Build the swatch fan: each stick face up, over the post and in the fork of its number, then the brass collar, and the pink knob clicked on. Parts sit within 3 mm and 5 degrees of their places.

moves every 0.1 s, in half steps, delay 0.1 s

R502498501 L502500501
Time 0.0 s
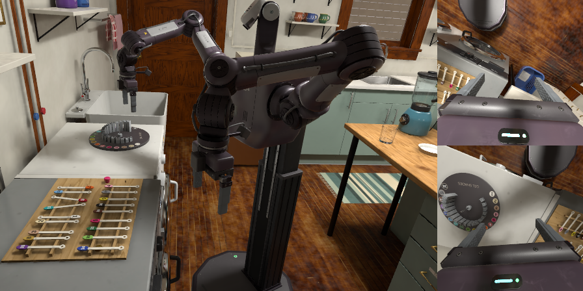C524 R412614587500600500550500413110e477524621 L502607406500600500550500413110e575520419

B502499505
B506497518
B512495534
L499500496 B518493549
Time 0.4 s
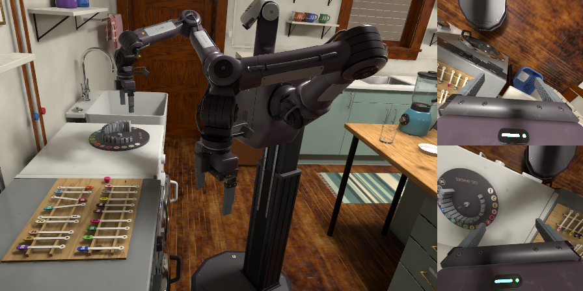C524 R407614579500600500554500416110e469524616 L507607404500600500555500416110e578520420

R499500496 B522491560
B524490565
B525491566
B523492561
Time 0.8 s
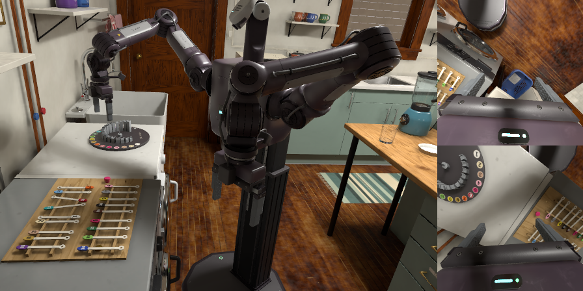C524 R389614547500600500569500428110e444524596 L520607394500600500570500428110e588520424

B519493552
B514494540
L506498505 B508496524
hold
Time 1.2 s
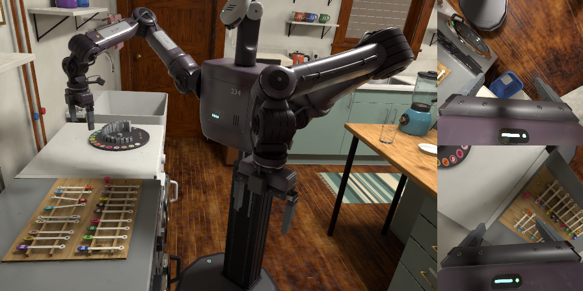C524 R382614524500600500578500437110e430524581 L532607389500600500578500437110e596520428

hold
hold
hold
hold
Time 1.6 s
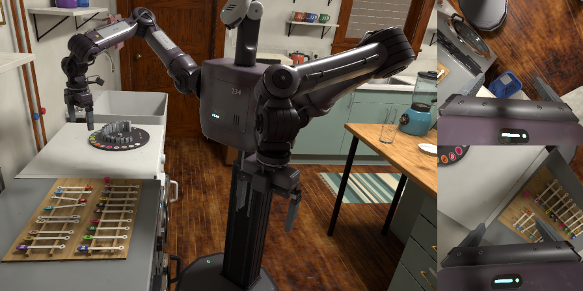C524 R382614526500600500578500437110e430524581 L532607390500600500578500437110e595520428

hold
hold
hold
hold
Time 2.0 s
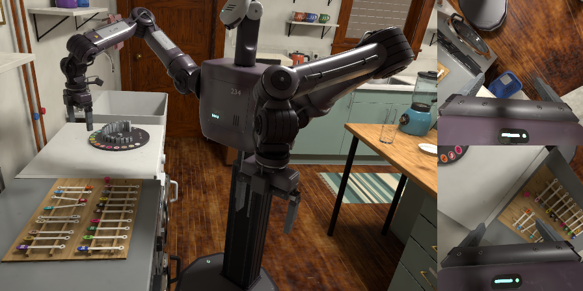C524 R382614525500600500578500437110e430524581 L532607389500600500578500437110e595520428

R502500501 L502496501
Re494496493 L502492499e493492498
Re493492496 L502486499e495486497
Re491488496 L502482501e495480497
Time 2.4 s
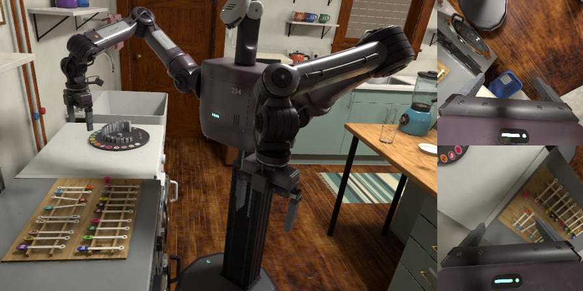C524 R382614525500600500578500437110e429523580 L532605389500600500578500437110e595518428

Re489486497 L503476503e495476497
Re486484496 L503470503e495470497
Re486482496 L502466501e495466497
R502500501e484480494 L502464499e495464497
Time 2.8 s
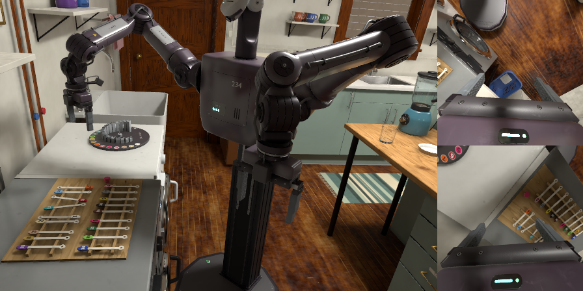C524 R382614525500600500578500437110e427520581 L532599390500600500578500437110e595512428

Re484478494 L502462501e495462497
Re484476494 L502460501e495460497
Re484476494 L502458501e495458497
Re483476492 L502458501e493458498
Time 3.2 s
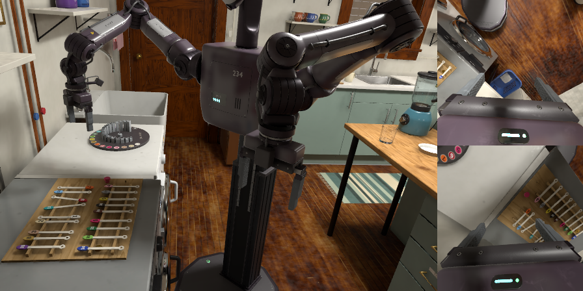C524 R382614525500600500578500437110e424515580 L532590389500600500578500437110e595503428

Re485478492 L502458501e493458498
Re485478492 L502458501e495460497
Re485476490 L502460501e495460497
Re486478489 L502466501e495462497
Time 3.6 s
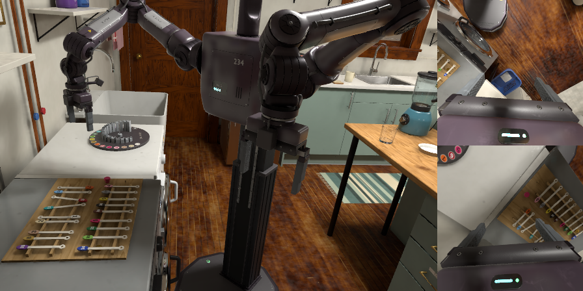C524 R382614525500600500578500437110e421509579 L532581390500600500578500437110e595494428

Re487482491 L504470501e495468497
R502496501e490486493 L504472501e495474497
Re492488494 L502476501e495478497
L502482501e493482498
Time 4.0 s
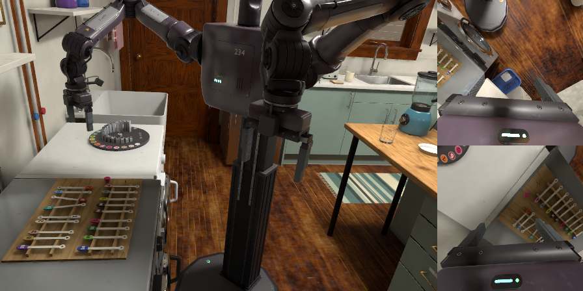C524 R382614525500600500578500437110e419506578 L532575389500600500578500437110e595488428

L502490501e493488498
hold
hold
hold
hold
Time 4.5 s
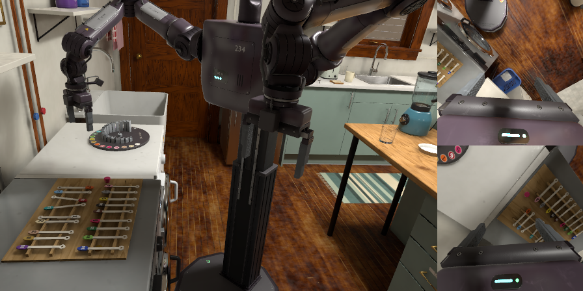C524 R382614525500600500578500437110e419505578 L532574389500600500578500437110e595487428

hold
R502498501498498501500
R503502497498494501500
R502504493497490503500
R499508490495488504500e495514506
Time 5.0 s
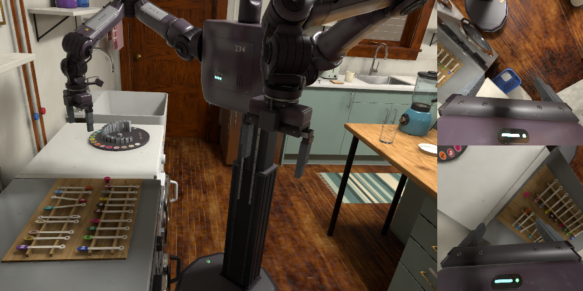C524 R382615524499600499581500441110e419506578 L532574390500600500578500437110e595487428

R500512487491484505500e495524512
R499514484489478505500e496526514
R498514480490476507500e493528512
R497516476488474510500e494532514
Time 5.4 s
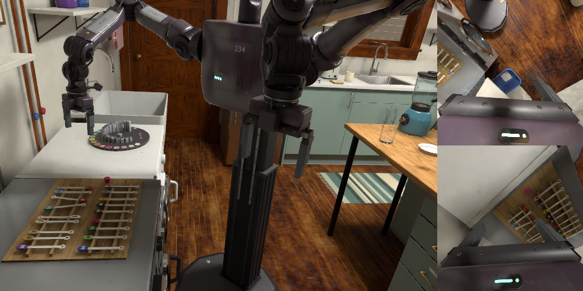C524 R381618520496600491589499454110e418511582 L532574390500600500578500437110e595487428

R498518471487470512500e496534516
R497518470485468513500e497542518
R496518466486466515500e497548520
R496518464485464519500e500550521
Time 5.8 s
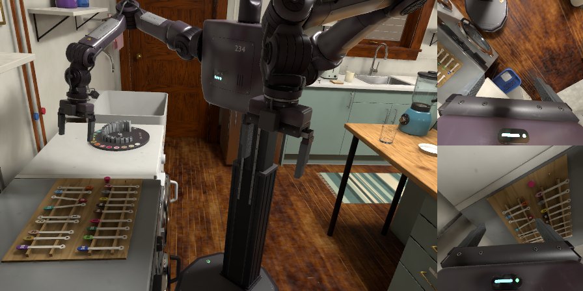C524 R380623513490597479597505476110e418520586 L532574389500600500578500437110e595487428

R497518461486464523500e502552522
R495514460486464525500e504558522
R495512460488466529500e506566521 L504498501
R492508459488466531500e510568520
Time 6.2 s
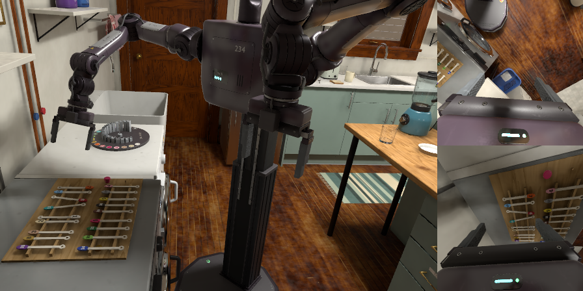C524 R378627503480592466598522502110e419533591 L532574390500600500578500437110e595487428

R493506460491466534500e513570517
R492504465494470535500e517574516
R492502467496472537500e523580514 L502500501
R492502471501474537500e526582511
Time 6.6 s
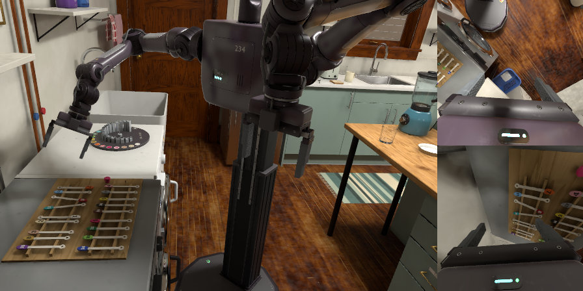C524 R375629495467583455585547523110e422548594 L532574389500600500578500437110e595487428

R490498474503476539500e528580504
R492500479507480538500e534582501
R491500484511484536500e537582498
R493500490516486535500e540582493
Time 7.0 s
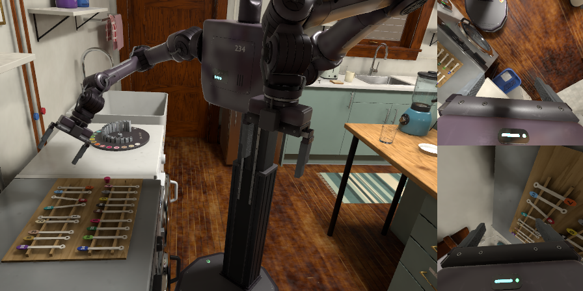C524 R372629489452574453565566538110e429566595 L532574390500600500578500437110e595487428

R497502497520488532500e542578488
R501504502522490527500e546574485
R504508507528492523500e548572480
R508512512530492518500e551570475
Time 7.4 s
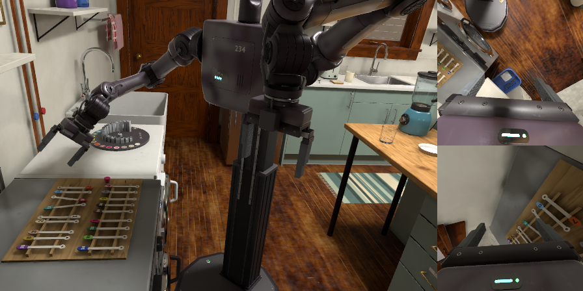C524 R372631490441571462547569555110e439582592 L532574389500600500578500437110e595487428

R515516516531492512500e552564472
R522518519533492507500e553560468
R527522519534490503500e554554463
R533524520535488498500e554548463
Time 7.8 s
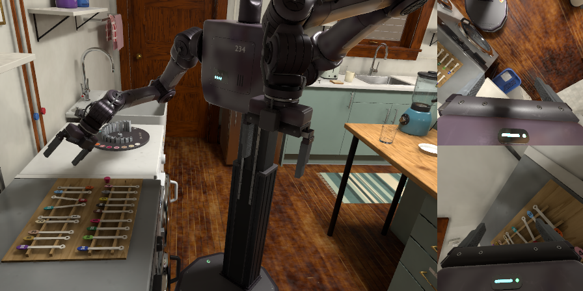C524 R376635493439575476539555574110e452595586 L532574389500600500578500437110e595487428

R539526520533488492500e551544462
R545526520532486489500e551540460
R549526517531484485500e550534458
R554526513528482481500e548528457
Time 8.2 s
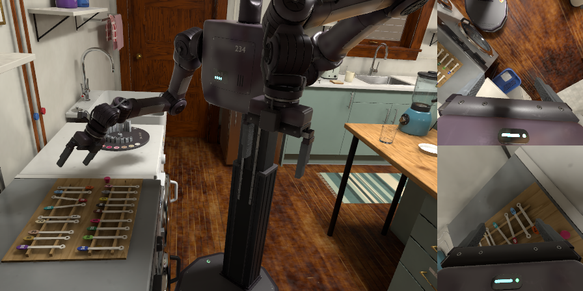C524 R385641497448585489534532588110e464604578 L532574389500600500578500437110e595487428

R558524512525480478500
R562522511522478477500
R560520507518478476500
R560518505515480475500e541514461
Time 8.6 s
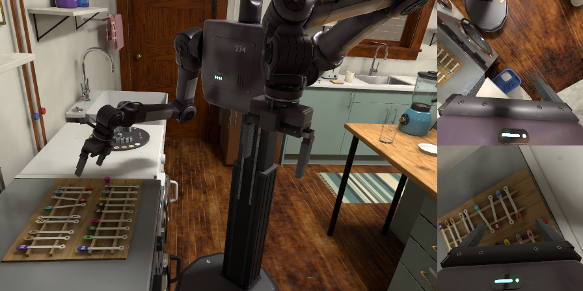C524 R398646499465594497523511597110e475609569 L532574389500600500578500437110e595487428

R559514502512480476500e535510465
R558512500510480476500e534508467
R554508499506480477500e530506468
R548506499504480478500e527504471
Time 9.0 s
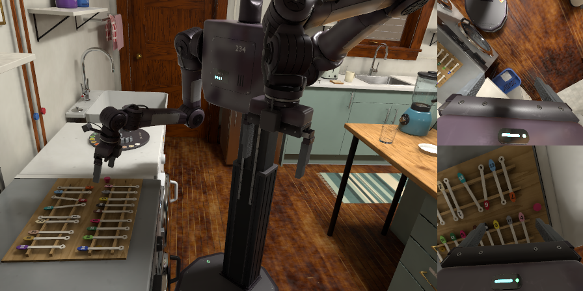C524 R411649498483598500508502600110e483610562 L532574389500600500578500437110e595487428

R543504498503482480500
R539502499502486485500
R533502499502488487500
R527502498500490487500e508502485
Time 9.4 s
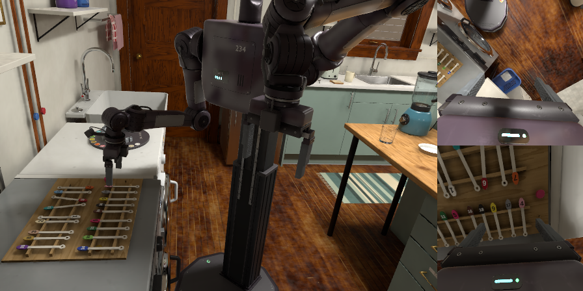C524 R420650497495600501496499600110e489611557 L532574389500600500578500437110e595487428

R518500499499492490500
R513500500
R507500502499498498500
hold
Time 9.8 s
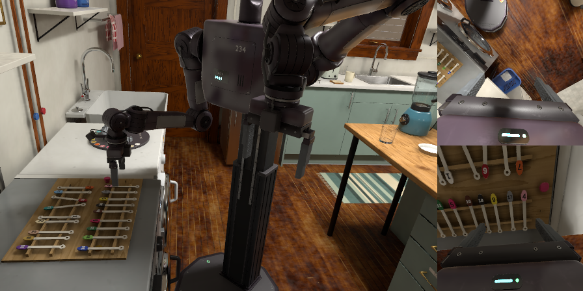C524 R423650497500600500492500600110e490611556 L532574389500600500578500437110e595487428

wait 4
R499498504
hold
hold
hold
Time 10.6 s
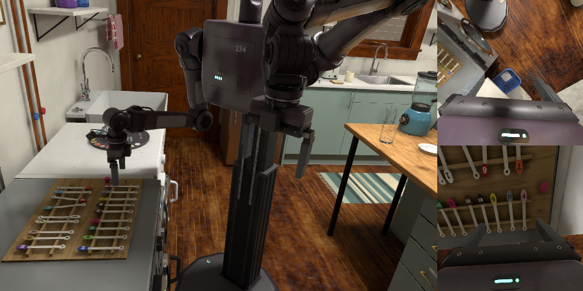C524 R423650497500600500492500600110e490611556 L532574389500600500578500437110e595487428

R492500494500500500460
R480502483500500500460
R461506466500500500460
R444510452
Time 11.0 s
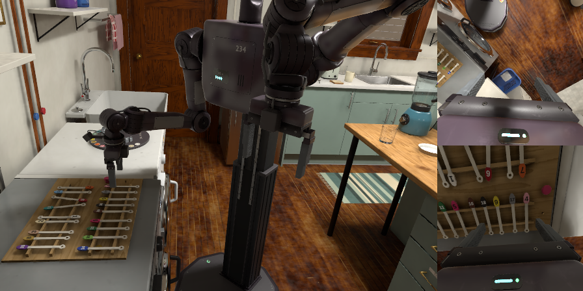C524 R418651493500600500492500600097e485611551 L532574389500600500578500437110e595487428

R433510441500500500460
R426510434498500501460
R423512431498500501460
R426512432498500501460
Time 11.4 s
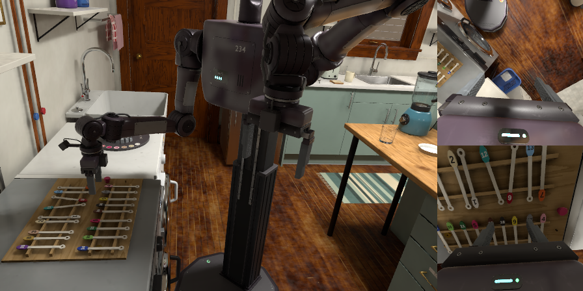C524 R402654478501600500492500600070e470610538 L532574389500600500578500437110e595487428

R426514432499500502460
R426516432499500502460
R432518439
R441518447
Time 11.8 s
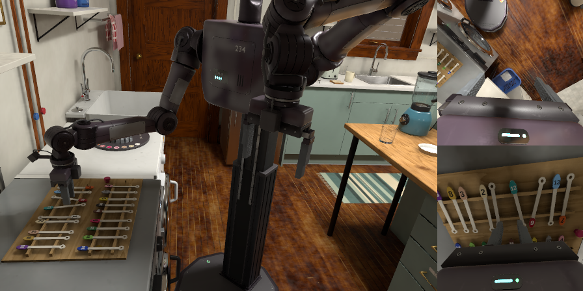C524 R386658463501600500492500600030e453602524 L532574389500600500578500437110e595487428

R461520468
R482518487
hold
R501500502
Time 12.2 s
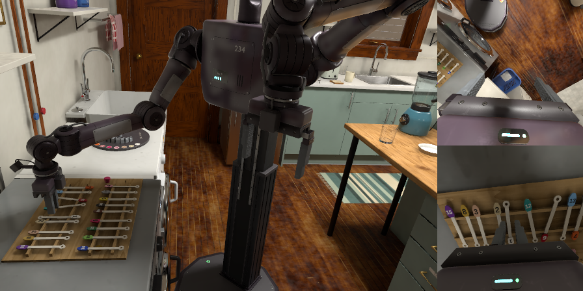C524 R380661458500600500492500600019e447597520 L532574389500600500578500437110e596487429

R503500503500500500500
hold
R500500500
R500504500
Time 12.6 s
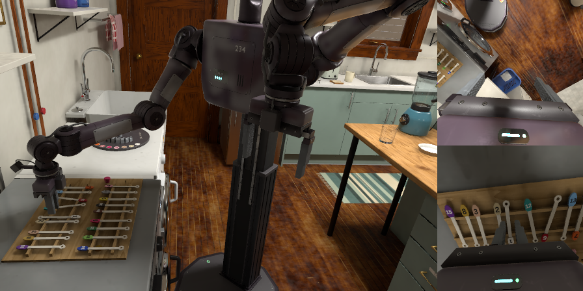C524 R380662458500600500492500600019e447597519 L532574389500600500578500437110e595487428

R501510502500498500500
R502518501
R502524501500498500500
R502522501
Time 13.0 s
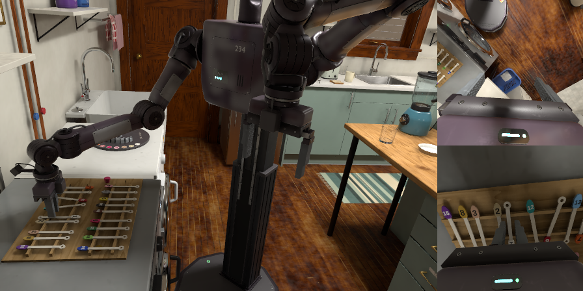C524 R381666458500600500491500600019e446596519 L532574389500600500578500437110e595487428

R501514502
hold
hold
R501498504498500501481
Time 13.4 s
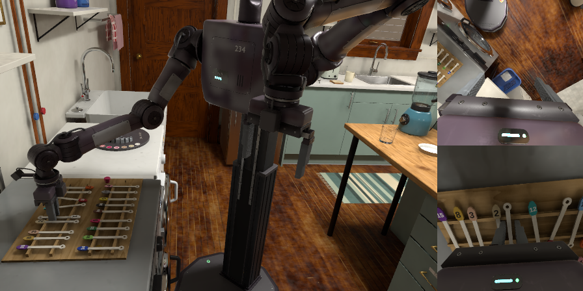C524 R380668458500600500491500600019e446596519 L532574389500600500578500437110e595487428

hold
hold
hold
hold
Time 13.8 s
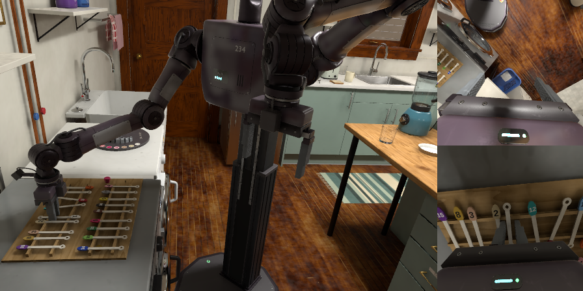C524 R380668458500600500491500600009e446596519 L532574389500600500578500437110e595487428

hold
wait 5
R503498503
hold
hold
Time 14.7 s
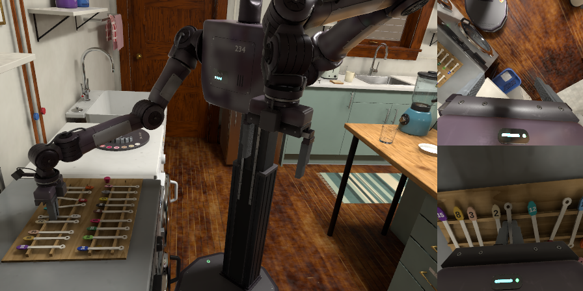C524 R381668458500600500491500600008e446596519 L532574389500600500578500437110e595487428

R501498502
R501496502
R501484502
R498474507
R484470523
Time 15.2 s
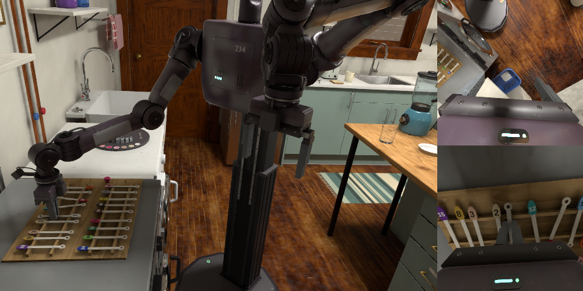C524 R380666458500600500491500600008e447597519 L532574389500600500578500437110e595487428

R467470543
R451478567
R441486582
R440492593
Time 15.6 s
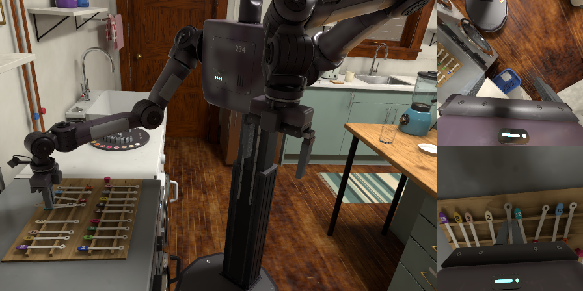C524 R372661469500600500491500600008e444597524 L532574389500600500578500437110e595487428

R443492596
R449490596e483498528
R454488599501502502500e484498530
R458488600
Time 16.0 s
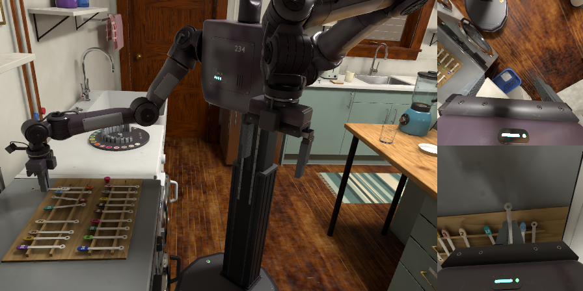C524 R360659489500600499491501600008e440597532 L532574389500600500578500437110e595487428

R461488603502502499500
R466488606
R473488606500502500500
R477488607500504500500
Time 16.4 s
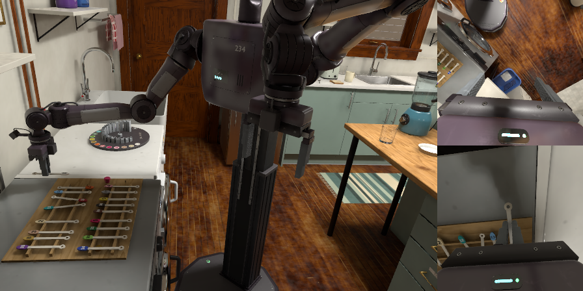C524 R351657512500600500492500600008e437597540 L532574389500600500578500437110e595487428

R483486607500504500500e483494541
R490486609
R494486608500504500500
R499486609500506500500
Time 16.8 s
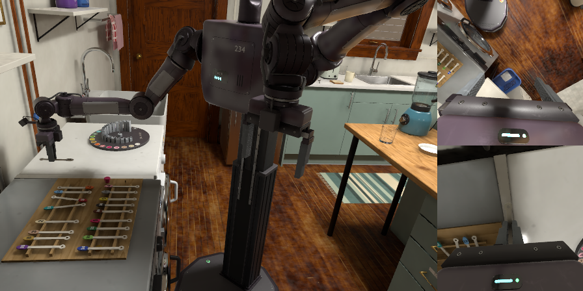C524 R348654536500600500495500600008e436597548 L532574390500600500578500437110e595487428

R503486610
R509486610500504500500e495492541
R515484608500506500500e493490542
R521486606502508499500e501496537
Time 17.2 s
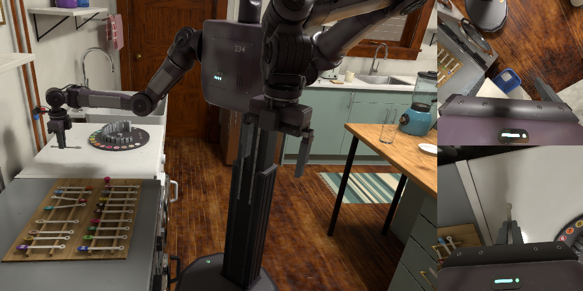C524 R348651560500600500499500600008e435596557 L532574389500600500578500437110e595487428

R525486605502508499500e506500534
R531486606500508500500e504496534
R539486603500508500500
R544488600500510500500
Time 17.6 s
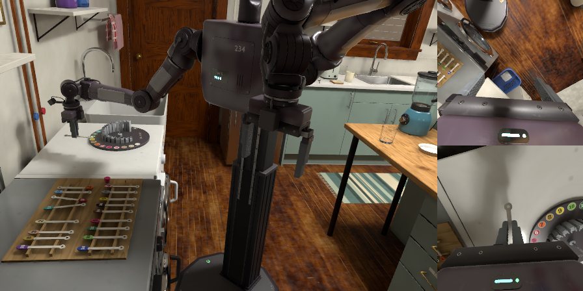C524 R354649583500600500505500600008e437596564 L532574390500600500578500437110e595487428

R548490599502512499500
R555494596502514499500
R561494593500514500500
R567496587500518500500
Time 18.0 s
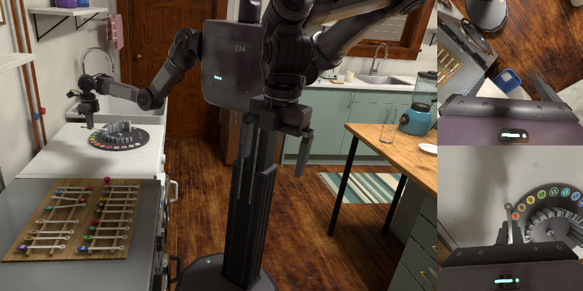C524 R365647605500600500514500599008e441597569 L532574390500600500578500437110e595487428

R572496581502522499500
R580498573502526499500
R583498563500532500500
R577498544499536498500
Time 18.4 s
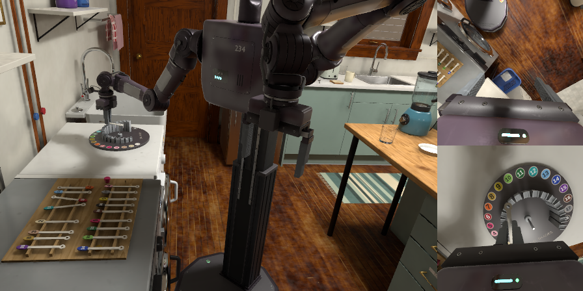C524 R381647622499600500532500595008e447600570 L532574390500600500578500437110e595487428

R567500522499536498500
R549502504502532499500
R532504497502528499500
R519510494500518500500
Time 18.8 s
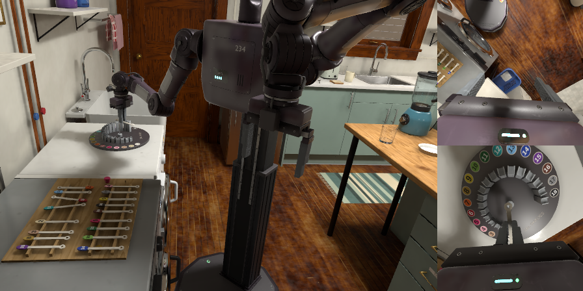C524 R394648626500600500555500583008e452604566 L532574390500600500578500437110e595487428

R510516497500508500500
R504510499
hold
R502500499498500501500
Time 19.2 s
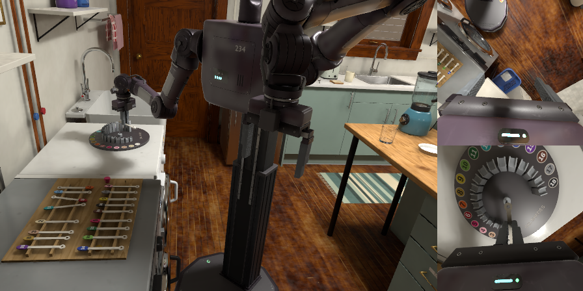C524 R395650626500600501560500580008e454604566 L532574390500600500578500437110e595487428

hold
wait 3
R502498499
hold
hold
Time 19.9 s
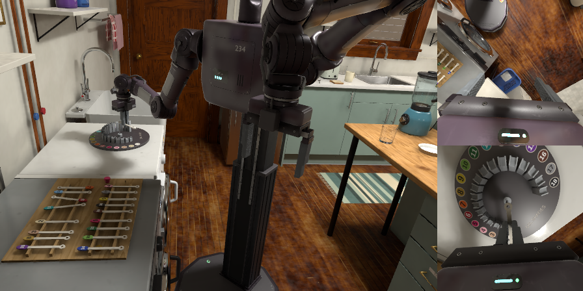C524 R395650625500600500560500580008e453604566 L532574390500600500578500437110e595487428

hold
R501494498
R499492496
R499498496
R501504498
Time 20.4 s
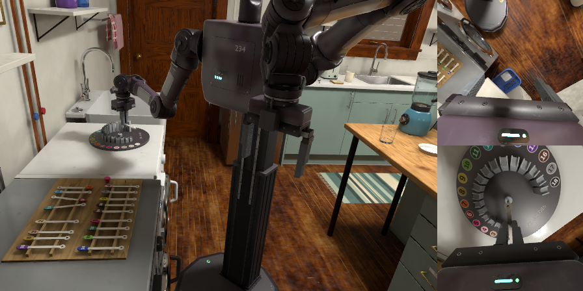C524 R394650625500600500560500580008e453604565 L532574390500600500578500437110e595487428

hold
R502500501
hold
hold
R502500501
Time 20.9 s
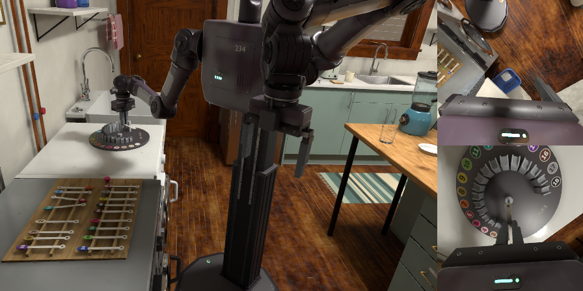C524 R395650625500600500560500580008e453604565 L532574390500600500578500437110e595487428

R501502502500498500500
R501506502
R502506501
R502506501
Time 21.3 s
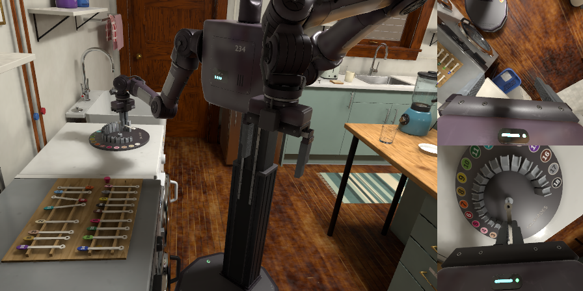C524 R394651625500600500559500580008e454604566 L532574390500600500578500437110e595487428

R502506501
hold
hold
hold
R502502499
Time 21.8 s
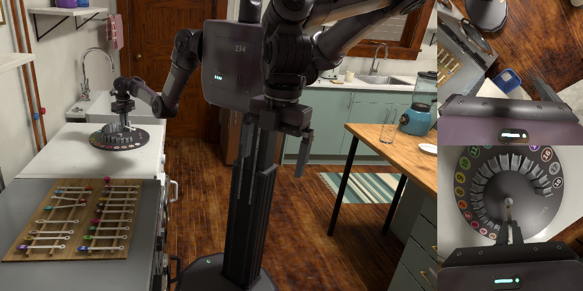C524 R394652625500600500559500580008e454604566 L532574390500600500578500437110e595487428

R502508499
R502518499500502500500
R502526499
R502534501
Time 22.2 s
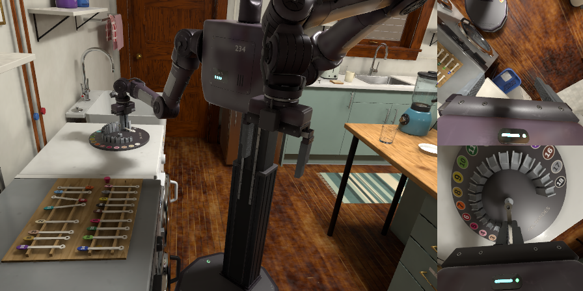C524 R394656625500600500560500580008e456605568 L532574390500600500578500437110e595487428

R504538501
R502534501
R502528499
R502520499
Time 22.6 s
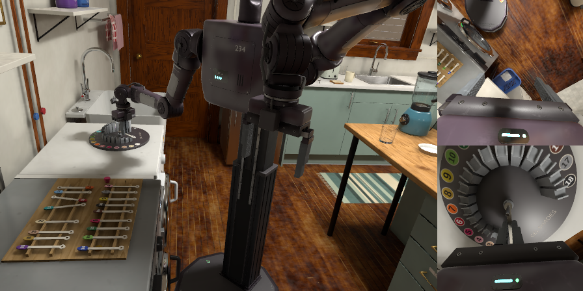C524 R394664625500600500560500580008e460605571 L532574390500600500578500437110e595487428

R502510501500500500511
R502504501
hold
hold
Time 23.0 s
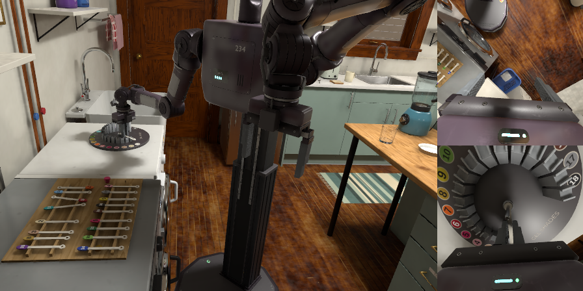C524 R394666625500600500560500580019e461605572 L532574390500600500578500437110e595487428

hold
hold
R502486499
R502470499
R500446500501500502500
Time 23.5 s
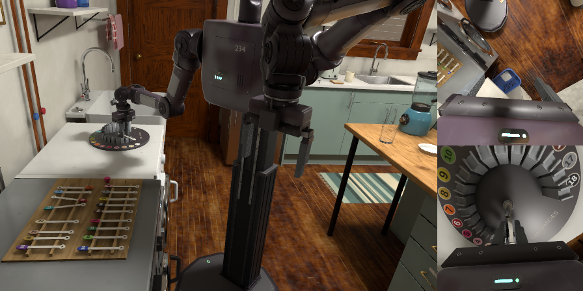C524 R394663625500600500560500580019e459605571 L532574390500600500578500437110e595487428

R497426497501502502500
R485430484500508500500
R470446469499518498500
R454468451499528498500
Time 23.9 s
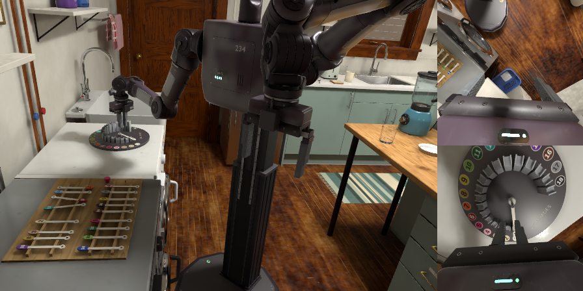C524 R391649621500600500565500576019e452604564 L532574389500600500578500437110e595487428

R445486435500534500500
R442498423500536500500
R443502421500538500500
R447504418498538501500
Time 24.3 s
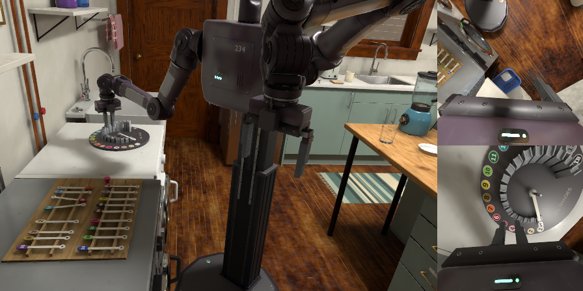C524 R378648605501600500584499555019e450604560 L532574390500600500578500437110e595487428

R450506415499536502500
R456508413501536502500
R459508410500538500500
R463508409498538501500
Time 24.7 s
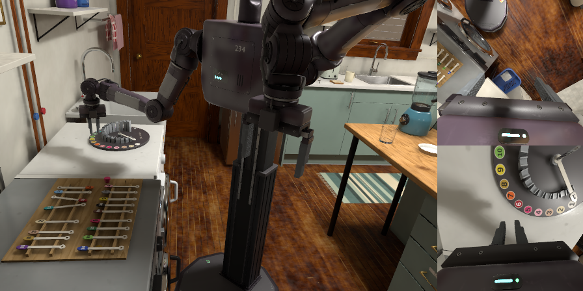C524 R367650586500600500596499529019e450604556 L532574390500600500578500437110e595487428

R466510406498536501500
R472510404500536500500
R476510403501538502500
R481510399501538502500
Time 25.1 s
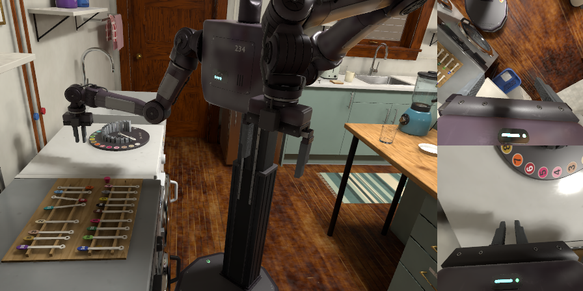C524 R360652564500600500600500501019e448604552 L532574390500600500578500437110e595487428

R487508398498536501500
R491508398498536501500
R495508397500538500500
R499506398500538500500
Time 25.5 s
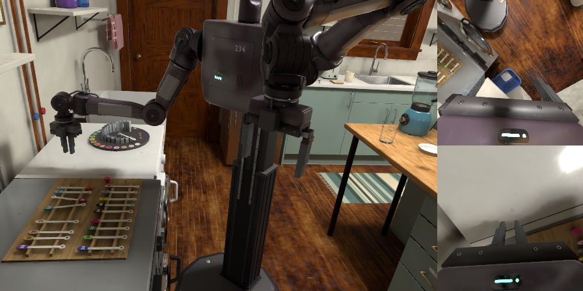C524 R357655541500600500596500472019e447604547 L532574389500600500578500437110e595487428

R503506397499536502500
R509506395499536502500
R515506396500538500500
R520506396500538500500
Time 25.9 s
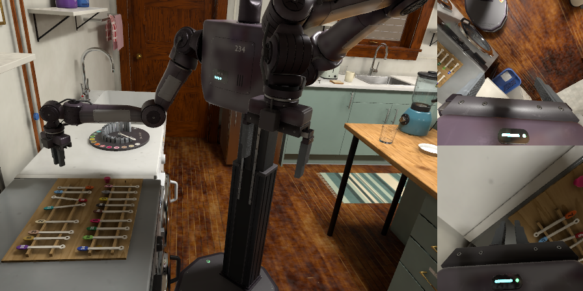C524 R358656518500600500584500446019e446603540 L532574389500600500578500437110e595487428

R522506398498536501500
R528506398498536501500
R533504399500538500500
R539506399500538500500
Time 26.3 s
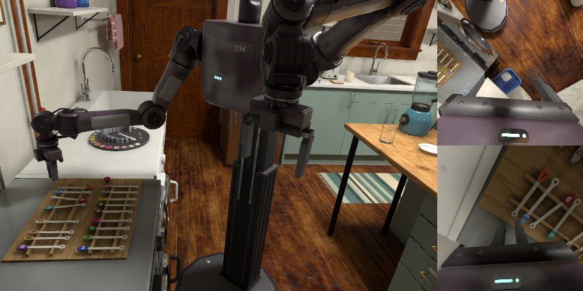C524 R364658495500600500565500424019e446601532 L532574389500600500578500437110e595487428

R544506402498536501500
R549504404498536501500
R552502406500536500500e505482444
R557500408500536500500e506480444
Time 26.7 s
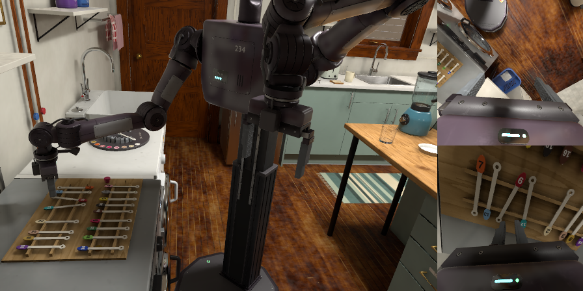C524 R374660473500600500541500409019e448599522 L532574389500600500578500437110e595487428

R560496412500536500500
R559496422500534500500
R552500435498528501500
R538508460498518501500
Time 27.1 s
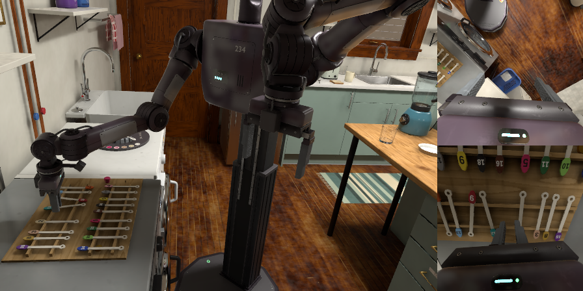C524 R386660455500600500517500401019e452596513 L532574389500600500578500437110e595487429

R522512481500510500500
R507510496
hold
hold
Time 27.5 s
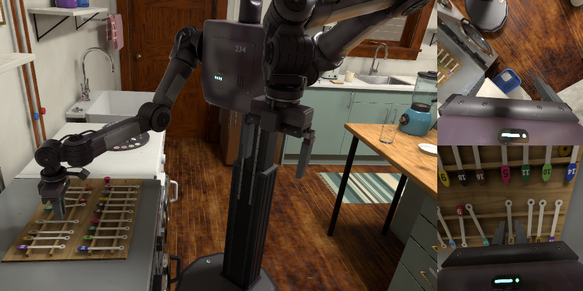C524 R389662452500600501512501401019e453595511 L532574389500600500578500437110e595487429

hold
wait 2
R499498504
R498498507
hold
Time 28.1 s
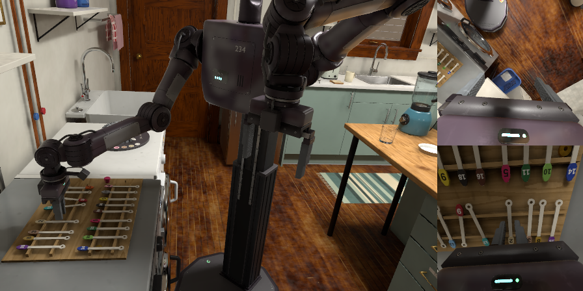C524 R388661452500600500513500401019e453595511 L532574389500600500578500437110e595487429

hold
hold
R503504503500502500500
R503510503500504500500
R502518501499504498500
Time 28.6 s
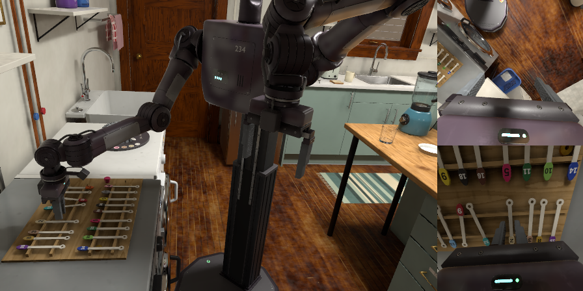C524 R389662453500600501512501401019e453595511 L532574389500600500578500437110e595487429

R502524501498504501500
R502520501
R503514503500500500500
hold
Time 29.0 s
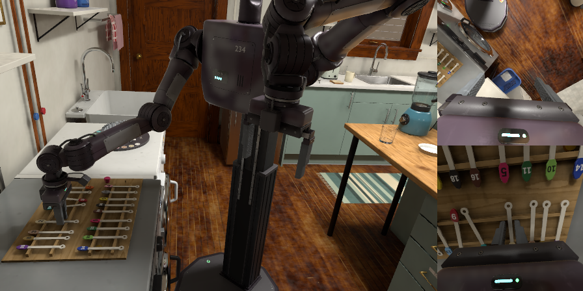C524 R389667452500600500509500400019e454595510 L532574389500600500578500437110e595487429

hold
hold
R501500504500500500481
hold
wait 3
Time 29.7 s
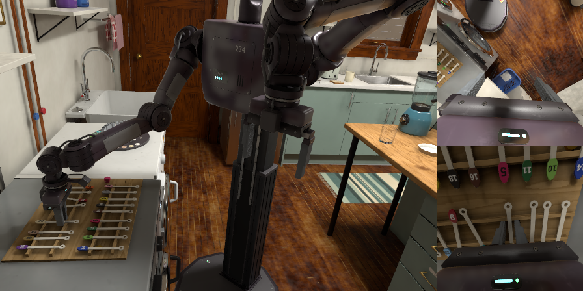C524 R389667452500600500510500400008e454594509 L532574389500600500578500437110e595487428

hold
hold
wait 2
Re495504512
Re492510523
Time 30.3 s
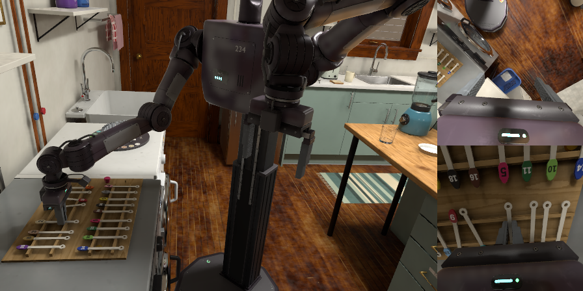C524 R389667452500600500510500400008e453595511 L532574389500600500578500437110e595487428

Re492510523
Re491508517
Re488504516
hold
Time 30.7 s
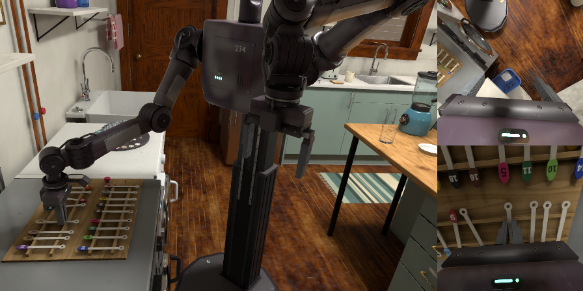C524 R389667452500600500510500400008e452598516 L532574389500600500578500437110e595487428

Re484498509
Re480496510
Re479494508
Re476490505
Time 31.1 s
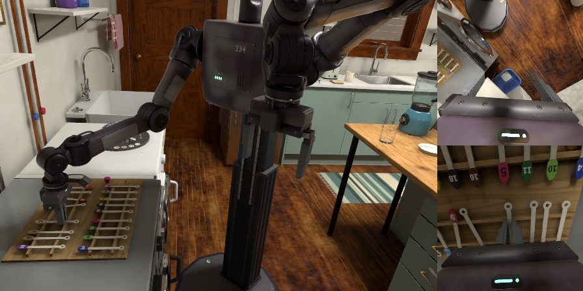C524 R389667452500600500510500400008e450598519 L532574389500600500578500437110e595487428

Re473488502
Re473484500
Re470480498
Re468478497
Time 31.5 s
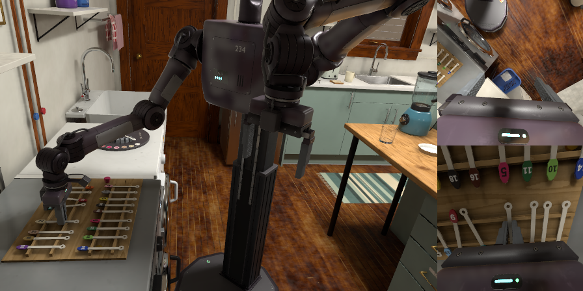C524 R389667452500600500510500400008e445595520 L532574389500600500578500437110e595487428

Re465474496
Re463470494
Re462468492
Re464466490
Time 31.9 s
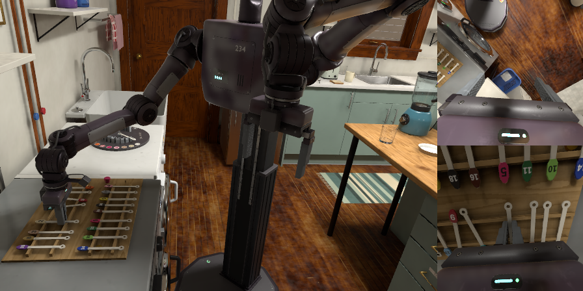C524 R389667452500600500510500400008e438590519 L532574389500600500578500437110e595487428

Re466464489
Re469462486
Re473462485
R499494504
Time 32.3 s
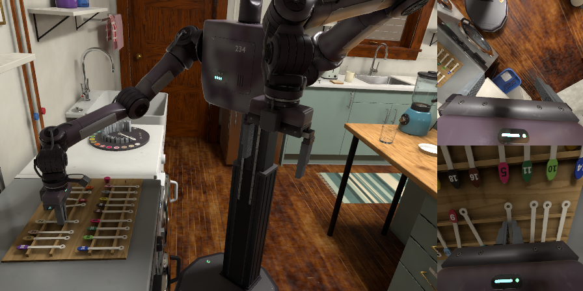C524 R389667452500600500510500400008e431583518 L532574389500600500578500437110e595487428

R499482504e490486495
R499470517500494500500e492496509
R493464540500486500500e491506528
R490472565499478498500e488512545
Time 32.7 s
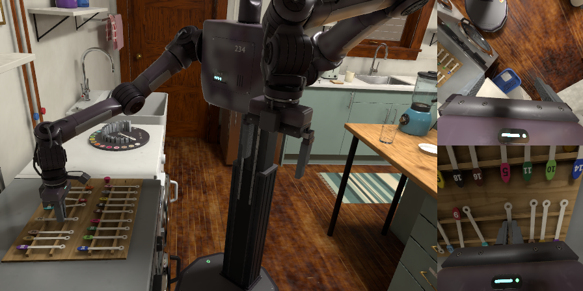C524 R388663455500600500513501401008e429584522 L532574389500600500578500437110e596487428

R484482588500470500500e484512561
R481488597500466500500e474502574
R481490597500464500500e454474586
R486492600499464498500e452460593
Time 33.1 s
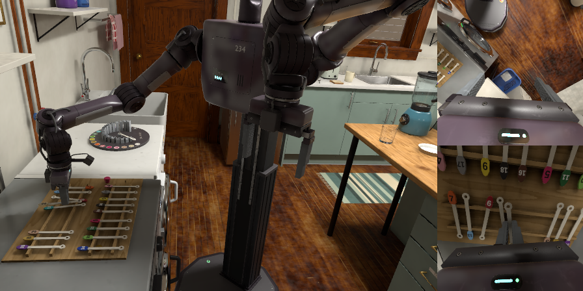C524 R385660473499600500535500406008e423584539 L532574389500600500578500437110e596487429

R489492605501464498500e464458596
R491490605501464498500e471452594
R491488605499464498500e477444592
R493488604500464500500e480432587
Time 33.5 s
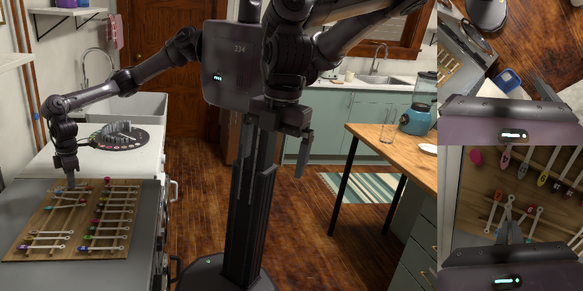C524 R382658496500600500559500420008e417573562 L532574389500600500578500437110e595487428

R495488606500464500500e489432584
R497488605499464498500e502442579
R497486605499464498500e506438571
R499486604500464500500e511434568
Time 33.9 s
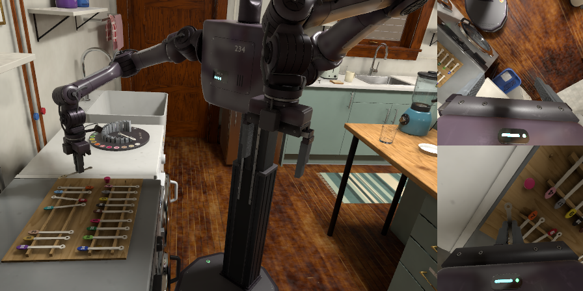C524 R381656519500600500579500439008e416558580 L532574390500600500578500437110e595487428

R502486606500464500500e516434562
R504486605500464500500e515420552
R503484603500464500500
R505484603500464500500
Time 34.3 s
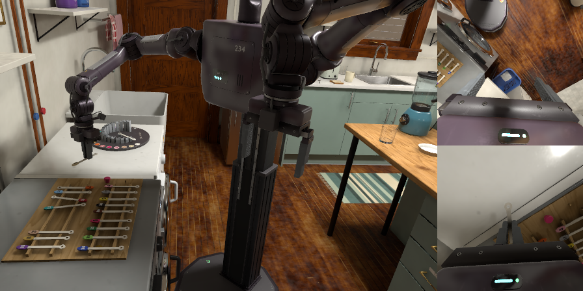C524 R381653542500600500593500464008e419540592 L532574390500600500578500437110e595487428

R509486604500464500500
R509486604498464501500
R511486603498464501500
R513486602500464500500
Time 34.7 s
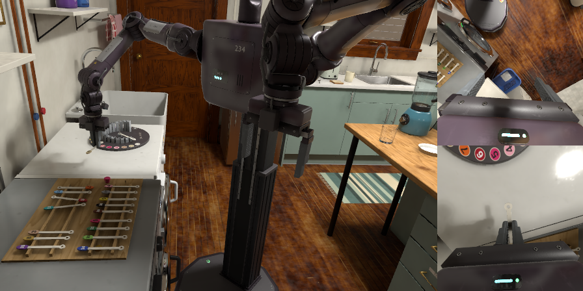C524 R382650565500600500600500491008e423523595 L532574390500600500578500437110e595487428

R515488602500464500500
R517492601501464502500
R517494599501464502500
R519494599500464500500
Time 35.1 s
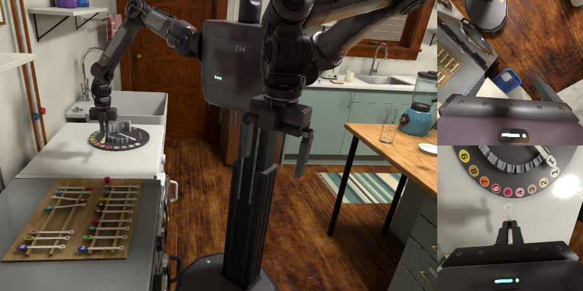C524 R385648587500600500598500519008e426514595 L532574390500600500578500437110e595487428

R520494598500464500500
R522496596500464500500
R522496596500464500500
R521498587501466502500
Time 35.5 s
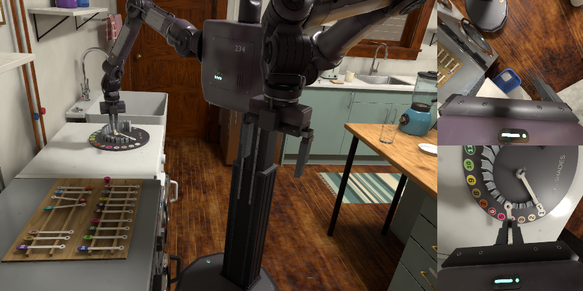C524 R389648609500600500589500545008e426512594 L532574390500600500578500437110e595487428

R519500573501472502500
R515506552500480500500
R510512526500490500500
R507512508
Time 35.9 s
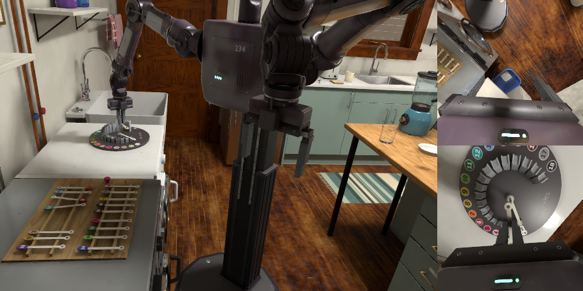C524 R392649623500600500579500561008e425515595 L532574390500600500578500437110e595487428

R503504503
hold
R502498501500498500500
hold
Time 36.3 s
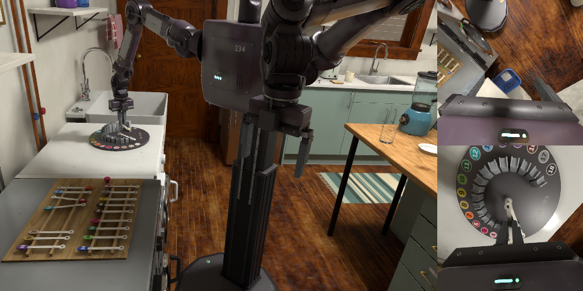C524 R392650623500600500579500562008e425515595 L532574390500600500578500437110e595487428

hold
R503500497
R503502495
R503504497
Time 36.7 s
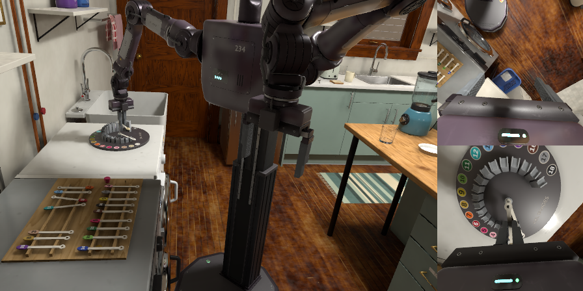C524 R392650623500600500578500562008e425516595 L532574390500600500578500437110e595487428

R504506499
R502506501
R502506501
hold
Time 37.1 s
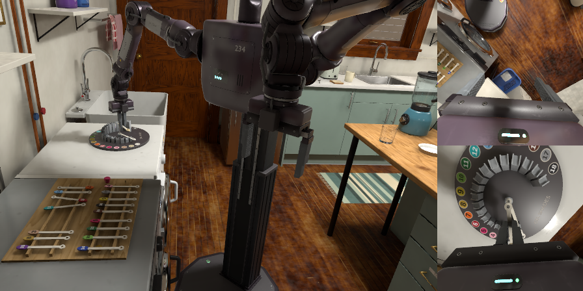C524 R392652623500600500578500562008e425517595 L532574390500600500578500437110e595487428

hold
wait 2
R504498499
R506498498
hold
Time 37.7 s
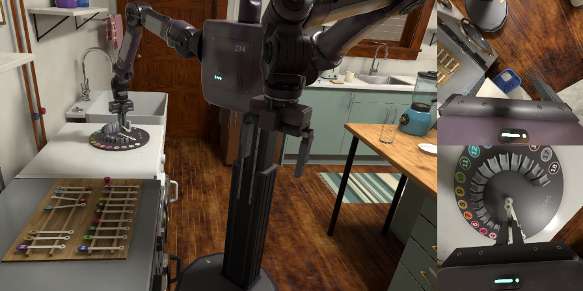C524 R393652623500600500578500562008e425517595 L532574390500600500578500437110e595487428

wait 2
R504502499
R504506499
R504516499
R504524499
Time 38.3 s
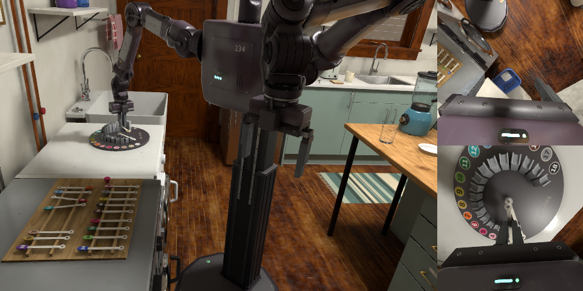C524 R393653623500600500578500562008e425519595 L532574390500600500578500437110e595487428

R504532499
R503538497
R503534497
R504528499
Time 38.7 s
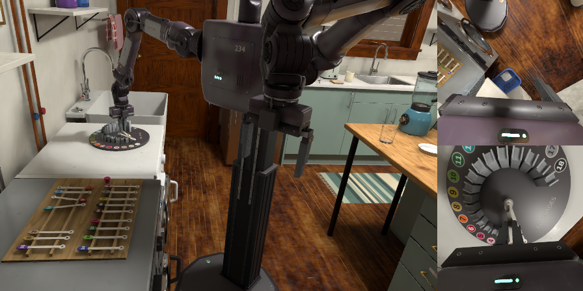C524 R393661623500600500578500562008e423525596 L532574390500600500578500437110e595487428

R504518499
R504510499500500500511
hold
hold
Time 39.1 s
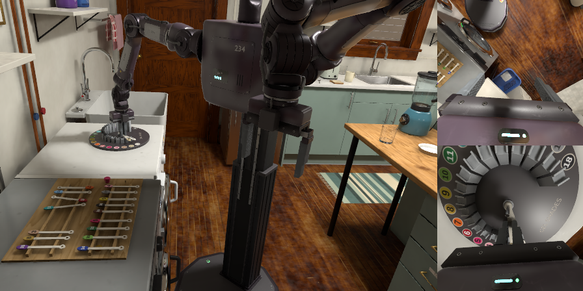C524 R393664623500600500578500562008e423528596 L532574390500600500578500437110e595487428

hold
hold
hold
R502498501
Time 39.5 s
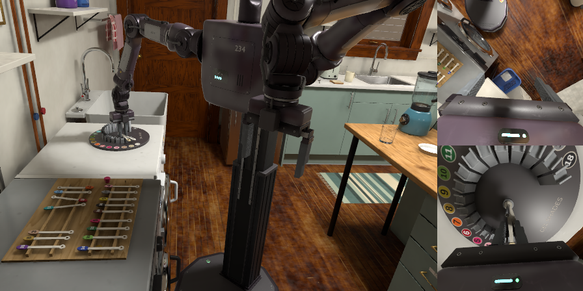C524 R393665622500600500578500562019e423528596 L532574390500600500578500437110e595487428

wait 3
R502484499
R502468499
R502442501
R502420501
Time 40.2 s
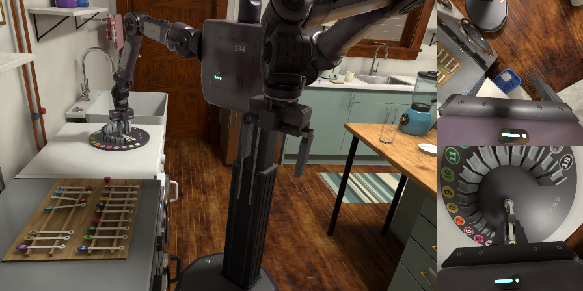C524 R393660622500600500578500562019e424522596 L532574390500600500578500437110e595487428

R502410501
R504416499
R504436499
R502460501
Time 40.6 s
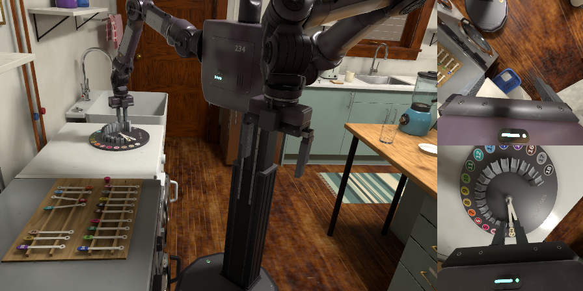C524 R393642622500600500578500562019e428507593 L532574389500600500578500437110e595487428

R501482502
hold
hold
hold
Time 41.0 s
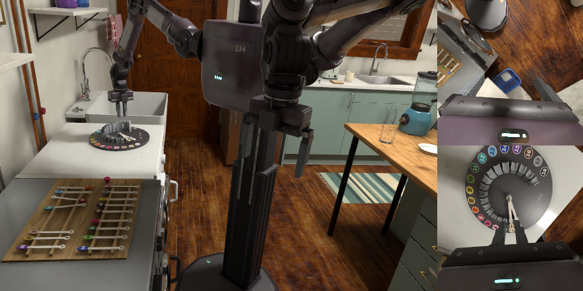C524 R393638623500600500578500562019e428506593 L532574390500600500578500437110e595487428

R504498499
R500500494499500502500
R492510481497502505500
R483522463494506508500
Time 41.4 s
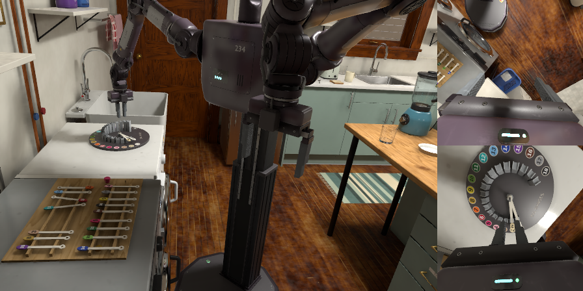C524 R392639621499600499579502562019e428506593 L532574390500600500578500437110e595487428

R470532442491508511500e490522503
R458540421487512514500e488528503
R447544397484516517500e490536507
R437542370480520523500e490542509
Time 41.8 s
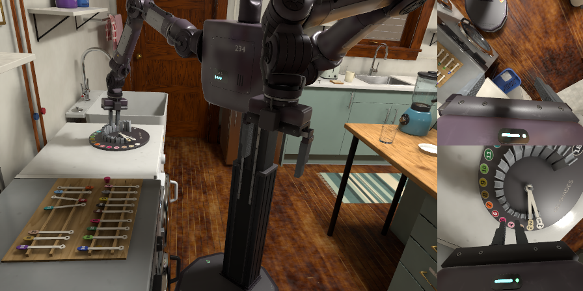C524 R382648603488599490583515554019e426513594 L532574390500600500578500437110e595487428

R432538347476524524500
R426526326470528525500
R423512308464532527500
R428498298461534524500
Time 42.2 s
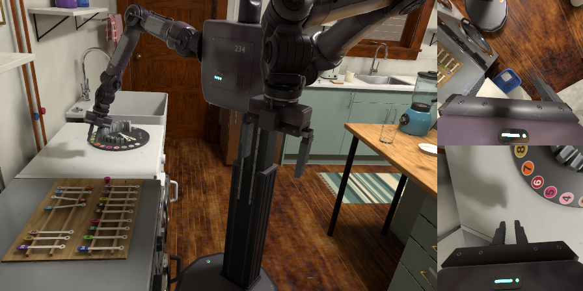C524 R365655566466590474587541529019e424525596 L532574390500600500578500437110e595487428

R442488300460532520500
R461484309463530517500
R482486326468526511500
R500488337471522508500
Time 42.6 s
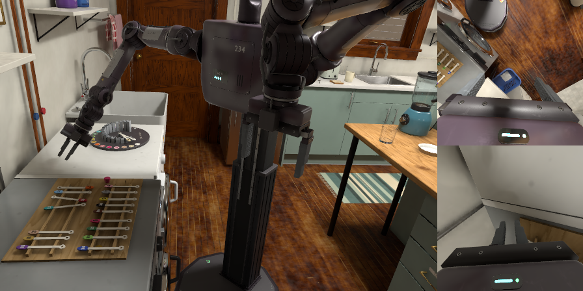C524 R355653524449576461584554496019e420542593 L532574389500600500578500437110e595487428

R510486349473520508500e495592468
R515480358474522503500e506598469
R517476372475528499500e510596462
R516466378476530497500e513594452
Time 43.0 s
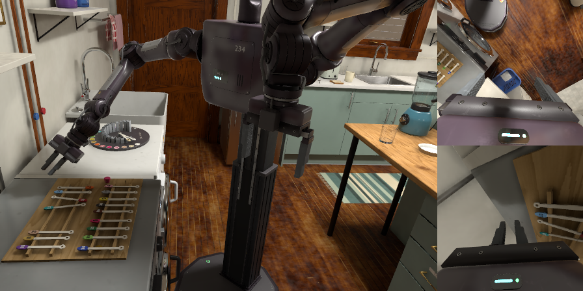C524 R357649492439566457579553470019e420561586 L532574390500600500578500437110e595487428

R515462394477534494500e518592449
R503464418477540494500e523588443
R488468443479548492500e527582436
R478480469482556487500e529574429
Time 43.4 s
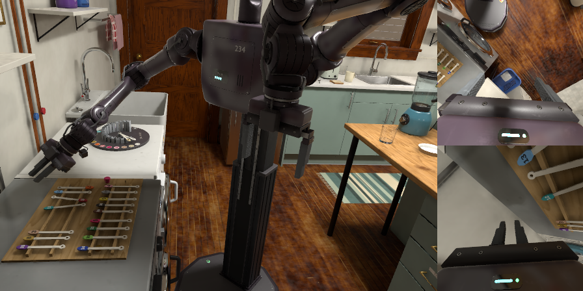C524 R357641473431563466568541439019e425580574 L532574389500600500578500437110e595487428

R480496487483562484500e529566423
R493512498486564479500e532558418
R512520499490560474500e533548415
R529520492491554469500e532538411
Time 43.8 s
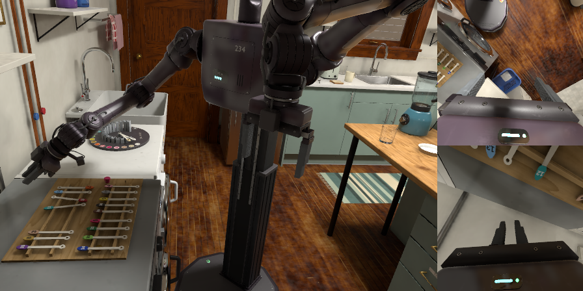C524 R355644471432573492537524410019e432593557 L532574389500600500578500437110e595487428

R538514481492546467500e530530412
R545506468494536466500e530520410
R550500458494526466500
R553496453492520465500
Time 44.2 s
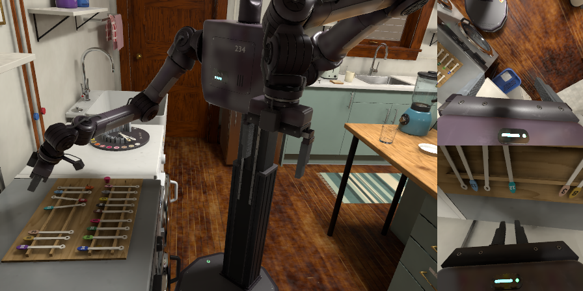C524 R365646464453588505514513402019e439598539 L532574389500600500578500437110e595487428

R557496454492514465500
R561496453494510466500
R564494454495508468500
R562492457495504470500
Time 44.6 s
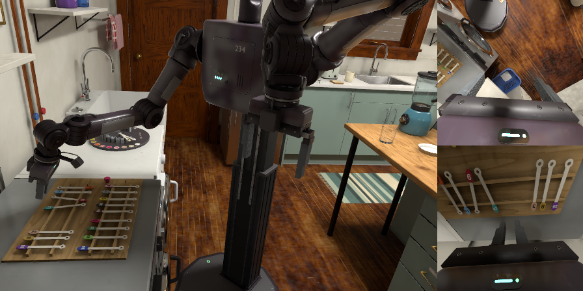C524 R378645453477597503508505400019e446598524 L532574389500600500578500437110e595487428

R558492464497502474500
R552492470498500478500
R543492475497500482500
R534494482498500486500
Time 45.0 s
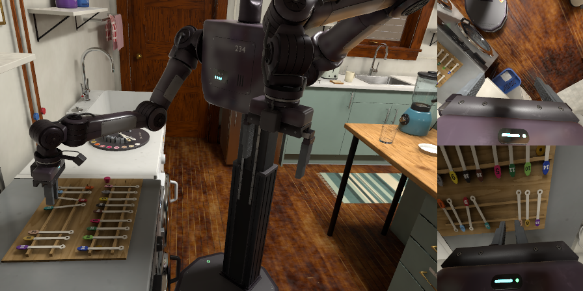C524 R389644446495600501508501400019e450596516 L532574389500600500578500437110e595487428

R524494489499500490500
R513496494498500494500
hold
hold
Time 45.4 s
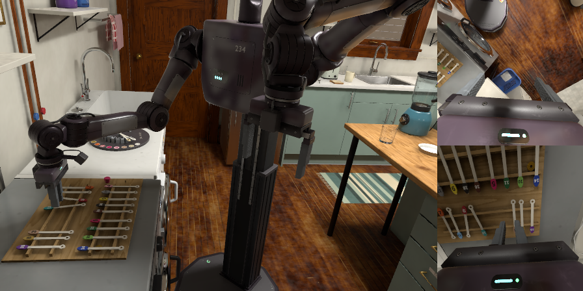C524 R393643443500600500508500400019e451596513 L532574389500600500578500437110e595487428

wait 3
R497500505
hold
R499498504
hold
hold
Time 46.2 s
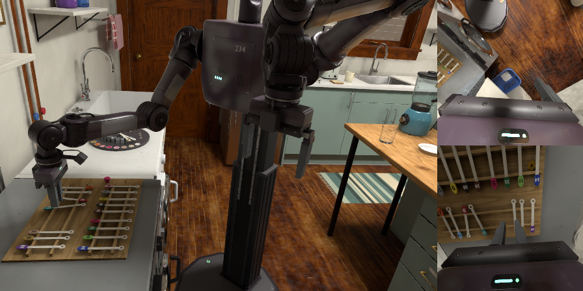C524 R392643444500600500508500400019e451596514 L532574389500600500578500437110e595487428

R501508502
R498520499499498498500
R494536495
R493552492
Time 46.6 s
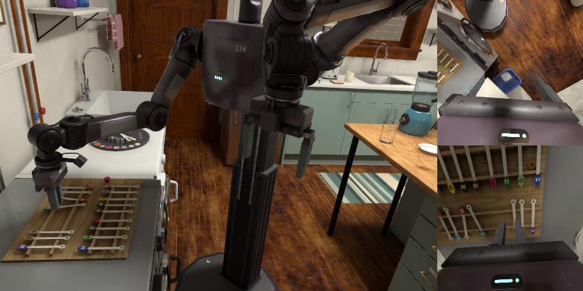C524 R392648443501600500509500400019e450595513 L532574389500600500578500437110e595487428

R493560492
R493556492
R497542497
R500524500
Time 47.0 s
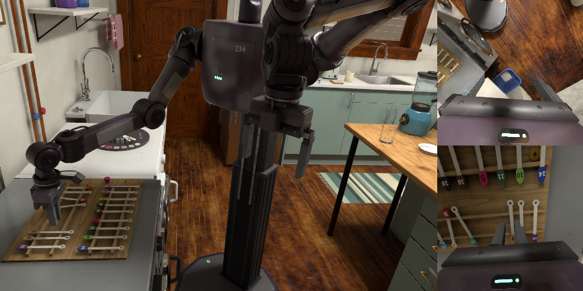C524 R390660441501600500509500400019e448592510 L532574389500600500578500437110e596487428

R501510502
hold
hold
hold
R501504504
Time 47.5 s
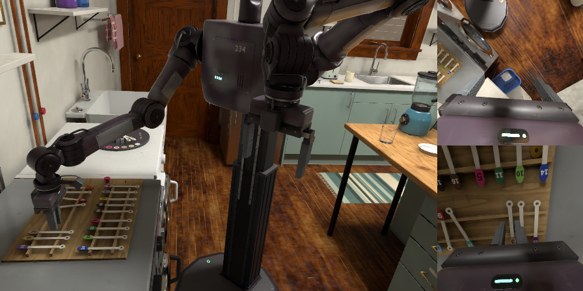C524 R390662441501600500509500400019e448591509 L532574389500600500578500437110e596487428

R501510504
R501516502
R501522502
R501520504
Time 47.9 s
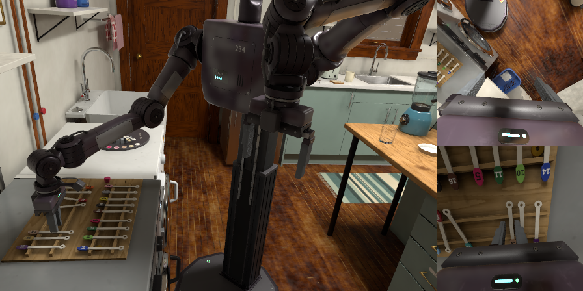C524 R390665440501600500508500400019e447590509 L532574389500600500578500437110e596487428

R501512504
hold
hold
R501500504500500500481
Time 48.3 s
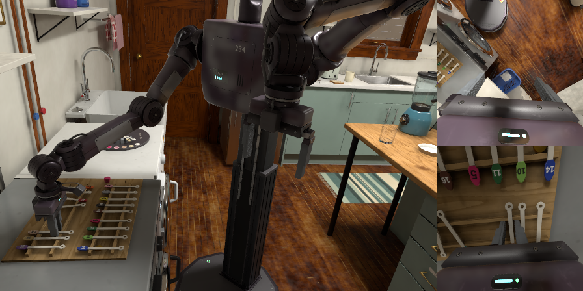C524 R390667440501600500509500400019e447590508 L532574389500600500578500437110e596487428

hold
hold
hold
hold
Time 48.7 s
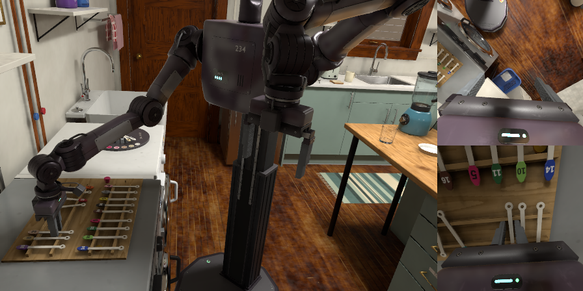C524 R390667440501600500509500400013e447589508 L532574389500600500578500437110e595487428

hold
hold
hold
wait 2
R502488506
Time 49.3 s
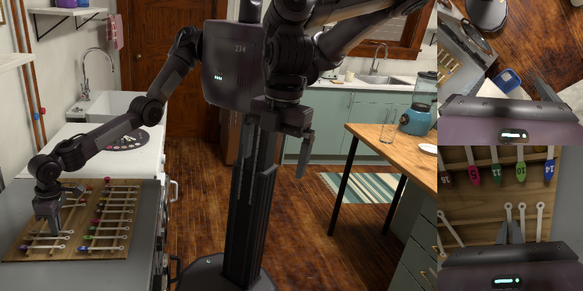C524 R390667440501600500508500400008e447589508 L532574389500600500578500437110e595487428

R498474509500498500500
R481466520500494500500
R462470540500488500500
R443480562500480500500
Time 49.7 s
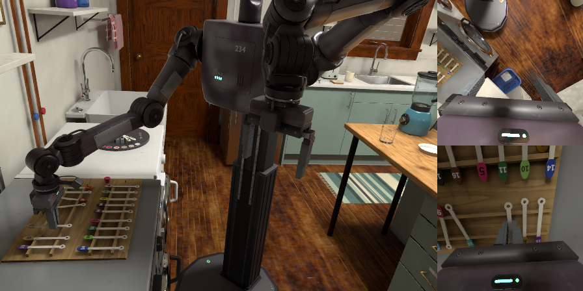C524 R386662444500600500513500401008e446591511 L532574389500600500578500437110e596487429

R431488577500476500500
R429492583500476500500
R434492588500474500500
R437492591500474500500
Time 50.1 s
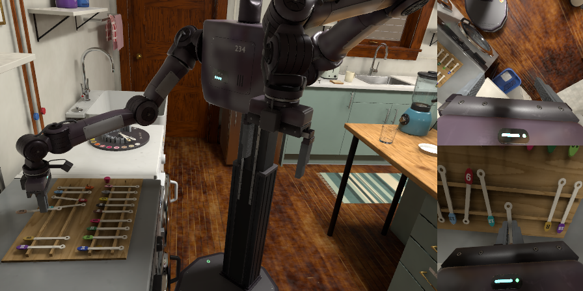C524 R371660462500600500532500405008e440592519 L532574389500600500578500437110e596487428

R440490595500474500500
R447490597500474500500
R451492598500474500500
R455492601500474500500
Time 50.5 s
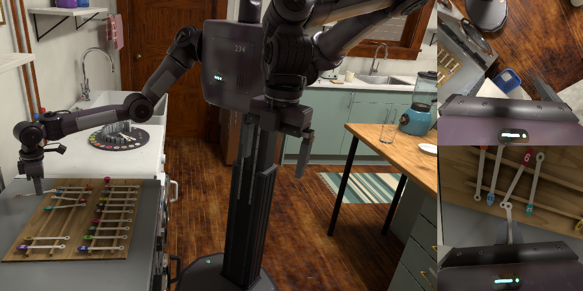C524 R358658483500600500550500414008e435592528 L532574389500600500578500437110e596487428

R459490602500474500500
R464490604500474500500
R468490605500474500500
R475490607500474500500
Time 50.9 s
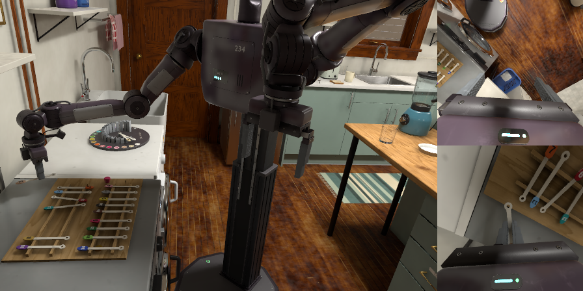C524 R349657506500600500567500426008e432592538 L532574389500600500578500437110e595487428

R481490608500474500500
R486490608500474500500
R490490609500472500500
R495488610502472499500
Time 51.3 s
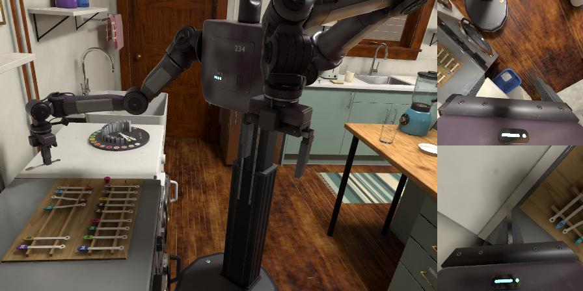C524 R346655529500600500581500441008e430592547 L532574390500600500578500437110e595487428

R501488610502474499500
R507486608500474500500
R513486609500472500500
R517486608500472500500
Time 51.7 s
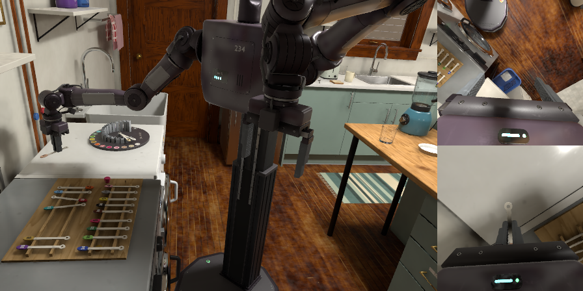C524 R346652554500600500591500459008e430591557 L532574390500600500578500437110e595487428

R523486608500472500500e498488549
R531484606500472500500e501490546
R534484603500472500500e511500532
R540484601502470499500e520512519
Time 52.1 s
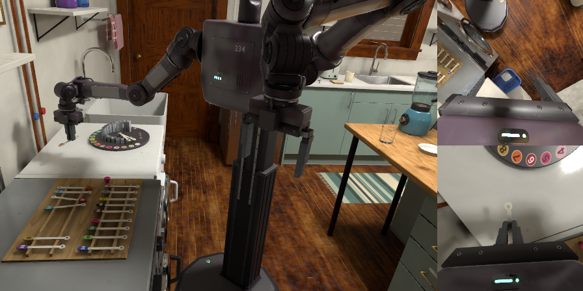C524 R352650577500600499598500480008e431590566 L532574390500600500578500437110e595487428

R548488599502470499500e522516512
R555490596502470499500e526518509
R559492593502470499500e527518507
R566496589502468499500e528520504
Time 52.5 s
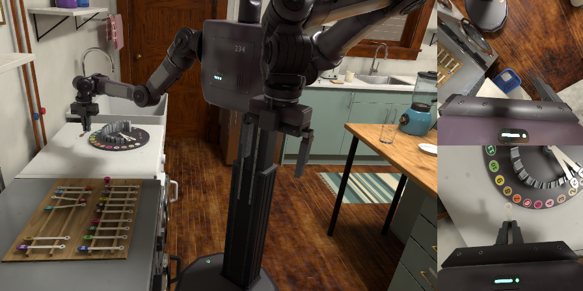C524 R363648598500600500600500504008e437594569 L532574390500600500578500437110e595487428

R573496585501468498500e529520500
R579496579499468498500e530520495
R583498569500468500500e531520491
R579500556502472499500e530522489
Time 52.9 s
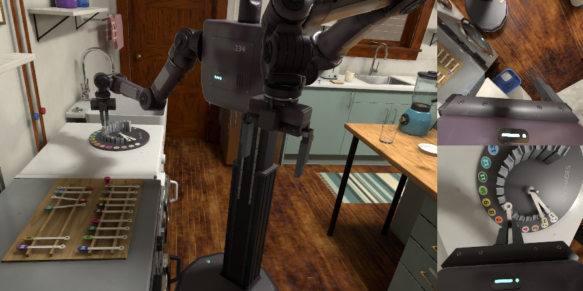C524 R379647616500600500596500528008e443598568 L532574390500600500578500437110e595487428

R566502539502476499500e526518488
R544508521499484498500e522514496
R522514510
R509510504500498500500
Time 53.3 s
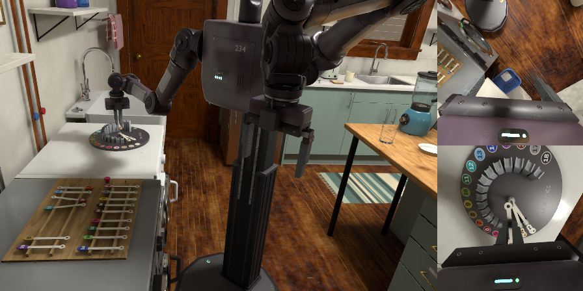C524 R389649622501600500592500540008e448601567 L532574389500600500578500437110e595487428

hold
hold
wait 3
R502498499
R503498497
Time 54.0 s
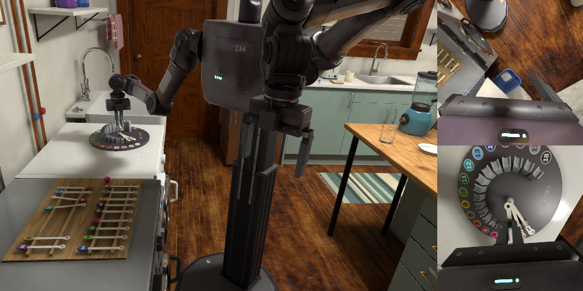C524 R389650622500600500592500540008e448602567 L532574390500600500578500437110e595487428

hold
hold
hold
R506494500
R509492502
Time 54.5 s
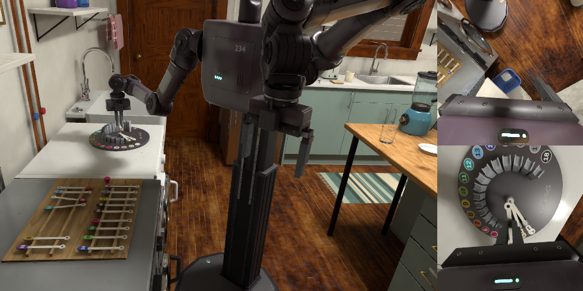C524 R389650621500600500592500540008e448602566 L532574390500600500578500437110e595487428

R509496502
R506502500
hold
hold
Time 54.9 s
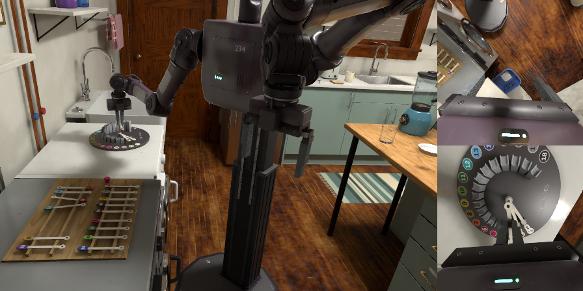C524 R390649621500600500592500540008e449602566 L532574390500600500578500437110e595487428

hold
R501502502500502500500
R501504502
R502504501
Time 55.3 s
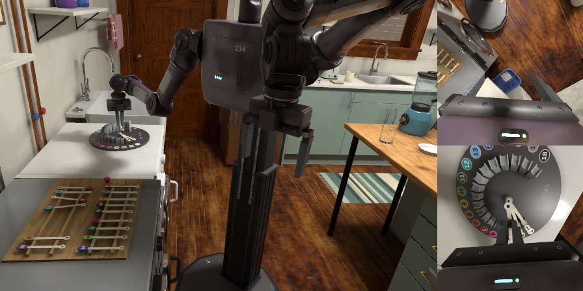C524 R390650621501600500592499539008e449602566 L532574390500600500578500437110e595487428

R502506501
R502506499
R502506499
hold
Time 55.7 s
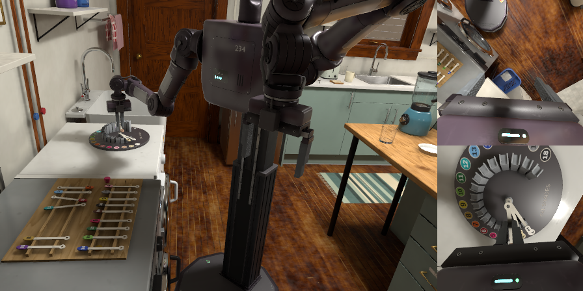C524 R390652621501600500592500539008e450602567 L532574390500600500578500437110e595487428

hold
hold
R502502501
R502506501
R502514499
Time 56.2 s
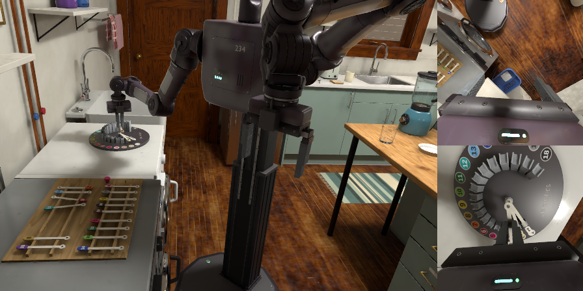C524 R390653621501600500592500539008e451603568 L532574390500600500578500437110e595487428

R502522499
R504530501
R502534501
R502530501501498502500
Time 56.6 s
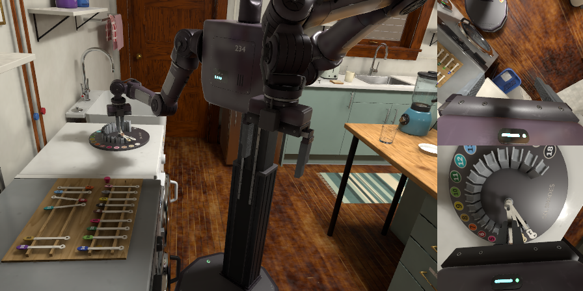C524 R390658621501600500592499539008e455603572 L532574390500600500578500437110e595487428

R502524501
R502518499
R502510499500500500511
hold
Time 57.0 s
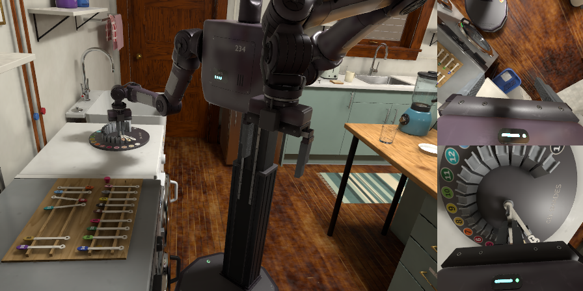C524 R390664621500600500592500540008e457603574 L532574390500600500578500437110e595487428

R502500501
hold
hold
hold
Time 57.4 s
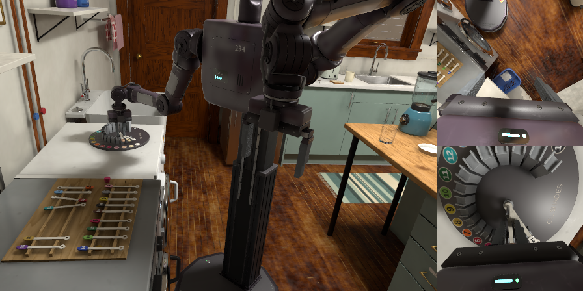C524 R390664622500600500592500540019e458603575 L532574390500600500578500437110e595487428

R502484499
R502468499
R499444496500502500500
R496428493500506500500
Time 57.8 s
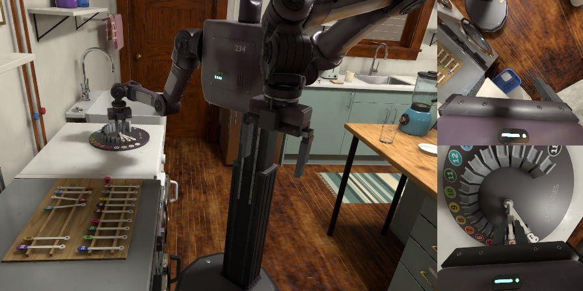C524 R390657621500600500592500540019e454603570 L532574390500600500578500437110e595487428

R484436482500514500500
R472456469500524500500
R464478456500532500500
R460494447500536500500
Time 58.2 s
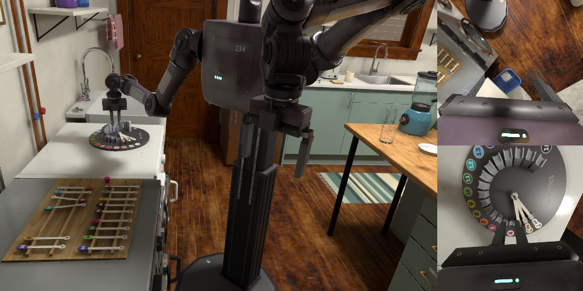C524 R384648614500600500597500524019e447602563 L532574389500600500578500437110e595487428

R460502443500538500500
R461506438500538500500
R462508436498538501500
R464510435498538501500
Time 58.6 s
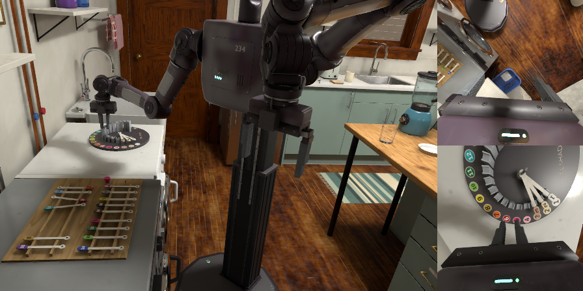C524 R375649601500600500600500495019e448603560 L532574390500600500578500437110e595487428

R468514434500538500500
R470518432500538500500
R473520429501538502500
R475520428501538502500
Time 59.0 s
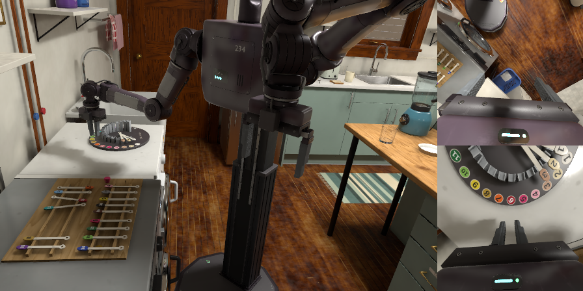C524 R367653586501600500594499466019e449604557 L532574390500600500578500437110e595487428

R478522425499538502500
R482522424498538501500
R486520423500538500500
R487518420500538500500
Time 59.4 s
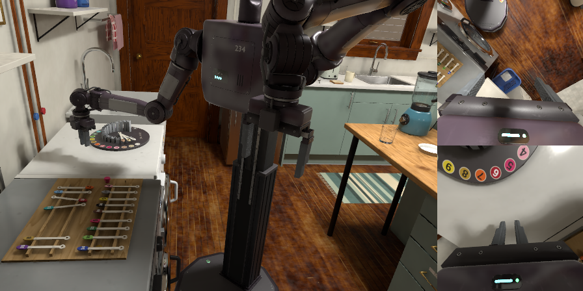C524 R363658569501600500580500440019e450605554 L532574389500600500578500437110e595487428

R492516417500538500500
R497512418501538502500
R501506416499536502500
R506504415498536501500
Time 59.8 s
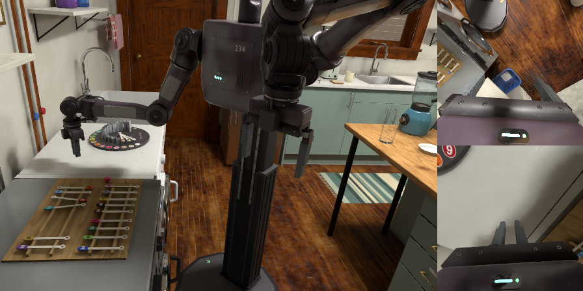C524 R361661550500600500559500419019e451605550 L532574389500600500578500437110e595487428

R512502413500538500500
R518500411500538500500
R525500409500538500500
R534498409500538500500
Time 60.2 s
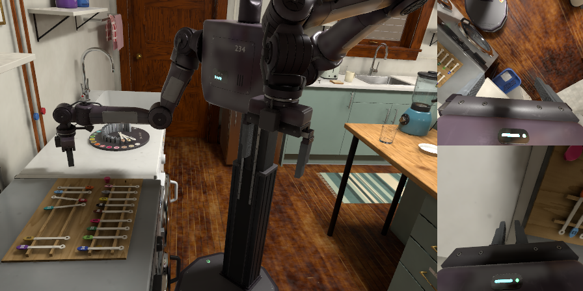C524 R364662530501600500533500406019e454606545 L532574389500600500578500437110e595487428

R544498408498538501500
R552498408498536501500
R565498414500534500500
R575498422500530500500
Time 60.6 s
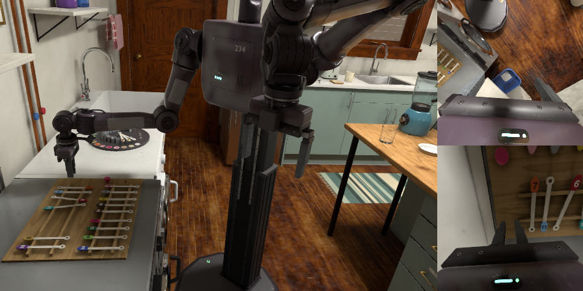C524 R376661510500600500505500400019e461608542 L532574389500600500578500437110e595487428

R587500435500520500500
R597500449
R606498469500494500500
R607496489498486499500
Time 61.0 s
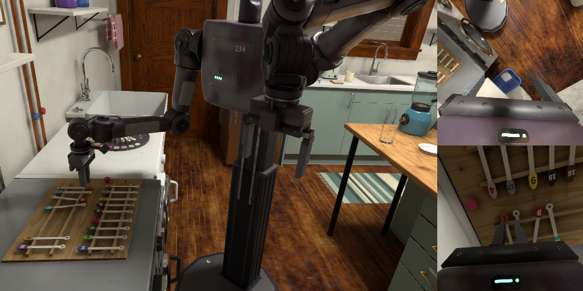C524 R396661498500600501498501400019e473611546 L532574389500600500578500437110e595487428

R608494512498484499500
R605490530499486498500
R593492539
R575496543500496500500
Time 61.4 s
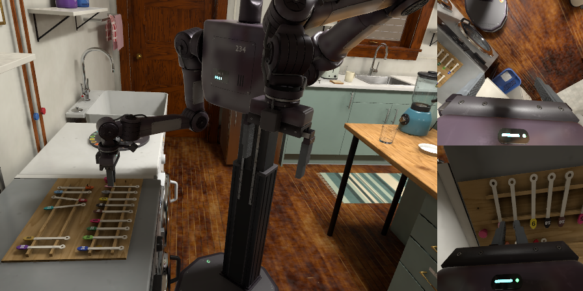C524 R419660503500600500507500400019e490610559 L532574389500600500578500437110e595487428

R547506534500496500500
R525514520
R509510508
hold
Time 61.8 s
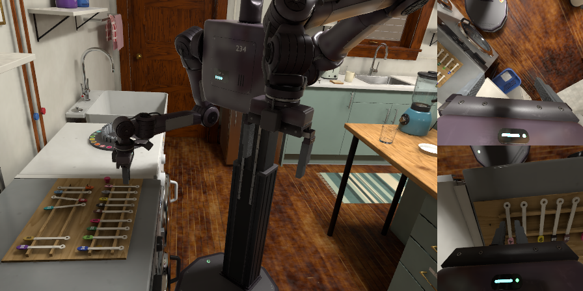C524 R426661507500600500509500400019e497608564 L532574389500600500578500437110e595487428

R499500502
hold
hold
hold
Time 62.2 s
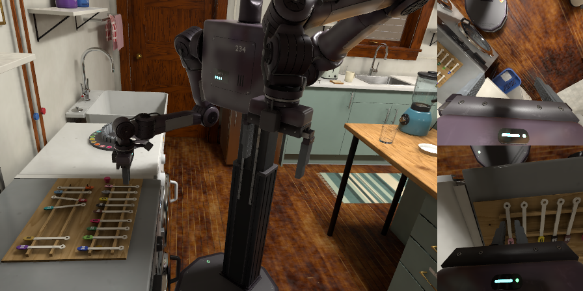C524 R426661507500600500509500400019e497608564 L532574389500600500578500437110e595487428

R499500504
hold
hold
hold
R497504503
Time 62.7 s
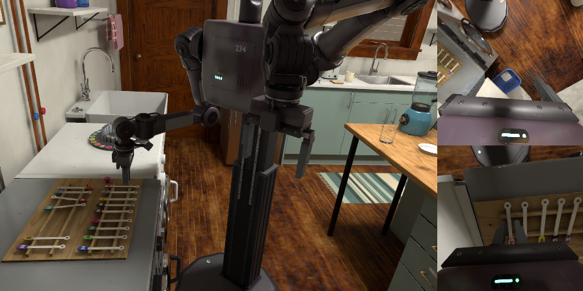C524 R426662508500600500509500400019e497608564 L532574389500600500578500437110e595487428

R495510506
R495520506
R497526503
R499522502
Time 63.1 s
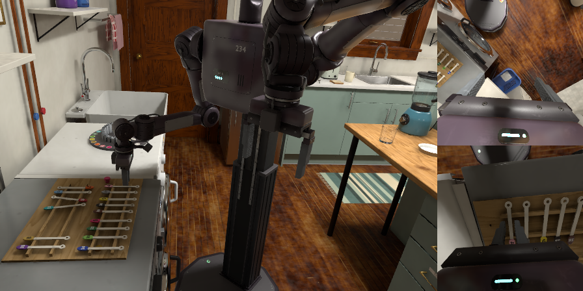C524 R425665508500600500509500400019e497608563 L532574389500600500578500437110e595487428

R499514502
R499506502
R501502502
hold
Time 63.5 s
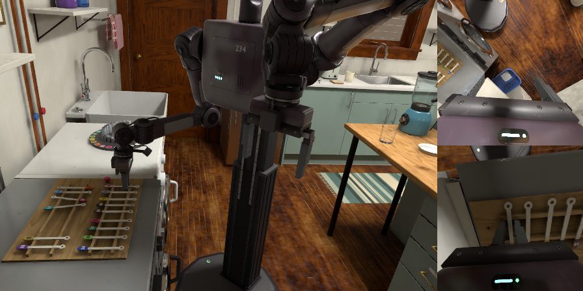C524 R425668508500600500509500400019e497608562 L532574389500600500578500437110e595487428

R501500504500500500481
hold
hold
hold
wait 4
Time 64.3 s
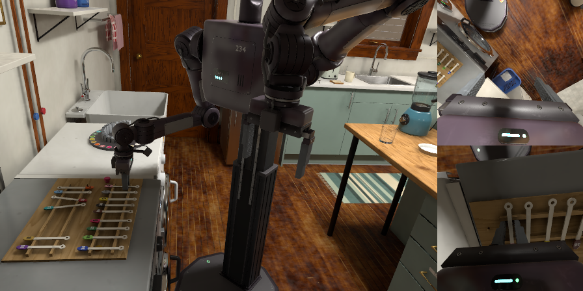C524 R425668508500600500509500400017e497608562 L532574389500600500578500437110e595487428

hold
hold
hold
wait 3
Re486504502
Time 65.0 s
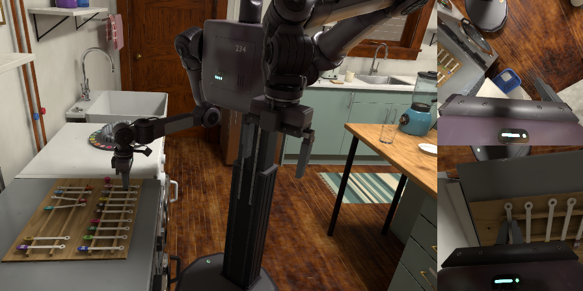C524 R425668508500600500509500400008e497608562 L532574389500600500578500437110e595487428

hold
Re482504501
hold
R499490502
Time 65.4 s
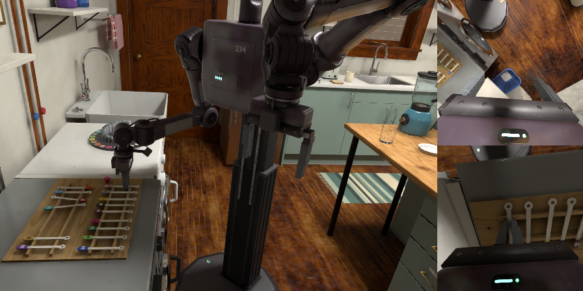C524 R425668508500600500509500400008e495609563 L532574389500600500578500437110e595487428

R499478502
R495472518500492500500
R489474541500484500500
R481482562499476498500
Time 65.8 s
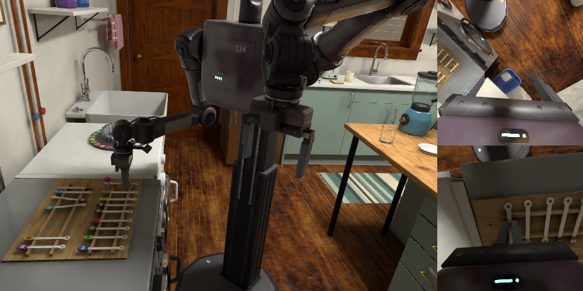C524 R424663511500600500513500401008e495608565 L532574389500600500578500437110e595487428

R473490579500468500500
R472496589500464500500
R471498592500462500500
R468496591501462502500e507502473
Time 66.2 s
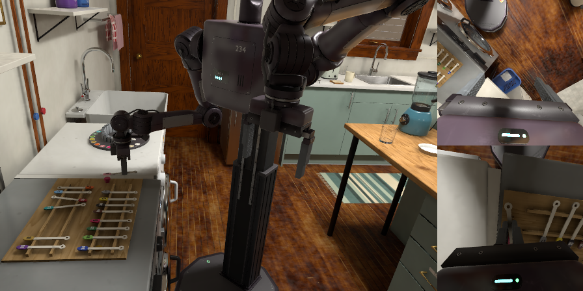C524 R418661528501600499537499407008e502608559 L532574389500600500578500437110e595487428

R468492591502464501500e489504484
R469488593502464499500e480506489
R469482593500462500500e475508485
R469476593501462502500
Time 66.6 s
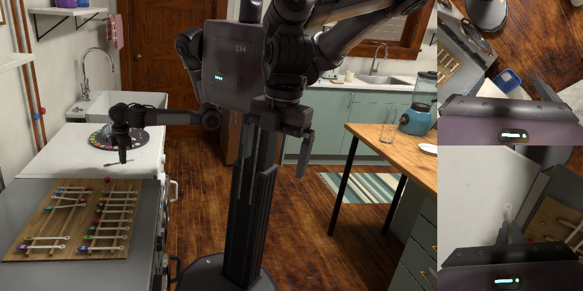C524 R412659548501600500561499421008e499609554 L532574389500600500578500437110e595487428

R468472591501462502500
R470472590502462499500
R471472592502462499500
R469472593501462502500
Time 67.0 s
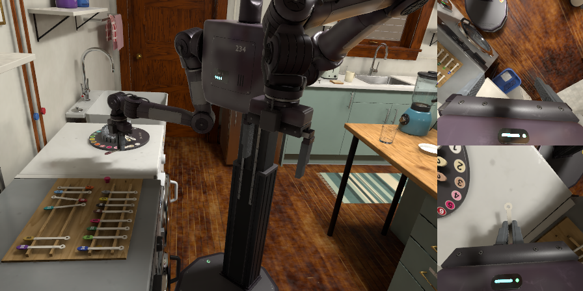C524 R405653568501600500582499442008e490611551 L532574389500600500578500437110e595487428

R471476592500464500500
R471480592502464499500
R470486590500462500500
R470490590501462502500
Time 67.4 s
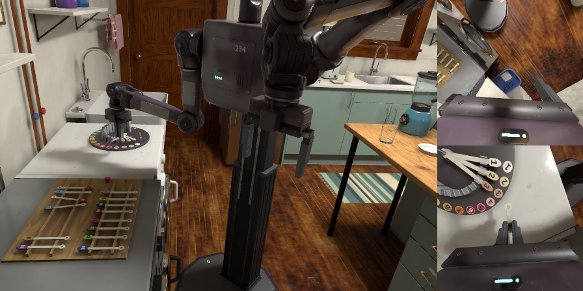C524 R398649588501600500595499468008e477611553 L532574389500600500578500437110e595487428

R470492590501464502500
R471496592501464502500
R473498591502462499500
R474500581502466499500
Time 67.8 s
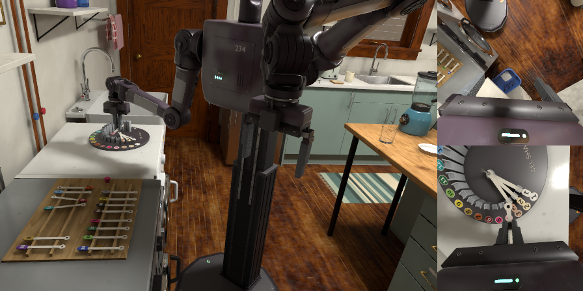C524 R391648608500600499600500496008e463609560 L532574389500600500578500437110e595487428

R478500569501472502500
R486506546501482502500
R496514522502492501500
R502512508502496501500
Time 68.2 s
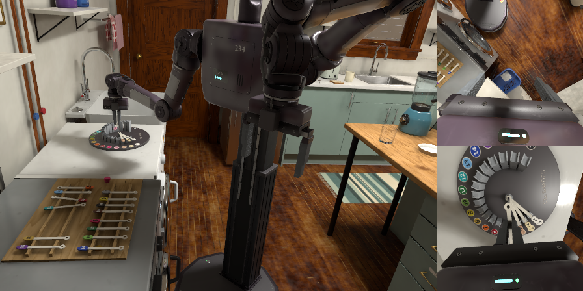C524 R387649620501600500599499514008e458606566 L532574390500600500578500437110e595487428

hold
hold
hold
hold
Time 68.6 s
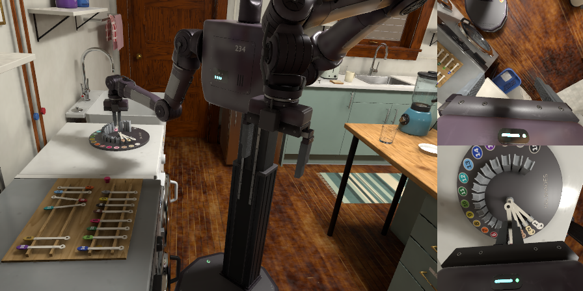C524 R387650621500600500599500515008e458606566 L532574390500600500578500437110e595487428

hold
hold
R504498499
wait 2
R504500501498502501500
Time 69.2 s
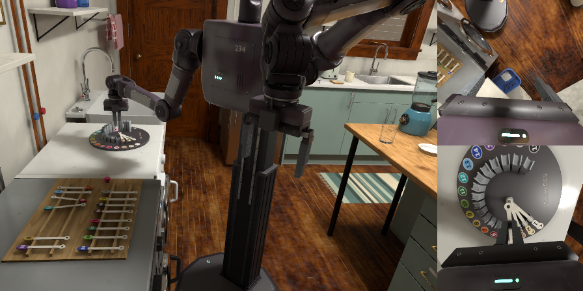C524 R387650621500600500599500515008e458606566 L532574390500600500578500437110e595487428

R505502503
R504504501500502500500
R502506501
R502506501
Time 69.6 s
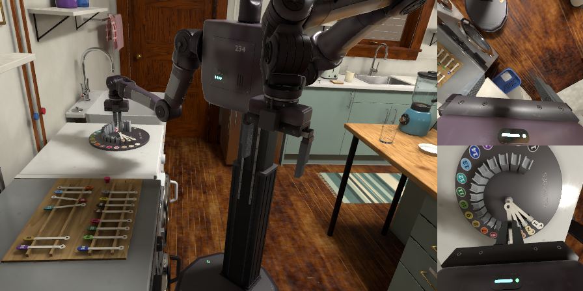C524 R388651621500600500599500514008e458606565 L532574390500600500578500437110e595487428

R502506501
hold
hold
hold
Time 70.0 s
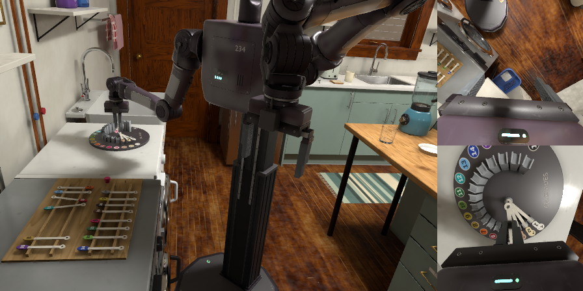C524 R388652621500600500599500514008e458606565 L532574390500600500578500437110e595487428

R502504499
R502510499
R502522499
R502532501500498500500
R502536501
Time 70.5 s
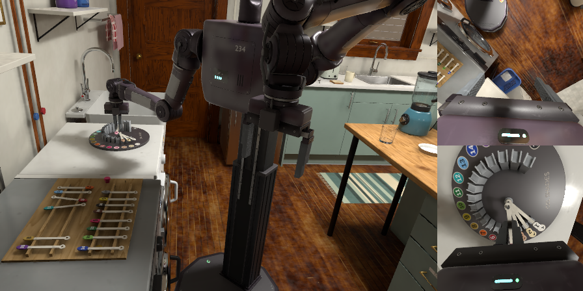C524 R388656621500600500599500514008e459606566 L532574390500600500578500437110e595487428

R502534501
R502524501
R502514501500500500511
hold
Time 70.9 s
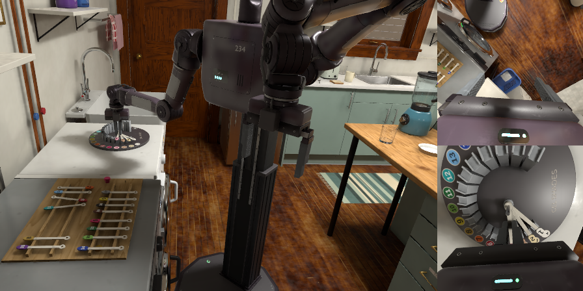C524 R388663621500600500599500514008e459606566 L532574390500600500578500437110e595487428

hold
hold
hold
hold
hold
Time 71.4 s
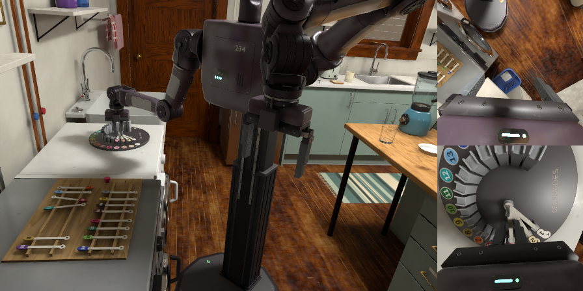C524 R388663621500600500599500514019e459606566 L532574390500600500578500437110e595487428

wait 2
Re497496511
hold
Re492492517
Re490490522
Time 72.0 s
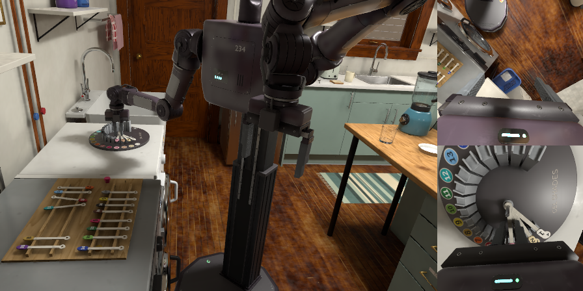C524 R388663621501600500599499515019e458605569 L532574390500600500578500437110e595487428

Re490490522
Re490490522
Re491488526
Re489486528
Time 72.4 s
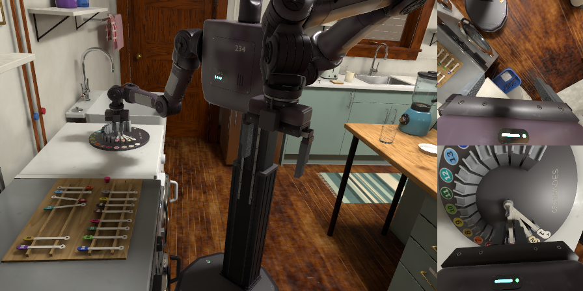C524 R388663621500600500599500515019e456603574 L532574390500600500578500437110e595487428

Re491484532
Re494482535
Re497480538
R500498500e498476544
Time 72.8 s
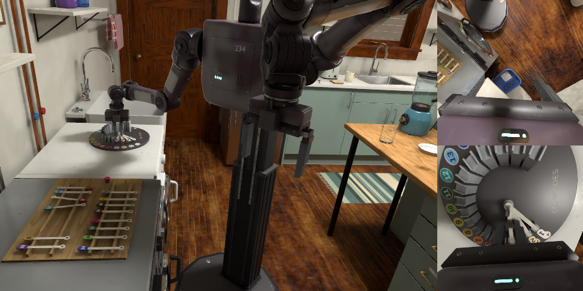C524 R388663621500600500599500515019e455599581 L532574390500600500578500437110e595487428

Re501474548
Re506472548
Re508470548
Re509468545
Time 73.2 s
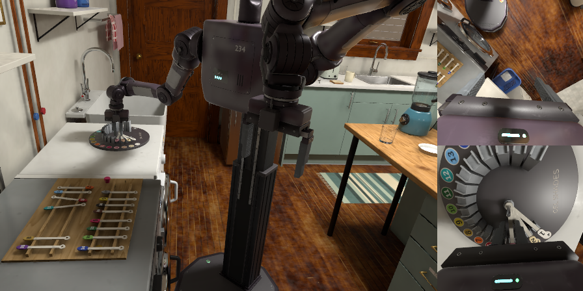C524 R387663621500600500599500515019e457593592 L532574390500600500578500437110e595487428

R501492502501500502500e509458554
R502480499e510430578
R504462501e505422574
R499442496498502501500e498414565
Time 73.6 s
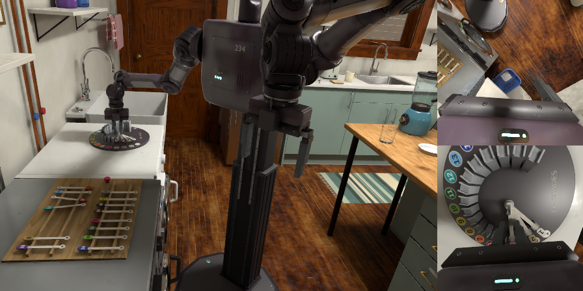C524 R387659621500600501599500514019e459581605 L532574390500600500578500437110e595487428

R492434481498506501500e489414553
R479446456498510499500e475434528
R465466431498516499500e458456506
R456486413500522500500e446464493
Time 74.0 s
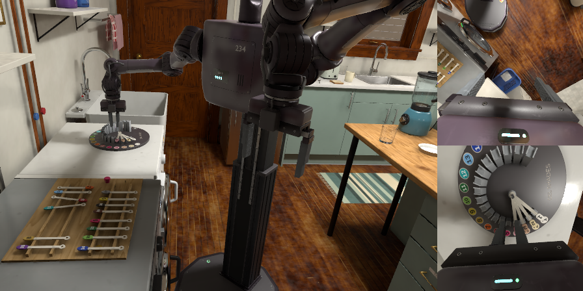C524 R382648612500600500600500506019e454566612 L532574390500600500578500437110e595487428

R455502403500526500500e443472483
R460514399498526501500e441480476
R466520399498526501500e439480470
R472524398500526500500e437478464
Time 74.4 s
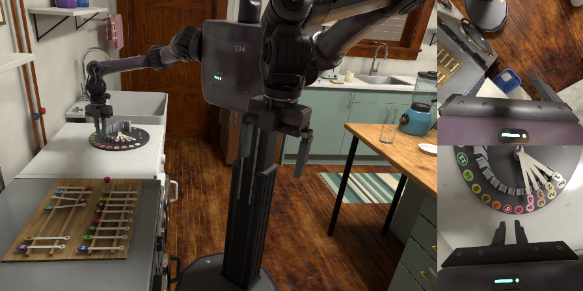C524 R373652590501600500599499487019e441561607 L531574390500600500578500437110e595487428

R477526399501524502500e440486459
R483526401499524502500
R488524403498524501500
R494522402498524501500
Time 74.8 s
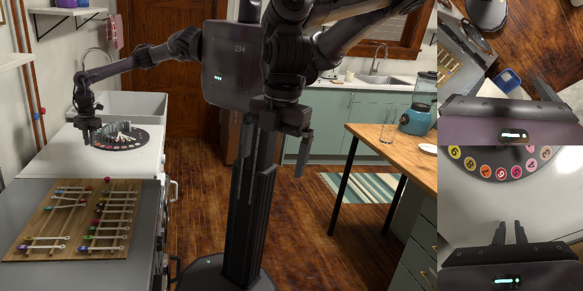C524 R368658568500600500595500468019e430561598 L532574389500600500578500437110e595487428

R499520396500526500500
R505516390500526500500
R509506387498526501500
R517500389498526501500
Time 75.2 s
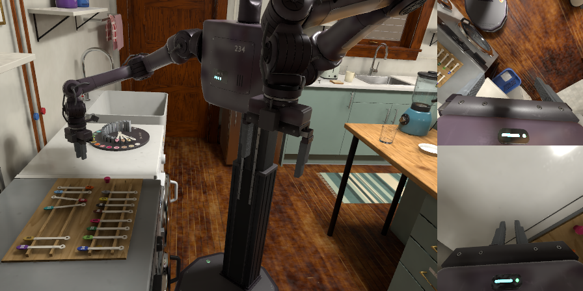C524 R368662544501600500587499450019e426572586 L532574390500600500578500437110e595487428

R522498391500526500500
R529498392501526502500
R533498392501526502500
R541498396500526500500
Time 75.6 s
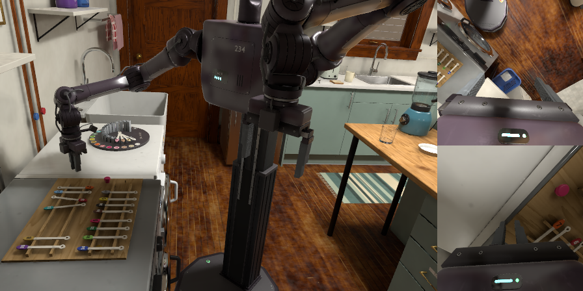C524 R374662520500600500575500434019e424580572 L532574390500600500578500437110e595487428

R545498399500528500500e495522435
R550498402500528500500e491508442
R557498404498528501500e488500443
R562498407498528501500e490498445
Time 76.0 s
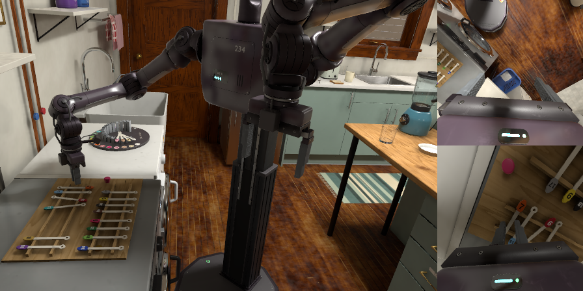C524 R384662498500600500559500419019e423583560 L532574389500600500578500437110e595487428

R568498411500528500500e493500442
R573498414499528498500e495500439
R576498419499528498500e497498440
R580496424500528500500e500496442
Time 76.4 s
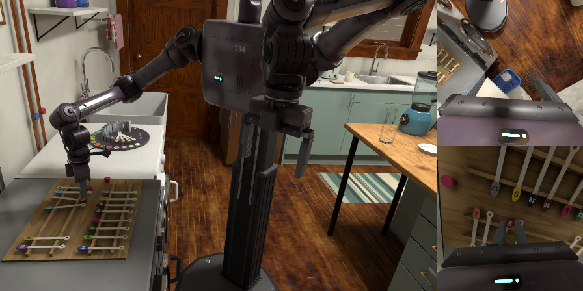C524 R399662478500600500541500409019e422583548 L532574389500600500578500437110e595487428

R584494430500528500500e502494441
R589490434498528501500e502490441
R591488440498528501500e502488441
R587490449500526500500e505490444
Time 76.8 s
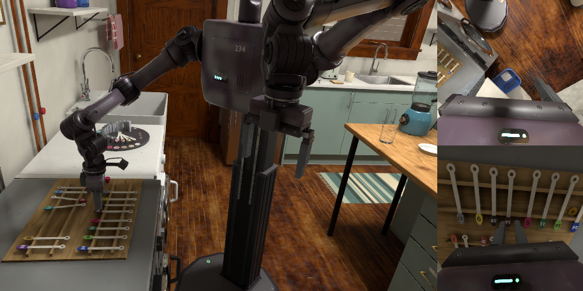C524 R418660463500600500521500402019e422581536 L532574389500600500578500437110e595487428

R574496460499522498500e508492450
R549504475499514498500e507494467
R526510490500508500500e505498480
R508508500
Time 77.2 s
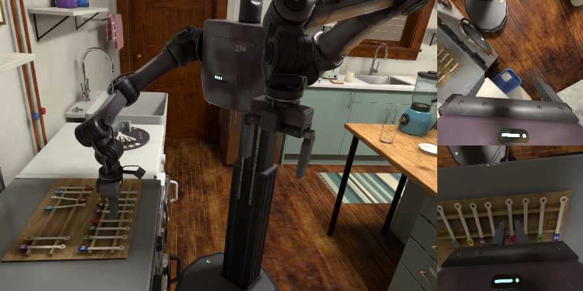C524 R430661457500600500509500400019e423580529 L532574389500600500578500437110e595487428

hold
hold
hold
hold
hold
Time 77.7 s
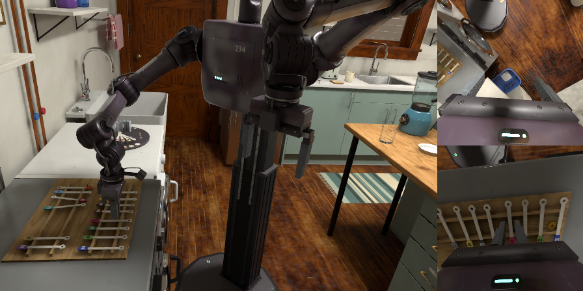C524 R430661456500600500509500400019e423580529 L532574389500600500578500437110e595487428

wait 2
R499504504
R497510505
R497520505500498500500
R499524502
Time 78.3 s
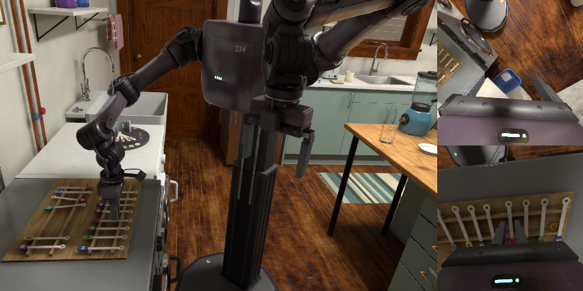C524 R429664457500600500509500400019e423581529 L532574389500600500578500437110e595487428

R501522502
R501514502
R503506503
hold
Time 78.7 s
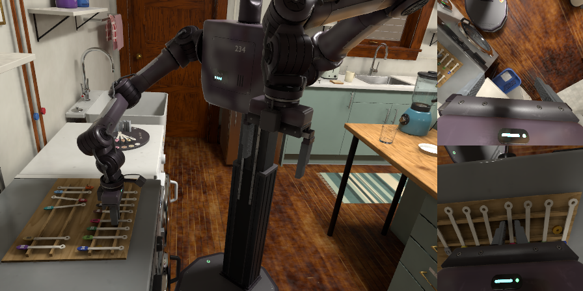C524 R430668457500600500510500400019e424582529 L532574389500600500578500437110e595487428

hold
R499498502500500500481
hold
hold
hold
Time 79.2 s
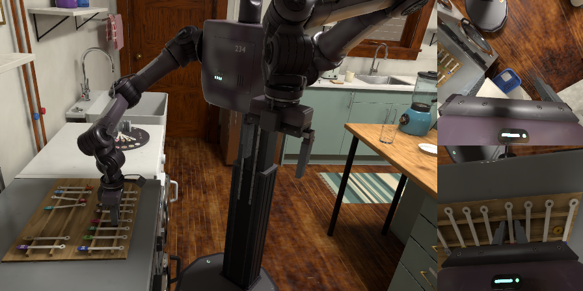C524 R430668457500600501510501400011e424582528 L532574389500600500578500437110e595487428

hold
hold
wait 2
R501486504
R500474508
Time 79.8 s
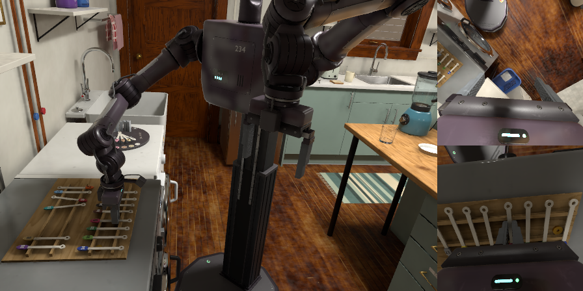C524 R430667457500600501510501400008e424581529 L532574389500600500578500437110e595487428

R493468527498494501500
R486470550498488501500
R479478579499482498500e465468565
R474486597501478498500e463460580
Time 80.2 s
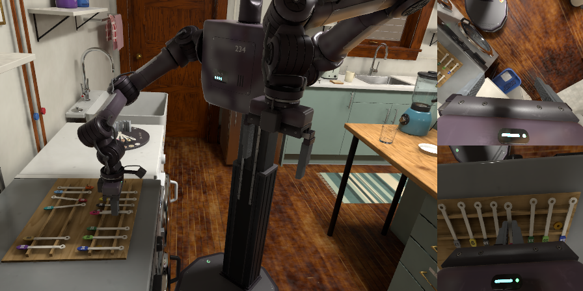C524 R428661464499600499516499401008e419577539 L532574389500600500578500437110e595487428

R470488605500476500500
R473492608500476500500
R473490606500474500500
R472490604499474498500
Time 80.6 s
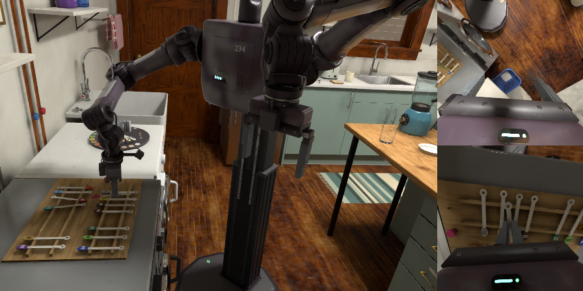C524 R421659487500600500534500406008e414569561 L532574389500600500578500437110e595487428

R472490604500476500500
R472488604500476500500
R472488604502476499500
R472486604502476499500
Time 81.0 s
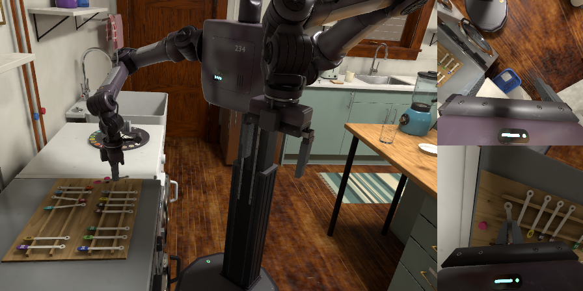C524 R415657510500600500551500414008e415556580 L532574389500600500578500437110e595487428

R472486604500476500500
R474486603500476500500
R474486603500476500500
R472486604500474500500
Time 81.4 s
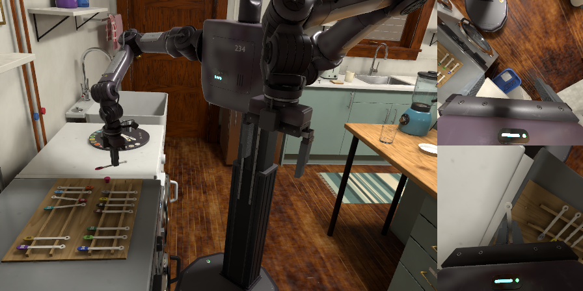C524 R409654533500600500566500425008e420538593 L532574390500600500578500437110e595487428

R474486603500474500500
R474486603500476500500
R475486605500476500500
R473486606500476500500
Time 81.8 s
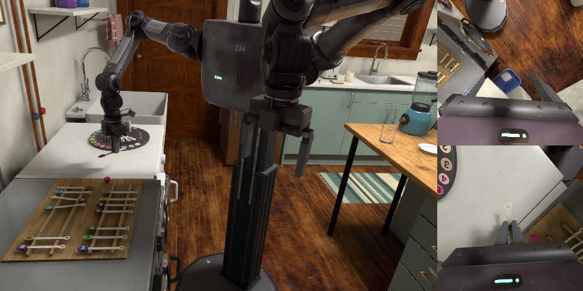C524 R402651556500600500579500439008e426522599 L532574390500600500578500437110e595487428

R472486604498476501500
R474488603500476500500
R474490603500476500500
R472492604500474500500
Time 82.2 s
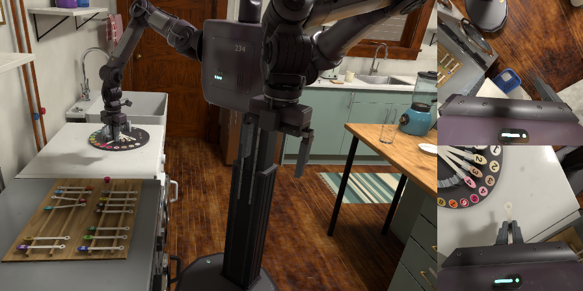C524 R396649578501600500589499455008e430514599 L532574390500600500578500437110e595487428

R475494605501474502500
R474494603501476502500
R474496603500476500500
R475498601500476500500
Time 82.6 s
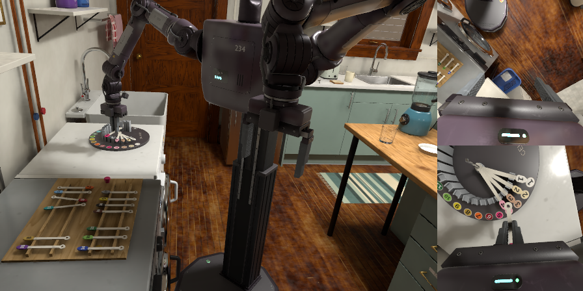C524 R390648602500600500596500473008e429513598 L532574390500600500578500437110e595487428

R478500590501480502500
R483502570501484502500
R491508542501490502500
R497514520500496500500
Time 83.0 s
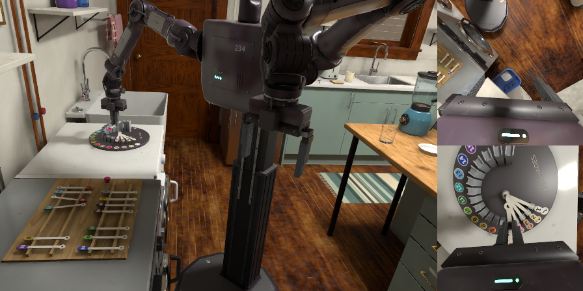C524 R385648619500600500599500487008e428517598 L532574390500600500578500437110e595487428

R502510506502498499500
hold
hold
hold
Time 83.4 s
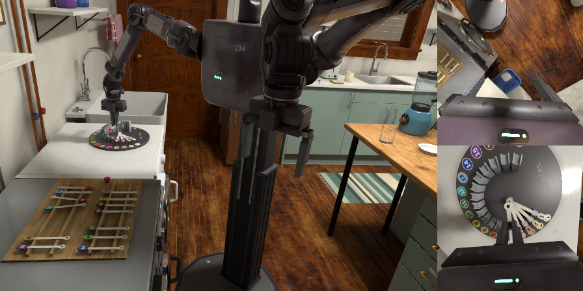C524 R384650621500600500599500489008e427519598 L532574389500600500578500437110e595487428

hold
hold
R504498501
hold
R504498499
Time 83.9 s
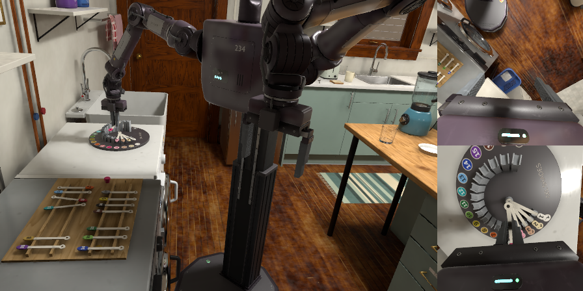C524 R385650621500600500599500489008e427519598 L532574390500600500578500437110e595487428

hold
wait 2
R502500501
R502502499498502501500
R504504499
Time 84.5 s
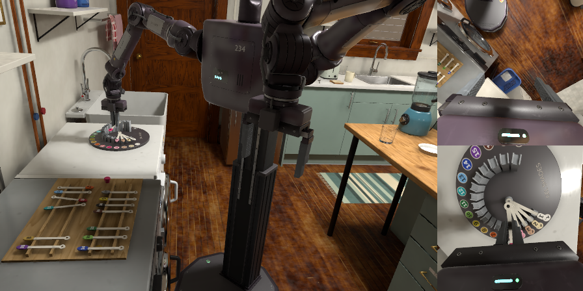C524 R385651621500600500599500488008e427519598 L532574390500600500578500437110e595487428

R504504499
R502504501
R502506501
hold
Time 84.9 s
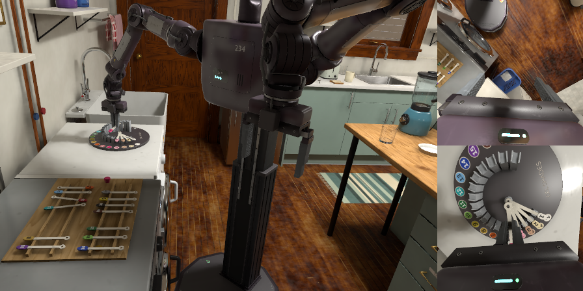C524 R385652620500600499599500488008e426520598 L532574390500600500578500437110e595487428

hold
hold
R502502499
R502510499
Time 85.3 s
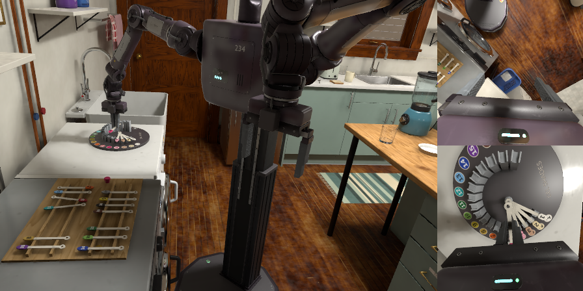C524 R385653620500600500599500488008e426521598 L532574390500600500578500437110e595487428

R502520501
R502528501
R502532501
R502532499
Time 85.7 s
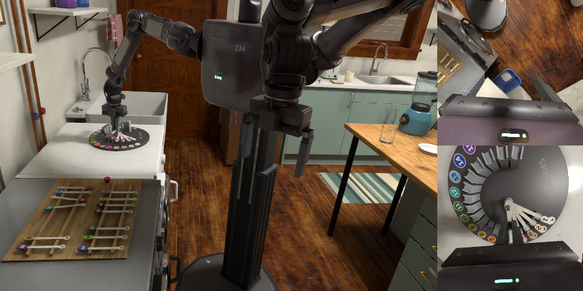C524 R385659620500600499599500488008e425526598 L532574390500600500578500437110e595487428

R502524499
R504514501500500500511
hold
hold
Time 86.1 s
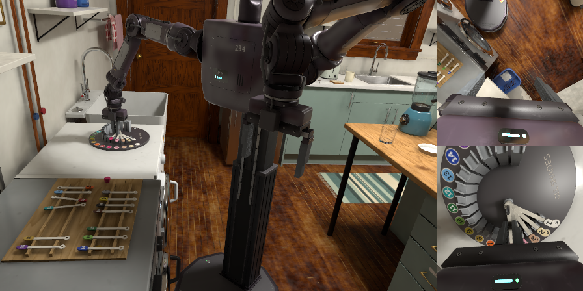C524 R385662620500600499599500488008e424529598 L532574389500600500578500437110e595487428

hold
hold
R502498499
hold
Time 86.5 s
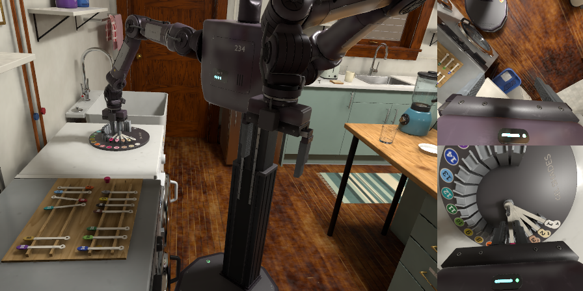C524 R385663621501600499599499488019e424530597 L531574390500600500578500437110e595487428

hold
hold
hold
hold
R502486501
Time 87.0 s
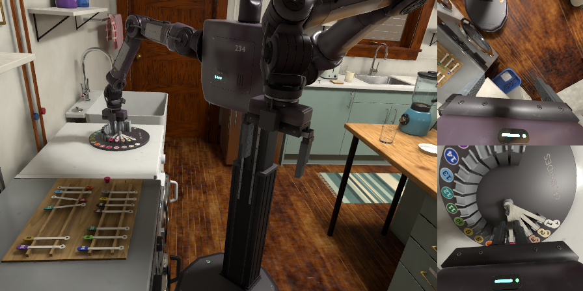C524 R385663620500600499599499488019e424530597 L532574390500600500578500437110e595487428

R502470501
R502446501
R504426499
R502416499
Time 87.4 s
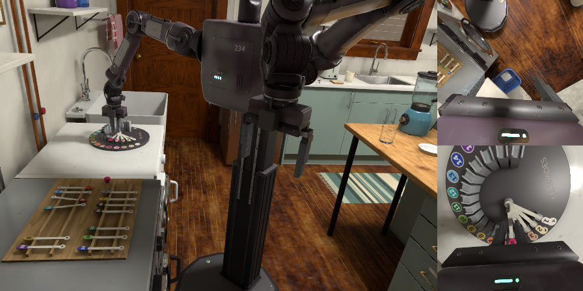C524 R385654620500600499599500488019e427520598 L532574390500600500578500437110e595487428

R502420501
R502440501
R502464499e515476502
R502484499
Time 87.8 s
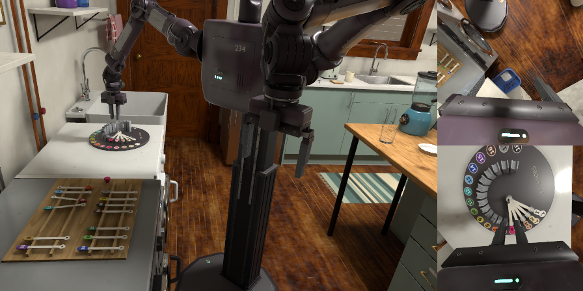C524 R385640620500600500599500488019e431510598 L532574390500600500578500437110e595487428

R502494501500500500500
hold
hold
hold
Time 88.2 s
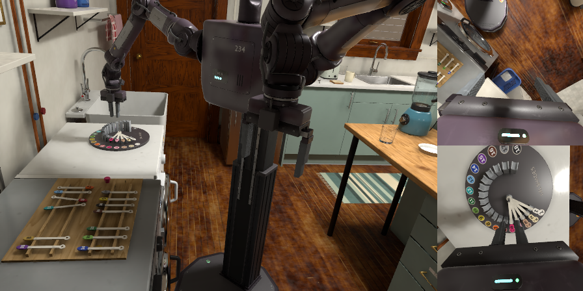C524 R385638620500600500599500488019e431510598 L532574390500600500578500437110e595487428

R498500494501498502500
R487506477497492505500
R474514453492486509500
R460522428489480512500
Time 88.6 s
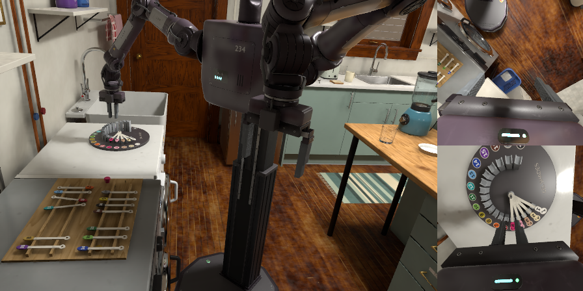C524 R381640615497600497600503494019e430511598 L532574390500600500578500437110e595487428

R453528410490472515500
R451534398491464517500
R454536384489460520500
R454536370488456524500
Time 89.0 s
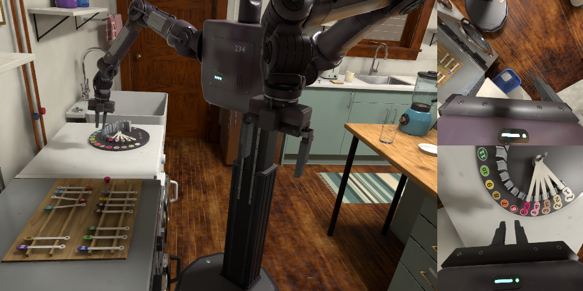C524 R370648593487598487597516518019e427518598 L532574390500600500578500437110e595487428

R453534353489452528500
R452528337489450532500
R453518320488450537500
R458506312489452541500
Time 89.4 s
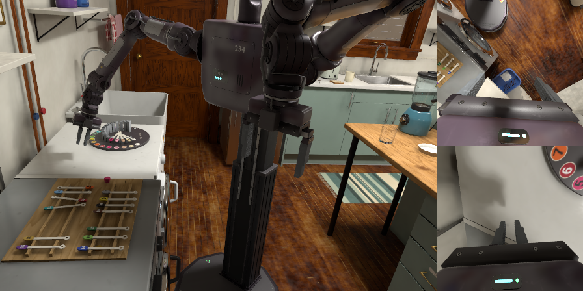C524 R359655557472591471577539550019e422531596 L532574390500600500578500437110e595487428

R464498313490454543500
R473492322494458543500
R481486335499464546500
R485478344501470548500e495584468
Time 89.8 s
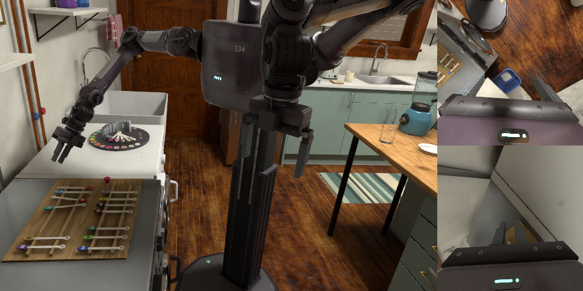C524 R352654518456578456541561567019e419547590 L532574390500600500578500437110e595487428

R489470355505474544500e503588468
R492466373510482543500e508588464
R492458388512488540500e512584461
R494458408515492535500e519586459
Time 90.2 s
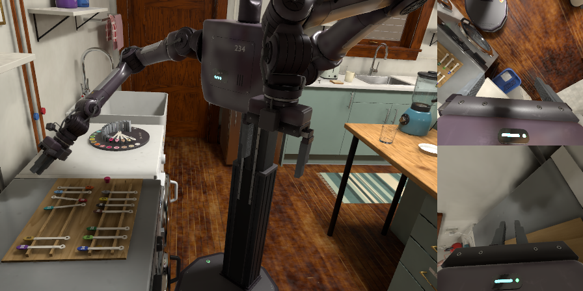C524 R349647488440565453510565576019e420565583 L532574390500600500578500437110e595487428

R494460429520496532500e527586457
R496466449524500524500e530582454
R499474469528504517500e534576453
R502482487530506510500e540572451
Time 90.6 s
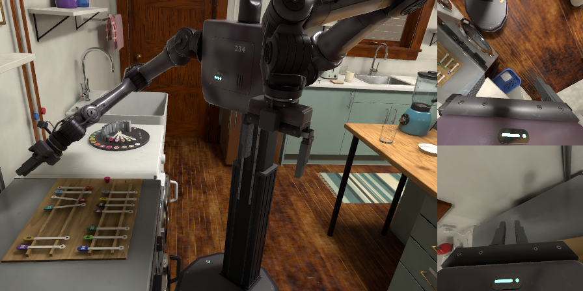C524 R347639476429560463499551586019e427582574 L532574389500600500578500437110e595487428

R505490503532508501500e544566450
R504490515531512491500e543560441
R502486522528516483500e538552431
R509488524526516474500e534542425
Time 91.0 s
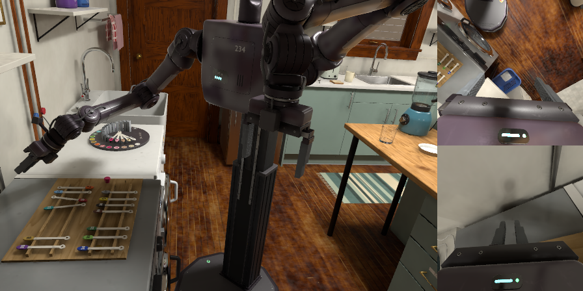C524 R348637479431571485509530595019e437596563 L532574389500600500578500437110e595487428

R522496525521512467500e532532424
R536504523518508461500e529524429
R549510519515504458500e528518433
R558512514511498459500e527514436
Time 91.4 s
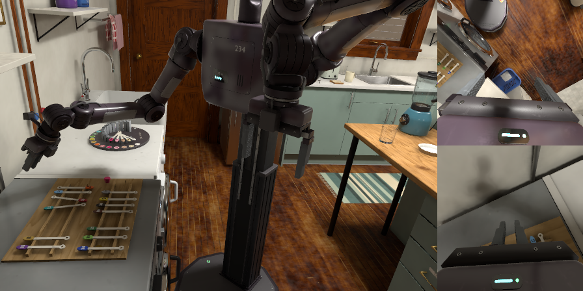C524 R355638484454589499521511597019e444602548 L532574389500600500578500437110e595487428

R563514509509494460500
R562514505505494461500
R559512502502492464500
R554508499501490468500
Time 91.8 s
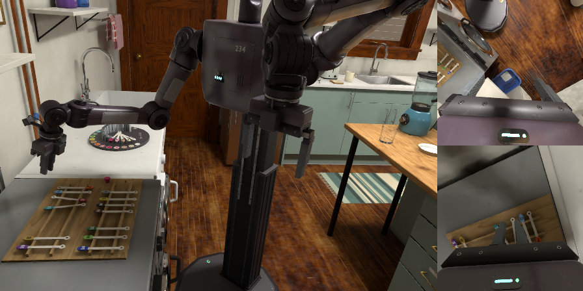C524 R369642485482598501517502598019e451604537 L532574389500600500578500437110e595487428

R548506499500492473500
R539504497498494478500
R529502498499494484500
R517500501500496492500
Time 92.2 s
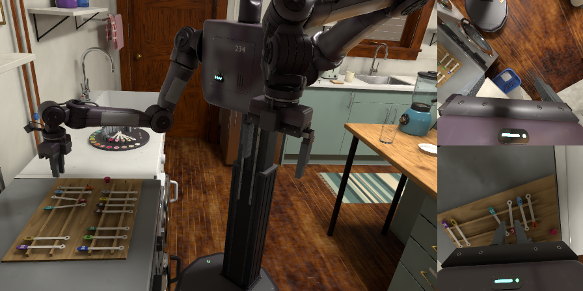C524 R377643484499600500512500599019e454604531 L532574389500600500578500437110e595487428

hold
hold
hold
hold
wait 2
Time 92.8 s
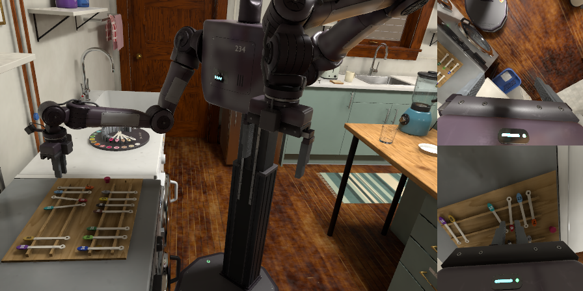C524 R378643484500600500511500599019e454604531 L532574389500600500578500437110e595487428

R499498502
hold
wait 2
R502508501
R502520501
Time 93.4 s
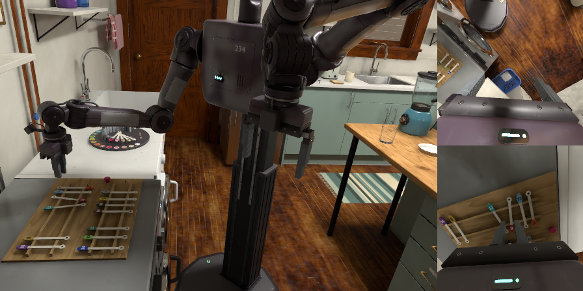C524 R377643484500600500511500599019e454604531 L532574389500600500578500437110e595487428

R502538501
R502554501
R502562501
R502558501
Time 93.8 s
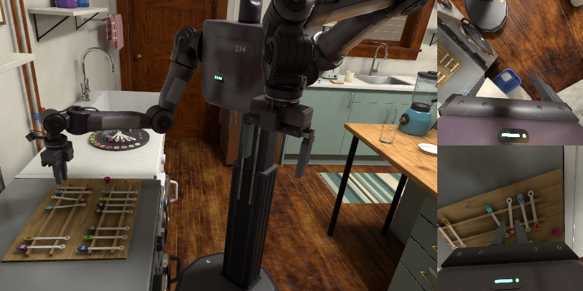C524 R378653483500600500511500599019e455605532 L532574389500600500578500437110e595487428

R502542501
R503526503
hold
R501502502
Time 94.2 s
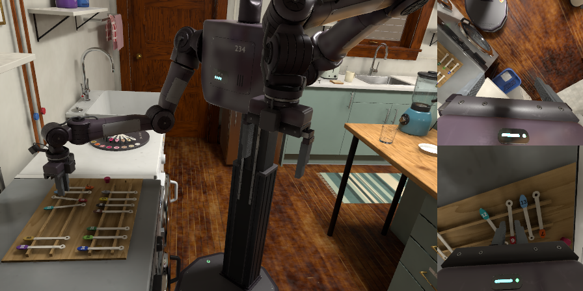C524 R378662484500600500511500599019e455605533 L532574389500600500578500437110e595487428

R500498500
hold
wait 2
R501504502
R501510504
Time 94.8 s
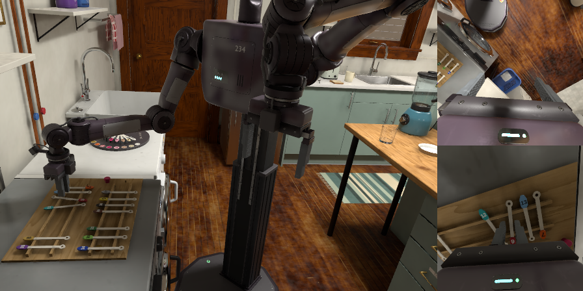C524 R378662483500600500511500599019e454605533 L532574389500600500578500437110e595487428

R501518504
R501524504
R501520502
R501512502
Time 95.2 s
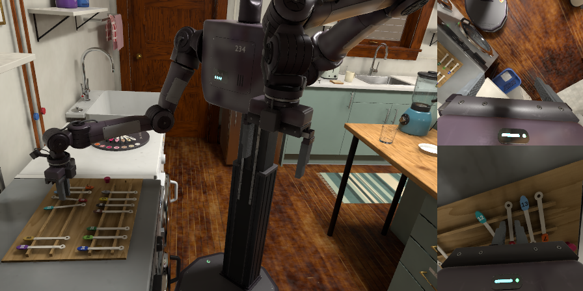C524 R378667484500600500511500599019e454605533 L532574389500600500578500437110e595487428

R501504502
hold
hold
R501500504500498500481
hold
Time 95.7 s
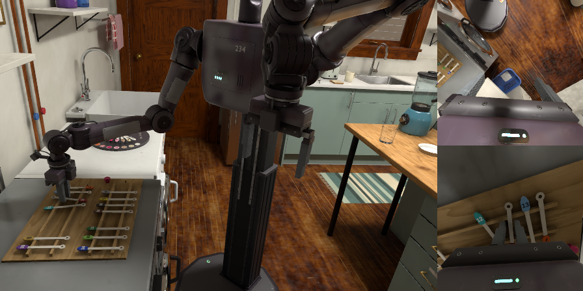C524 R378667484500600500511500599019e454605533 L532574389500600500578500437110e595487428

hold
hold
hold
hold
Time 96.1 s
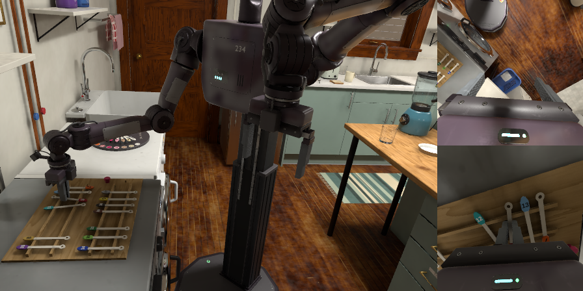C524 R378668484500600500510500599008e454605533 L532574389500600500578500437110e595487428

hold
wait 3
R501486502
R501474504499502498500
R502462520499508498500
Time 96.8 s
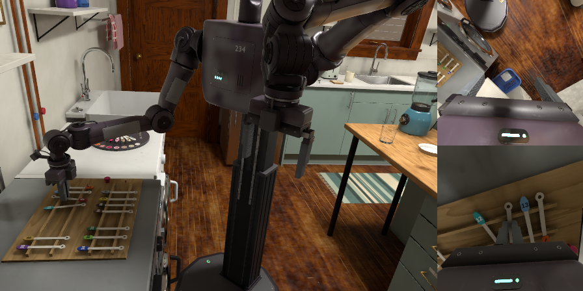C524 R378666484500600500510500599008e454605533 L532574389500600500578500437110e595487428

R502458543500516500500
R504466570500526500500
R505478588500534500500
R503486595500536500500
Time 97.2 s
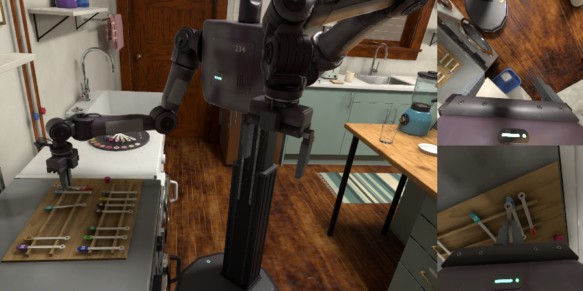C524 R378658495500600500526500597008e460608538 L532574389500600500578500437110e595487428

R503488595502536499500
R503488595502536499500
R503488595500536500500
R505488594500536500500
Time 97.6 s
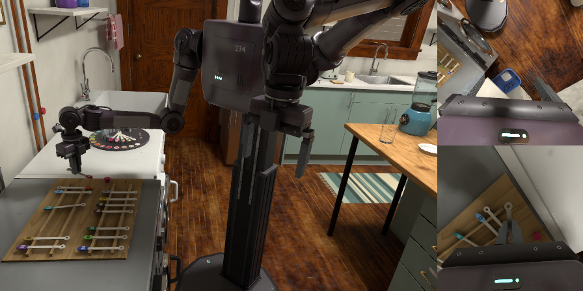C524 R379656516500600500551500586008e466610543 L532574389500600500578500437110e595487428

R505488594500536500500
R503488595502536499500
R503488597502536499500
R503488595500536500500
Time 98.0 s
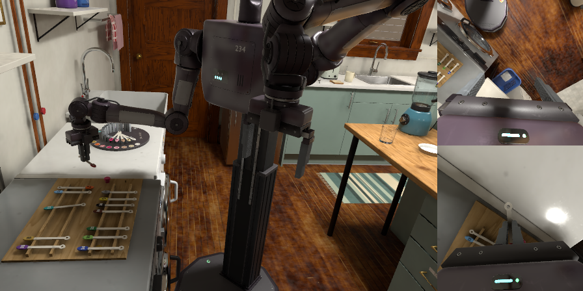C524 R380653537500600500573500568008e469611547 L532574389500600500578500437110e595487428

R503490595500536500500
R503488595502536499500
R503488595502536499500
R505488594500536500500
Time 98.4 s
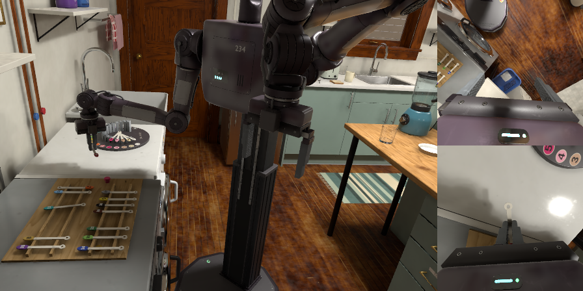C524 R380651557500600500589500546008e469611550 L532574389500600500578500437110e595487428

R505488594500536500500
R503490595500536500500e484496530
R503492595502536499500
R503492597502534499500
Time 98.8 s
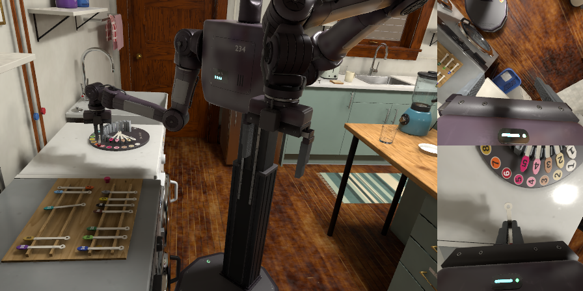C524 R381649578500600499598500519008e466610555 L532574389500600500578500437110e595487428

R505494596500536500500
R505496594500536500500
R505496594502536499500
R505496594502536499500
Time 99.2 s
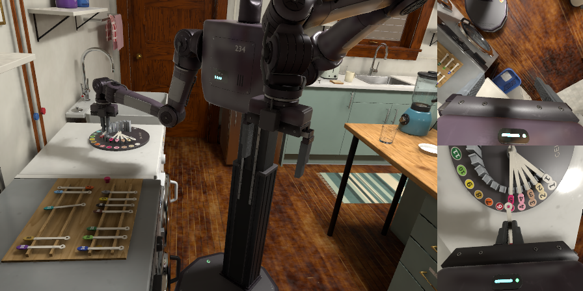C524 R381648599500600499600500492008e460608562 L532574390500600500578500437110e595487428

R504498591500534500500
R504500578501530502500
R504502563502524501500
R504508541502514499500
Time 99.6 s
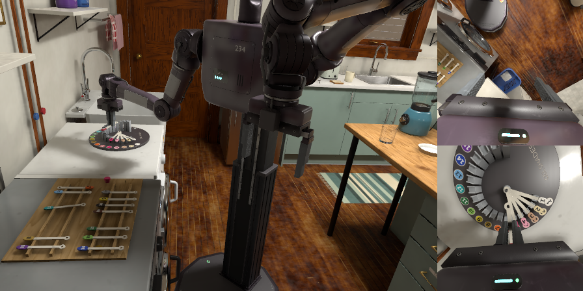C524 R382648617500600499595500468008e455604568 L532574390500600500578500437110e595487428

R503512518500508500500
R504508505
hold
hold
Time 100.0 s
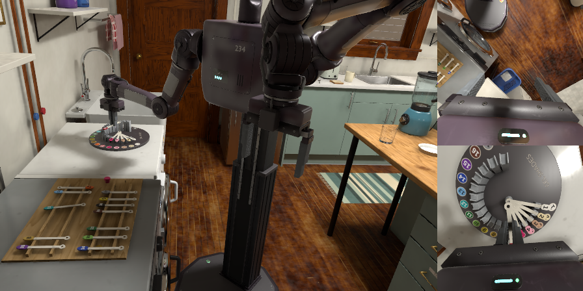C524 R382650621500600499593499463008e454604569 L532574390500600500578500437110e595487428

hold
R502500499
hold
hold
R504500499
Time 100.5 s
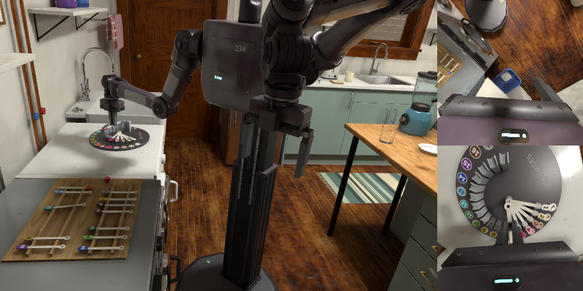C524 R382650621500600499593499463008e454604569 L532574390500600500578500437110e595487428

R504502499
R502504501
R502506501
R502506501
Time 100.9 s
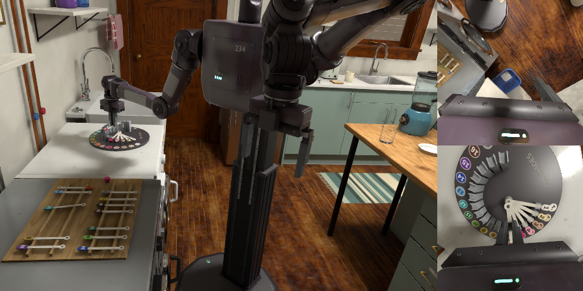C524 R382652621500600499593500463008e454604569 L532574390500600500578500437110e595487428

R502504499
hold
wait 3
R504498499
R506498498
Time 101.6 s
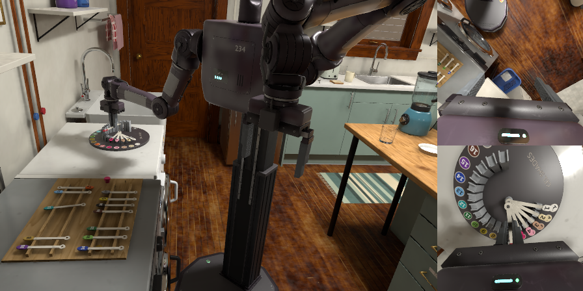C524 R382652621500600499593500463008e455604569 L532574390500600500578500437110e595487428

hold
R504498499500500500500
hold
hold
R504504499
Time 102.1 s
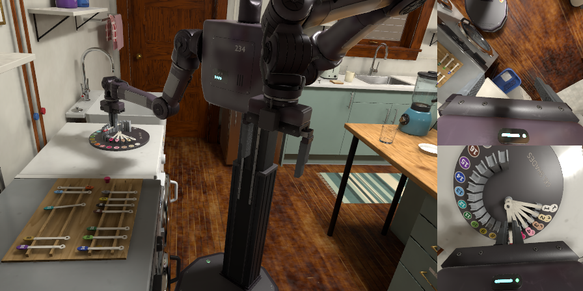C524 R382652621500600500593500463008e455604568 L532574390500600500578500437110e595487428

R502510499
R502520499
R502528499
R504532501
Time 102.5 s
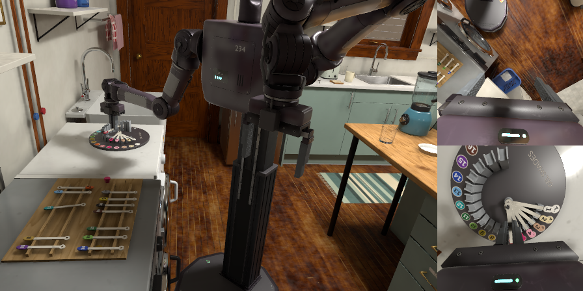C524 R382657621500600500593499463008e455604568 L532574390500600500578500437110e595487428

R502532499
R502522499
R504512499500500500511
hold
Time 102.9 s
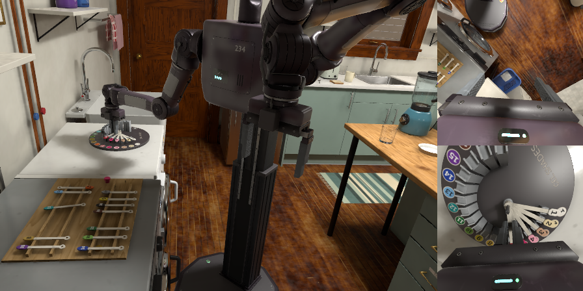C524 R382662621500600500593499463008e454604567 L532574390500600500578500437110e595487428

R502502499
hold
R502498501
hold
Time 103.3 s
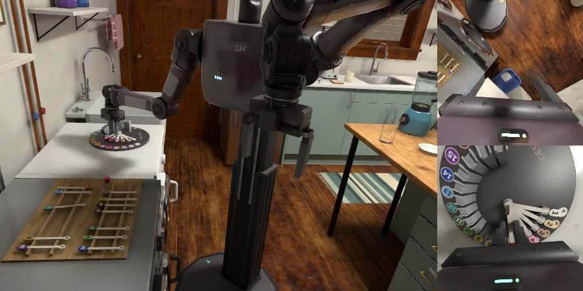C524 R382662621501600500593499463019e454604567 L532574390500600500578500437110e595487428

hold
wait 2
R502484499
R502468499
R503448495501498502500
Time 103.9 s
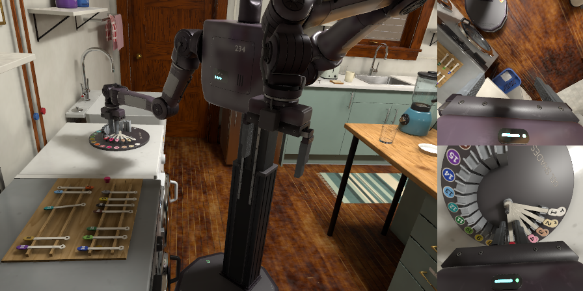C524 R382659621500600500593499463019e455604568 L532574390500600500578500437110e595487428

R502434485500494500500
R501444466500484500500
R499464448500472500500
R499484432500466500500
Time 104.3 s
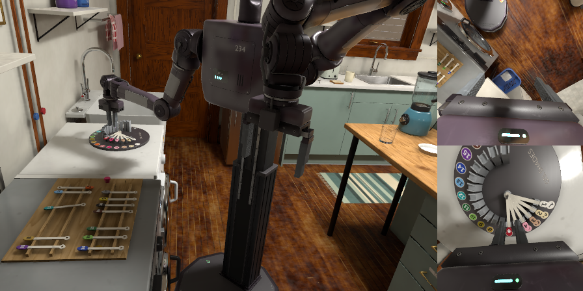C524 R382648614500600500597500475019e457606566 L532574390500600500578500437110e595487428

R498496423500464500500
R500502423498462501500
R498504423498462501500
R498506423500462500500
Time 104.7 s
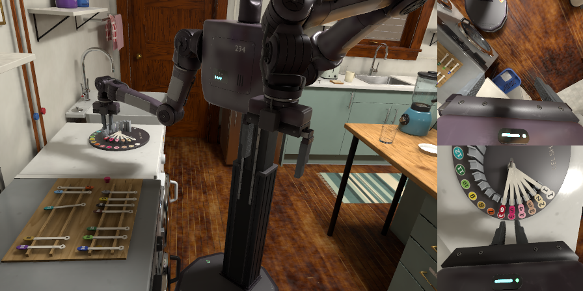C524 R381648597500600500600500503019e462608559 L532574389500600500578500437110e595487428

R499506425500462500500
R499506425498462501500
R498508423498462501500e514504483
R498508423500462500500
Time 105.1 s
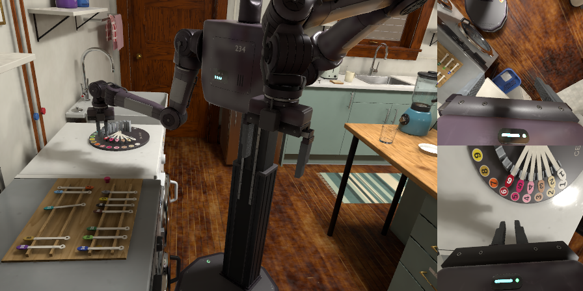C524 R380650580500600500595500532019e466610554 L532574389500600500578500437110e595487428

R499508425500464500500
R498508423498464501500
R496508424498462501500
R498508423500462500500
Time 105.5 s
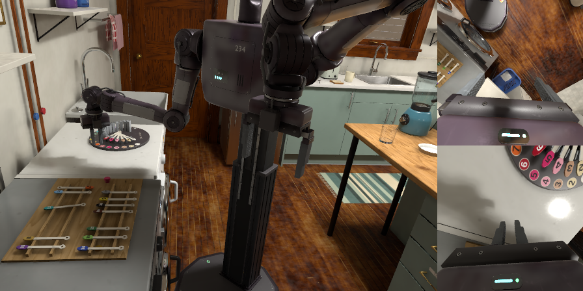C524 R380652563500600500582500558019e468610550 L532574389500600500578500437110e595487428

R498508423500462500500
R497508426498462501500
R497508426498462501500
R498508423500462500500
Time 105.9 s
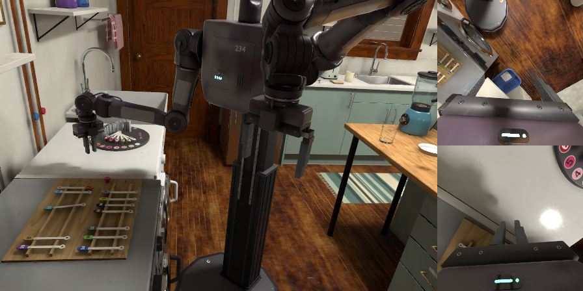C524 R379654546500600500561500579019e469610547 L532574389500600500578500437110e595487428

R498508423500462500500
R499508425498462501500
R499508425498464501500
R498508423499464498500
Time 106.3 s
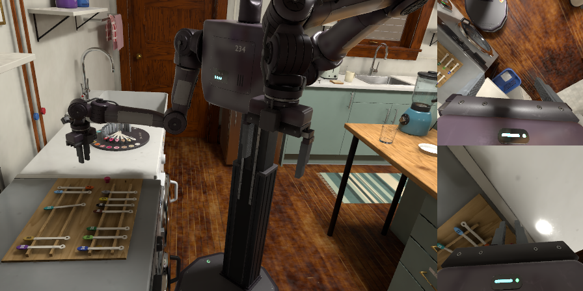C524 R378656528500600500536500593019e467610544 L532574389500600500578500437110e595487428

R496506424500462500500
R497506426498462501500
R497506426498462501500
R499508432500466500500
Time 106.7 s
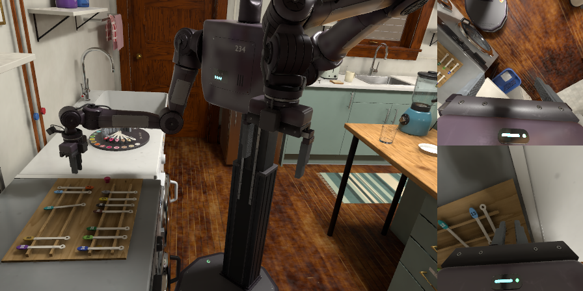C524 R377658511500600500508500600019e462609541 L532574389500600500578500437110e595487428

R499510440500470500500
R499514461498480501500
R501516481498490501500
R500510494498496501500
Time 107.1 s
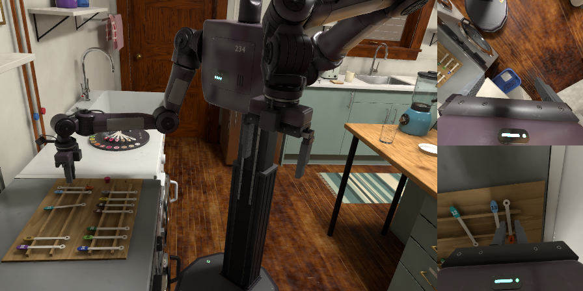C524 R377661502500600500492500600019e459607539 L532574389500600500578500437110e595487428

R500502500
hold
hold
hold
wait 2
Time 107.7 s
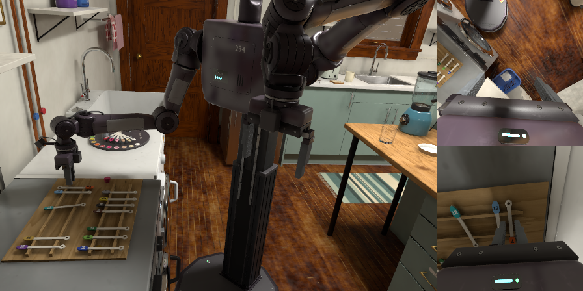C524 R377662501500600500491500600019e459607539 L532574389500600500578500437110e595487428

R501500504
hold
R501498502
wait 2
R501504502
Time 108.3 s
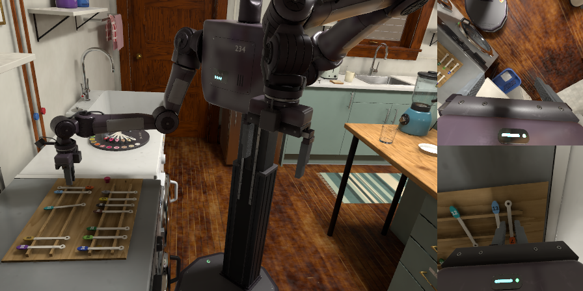C524 R376662501500600500491500600019e459607539 L532574389500600500578500437110e595487428

R501510502500498500500
R501518502
R501524502
R501520502
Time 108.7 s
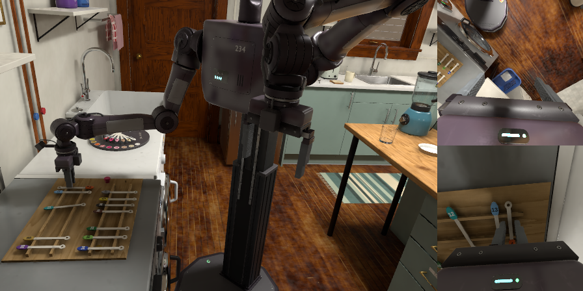C524 R376666502500600500490500600019e458607539 L532574389500600500578500437110e595487428

R501514502
hold
hold
hold
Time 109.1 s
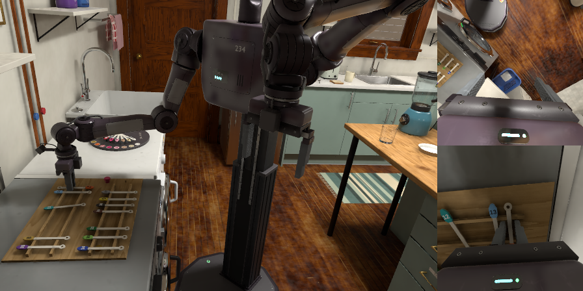C524 R376668502500600500490500600019e457607540 L532574389500600500578500437110e595487428

R502498501500500500481
hold
hold
hold
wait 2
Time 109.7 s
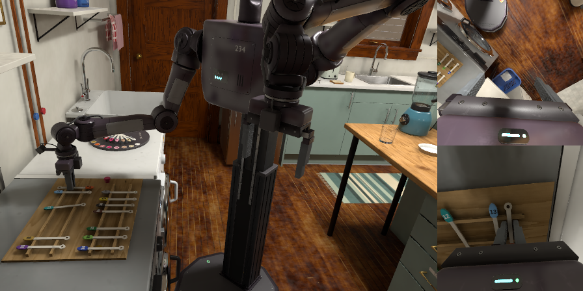C524 R376668502500600500490500600008e458607540 L532574389500600500578500437110e595487428

hold
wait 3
R501486502
R501472504
R502458514500506500500
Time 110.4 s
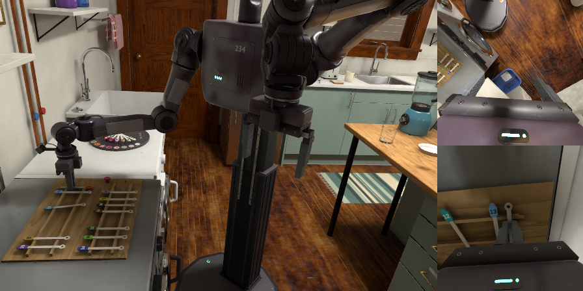C524 R376666502500600500490500600008e458607539 L532574389500600500578500437110e595487428

R502450527500514500500
R503458545500524500500
R503474560500532500500
R503486568500536500500
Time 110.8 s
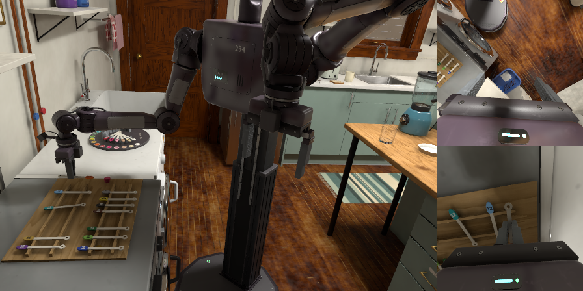C524 R376657509500600500504500600008e462608540 L532574389500600500578500437110e595487428

R504490570500536500500
R504492570502536499500
R501492568502538499500
R502492570500538500500
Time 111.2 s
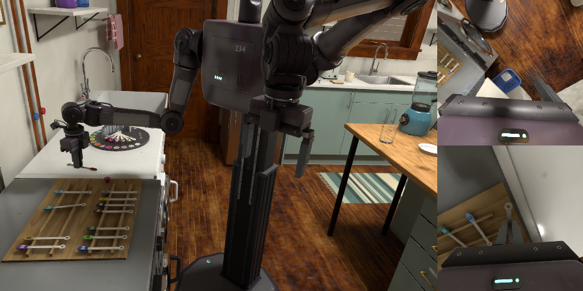C524 R377655524500600500532500595008e465610543 L532574389500600500578500437110e595487428

R504490570500536500500
R503490568500536500500
R503492568500536500500e502502520
R503492568500536500500
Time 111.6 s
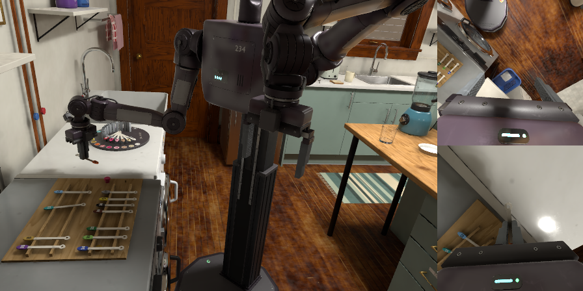C524 R377653539500600499557501582008e467610546 L532574389500600500578500437110e595487428

R504490570502538499500
R502490570502538499500
R501490568500536500500
R503492568500536500500
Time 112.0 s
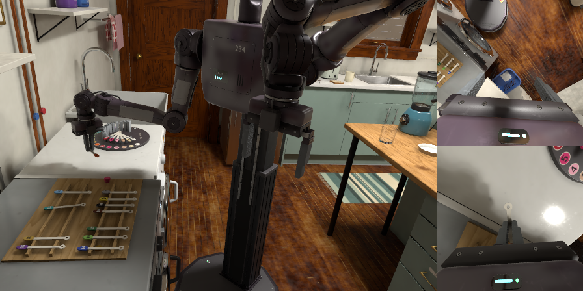C524 R378651554500600500578500563008e467610549 L532574389500600500578500437110e595487428

R504492570500538500500
R504490570500538500500
R504490570500536500500
R504492570502536499500
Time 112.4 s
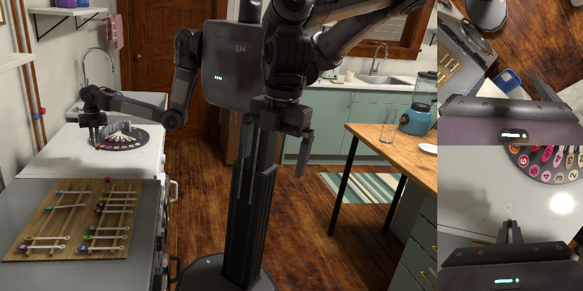C524 R378649569500600499593500538008e465610552 L532574389500600500578500437110e595487428

R503494568502536499500
R503492568500536500500
R503494568500538500500
R503494568500538500500
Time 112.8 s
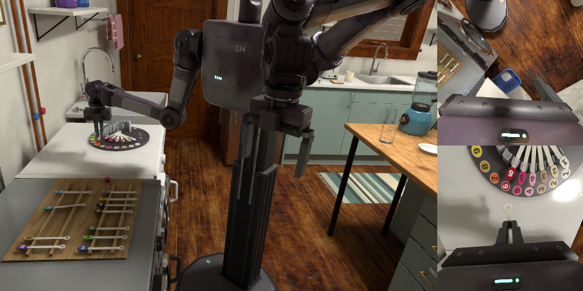C524 R379648584500600499599500510008e463609557 L532574389500600500578500437110e595487428

R504496570500536500500
R504496570500536500500
R505498567502538499500
R505498567502536499500
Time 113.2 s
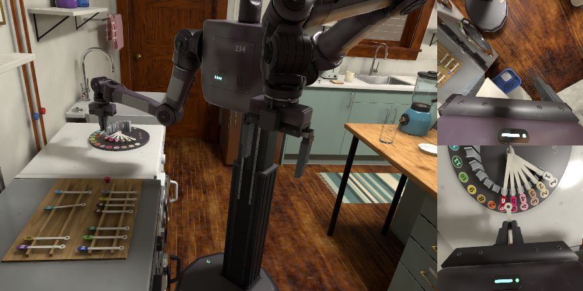C524 R379647599500600499598500482008e459607562 L532574390500600500578500437110e595487428

R504498570501536502500
R504498570501538502500
R505500565502536499500
R504500557502532499500
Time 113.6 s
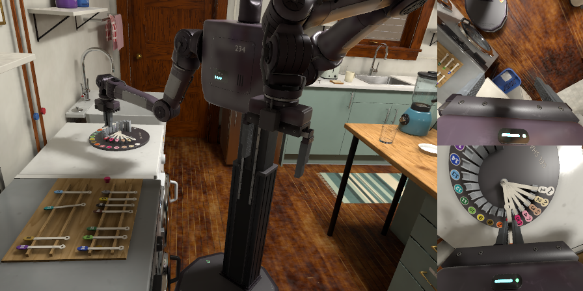C524 R380648614500600499589500455008e455604568 L532574390500600500578500437110e595487428

R503502547500526500500
R503508530500516500500
R502512514500508500500
R504508505
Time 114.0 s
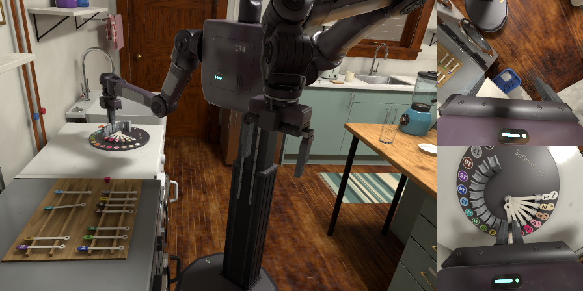C524 R380649623501600499581499441008e452602571 L532574390500600500578500437110e595487428

hold
hold
hold
hold
hold
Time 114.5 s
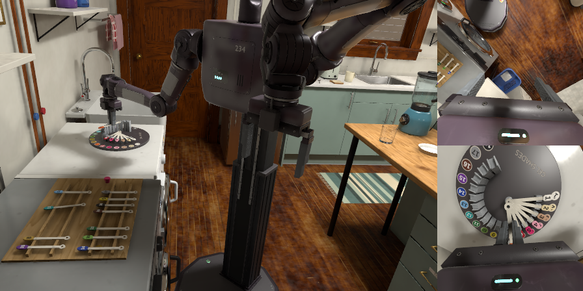C524 R380650623500600499580499440008e452602571 L532574390500600500578500437110e595487428

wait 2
R504500499
R504502499
R502504499
R502504499
R502506499
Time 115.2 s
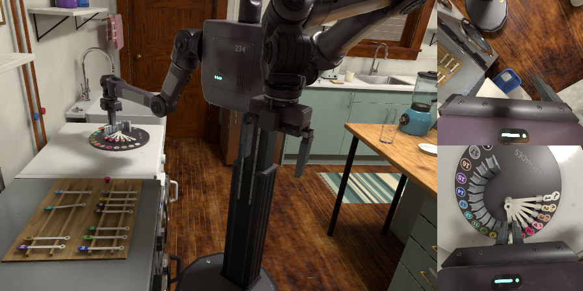C524 R380651623500600499580499440008e452603570 L532574390500600500578500437110e595487428

R502506501
hold
hold
R502498499
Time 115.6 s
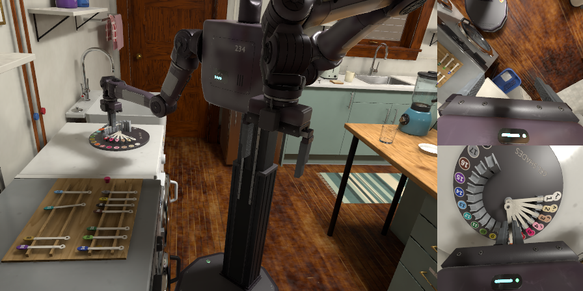C524 R380652623500600499580499440008e452603570 L532574390500600500578500437110e595487428

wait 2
R502502501
R502508501
R502518499
R502526499
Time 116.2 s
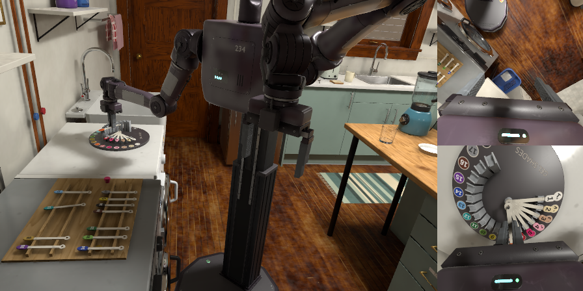C524 R380655623500600499580499440008e452603570 L532574390500600500578500437110e595487428

R502530499
R502528499
R502520501
R502512501501500502511
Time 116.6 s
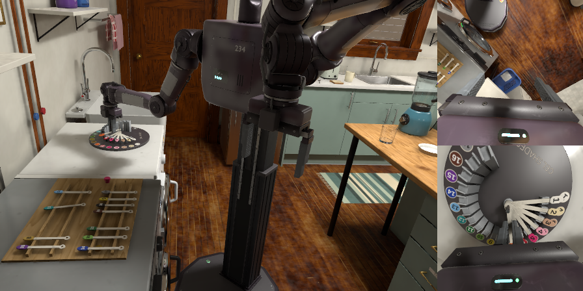C524 R380661623501600499580499440008e451603569 L532574390500600500578500437110e595487428

hold
R504500499500500500500
hold
hold
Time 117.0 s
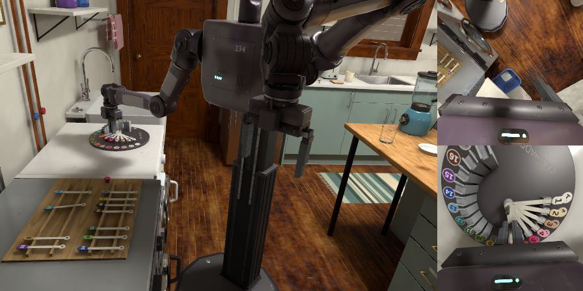C524 R380662622500600500580500440017e452603569 L532574390500600500578500437110e595487428

hold
hold
hold
R502492501e496492499 L504494501
R502480501e496480499 L504482501e498482499
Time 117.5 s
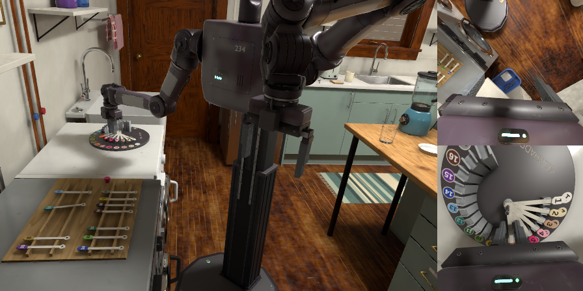C524 R380661623500600500580500440019e451602569 L532573390500600500578500437110e595486428

R500466500e498468501 L502468501e498468499
R502462499e500462500 L502464501e495462497
R504470501e500468500 L504470501e495470497
R504486501
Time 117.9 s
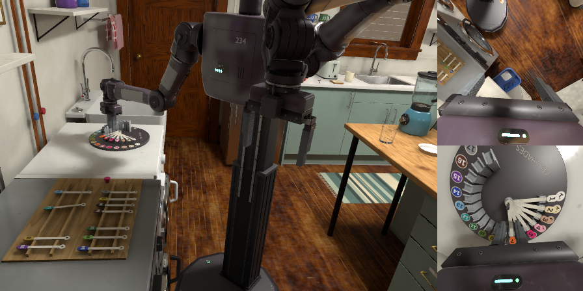C524 R380654623500600500580500440019e451595569 L532566390500600500578500437110e595479428

hold
hold
hold
hold
R501486498
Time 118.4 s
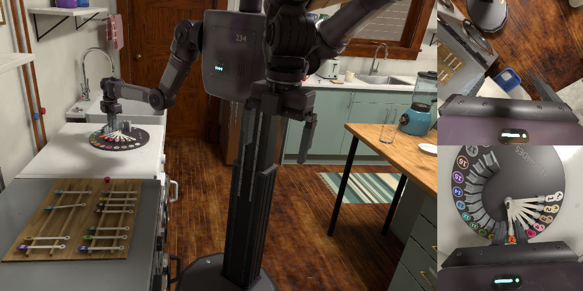C524 R380654622500600500580500440019e451595569 L532566390500600500578500437110e595479428

R501474489500502500500
R500468465500508500500
R500470435500514500500
R497482411500520500500
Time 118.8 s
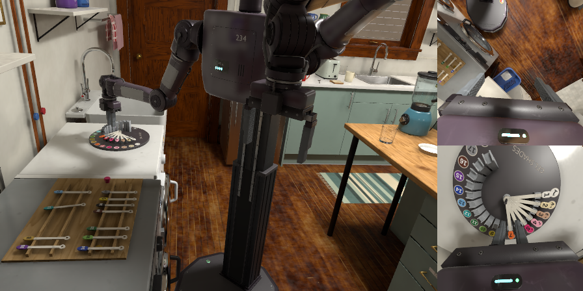C524 R379649617500600500578500437019e454597566 L532566390500600500578500437110e595479428

R495494399500524500500
R496504393500524500500
R496508393500524500500
R496510393498524501500
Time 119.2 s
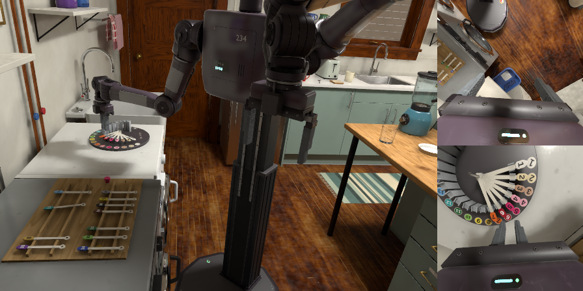C524 R378648595500600501565501424019e460600560 L532566389500600500578500437110e595479428

R494510393498522501500
R494510393498522501500
R496512395500524500500
R496512395500524500500
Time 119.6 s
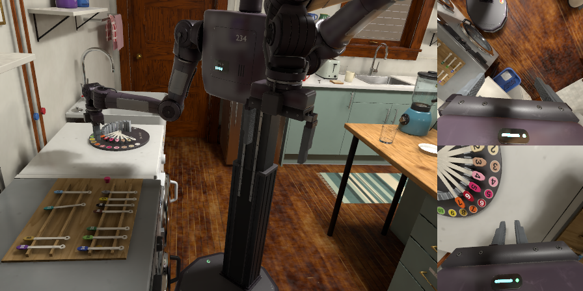C524 R376651571500600500551500414019e462601556 L532566390500600500578500437110e595479428

R494512395498524501500
R494512393498524501500
R494512393500524500500e474494468
R494510395500522500500
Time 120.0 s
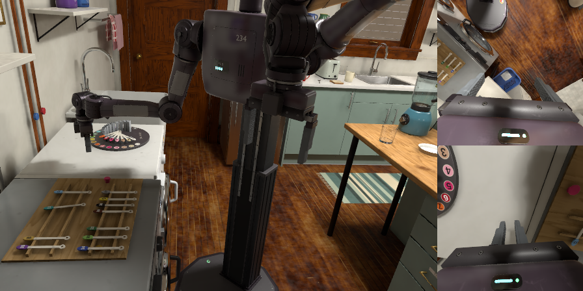C524 R375654547500600501534501406019e460601550 L532566389500600500578500437110e595479428

R494510395498522501500
R494510395498524501500
R496508393498524501500
R496508393500524500500
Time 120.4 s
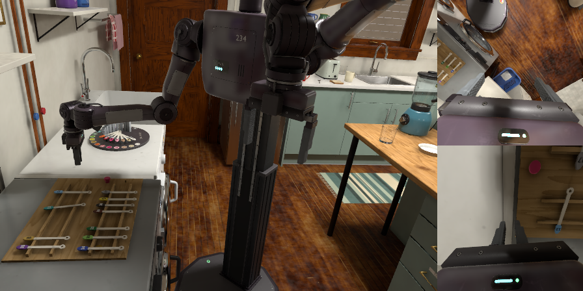C524 R373657523500600500516500401019e454599539 L532566389500600500578500437110e595479428

R494508395500524500500
R494508395498524501500
R494506393498522501500
R494502393500522500500
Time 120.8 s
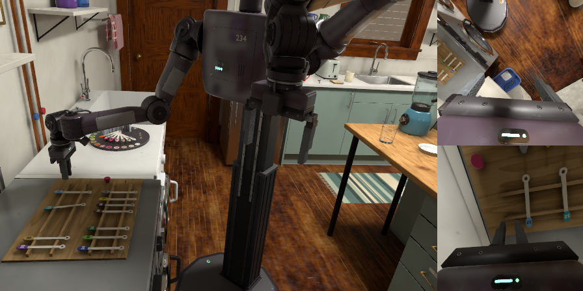C524 R371659499500600500498500400019e449592524 L532566389500600500578500437110e595479428

R494498395500524500500
R495496404499522502500
R496496416499518502500
R499496440498514501500
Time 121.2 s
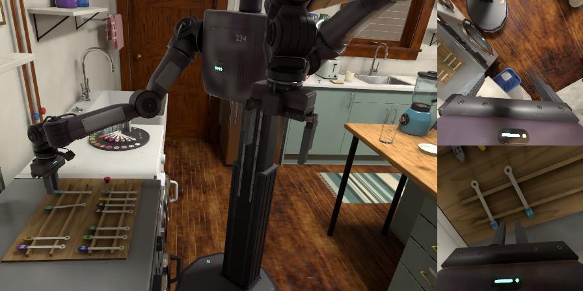C524 R370659477500600501481501402019e443580509 L532566389500600500578500437110e596479428

R500496465498508501500
R500498487
R501496498
R501498504500502500500
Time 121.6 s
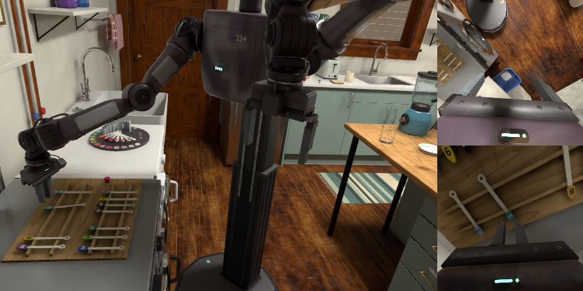C524 R369659469500600500476500403019e441577507 L532566389500600500578500437110e596479428

R501498504
hold
hold
hold
R502498506
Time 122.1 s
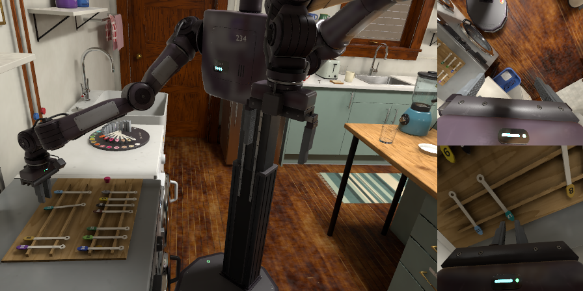C524 R369659469500600500475500403019e441576506 L532566389500600500578500437110e596479428

R502498508
hold
hold
hold
B499499504
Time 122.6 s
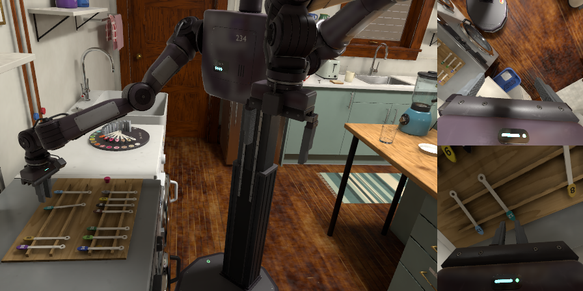C524 R369659470500600500475500403019e441577507 L532566389500600500578500437110e596479428

R501496504 B496495516
B493489533
B491483549
B489479559
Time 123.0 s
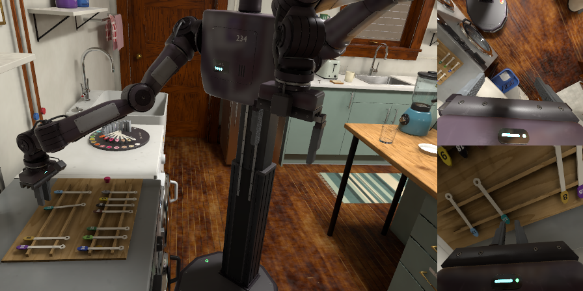C524 R372659462500600500482500402019e442577503 L540567392500600500582500443110e603479439

B487478564
B487478564
B488480558
B490484548
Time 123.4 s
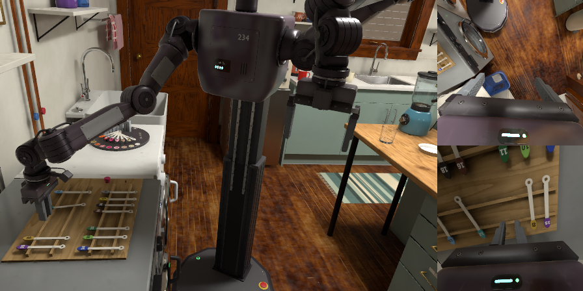C524 R383659442500600500501500400019e443577496 L562566407500600500592500460110e614479464

B494489534
B497495517
hold
hold
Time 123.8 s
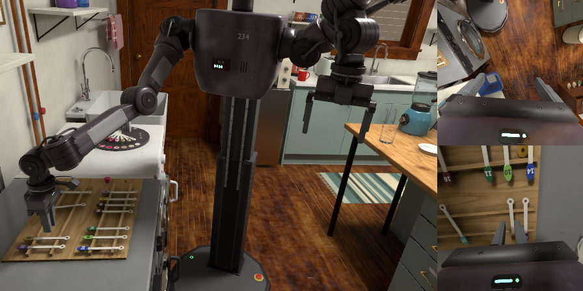C524 R389659434500600500509500400019e444576493 L570566414500600500595500468110e616479472

hold
hold
hold
hold
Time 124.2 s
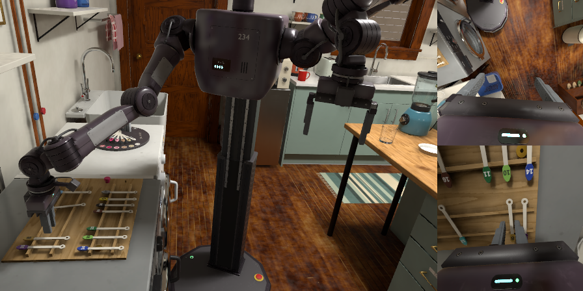C524 R389659434500600500509500400019e445577493 L570566413500600500595500468110e617479472

L499498502
hold
R501498502
hold
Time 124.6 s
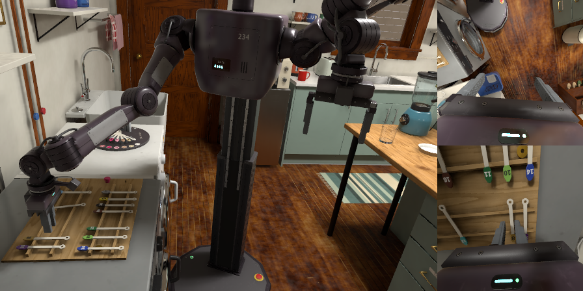C524 R389659434500600500509500400019e444577493 L570566413500600500595500468110e617479472

R501500504
R503506503
R503514503
R502520501
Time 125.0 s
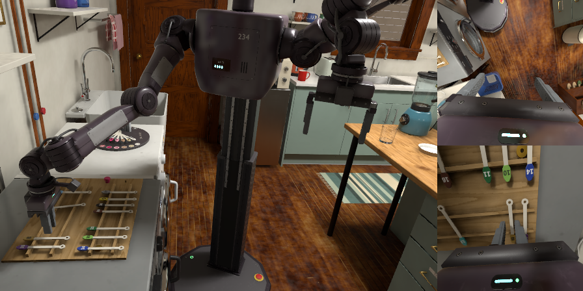C524 R390660434500600500509500400019e444576493 L570566413500600500595500468110e617479472

R502518499
R502512501
R501506504
R501500504
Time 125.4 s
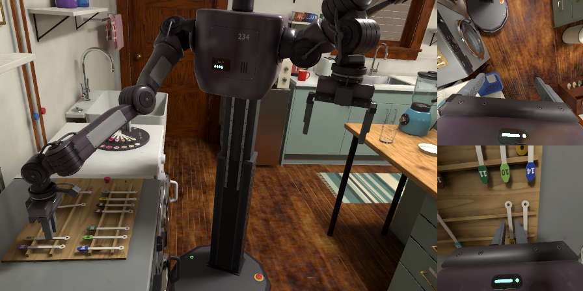C524 R390664433500600500509500400019e443575492 L570566413500600500595500468110e617479472

hold
hold
R502504506
R502510506
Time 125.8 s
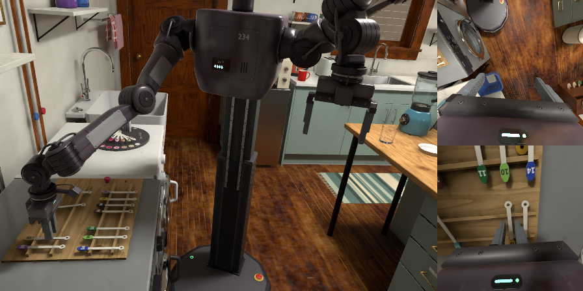C524 R390664433500600500509500400019e443575492 L570566413500600500595500468110e617479472

R502512506
R501510504
R503506503
hold
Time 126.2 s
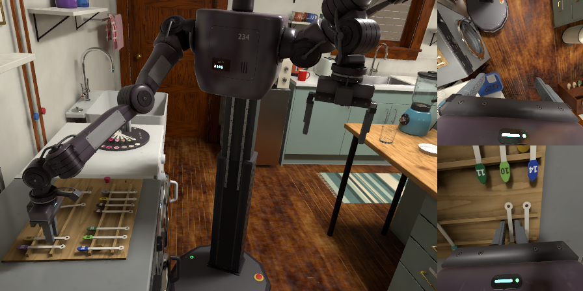C524 R390667433500600500509500400019e442574492 L570566413500600500595500468110e617479472

R502498506
R502498506498500501481
hold
hold
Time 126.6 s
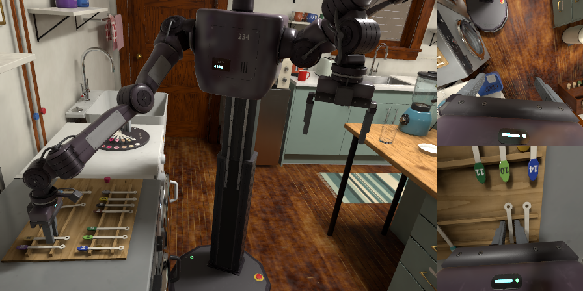C524 R390668433500600500509500400019e442575493 L570566413500600500595500468110e617479472

hold
hold
hold
hold
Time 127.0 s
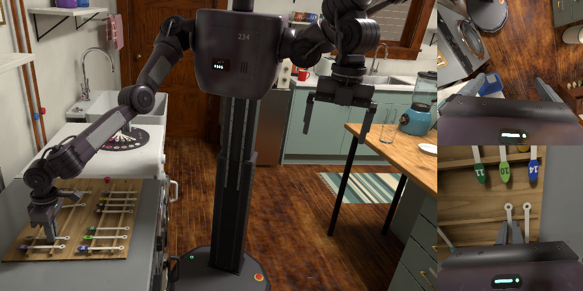C524 R390668433500600500509500400008e442575493 L570566413500600500595500468110e617479472

hold
Re494500502
R499496504e498516515
Re499528525
Re496528528
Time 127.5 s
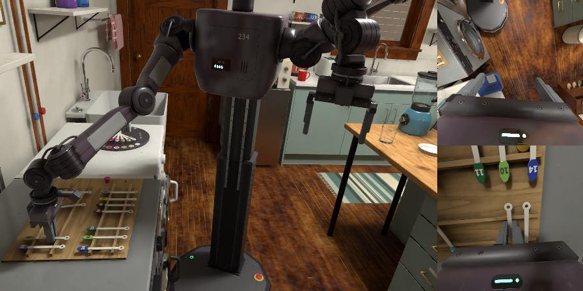C524 R390668433500600500509500400008e443579496 L570566413500600500595500468110e617479472

Re491522528
R501498504e488516524
Re487512520
Re482506516
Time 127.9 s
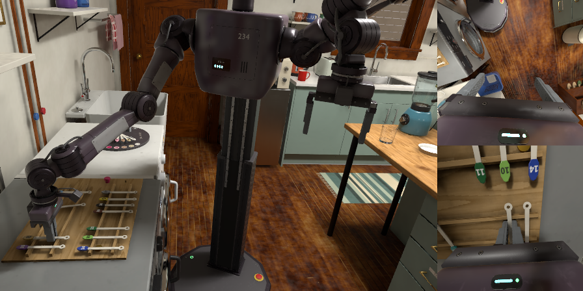C524 R390668433499600500509500400008e442584503 L570566414500600500595500468110e617479472

R501498504499500498500e479500513
Re475494507
Re474490503
Re471484500
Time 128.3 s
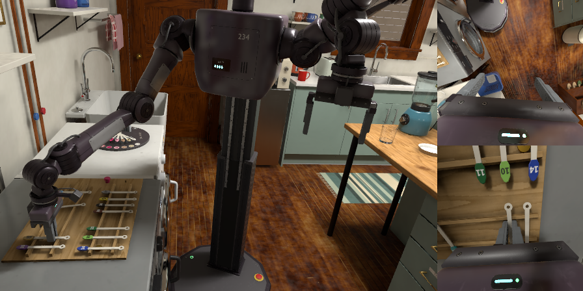C524 R390668434500600500509500400008e437585506 L570566413500600500595500468110e616479472

R501498502e469478494
Re468472491
Re469468486
Re470464482
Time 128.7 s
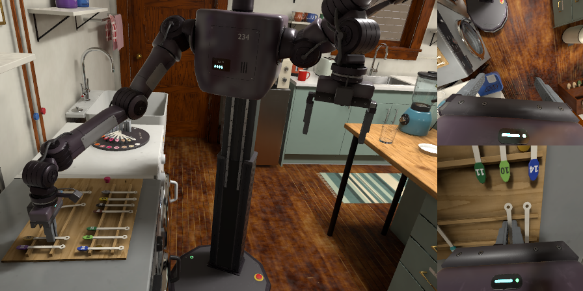C524 R390668433500600500509500400008e431581506 L570566413500600500595500468110e616479472

Re472458477
Re475454472
Re482452468
R502488506e489464476
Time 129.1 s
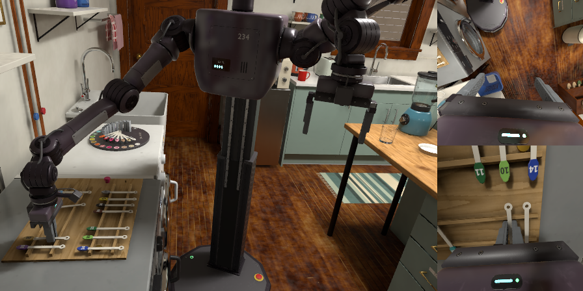C524 R390668433500600500509500400008e426572501 L570566414500600500595500468110e616479472

R502476506e492484494
R501470518500498500500
R502468543500496500500
R499472573500494500500
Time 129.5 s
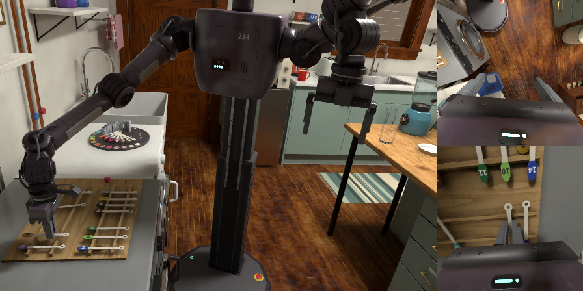C524 R390663436500600500510500401008e422574507 L570566413500600500595500468110e617479472

R497482597499492498500
R496490607499492498500
R495492610499492498500
R496492607502490499500
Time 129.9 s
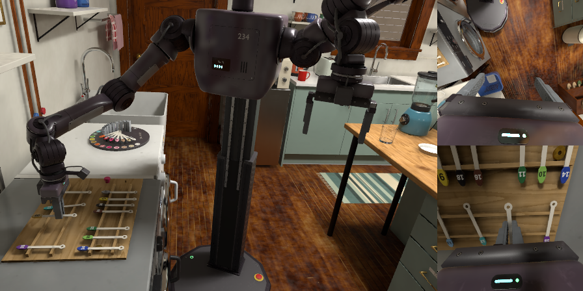C524 R389660456500600499516499401008e419583529 L570566414500600500595500468110e617479472

R494492608502490499500e475498593
R494492608500492500500e461474601
R495490610499492498500e456454605
R497492609499490498500e463448602
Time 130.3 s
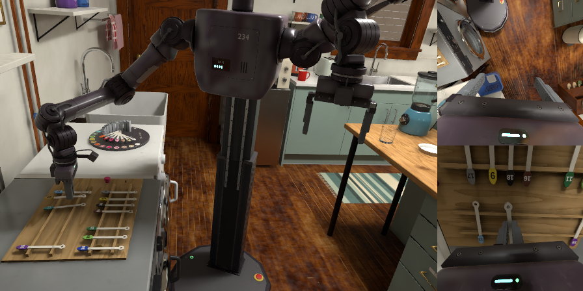C524 R388658480499600500523500403008e412578552 L570566413500600500595500468110e616479472

R495492610499490498500e470438596
R495490606500492500500e476428590
R496490599500492500500
R499490596500492500500e503448574
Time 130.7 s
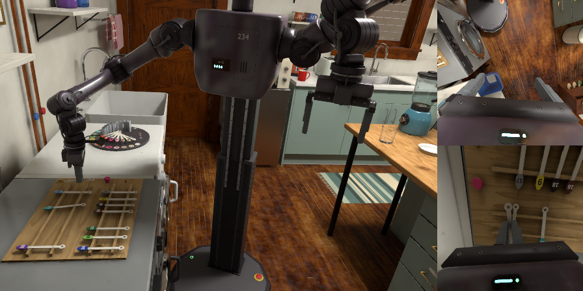C524 R386656503500600500529500404008e407564573 L570566414500600500595500468110e616479472

R497490597500492500500e518462574
R498490601500492500500e530472573
R497490605500490500500e545486574
R496488607500490500500e554494572
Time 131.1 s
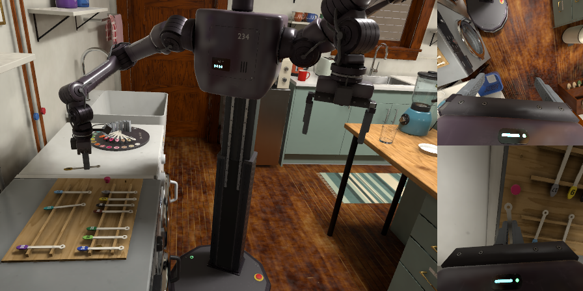C524 R386654524500600499535499407008e414557590 L570566413500600500595500468110e616479471

R497486609500492500500
R494486608502492501500e565500558
R494488608502492501500e567502551
R496488607500492500500e569506542
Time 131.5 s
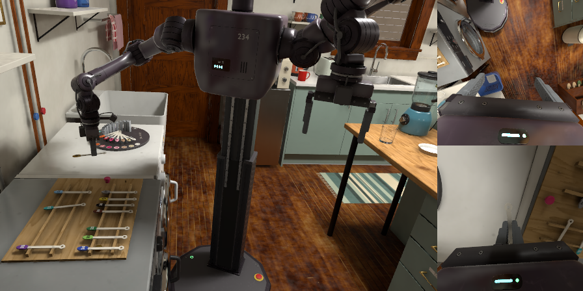C524 R384652548500600500542500409008e428556604 L570566414500600500595500468110e616479471

R498488607500490500500e565502537
R498488607501490502500e560506528
R497488609502492501500e555502524
R496490607502492499500e541492519
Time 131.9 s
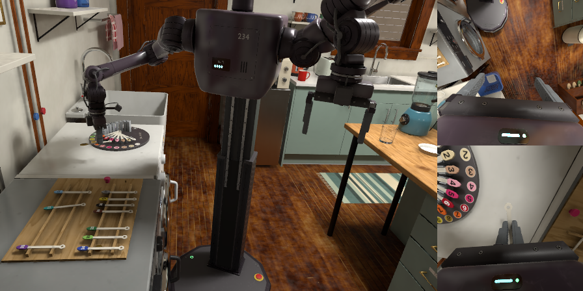C524 R383649571500600499548500412008e443557611 L570566414500600500595500468110e616479471

R496494607500490500500e534490515
R496496607500490500500e532498511
R496496607500492500500e527502507
R496496607500492500500e520502505
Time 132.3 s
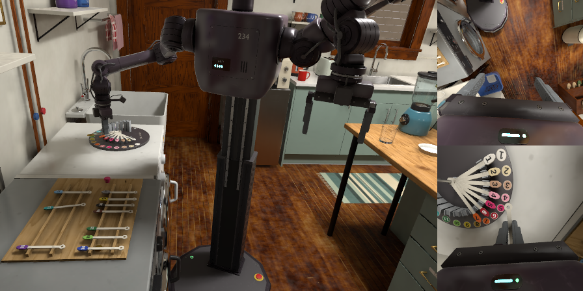C524 R382648595500600499554499416008e450556614 L570566414500600500595500468110e616479471

R495498606502492501500e509498504
R496500601502492501500e498500501
R497502588500492500500e493498498
R499504567500494500500e489498497
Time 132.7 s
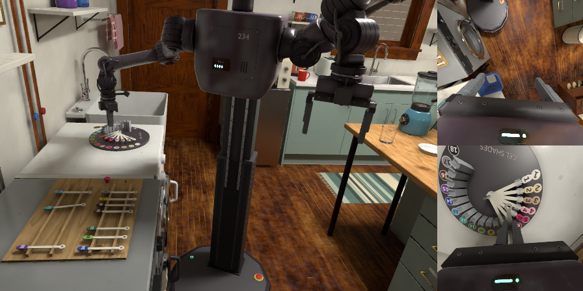C524 R381648617500600500559499419008e450556614 L570566414500600500595500468110e616479471

R499510540
R499514517
R502508506
R502502501
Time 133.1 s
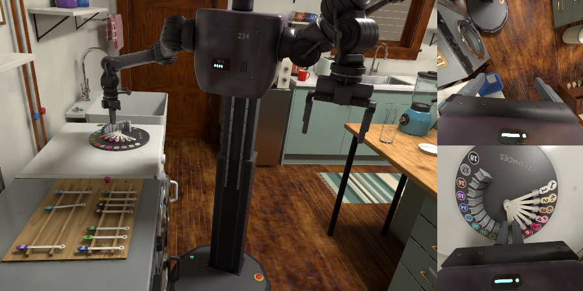C524 R380650625501600500561499421008e448556613 L570566414500600500595500468110e616479471

hold
hold
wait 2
R503500497
hold
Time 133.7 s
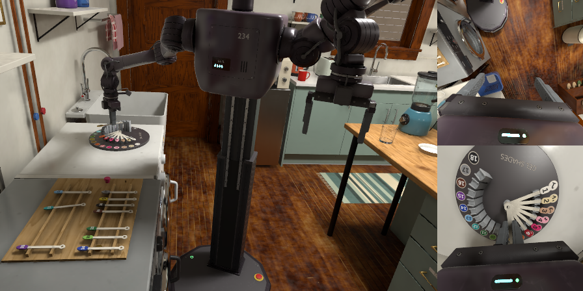C524 R380650625500600500561500421008e448556613 L570566414500600500595500468110e616479471

hold
hold
R500496500500498500500
R496494501
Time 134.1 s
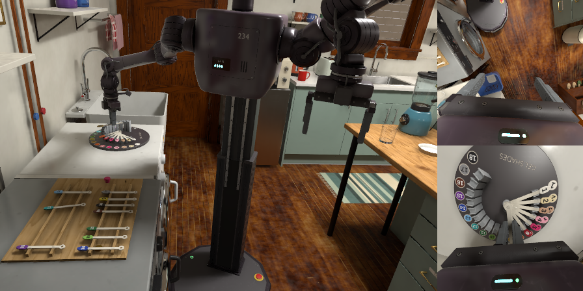C524 R380650624500600500561500421008e448556613 L570566414500600500595500468110e616479471

R492492500500498500500
R490494501500498500500
R492498502
R499504502
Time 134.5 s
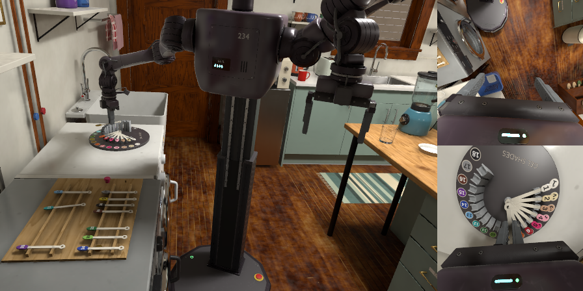C524 R378649624501600500562500422008e446556613 L570566414500600500595500468110e616479471

R502504501
hold
hold
R502502501
R501504502
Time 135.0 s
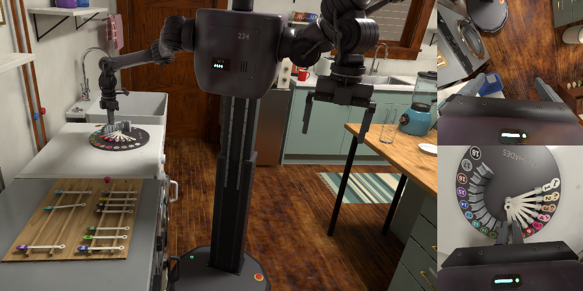C524 R378650625501600500562500422008e446556612 L570566414500600500595500468110e616479471

R500506500
R502506499
R502506501
R502506501
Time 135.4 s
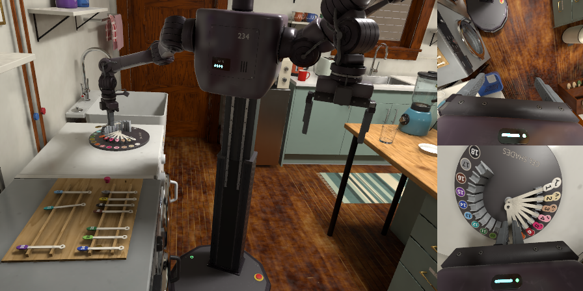C524 R378652624501600500562500422008e445557612 L570566414500600500595500468110e616479471

hold
hold
hold
R502502501
R502508501
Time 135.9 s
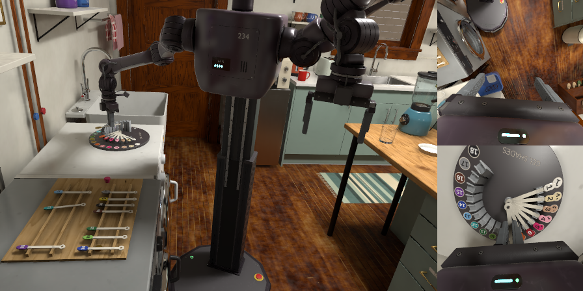C524 R378653625501600500562500422008e445557612 L570566414500600500595500468110e616479471

R501516502
R501524502
R502526501
R502526501
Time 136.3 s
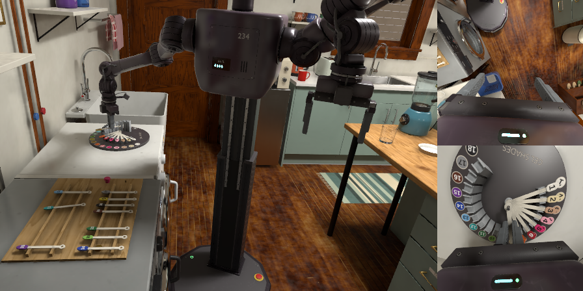C524 R378657625501600500562499422008e443559610 L570566414500600500595500468110e616479471

R502518499
R502510501501500502511
R502504501
hold
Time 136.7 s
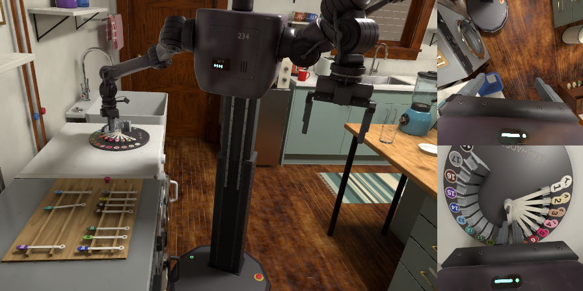C524 R378661625500600500562500422008e443560609 L570566414500600500595500468110e616479471

hold
hold
hold
R502488501
R502474501
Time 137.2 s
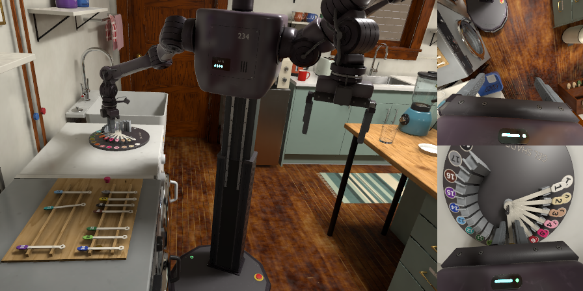C524 R378661624500600500562500422019e444560610 L570566414500600500595500468110e616479471

R502452501
R502432501
R502424501e517478516
R502426501e513492509
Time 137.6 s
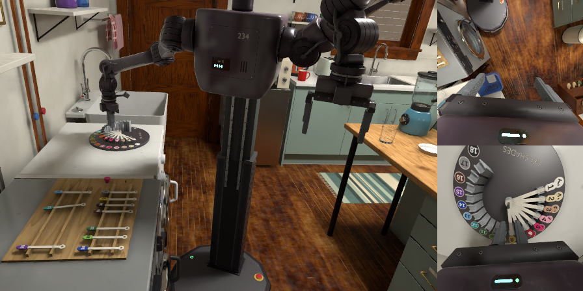C524 R378649625500600500562501422019e447555613 L570566414500600500595500468110e616479471

R502444501e507498504
R502468501e502500501
R502486501
hold
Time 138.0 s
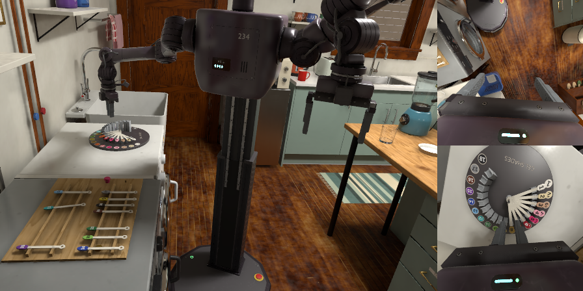C524 R378639625500600500562500422019e449555614 L570566414500600500595500468110e616479471

hold
hold
hold
R499502498
R495514491503502503500
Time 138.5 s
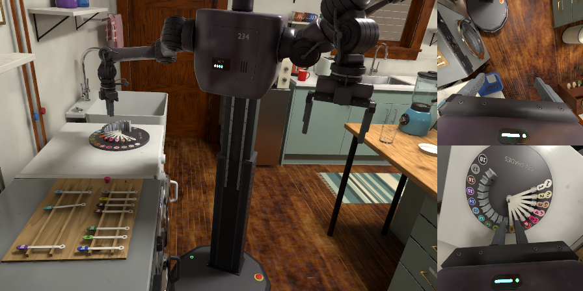C524 R378639624500600500562500422019e448555614 L570566414500600500595500468110e616479471

R487528479506504507500
R476538461510508512500
R467546443511512516500e509546481
R460550420510516520500e513558473
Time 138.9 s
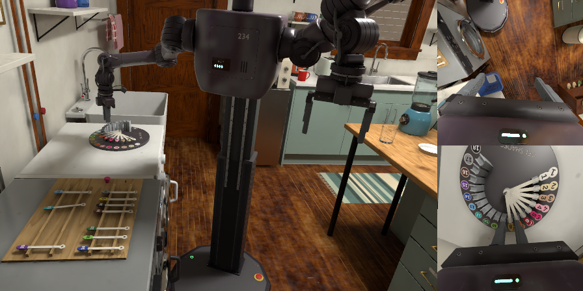C524 R373647616492599507557510418019e449562611 L570566414500600500595500468110e616479471

R455546396510522526500e515564466
R451536368505528532500e515568458
R452520343500534535500e514572450
R462502319494538537500e516572439
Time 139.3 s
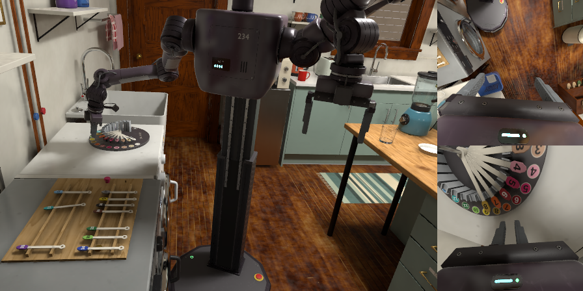C524 R362655588473595515535524409019e452577602 L570566414500600500595500468110e616479471

R484486303487542533500e519572430
R525486295484540523500e528570423
R577498307488528508500e539562428
R618510326492514494500e547548434
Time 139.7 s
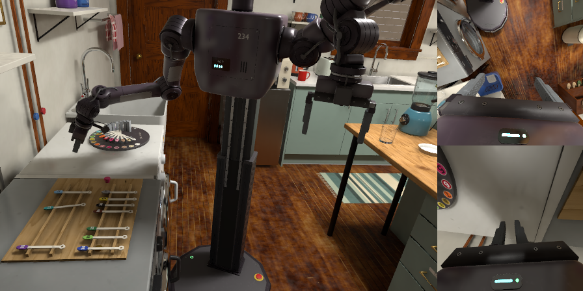C524 R366654544462591516504519402019e458592586 L570566413500600500595500468110e616479471

R637510343493506483500e549538440
R647498353491502478500e545530439
R646484364490498474500e543524440
R638474380490496472500e541520442
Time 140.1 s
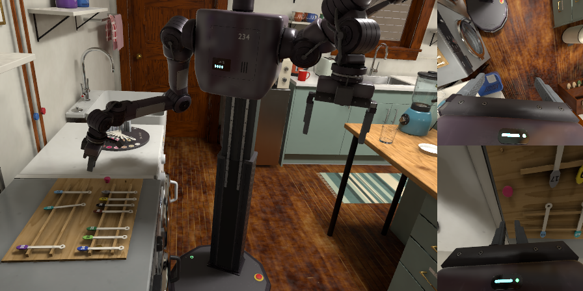C524 R398653510477597511504512401019e469599573 L570566414500600500595500468110e616479471

R628466396488496472500e537516448
R610462414489496476500e531512456
R589464434490496480500e522508462
R566472456493498483500e517506472
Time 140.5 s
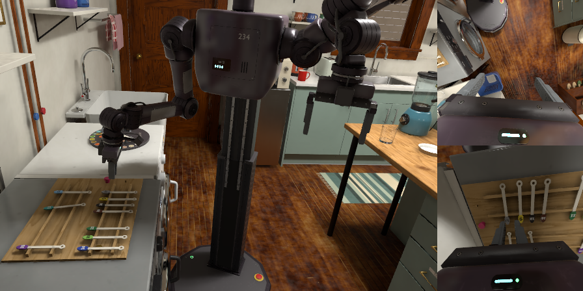C524 R422646490495600502509503400019e476601564 L570566413500600500595500468110e616479471

R541482476495498489500e511504480
R516492491e505502490
Re500500494
R499500502499500498500
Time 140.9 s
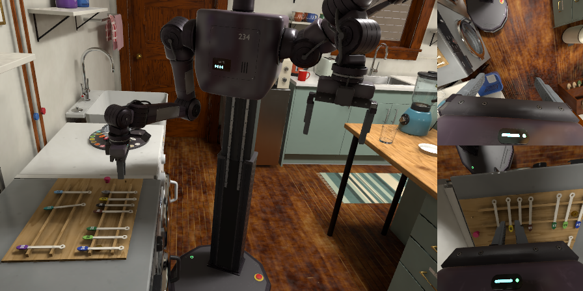C524 R428643486499600500509500400019e477602562 L570566413500600500595500468110e616479472

hold
R499500502
R499506502
R499516502
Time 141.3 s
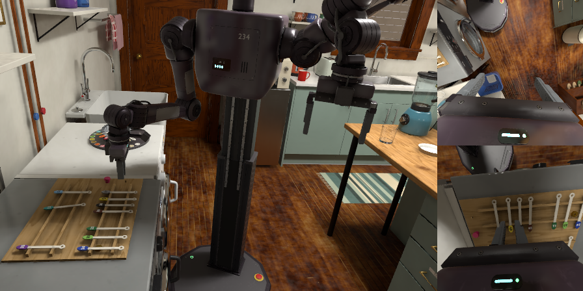C524 R428644486500600500509500400019e478602561 L570566413500600500595500468110e616479471

R499532504
R499550504
R497560503
R499562502
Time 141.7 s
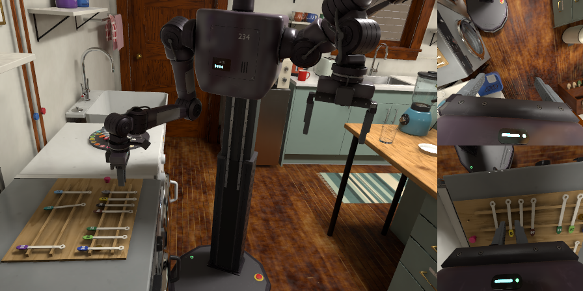C524 R428654487500600500509500400019e478601562 L570566413500600500595500468110e616479471

R499548502
R499530502
R499514502
hold
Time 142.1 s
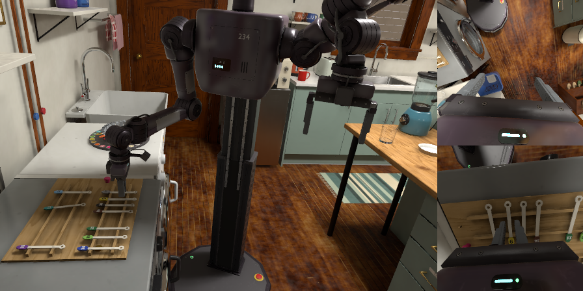C524 R428662487500600500509500400019e478601562 L570566413500600500595500468110e616479471

R501500502
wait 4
R497500503
hold
hold
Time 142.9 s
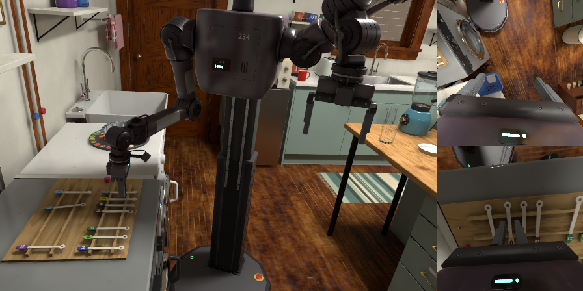C524 R427662487500600500509500400019e478601561 L570566413500600500595500468110e616479471

R497504505
R497510505
R497518505
R497524503
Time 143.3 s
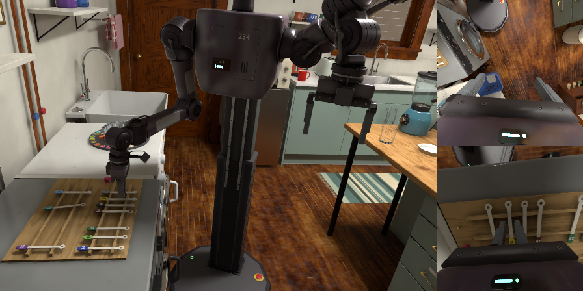C524 R427663487500600500509500400019e479601561 L570566413500600500595500468110e616479471

R499520502
R501512502
R501506502
R499502502
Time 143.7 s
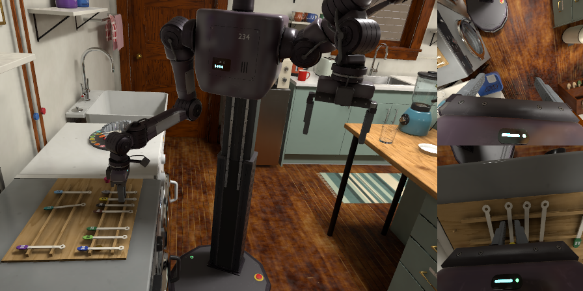C524 R427667487500600500509500400019e479602561 L570566413500600500595500468110e616479471

hold
R499498502500500500481
hold
hold
hold
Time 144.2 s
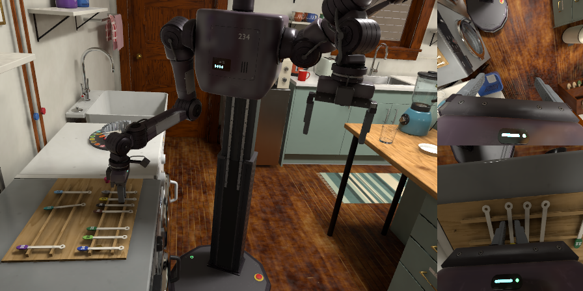C524 R427667487500600500509500400017e478602561 L570566413500600500595500468110e616479471

hold
R501500502
hold
hold
R499500502
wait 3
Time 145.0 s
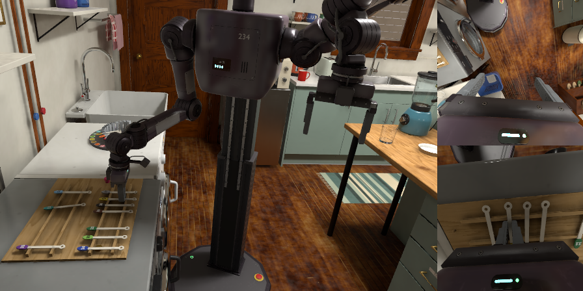C524 R427667487500600500509500400008e478602561 L570566413500600500595500468110e616479471

Re499502488
hold
Re493504483
hold
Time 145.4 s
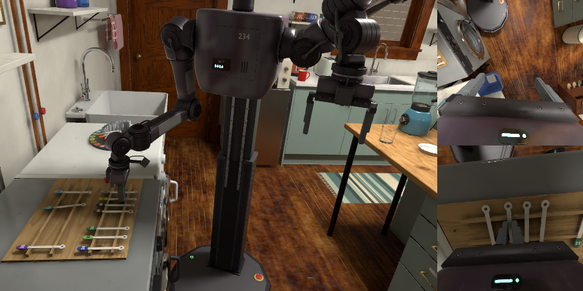C524 R427667487500600500509500400008e478602559 L570566413500600500595500468110e616479471

Re492506481
Re491506478
Re493504475
R501494502
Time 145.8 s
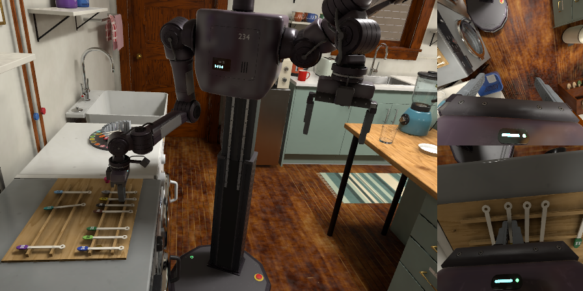C524 R427667487500600500510500400008e477603555 L570566413500600500595500468110e616479471

R499482502
R494470514
R486462537500498500500e472498533
R479462563500496500500e488494543
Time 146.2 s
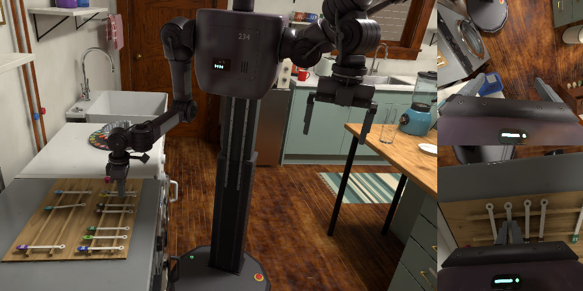C524 R426662491500600500510500401008e473602560 L570566413500600500595500468110e616479472

R468472584499496498500e517490543
R464482598499494498500e541488532
R464486604500492500500e549488517
R462488605501494502500e543490506
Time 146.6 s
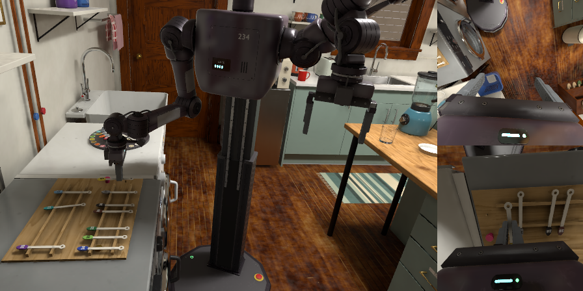C524 R418657511501600499515499401008e481600567 L570566414500600500595500468110e616479472

R459488604502494501500e530494497
R461488603502494499500e513498496
R462490605502494499500e497502497
R460488605500492500500e489504497
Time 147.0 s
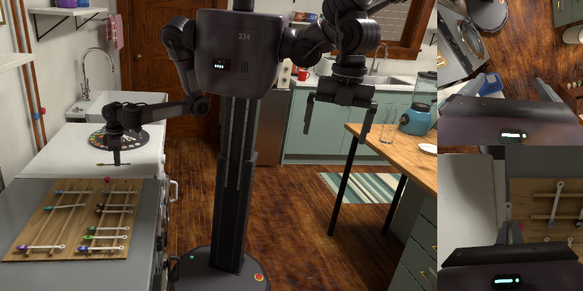C524 R410654533501600500519500402008e486599565 L570566413500600500595500468110e616479471

R460488605500492500500e489506491
R462488605500494500500e488506487
R461488603502494501500e482508482
R461488603502494501500
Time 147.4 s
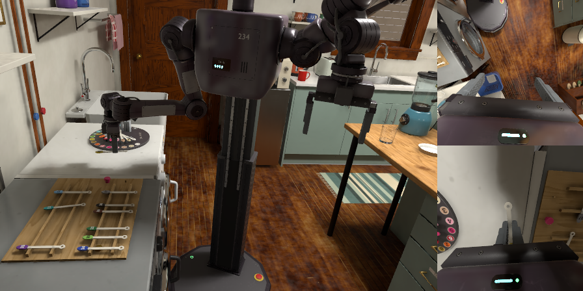C524 R402651556500600499525499403008e483600562 L570566414500600500595500468110e616479471

R461488603500494500500
R462488605500494500500
R462490605502494499500
R462492605502492501500
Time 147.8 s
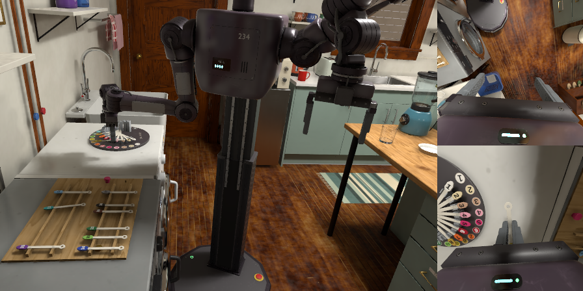C524 R394649579501600500529499404008e474602560 L570566413500600500595500468110e616479471

R462494605501492502500
R464496604500494500500
R462496605502494499500
R462498605502494501500
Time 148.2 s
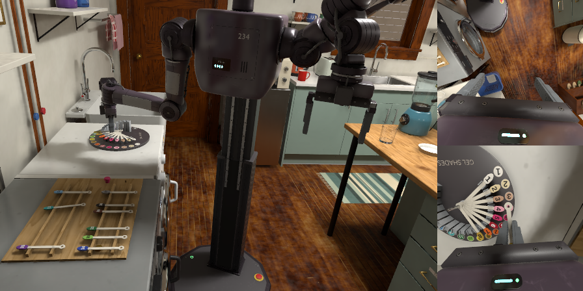C524 R385648602501600499535499406008e459602562 L570566414500600500595500468110e616479471

R462498605502494501500
R466498597502494501500
R471500586502494501500
R479504564
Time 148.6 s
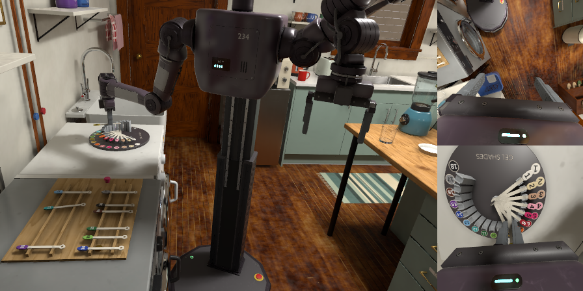C524 R378648622500600499539499408008e444597567 L570566414500600500595500468110e616479471

R488510537
R496512516
R501506504500500500500
hold
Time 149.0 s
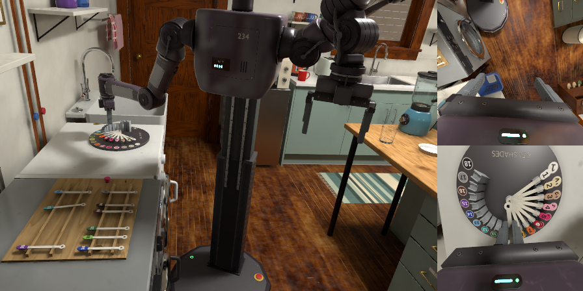C524 R376650627500600500539499408008e440595569 L570566414500600500595500468110e616479471

hold
hold
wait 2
R504498501
hold
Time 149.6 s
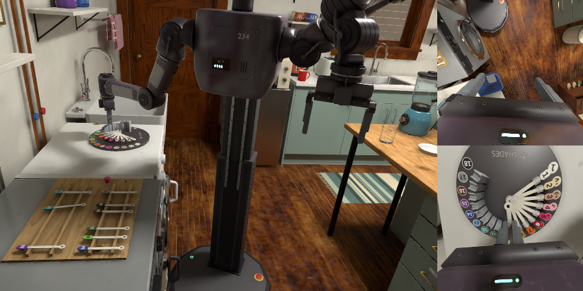C524 R376650627500600500539499408008e440595569 L570566414500600500595500468110e616479471

hold
hold
R504500501
R504502501
R504504499
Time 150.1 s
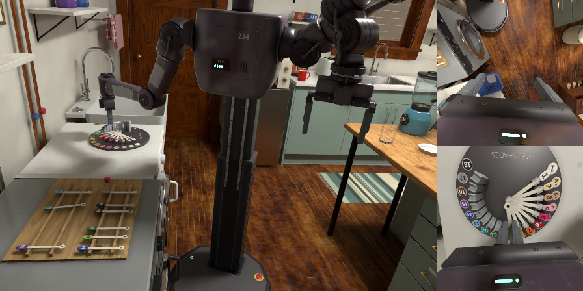C524 R377650627500600500539500408008e441595569 L570566414500600500595500468110e616479471

R502506499
R502508501
R502506501
hold
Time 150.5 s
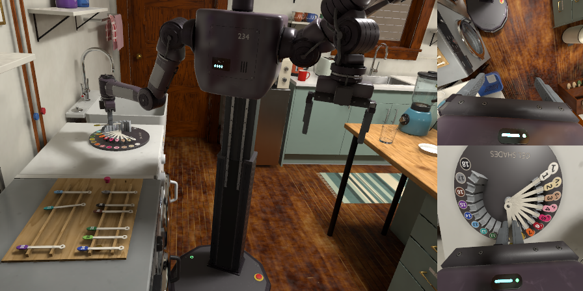C524 R377652627500600500539500408008e440595568 L570566414500600500595500468110e616479471

R502500501
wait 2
R501502502
R501508502
R501516502
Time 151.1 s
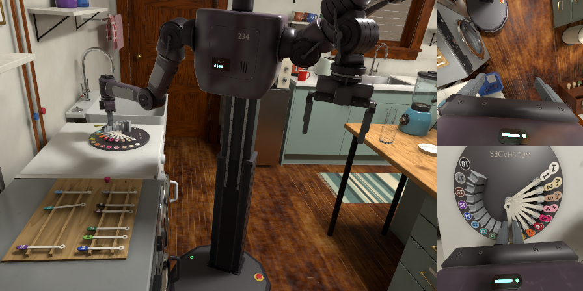C524 R377653627500600500539499408008e440595568 L570566414500600500595500468110e616479471

R501524502
R502526501
R502526501
R502520501
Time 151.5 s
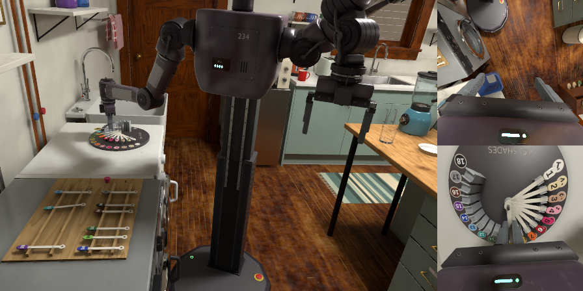C524 R376658627501600500539499408008e439595566 L570566414500600500595500468110e616479471

R502510501500500500511
R502502501
R502500501
hold
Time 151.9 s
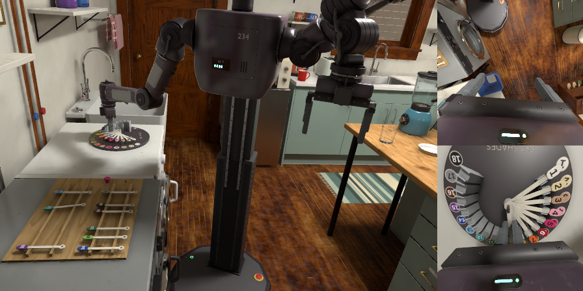C524 R376660627501600500539499408008e438595566 L570566414500600500595500468110e616479471

hold
hold
hold
hold
R502486501
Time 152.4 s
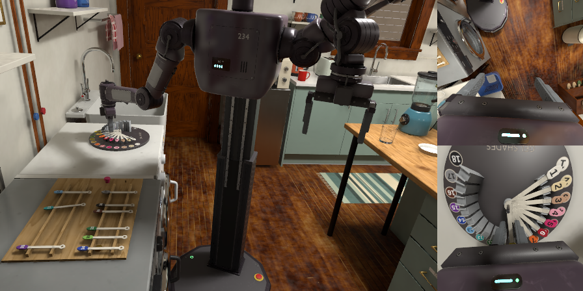C524 R376660627501600500539499408019e438595566 L570566414500600500595500468110e616479471

R502470499
R505452490
R512444476
R520454446501502502500
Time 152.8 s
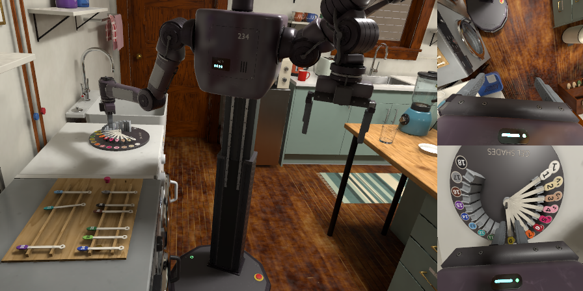C524 R377651624500600500539500408019e443596567 L570566414500600500595500468110e616479471

R526474417500504500500e558524485
R531492399500506500500e563522481
R532504395498506501500
R533516392498506499500
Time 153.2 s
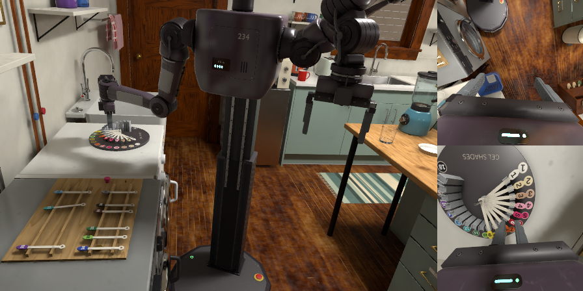C524 R383648604500600501536501407019e457601562 L570566413500600500595500468110e616479471

R532524395498506499500
R532528397
R532530397498504501500
R532530397500506500500
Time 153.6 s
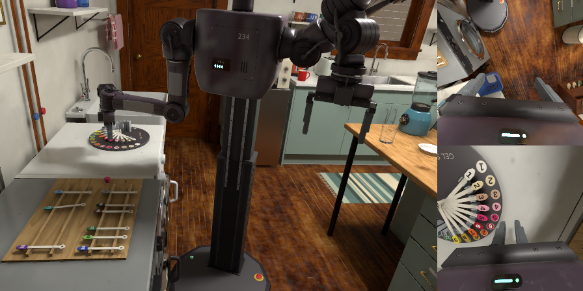C524 R390654580500600500532500405019e470603555 L570566414500600500595500468110e616479471

R530530397500506500500
R531528399498506499500
R530526397498506499500
R530518397500504500500
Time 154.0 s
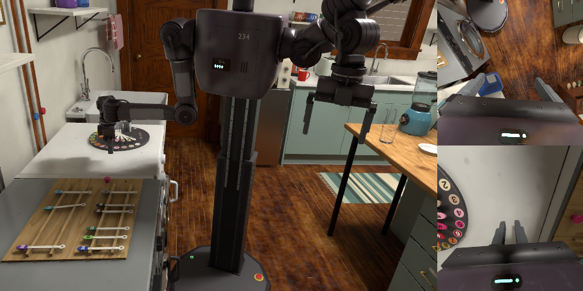C524 R397660557500600500528500404019e479603551 L570566413500600500595500468110e616479471

R530510397500504500500
R532504395498506501500e503498518
R532502395498506501500e491500519
R530502395e489500520
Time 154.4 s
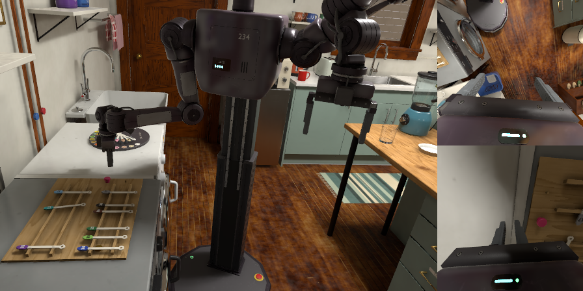C524 R403662534500600500524500403019e481602554 L570566413500600500595500468110e616479471

R530500395499504498500e484500517
R530500395499506498500e474502512
R530500395498506501500e463504501
R530498395498504501500e461506488
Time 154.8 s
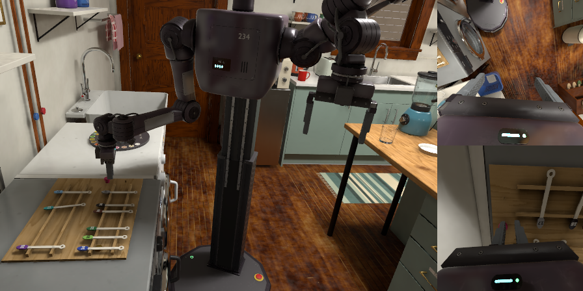C524 R410662510500600501520501402019e475603557 L570566414500600500595500468110e616479471

R529498393498504499500e457506475
R532498395498506499500e457506460
R530498395498506501500e463504451
R529498393500504500500e472500441
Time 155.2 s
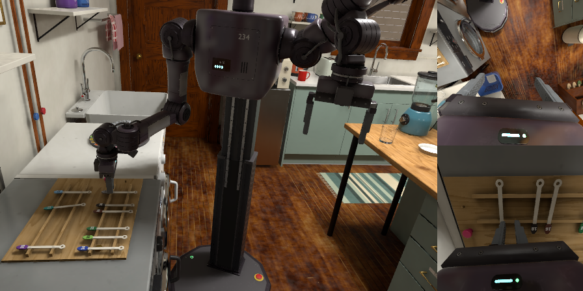C524 R417662486500600500516500401019e466604550 L570566413500600500595500468110e616479472

R531498393499504498500e479498429
R530496395498506499500e487496418
R530494395498506501500e494490410
R532490395498504501500e500482406
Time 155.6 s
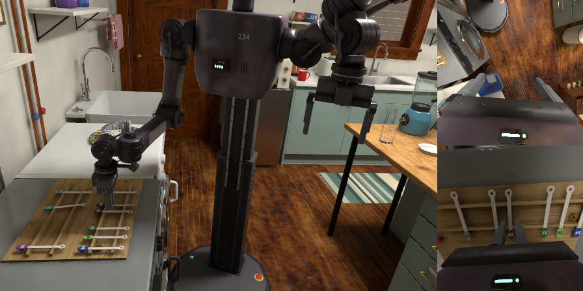C524 R424662462500600501512501401019e462603534 L570566413500600500595500468110e616479472

R530488397498504501500
R529490406498504501500
R524492418498504501500
R515502446
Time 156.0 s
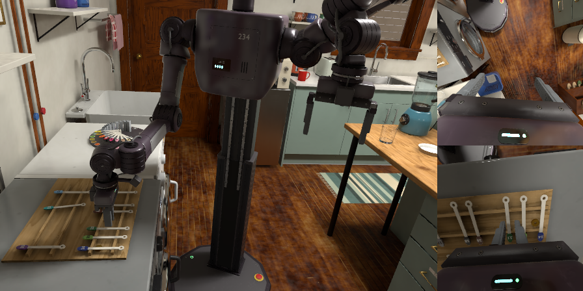C524 R430660441500600500509501400019e464597515 L570566413500600500595500468110e616479472

R507510475499502498500
R503508495
hold
R499498502498500501500
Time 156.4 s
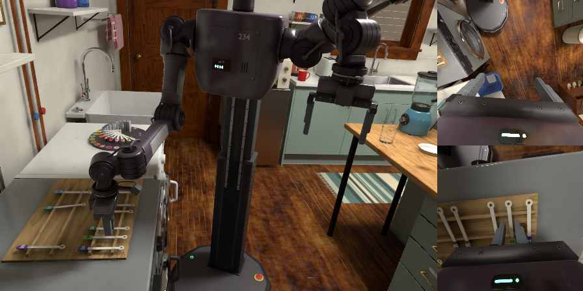C524 R431662437500600501508501400019e466595511 L570566413500600500595500468110e616479472

hold
hold
hold
hold
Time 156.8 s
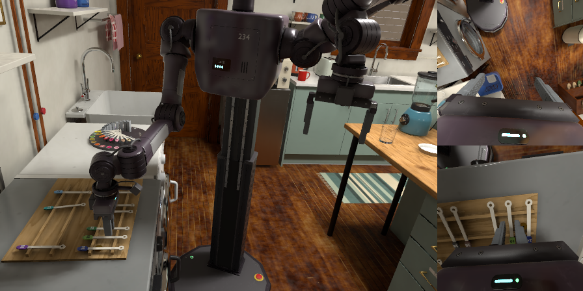C524 R431662437500600500508500400019e466595511 L570566413500600500595500468110e616479472

R497498505
R495498506
hold
hold
hold
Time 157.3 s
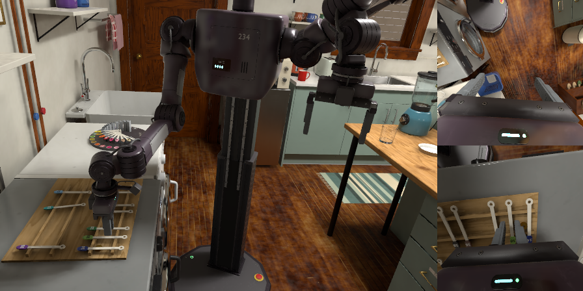C524 R430662437500600500508500400019e466595511 L570566413500600500595500468110e616479472

R501504502
R502510501500498500500
R502518501
R501522502500498500500
R501520502
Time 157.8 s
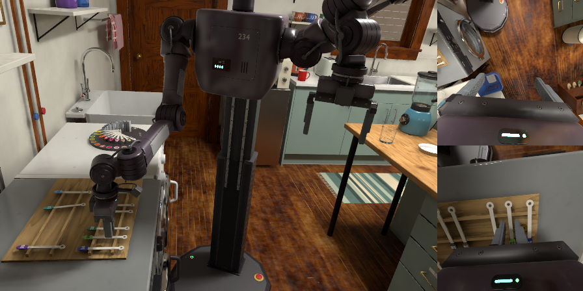C524 R431665437500600500509500400019e468595510 L570566413500600500595500468110e616479472

R501514502
hold
hold
hold
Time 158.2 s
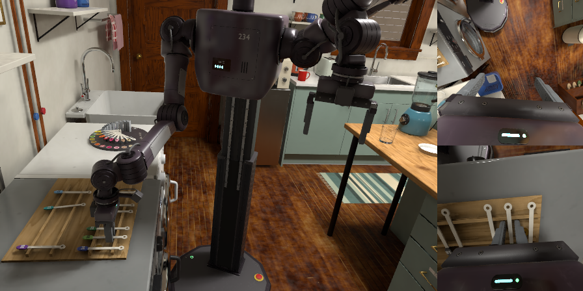C524 R431668437500600500509500400019e469595510 L570566413500600500595500468110e616479472

R499498504500500500481
hold
hold
hold
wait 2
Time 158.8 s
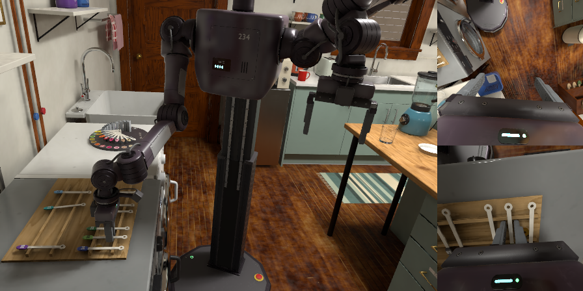C524 R431668437500600500509500400008e469595510 L570566413500600500595500468110e616479472

hold
hold
R497486503
R493474506
R477470521
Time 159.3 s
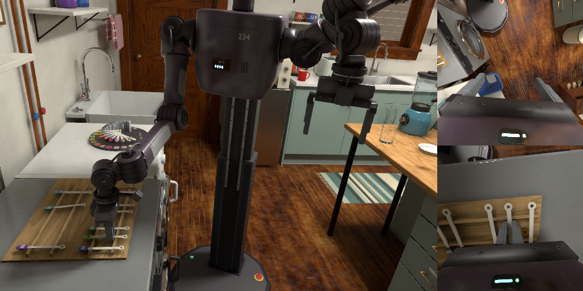C524 R431666437500600500509500400008e467595511 L570566413500600500595500468110e616479472

R457474538
R436486558
R421496573500498500500
R418500582
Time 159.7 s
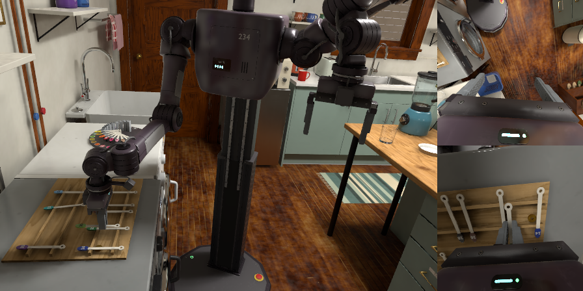C524 R420662447500600500510500400008e461599519 L570566413500600500595500468110e616479472

R422500583
R427500586
R430500587500500500500
R433500591
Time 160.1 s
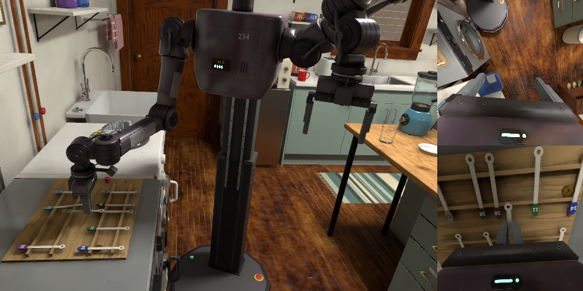C524 R403662465500600500510500401008e458601529 L570566413500600500595500468110e616479472

R436500594
R439500597500498500500
R441500598
R446500599
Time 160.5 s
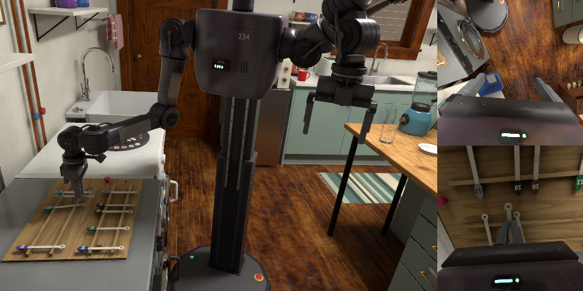C524 R389662486500600500512500401008e458603537 L570566413500600500595500468110e616479472

R450498600
R455500603
R458500604
R463500607
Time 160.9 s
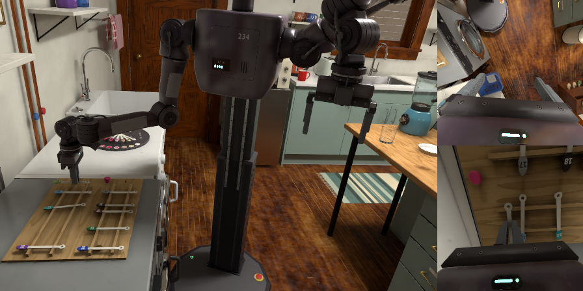C524 R378662508501600500511499401008e458603541 L570566413500600500595500468110e616479472

R464498606
R467496608501498502500
R471494608
R478486611
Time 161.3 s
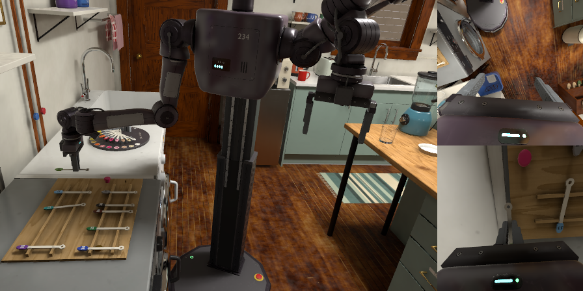C524 R371662531500600499512499401008e457603544 L570566414500600500595500468110e616479472

R480480610
R482474609
R488472608
R492470609500498500500
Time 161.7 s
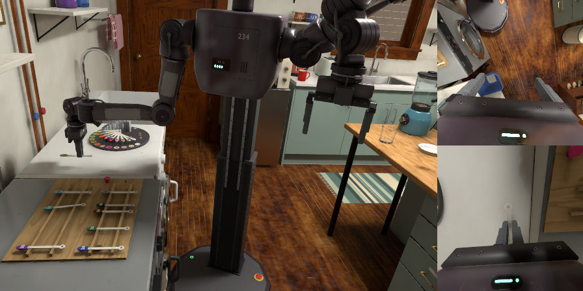C524 R367657555500600499513500401008e454603549 L570566414500600500595500468110e616479471

R495470610
R499472611
R504474612
R507478610502500499500
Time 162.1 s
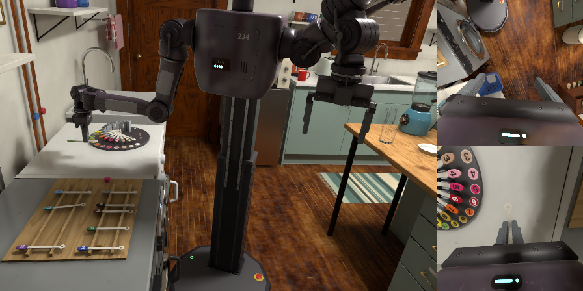C524 R366651579500600499513499401008e450601554 L570566414500600500595500468110e616479471

R512484611
R516490610
R521494613
R524496612
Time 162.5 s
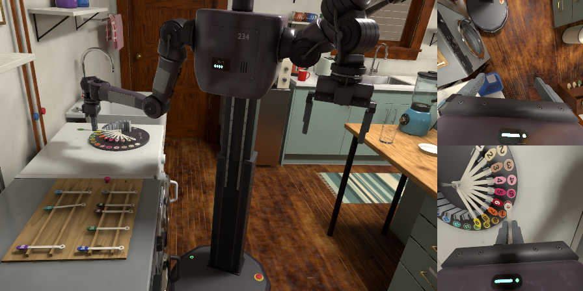C524 R368648604500600499514499401008e445599561 L570566414500600500595500468110e616479471

R527496607500498500500
R528498594
R524502576
R518510547502500501500
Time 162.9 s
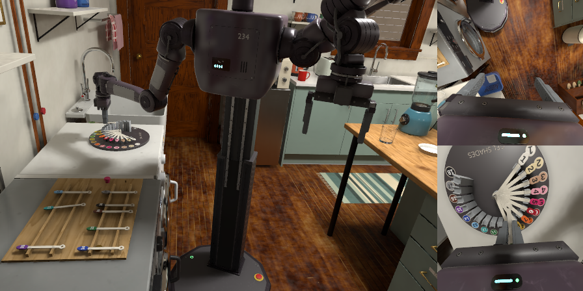C524 R374648625500600499514499401008e441595569 L570566414500600500595500468110e616479471

R511514522
R504510507
hold
hold
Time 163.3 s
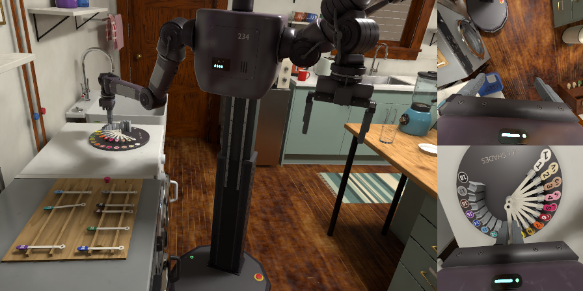C524 R375650630500600500515500401008e441595569 L570566413500600500595500468110e616479471

hold
hold
hold
R506500500
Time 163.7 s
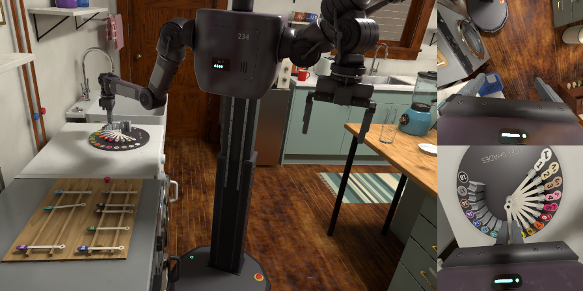C524 R375650630500600500515500401008e441595569 L570566414500600500595500468110e616479471

hold
hold
hold
R502500499
R501500498
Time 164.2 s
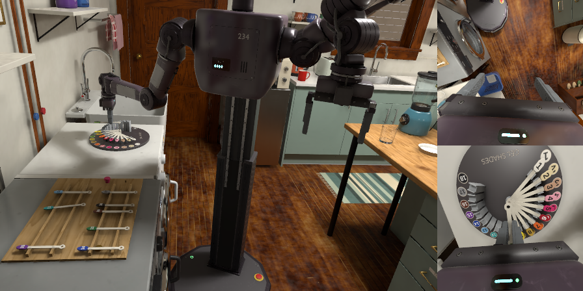C524 R376650630500600500515500401008e442595569 L570566414500600500595500468110e616479471

R501504498
R502506499
R502506501
R502506501
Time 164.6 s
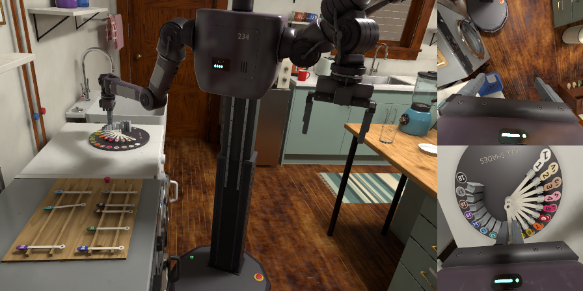C524 R376651629500600500515500401008e442596569 L570566414500600500595500468110e616479471

hold
hold
R502500501
hold
hold
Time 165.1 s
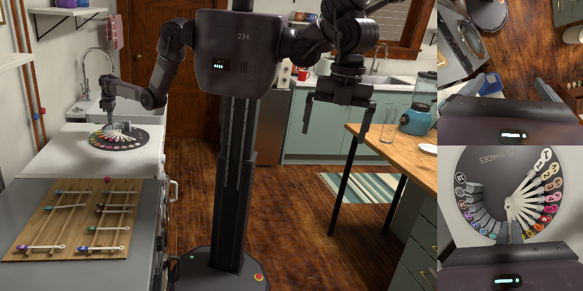C524 R376652629500600500515500401008e442596568 L570566414500600500595500468110e616479471

R501502502
R501506502
R502514501
R502522501
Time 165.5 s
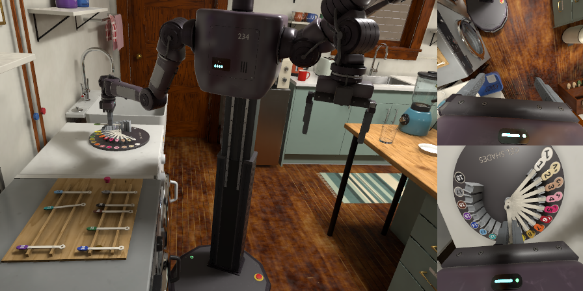C524 R376654629500600500515500401008e442596568 L570566414500600500595500468110e616479471

R502524501
R501522502
R502518501
R502510501500500500511
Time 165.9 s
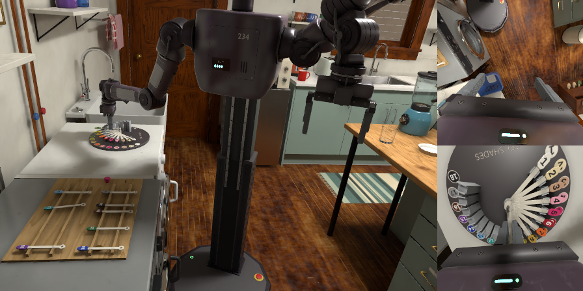C524 R376659629500600500515500401008e441595568 L570566414500600500595500468110e616479471

hold
hold
R501498502
hold
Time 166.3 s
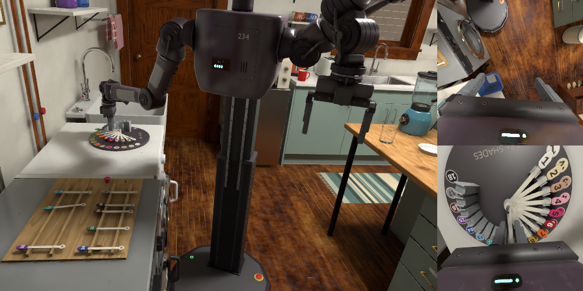C524 R376660629500600500515500401019e441595568 L570566414500600500595500468110e616479471

hold
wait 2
Re491498496
hold
Re489496497
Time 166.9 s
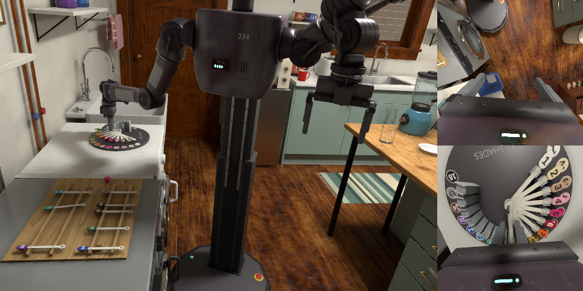C524 R376660629500600500515500401019e439595568 L570566414500600500595500468110e616479471

hold
R502496501e487494498
R502486501
R501472498
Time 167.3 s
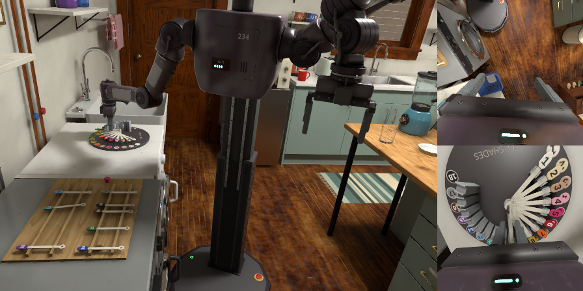C524 R376658629500600500515500401019e437594568 L570566414500600500595500468110e616479471

R507456490
R513446473
R521456444
R528474417
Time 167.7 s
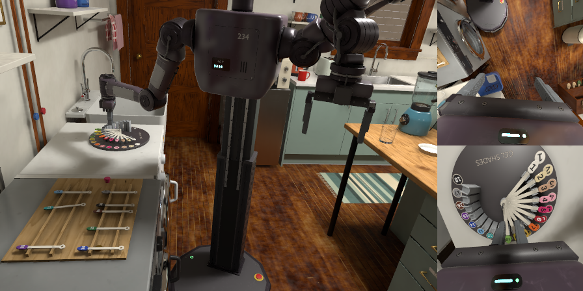C524 R378649623500600500515500401019e445597567 L570566414500600500595500468110e616479471

R532492403
R533506399498502501500
R532514397
R532520397
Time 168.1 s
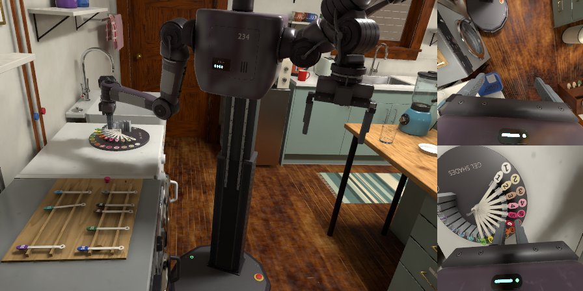C524 R385649600499600500514500401019e460602559 L570566413500600500595500468110e616479471

R533524401
R531526401499502498500e553504480
R531526401e547500484
R532528403e546498480
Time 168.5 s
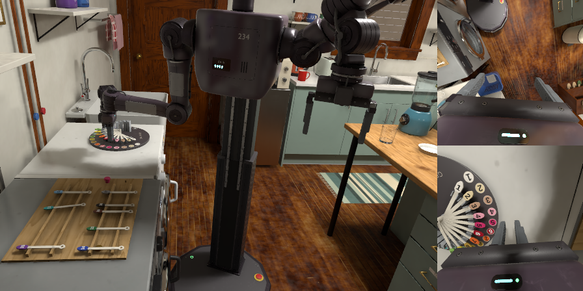C524 R391654578500600501513501401019e472603554 L570566413500600500595500468110e616479471

R531528401e542498479
R530524402e535498485
R530518402e528498496
R531514401498502501500e518498505
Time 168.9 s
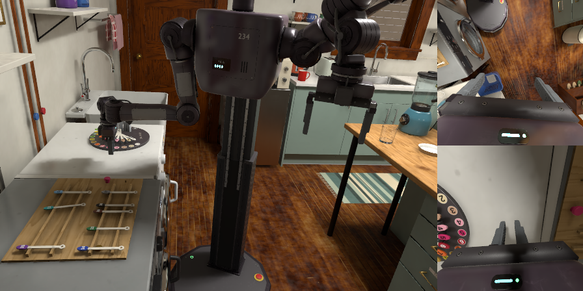C524 R398660556500600501513501401019e480602551 L570566413500600500595500468110e616479471

R533512401e508498512
R531508401e503498516
R529504400e501498518
R528502398e493498519
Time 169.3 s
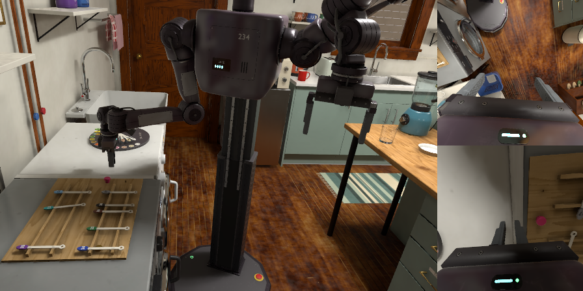C524 R405662533500600500512500401019e482602555 L570566413500600500595500468110e616479471

R531500399e483500520
R531498399e470502513
R531500401e466504504
R530500397498502499500e460504493
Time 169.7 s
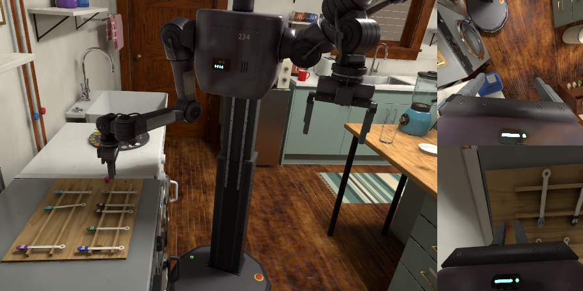C524 R412662510500600500512500401019e476602558 L570566413500600500595500468110e616479471

R530498397e455506480
R531498399e454504463
R529498400e464504454
R528498398e472502448
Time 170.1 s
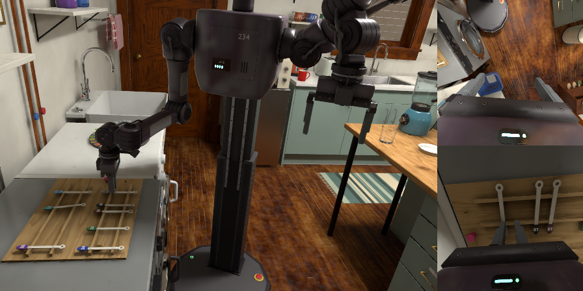C524 R419662488500600500511500401019e467604552 L570566413500600500595500468110e616479472

R531496399500502500500e475500436
R533494399e479496427
R531490399e485494421
R529488400e494490416
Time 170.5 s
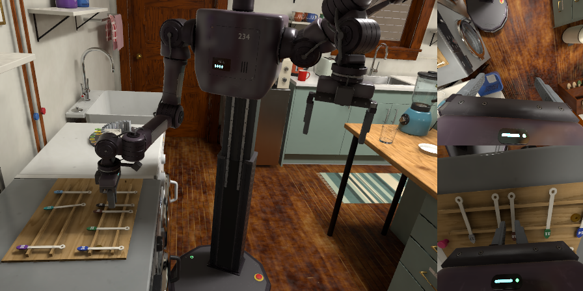C524 R425661465500600501510501400019e461603537 L570566413500600500595500468110e616479472

R526488411e503486418
R524494426e512484428
R516504454
R506510479
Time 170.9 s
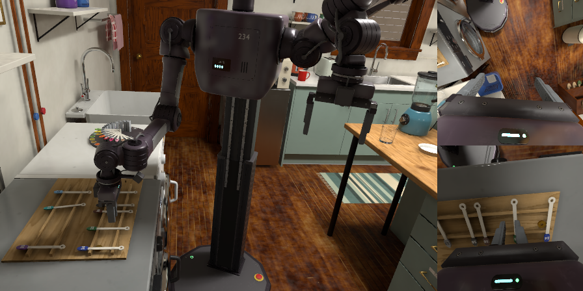C524 R430661448500600501510501400019e463600523 L570566413500600500595500468110e616479472

R501506496
R501502502
hold
hold
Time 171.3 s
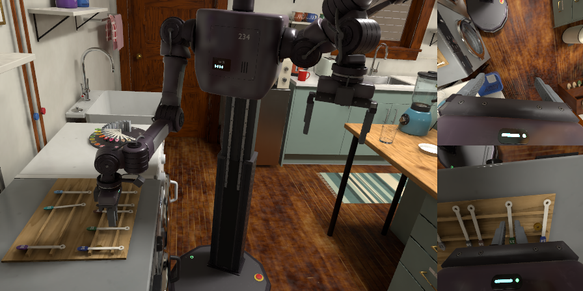C524 R431662447500600500510500400019e464600522 L570566414500600500595500468110e616479472

hold
R499498502
R497498503
hold
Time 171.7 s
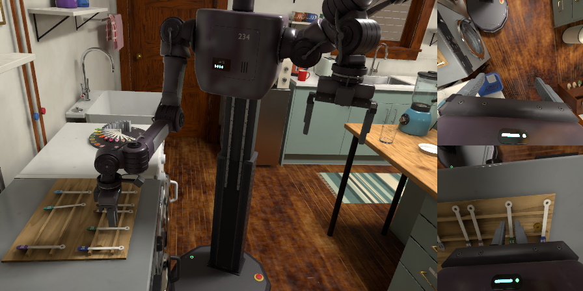C524 R431662447500600500510500401019e464600522 L570566413500600500595500468110e616479472

hold
hold
R499504502
R499510502500502500500
R499518502
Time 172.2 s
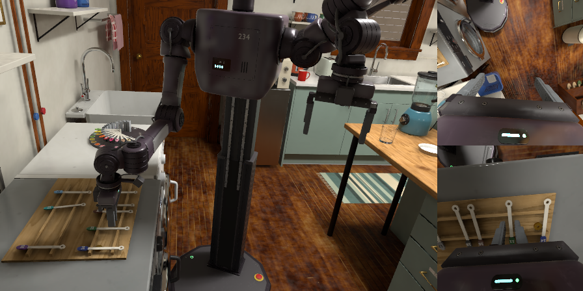C524 R430663447500600500510500400019e465600521 L570566413500600500595500468110e616479472

R499524502
R501520502
R501512502
R499506502498500501500
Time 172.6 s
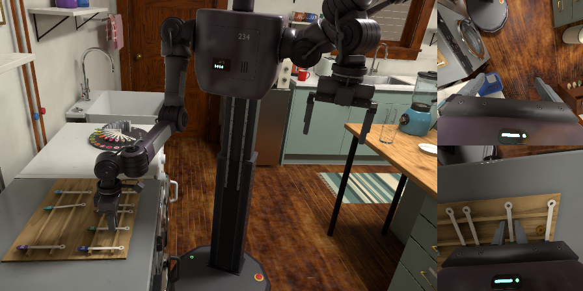C524 R430667447500600501509501400019e468599520 L570566413500600500595500468110e616479472

hold
hold
R499498502500500500481
hold
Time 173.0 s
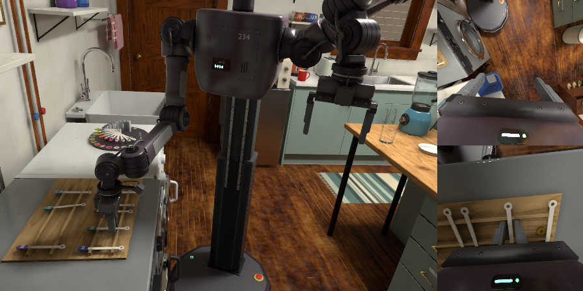C524 R430668447500600500509500400019e469599520 L570566413500600500595500468110e616479472

hold
hold
hold
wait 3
R499486504
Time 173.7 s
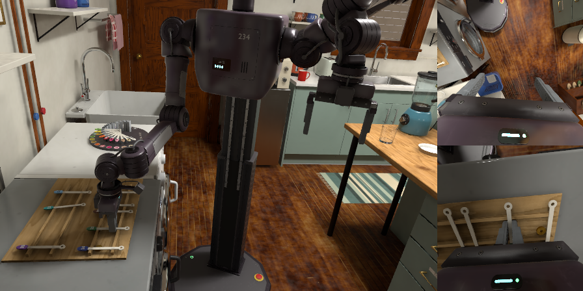C524 R430668447500600500509500400008e469599520 L570566413500600500595500468110e616479472

R496472507500498500500
R487470520500490500500
R476476538500480500500
R463486559499472498500
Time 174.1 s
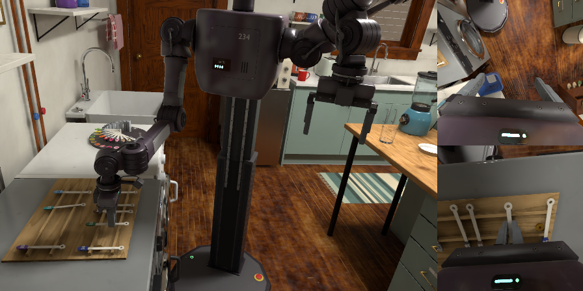C524 R428663450499600500514500401008e464601526 L570566413500600500595500468110e616479472

R455496574499466498500
R448500586500464500500
R446500593500464500500
R444500600500468500500
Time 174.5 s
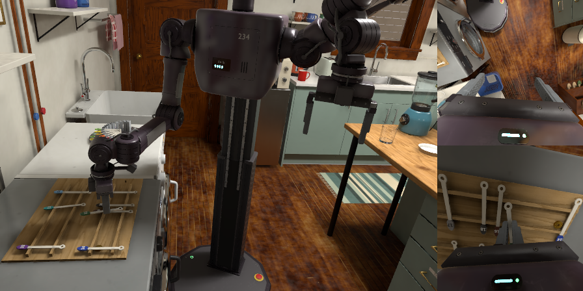C524 R418661466500600499539499408008e464603540 L570566414500600500595500468110e616479472

R446500599500474500500
R448500601501478502500
R450500600501482502500
R453502601502488499500
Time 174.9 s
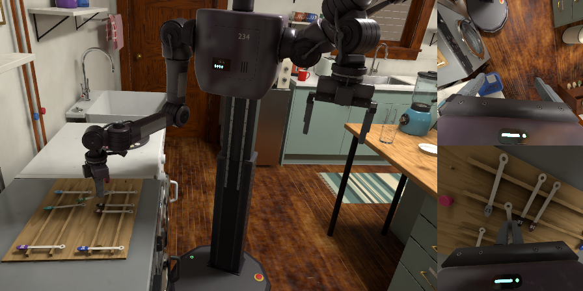C524 R407662488500600499557499418008e469604550 L570566413500600500595500468110e616479472

R453500603502494499500
R456500605
R458500606
R460500605501504502500
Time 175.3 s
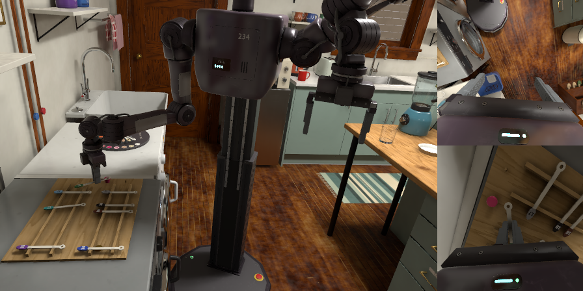C524 R397662511501600500560500420008e475603551 L570566413500600500595500468110e616479471

R463498607500506500500
R464494606500508500500
R466488606500512500500
R467482608502514501500
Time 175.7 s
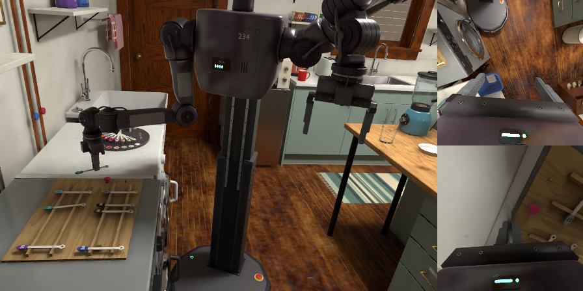C524 R389661534500600499556499417008e475603549 L570566413500600500595500468110e616479471

R469476607502516501500
R475474605500518500500
R477472607500518500500
R477470607500522500500e459500524
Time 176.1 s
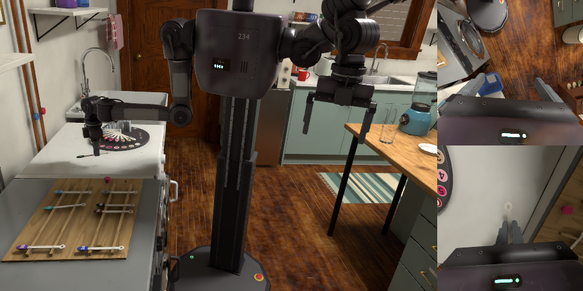C524 R383656557500600499545499411008e470604550 L570566414500600500595500468110e616479471

R479468606500526500500e457498529
R481472608502528499500
R485478611502530499500
R487484612500528500500
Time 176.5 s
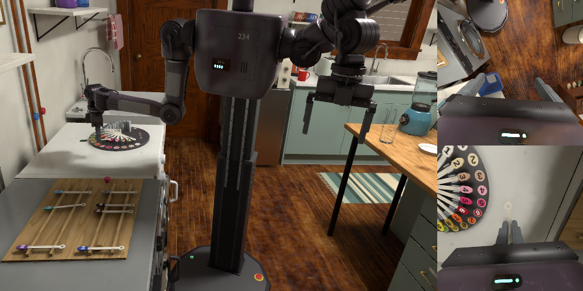C524 R378650581500600500527500404008e460603556 L570566414500600500595500468110e616479471

R489490612500526500500
R491494611502526499500
R493496612502524499500
R496498614502522501500
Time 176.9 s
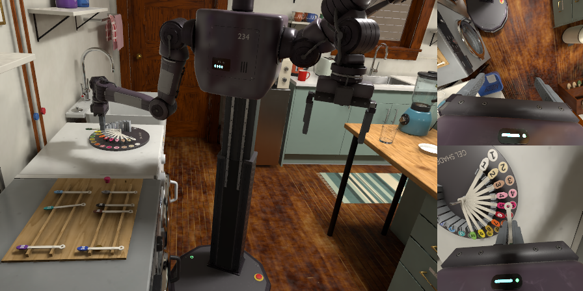C524 R376648605501600499506499400008e449600562 L570566414500600500595500468110e616479471

R497498611502522501500
R501500598500518500500
R502502579500514500500
R503510551502508501500
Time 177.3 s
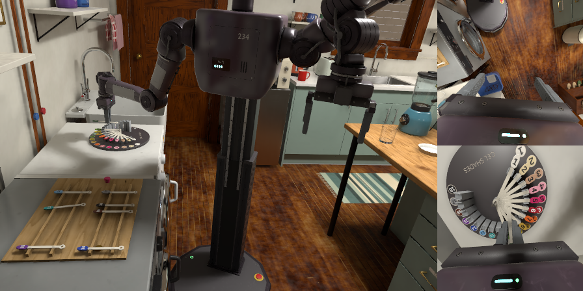C524 R375648628501600499491499400008e440594570 L570566414500600500595500468110e616479471

R503514524502504501500
R502510508
R502502501
hold
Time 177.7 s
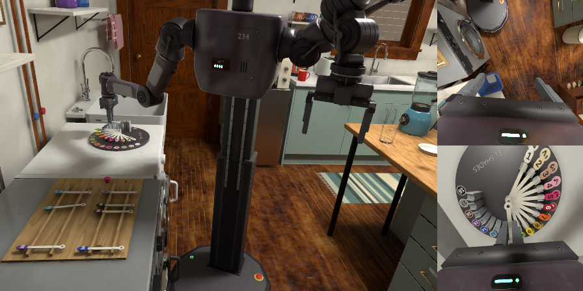C524 R375650632500600500489500401008e438593571 L570566413500600500595500468110e616479471

hold
hold
hold
R504498501
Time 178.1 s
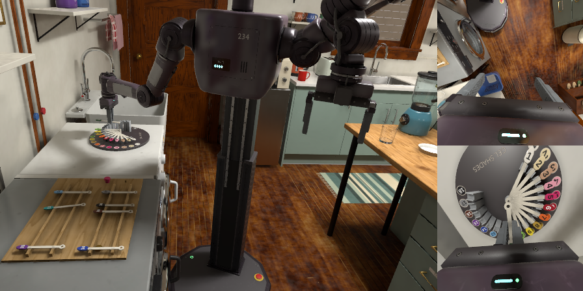C524 R375650632500600500489500401008e438593571 L570566414500600500595500468110e616479471

hold
hold
hold
R502500501
R504502501
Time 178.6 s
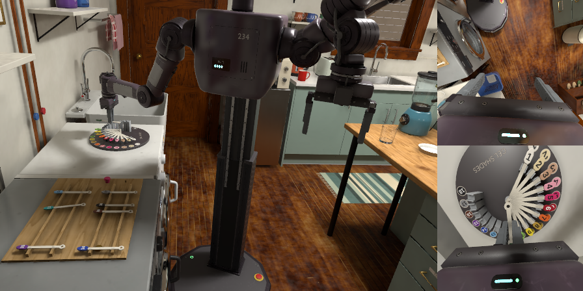C524 R376650632500600500489500401008e438593571 L570566414500600500595500468110e616479471

R504506501
R502506501
R501506502
R502506501
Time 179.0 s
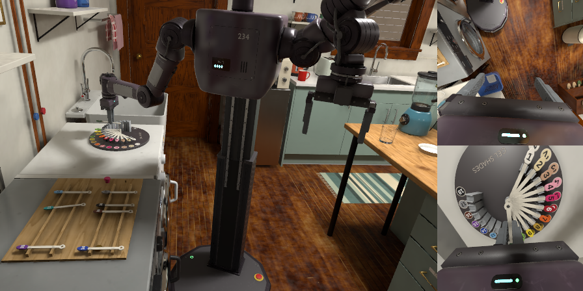C524 R376652632500600500489500401008e438593570 L570566414500600500595500468110e616479471

R502504501
hold
hold
hold
R502502501
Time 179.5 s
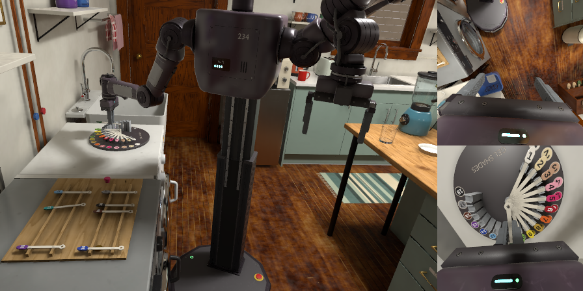C524 R376653632500600500488500401008e438594570 L570566414500600500595500468110e616479471

R502506501
R500512500
R500518500
R502520501
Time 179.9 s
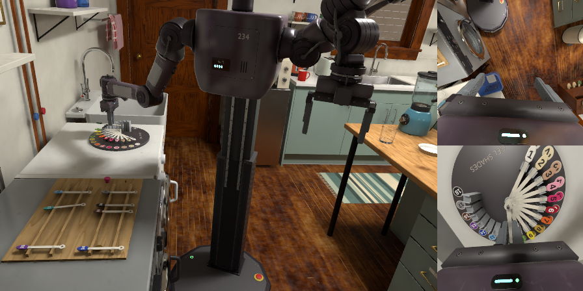C524 R376655632500600500489500401008e438593570 L570566414500600500595500468110e616479471

R502520501
R502514501
R502508501500502500511
hold
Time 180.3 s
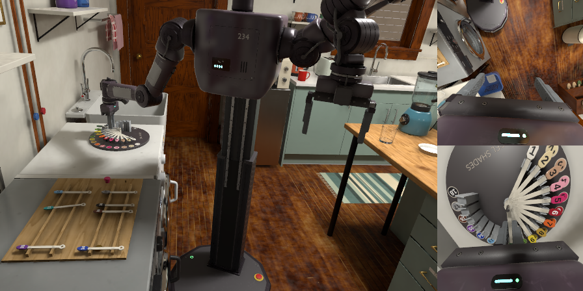C524 R376659632500600500488500401008e437593569 L570566414500600500595500468110e616479471

hold
hold
hold
R502500501
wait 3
R502486501
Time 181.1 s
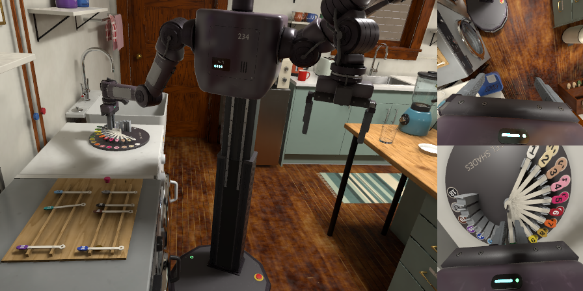C524 R376659632500600500488500401019e437593569 L570566414500600500595500468110e616479471

R501470498
R498454486500498500500
R497450468500496500500
R493460440500494500500
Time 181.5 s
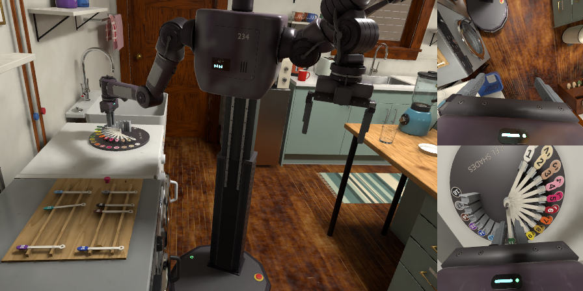C524 R375652630500600500489500401019e440595569 L570566414500600500595500468110e616479471

R491478411500494500500
R491492396500492500500
R491500392498490501500
R491506392498492501500
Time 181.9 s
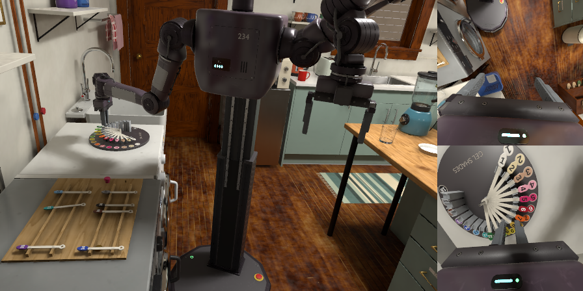C524 R373648610500600501494501400019e448599562 L570566413500600500595500468110e616479471

R493508392498492499500
R495510391498492499500
R498510392498492501500e522508481
R500512394500492500500
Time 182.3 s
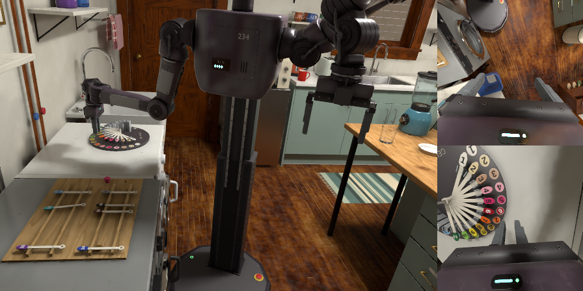C524 R371650586500600500500500400019e453602557 L570566414500600500595500468110e616479471

R502512393500492500500
R504512393498490501500
R504510393498490501500
R508512393498492501500
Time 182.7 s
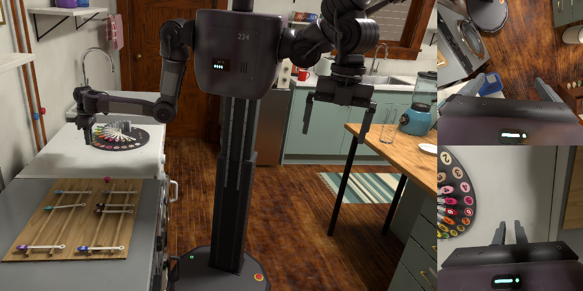C524 R371652561500600500507500400019e457603553 L570566413500600500595500468110e616479471

R508512393498492501500
R510512393500492500500
R513510394500492500500
R515510394498492501500
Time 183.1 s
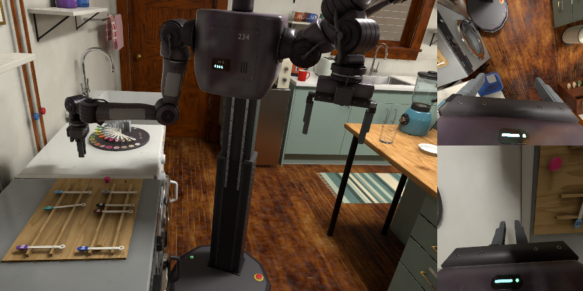C524 R373655537500600501513501401019e458603550 L570566413500600500595500468110e616479471

R517512393498492501500
R519512394498490501500
R519510394499490498500
R521508394499492498500
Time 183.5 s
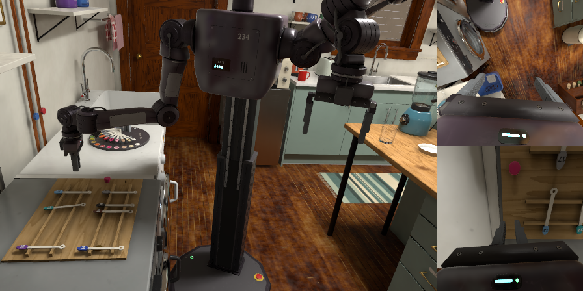C524 R377658513500600500520500402019e456603544 L570566413500600500595500468110e616479472

R522506396498492501500
R523502395498492501500
R526498397498492501500
R527498407498492501500
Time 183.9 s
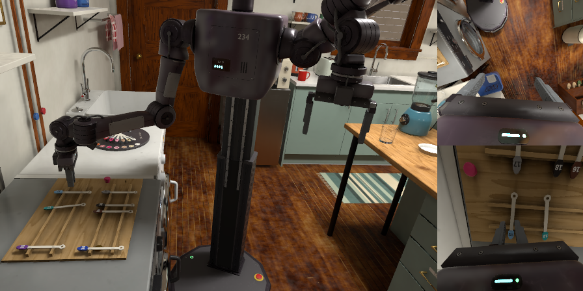C524 R381659490500600500526500403019e453602535 L570566413500600500595500468110e616479472

R524502420500492500500e489486449
R516508447500494500500
R509512472
R504510491
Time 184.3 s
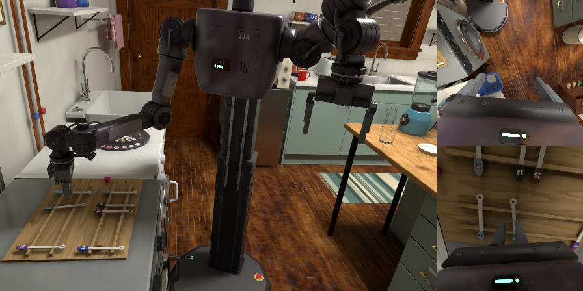C524 R385661474500600501531501405019e452600527 L570566413500600500595500468110e616479472

R502502499
hold
hold
hold
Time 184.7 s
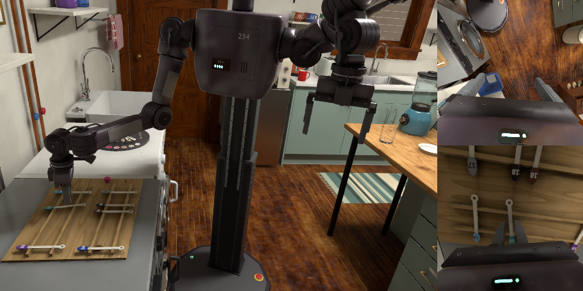C524 R386662473500600500531500405019e452600527 L570566414500600500595500468110e616479472

hold
hold
R499498502
hold
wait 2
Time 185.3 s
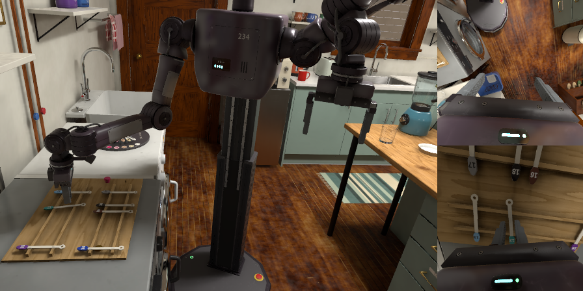C524 R386662473500600500531500405019e452600527 L570566413500600500595500468110e616479472

R502504501
R504512501500502500500
R504520501500504500500
R504524501
R502520501
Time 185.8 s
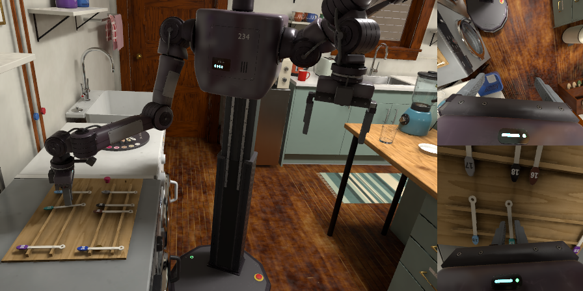C524 R386665473500600500529500404019e454599525 L570566413500600500595500468110e616479472

R501514502
hold
hold
hold
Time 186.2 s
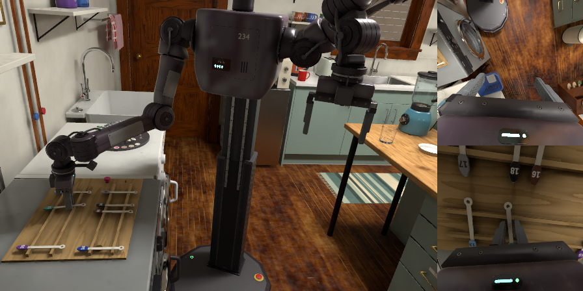C524 R386667473500600500529500404019e454599524 L570566413500600500595500468110e616479472

R501502504500500500481
hold
hold
hold
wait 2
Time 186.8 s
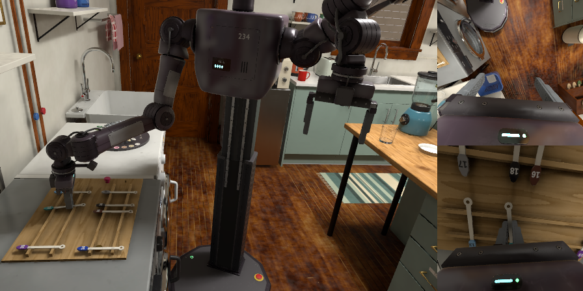C524 R387667473500600500529500404008e454599524 L570566413500600500595500468110e616479472

hold
hold
R499488504
R500476508500502500500
R498470528498504501500
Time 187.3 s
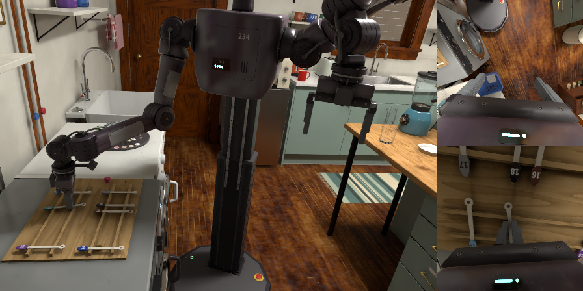C524 R386666474500600500529500404008e454600526 L570566413500600500595500468110e616479472

R495474556500506500500
R496484585500510500500
R495494604500512500500
R493500612500512500500
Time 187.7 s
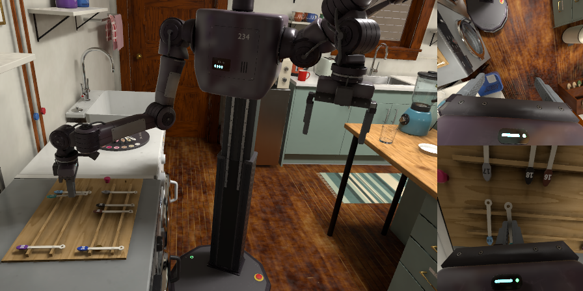C524 R386661488500600500523500403008e457602537 L570566413500600500595500468110e616479472

R493502610500514500500
R493502610502514499500
R493500610502512499500
R493496612500512500500
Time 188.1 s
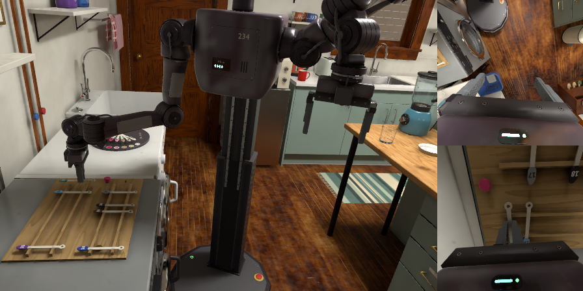C524 R384662512500600500513500401008e464604545 L570566414500600500595500468110e616479471

R493494612500514500500
R493492612500514500500
R491488613502514499500
R493482610502512499500
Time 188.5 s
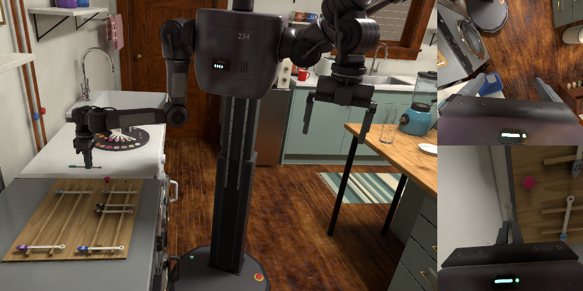C524 R383660536500600499503499400008e468604549 L570566414500600500595500468110e616479471

R492476609500512500500
R494472608500512500500e486500525
R494470608500514500500
R492472609502514499500
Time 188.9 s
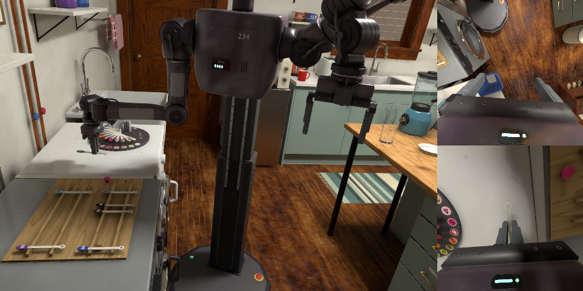C524 R381655560500600499493499400008e466604553 L570566413500600500595500468110e616479471

R492472609502512499500
R492474609500512500500
R494478608500514500500
R495486610502514499500
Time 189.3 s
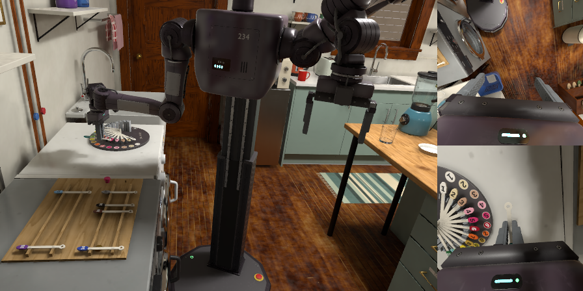C524 R379649584500600499483499401008e459602558 L570566414500600500595500468110e616479471

R493492612502512499500
R493496612500512500500
R493498610501514502500
R493498610502514501500
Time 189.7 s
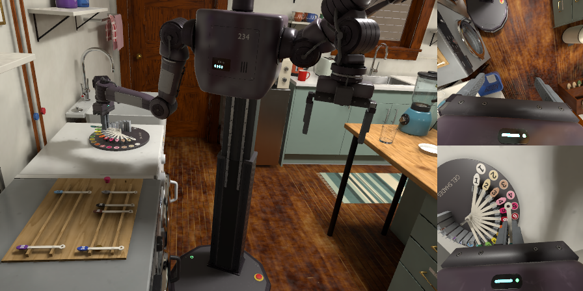C524 R378648608500600499474499404008e449599564 L570566414500600500595500468110e616479471

R495498610502512499500
R497500597502510499500
R496502580502510501500
R498508551
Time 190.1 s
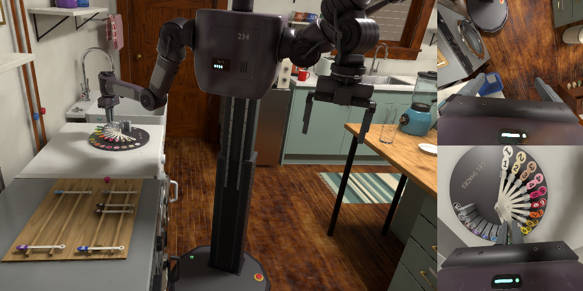C524 R377648630500600499465499406008e439593571 L570566414500600500595500468110e616479471

R500512523
R502508508500502500500
hold
R502500501
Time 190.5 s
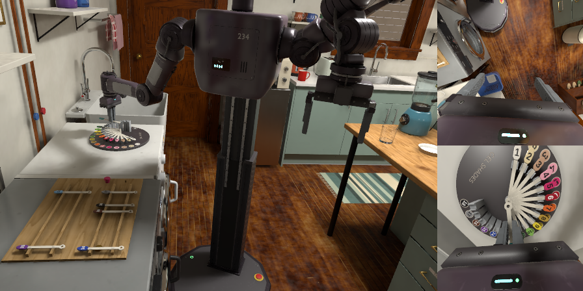C524 R376650635500600500463500407008e437592572 L570566413500600500595500468110e616479471

hold
hold
hold
hold
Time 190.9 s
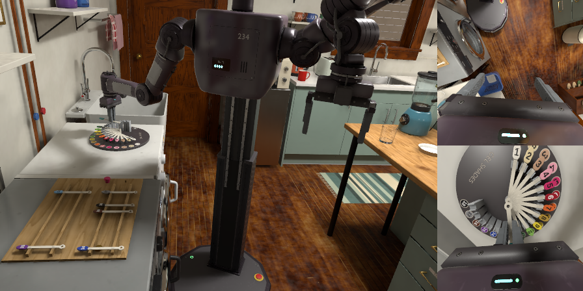C524 R376650635500600500463500407008e437592572 L570566414500600500595500468110e616479471

R504498499
hold
hold
hold
R501500504
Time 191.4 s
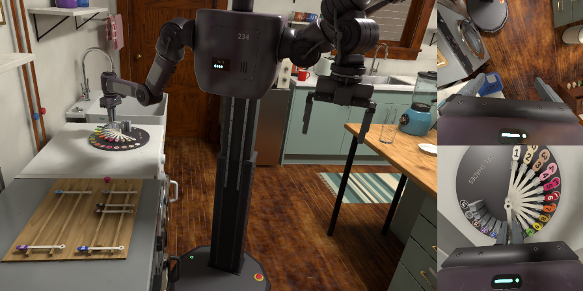C524 R376650635500600500463500407008e437592572 L570566414500600500595500468110e616479471

R503502503500498500500
R502504501
R502506499
R502506499
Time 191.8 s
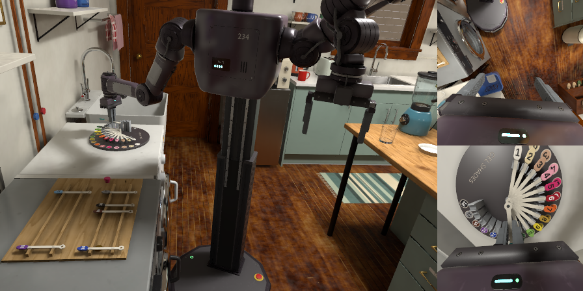C524 R376651635500600500464500407008e437592572 L570566414500600500595500468110e616479471

R502506501
hold
hold
hold
R502502501
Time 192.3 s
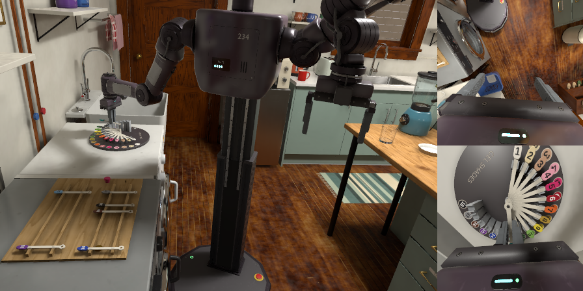C524 R376652635500600500464500407008e437592572 L570566414500600500595500468110e616479471

R502506501
R501512502
R501518502500502500500
R502520501
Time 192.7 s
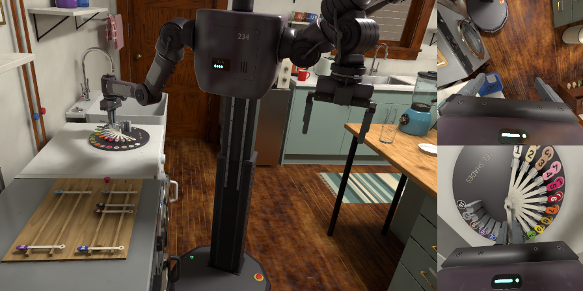C524 R376655635500600500463500407008e436592572 L570566414500600500595500468110e616479471

R502520501
R502514501
R501508502501500502511
hold
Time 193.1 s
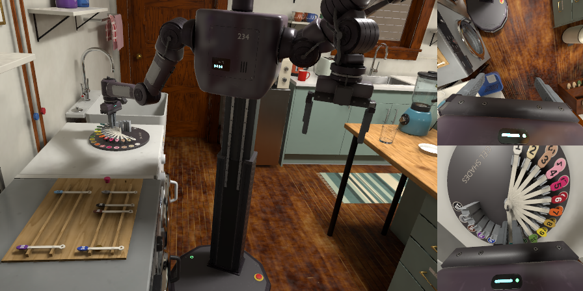C524 R376658635500600500463500407008e435592571 L570566414500600500595500468110e616479471

R502500501
hold
hold
hold
R502486501
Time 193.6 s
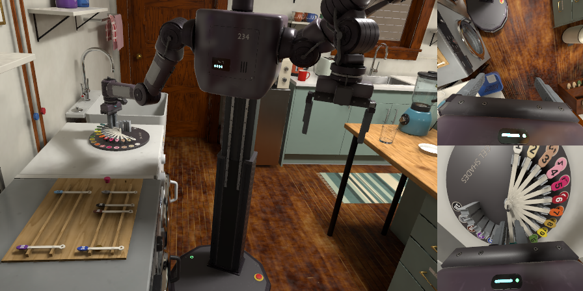C524 R376658635500600500463500407019e435592571 L570566414500600500595500468110e616479471

R501472498
R496458485500498500500
R490450467500496500500
R482460439500494500500
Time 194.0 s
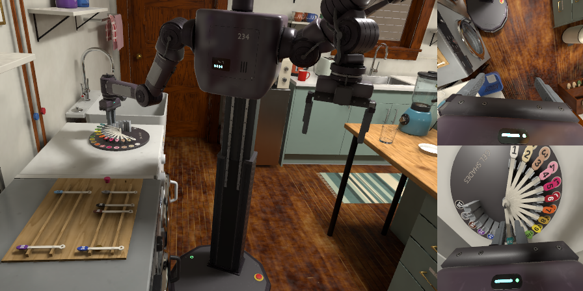C524 R375650631500600500464500407019e438593570 L570566414500600500595500468110e616479471

R477480413499492498500
R475496399499490498500
R477506399498490501500
R480514397498490501500e511512466
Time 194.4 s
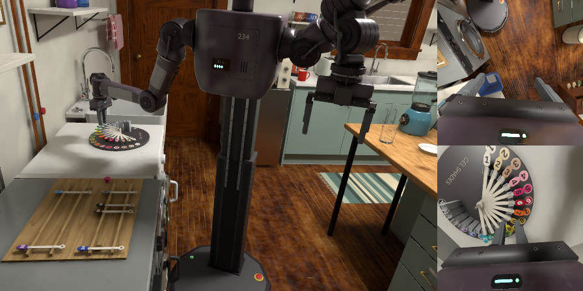C524 R369648610500600500471500404019e443597564 L570566413500600500595500468110e616479471

R485518398498490501500e511510468
R487522398498490501500
R493524398500490500500
R495524397500490500500
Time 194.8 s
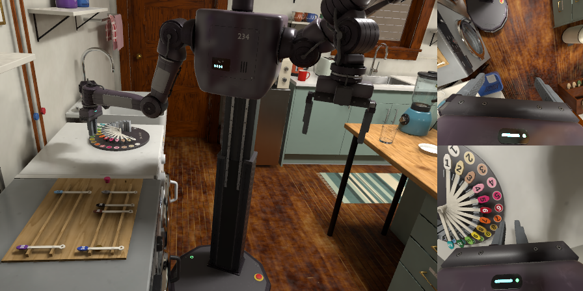C524 R366653587500600500478500402019e446600556 L570566414500600500595500468110e616479471

R499526396498490501500
R501526398498490501500
R505522396500490500500
R508518398500490500500
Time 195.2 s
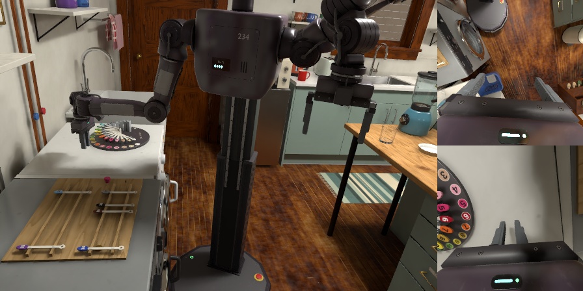C524 R366659564500600501486501401019e450602549 L570566413500600500595500468110e616479471

R511514397498490501500
R515508396498490501500
R520506396500490500500
R524504397500490500500
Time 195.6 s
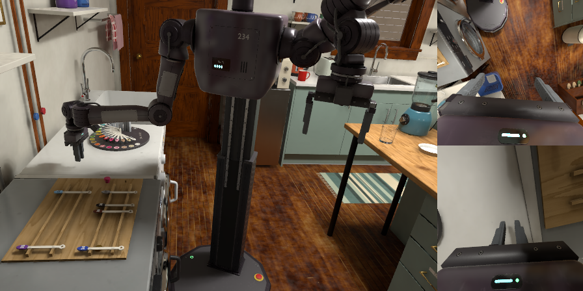C524 R369661540500600501493501400019e453602544 L570566413500600500595500468110e616479471

R526502397498490501500
R528498398498490501500
R533496399498490501500
R538492401499488498500
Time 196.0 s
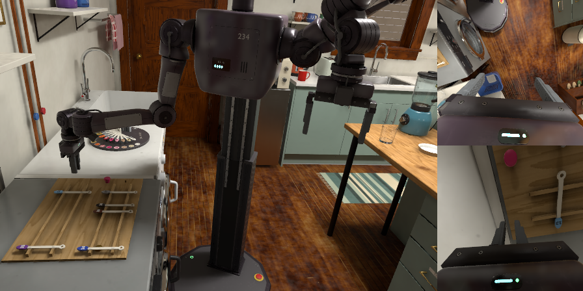C524 R375661517500600500501500400019e456603541 L570566413500600500595500468110e616479472

R538488403499488498500e492498486
R537490414498490501500e492498481
R535496427498492501500
R524506453500494500500
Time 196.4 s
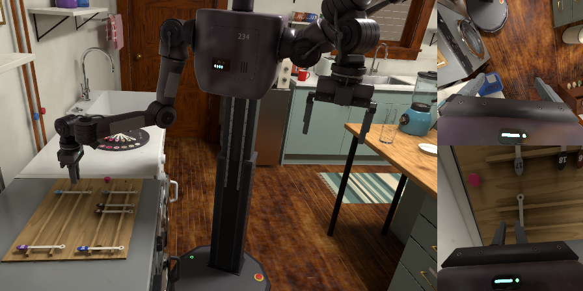C524 R383660498500600500509500400019e455602539 L570566413500600500595500468110e616479472

R514510477
R506508492
hold
hold
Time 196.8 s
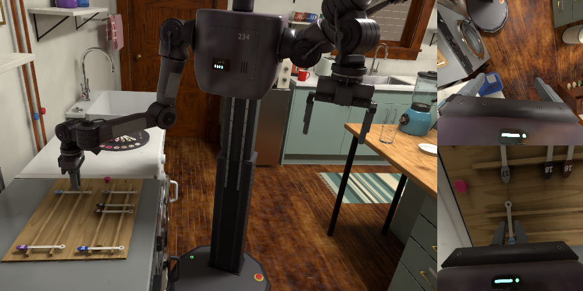C524 R384662494500600500510500400019e455602537 L570566414500600500595500468110e616479472

hold
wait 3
R497500505
hold
hold
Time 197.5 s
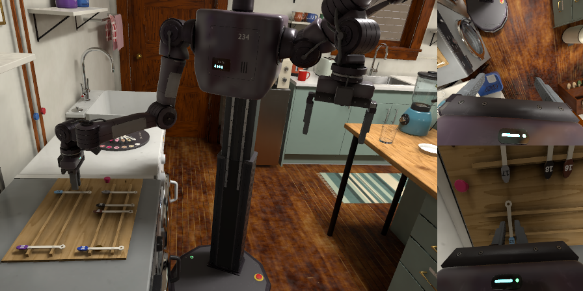C524 R384662495500600500510500400019e455602537 L570566413500600500595500468110e616479472

R501498502
hold
R501502502
R502506501
R502514501
R501522502
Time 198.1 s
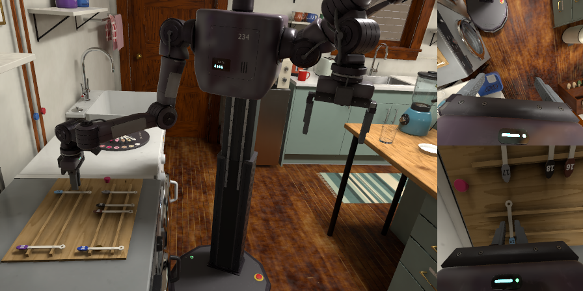C524 R384663495500600500510500400019e456602535 L570566413500600500595500468110e616479472

R502522501
R502516501
R501510502
hold
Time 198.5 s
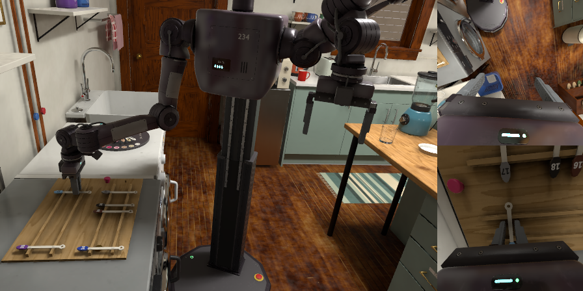C524 R384667495500600500510500401019e458602532 L570566413500600500595500468110e616479472

hold
R501498502500502500481
hold
hold
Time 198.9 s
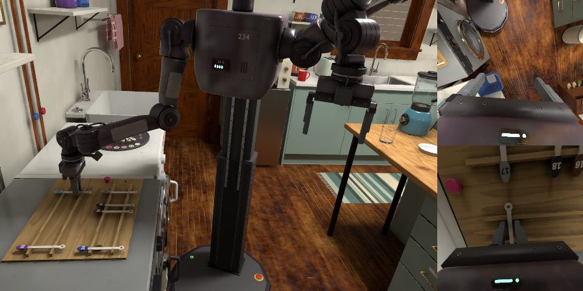C524 R384667495500600500509500400019e458602532 L570566414500600500595500468110e616479472

hold
hold
hold
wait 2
R499486502
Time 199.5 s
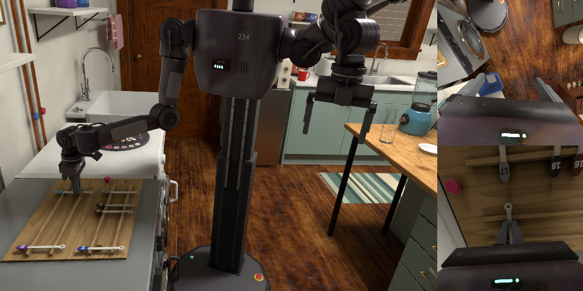C524 R384667495500600500509500400008e458602532 L570566413500600500595500468110e616479472

R498474507
R489472526
R479476548498504499500
R468484574498508499500
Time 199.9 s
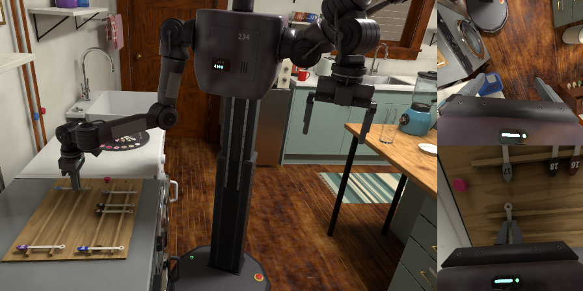C524 R383663498500600500509500400008e456603537 L570566413500600500595500468110e616479472

R461494593500510500500
R461500603502510499500
R464500604500510500500
R468498605501512502500
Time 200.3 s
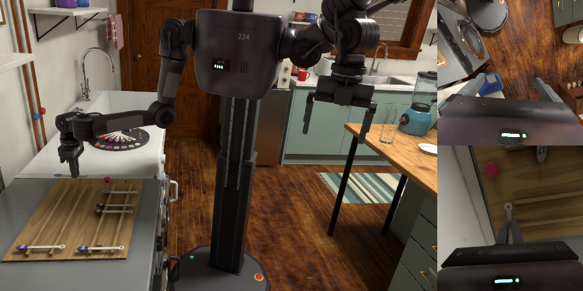C524 R374661518501600500501500400008e455603541 L570566414500600500595500468110e616479472

R473496608501514502500
R478490609502512499500
R480484608502512499500
R481478608500514500500
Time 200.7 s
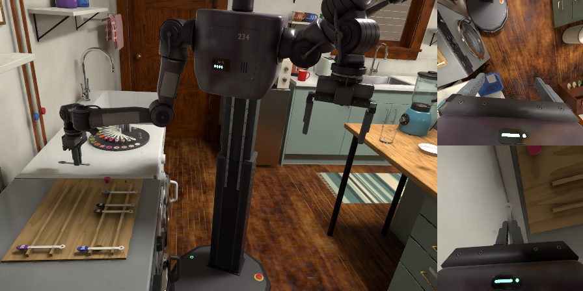C524 R369660542500600500492500400008e452602546 L570566413500600500595500468110e616479472

R487474606500514500500
R491470605500514500500
R495470606500516500500
R498470607500516500500
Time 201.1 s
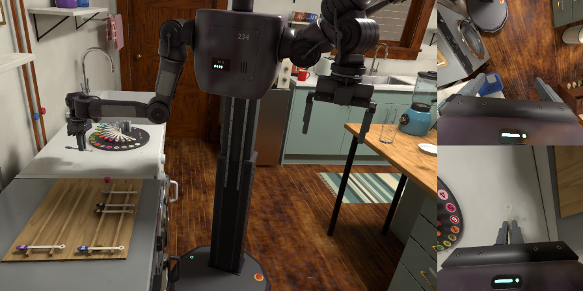C524 R366654565500600499481499402008e449601553 L570566414500600500595500468110e616479471

R500470606502516499500
R504474607502516499500
R509480608501516502500
R513488609501518502500
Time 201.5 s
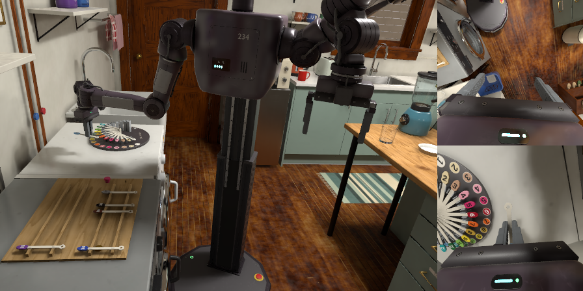C524 R366649588501600500469500405008e445599560 L570566414500600500595500468110e616479471

R516492610502520499500
R521496608502520499500e474482533
R525498607500520500500
R527500607500520500500
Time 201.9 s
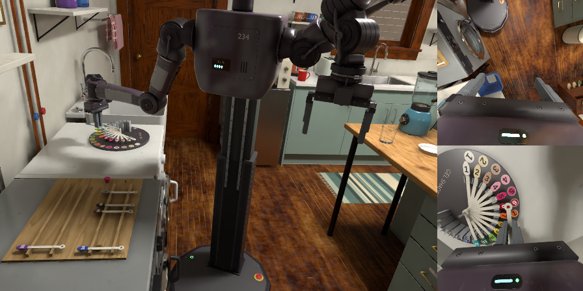C524 R370647612500600499455500411008e440595566 L570566414500600500595500468110e616479471

R530500604502520499500
R531500591502518499500
R527502571502514501500
R517508545502508501500
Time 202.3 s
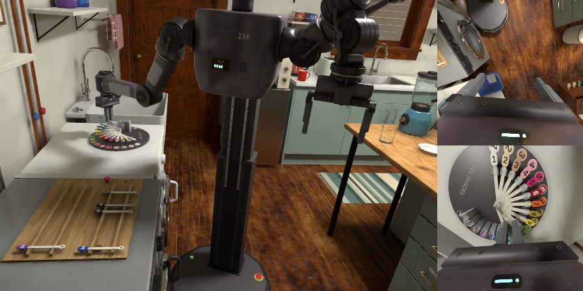C524 R376648633500600499443500418008e436591573 L570566414500600500595500468110e616479471

R510512520500504500500
R504508507500502500500
hold
hold
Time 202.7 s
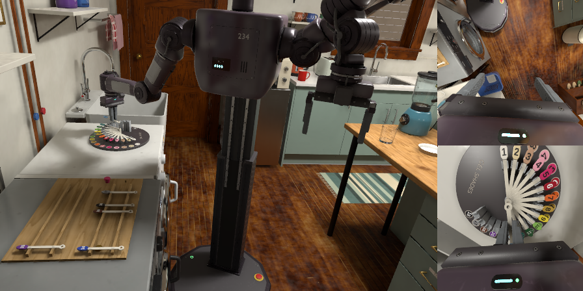C524 R377650637500600500440500420008e435590574 L570566413500600500595500468110e616479471

hold
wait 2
R504498501
hold
hold
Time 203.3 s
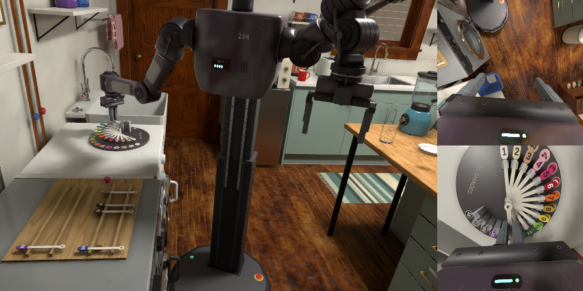C524 R378650637500600500440500420008e435591574 L570566414500600500595500468110e616479471

hold
R502500501
R504504499
R504506499
R502506501
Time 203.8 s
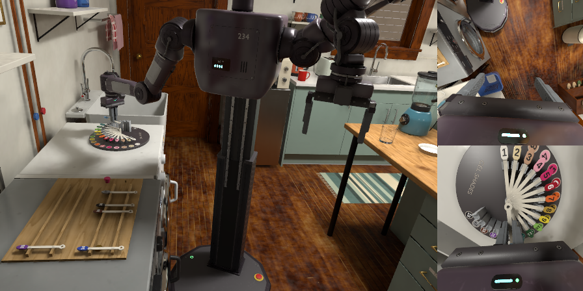C524 R378651637500600500440500420008e435591573 L570566414500600500595500468110e616479471

R501506502
R502506501
hold
hold
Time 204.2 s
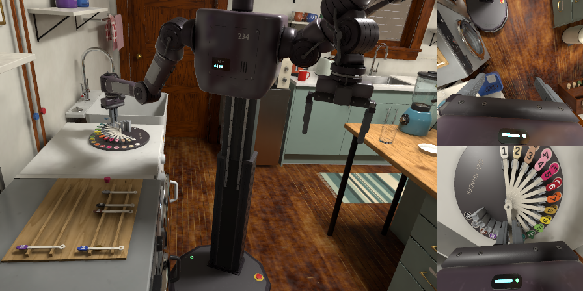C524 R378652637500600500440500420008e435591573 L570566414500600500595500468110e616479471

hold
R500504500
R500510500
R502518501
R502522501
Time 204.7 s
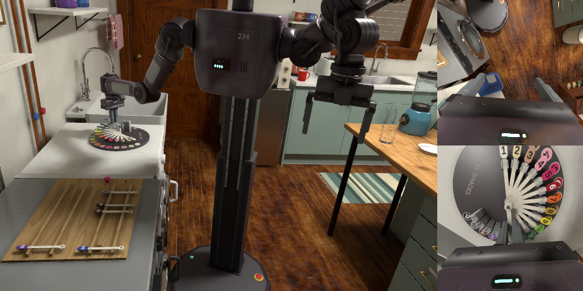C524 R378654637500600500440500420008e434591572 L570566414500600500595500468110e616479471

R502520501
R502512501500502500511
R501504502
R501500502
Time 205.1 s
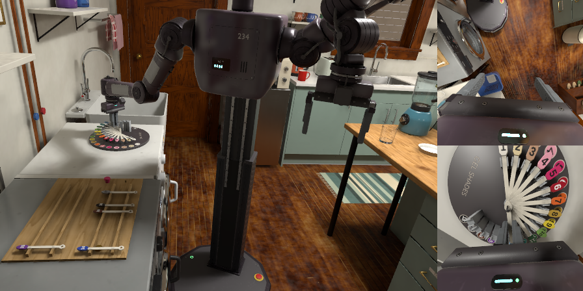C524 R378658637500600499440500420008e433590572 L570566414500600500595500468110e616479471

hold
hold
hold
R502486501
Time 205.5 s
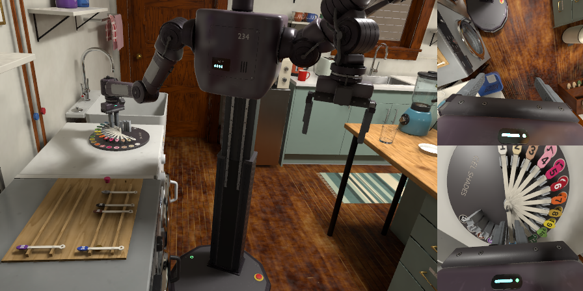C524 R378658637500600500440500420019e433590572 L570566414500600500595500468110e616479471

R503472497500498500500
R501458483500496500500
R501452462500494500500
R499464432500488500500
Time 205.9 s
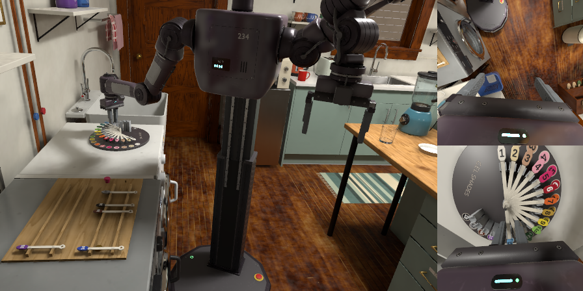C524 R378650633500600500442500418019e438593571 L570566414500600500595500468110e616479471

R499484404500482500500
R500498392498478501500
R501504389498478501500
R503512391498478501500
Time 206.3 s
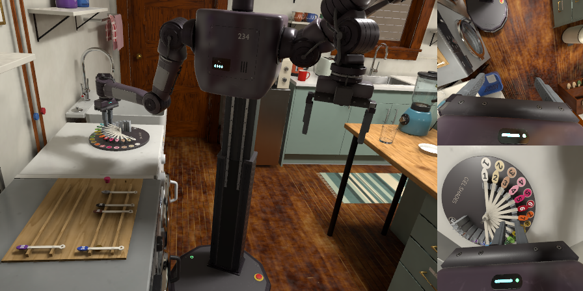C524 R377648610500600500455500411019e449599564 L570566413500600500595500468110e616479471

R506518392498476501500
R508520393498474501500e538514472
R510522393499474498500e534510475
R511526395499472498500e535508471
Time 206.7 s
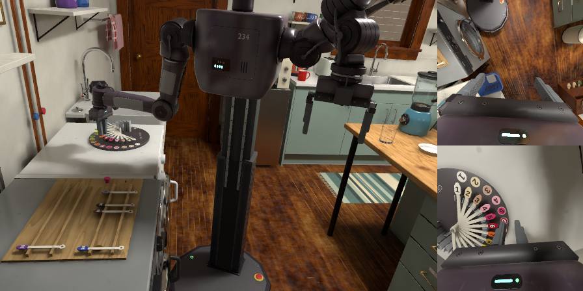C524 R378652586500600500473500404019e458602558 L570566414500600500595500468110e616479471

R511528397498470501500e532508468
R513528396498470501500e531506470
R515524396500470500500
R519520394500472500500
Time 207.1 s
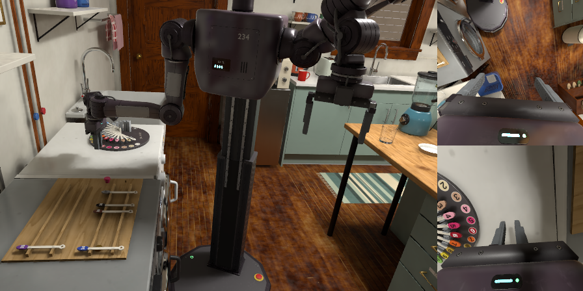C524 R381658563500600501495501400019e465604551 L570566413500600500595500468110e616479471

R522516396498474501500
R522512396498476501500
R523508395498478501500
R525506395500478500500
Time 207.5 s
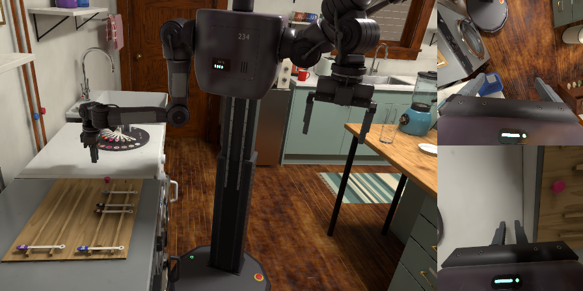C524 R385661539500600500514500401019e470604549 L570566413500600500595500468110e616479471

R528502396500478500500
R530500397498480499500
R532500397498482499500
R532498397498482501500
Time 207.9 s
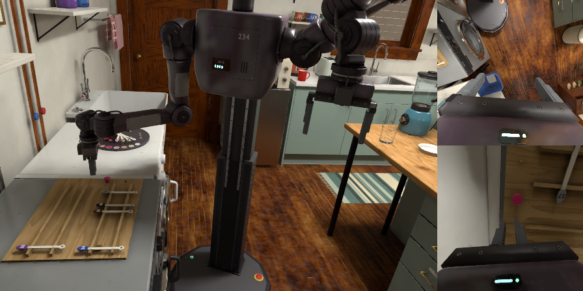C524 R392662515500600500529500404019e469604550 L570566413500600500595500468110e616479472

R533498399498484501500
R537498398500488500500
R539500399500492500500
R542500400498494499500
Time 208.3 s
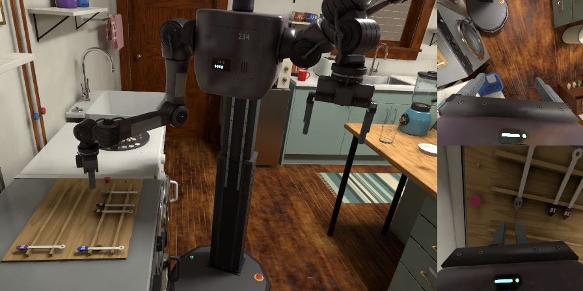C524 R400662492500600501538501408019e464604547 L570566413500600500595500468110e616479472

R542498400498496499500
R544498402
R547498403498502501500
R549498404498506501500e492488429
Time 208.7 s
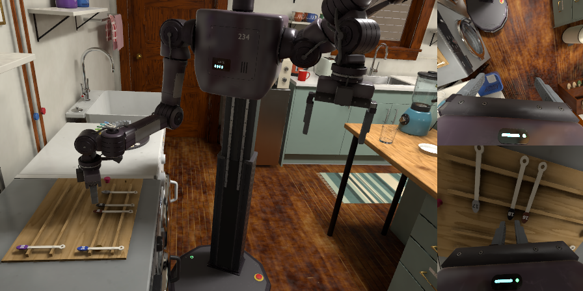C524 R409662470500600500539500408019e461603536 L570566413500600500595500468110e616479472

R551496404500508500500
R551496404500510500500
R552494408498514501500
R557490408498518499500
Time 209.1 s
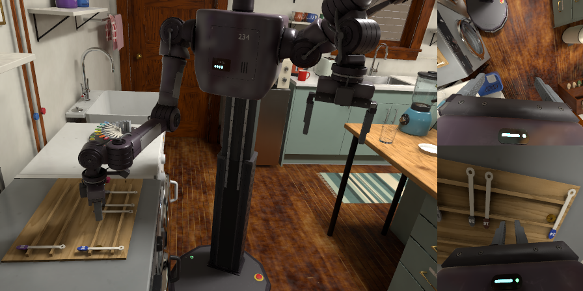C524 R421661448500600500532500405019e462599520 L570566413500600500595500468110e616479472

R555488411499522498500
R553490418500524500500
R546494430498522501500
R531502456498514501500
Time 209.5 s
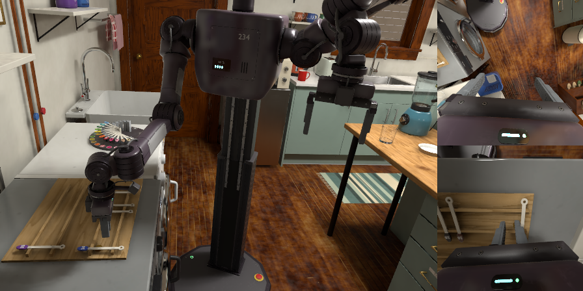C524 R432660430500600500515500401019e467591504 L570566413500600500595500468110e616479472

R515510479498508501500
R505508496
hold
hold
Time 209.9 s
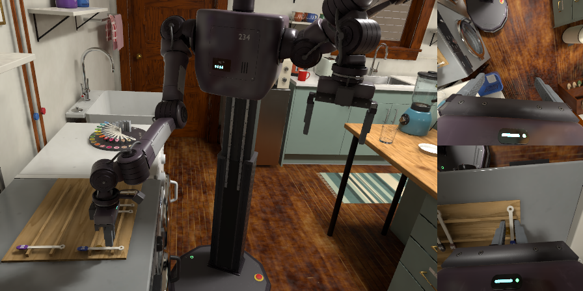C524 R435662427500600500511500401019e468589501 L570566413500600500595500468110e616479472

R499498502
R498500501
R494502500
R489506499500502500500
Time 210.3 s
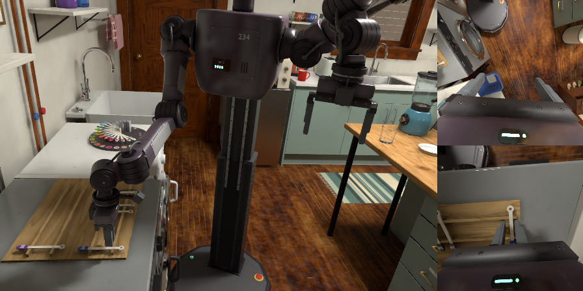C524 R434662426500600500512500401019e468589501 L570566413500600500595500468110e616479472

R485516500500504500500
R485524500
R490522501499502498500
R496514501
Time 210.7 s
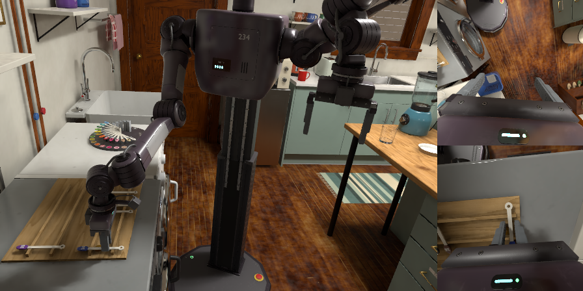C524 R431667425500600500509500400019e467587498 L570566413500600500595500468110e616479472

hold
hold
hold
R499498504500500500481
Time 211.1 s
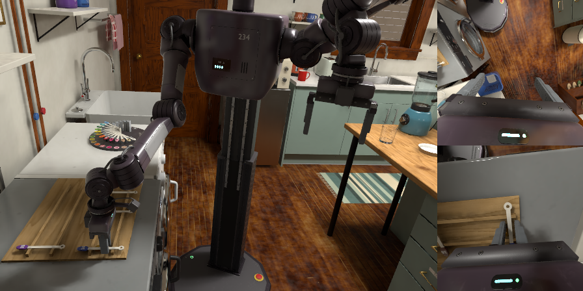C524 R432668425500600500509500400019e467587498 L570566413500600500595500468110e616479472

hold
hold
hold
R499498502
hold
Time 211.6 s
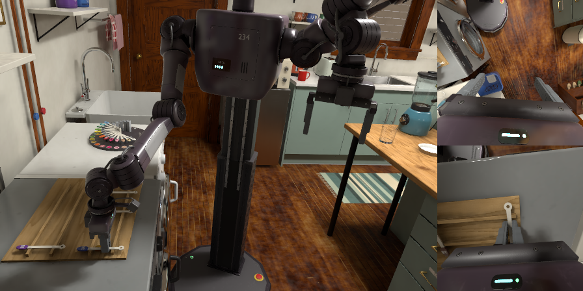C524 R432668425500600500509500400008e467587498 L570566413500600500595500468110e616479472

hold
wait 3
R495498506
hold
hold
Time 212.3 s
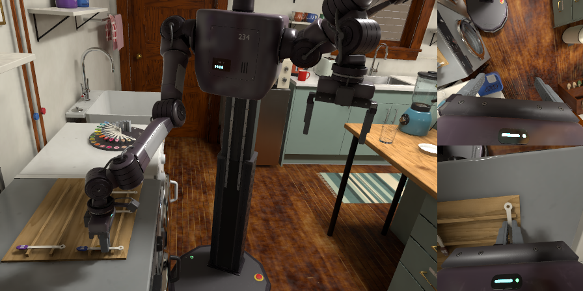C524 R431668426500600500509500400008e467587498 L570566413500600500595500468110e616479472

hold
R497486505
R493472506
R472468512
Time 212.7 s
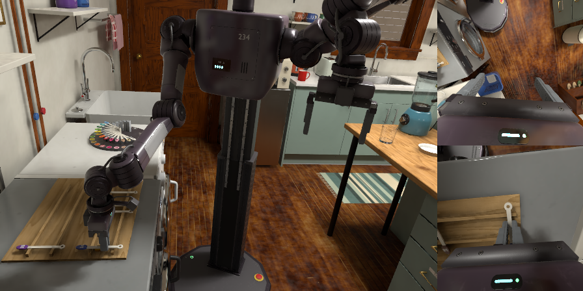C524 R430665426500600500509500400008e467588499 L570566413500600500595500468110e616479472

R446470522
R420480534
R405490545
R398494551500502500500
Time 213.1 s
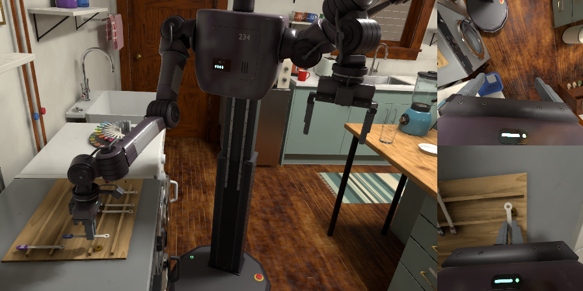C524 R415660432500600500509500400008e459589502 L570566413500600500595500468110e616479472

R402494556
R405492561501504502500
R408492564
R410492568500504500500
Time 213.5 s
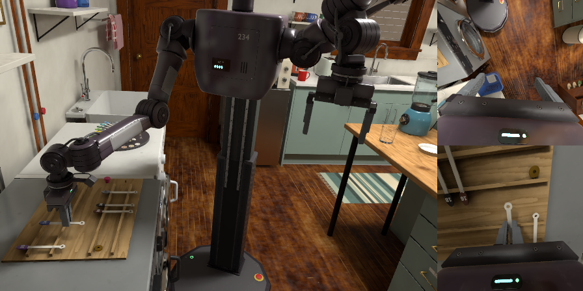C524 R393659445500600500507500400008e450591507 L570566413500600500595500468110e616480472

R413494573500506500500
R419494578500506500500
R422492581500506500500
R425492585500506500500
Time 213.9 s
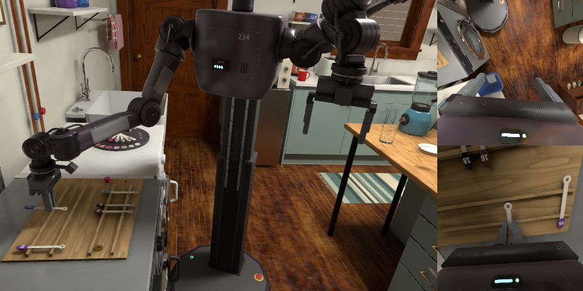C524 R375658461500600500503500400008e442592513 L570566413500600500595500468110e616480472

R430492587501506502500
R435492590501508502500
R440492595500508500500
R445492597500508500500
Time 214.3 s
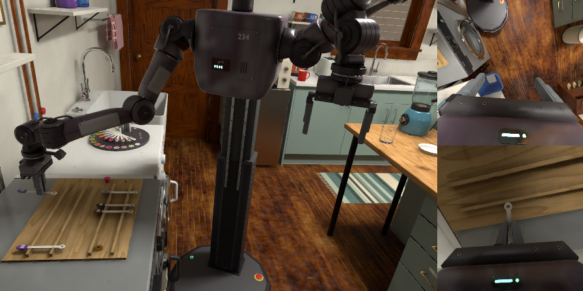C524 R360657481500600500497500400008e437592520 L570566414500600500595500468110e616479472

R448492599500510500500
R453492601500510500500
R458494604500510500500
R462492605501510502500
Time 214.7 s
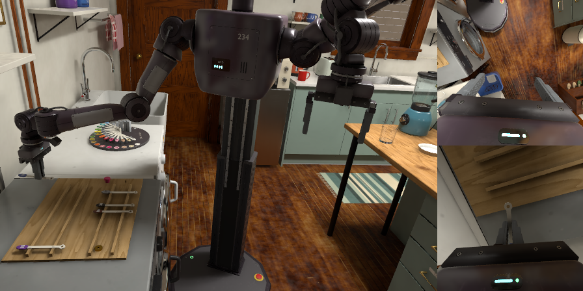C524 R349655503500600500490500401008e432593528 L570566414500600500595500468110e616479472

R467492608501512502500
R476492609500512500500
R478492611500512500500
R485492611502514499500
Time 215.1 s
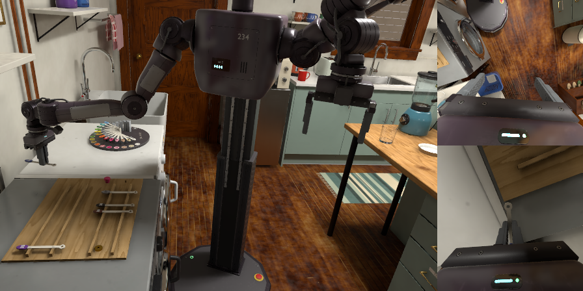C524 R343654527500600499481499402008e429593536 L570566414500600500595500468110e616479472

R489492612502514499500
R495492612500514500500
R500490613501514502500
R505488611501514502500
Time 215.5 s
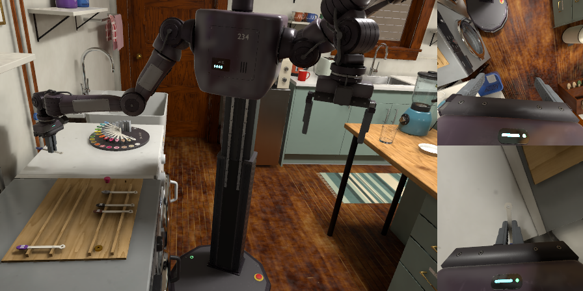C524 R341653552500600500470500405008e428593544 L570566414500600500595500468110e616479472

R512488611500516500500
R516486612502518499500
R522486610502518499500
R527486607500516500500
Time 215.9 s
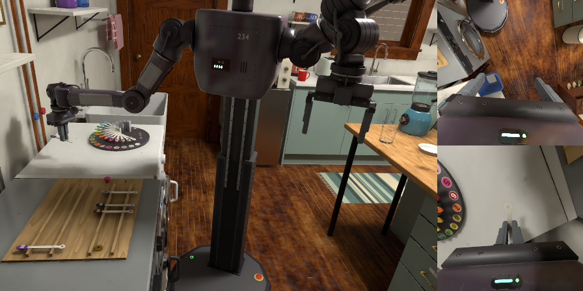C524 R344650576500600500458500409008e428593553 L570566414500600500595500468110e616479472

R531486607500518500500
R535488606502518499500
R541490605502518499500
R549492602500520500500
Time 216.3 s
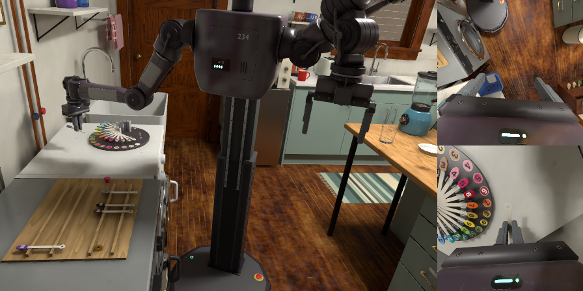C524 R352648599500600500446500416008e430592561 L570566414500600500595500468110e616479471

R553496601500522500500
R556498598500520500500
R561498595502520499500
R566500591502522499500
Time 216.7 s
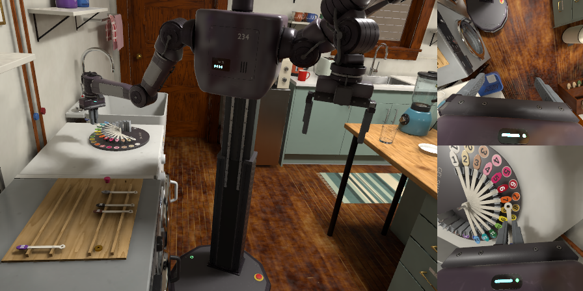C524 R364647621500600500434500425008e433592568 L570566414500600500595500468110e616479471

R568500589500522500500
R562500576500520500500
R553502560502516499500
R536508537502510499500e501494512
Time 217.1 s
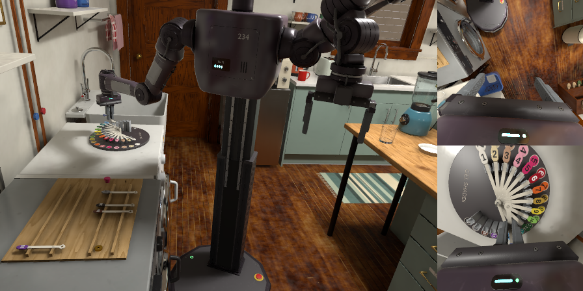C524 R377648637500600500423500436008e437592574 L570566414500600500595500468110e616479471

R520514517500506500500e495494506
R506510505
hold
hold
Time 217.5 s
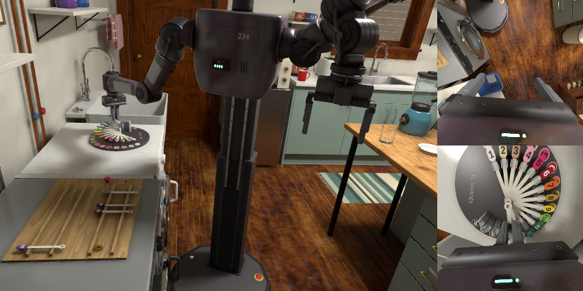C524 R379650639500600500422500438008e436591574 L570566413500600500595500468110e616479471

hold
hold
hold
R504498501
hold
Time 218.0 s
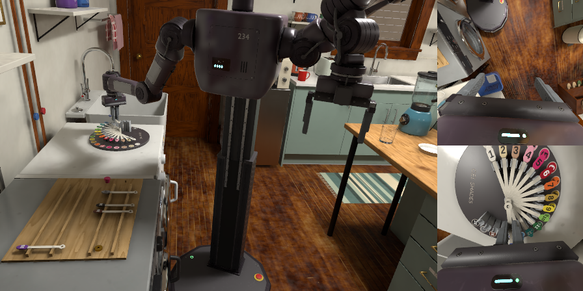C524 R379650639500600500422500438008e436591574 L570566414500600500595500468110e616479471

R504500499
hold
hold
hold
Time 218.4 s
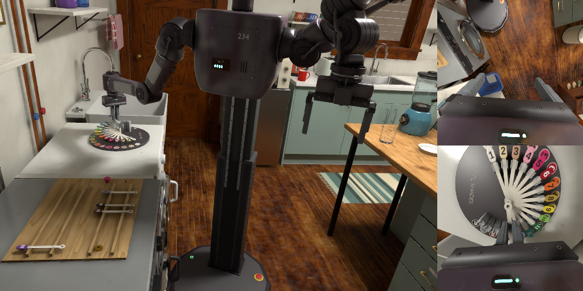C524 R379650639500600500422500438008e436591574 L570566414500600500595500468110e616479471

R503500503
R505502503
R504504501
R502506501
R502508501
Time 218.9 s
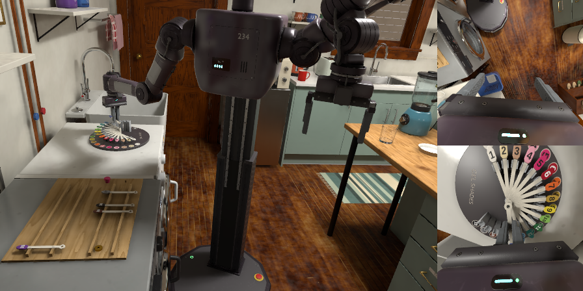C524 R380651639500600500422500438008e436591574 L570566414500600500595500468110e616479471

R502506501
hold
R502500501
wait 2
R501504502500498500500
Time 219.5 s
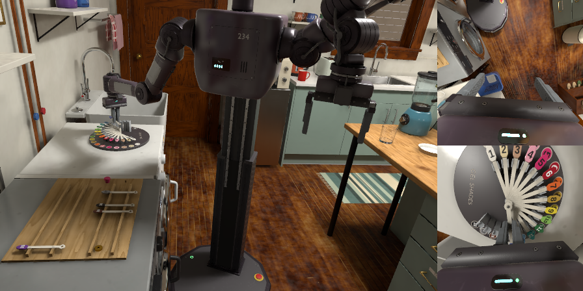C524 R380652639500600500422500438008e436591573 L570566414500600500595500468110e616479471

R501508502
R502516501
R502520499
R500518500
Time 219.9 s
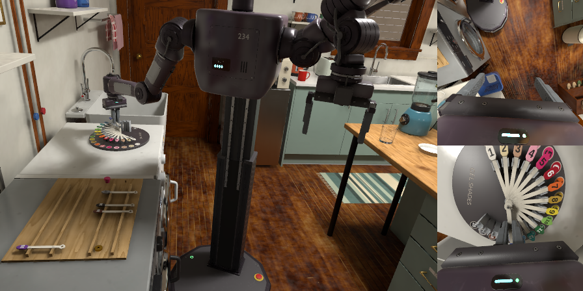C524 R380655639500600500422500437008e435591573 L570566414500600500595500468110e616479471

R501512502500500500511
hold
hold
hold
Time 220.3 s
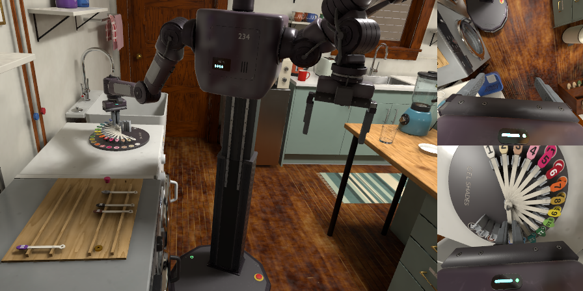C524 R380657639500600500422500437018e435591573 L570566413500600500595500468110e616479471

hold
hold
hold
R502486501
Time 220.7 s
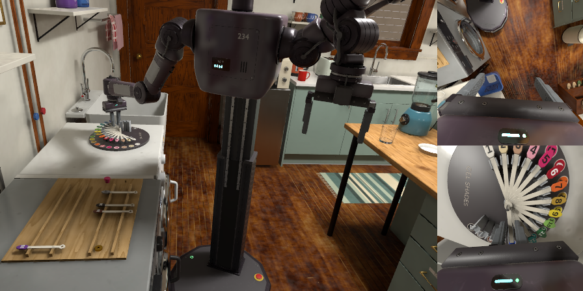C524 R380657639500600500422500437019e435591573 L570566414500600500595500468110e616479471

R499472498
R485460486500498500500
R470454469500494500500
R451466448500492500500
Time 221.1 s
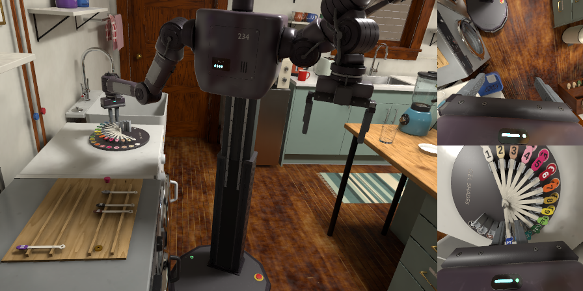C524 R376649636500600501423500436019e436591573 L570566414500600500595500468110e616479471

R439484428498488501500
R435496419498488501500
R437502414500488500500
R443506412500488500500
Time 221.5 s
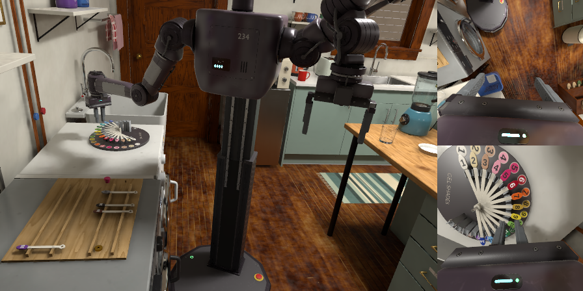C524 R362648618500600501429501429019e432591567 L569566413500600500595500468110e616479471

R446506409498486501500
R450506406498486501500
R453506405498488501500
R459508404498488501500
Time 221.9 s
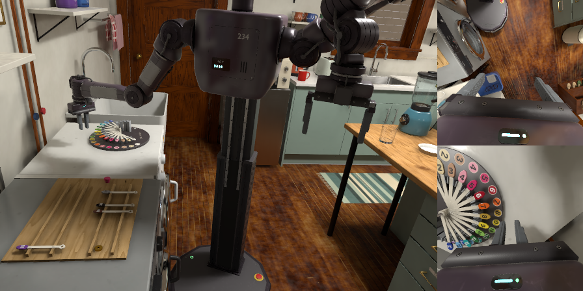C524 R350650597501600500437500423019e427591560 L570566414500600500595500468110e616479471

R464510400501486502500
R470510398501486502500
R474510397498488501500
R478508396498488501500
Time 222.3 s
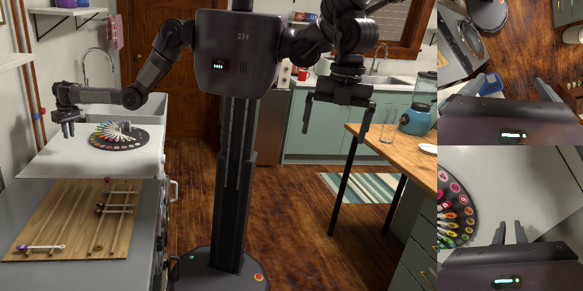C524 R342652575500600500445500417019e425591551 L570566414500600500595500468110e616479471

R482508395498488501500
R488508395498488501500
R494508393500486500500
R500506392500486500500
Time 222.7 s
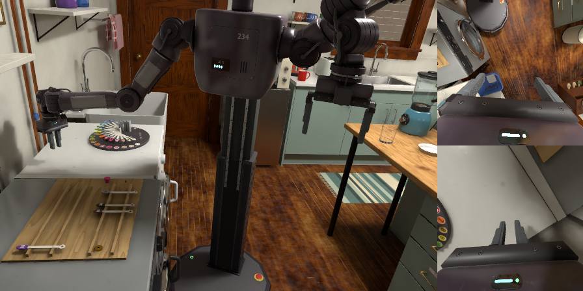C524 R339655551501600500453501412019e424590542 L570566414500600500595500468110e616479471

R502506393499488502500
R506506394499488502500
R513506394498486501500e500492452
R519504394498488501500
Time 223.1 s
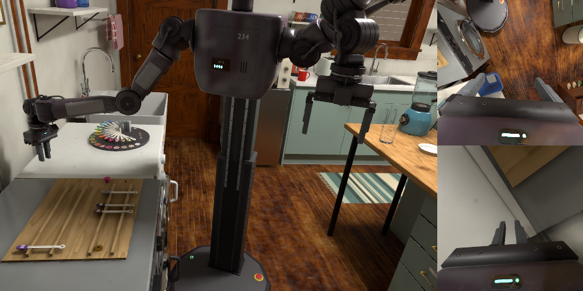C524 R340657527500600500462500407019e425589533 L570566414500600500595500468110e616479472

R523504395500488500500
R528506396500486500500
R530506397498488501500
R537506399498488501500
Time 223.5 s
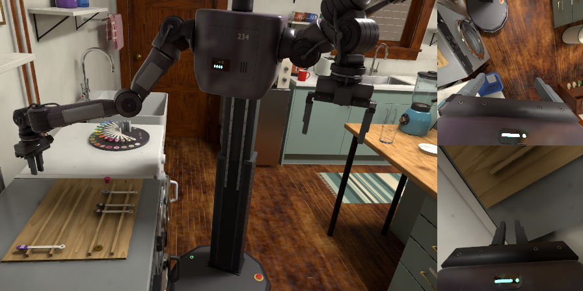C524 R345658504500600500471500404019e427588524 L570566414500600500595500468110e616479472

R540504401500488500500
R545504404500488500500
R550504406500488500500
R554500407498486501500
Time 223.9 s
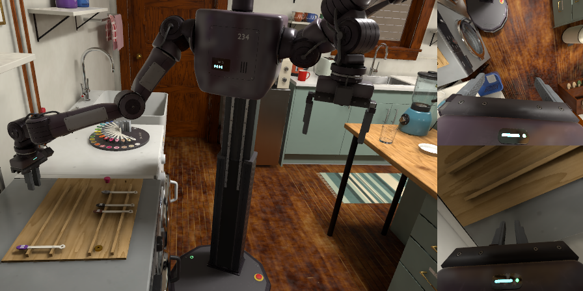C524 R354660482500600501480501402019e432587515 L570566413500600500595500468110e616479472

R557496410498486501500
R557496419500488500500
R553494430500490500500
R540494453
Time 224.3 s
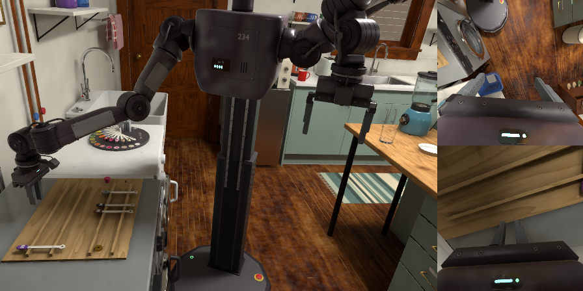C524 R366659463500600500489500401019e437586509 L570566413500600500595500468110e616479472

R526496474498496499500
R511498488
hold
R501498504500500500500
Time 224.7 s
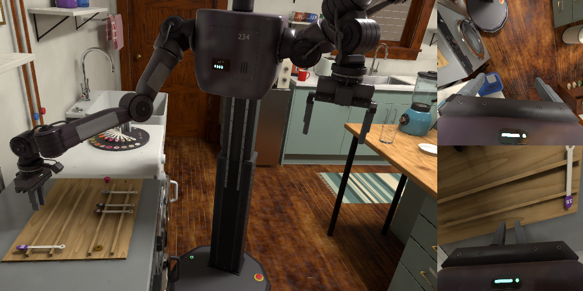C524 R369659459500600500491500400019e438586507 L570566414500600500595500468110e616479472

R501498504
B500500501
B502500511
B504500528
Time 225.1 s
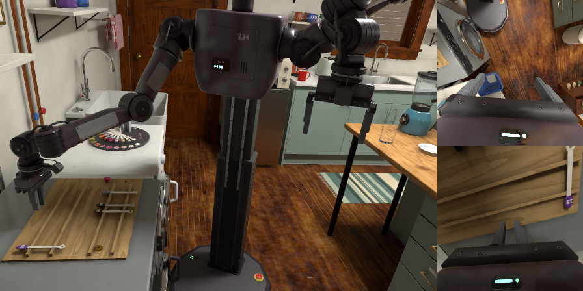C524 R370659457500600500492500400019e439586506 L571566414500600500595500469110e617479473

B506501545
B508501554
B508501554
B507501545
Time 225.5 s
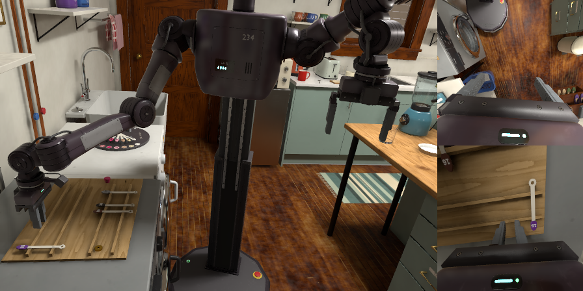C524 R385659431500600500507500400019e445586490 L590566419500600500599500483110e626479484

B504500530
hold
hold
hold
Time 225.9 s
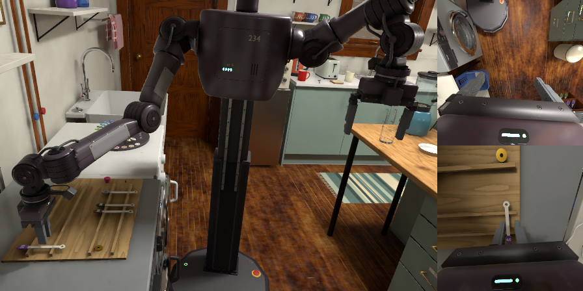C524 R391659423500600500513500401019e447586485 L596566422500600500599500489110e629480489

hold
hold
hold
hold
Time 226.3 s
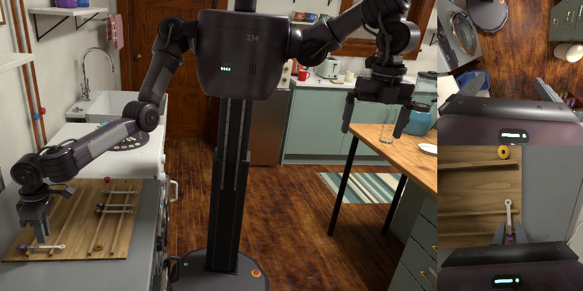C524 R390659423500600500513500401019e447586485 L596566421500600500599500489110e629479488

hold
hold
hold
R501502504
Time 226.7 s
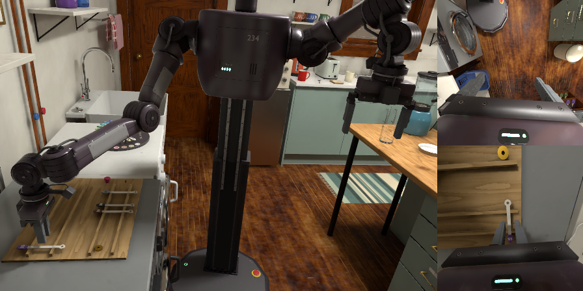C524 R390659424500600500513500401019e447586485 L596566422500600500599500489110e629479488

R501508504500502500500
R501518504500504500500
R500522506500504500500
R500518508500504500500
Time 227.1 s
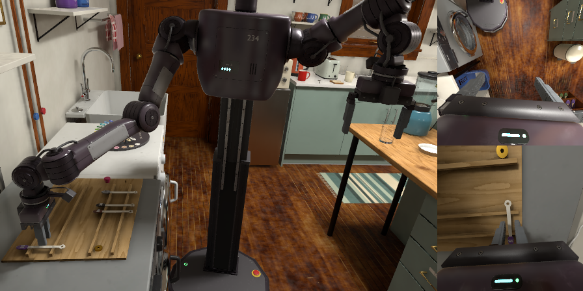C524 R390663424500600500510500401019e447586484 L596566421500600500599500489110e629479488

R500512506
hold
hold
hold
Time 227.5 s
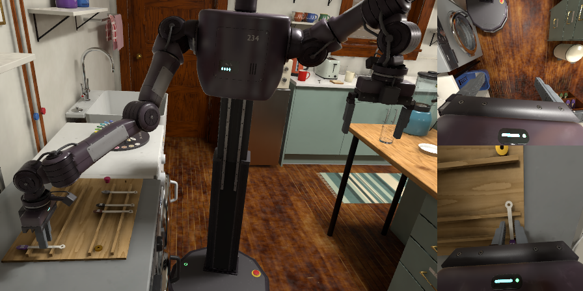C524 R390664424500600500509500400019e448585484 L596566421500600500599500489110e629479488

R502504501
R502510501
R502512501
R501512502
hold
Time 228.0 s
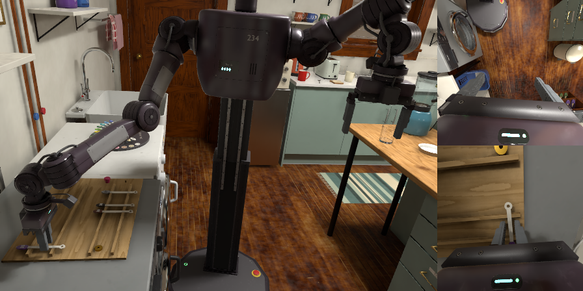C524 R390667424500600500509500400019e447585484 L596566421500600500599500489110e629479488

hold
hold
R503498503500500500481
hold
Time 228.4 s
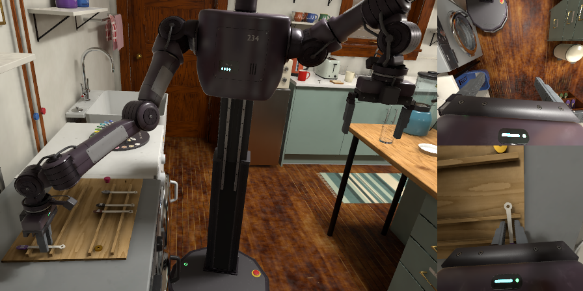C524 R390667424500600500509500400019e447585484 L596566421500600500599500489110e629479488

hold
hold
hold
hold
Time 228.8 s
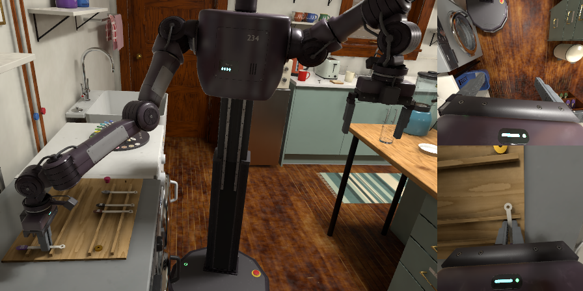C524 R391667424500600500509500400008e447585484 L596566421500600500599500489110e629479488

hold
hold
R499486504
R498472509
R492470529500504500500
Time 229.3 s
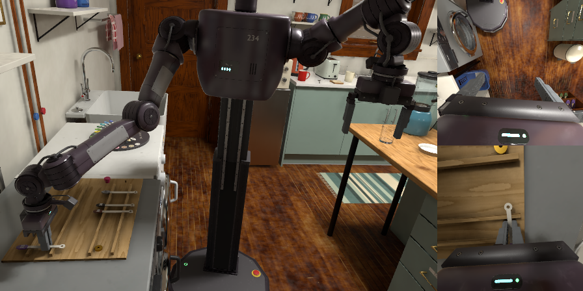C524 R390666424500600500509500400008e448586484 L596566421500600500599500489110e629479488

R485476556500510500500
R474486583500514500500
R467496601500516500500
R465500608500518500500
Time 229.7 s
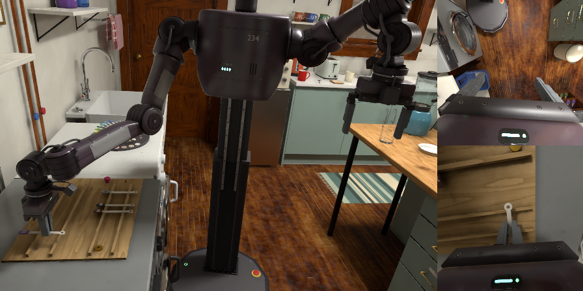C524 R386661438500600499501499400008e449593495 L596566421500600500599500489110e629479488

R466500610502518499500
R465500608502518499500
R465500608500518500500
R467500608500516500500
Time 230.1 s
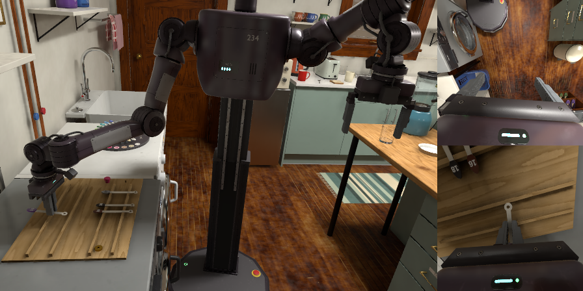C524 R378662462500600500488500401008e449598508 L596566421500600500599500489110e629479488

R467500608500518500500
R465500608502518499500
R465500608502518499500
R465498608500518500500
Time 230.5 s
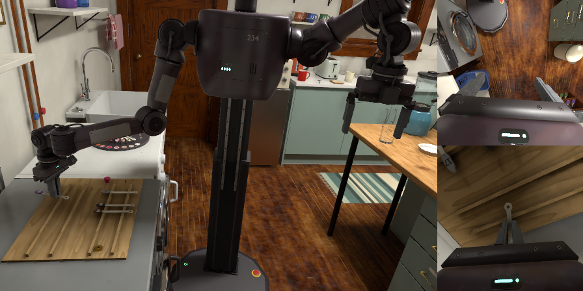C524 R371662485500600500474500403008e448600516 L596566421500600500599500489110e629479488

R467498608500516500500
R467500608501516502500
R467500608501518502500
R467498608502518499500
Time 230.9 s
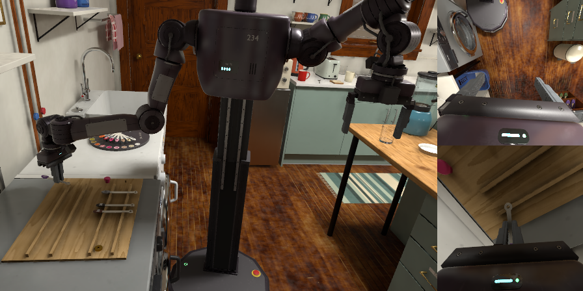C524 R363662509500600499462499407008e446600521 L596566421500600500599500489110e629479488

R467498608502518499500
R465496608500518500500
R467494608500518500500
R468484605501518502500
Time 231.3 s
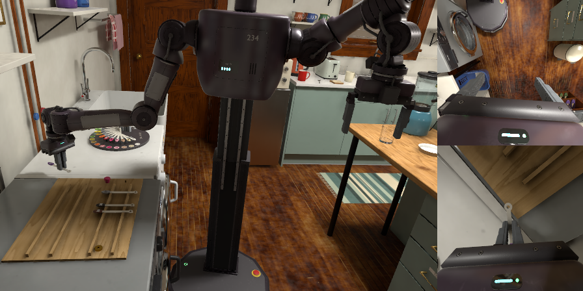C524 R356661532501600499450500414008e438598525 L596566421500600500599500489110e629479488

R468476605501516502500
R468470605500516500500
R468468605502516499500
R468466603502516499500
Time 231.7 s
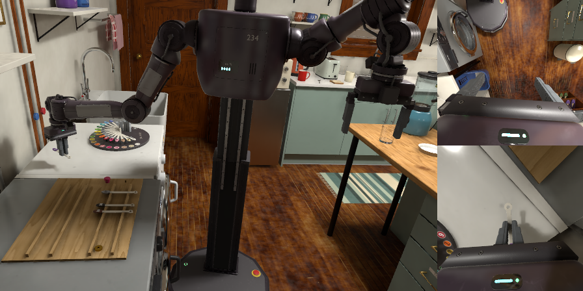C524 R348656555500600499439499421008e429593533 L596566421500600500599500489110e629479488

R469466601500518500500
R472468596501516502500
R475472586502514501500
R483478561502510501500
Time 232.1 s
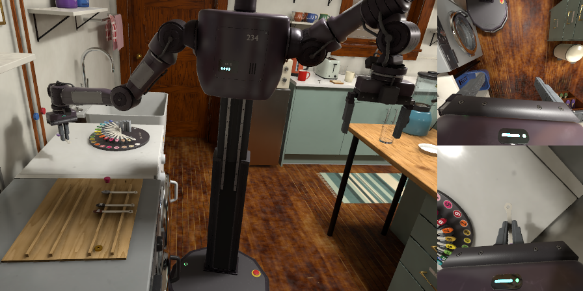C524 R341650577500600499430500429008e418584542 L595566422500600500599500489110e629479488

R490486536500506500500
R497494518
hold
hold
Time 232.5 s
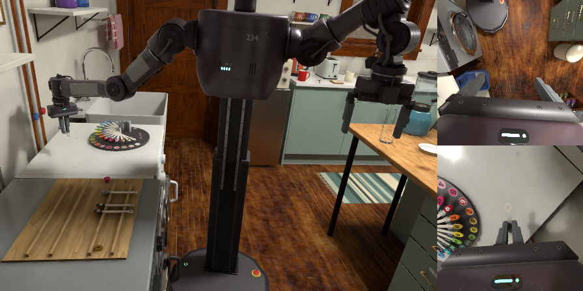C524 R339648584501600499427500432008e416580545 L596566422500600500599500489110e629479488

R502498501
B500500499
B500503491
B499509475
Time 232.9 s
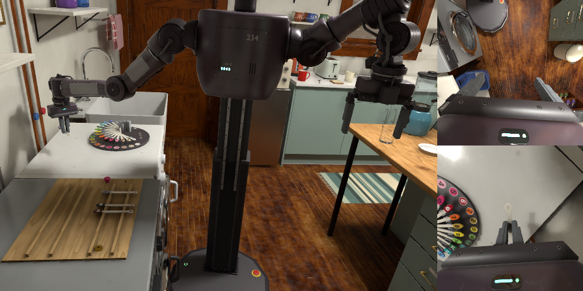C524 R340648586501600500426500432008e416580546 L595566421500600500599500488110e629479487

B499516459
B499520446
B499523438
B498524435
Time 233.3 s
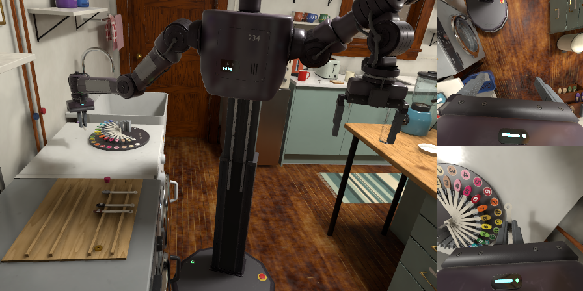C524 R357647613500600500417500445008e427581562 L584566411500600500596500472110e627480471

B498524438
B499520445
B499516457
B499510473
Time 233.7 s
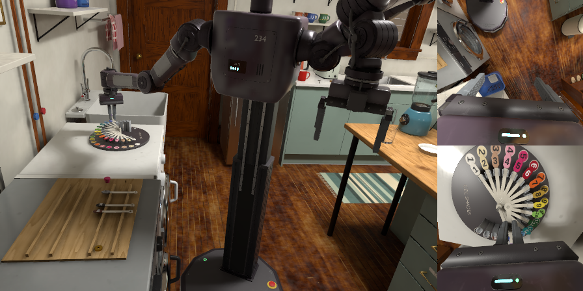C524 R381647639500600499409500459008e441580578 L571566402500600500590500457110e623479454

B500504489
hold
hold
hold
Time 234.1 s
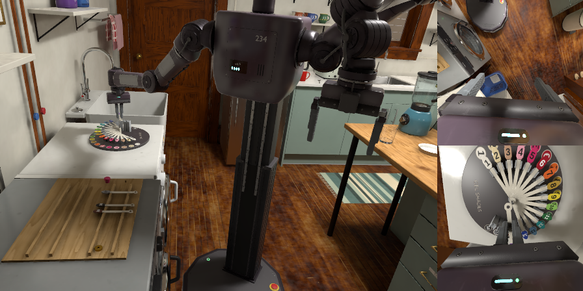C524 R384648642500600500408500461008e442580579 L569566401500600500589500455110e622479452

hold
hold
hold
hold
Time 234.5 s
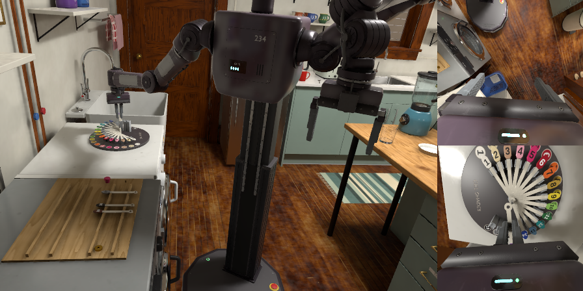C524 R384648642500600500408500461008e442581579 L569566401500600500589500455110e623479452

hold
hold
R500500500
R499502496
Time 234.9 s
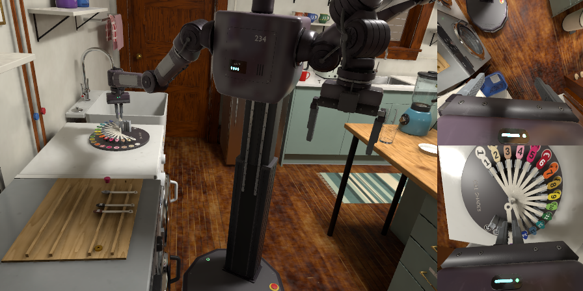C524 R384648642500600500408500461008e442580579 L569566401500600500589500455110e622479452

R496504493
R493506492501498502500
R494506493
R499508498500500500500
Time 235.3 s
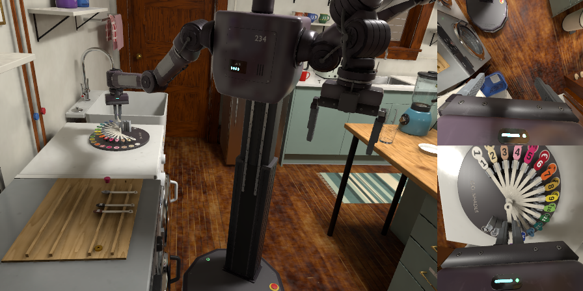C524 R382649640500600500408500460008e442580578 L569566401500600500589500455110e623479452

hold
hold
hold
R504498499
hold
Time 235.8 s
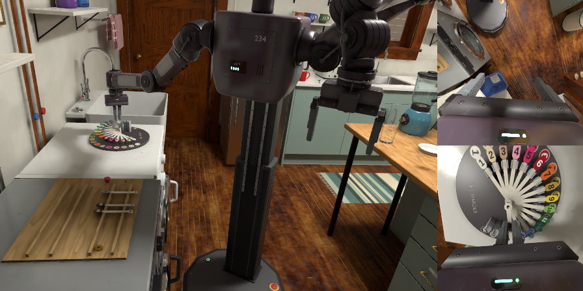C524 R382650640500600500408500461008e441580578 L569566401500600500589500455110e623479452

hold
R502500501
R502502501
R504504499
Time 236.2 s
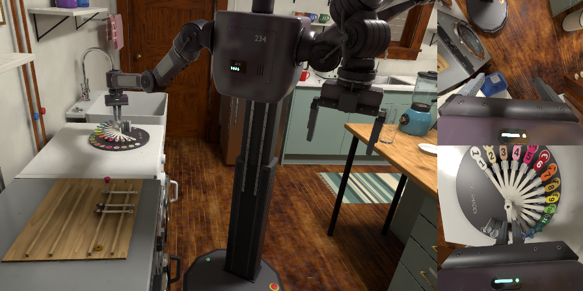C524 R382650640500600500408500461008e441580578 L569566401500600500589500455110e623479452

R504506499
R502506501
R502506501
R502504499
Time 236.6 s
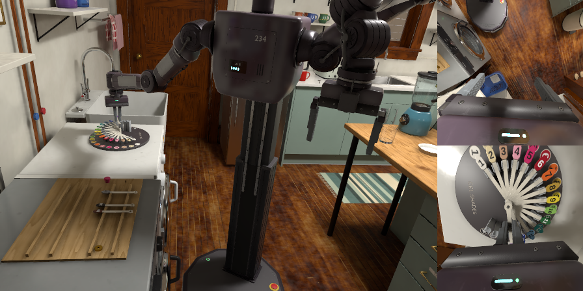C524 R382652640500600500408500461008e441580578 L569566401500600500589500455110e623479452

hold
hold
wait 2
R502502501500498500500
R502508501
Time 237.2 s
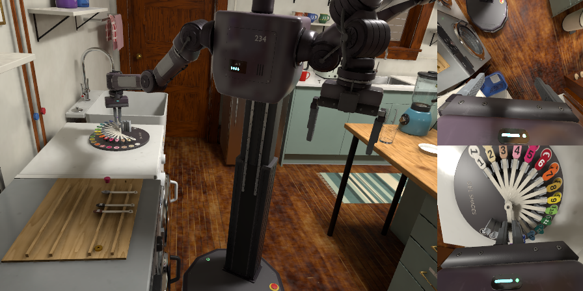C524 R382652640500600500408500460008e441580578 L569566401500600500589500455110e622479452

R502512501
R504516501
R504514501
R502510501500500500511
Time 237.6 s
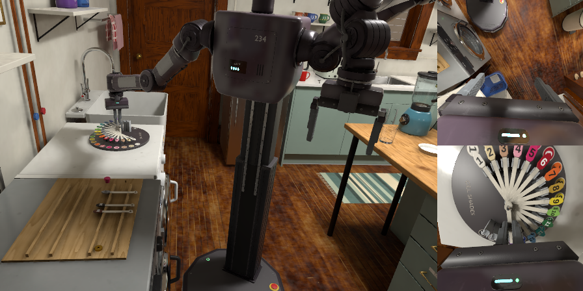C524 R382656640500600500408500460008e441579578 L569566401500600500589500455110e623479452

hold
hold
hold
hold
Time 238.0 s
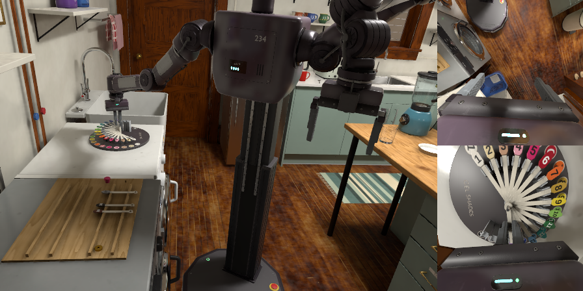C524 R382657640500600500408500460008e440579579 L569566401500600500589500455110e623479452

hold
hold
hold
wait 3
Re510510499
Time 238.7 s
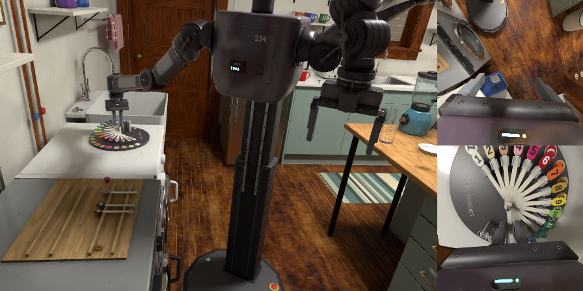C524 R382657640500600500408500460019e440579579 L569566401500600500589500455110e623479452

Re518516499
Re519514501
R502494499
R503484497e514512498
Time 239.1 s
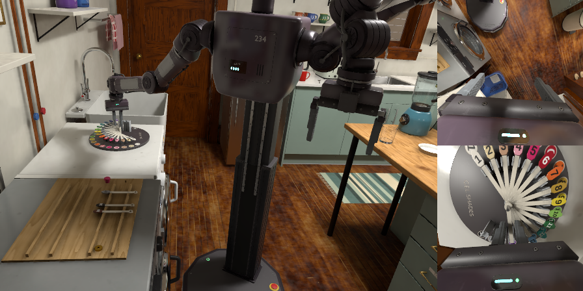C524 R382656640501600500408501460019e444582579 L569566401500600500589500455110e623479452

R499468490499498502500
R496458472500494500500
R488460445500490500500
R482476418498484501500
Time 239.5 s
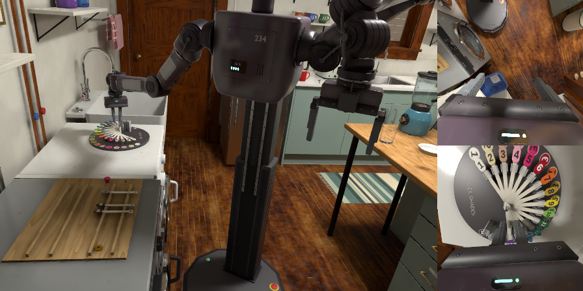C524 R381649636500600500410500457019e448587575 L569566401500600500589500455110e622479452

R481492399498480501500
R483500392500480500500
R487504393500480500500
R494508393498480501500
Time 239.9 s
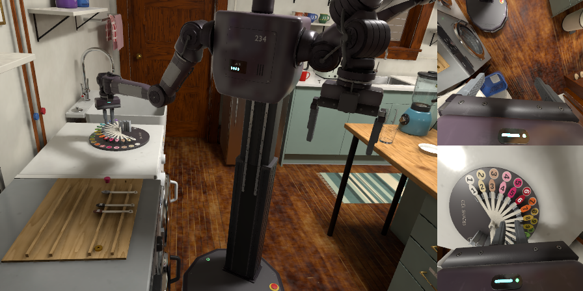C524 R376648613500600501417500444019e453594565 L569566401500600500589500455110e622479452

R498514392498480501500
R500518394498480501500
R503522395500480500500
R506524394500480500500
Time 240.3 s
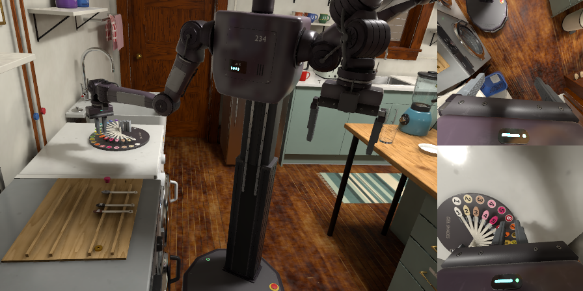C524 R375651590500600500427500432019e459598556 L569566401500600500589500455110e623479452

R509526395498480501500
R513526396498480501500
R518526397498480501500
R522524398500480500500
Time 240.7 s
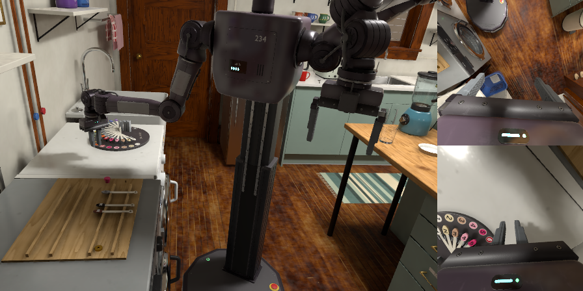C524 R377657566500600500438500422019e466601549 L569566401500600500589500455110e623479452

R524518397500480500500
R528512398498480501500
R532508397498480501500
R535502398500478500500
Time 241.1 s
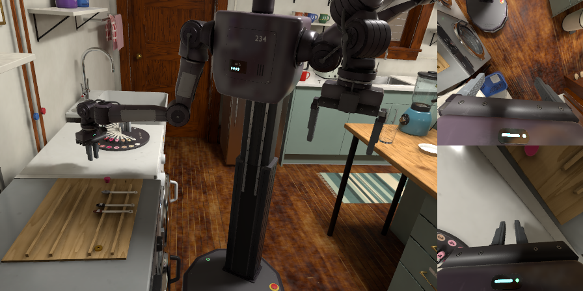C524 R383661543500600500451500413019e473603545 L569566401500600500589500455110e623479452

R537500399500478500500
R542500400498478499500
R546498401498478499500
R549498402500478500500
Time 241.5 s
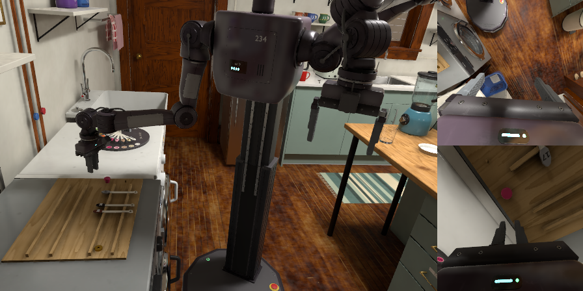C524 R391661520500600500466500406019e477603544 L569566401500600500589500455110e623479452

R552500406500478500500
R554500407498478501500
R558498408498476501500
R561496411499476498500
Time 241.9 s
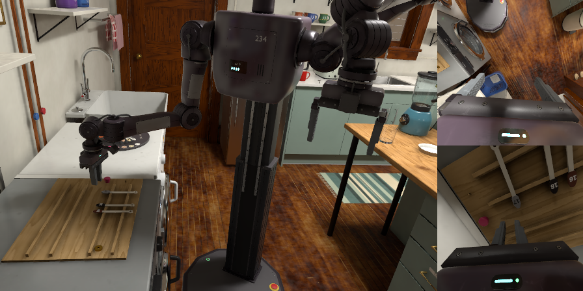C524 R402661498499600500483500402019e480604543 L569566401500600500589500455110e623479452

R565494414499476498500
R567492416498476501500
R566490420498478501500
R563492431498478499500
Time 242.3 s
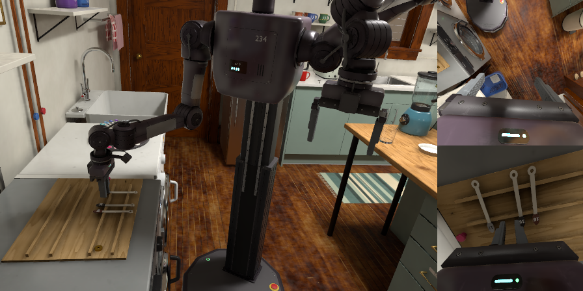C524 R417660479500600500501500400019e480604542 L569566401500600500589500455110e623479452

R553498447499482498500
R534506467500488500500
R514510485
R505508496
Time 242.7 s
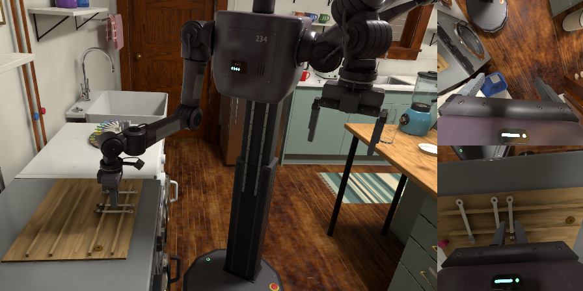C524 R427661469499600500513501401019e480603540 L569566401500600500589500455110e623479452

hold
hold
hold
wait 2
R497500505
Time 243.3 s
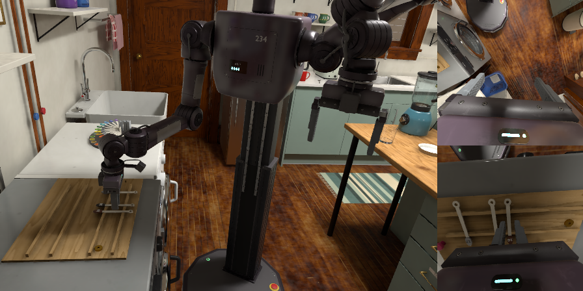C524 R427661468500600500512500401019e481603540 L569566401500600500589500455110e623479452

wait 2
R499498502
hold
R501500502
R503506503
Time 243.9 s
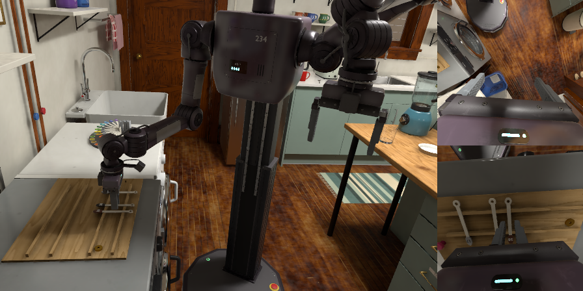C524 R426661468500600500512500401019e481603540 L569566401500600500589500455110e623479452

R506512505500504500500
R506522505
R506526505500504500500
R503520503
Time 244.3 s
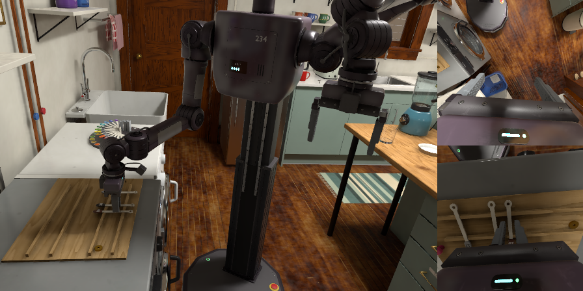C524 R428666469500600500510500400019e482603539 L569566401500600500589500455110e623479452

R501512502
hold
hold
R499498502498500501481
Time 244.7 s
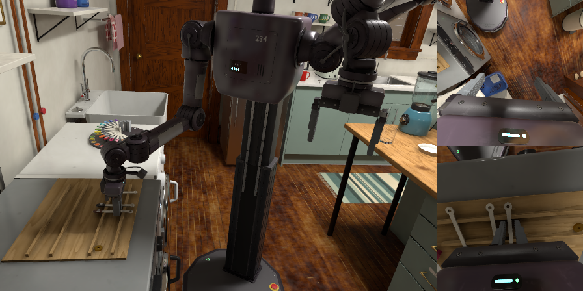C524 R428668469500600500510500400019e483603539 L569566401500600500589500455110e623479452

hold
hold
hold
hold
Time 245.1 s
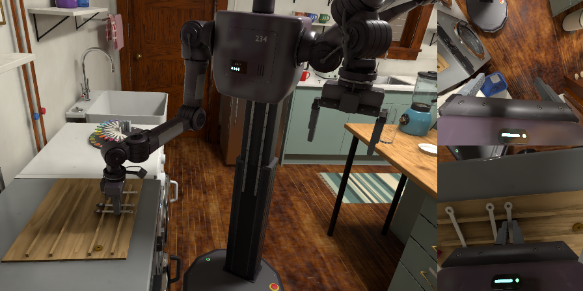C524 R428668469500600500510500400008e483603539 L569566401500600500589500455110e623479452

hold
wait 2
R499486502
R495472504
R472468510501506498500
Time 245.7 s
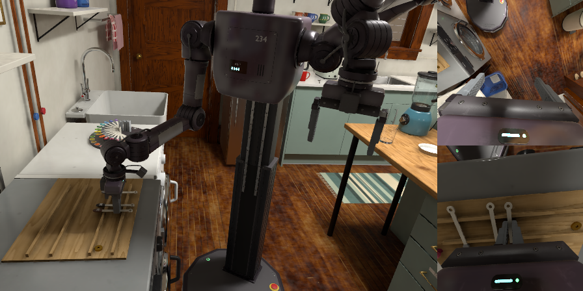C524 R427665469499600500510500400008e482604540 L569566401500600500589500455110e623479452

R447472518501514498500
R421480527500520500500
R403488539500524500500
R398492549500526500500
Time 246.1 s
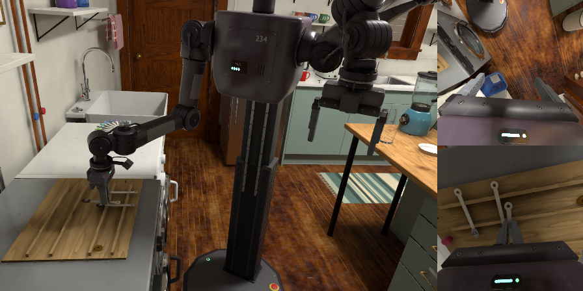C524 R411660475501600500495500400008e476602536 L569566401500600500589500455110e623479452

R401492554501526502500
R405490561499526502500
R411490568498524501500
R417490572500524500500
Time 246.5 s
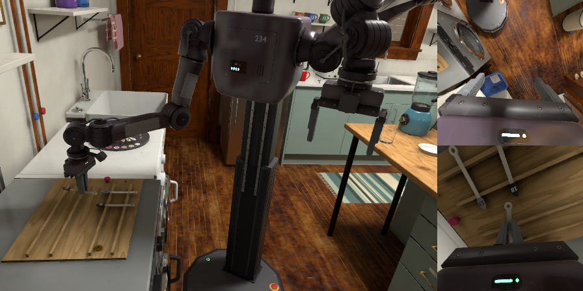C524 R390659488501600499476500403008e467600533 L569566401500600500589500455110e623479452

R418490576501524502500
R424490583501524502500
R432490589500522500500
R437488591500522500500
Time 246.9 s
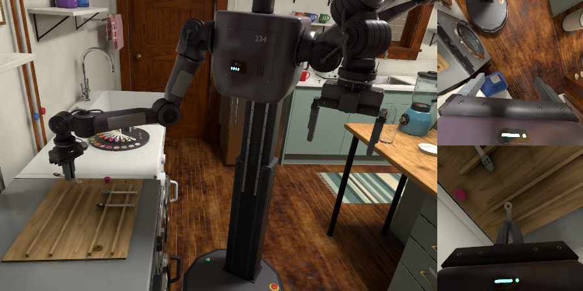C524 R373657505500600499459500409008e458597534 L569566401500600500589500455110e623479452

R443488596501524502500
R450488600502524501500
R455488603502522499500
R462486605500522500500
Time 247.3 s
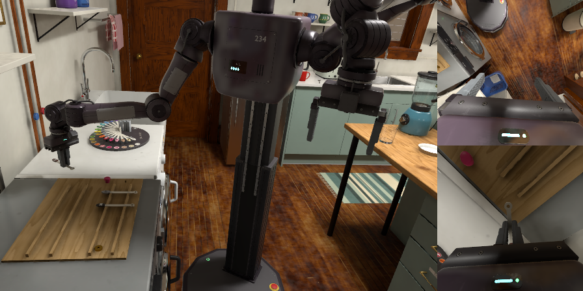C524 R361655527501600500443500418008e450594538 L569566401500600500589500455110e623479452

R468486605501522502500
R475486607501522502500
R483486611500522500500
R491486611500522500500
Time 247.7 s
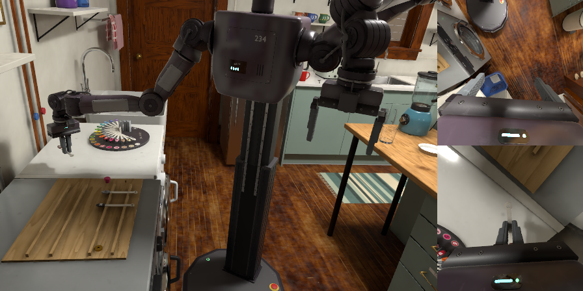C524 R355652551500600499430500428008e444591545 L569566401500600500589500455110e623479452

R497486611502522499500
R504486612502522499500
R507486610500522500500
R514488611501520502500
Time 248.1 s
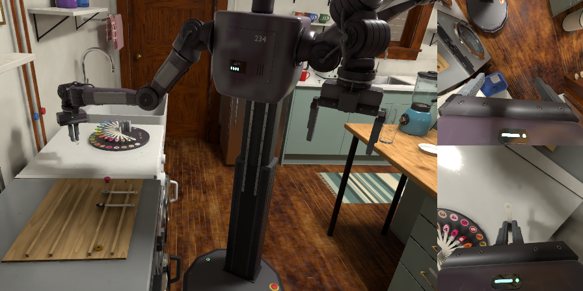C524 R355650575500600499419500441008e441589553 L569566401500600500589500455110e623479452

R520488611502520501500
R528490609502522499500
R531490607500522500500
R539494605500522500500
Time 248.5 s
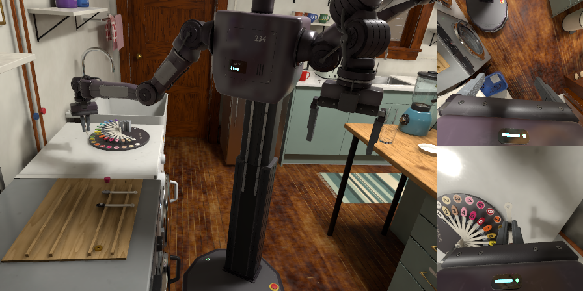C524 R360648599500600499411500455008e441587562 L569566401500600500589500455110e623479452

R543494604502520499500
R549498602502520499500
R552498599500522500500
R558498598500522500500
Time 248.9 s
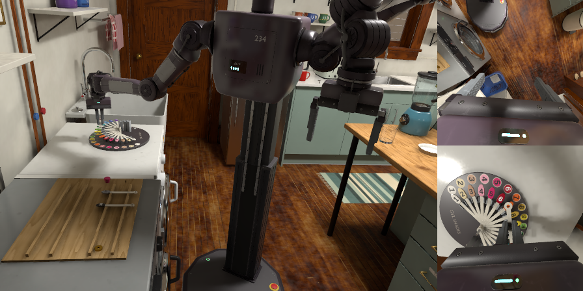C524 R370648622500600499405500470008e442585571 L569566401500600500589500455110e623479452

R562498592502520499500
R559500579502518499500
R550502563502514499500
R532508539502510499500
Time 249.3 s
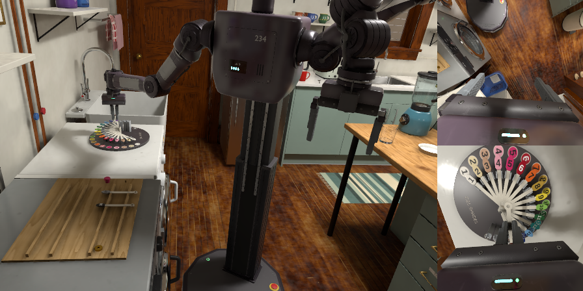C524 R382648639500600500401500483008e446584578 L569566401500600500589500455110e623479452

R516514518
R506510507
hold
hold
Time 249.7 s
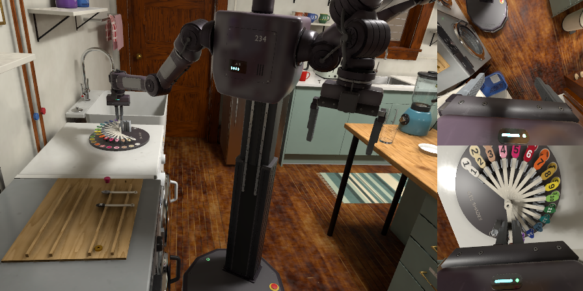C524 R384650641500600500401500485008e446584578 L569566401500600500589500455110e622479452

hold
hold
hold
R504498501
R506498500
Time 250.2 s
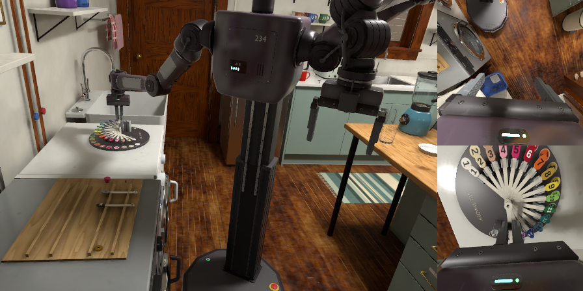C524 R384650641500600500401500485008e446584578 L569566401500600500589500455110e623479452

hold
hold
hold
R502500499
R502502499
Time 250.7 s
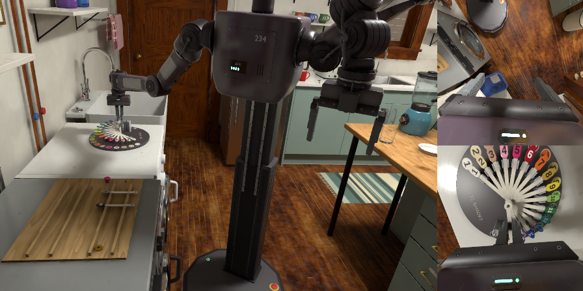C524 R385650641500600500401500485008e446584578 L569566401500600500589500455110e623479452

R502504499
R502506501
R502506501
R502506501
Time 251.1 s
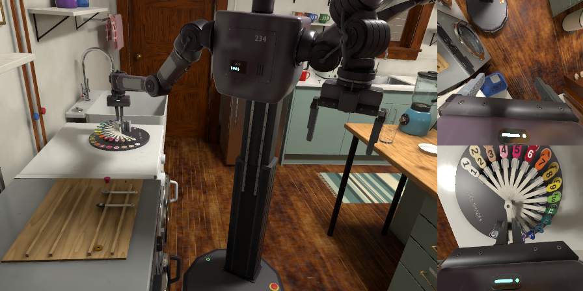C524 R385652641500600500401500485008e446584578 L569566401500600500589500455110e623479452

hold
hold
hold
R502502501
R502506501
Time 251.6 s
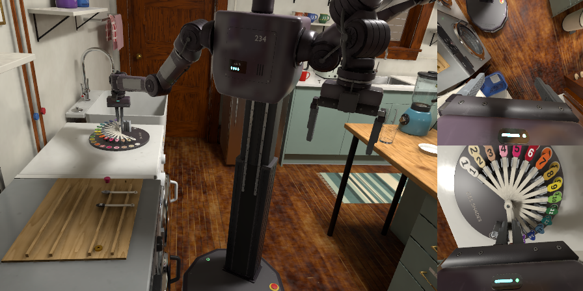C524 R385652641500600500401500485008e446584578 L569566401500600500589500455110e623479452

R502510501
R502514501
R502512501
R502506501498500501511
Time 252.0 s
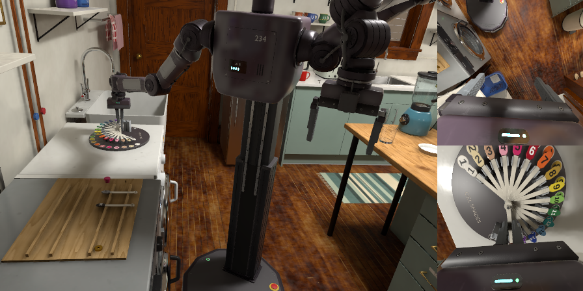C524 R385655641500600500401500485008e445583578 L569566401500600500589500455110e622479452

R502502501
R502500501
hold
hold
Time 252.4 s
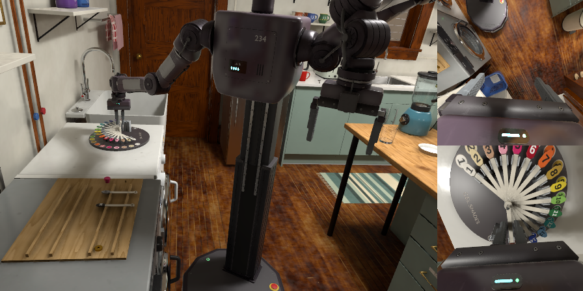C524 R385656641500600499401500485019e445583579 L569566401500600500589500455110e623479452

hold
R501486498
R500472492500498500500
R490462472500492500500
R478460448500488500500
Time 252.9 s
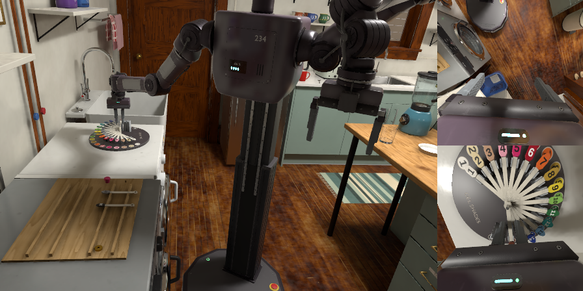C524 R384652640500600500401500484019e446585577 L569566401500600500589500455110e622479452

R473472421500482500500
R469488403500476500500
R471500394500476500500
R475506393498476501500
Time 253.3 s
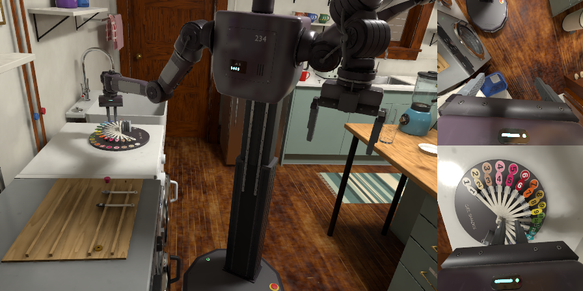C524 R377647621500600501405500469019e449591568 L569566401500600500589500455110e622479452

R481510393498474501500
R485510392498474501500
R491516392498474501500
R496520393500474500500
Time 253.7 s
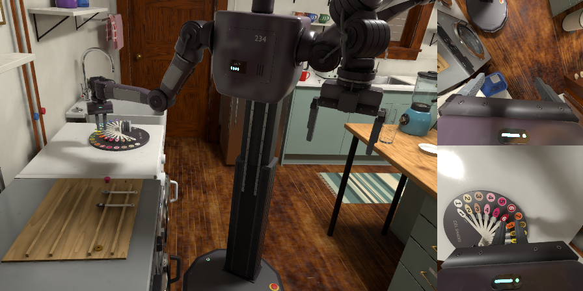C524 R372650597500600500412500452019e453595559 L569566401500600500589500455110e623479452

R503524395500474500500
R508526393498474501500
R515528394498474501500
R520526396500474500500
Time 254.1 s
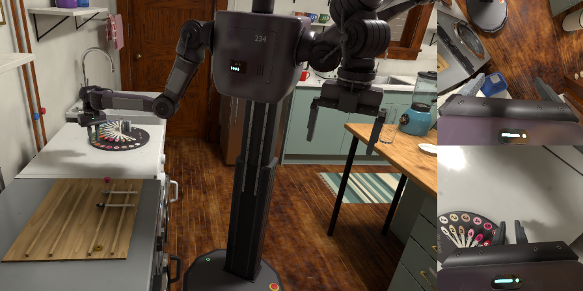C524 R373656573500600500424500435019e460599551 L569566401500600500589500455110e623479452

R526522397500474500500
R530520397498472501500
R537514399498470501500
R544508400498470501500
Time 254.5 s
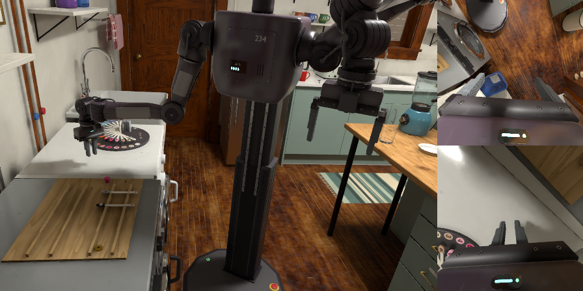C524 R378661550500600500439500421019e468602546 L569566401500600500589500455110e623479452

R550504402500470500500
R556500406500470500500
R563500411498470501500
R568500413498468499500
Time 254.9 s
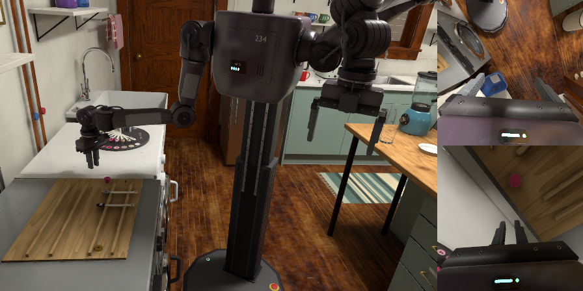C524 R390661528500600501459500409019e479604545 L569566401500600500589500455110e623479452

R574498418499466498500
R578496423500466500500
R584494430500466500500
R588490437498466499500
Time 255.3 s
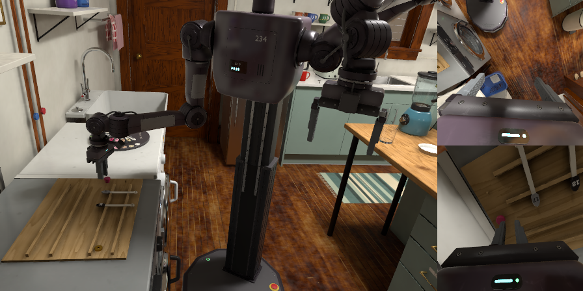C524 R406661510500600501484501401019e488604550 L569566401500600500589500455110e623479452

R585492448498468499500
R576496461500470500500
R551504477500480500500
R526512490499490498500
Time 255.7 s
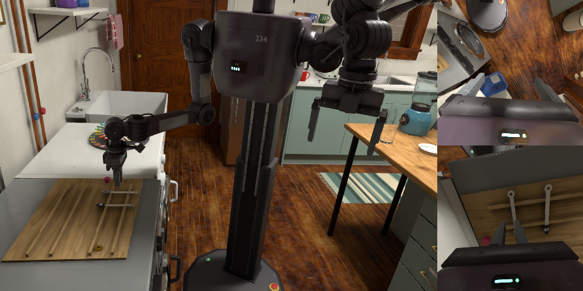C524 R424660499499600501507501400019e493603556 L569566401500600500589500455110e623479452

R508510498
hold
hold
hold
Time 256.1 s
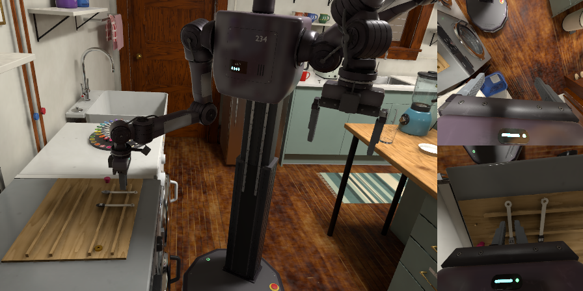C524 R425661498500600500510500401019e494603555 L569566401500600500589500455110e623479452

hold
hold
hold
R499500502
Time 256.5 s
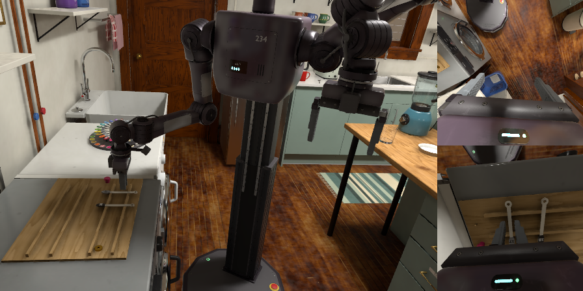C524 R425661498500600500510500400019e494603555 L569566401500600500589500455110e623479452

hold
R499500502
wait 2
R499506504
R499512504
R501520502
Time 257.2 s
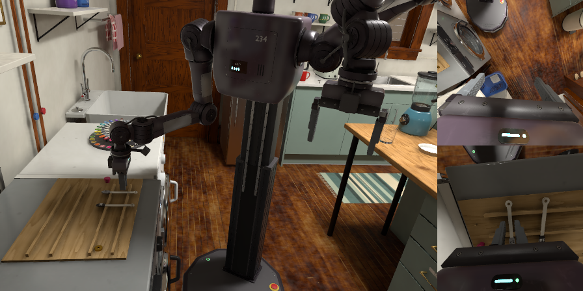C524 R425663499500600500510500400019e494603555 L569566401500600500589500455110e623479452

R499524502
R499522502
R501514502
R501506502
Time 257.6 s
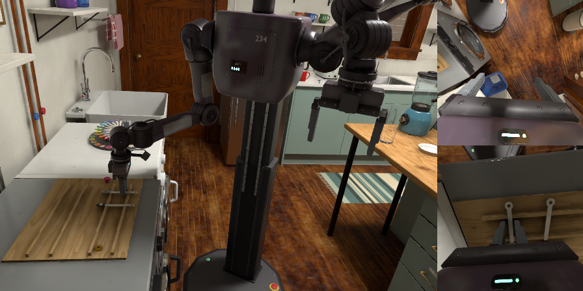C524 R425668499500600500510500400019e495603553 L569566401500600500589500455110e623479452

hold
hold
R501498502500500500481
hold
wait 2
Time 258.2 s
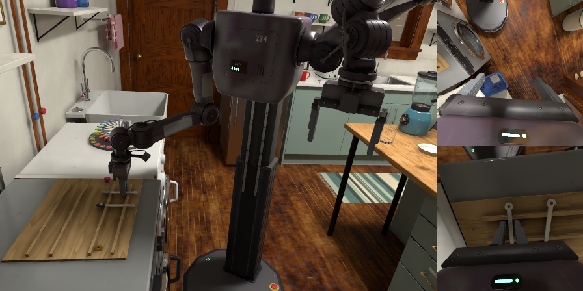C524 R425668499500600500510500400015e495603553 L569566401500600500589500455110e623479452

hold
hold
hold
hold
R499488502
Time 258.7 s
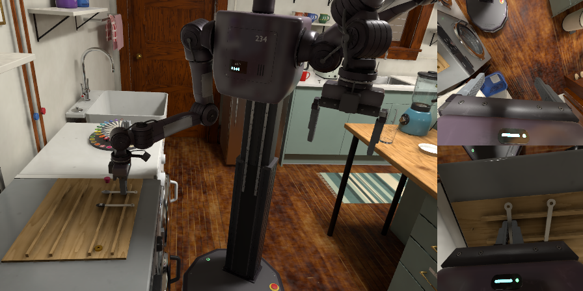C524 R425668499500600500510500400008e495603553 L569566401500600500589500455110e623479452

R495474504498502501500
R474470510498510501500
R447474518500520500500
R421486529500528500500
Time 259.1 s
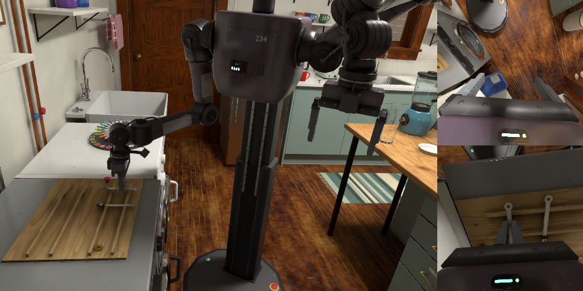C524 R421663500500600500504500400008e492603552 L569566401500600500589500455110e623479452

R404496541500534500500
R403500551500536500500
R405500559500536500500
R411498568501536502500
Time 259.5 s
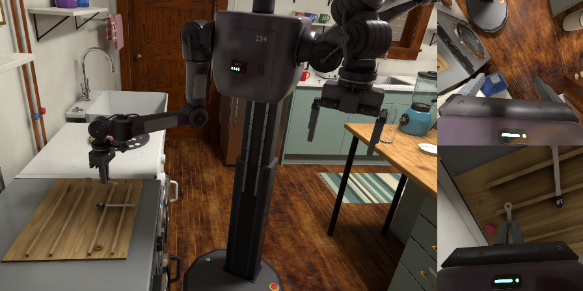C524 R401662509501600500479500402008e481604544 L569566401500600500589500455110e623479452

R416496575501536502500
R424496583501534502500
R430494587500534500500
R437490591500534500500
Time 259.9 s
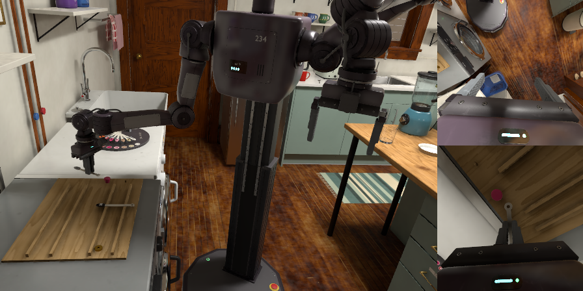C524 R383662526500600500454500411008e469602542 L569566401500600500589500455110e623479452

R443488596501534502500
R452484600502532501500
R459478602502532499500
R468474605500532500500
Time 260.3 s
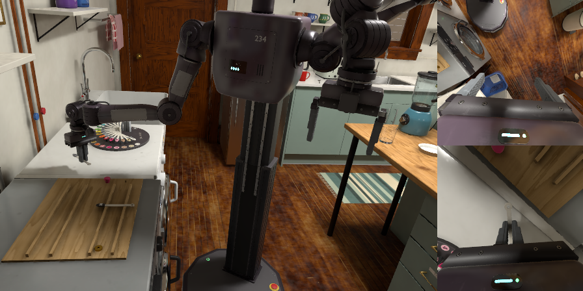C524 R371659547500600500433500426008e458599545 L569566401500600500589500455110e623479452

R475472605501530502500
R483472607501530502500
R490472609500530500500
R499474609502530499500
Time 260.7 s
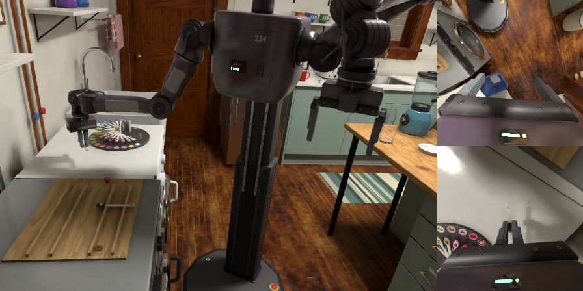C524 R366653570500600499417499444008e451595552 L569566401500600500589500455110e623479452

R505474609502530499500
R511478609500530500500
R518484609500530500500
R526490609502530499500
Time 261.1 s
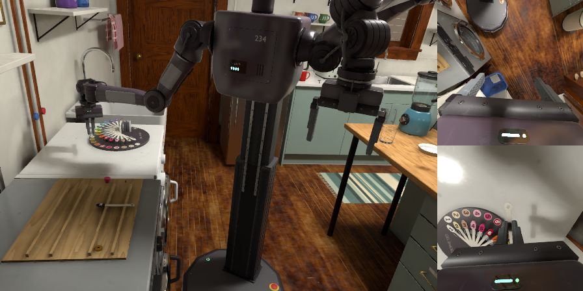C524 R367649594500600499406500465008e447592561 L569566401500600500589500455110e623479452

R532494609502530499500
R537496606501530502500
R542496602501530502500
R551498602502530499500
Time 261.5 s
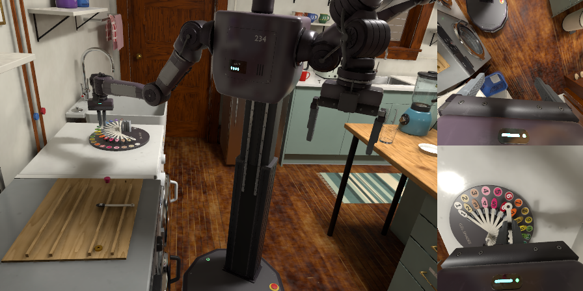C524 R374648618500600499401500487008e446588569 L569566401500600500589500455110e623479452

R551498597502528499500
R549500583502524499500
R544502566502520499500
R531510541500512500500
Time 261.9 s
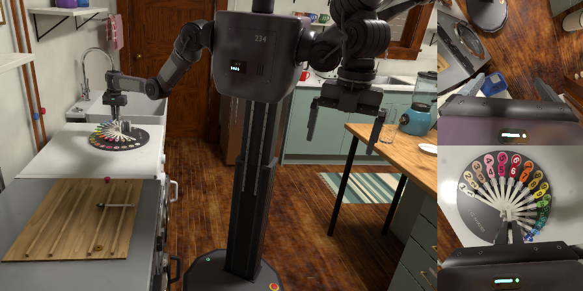C524 R384648637500600500400500507008e447585577 L569566401500600500589500455110e623479452

R514514519500506500500
hold
R502502501
hold
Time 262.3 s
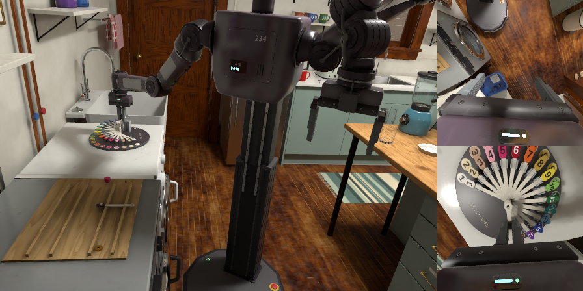C524 R387650641500600500401500512008e446584578 L569566401500600500589500455110e622479452

hold
hold
hold
R504498501
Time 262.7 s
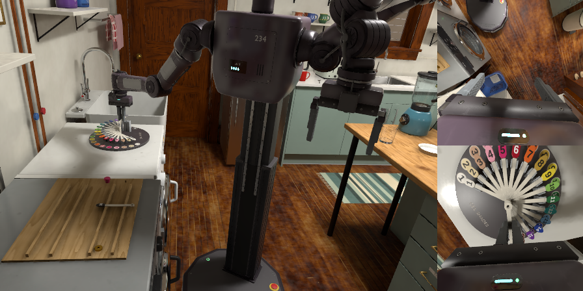C524 R387650641500600500401500512008e446585578 L569566401500600500589500455110e623479452

hold
R504496499
hold
R502498501
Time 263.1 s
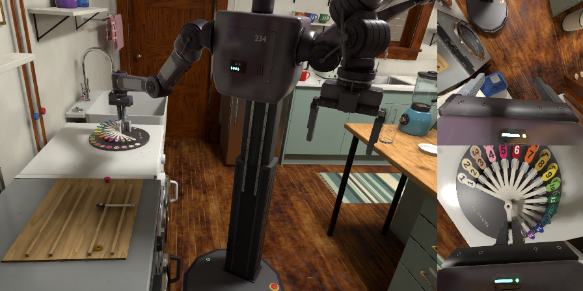C524 R387650641500600500401500512008e447585577 L569566401500600500589500455110e623479452

hold
hold
R503502503
R503504503
R502504501
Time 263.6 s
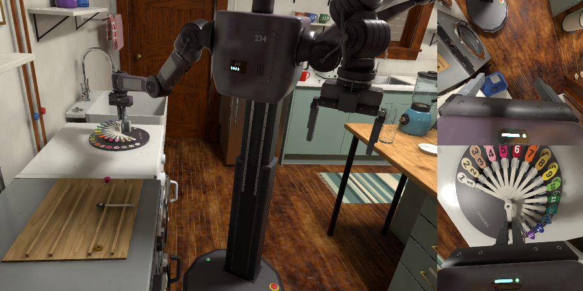C524 R387651641500600500401500512008e447585578 L569566401500600500589500455110e622479452

R502506499
R502508499
R502506501
hold
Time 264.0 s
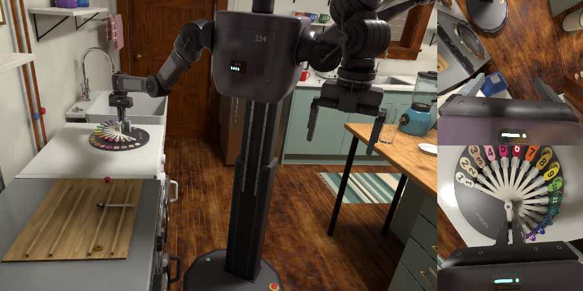C524 R387652641500600500401500511008e446584577 L569566401500600500589500455110e622479452

hold
R502500501
R502504501
R502508501
R502510501500498500500
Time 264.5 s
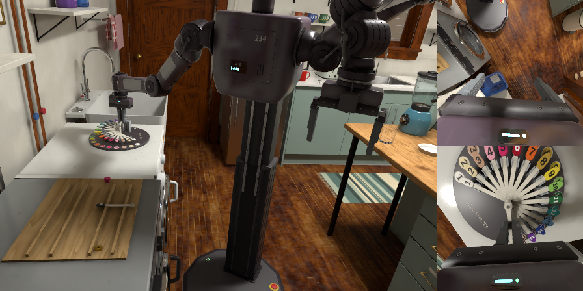C524 R387654641500600500401500511008e446584577 L569566401500600500589500455110e623479452

R502510501
R502506501500500500511
hold
hold
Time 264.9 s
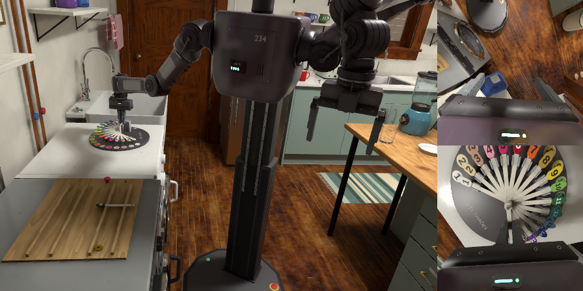C524 R387655641500600500401500511015e446584578 L569566401500600500589500455110e623479452

hold
hold
hold
R501486498
R497472490500498500500
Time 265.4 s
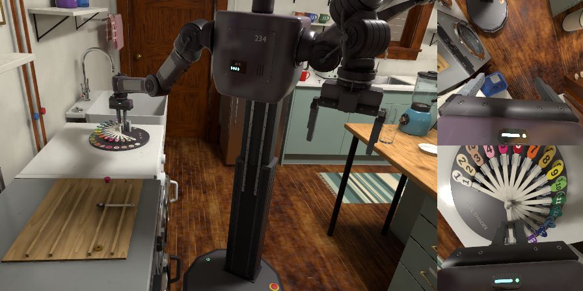C524 R387654641500600500401500511019e446584577 L569566401500600500589500455110e623479452

R485464471501492502500
R474466447500486500500
R464476425500480500500
R457490409498476501500
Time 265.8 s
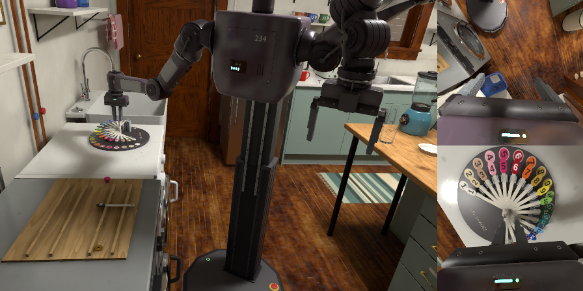C524 R381648630500600501400500501019e447588573 L569566401500600500589500455110e622479452

R458500400498476501500
R464504398500476500500
R469508394498474501500
R473510395498474501500
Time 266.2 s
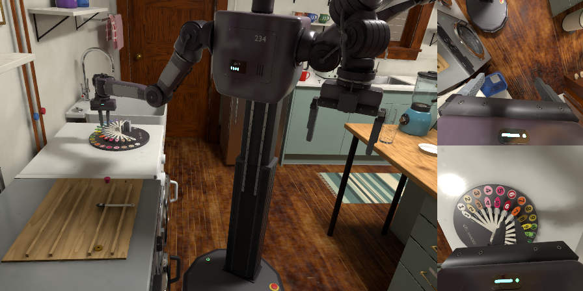C524 R372649607500600500402500482019e448591564 L569566401500600500589500455110e623479452

R480516395498474501500
R486520396500474500500
R490524395500474500500
R494526395498474501500
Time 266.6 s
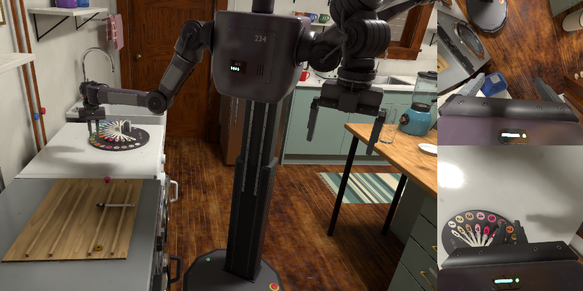C524 R368653584500600501407501463019e451595555 L569566401500600500589500455110e623479452

R500528394498472501500
R506526392498472501500
R513522394499474502500
R517518395501472502500
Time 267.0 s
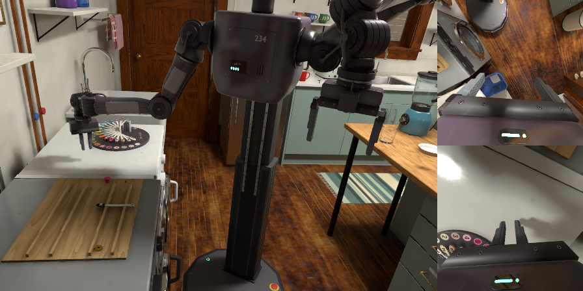C524 R369659560500600500417500444019e456598547 L569566401500600500589500455110e623479452

R523514395500472500500
R527508394498472501500
R534502396498470501500
R541500396500470500500
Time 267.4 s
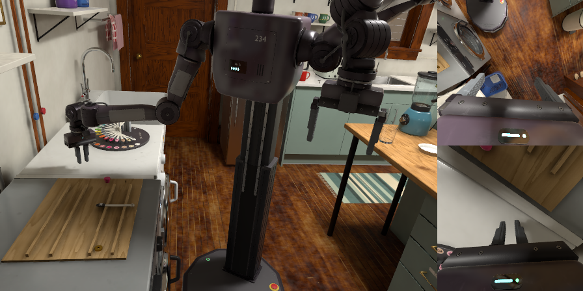C524 R374662536500600500432500427019e462600541 L569566401500600500589500455110e623479452

R546500401500470500500
R551500404499470498500
R558498406498468499500
R561498409498468501500
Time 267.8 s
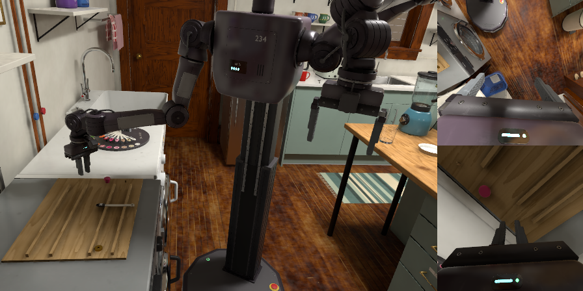C524 R385662514500600500451500413019e470602540 L569566401500600500589500455110e623479452

R568500413500468500500
R572498418500468500500
R578498423498468501500
R582496426498466499500
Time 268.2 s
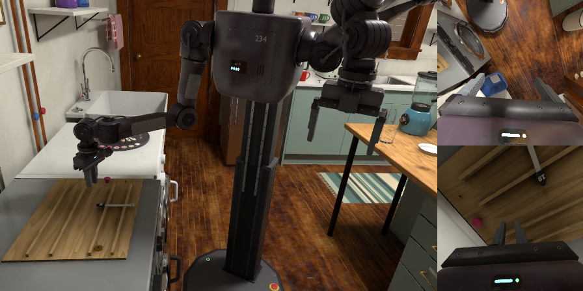C524 R401661496499600500473500404019e477603541 L569566401500600500589500455110e623479452

R587492433499466498500
R589490441500466500500
R585492450500468500500
R574496462499472498500
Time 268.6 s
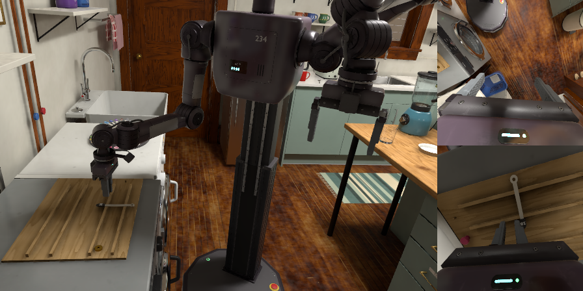C524 R420660482499600500499500400019e482604545 L569566401500600500589500455110e623479452

R551504477499482498500
R528512488499490498500
R510510497
hold
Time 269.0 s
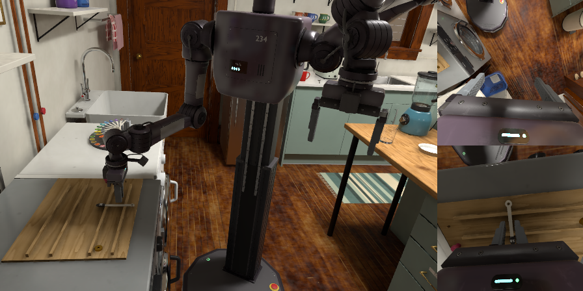C524 R428661478500600500509500400019e484604546 L569566401500600500589500455110e623479452

R499500502498500501500
hold
hold
hold
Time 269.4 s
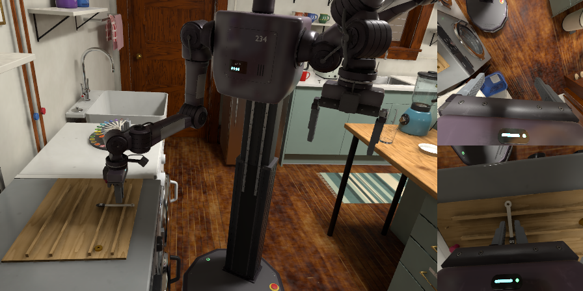C524 R427661478500600500509500400019e485604546 L569566401500600500589500455110e623479452

hold
R497500503
hold
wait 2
R499504502
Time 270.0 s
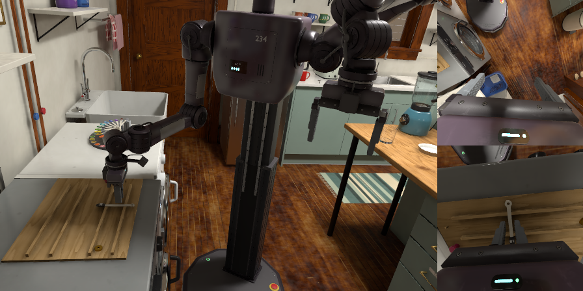C524 R427662478500600500509500400019e485604546 L569566401500600500589500455110e623479452

R499512502
R501520502
R501524502500498500500
R501520502
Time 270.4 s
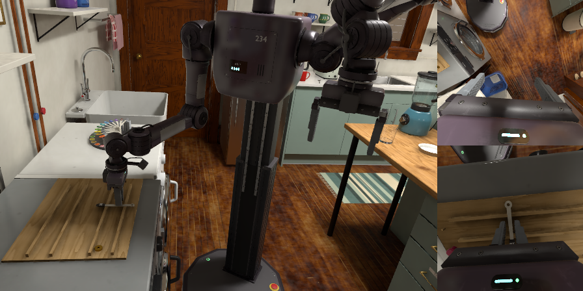C524 R427666478500600500509500400019e486604544 L569566401500600500589500455110e623479452

R501512502
hold
R499502502
R499500502500500500481
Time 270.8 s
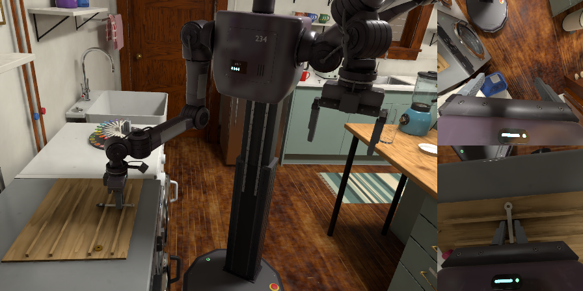C524 R427668478500600500510500400019e486604544 L569566401500600500589500455110e623479452

hold
hold
hold
hold
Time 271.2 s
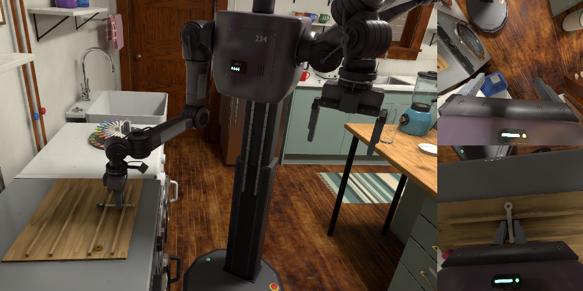C524 R427668478500600500510500400008e486604544 L569566401500600500589500455110e623479452

hold
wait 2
R499486502
R495474504500502500500
R474470510500510500500
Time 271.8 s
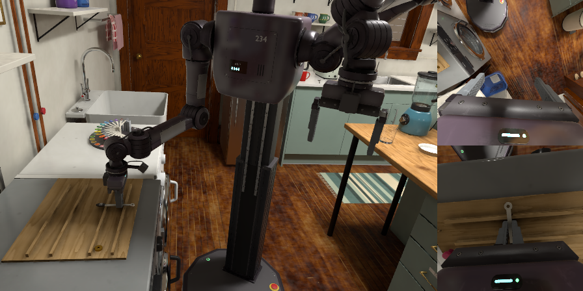C524 R427666478500600500509500400008e485604545 L569566401500600500589500455110e623479452

R447474520500520500500
R421484529500530500500
R405496540500534500500
R400500550500536500500
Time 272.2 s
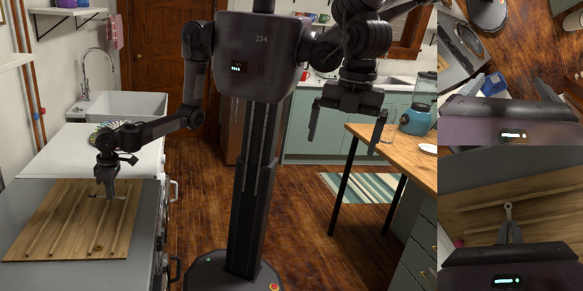C524 R414661483500600500492500400008e479603540 L569566401500600500589500455110e623479452

R402500558500536500500
R409500566500536500500
R413498573501536502500
R419498578501536502500
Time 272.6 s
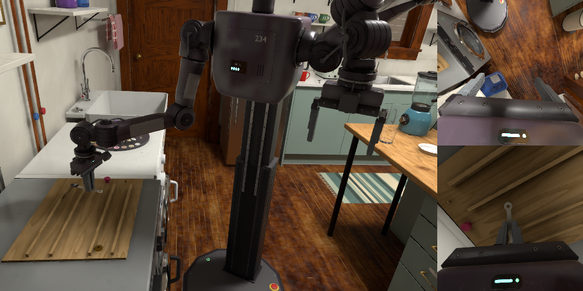C524 R393662496501600500465500406008e470601536 L569566401500600500589500455110e623479452

R424498583501534502500
R430498587501532502500
R435498592500534500500
R443496596500534500500
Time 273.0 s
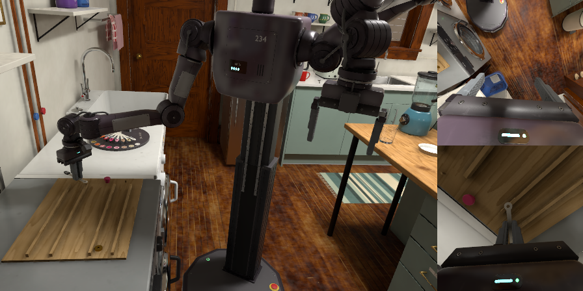C524 R376662514500600500442500419008e460598536 L569566401500600500589500455110e623479452

R450494600501532502500
R458492604501532502500
R464488606500532500500
R473484606500532500500
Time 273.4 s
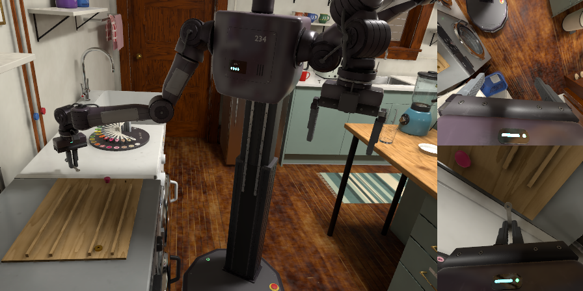C524 R365661536500600500423500436008e452595540 L569566401500600500589500455110e623479452

R478480609500532500500
R486474608502530499500
R492470609502530501500
R500470608501530502500
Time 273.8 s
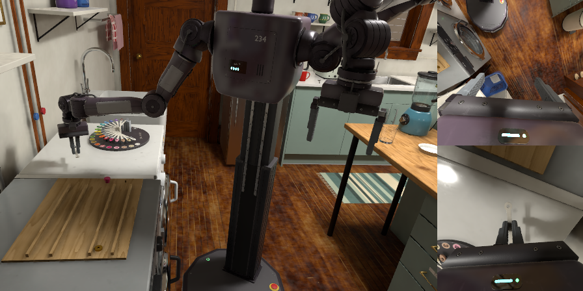C524 R361656560500600500410500456008e447593547 L569566401500600500589500455110e623479452

R505470609500530500500
R511472609500530500500
R519476609502530499500
R525480607502530499500
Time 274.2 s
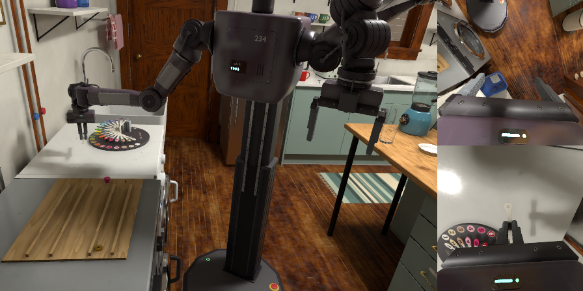C524 R362650584500600499402500478008e444590556 L569566401500600500589500455110e623479452

R529482606500530500500
R537488606500530500500
R544494606502530499500
R549498602502530499500
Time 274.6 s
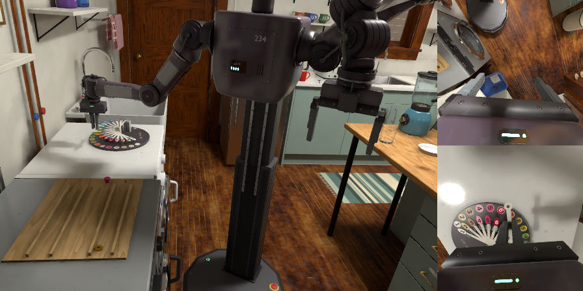C524 R369648607500600499400500501008e444588565 L569566401500600500589500455110e623479452

R554498599500530500500
R559498595500530500500
R562498592502528499500
R557500579502526499500
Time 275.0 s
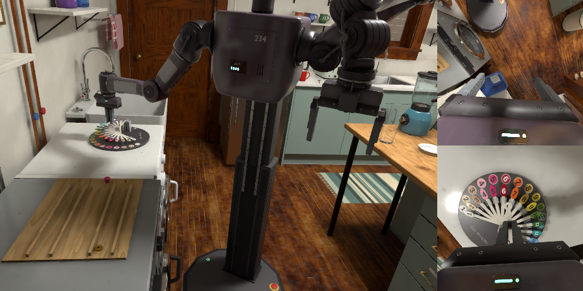C524 R381648629500600499403500524008e446586573 L569566401500600500589500455110e623479452

R550502563500522500500
R532508539500512500500
R518514518502504499500
R507510504502502499500
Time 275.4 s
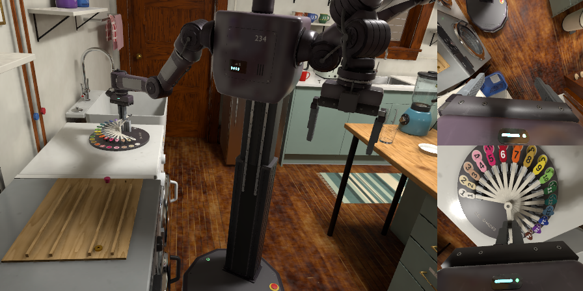C524 R389649640500600499407500536008e447585577 L569566401500600500589500455110e622479452

hold
hold
R502500501
hold
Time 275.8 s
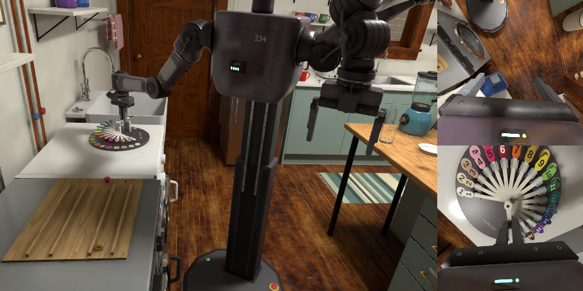C524 R390650641500600500407500537008e447585577 L569566401500600500589500455110e622479452

hold
R502500501
R505500503
R504502501
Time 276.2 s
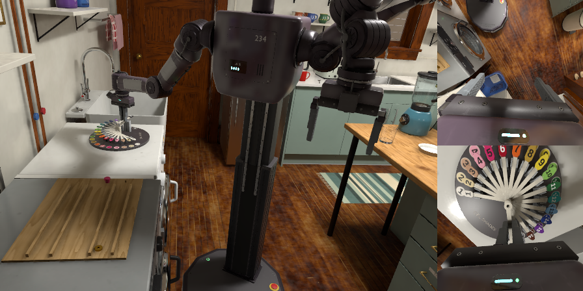C524 R390651641500600500407500537008e447585577 L569566401500600500589500455110e623479452

R502506501
R502508501
R502506501
hold
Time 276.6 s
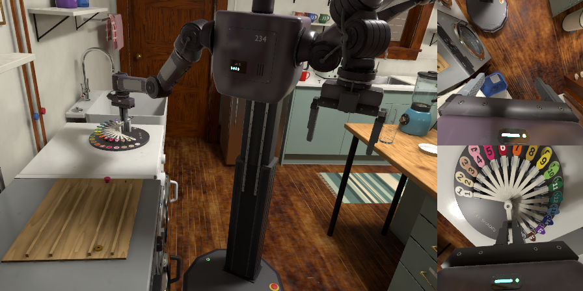C524 R390652641500600500407500537008e447585576 L569566401500600500589500455110e622479452

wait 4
R504496501
hold
R504498501
hold
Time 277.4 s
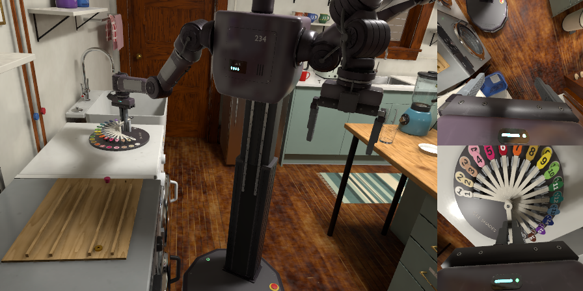C524 R390652641500600500407500537008e447586576 L569566401500600500589500455110e623479452

hold
R504504501500498500500
R502508501
R502512501
R502510501500500500511
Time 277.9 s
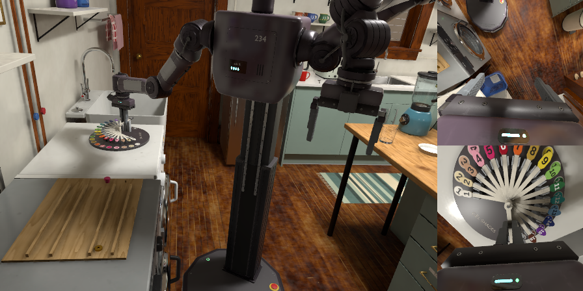C524 R390654641500600500407500536008e446585576 L569566401500600500589500455110e623479452

hold
hold
hold
hold
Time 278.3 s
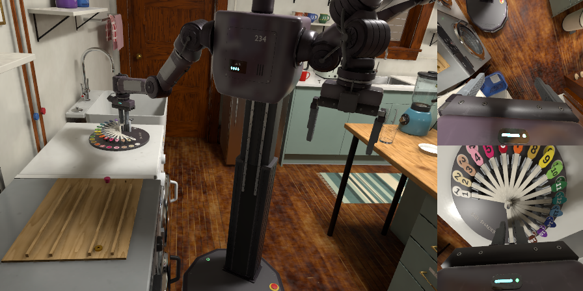C524 R390655641500600500407500536019e446585576 L569566401500600500589500455110e623479452

hold
R502486501500500500517
R502474499
R496468485500496500500
R487468464500494500500
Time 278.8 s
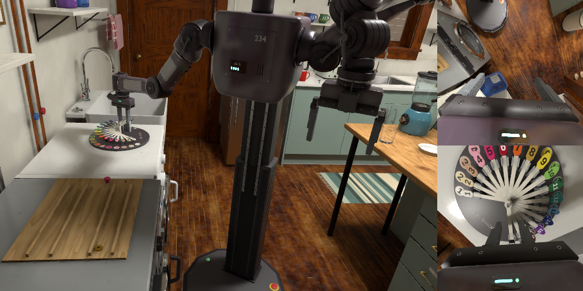C524 R390650640500600500406500535036e447586576 L569566401500600500589500455110e622479452

R477478436498490501500
R468490413498486501500
R466498399500484500500
R468502397500484500500
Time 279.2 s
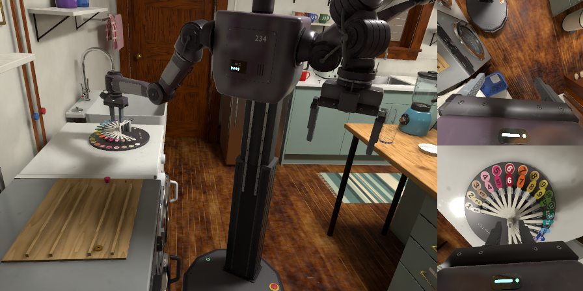C524 R383647622500600500403500526036e450591569 L569566401500600500589500455110e622479452

R472504396498482501500
R476506397498482501500
R480512397500482500500
R484518396498480501500
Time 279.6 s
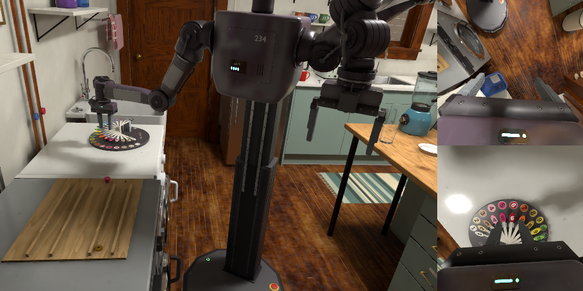C524 R377649599500600501401500513036e453595561 L569566401500600500589500455110e623479452

R486522396498480501500
R489526397500480500500
R493528398500480500500
R497526397498480501500
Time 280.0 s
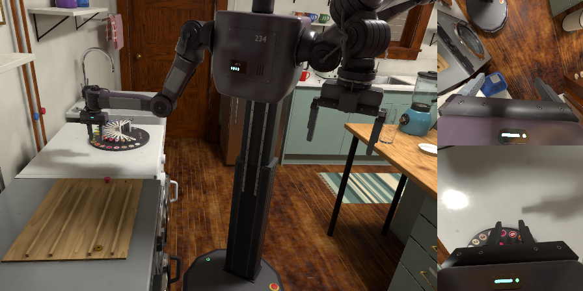C524 R374655575500600500400500497036e455597552 L569566401500600500589500455110e623479452

R499524396498478501500
R501524396498478501500
R505520394500476500500
R508512393500476500500
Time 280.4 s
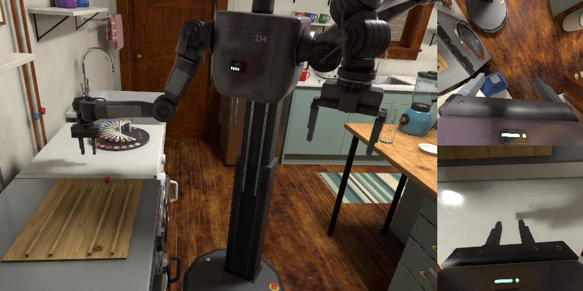C524 R373661552500600500402501480036e458598543 L569566401500600500589500455110e623479452

R513506394498476501500
R515500394498474501500
R519498394500474500500
R521498394500474500500
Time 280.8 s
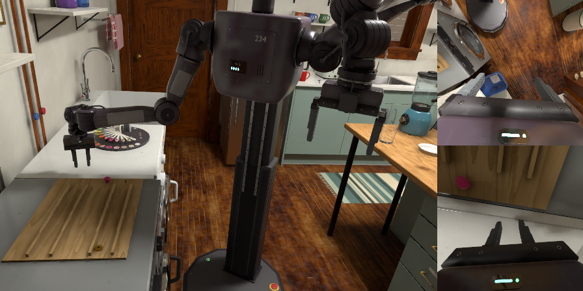C524 R376662528500600500408501462036e460599537 L569566401500600500589500455110e623479452

R523498395498472501500
R528498396498472501500
R532500397498470501500
R533500399500470500500
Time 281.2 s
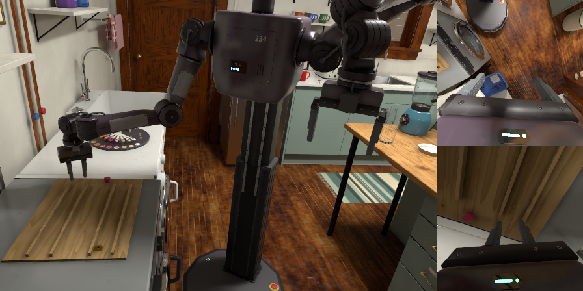C524 R382662505500600500418500442036e463599532 L569566401500600500589500455110e623479452

R537498398500470500500
R540496401498468501500
R542498402498468501500
R547498403500468500500
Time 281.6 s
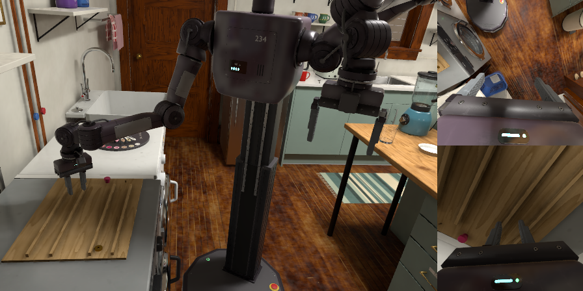C524 R390662482500600500434500424036e464597525 L569566401500600500589500455110e623479452

R549498404500466500500
R552498406498464501500
R555498409498464501500
R557498410499464498500
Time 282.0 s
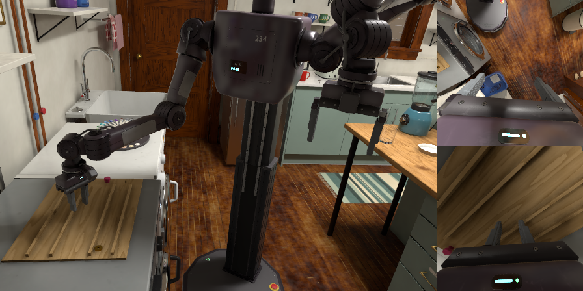C524 R401662461500600500457500410036e466595518 L569566401500600500589500455110e623479452

R558498414499464498500e506486465
R559496418498462501500e509486466
R561496424498462501500
R560494426498464501500
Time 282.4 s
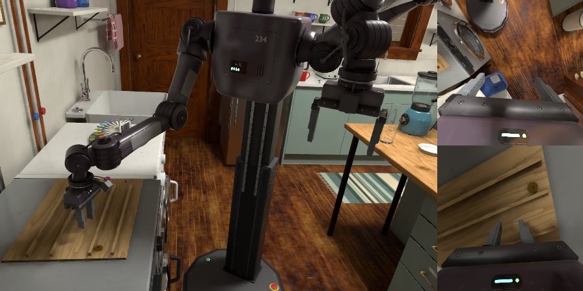C524 R414661442500600500484500401036e468592510 L569566401500600500589500455110e623479453

R556496436500466500500
R549498448500470500500
R532506468498480499500
R516514485498490499500
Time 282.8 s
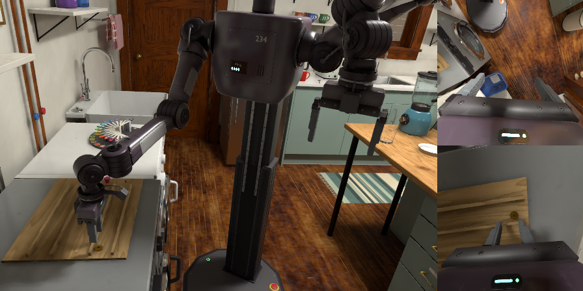C524 R424662429500600500506500400036e470589504 L569566401500600500589500455110e623479453

R508510498
hold
hold
hold
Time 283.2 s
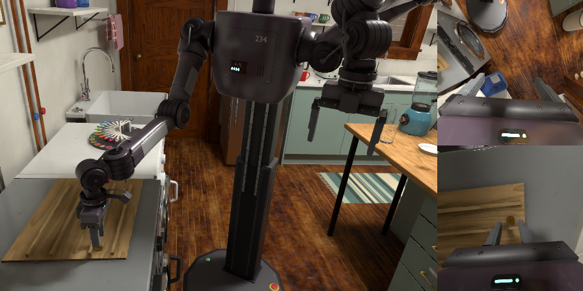C524 R425663429500600500507500400036e471589503 L569566401500600500589500455110e623479453

hold
hold
R497500505
R495500506
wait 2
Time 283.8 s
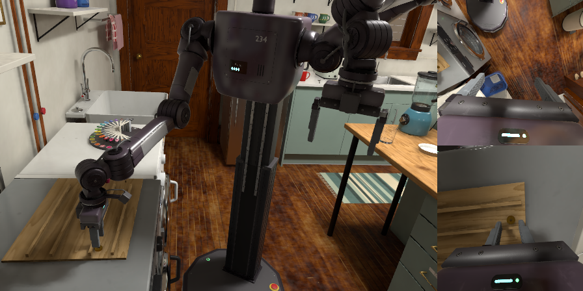C524 R425663429500600500507500400036e470589503 L569566401500600500589500455110e623479453

hold
R501504502
R500510500
R500520500
R501526502
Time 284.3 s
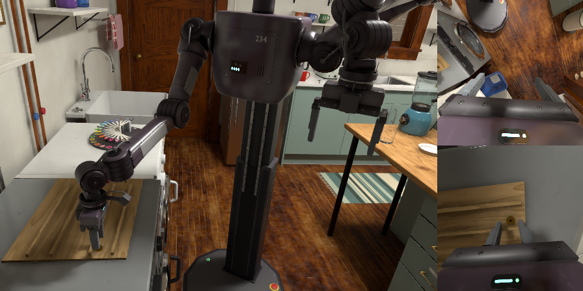C524 R425666428500600500507500400036e470587502 L569566401500600500589500455110e623479453

R501524504
R501514502
hold
R501500504
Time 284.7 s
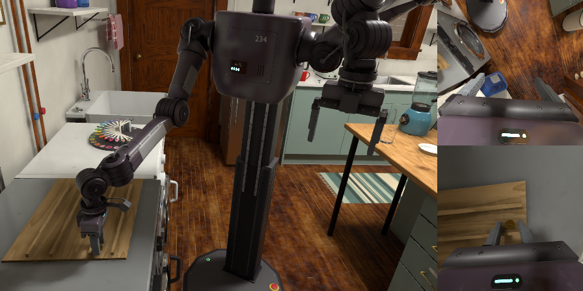C524 R425670428500600500507500400036e470586501 L569566401500600500589500455110e623479453

R499498504500500500464
R499498504
R499498504
hold
hold
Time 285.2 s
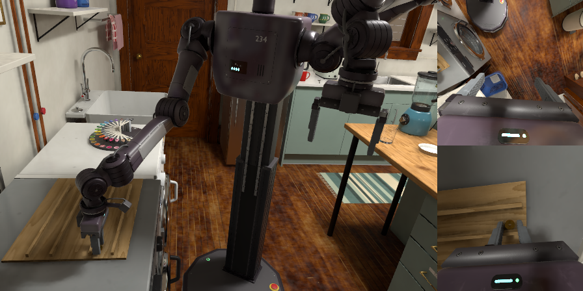C524 R425670428500600500507500400021e470586501 L569566401500600500589500455110e623479453

hold
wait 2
R501486504
R497472505
R486462510500502500500
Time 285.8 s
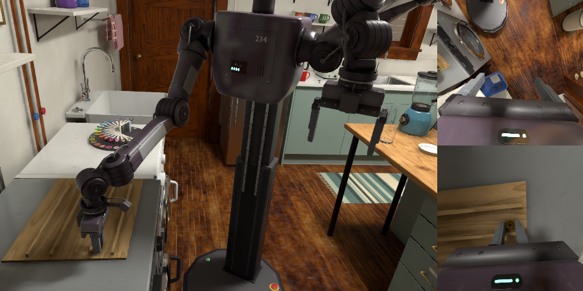C524 R425668428500600500507500400021e470587502 L569566401500600500589500455110e623479453

R471460521500508500500
R444470537500514500500
R423480550500520500500
R414488561500522500500
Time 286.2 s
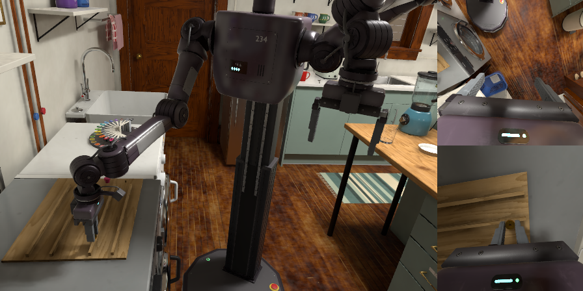C524 R416661434500600500500500400021e466589506 L570566401500600500589500455110e623479453

R413492565500522500500
R416492570500524500500
R421490573500524500500
R425492578500522500500
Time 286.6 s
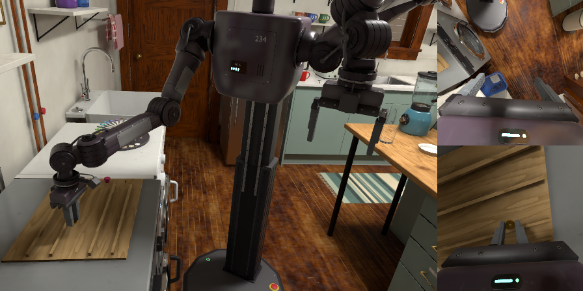C524 R397659448500600500482500402021e459589510 L569566401500600500589500455110e623479453

R427492580500522500500
R431492583500524500500
R434492586500524500500
R439492589501524502500
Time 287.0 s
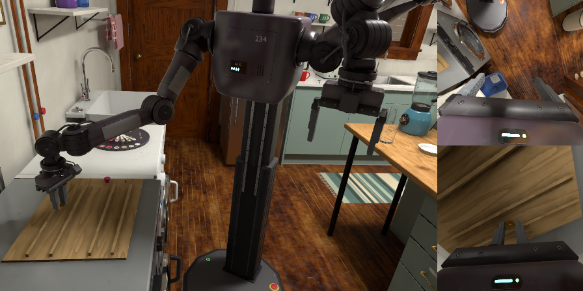C524 R381658465500600499465500406021e453589516 L569566401500600500589500455110e623479453

R443492592502522501500
R448492594502522499500
R451492596500524500500
R456492598500524500500
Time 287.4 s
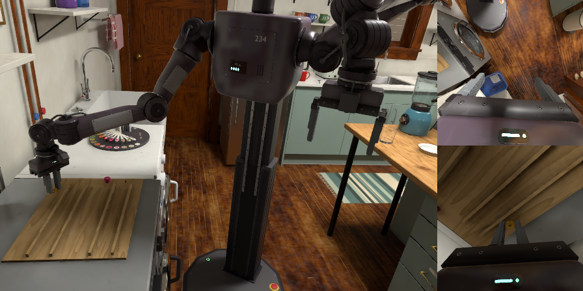C524 R369657485500600500449500414021e448589522 L569566401500600500589500455110e623479453

R461492601500524500500
R465492600500524500500
R467492601500522500500
R475490605501522502500
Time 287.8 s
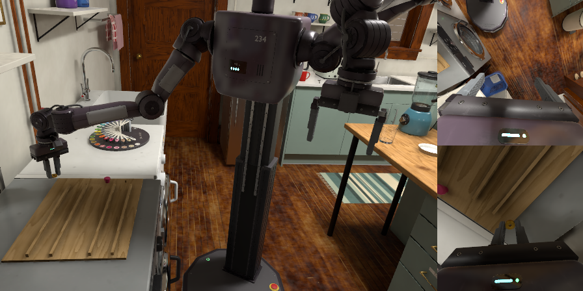C524 R360655507500600500434500425021e445589530 L569566401500600500589500455110e623479452

R479490606501524502500
R483492607502524499500
R487492606502522499500
R494490606500522500500
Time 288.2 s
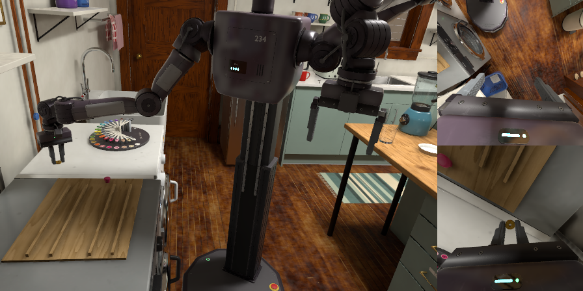C524 R355654531500600500422500438021e442589538 L569566401500600500589500455110e623479452

R498488607500524500500
R502488608500524500500
R506486607500522500500
R513486607502522499500
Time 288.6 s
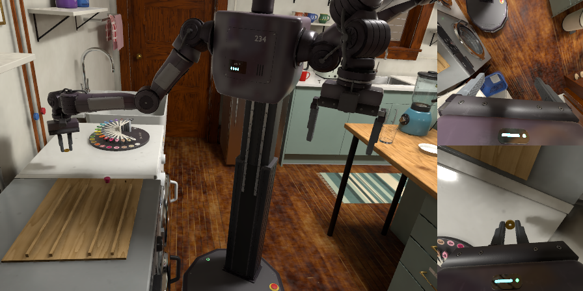C524 R355652554500600499412500453021e441589546 L569566401500600500589500455110e623479452

R516484606502524499500
R523486606500524500500
R527486605501522502500
R532488603502522499500
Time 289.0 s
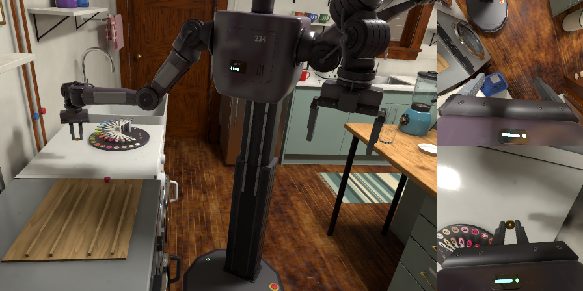C524 R358649578500600499405500469021e442590554 L569566401500600500589500455110e623479452

R536490602502524499500
R540492601500524500500
R543494598500524500500
R549496596502524499500
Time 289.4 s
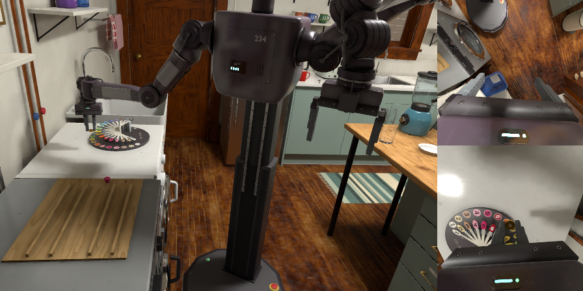C524 R366647600500600499401500486021e444589562 L569566401500600500589500455110e623479452

R553498595502524499500
R556498592500522500500
R559498587500522500500
R555498575500520500500
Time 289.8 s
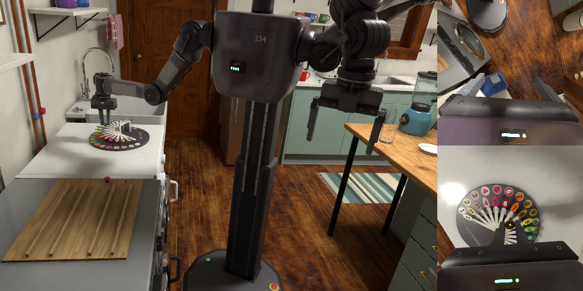C524 R377647620500600499400500504021e447589570 L569566401500600500589500455110e623479452

R546500557502516499500
R529508535502510499500
R515512516
R506508505
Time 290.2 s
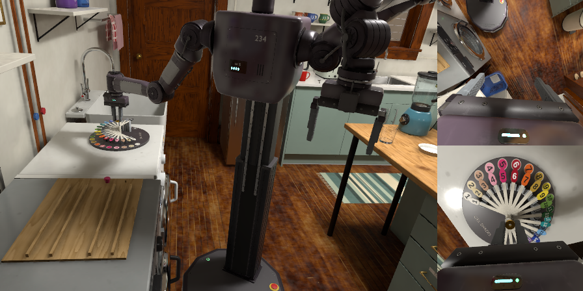C524 R386649631500600500401500515021e449589572 L569566401500600500589500455110e622479452

hold
hold
hold
hold
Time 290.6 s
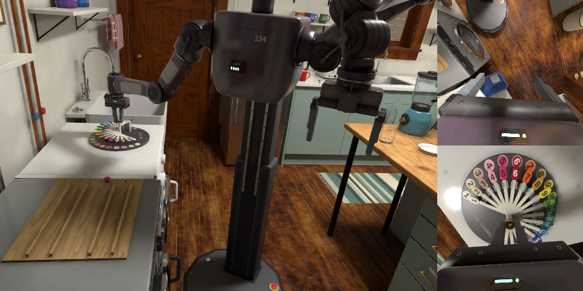C524 R386649631500600500401500514021e449589572 L569566401500600500589500455110e623479452

hold
R504498499
R506498498
hold
hold
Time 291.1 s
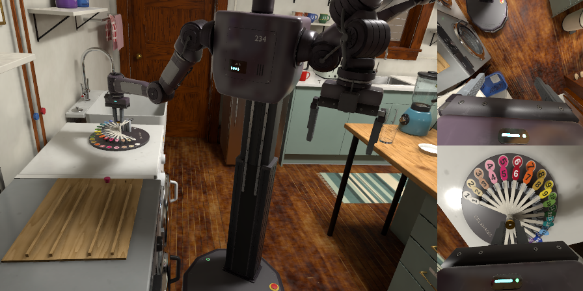C524 R386649631500600500401500514021e449589572 L569566401500600500589500455110e623479452

hold
R503500503
R503502503
R502504501
R502506499
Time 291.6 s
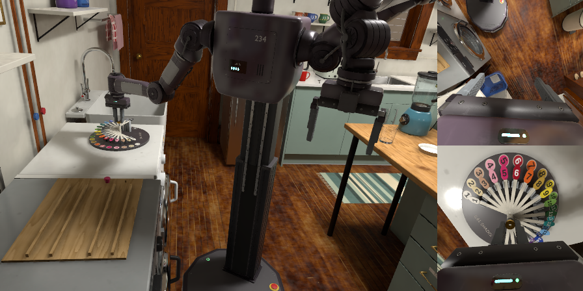C524 R386650631500600500401500514021e449589572 L569566401500600500589500455110e623479452

R502508499
R502508501500502500500
hold
hold
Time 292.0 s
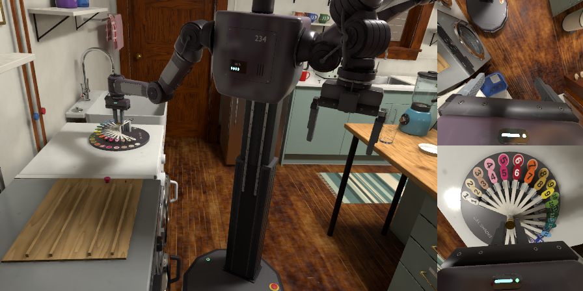C524 R386652631500600500401500515021e449589572 L569566401500600500589500455110e623479452

hold
R502502501
R502506501500498500500
R502508501
R502508501500500500515
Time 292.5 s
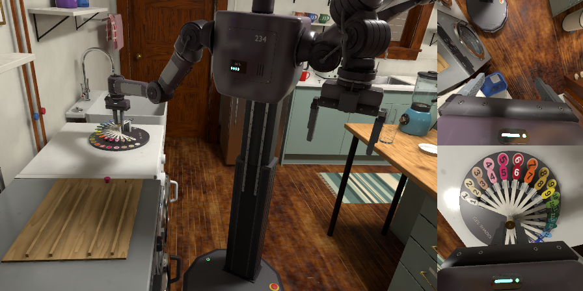C524 R386653631500600500401500514021e448589571 L569566401500600500589500455110e623479452

hold
hold
hold
hold
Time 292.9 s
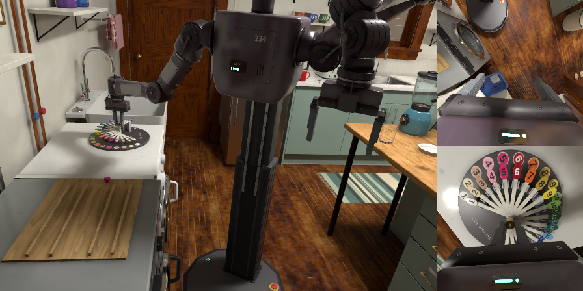C524 R386654631500600500401500515035e448589571 L569566401500600500589500455110e623479452

hold
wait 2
R502486499
R499472498498498501503
R491468484498494501500
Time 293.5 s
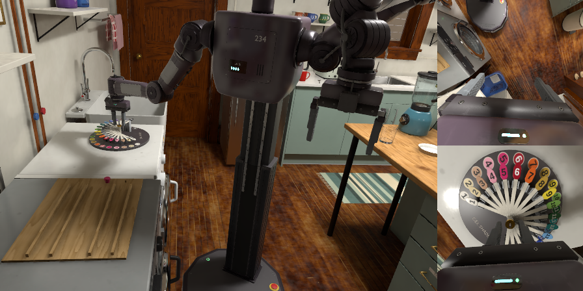C524 R386652631500600500401500515036e449589572 L569566401500600500589500455110e623479452

R481474464500490500500
R467484439500486500500
R457494417500480500500
R455500403500476500500
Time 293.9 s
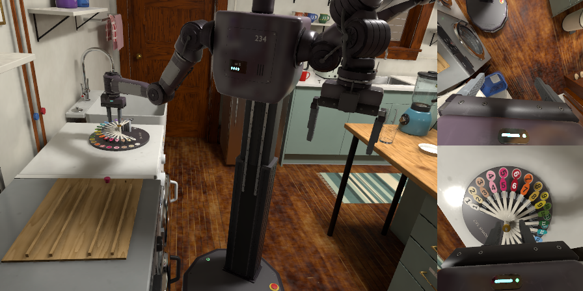C524 R380647621500600500400500505039e449591568 L569566401500600500589500455110e622479452

R462506399498476501500
R470514396499476502500
R478520396501476502500
R486522394500476500500
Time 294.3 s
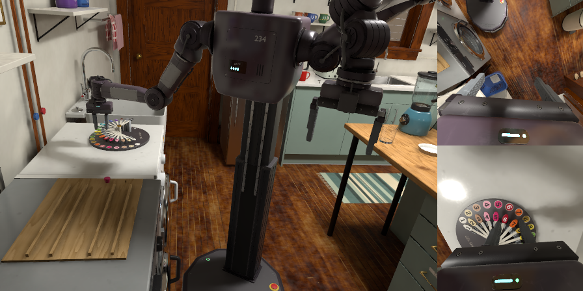C524 R371650598500600500401500487039e450594559 L569566401500600500589500455110e623479452

R494524393498476501500
R502526393498476501500
R511526395498476501500
R520524396498476501500
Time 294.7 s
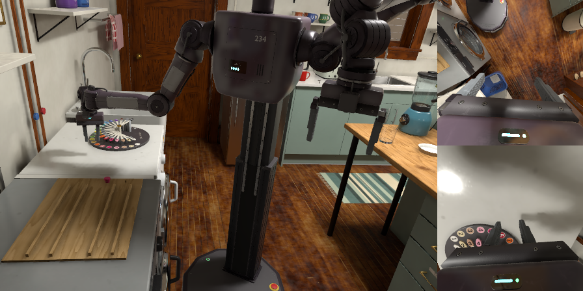C524 R370656574500600500405500469039e454597550 L569566401500600500589500455110e623479452

R530522397500476500500
R541516398500474500500
R549510402498474501500
R558504406498474501500
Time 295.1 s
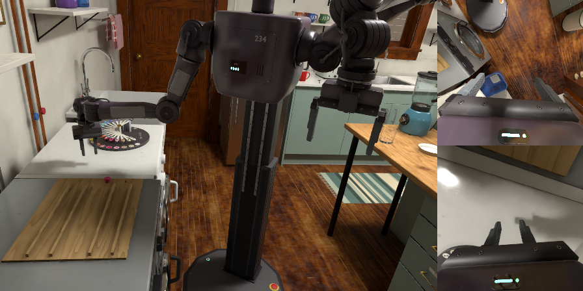C524 R377660551500600500413500451039e465601545 L569566401500600500589500455110e623479452

R565500410500474500500
R572492418500476500500
R578486425500476500500
R577484436498476499500
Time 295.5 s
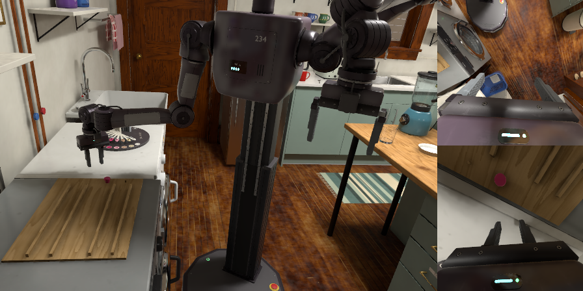C524 R391659532499600500424500435039e478604547 L569566401500600500589500455110e623479452

R569490451498480499500
R547500469500486500500
R525510484499492498500
R509510495
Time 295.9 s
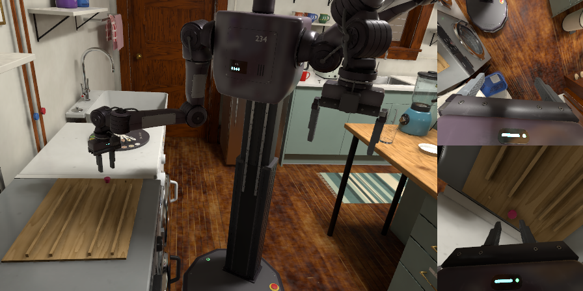C524 R404658522499600500433500426039e485604551 L569566401500600500589500455110e623479452

hold
hold
hold
hold
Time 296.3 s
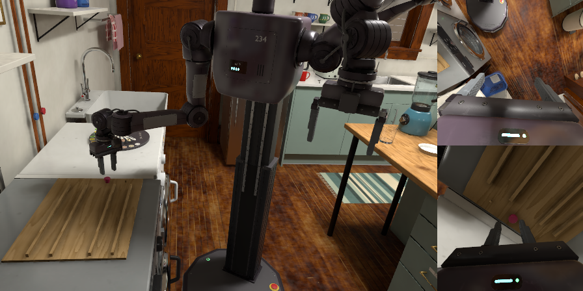C524 R405659521500600500434500425039e486604550 L569566401500600500589500455110e623479452

hold
hold
R499500502
hold
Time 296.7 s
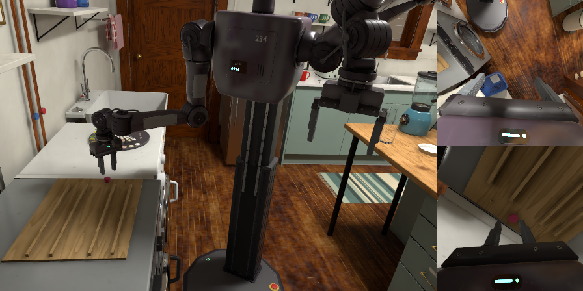C524 R405659521500600500433500425039e486604550 L569566401500600500589500455110e623479452

R499500502
hold
hold
R500502500
R499508496
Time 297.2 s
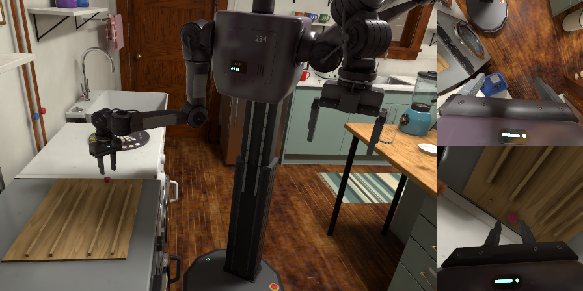C524 R404660521500600500433500425039e485604550 L569566401500600500589500455110e623479452

R498518492
R498526492
R498530494
R500530500
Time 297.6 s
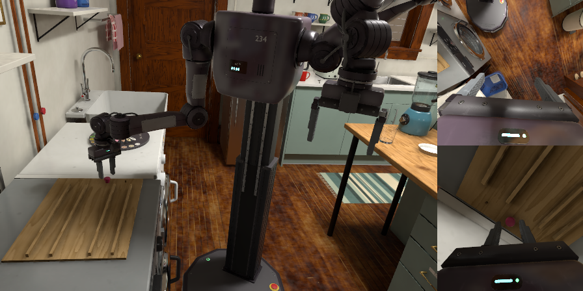C524 R404665520501600500434500425039e486604545 L569566401500600500589500455110e623479452

R501522502
R501514504
hold
hold
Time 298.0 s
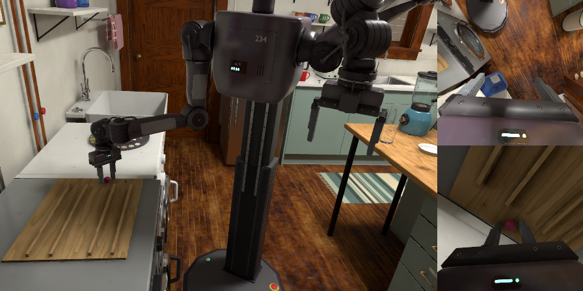C524 R404669520501600500434500425039e486604543 L569566401500600500589500455110e623479452

hold
R501500502501500502461
hold
hold
hold
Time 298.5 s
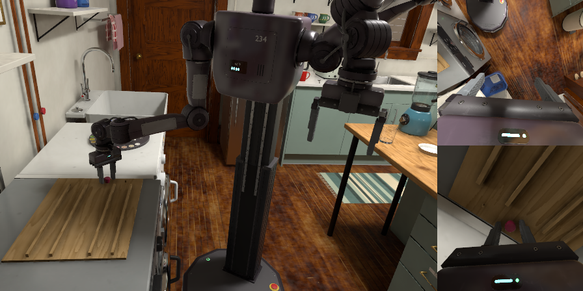C524 R404669520500600500434500425030e487604543 L569566401500600500589500455110e623479452

hold
hold
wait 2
R501486502
R496472501
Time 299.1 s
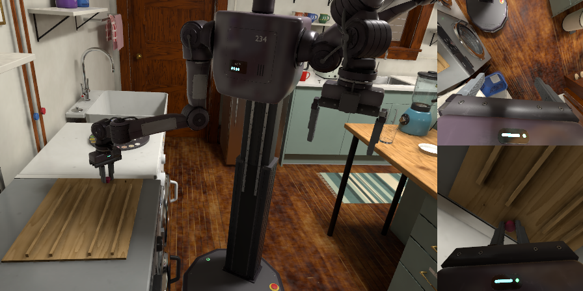C524 R404668520500600500434500425022e487604543 L569566401500600500589500455110e623479452

R483468505499506498500
R464472513499514498500
R438482524500522500500
R418490539500530500500
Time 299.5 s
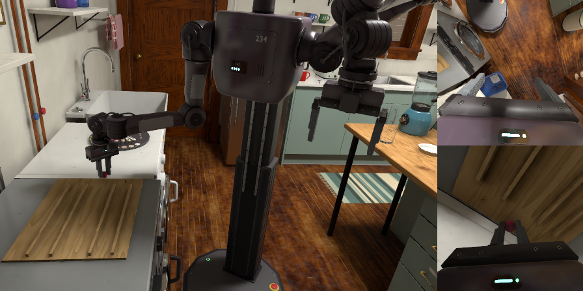C524 R398662521500600500428500430022e479604545 L569566401500600500589500455110e623479452

R414494556500534500500
R418492570500534500500
R431488583501532502500
R441482590501530502500
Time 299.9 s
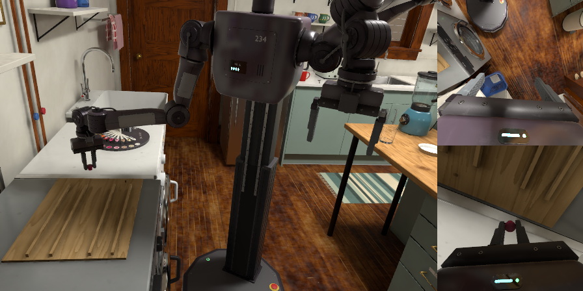C524 R380661534501600500413501450022e464600542 L569566401500600500589500455110e623479452

R451478598501528502500
R461476601500526500500
R472474602500524500500
R480472602500522500500
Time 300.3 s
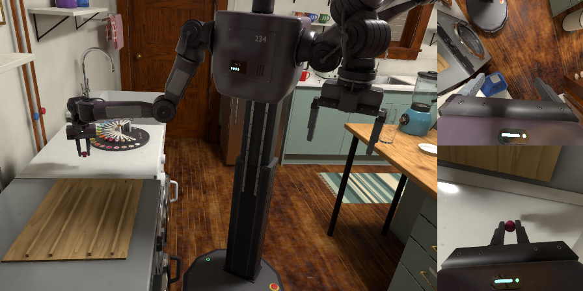C524 R369656556500600499405500470022e454597547 L569566401500600500589500455110e623479452

R489470605500522500500
R496470607502520501500
R504476607502520501500
R513480607500520500500
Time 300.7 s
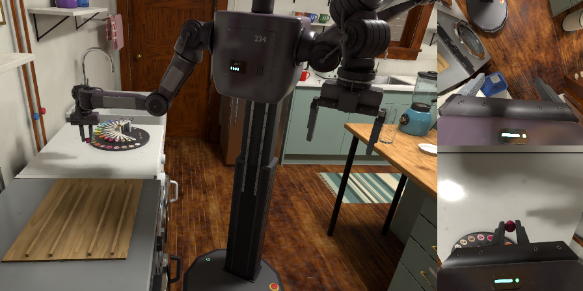C524 R367651579500600500401500485022e449594555 L569566401500600500589500455110e623479452

R521484606500518500500
R525488607502518499500
R533490605502518499500
R539490603500516500500
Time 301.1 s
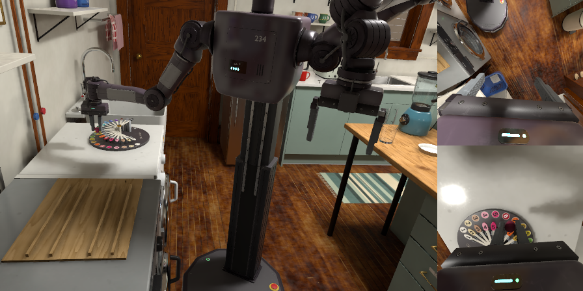C524 R371648602500600500400500500022e448591563 L569566401500600500589500455110e623479452

R546490601500516500500
R549492596502516499500
R546494580502514499500
R539496563500510500500
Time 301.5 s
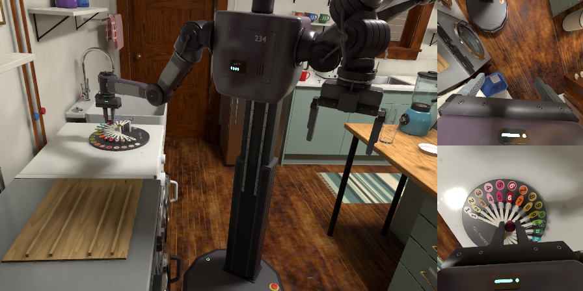C524 R381646624500600500401500512022e449589571 L569566401500600500589500455110e623479452

R528504538500506500500
R515512516
R506510505
R502502501
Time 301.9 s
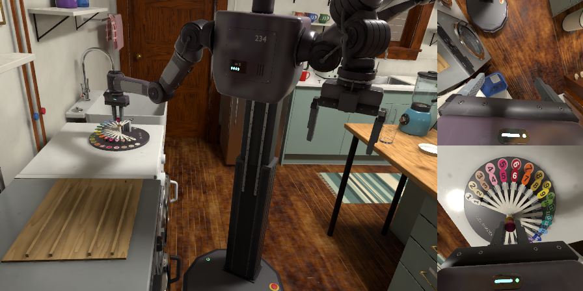C524 R386648631501600499401501516022e449589573 L569566401500600500589500455110e622479452

hold
hold
hold
hold
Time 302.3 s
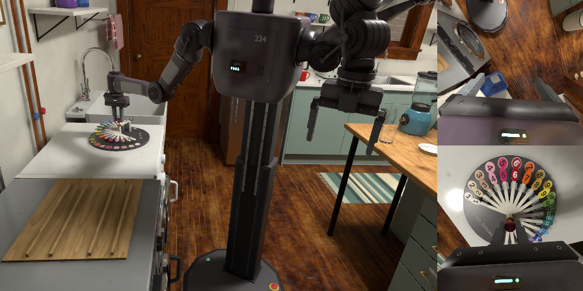C524 R386648631500600500401500516022e449589573 L569566401500600500589500455110e623479452

hold
R504498501
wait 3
R502500501
R502502501
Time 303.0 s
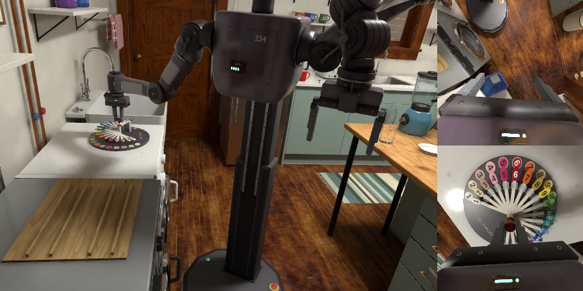C524 R386648631500600500401501516022e450589573 L569566401500600500589500455110e623479452

R502504499
R502506499
R502506501
R502504501
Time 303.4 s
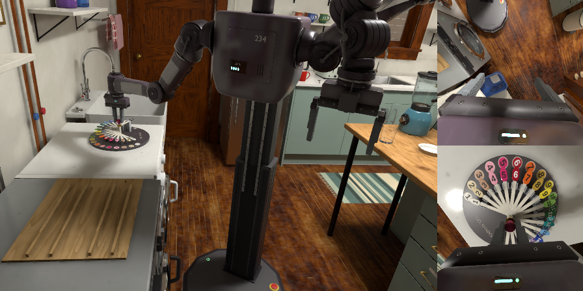C524 R386650631500600499401501516022e449589572 L569566401500600500589500455110e623479452

hold
hold
hold
R502502501501502502500
R502506501
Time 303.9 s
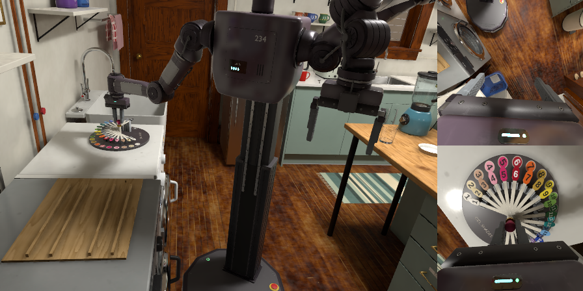C524 R386650631500600500401500517022e449589572 L569566401500600500589500455110e623479452

R504510501500500500500
R502512501
R502518501
R502522501
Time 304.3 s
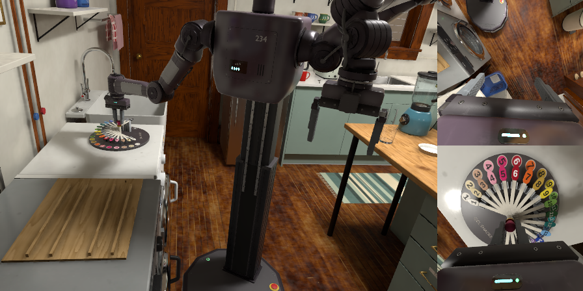C524 R386651631499600500401499517022e448589572 L569566401500600500589500455110e623479452

R502526501
hold
R502526501
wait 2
R502518501
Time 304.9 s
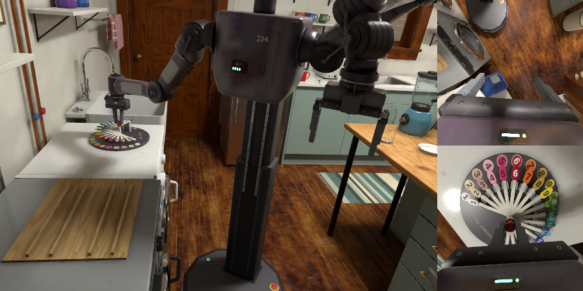C524 R386651631499600500401499516022e448589572 L570567401500600500589500455110e623479452

R502510499
R502502501
R502498501
R502494501
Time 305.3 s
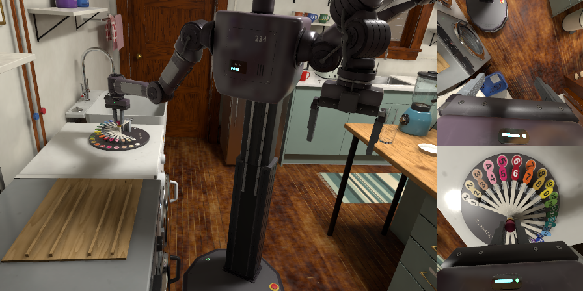C524 R386651631500600500401500517022e449589572 L569566401500600500589500455110e623479452

hold
hold
R502496501
R502498501500500500528
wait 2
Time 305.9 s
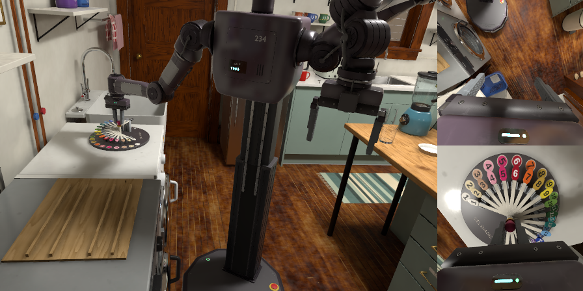C524 R386651631500600500401500517022e449589571 L569566401500600500589500455110e623479452

hold
hold
hold
hold
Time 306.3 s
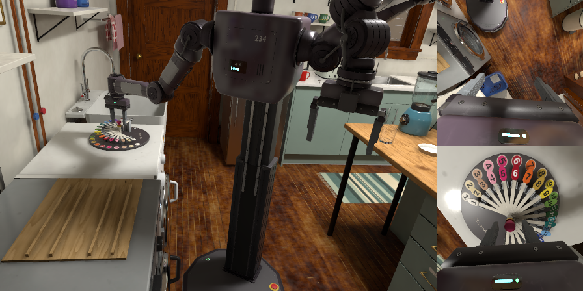C524 R386651631500600500401500517050e449589572 L569566401500600500589500455110e623479452

R504490499
R504476499
R502456501
R503440503
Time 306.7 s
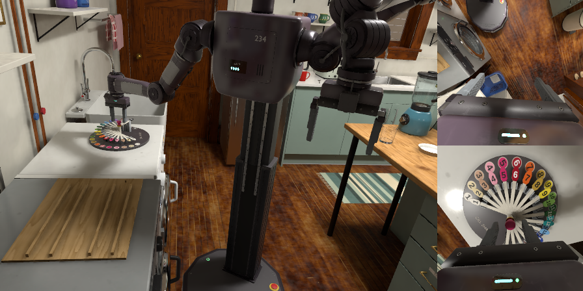C524 R386646631500600500401500517050e450589573 L569566401500600500589500455110e623479452

R502432501
R502434501
R502450501
R502470501
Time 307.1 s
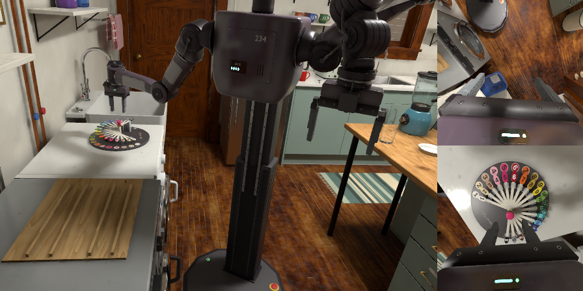C524 R386633631500600500401500517050e453589578 L569566401500600500589500455110e623479452

R502486499
hold
hold
hold
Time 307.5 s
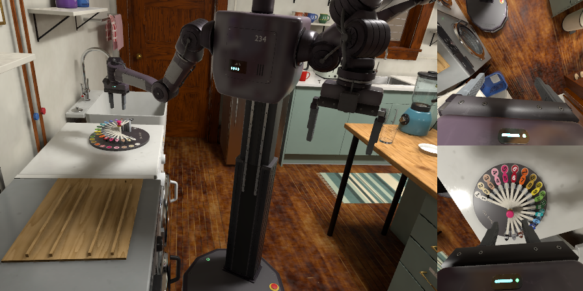C524 R386631631500600500401500517050e453588578 L569566401500600500589500455110e622479452

hold
hold
hold
hold
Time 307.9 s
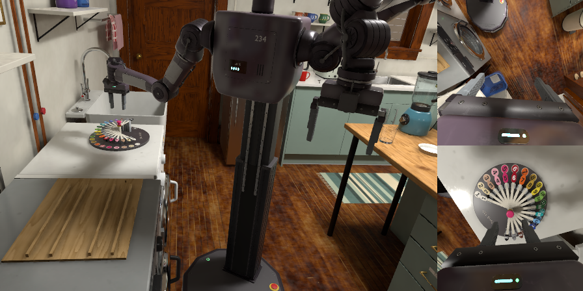C524 R386631631500600500401500517050e453588578 L569566401500600500589500455110e622479452

hold
hold
hold
hold
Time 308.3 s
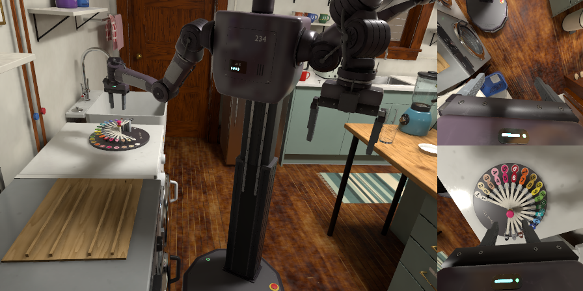C524 R386631631500600500401500517050e453588578 L569566401500600500589500455110e622479452

done
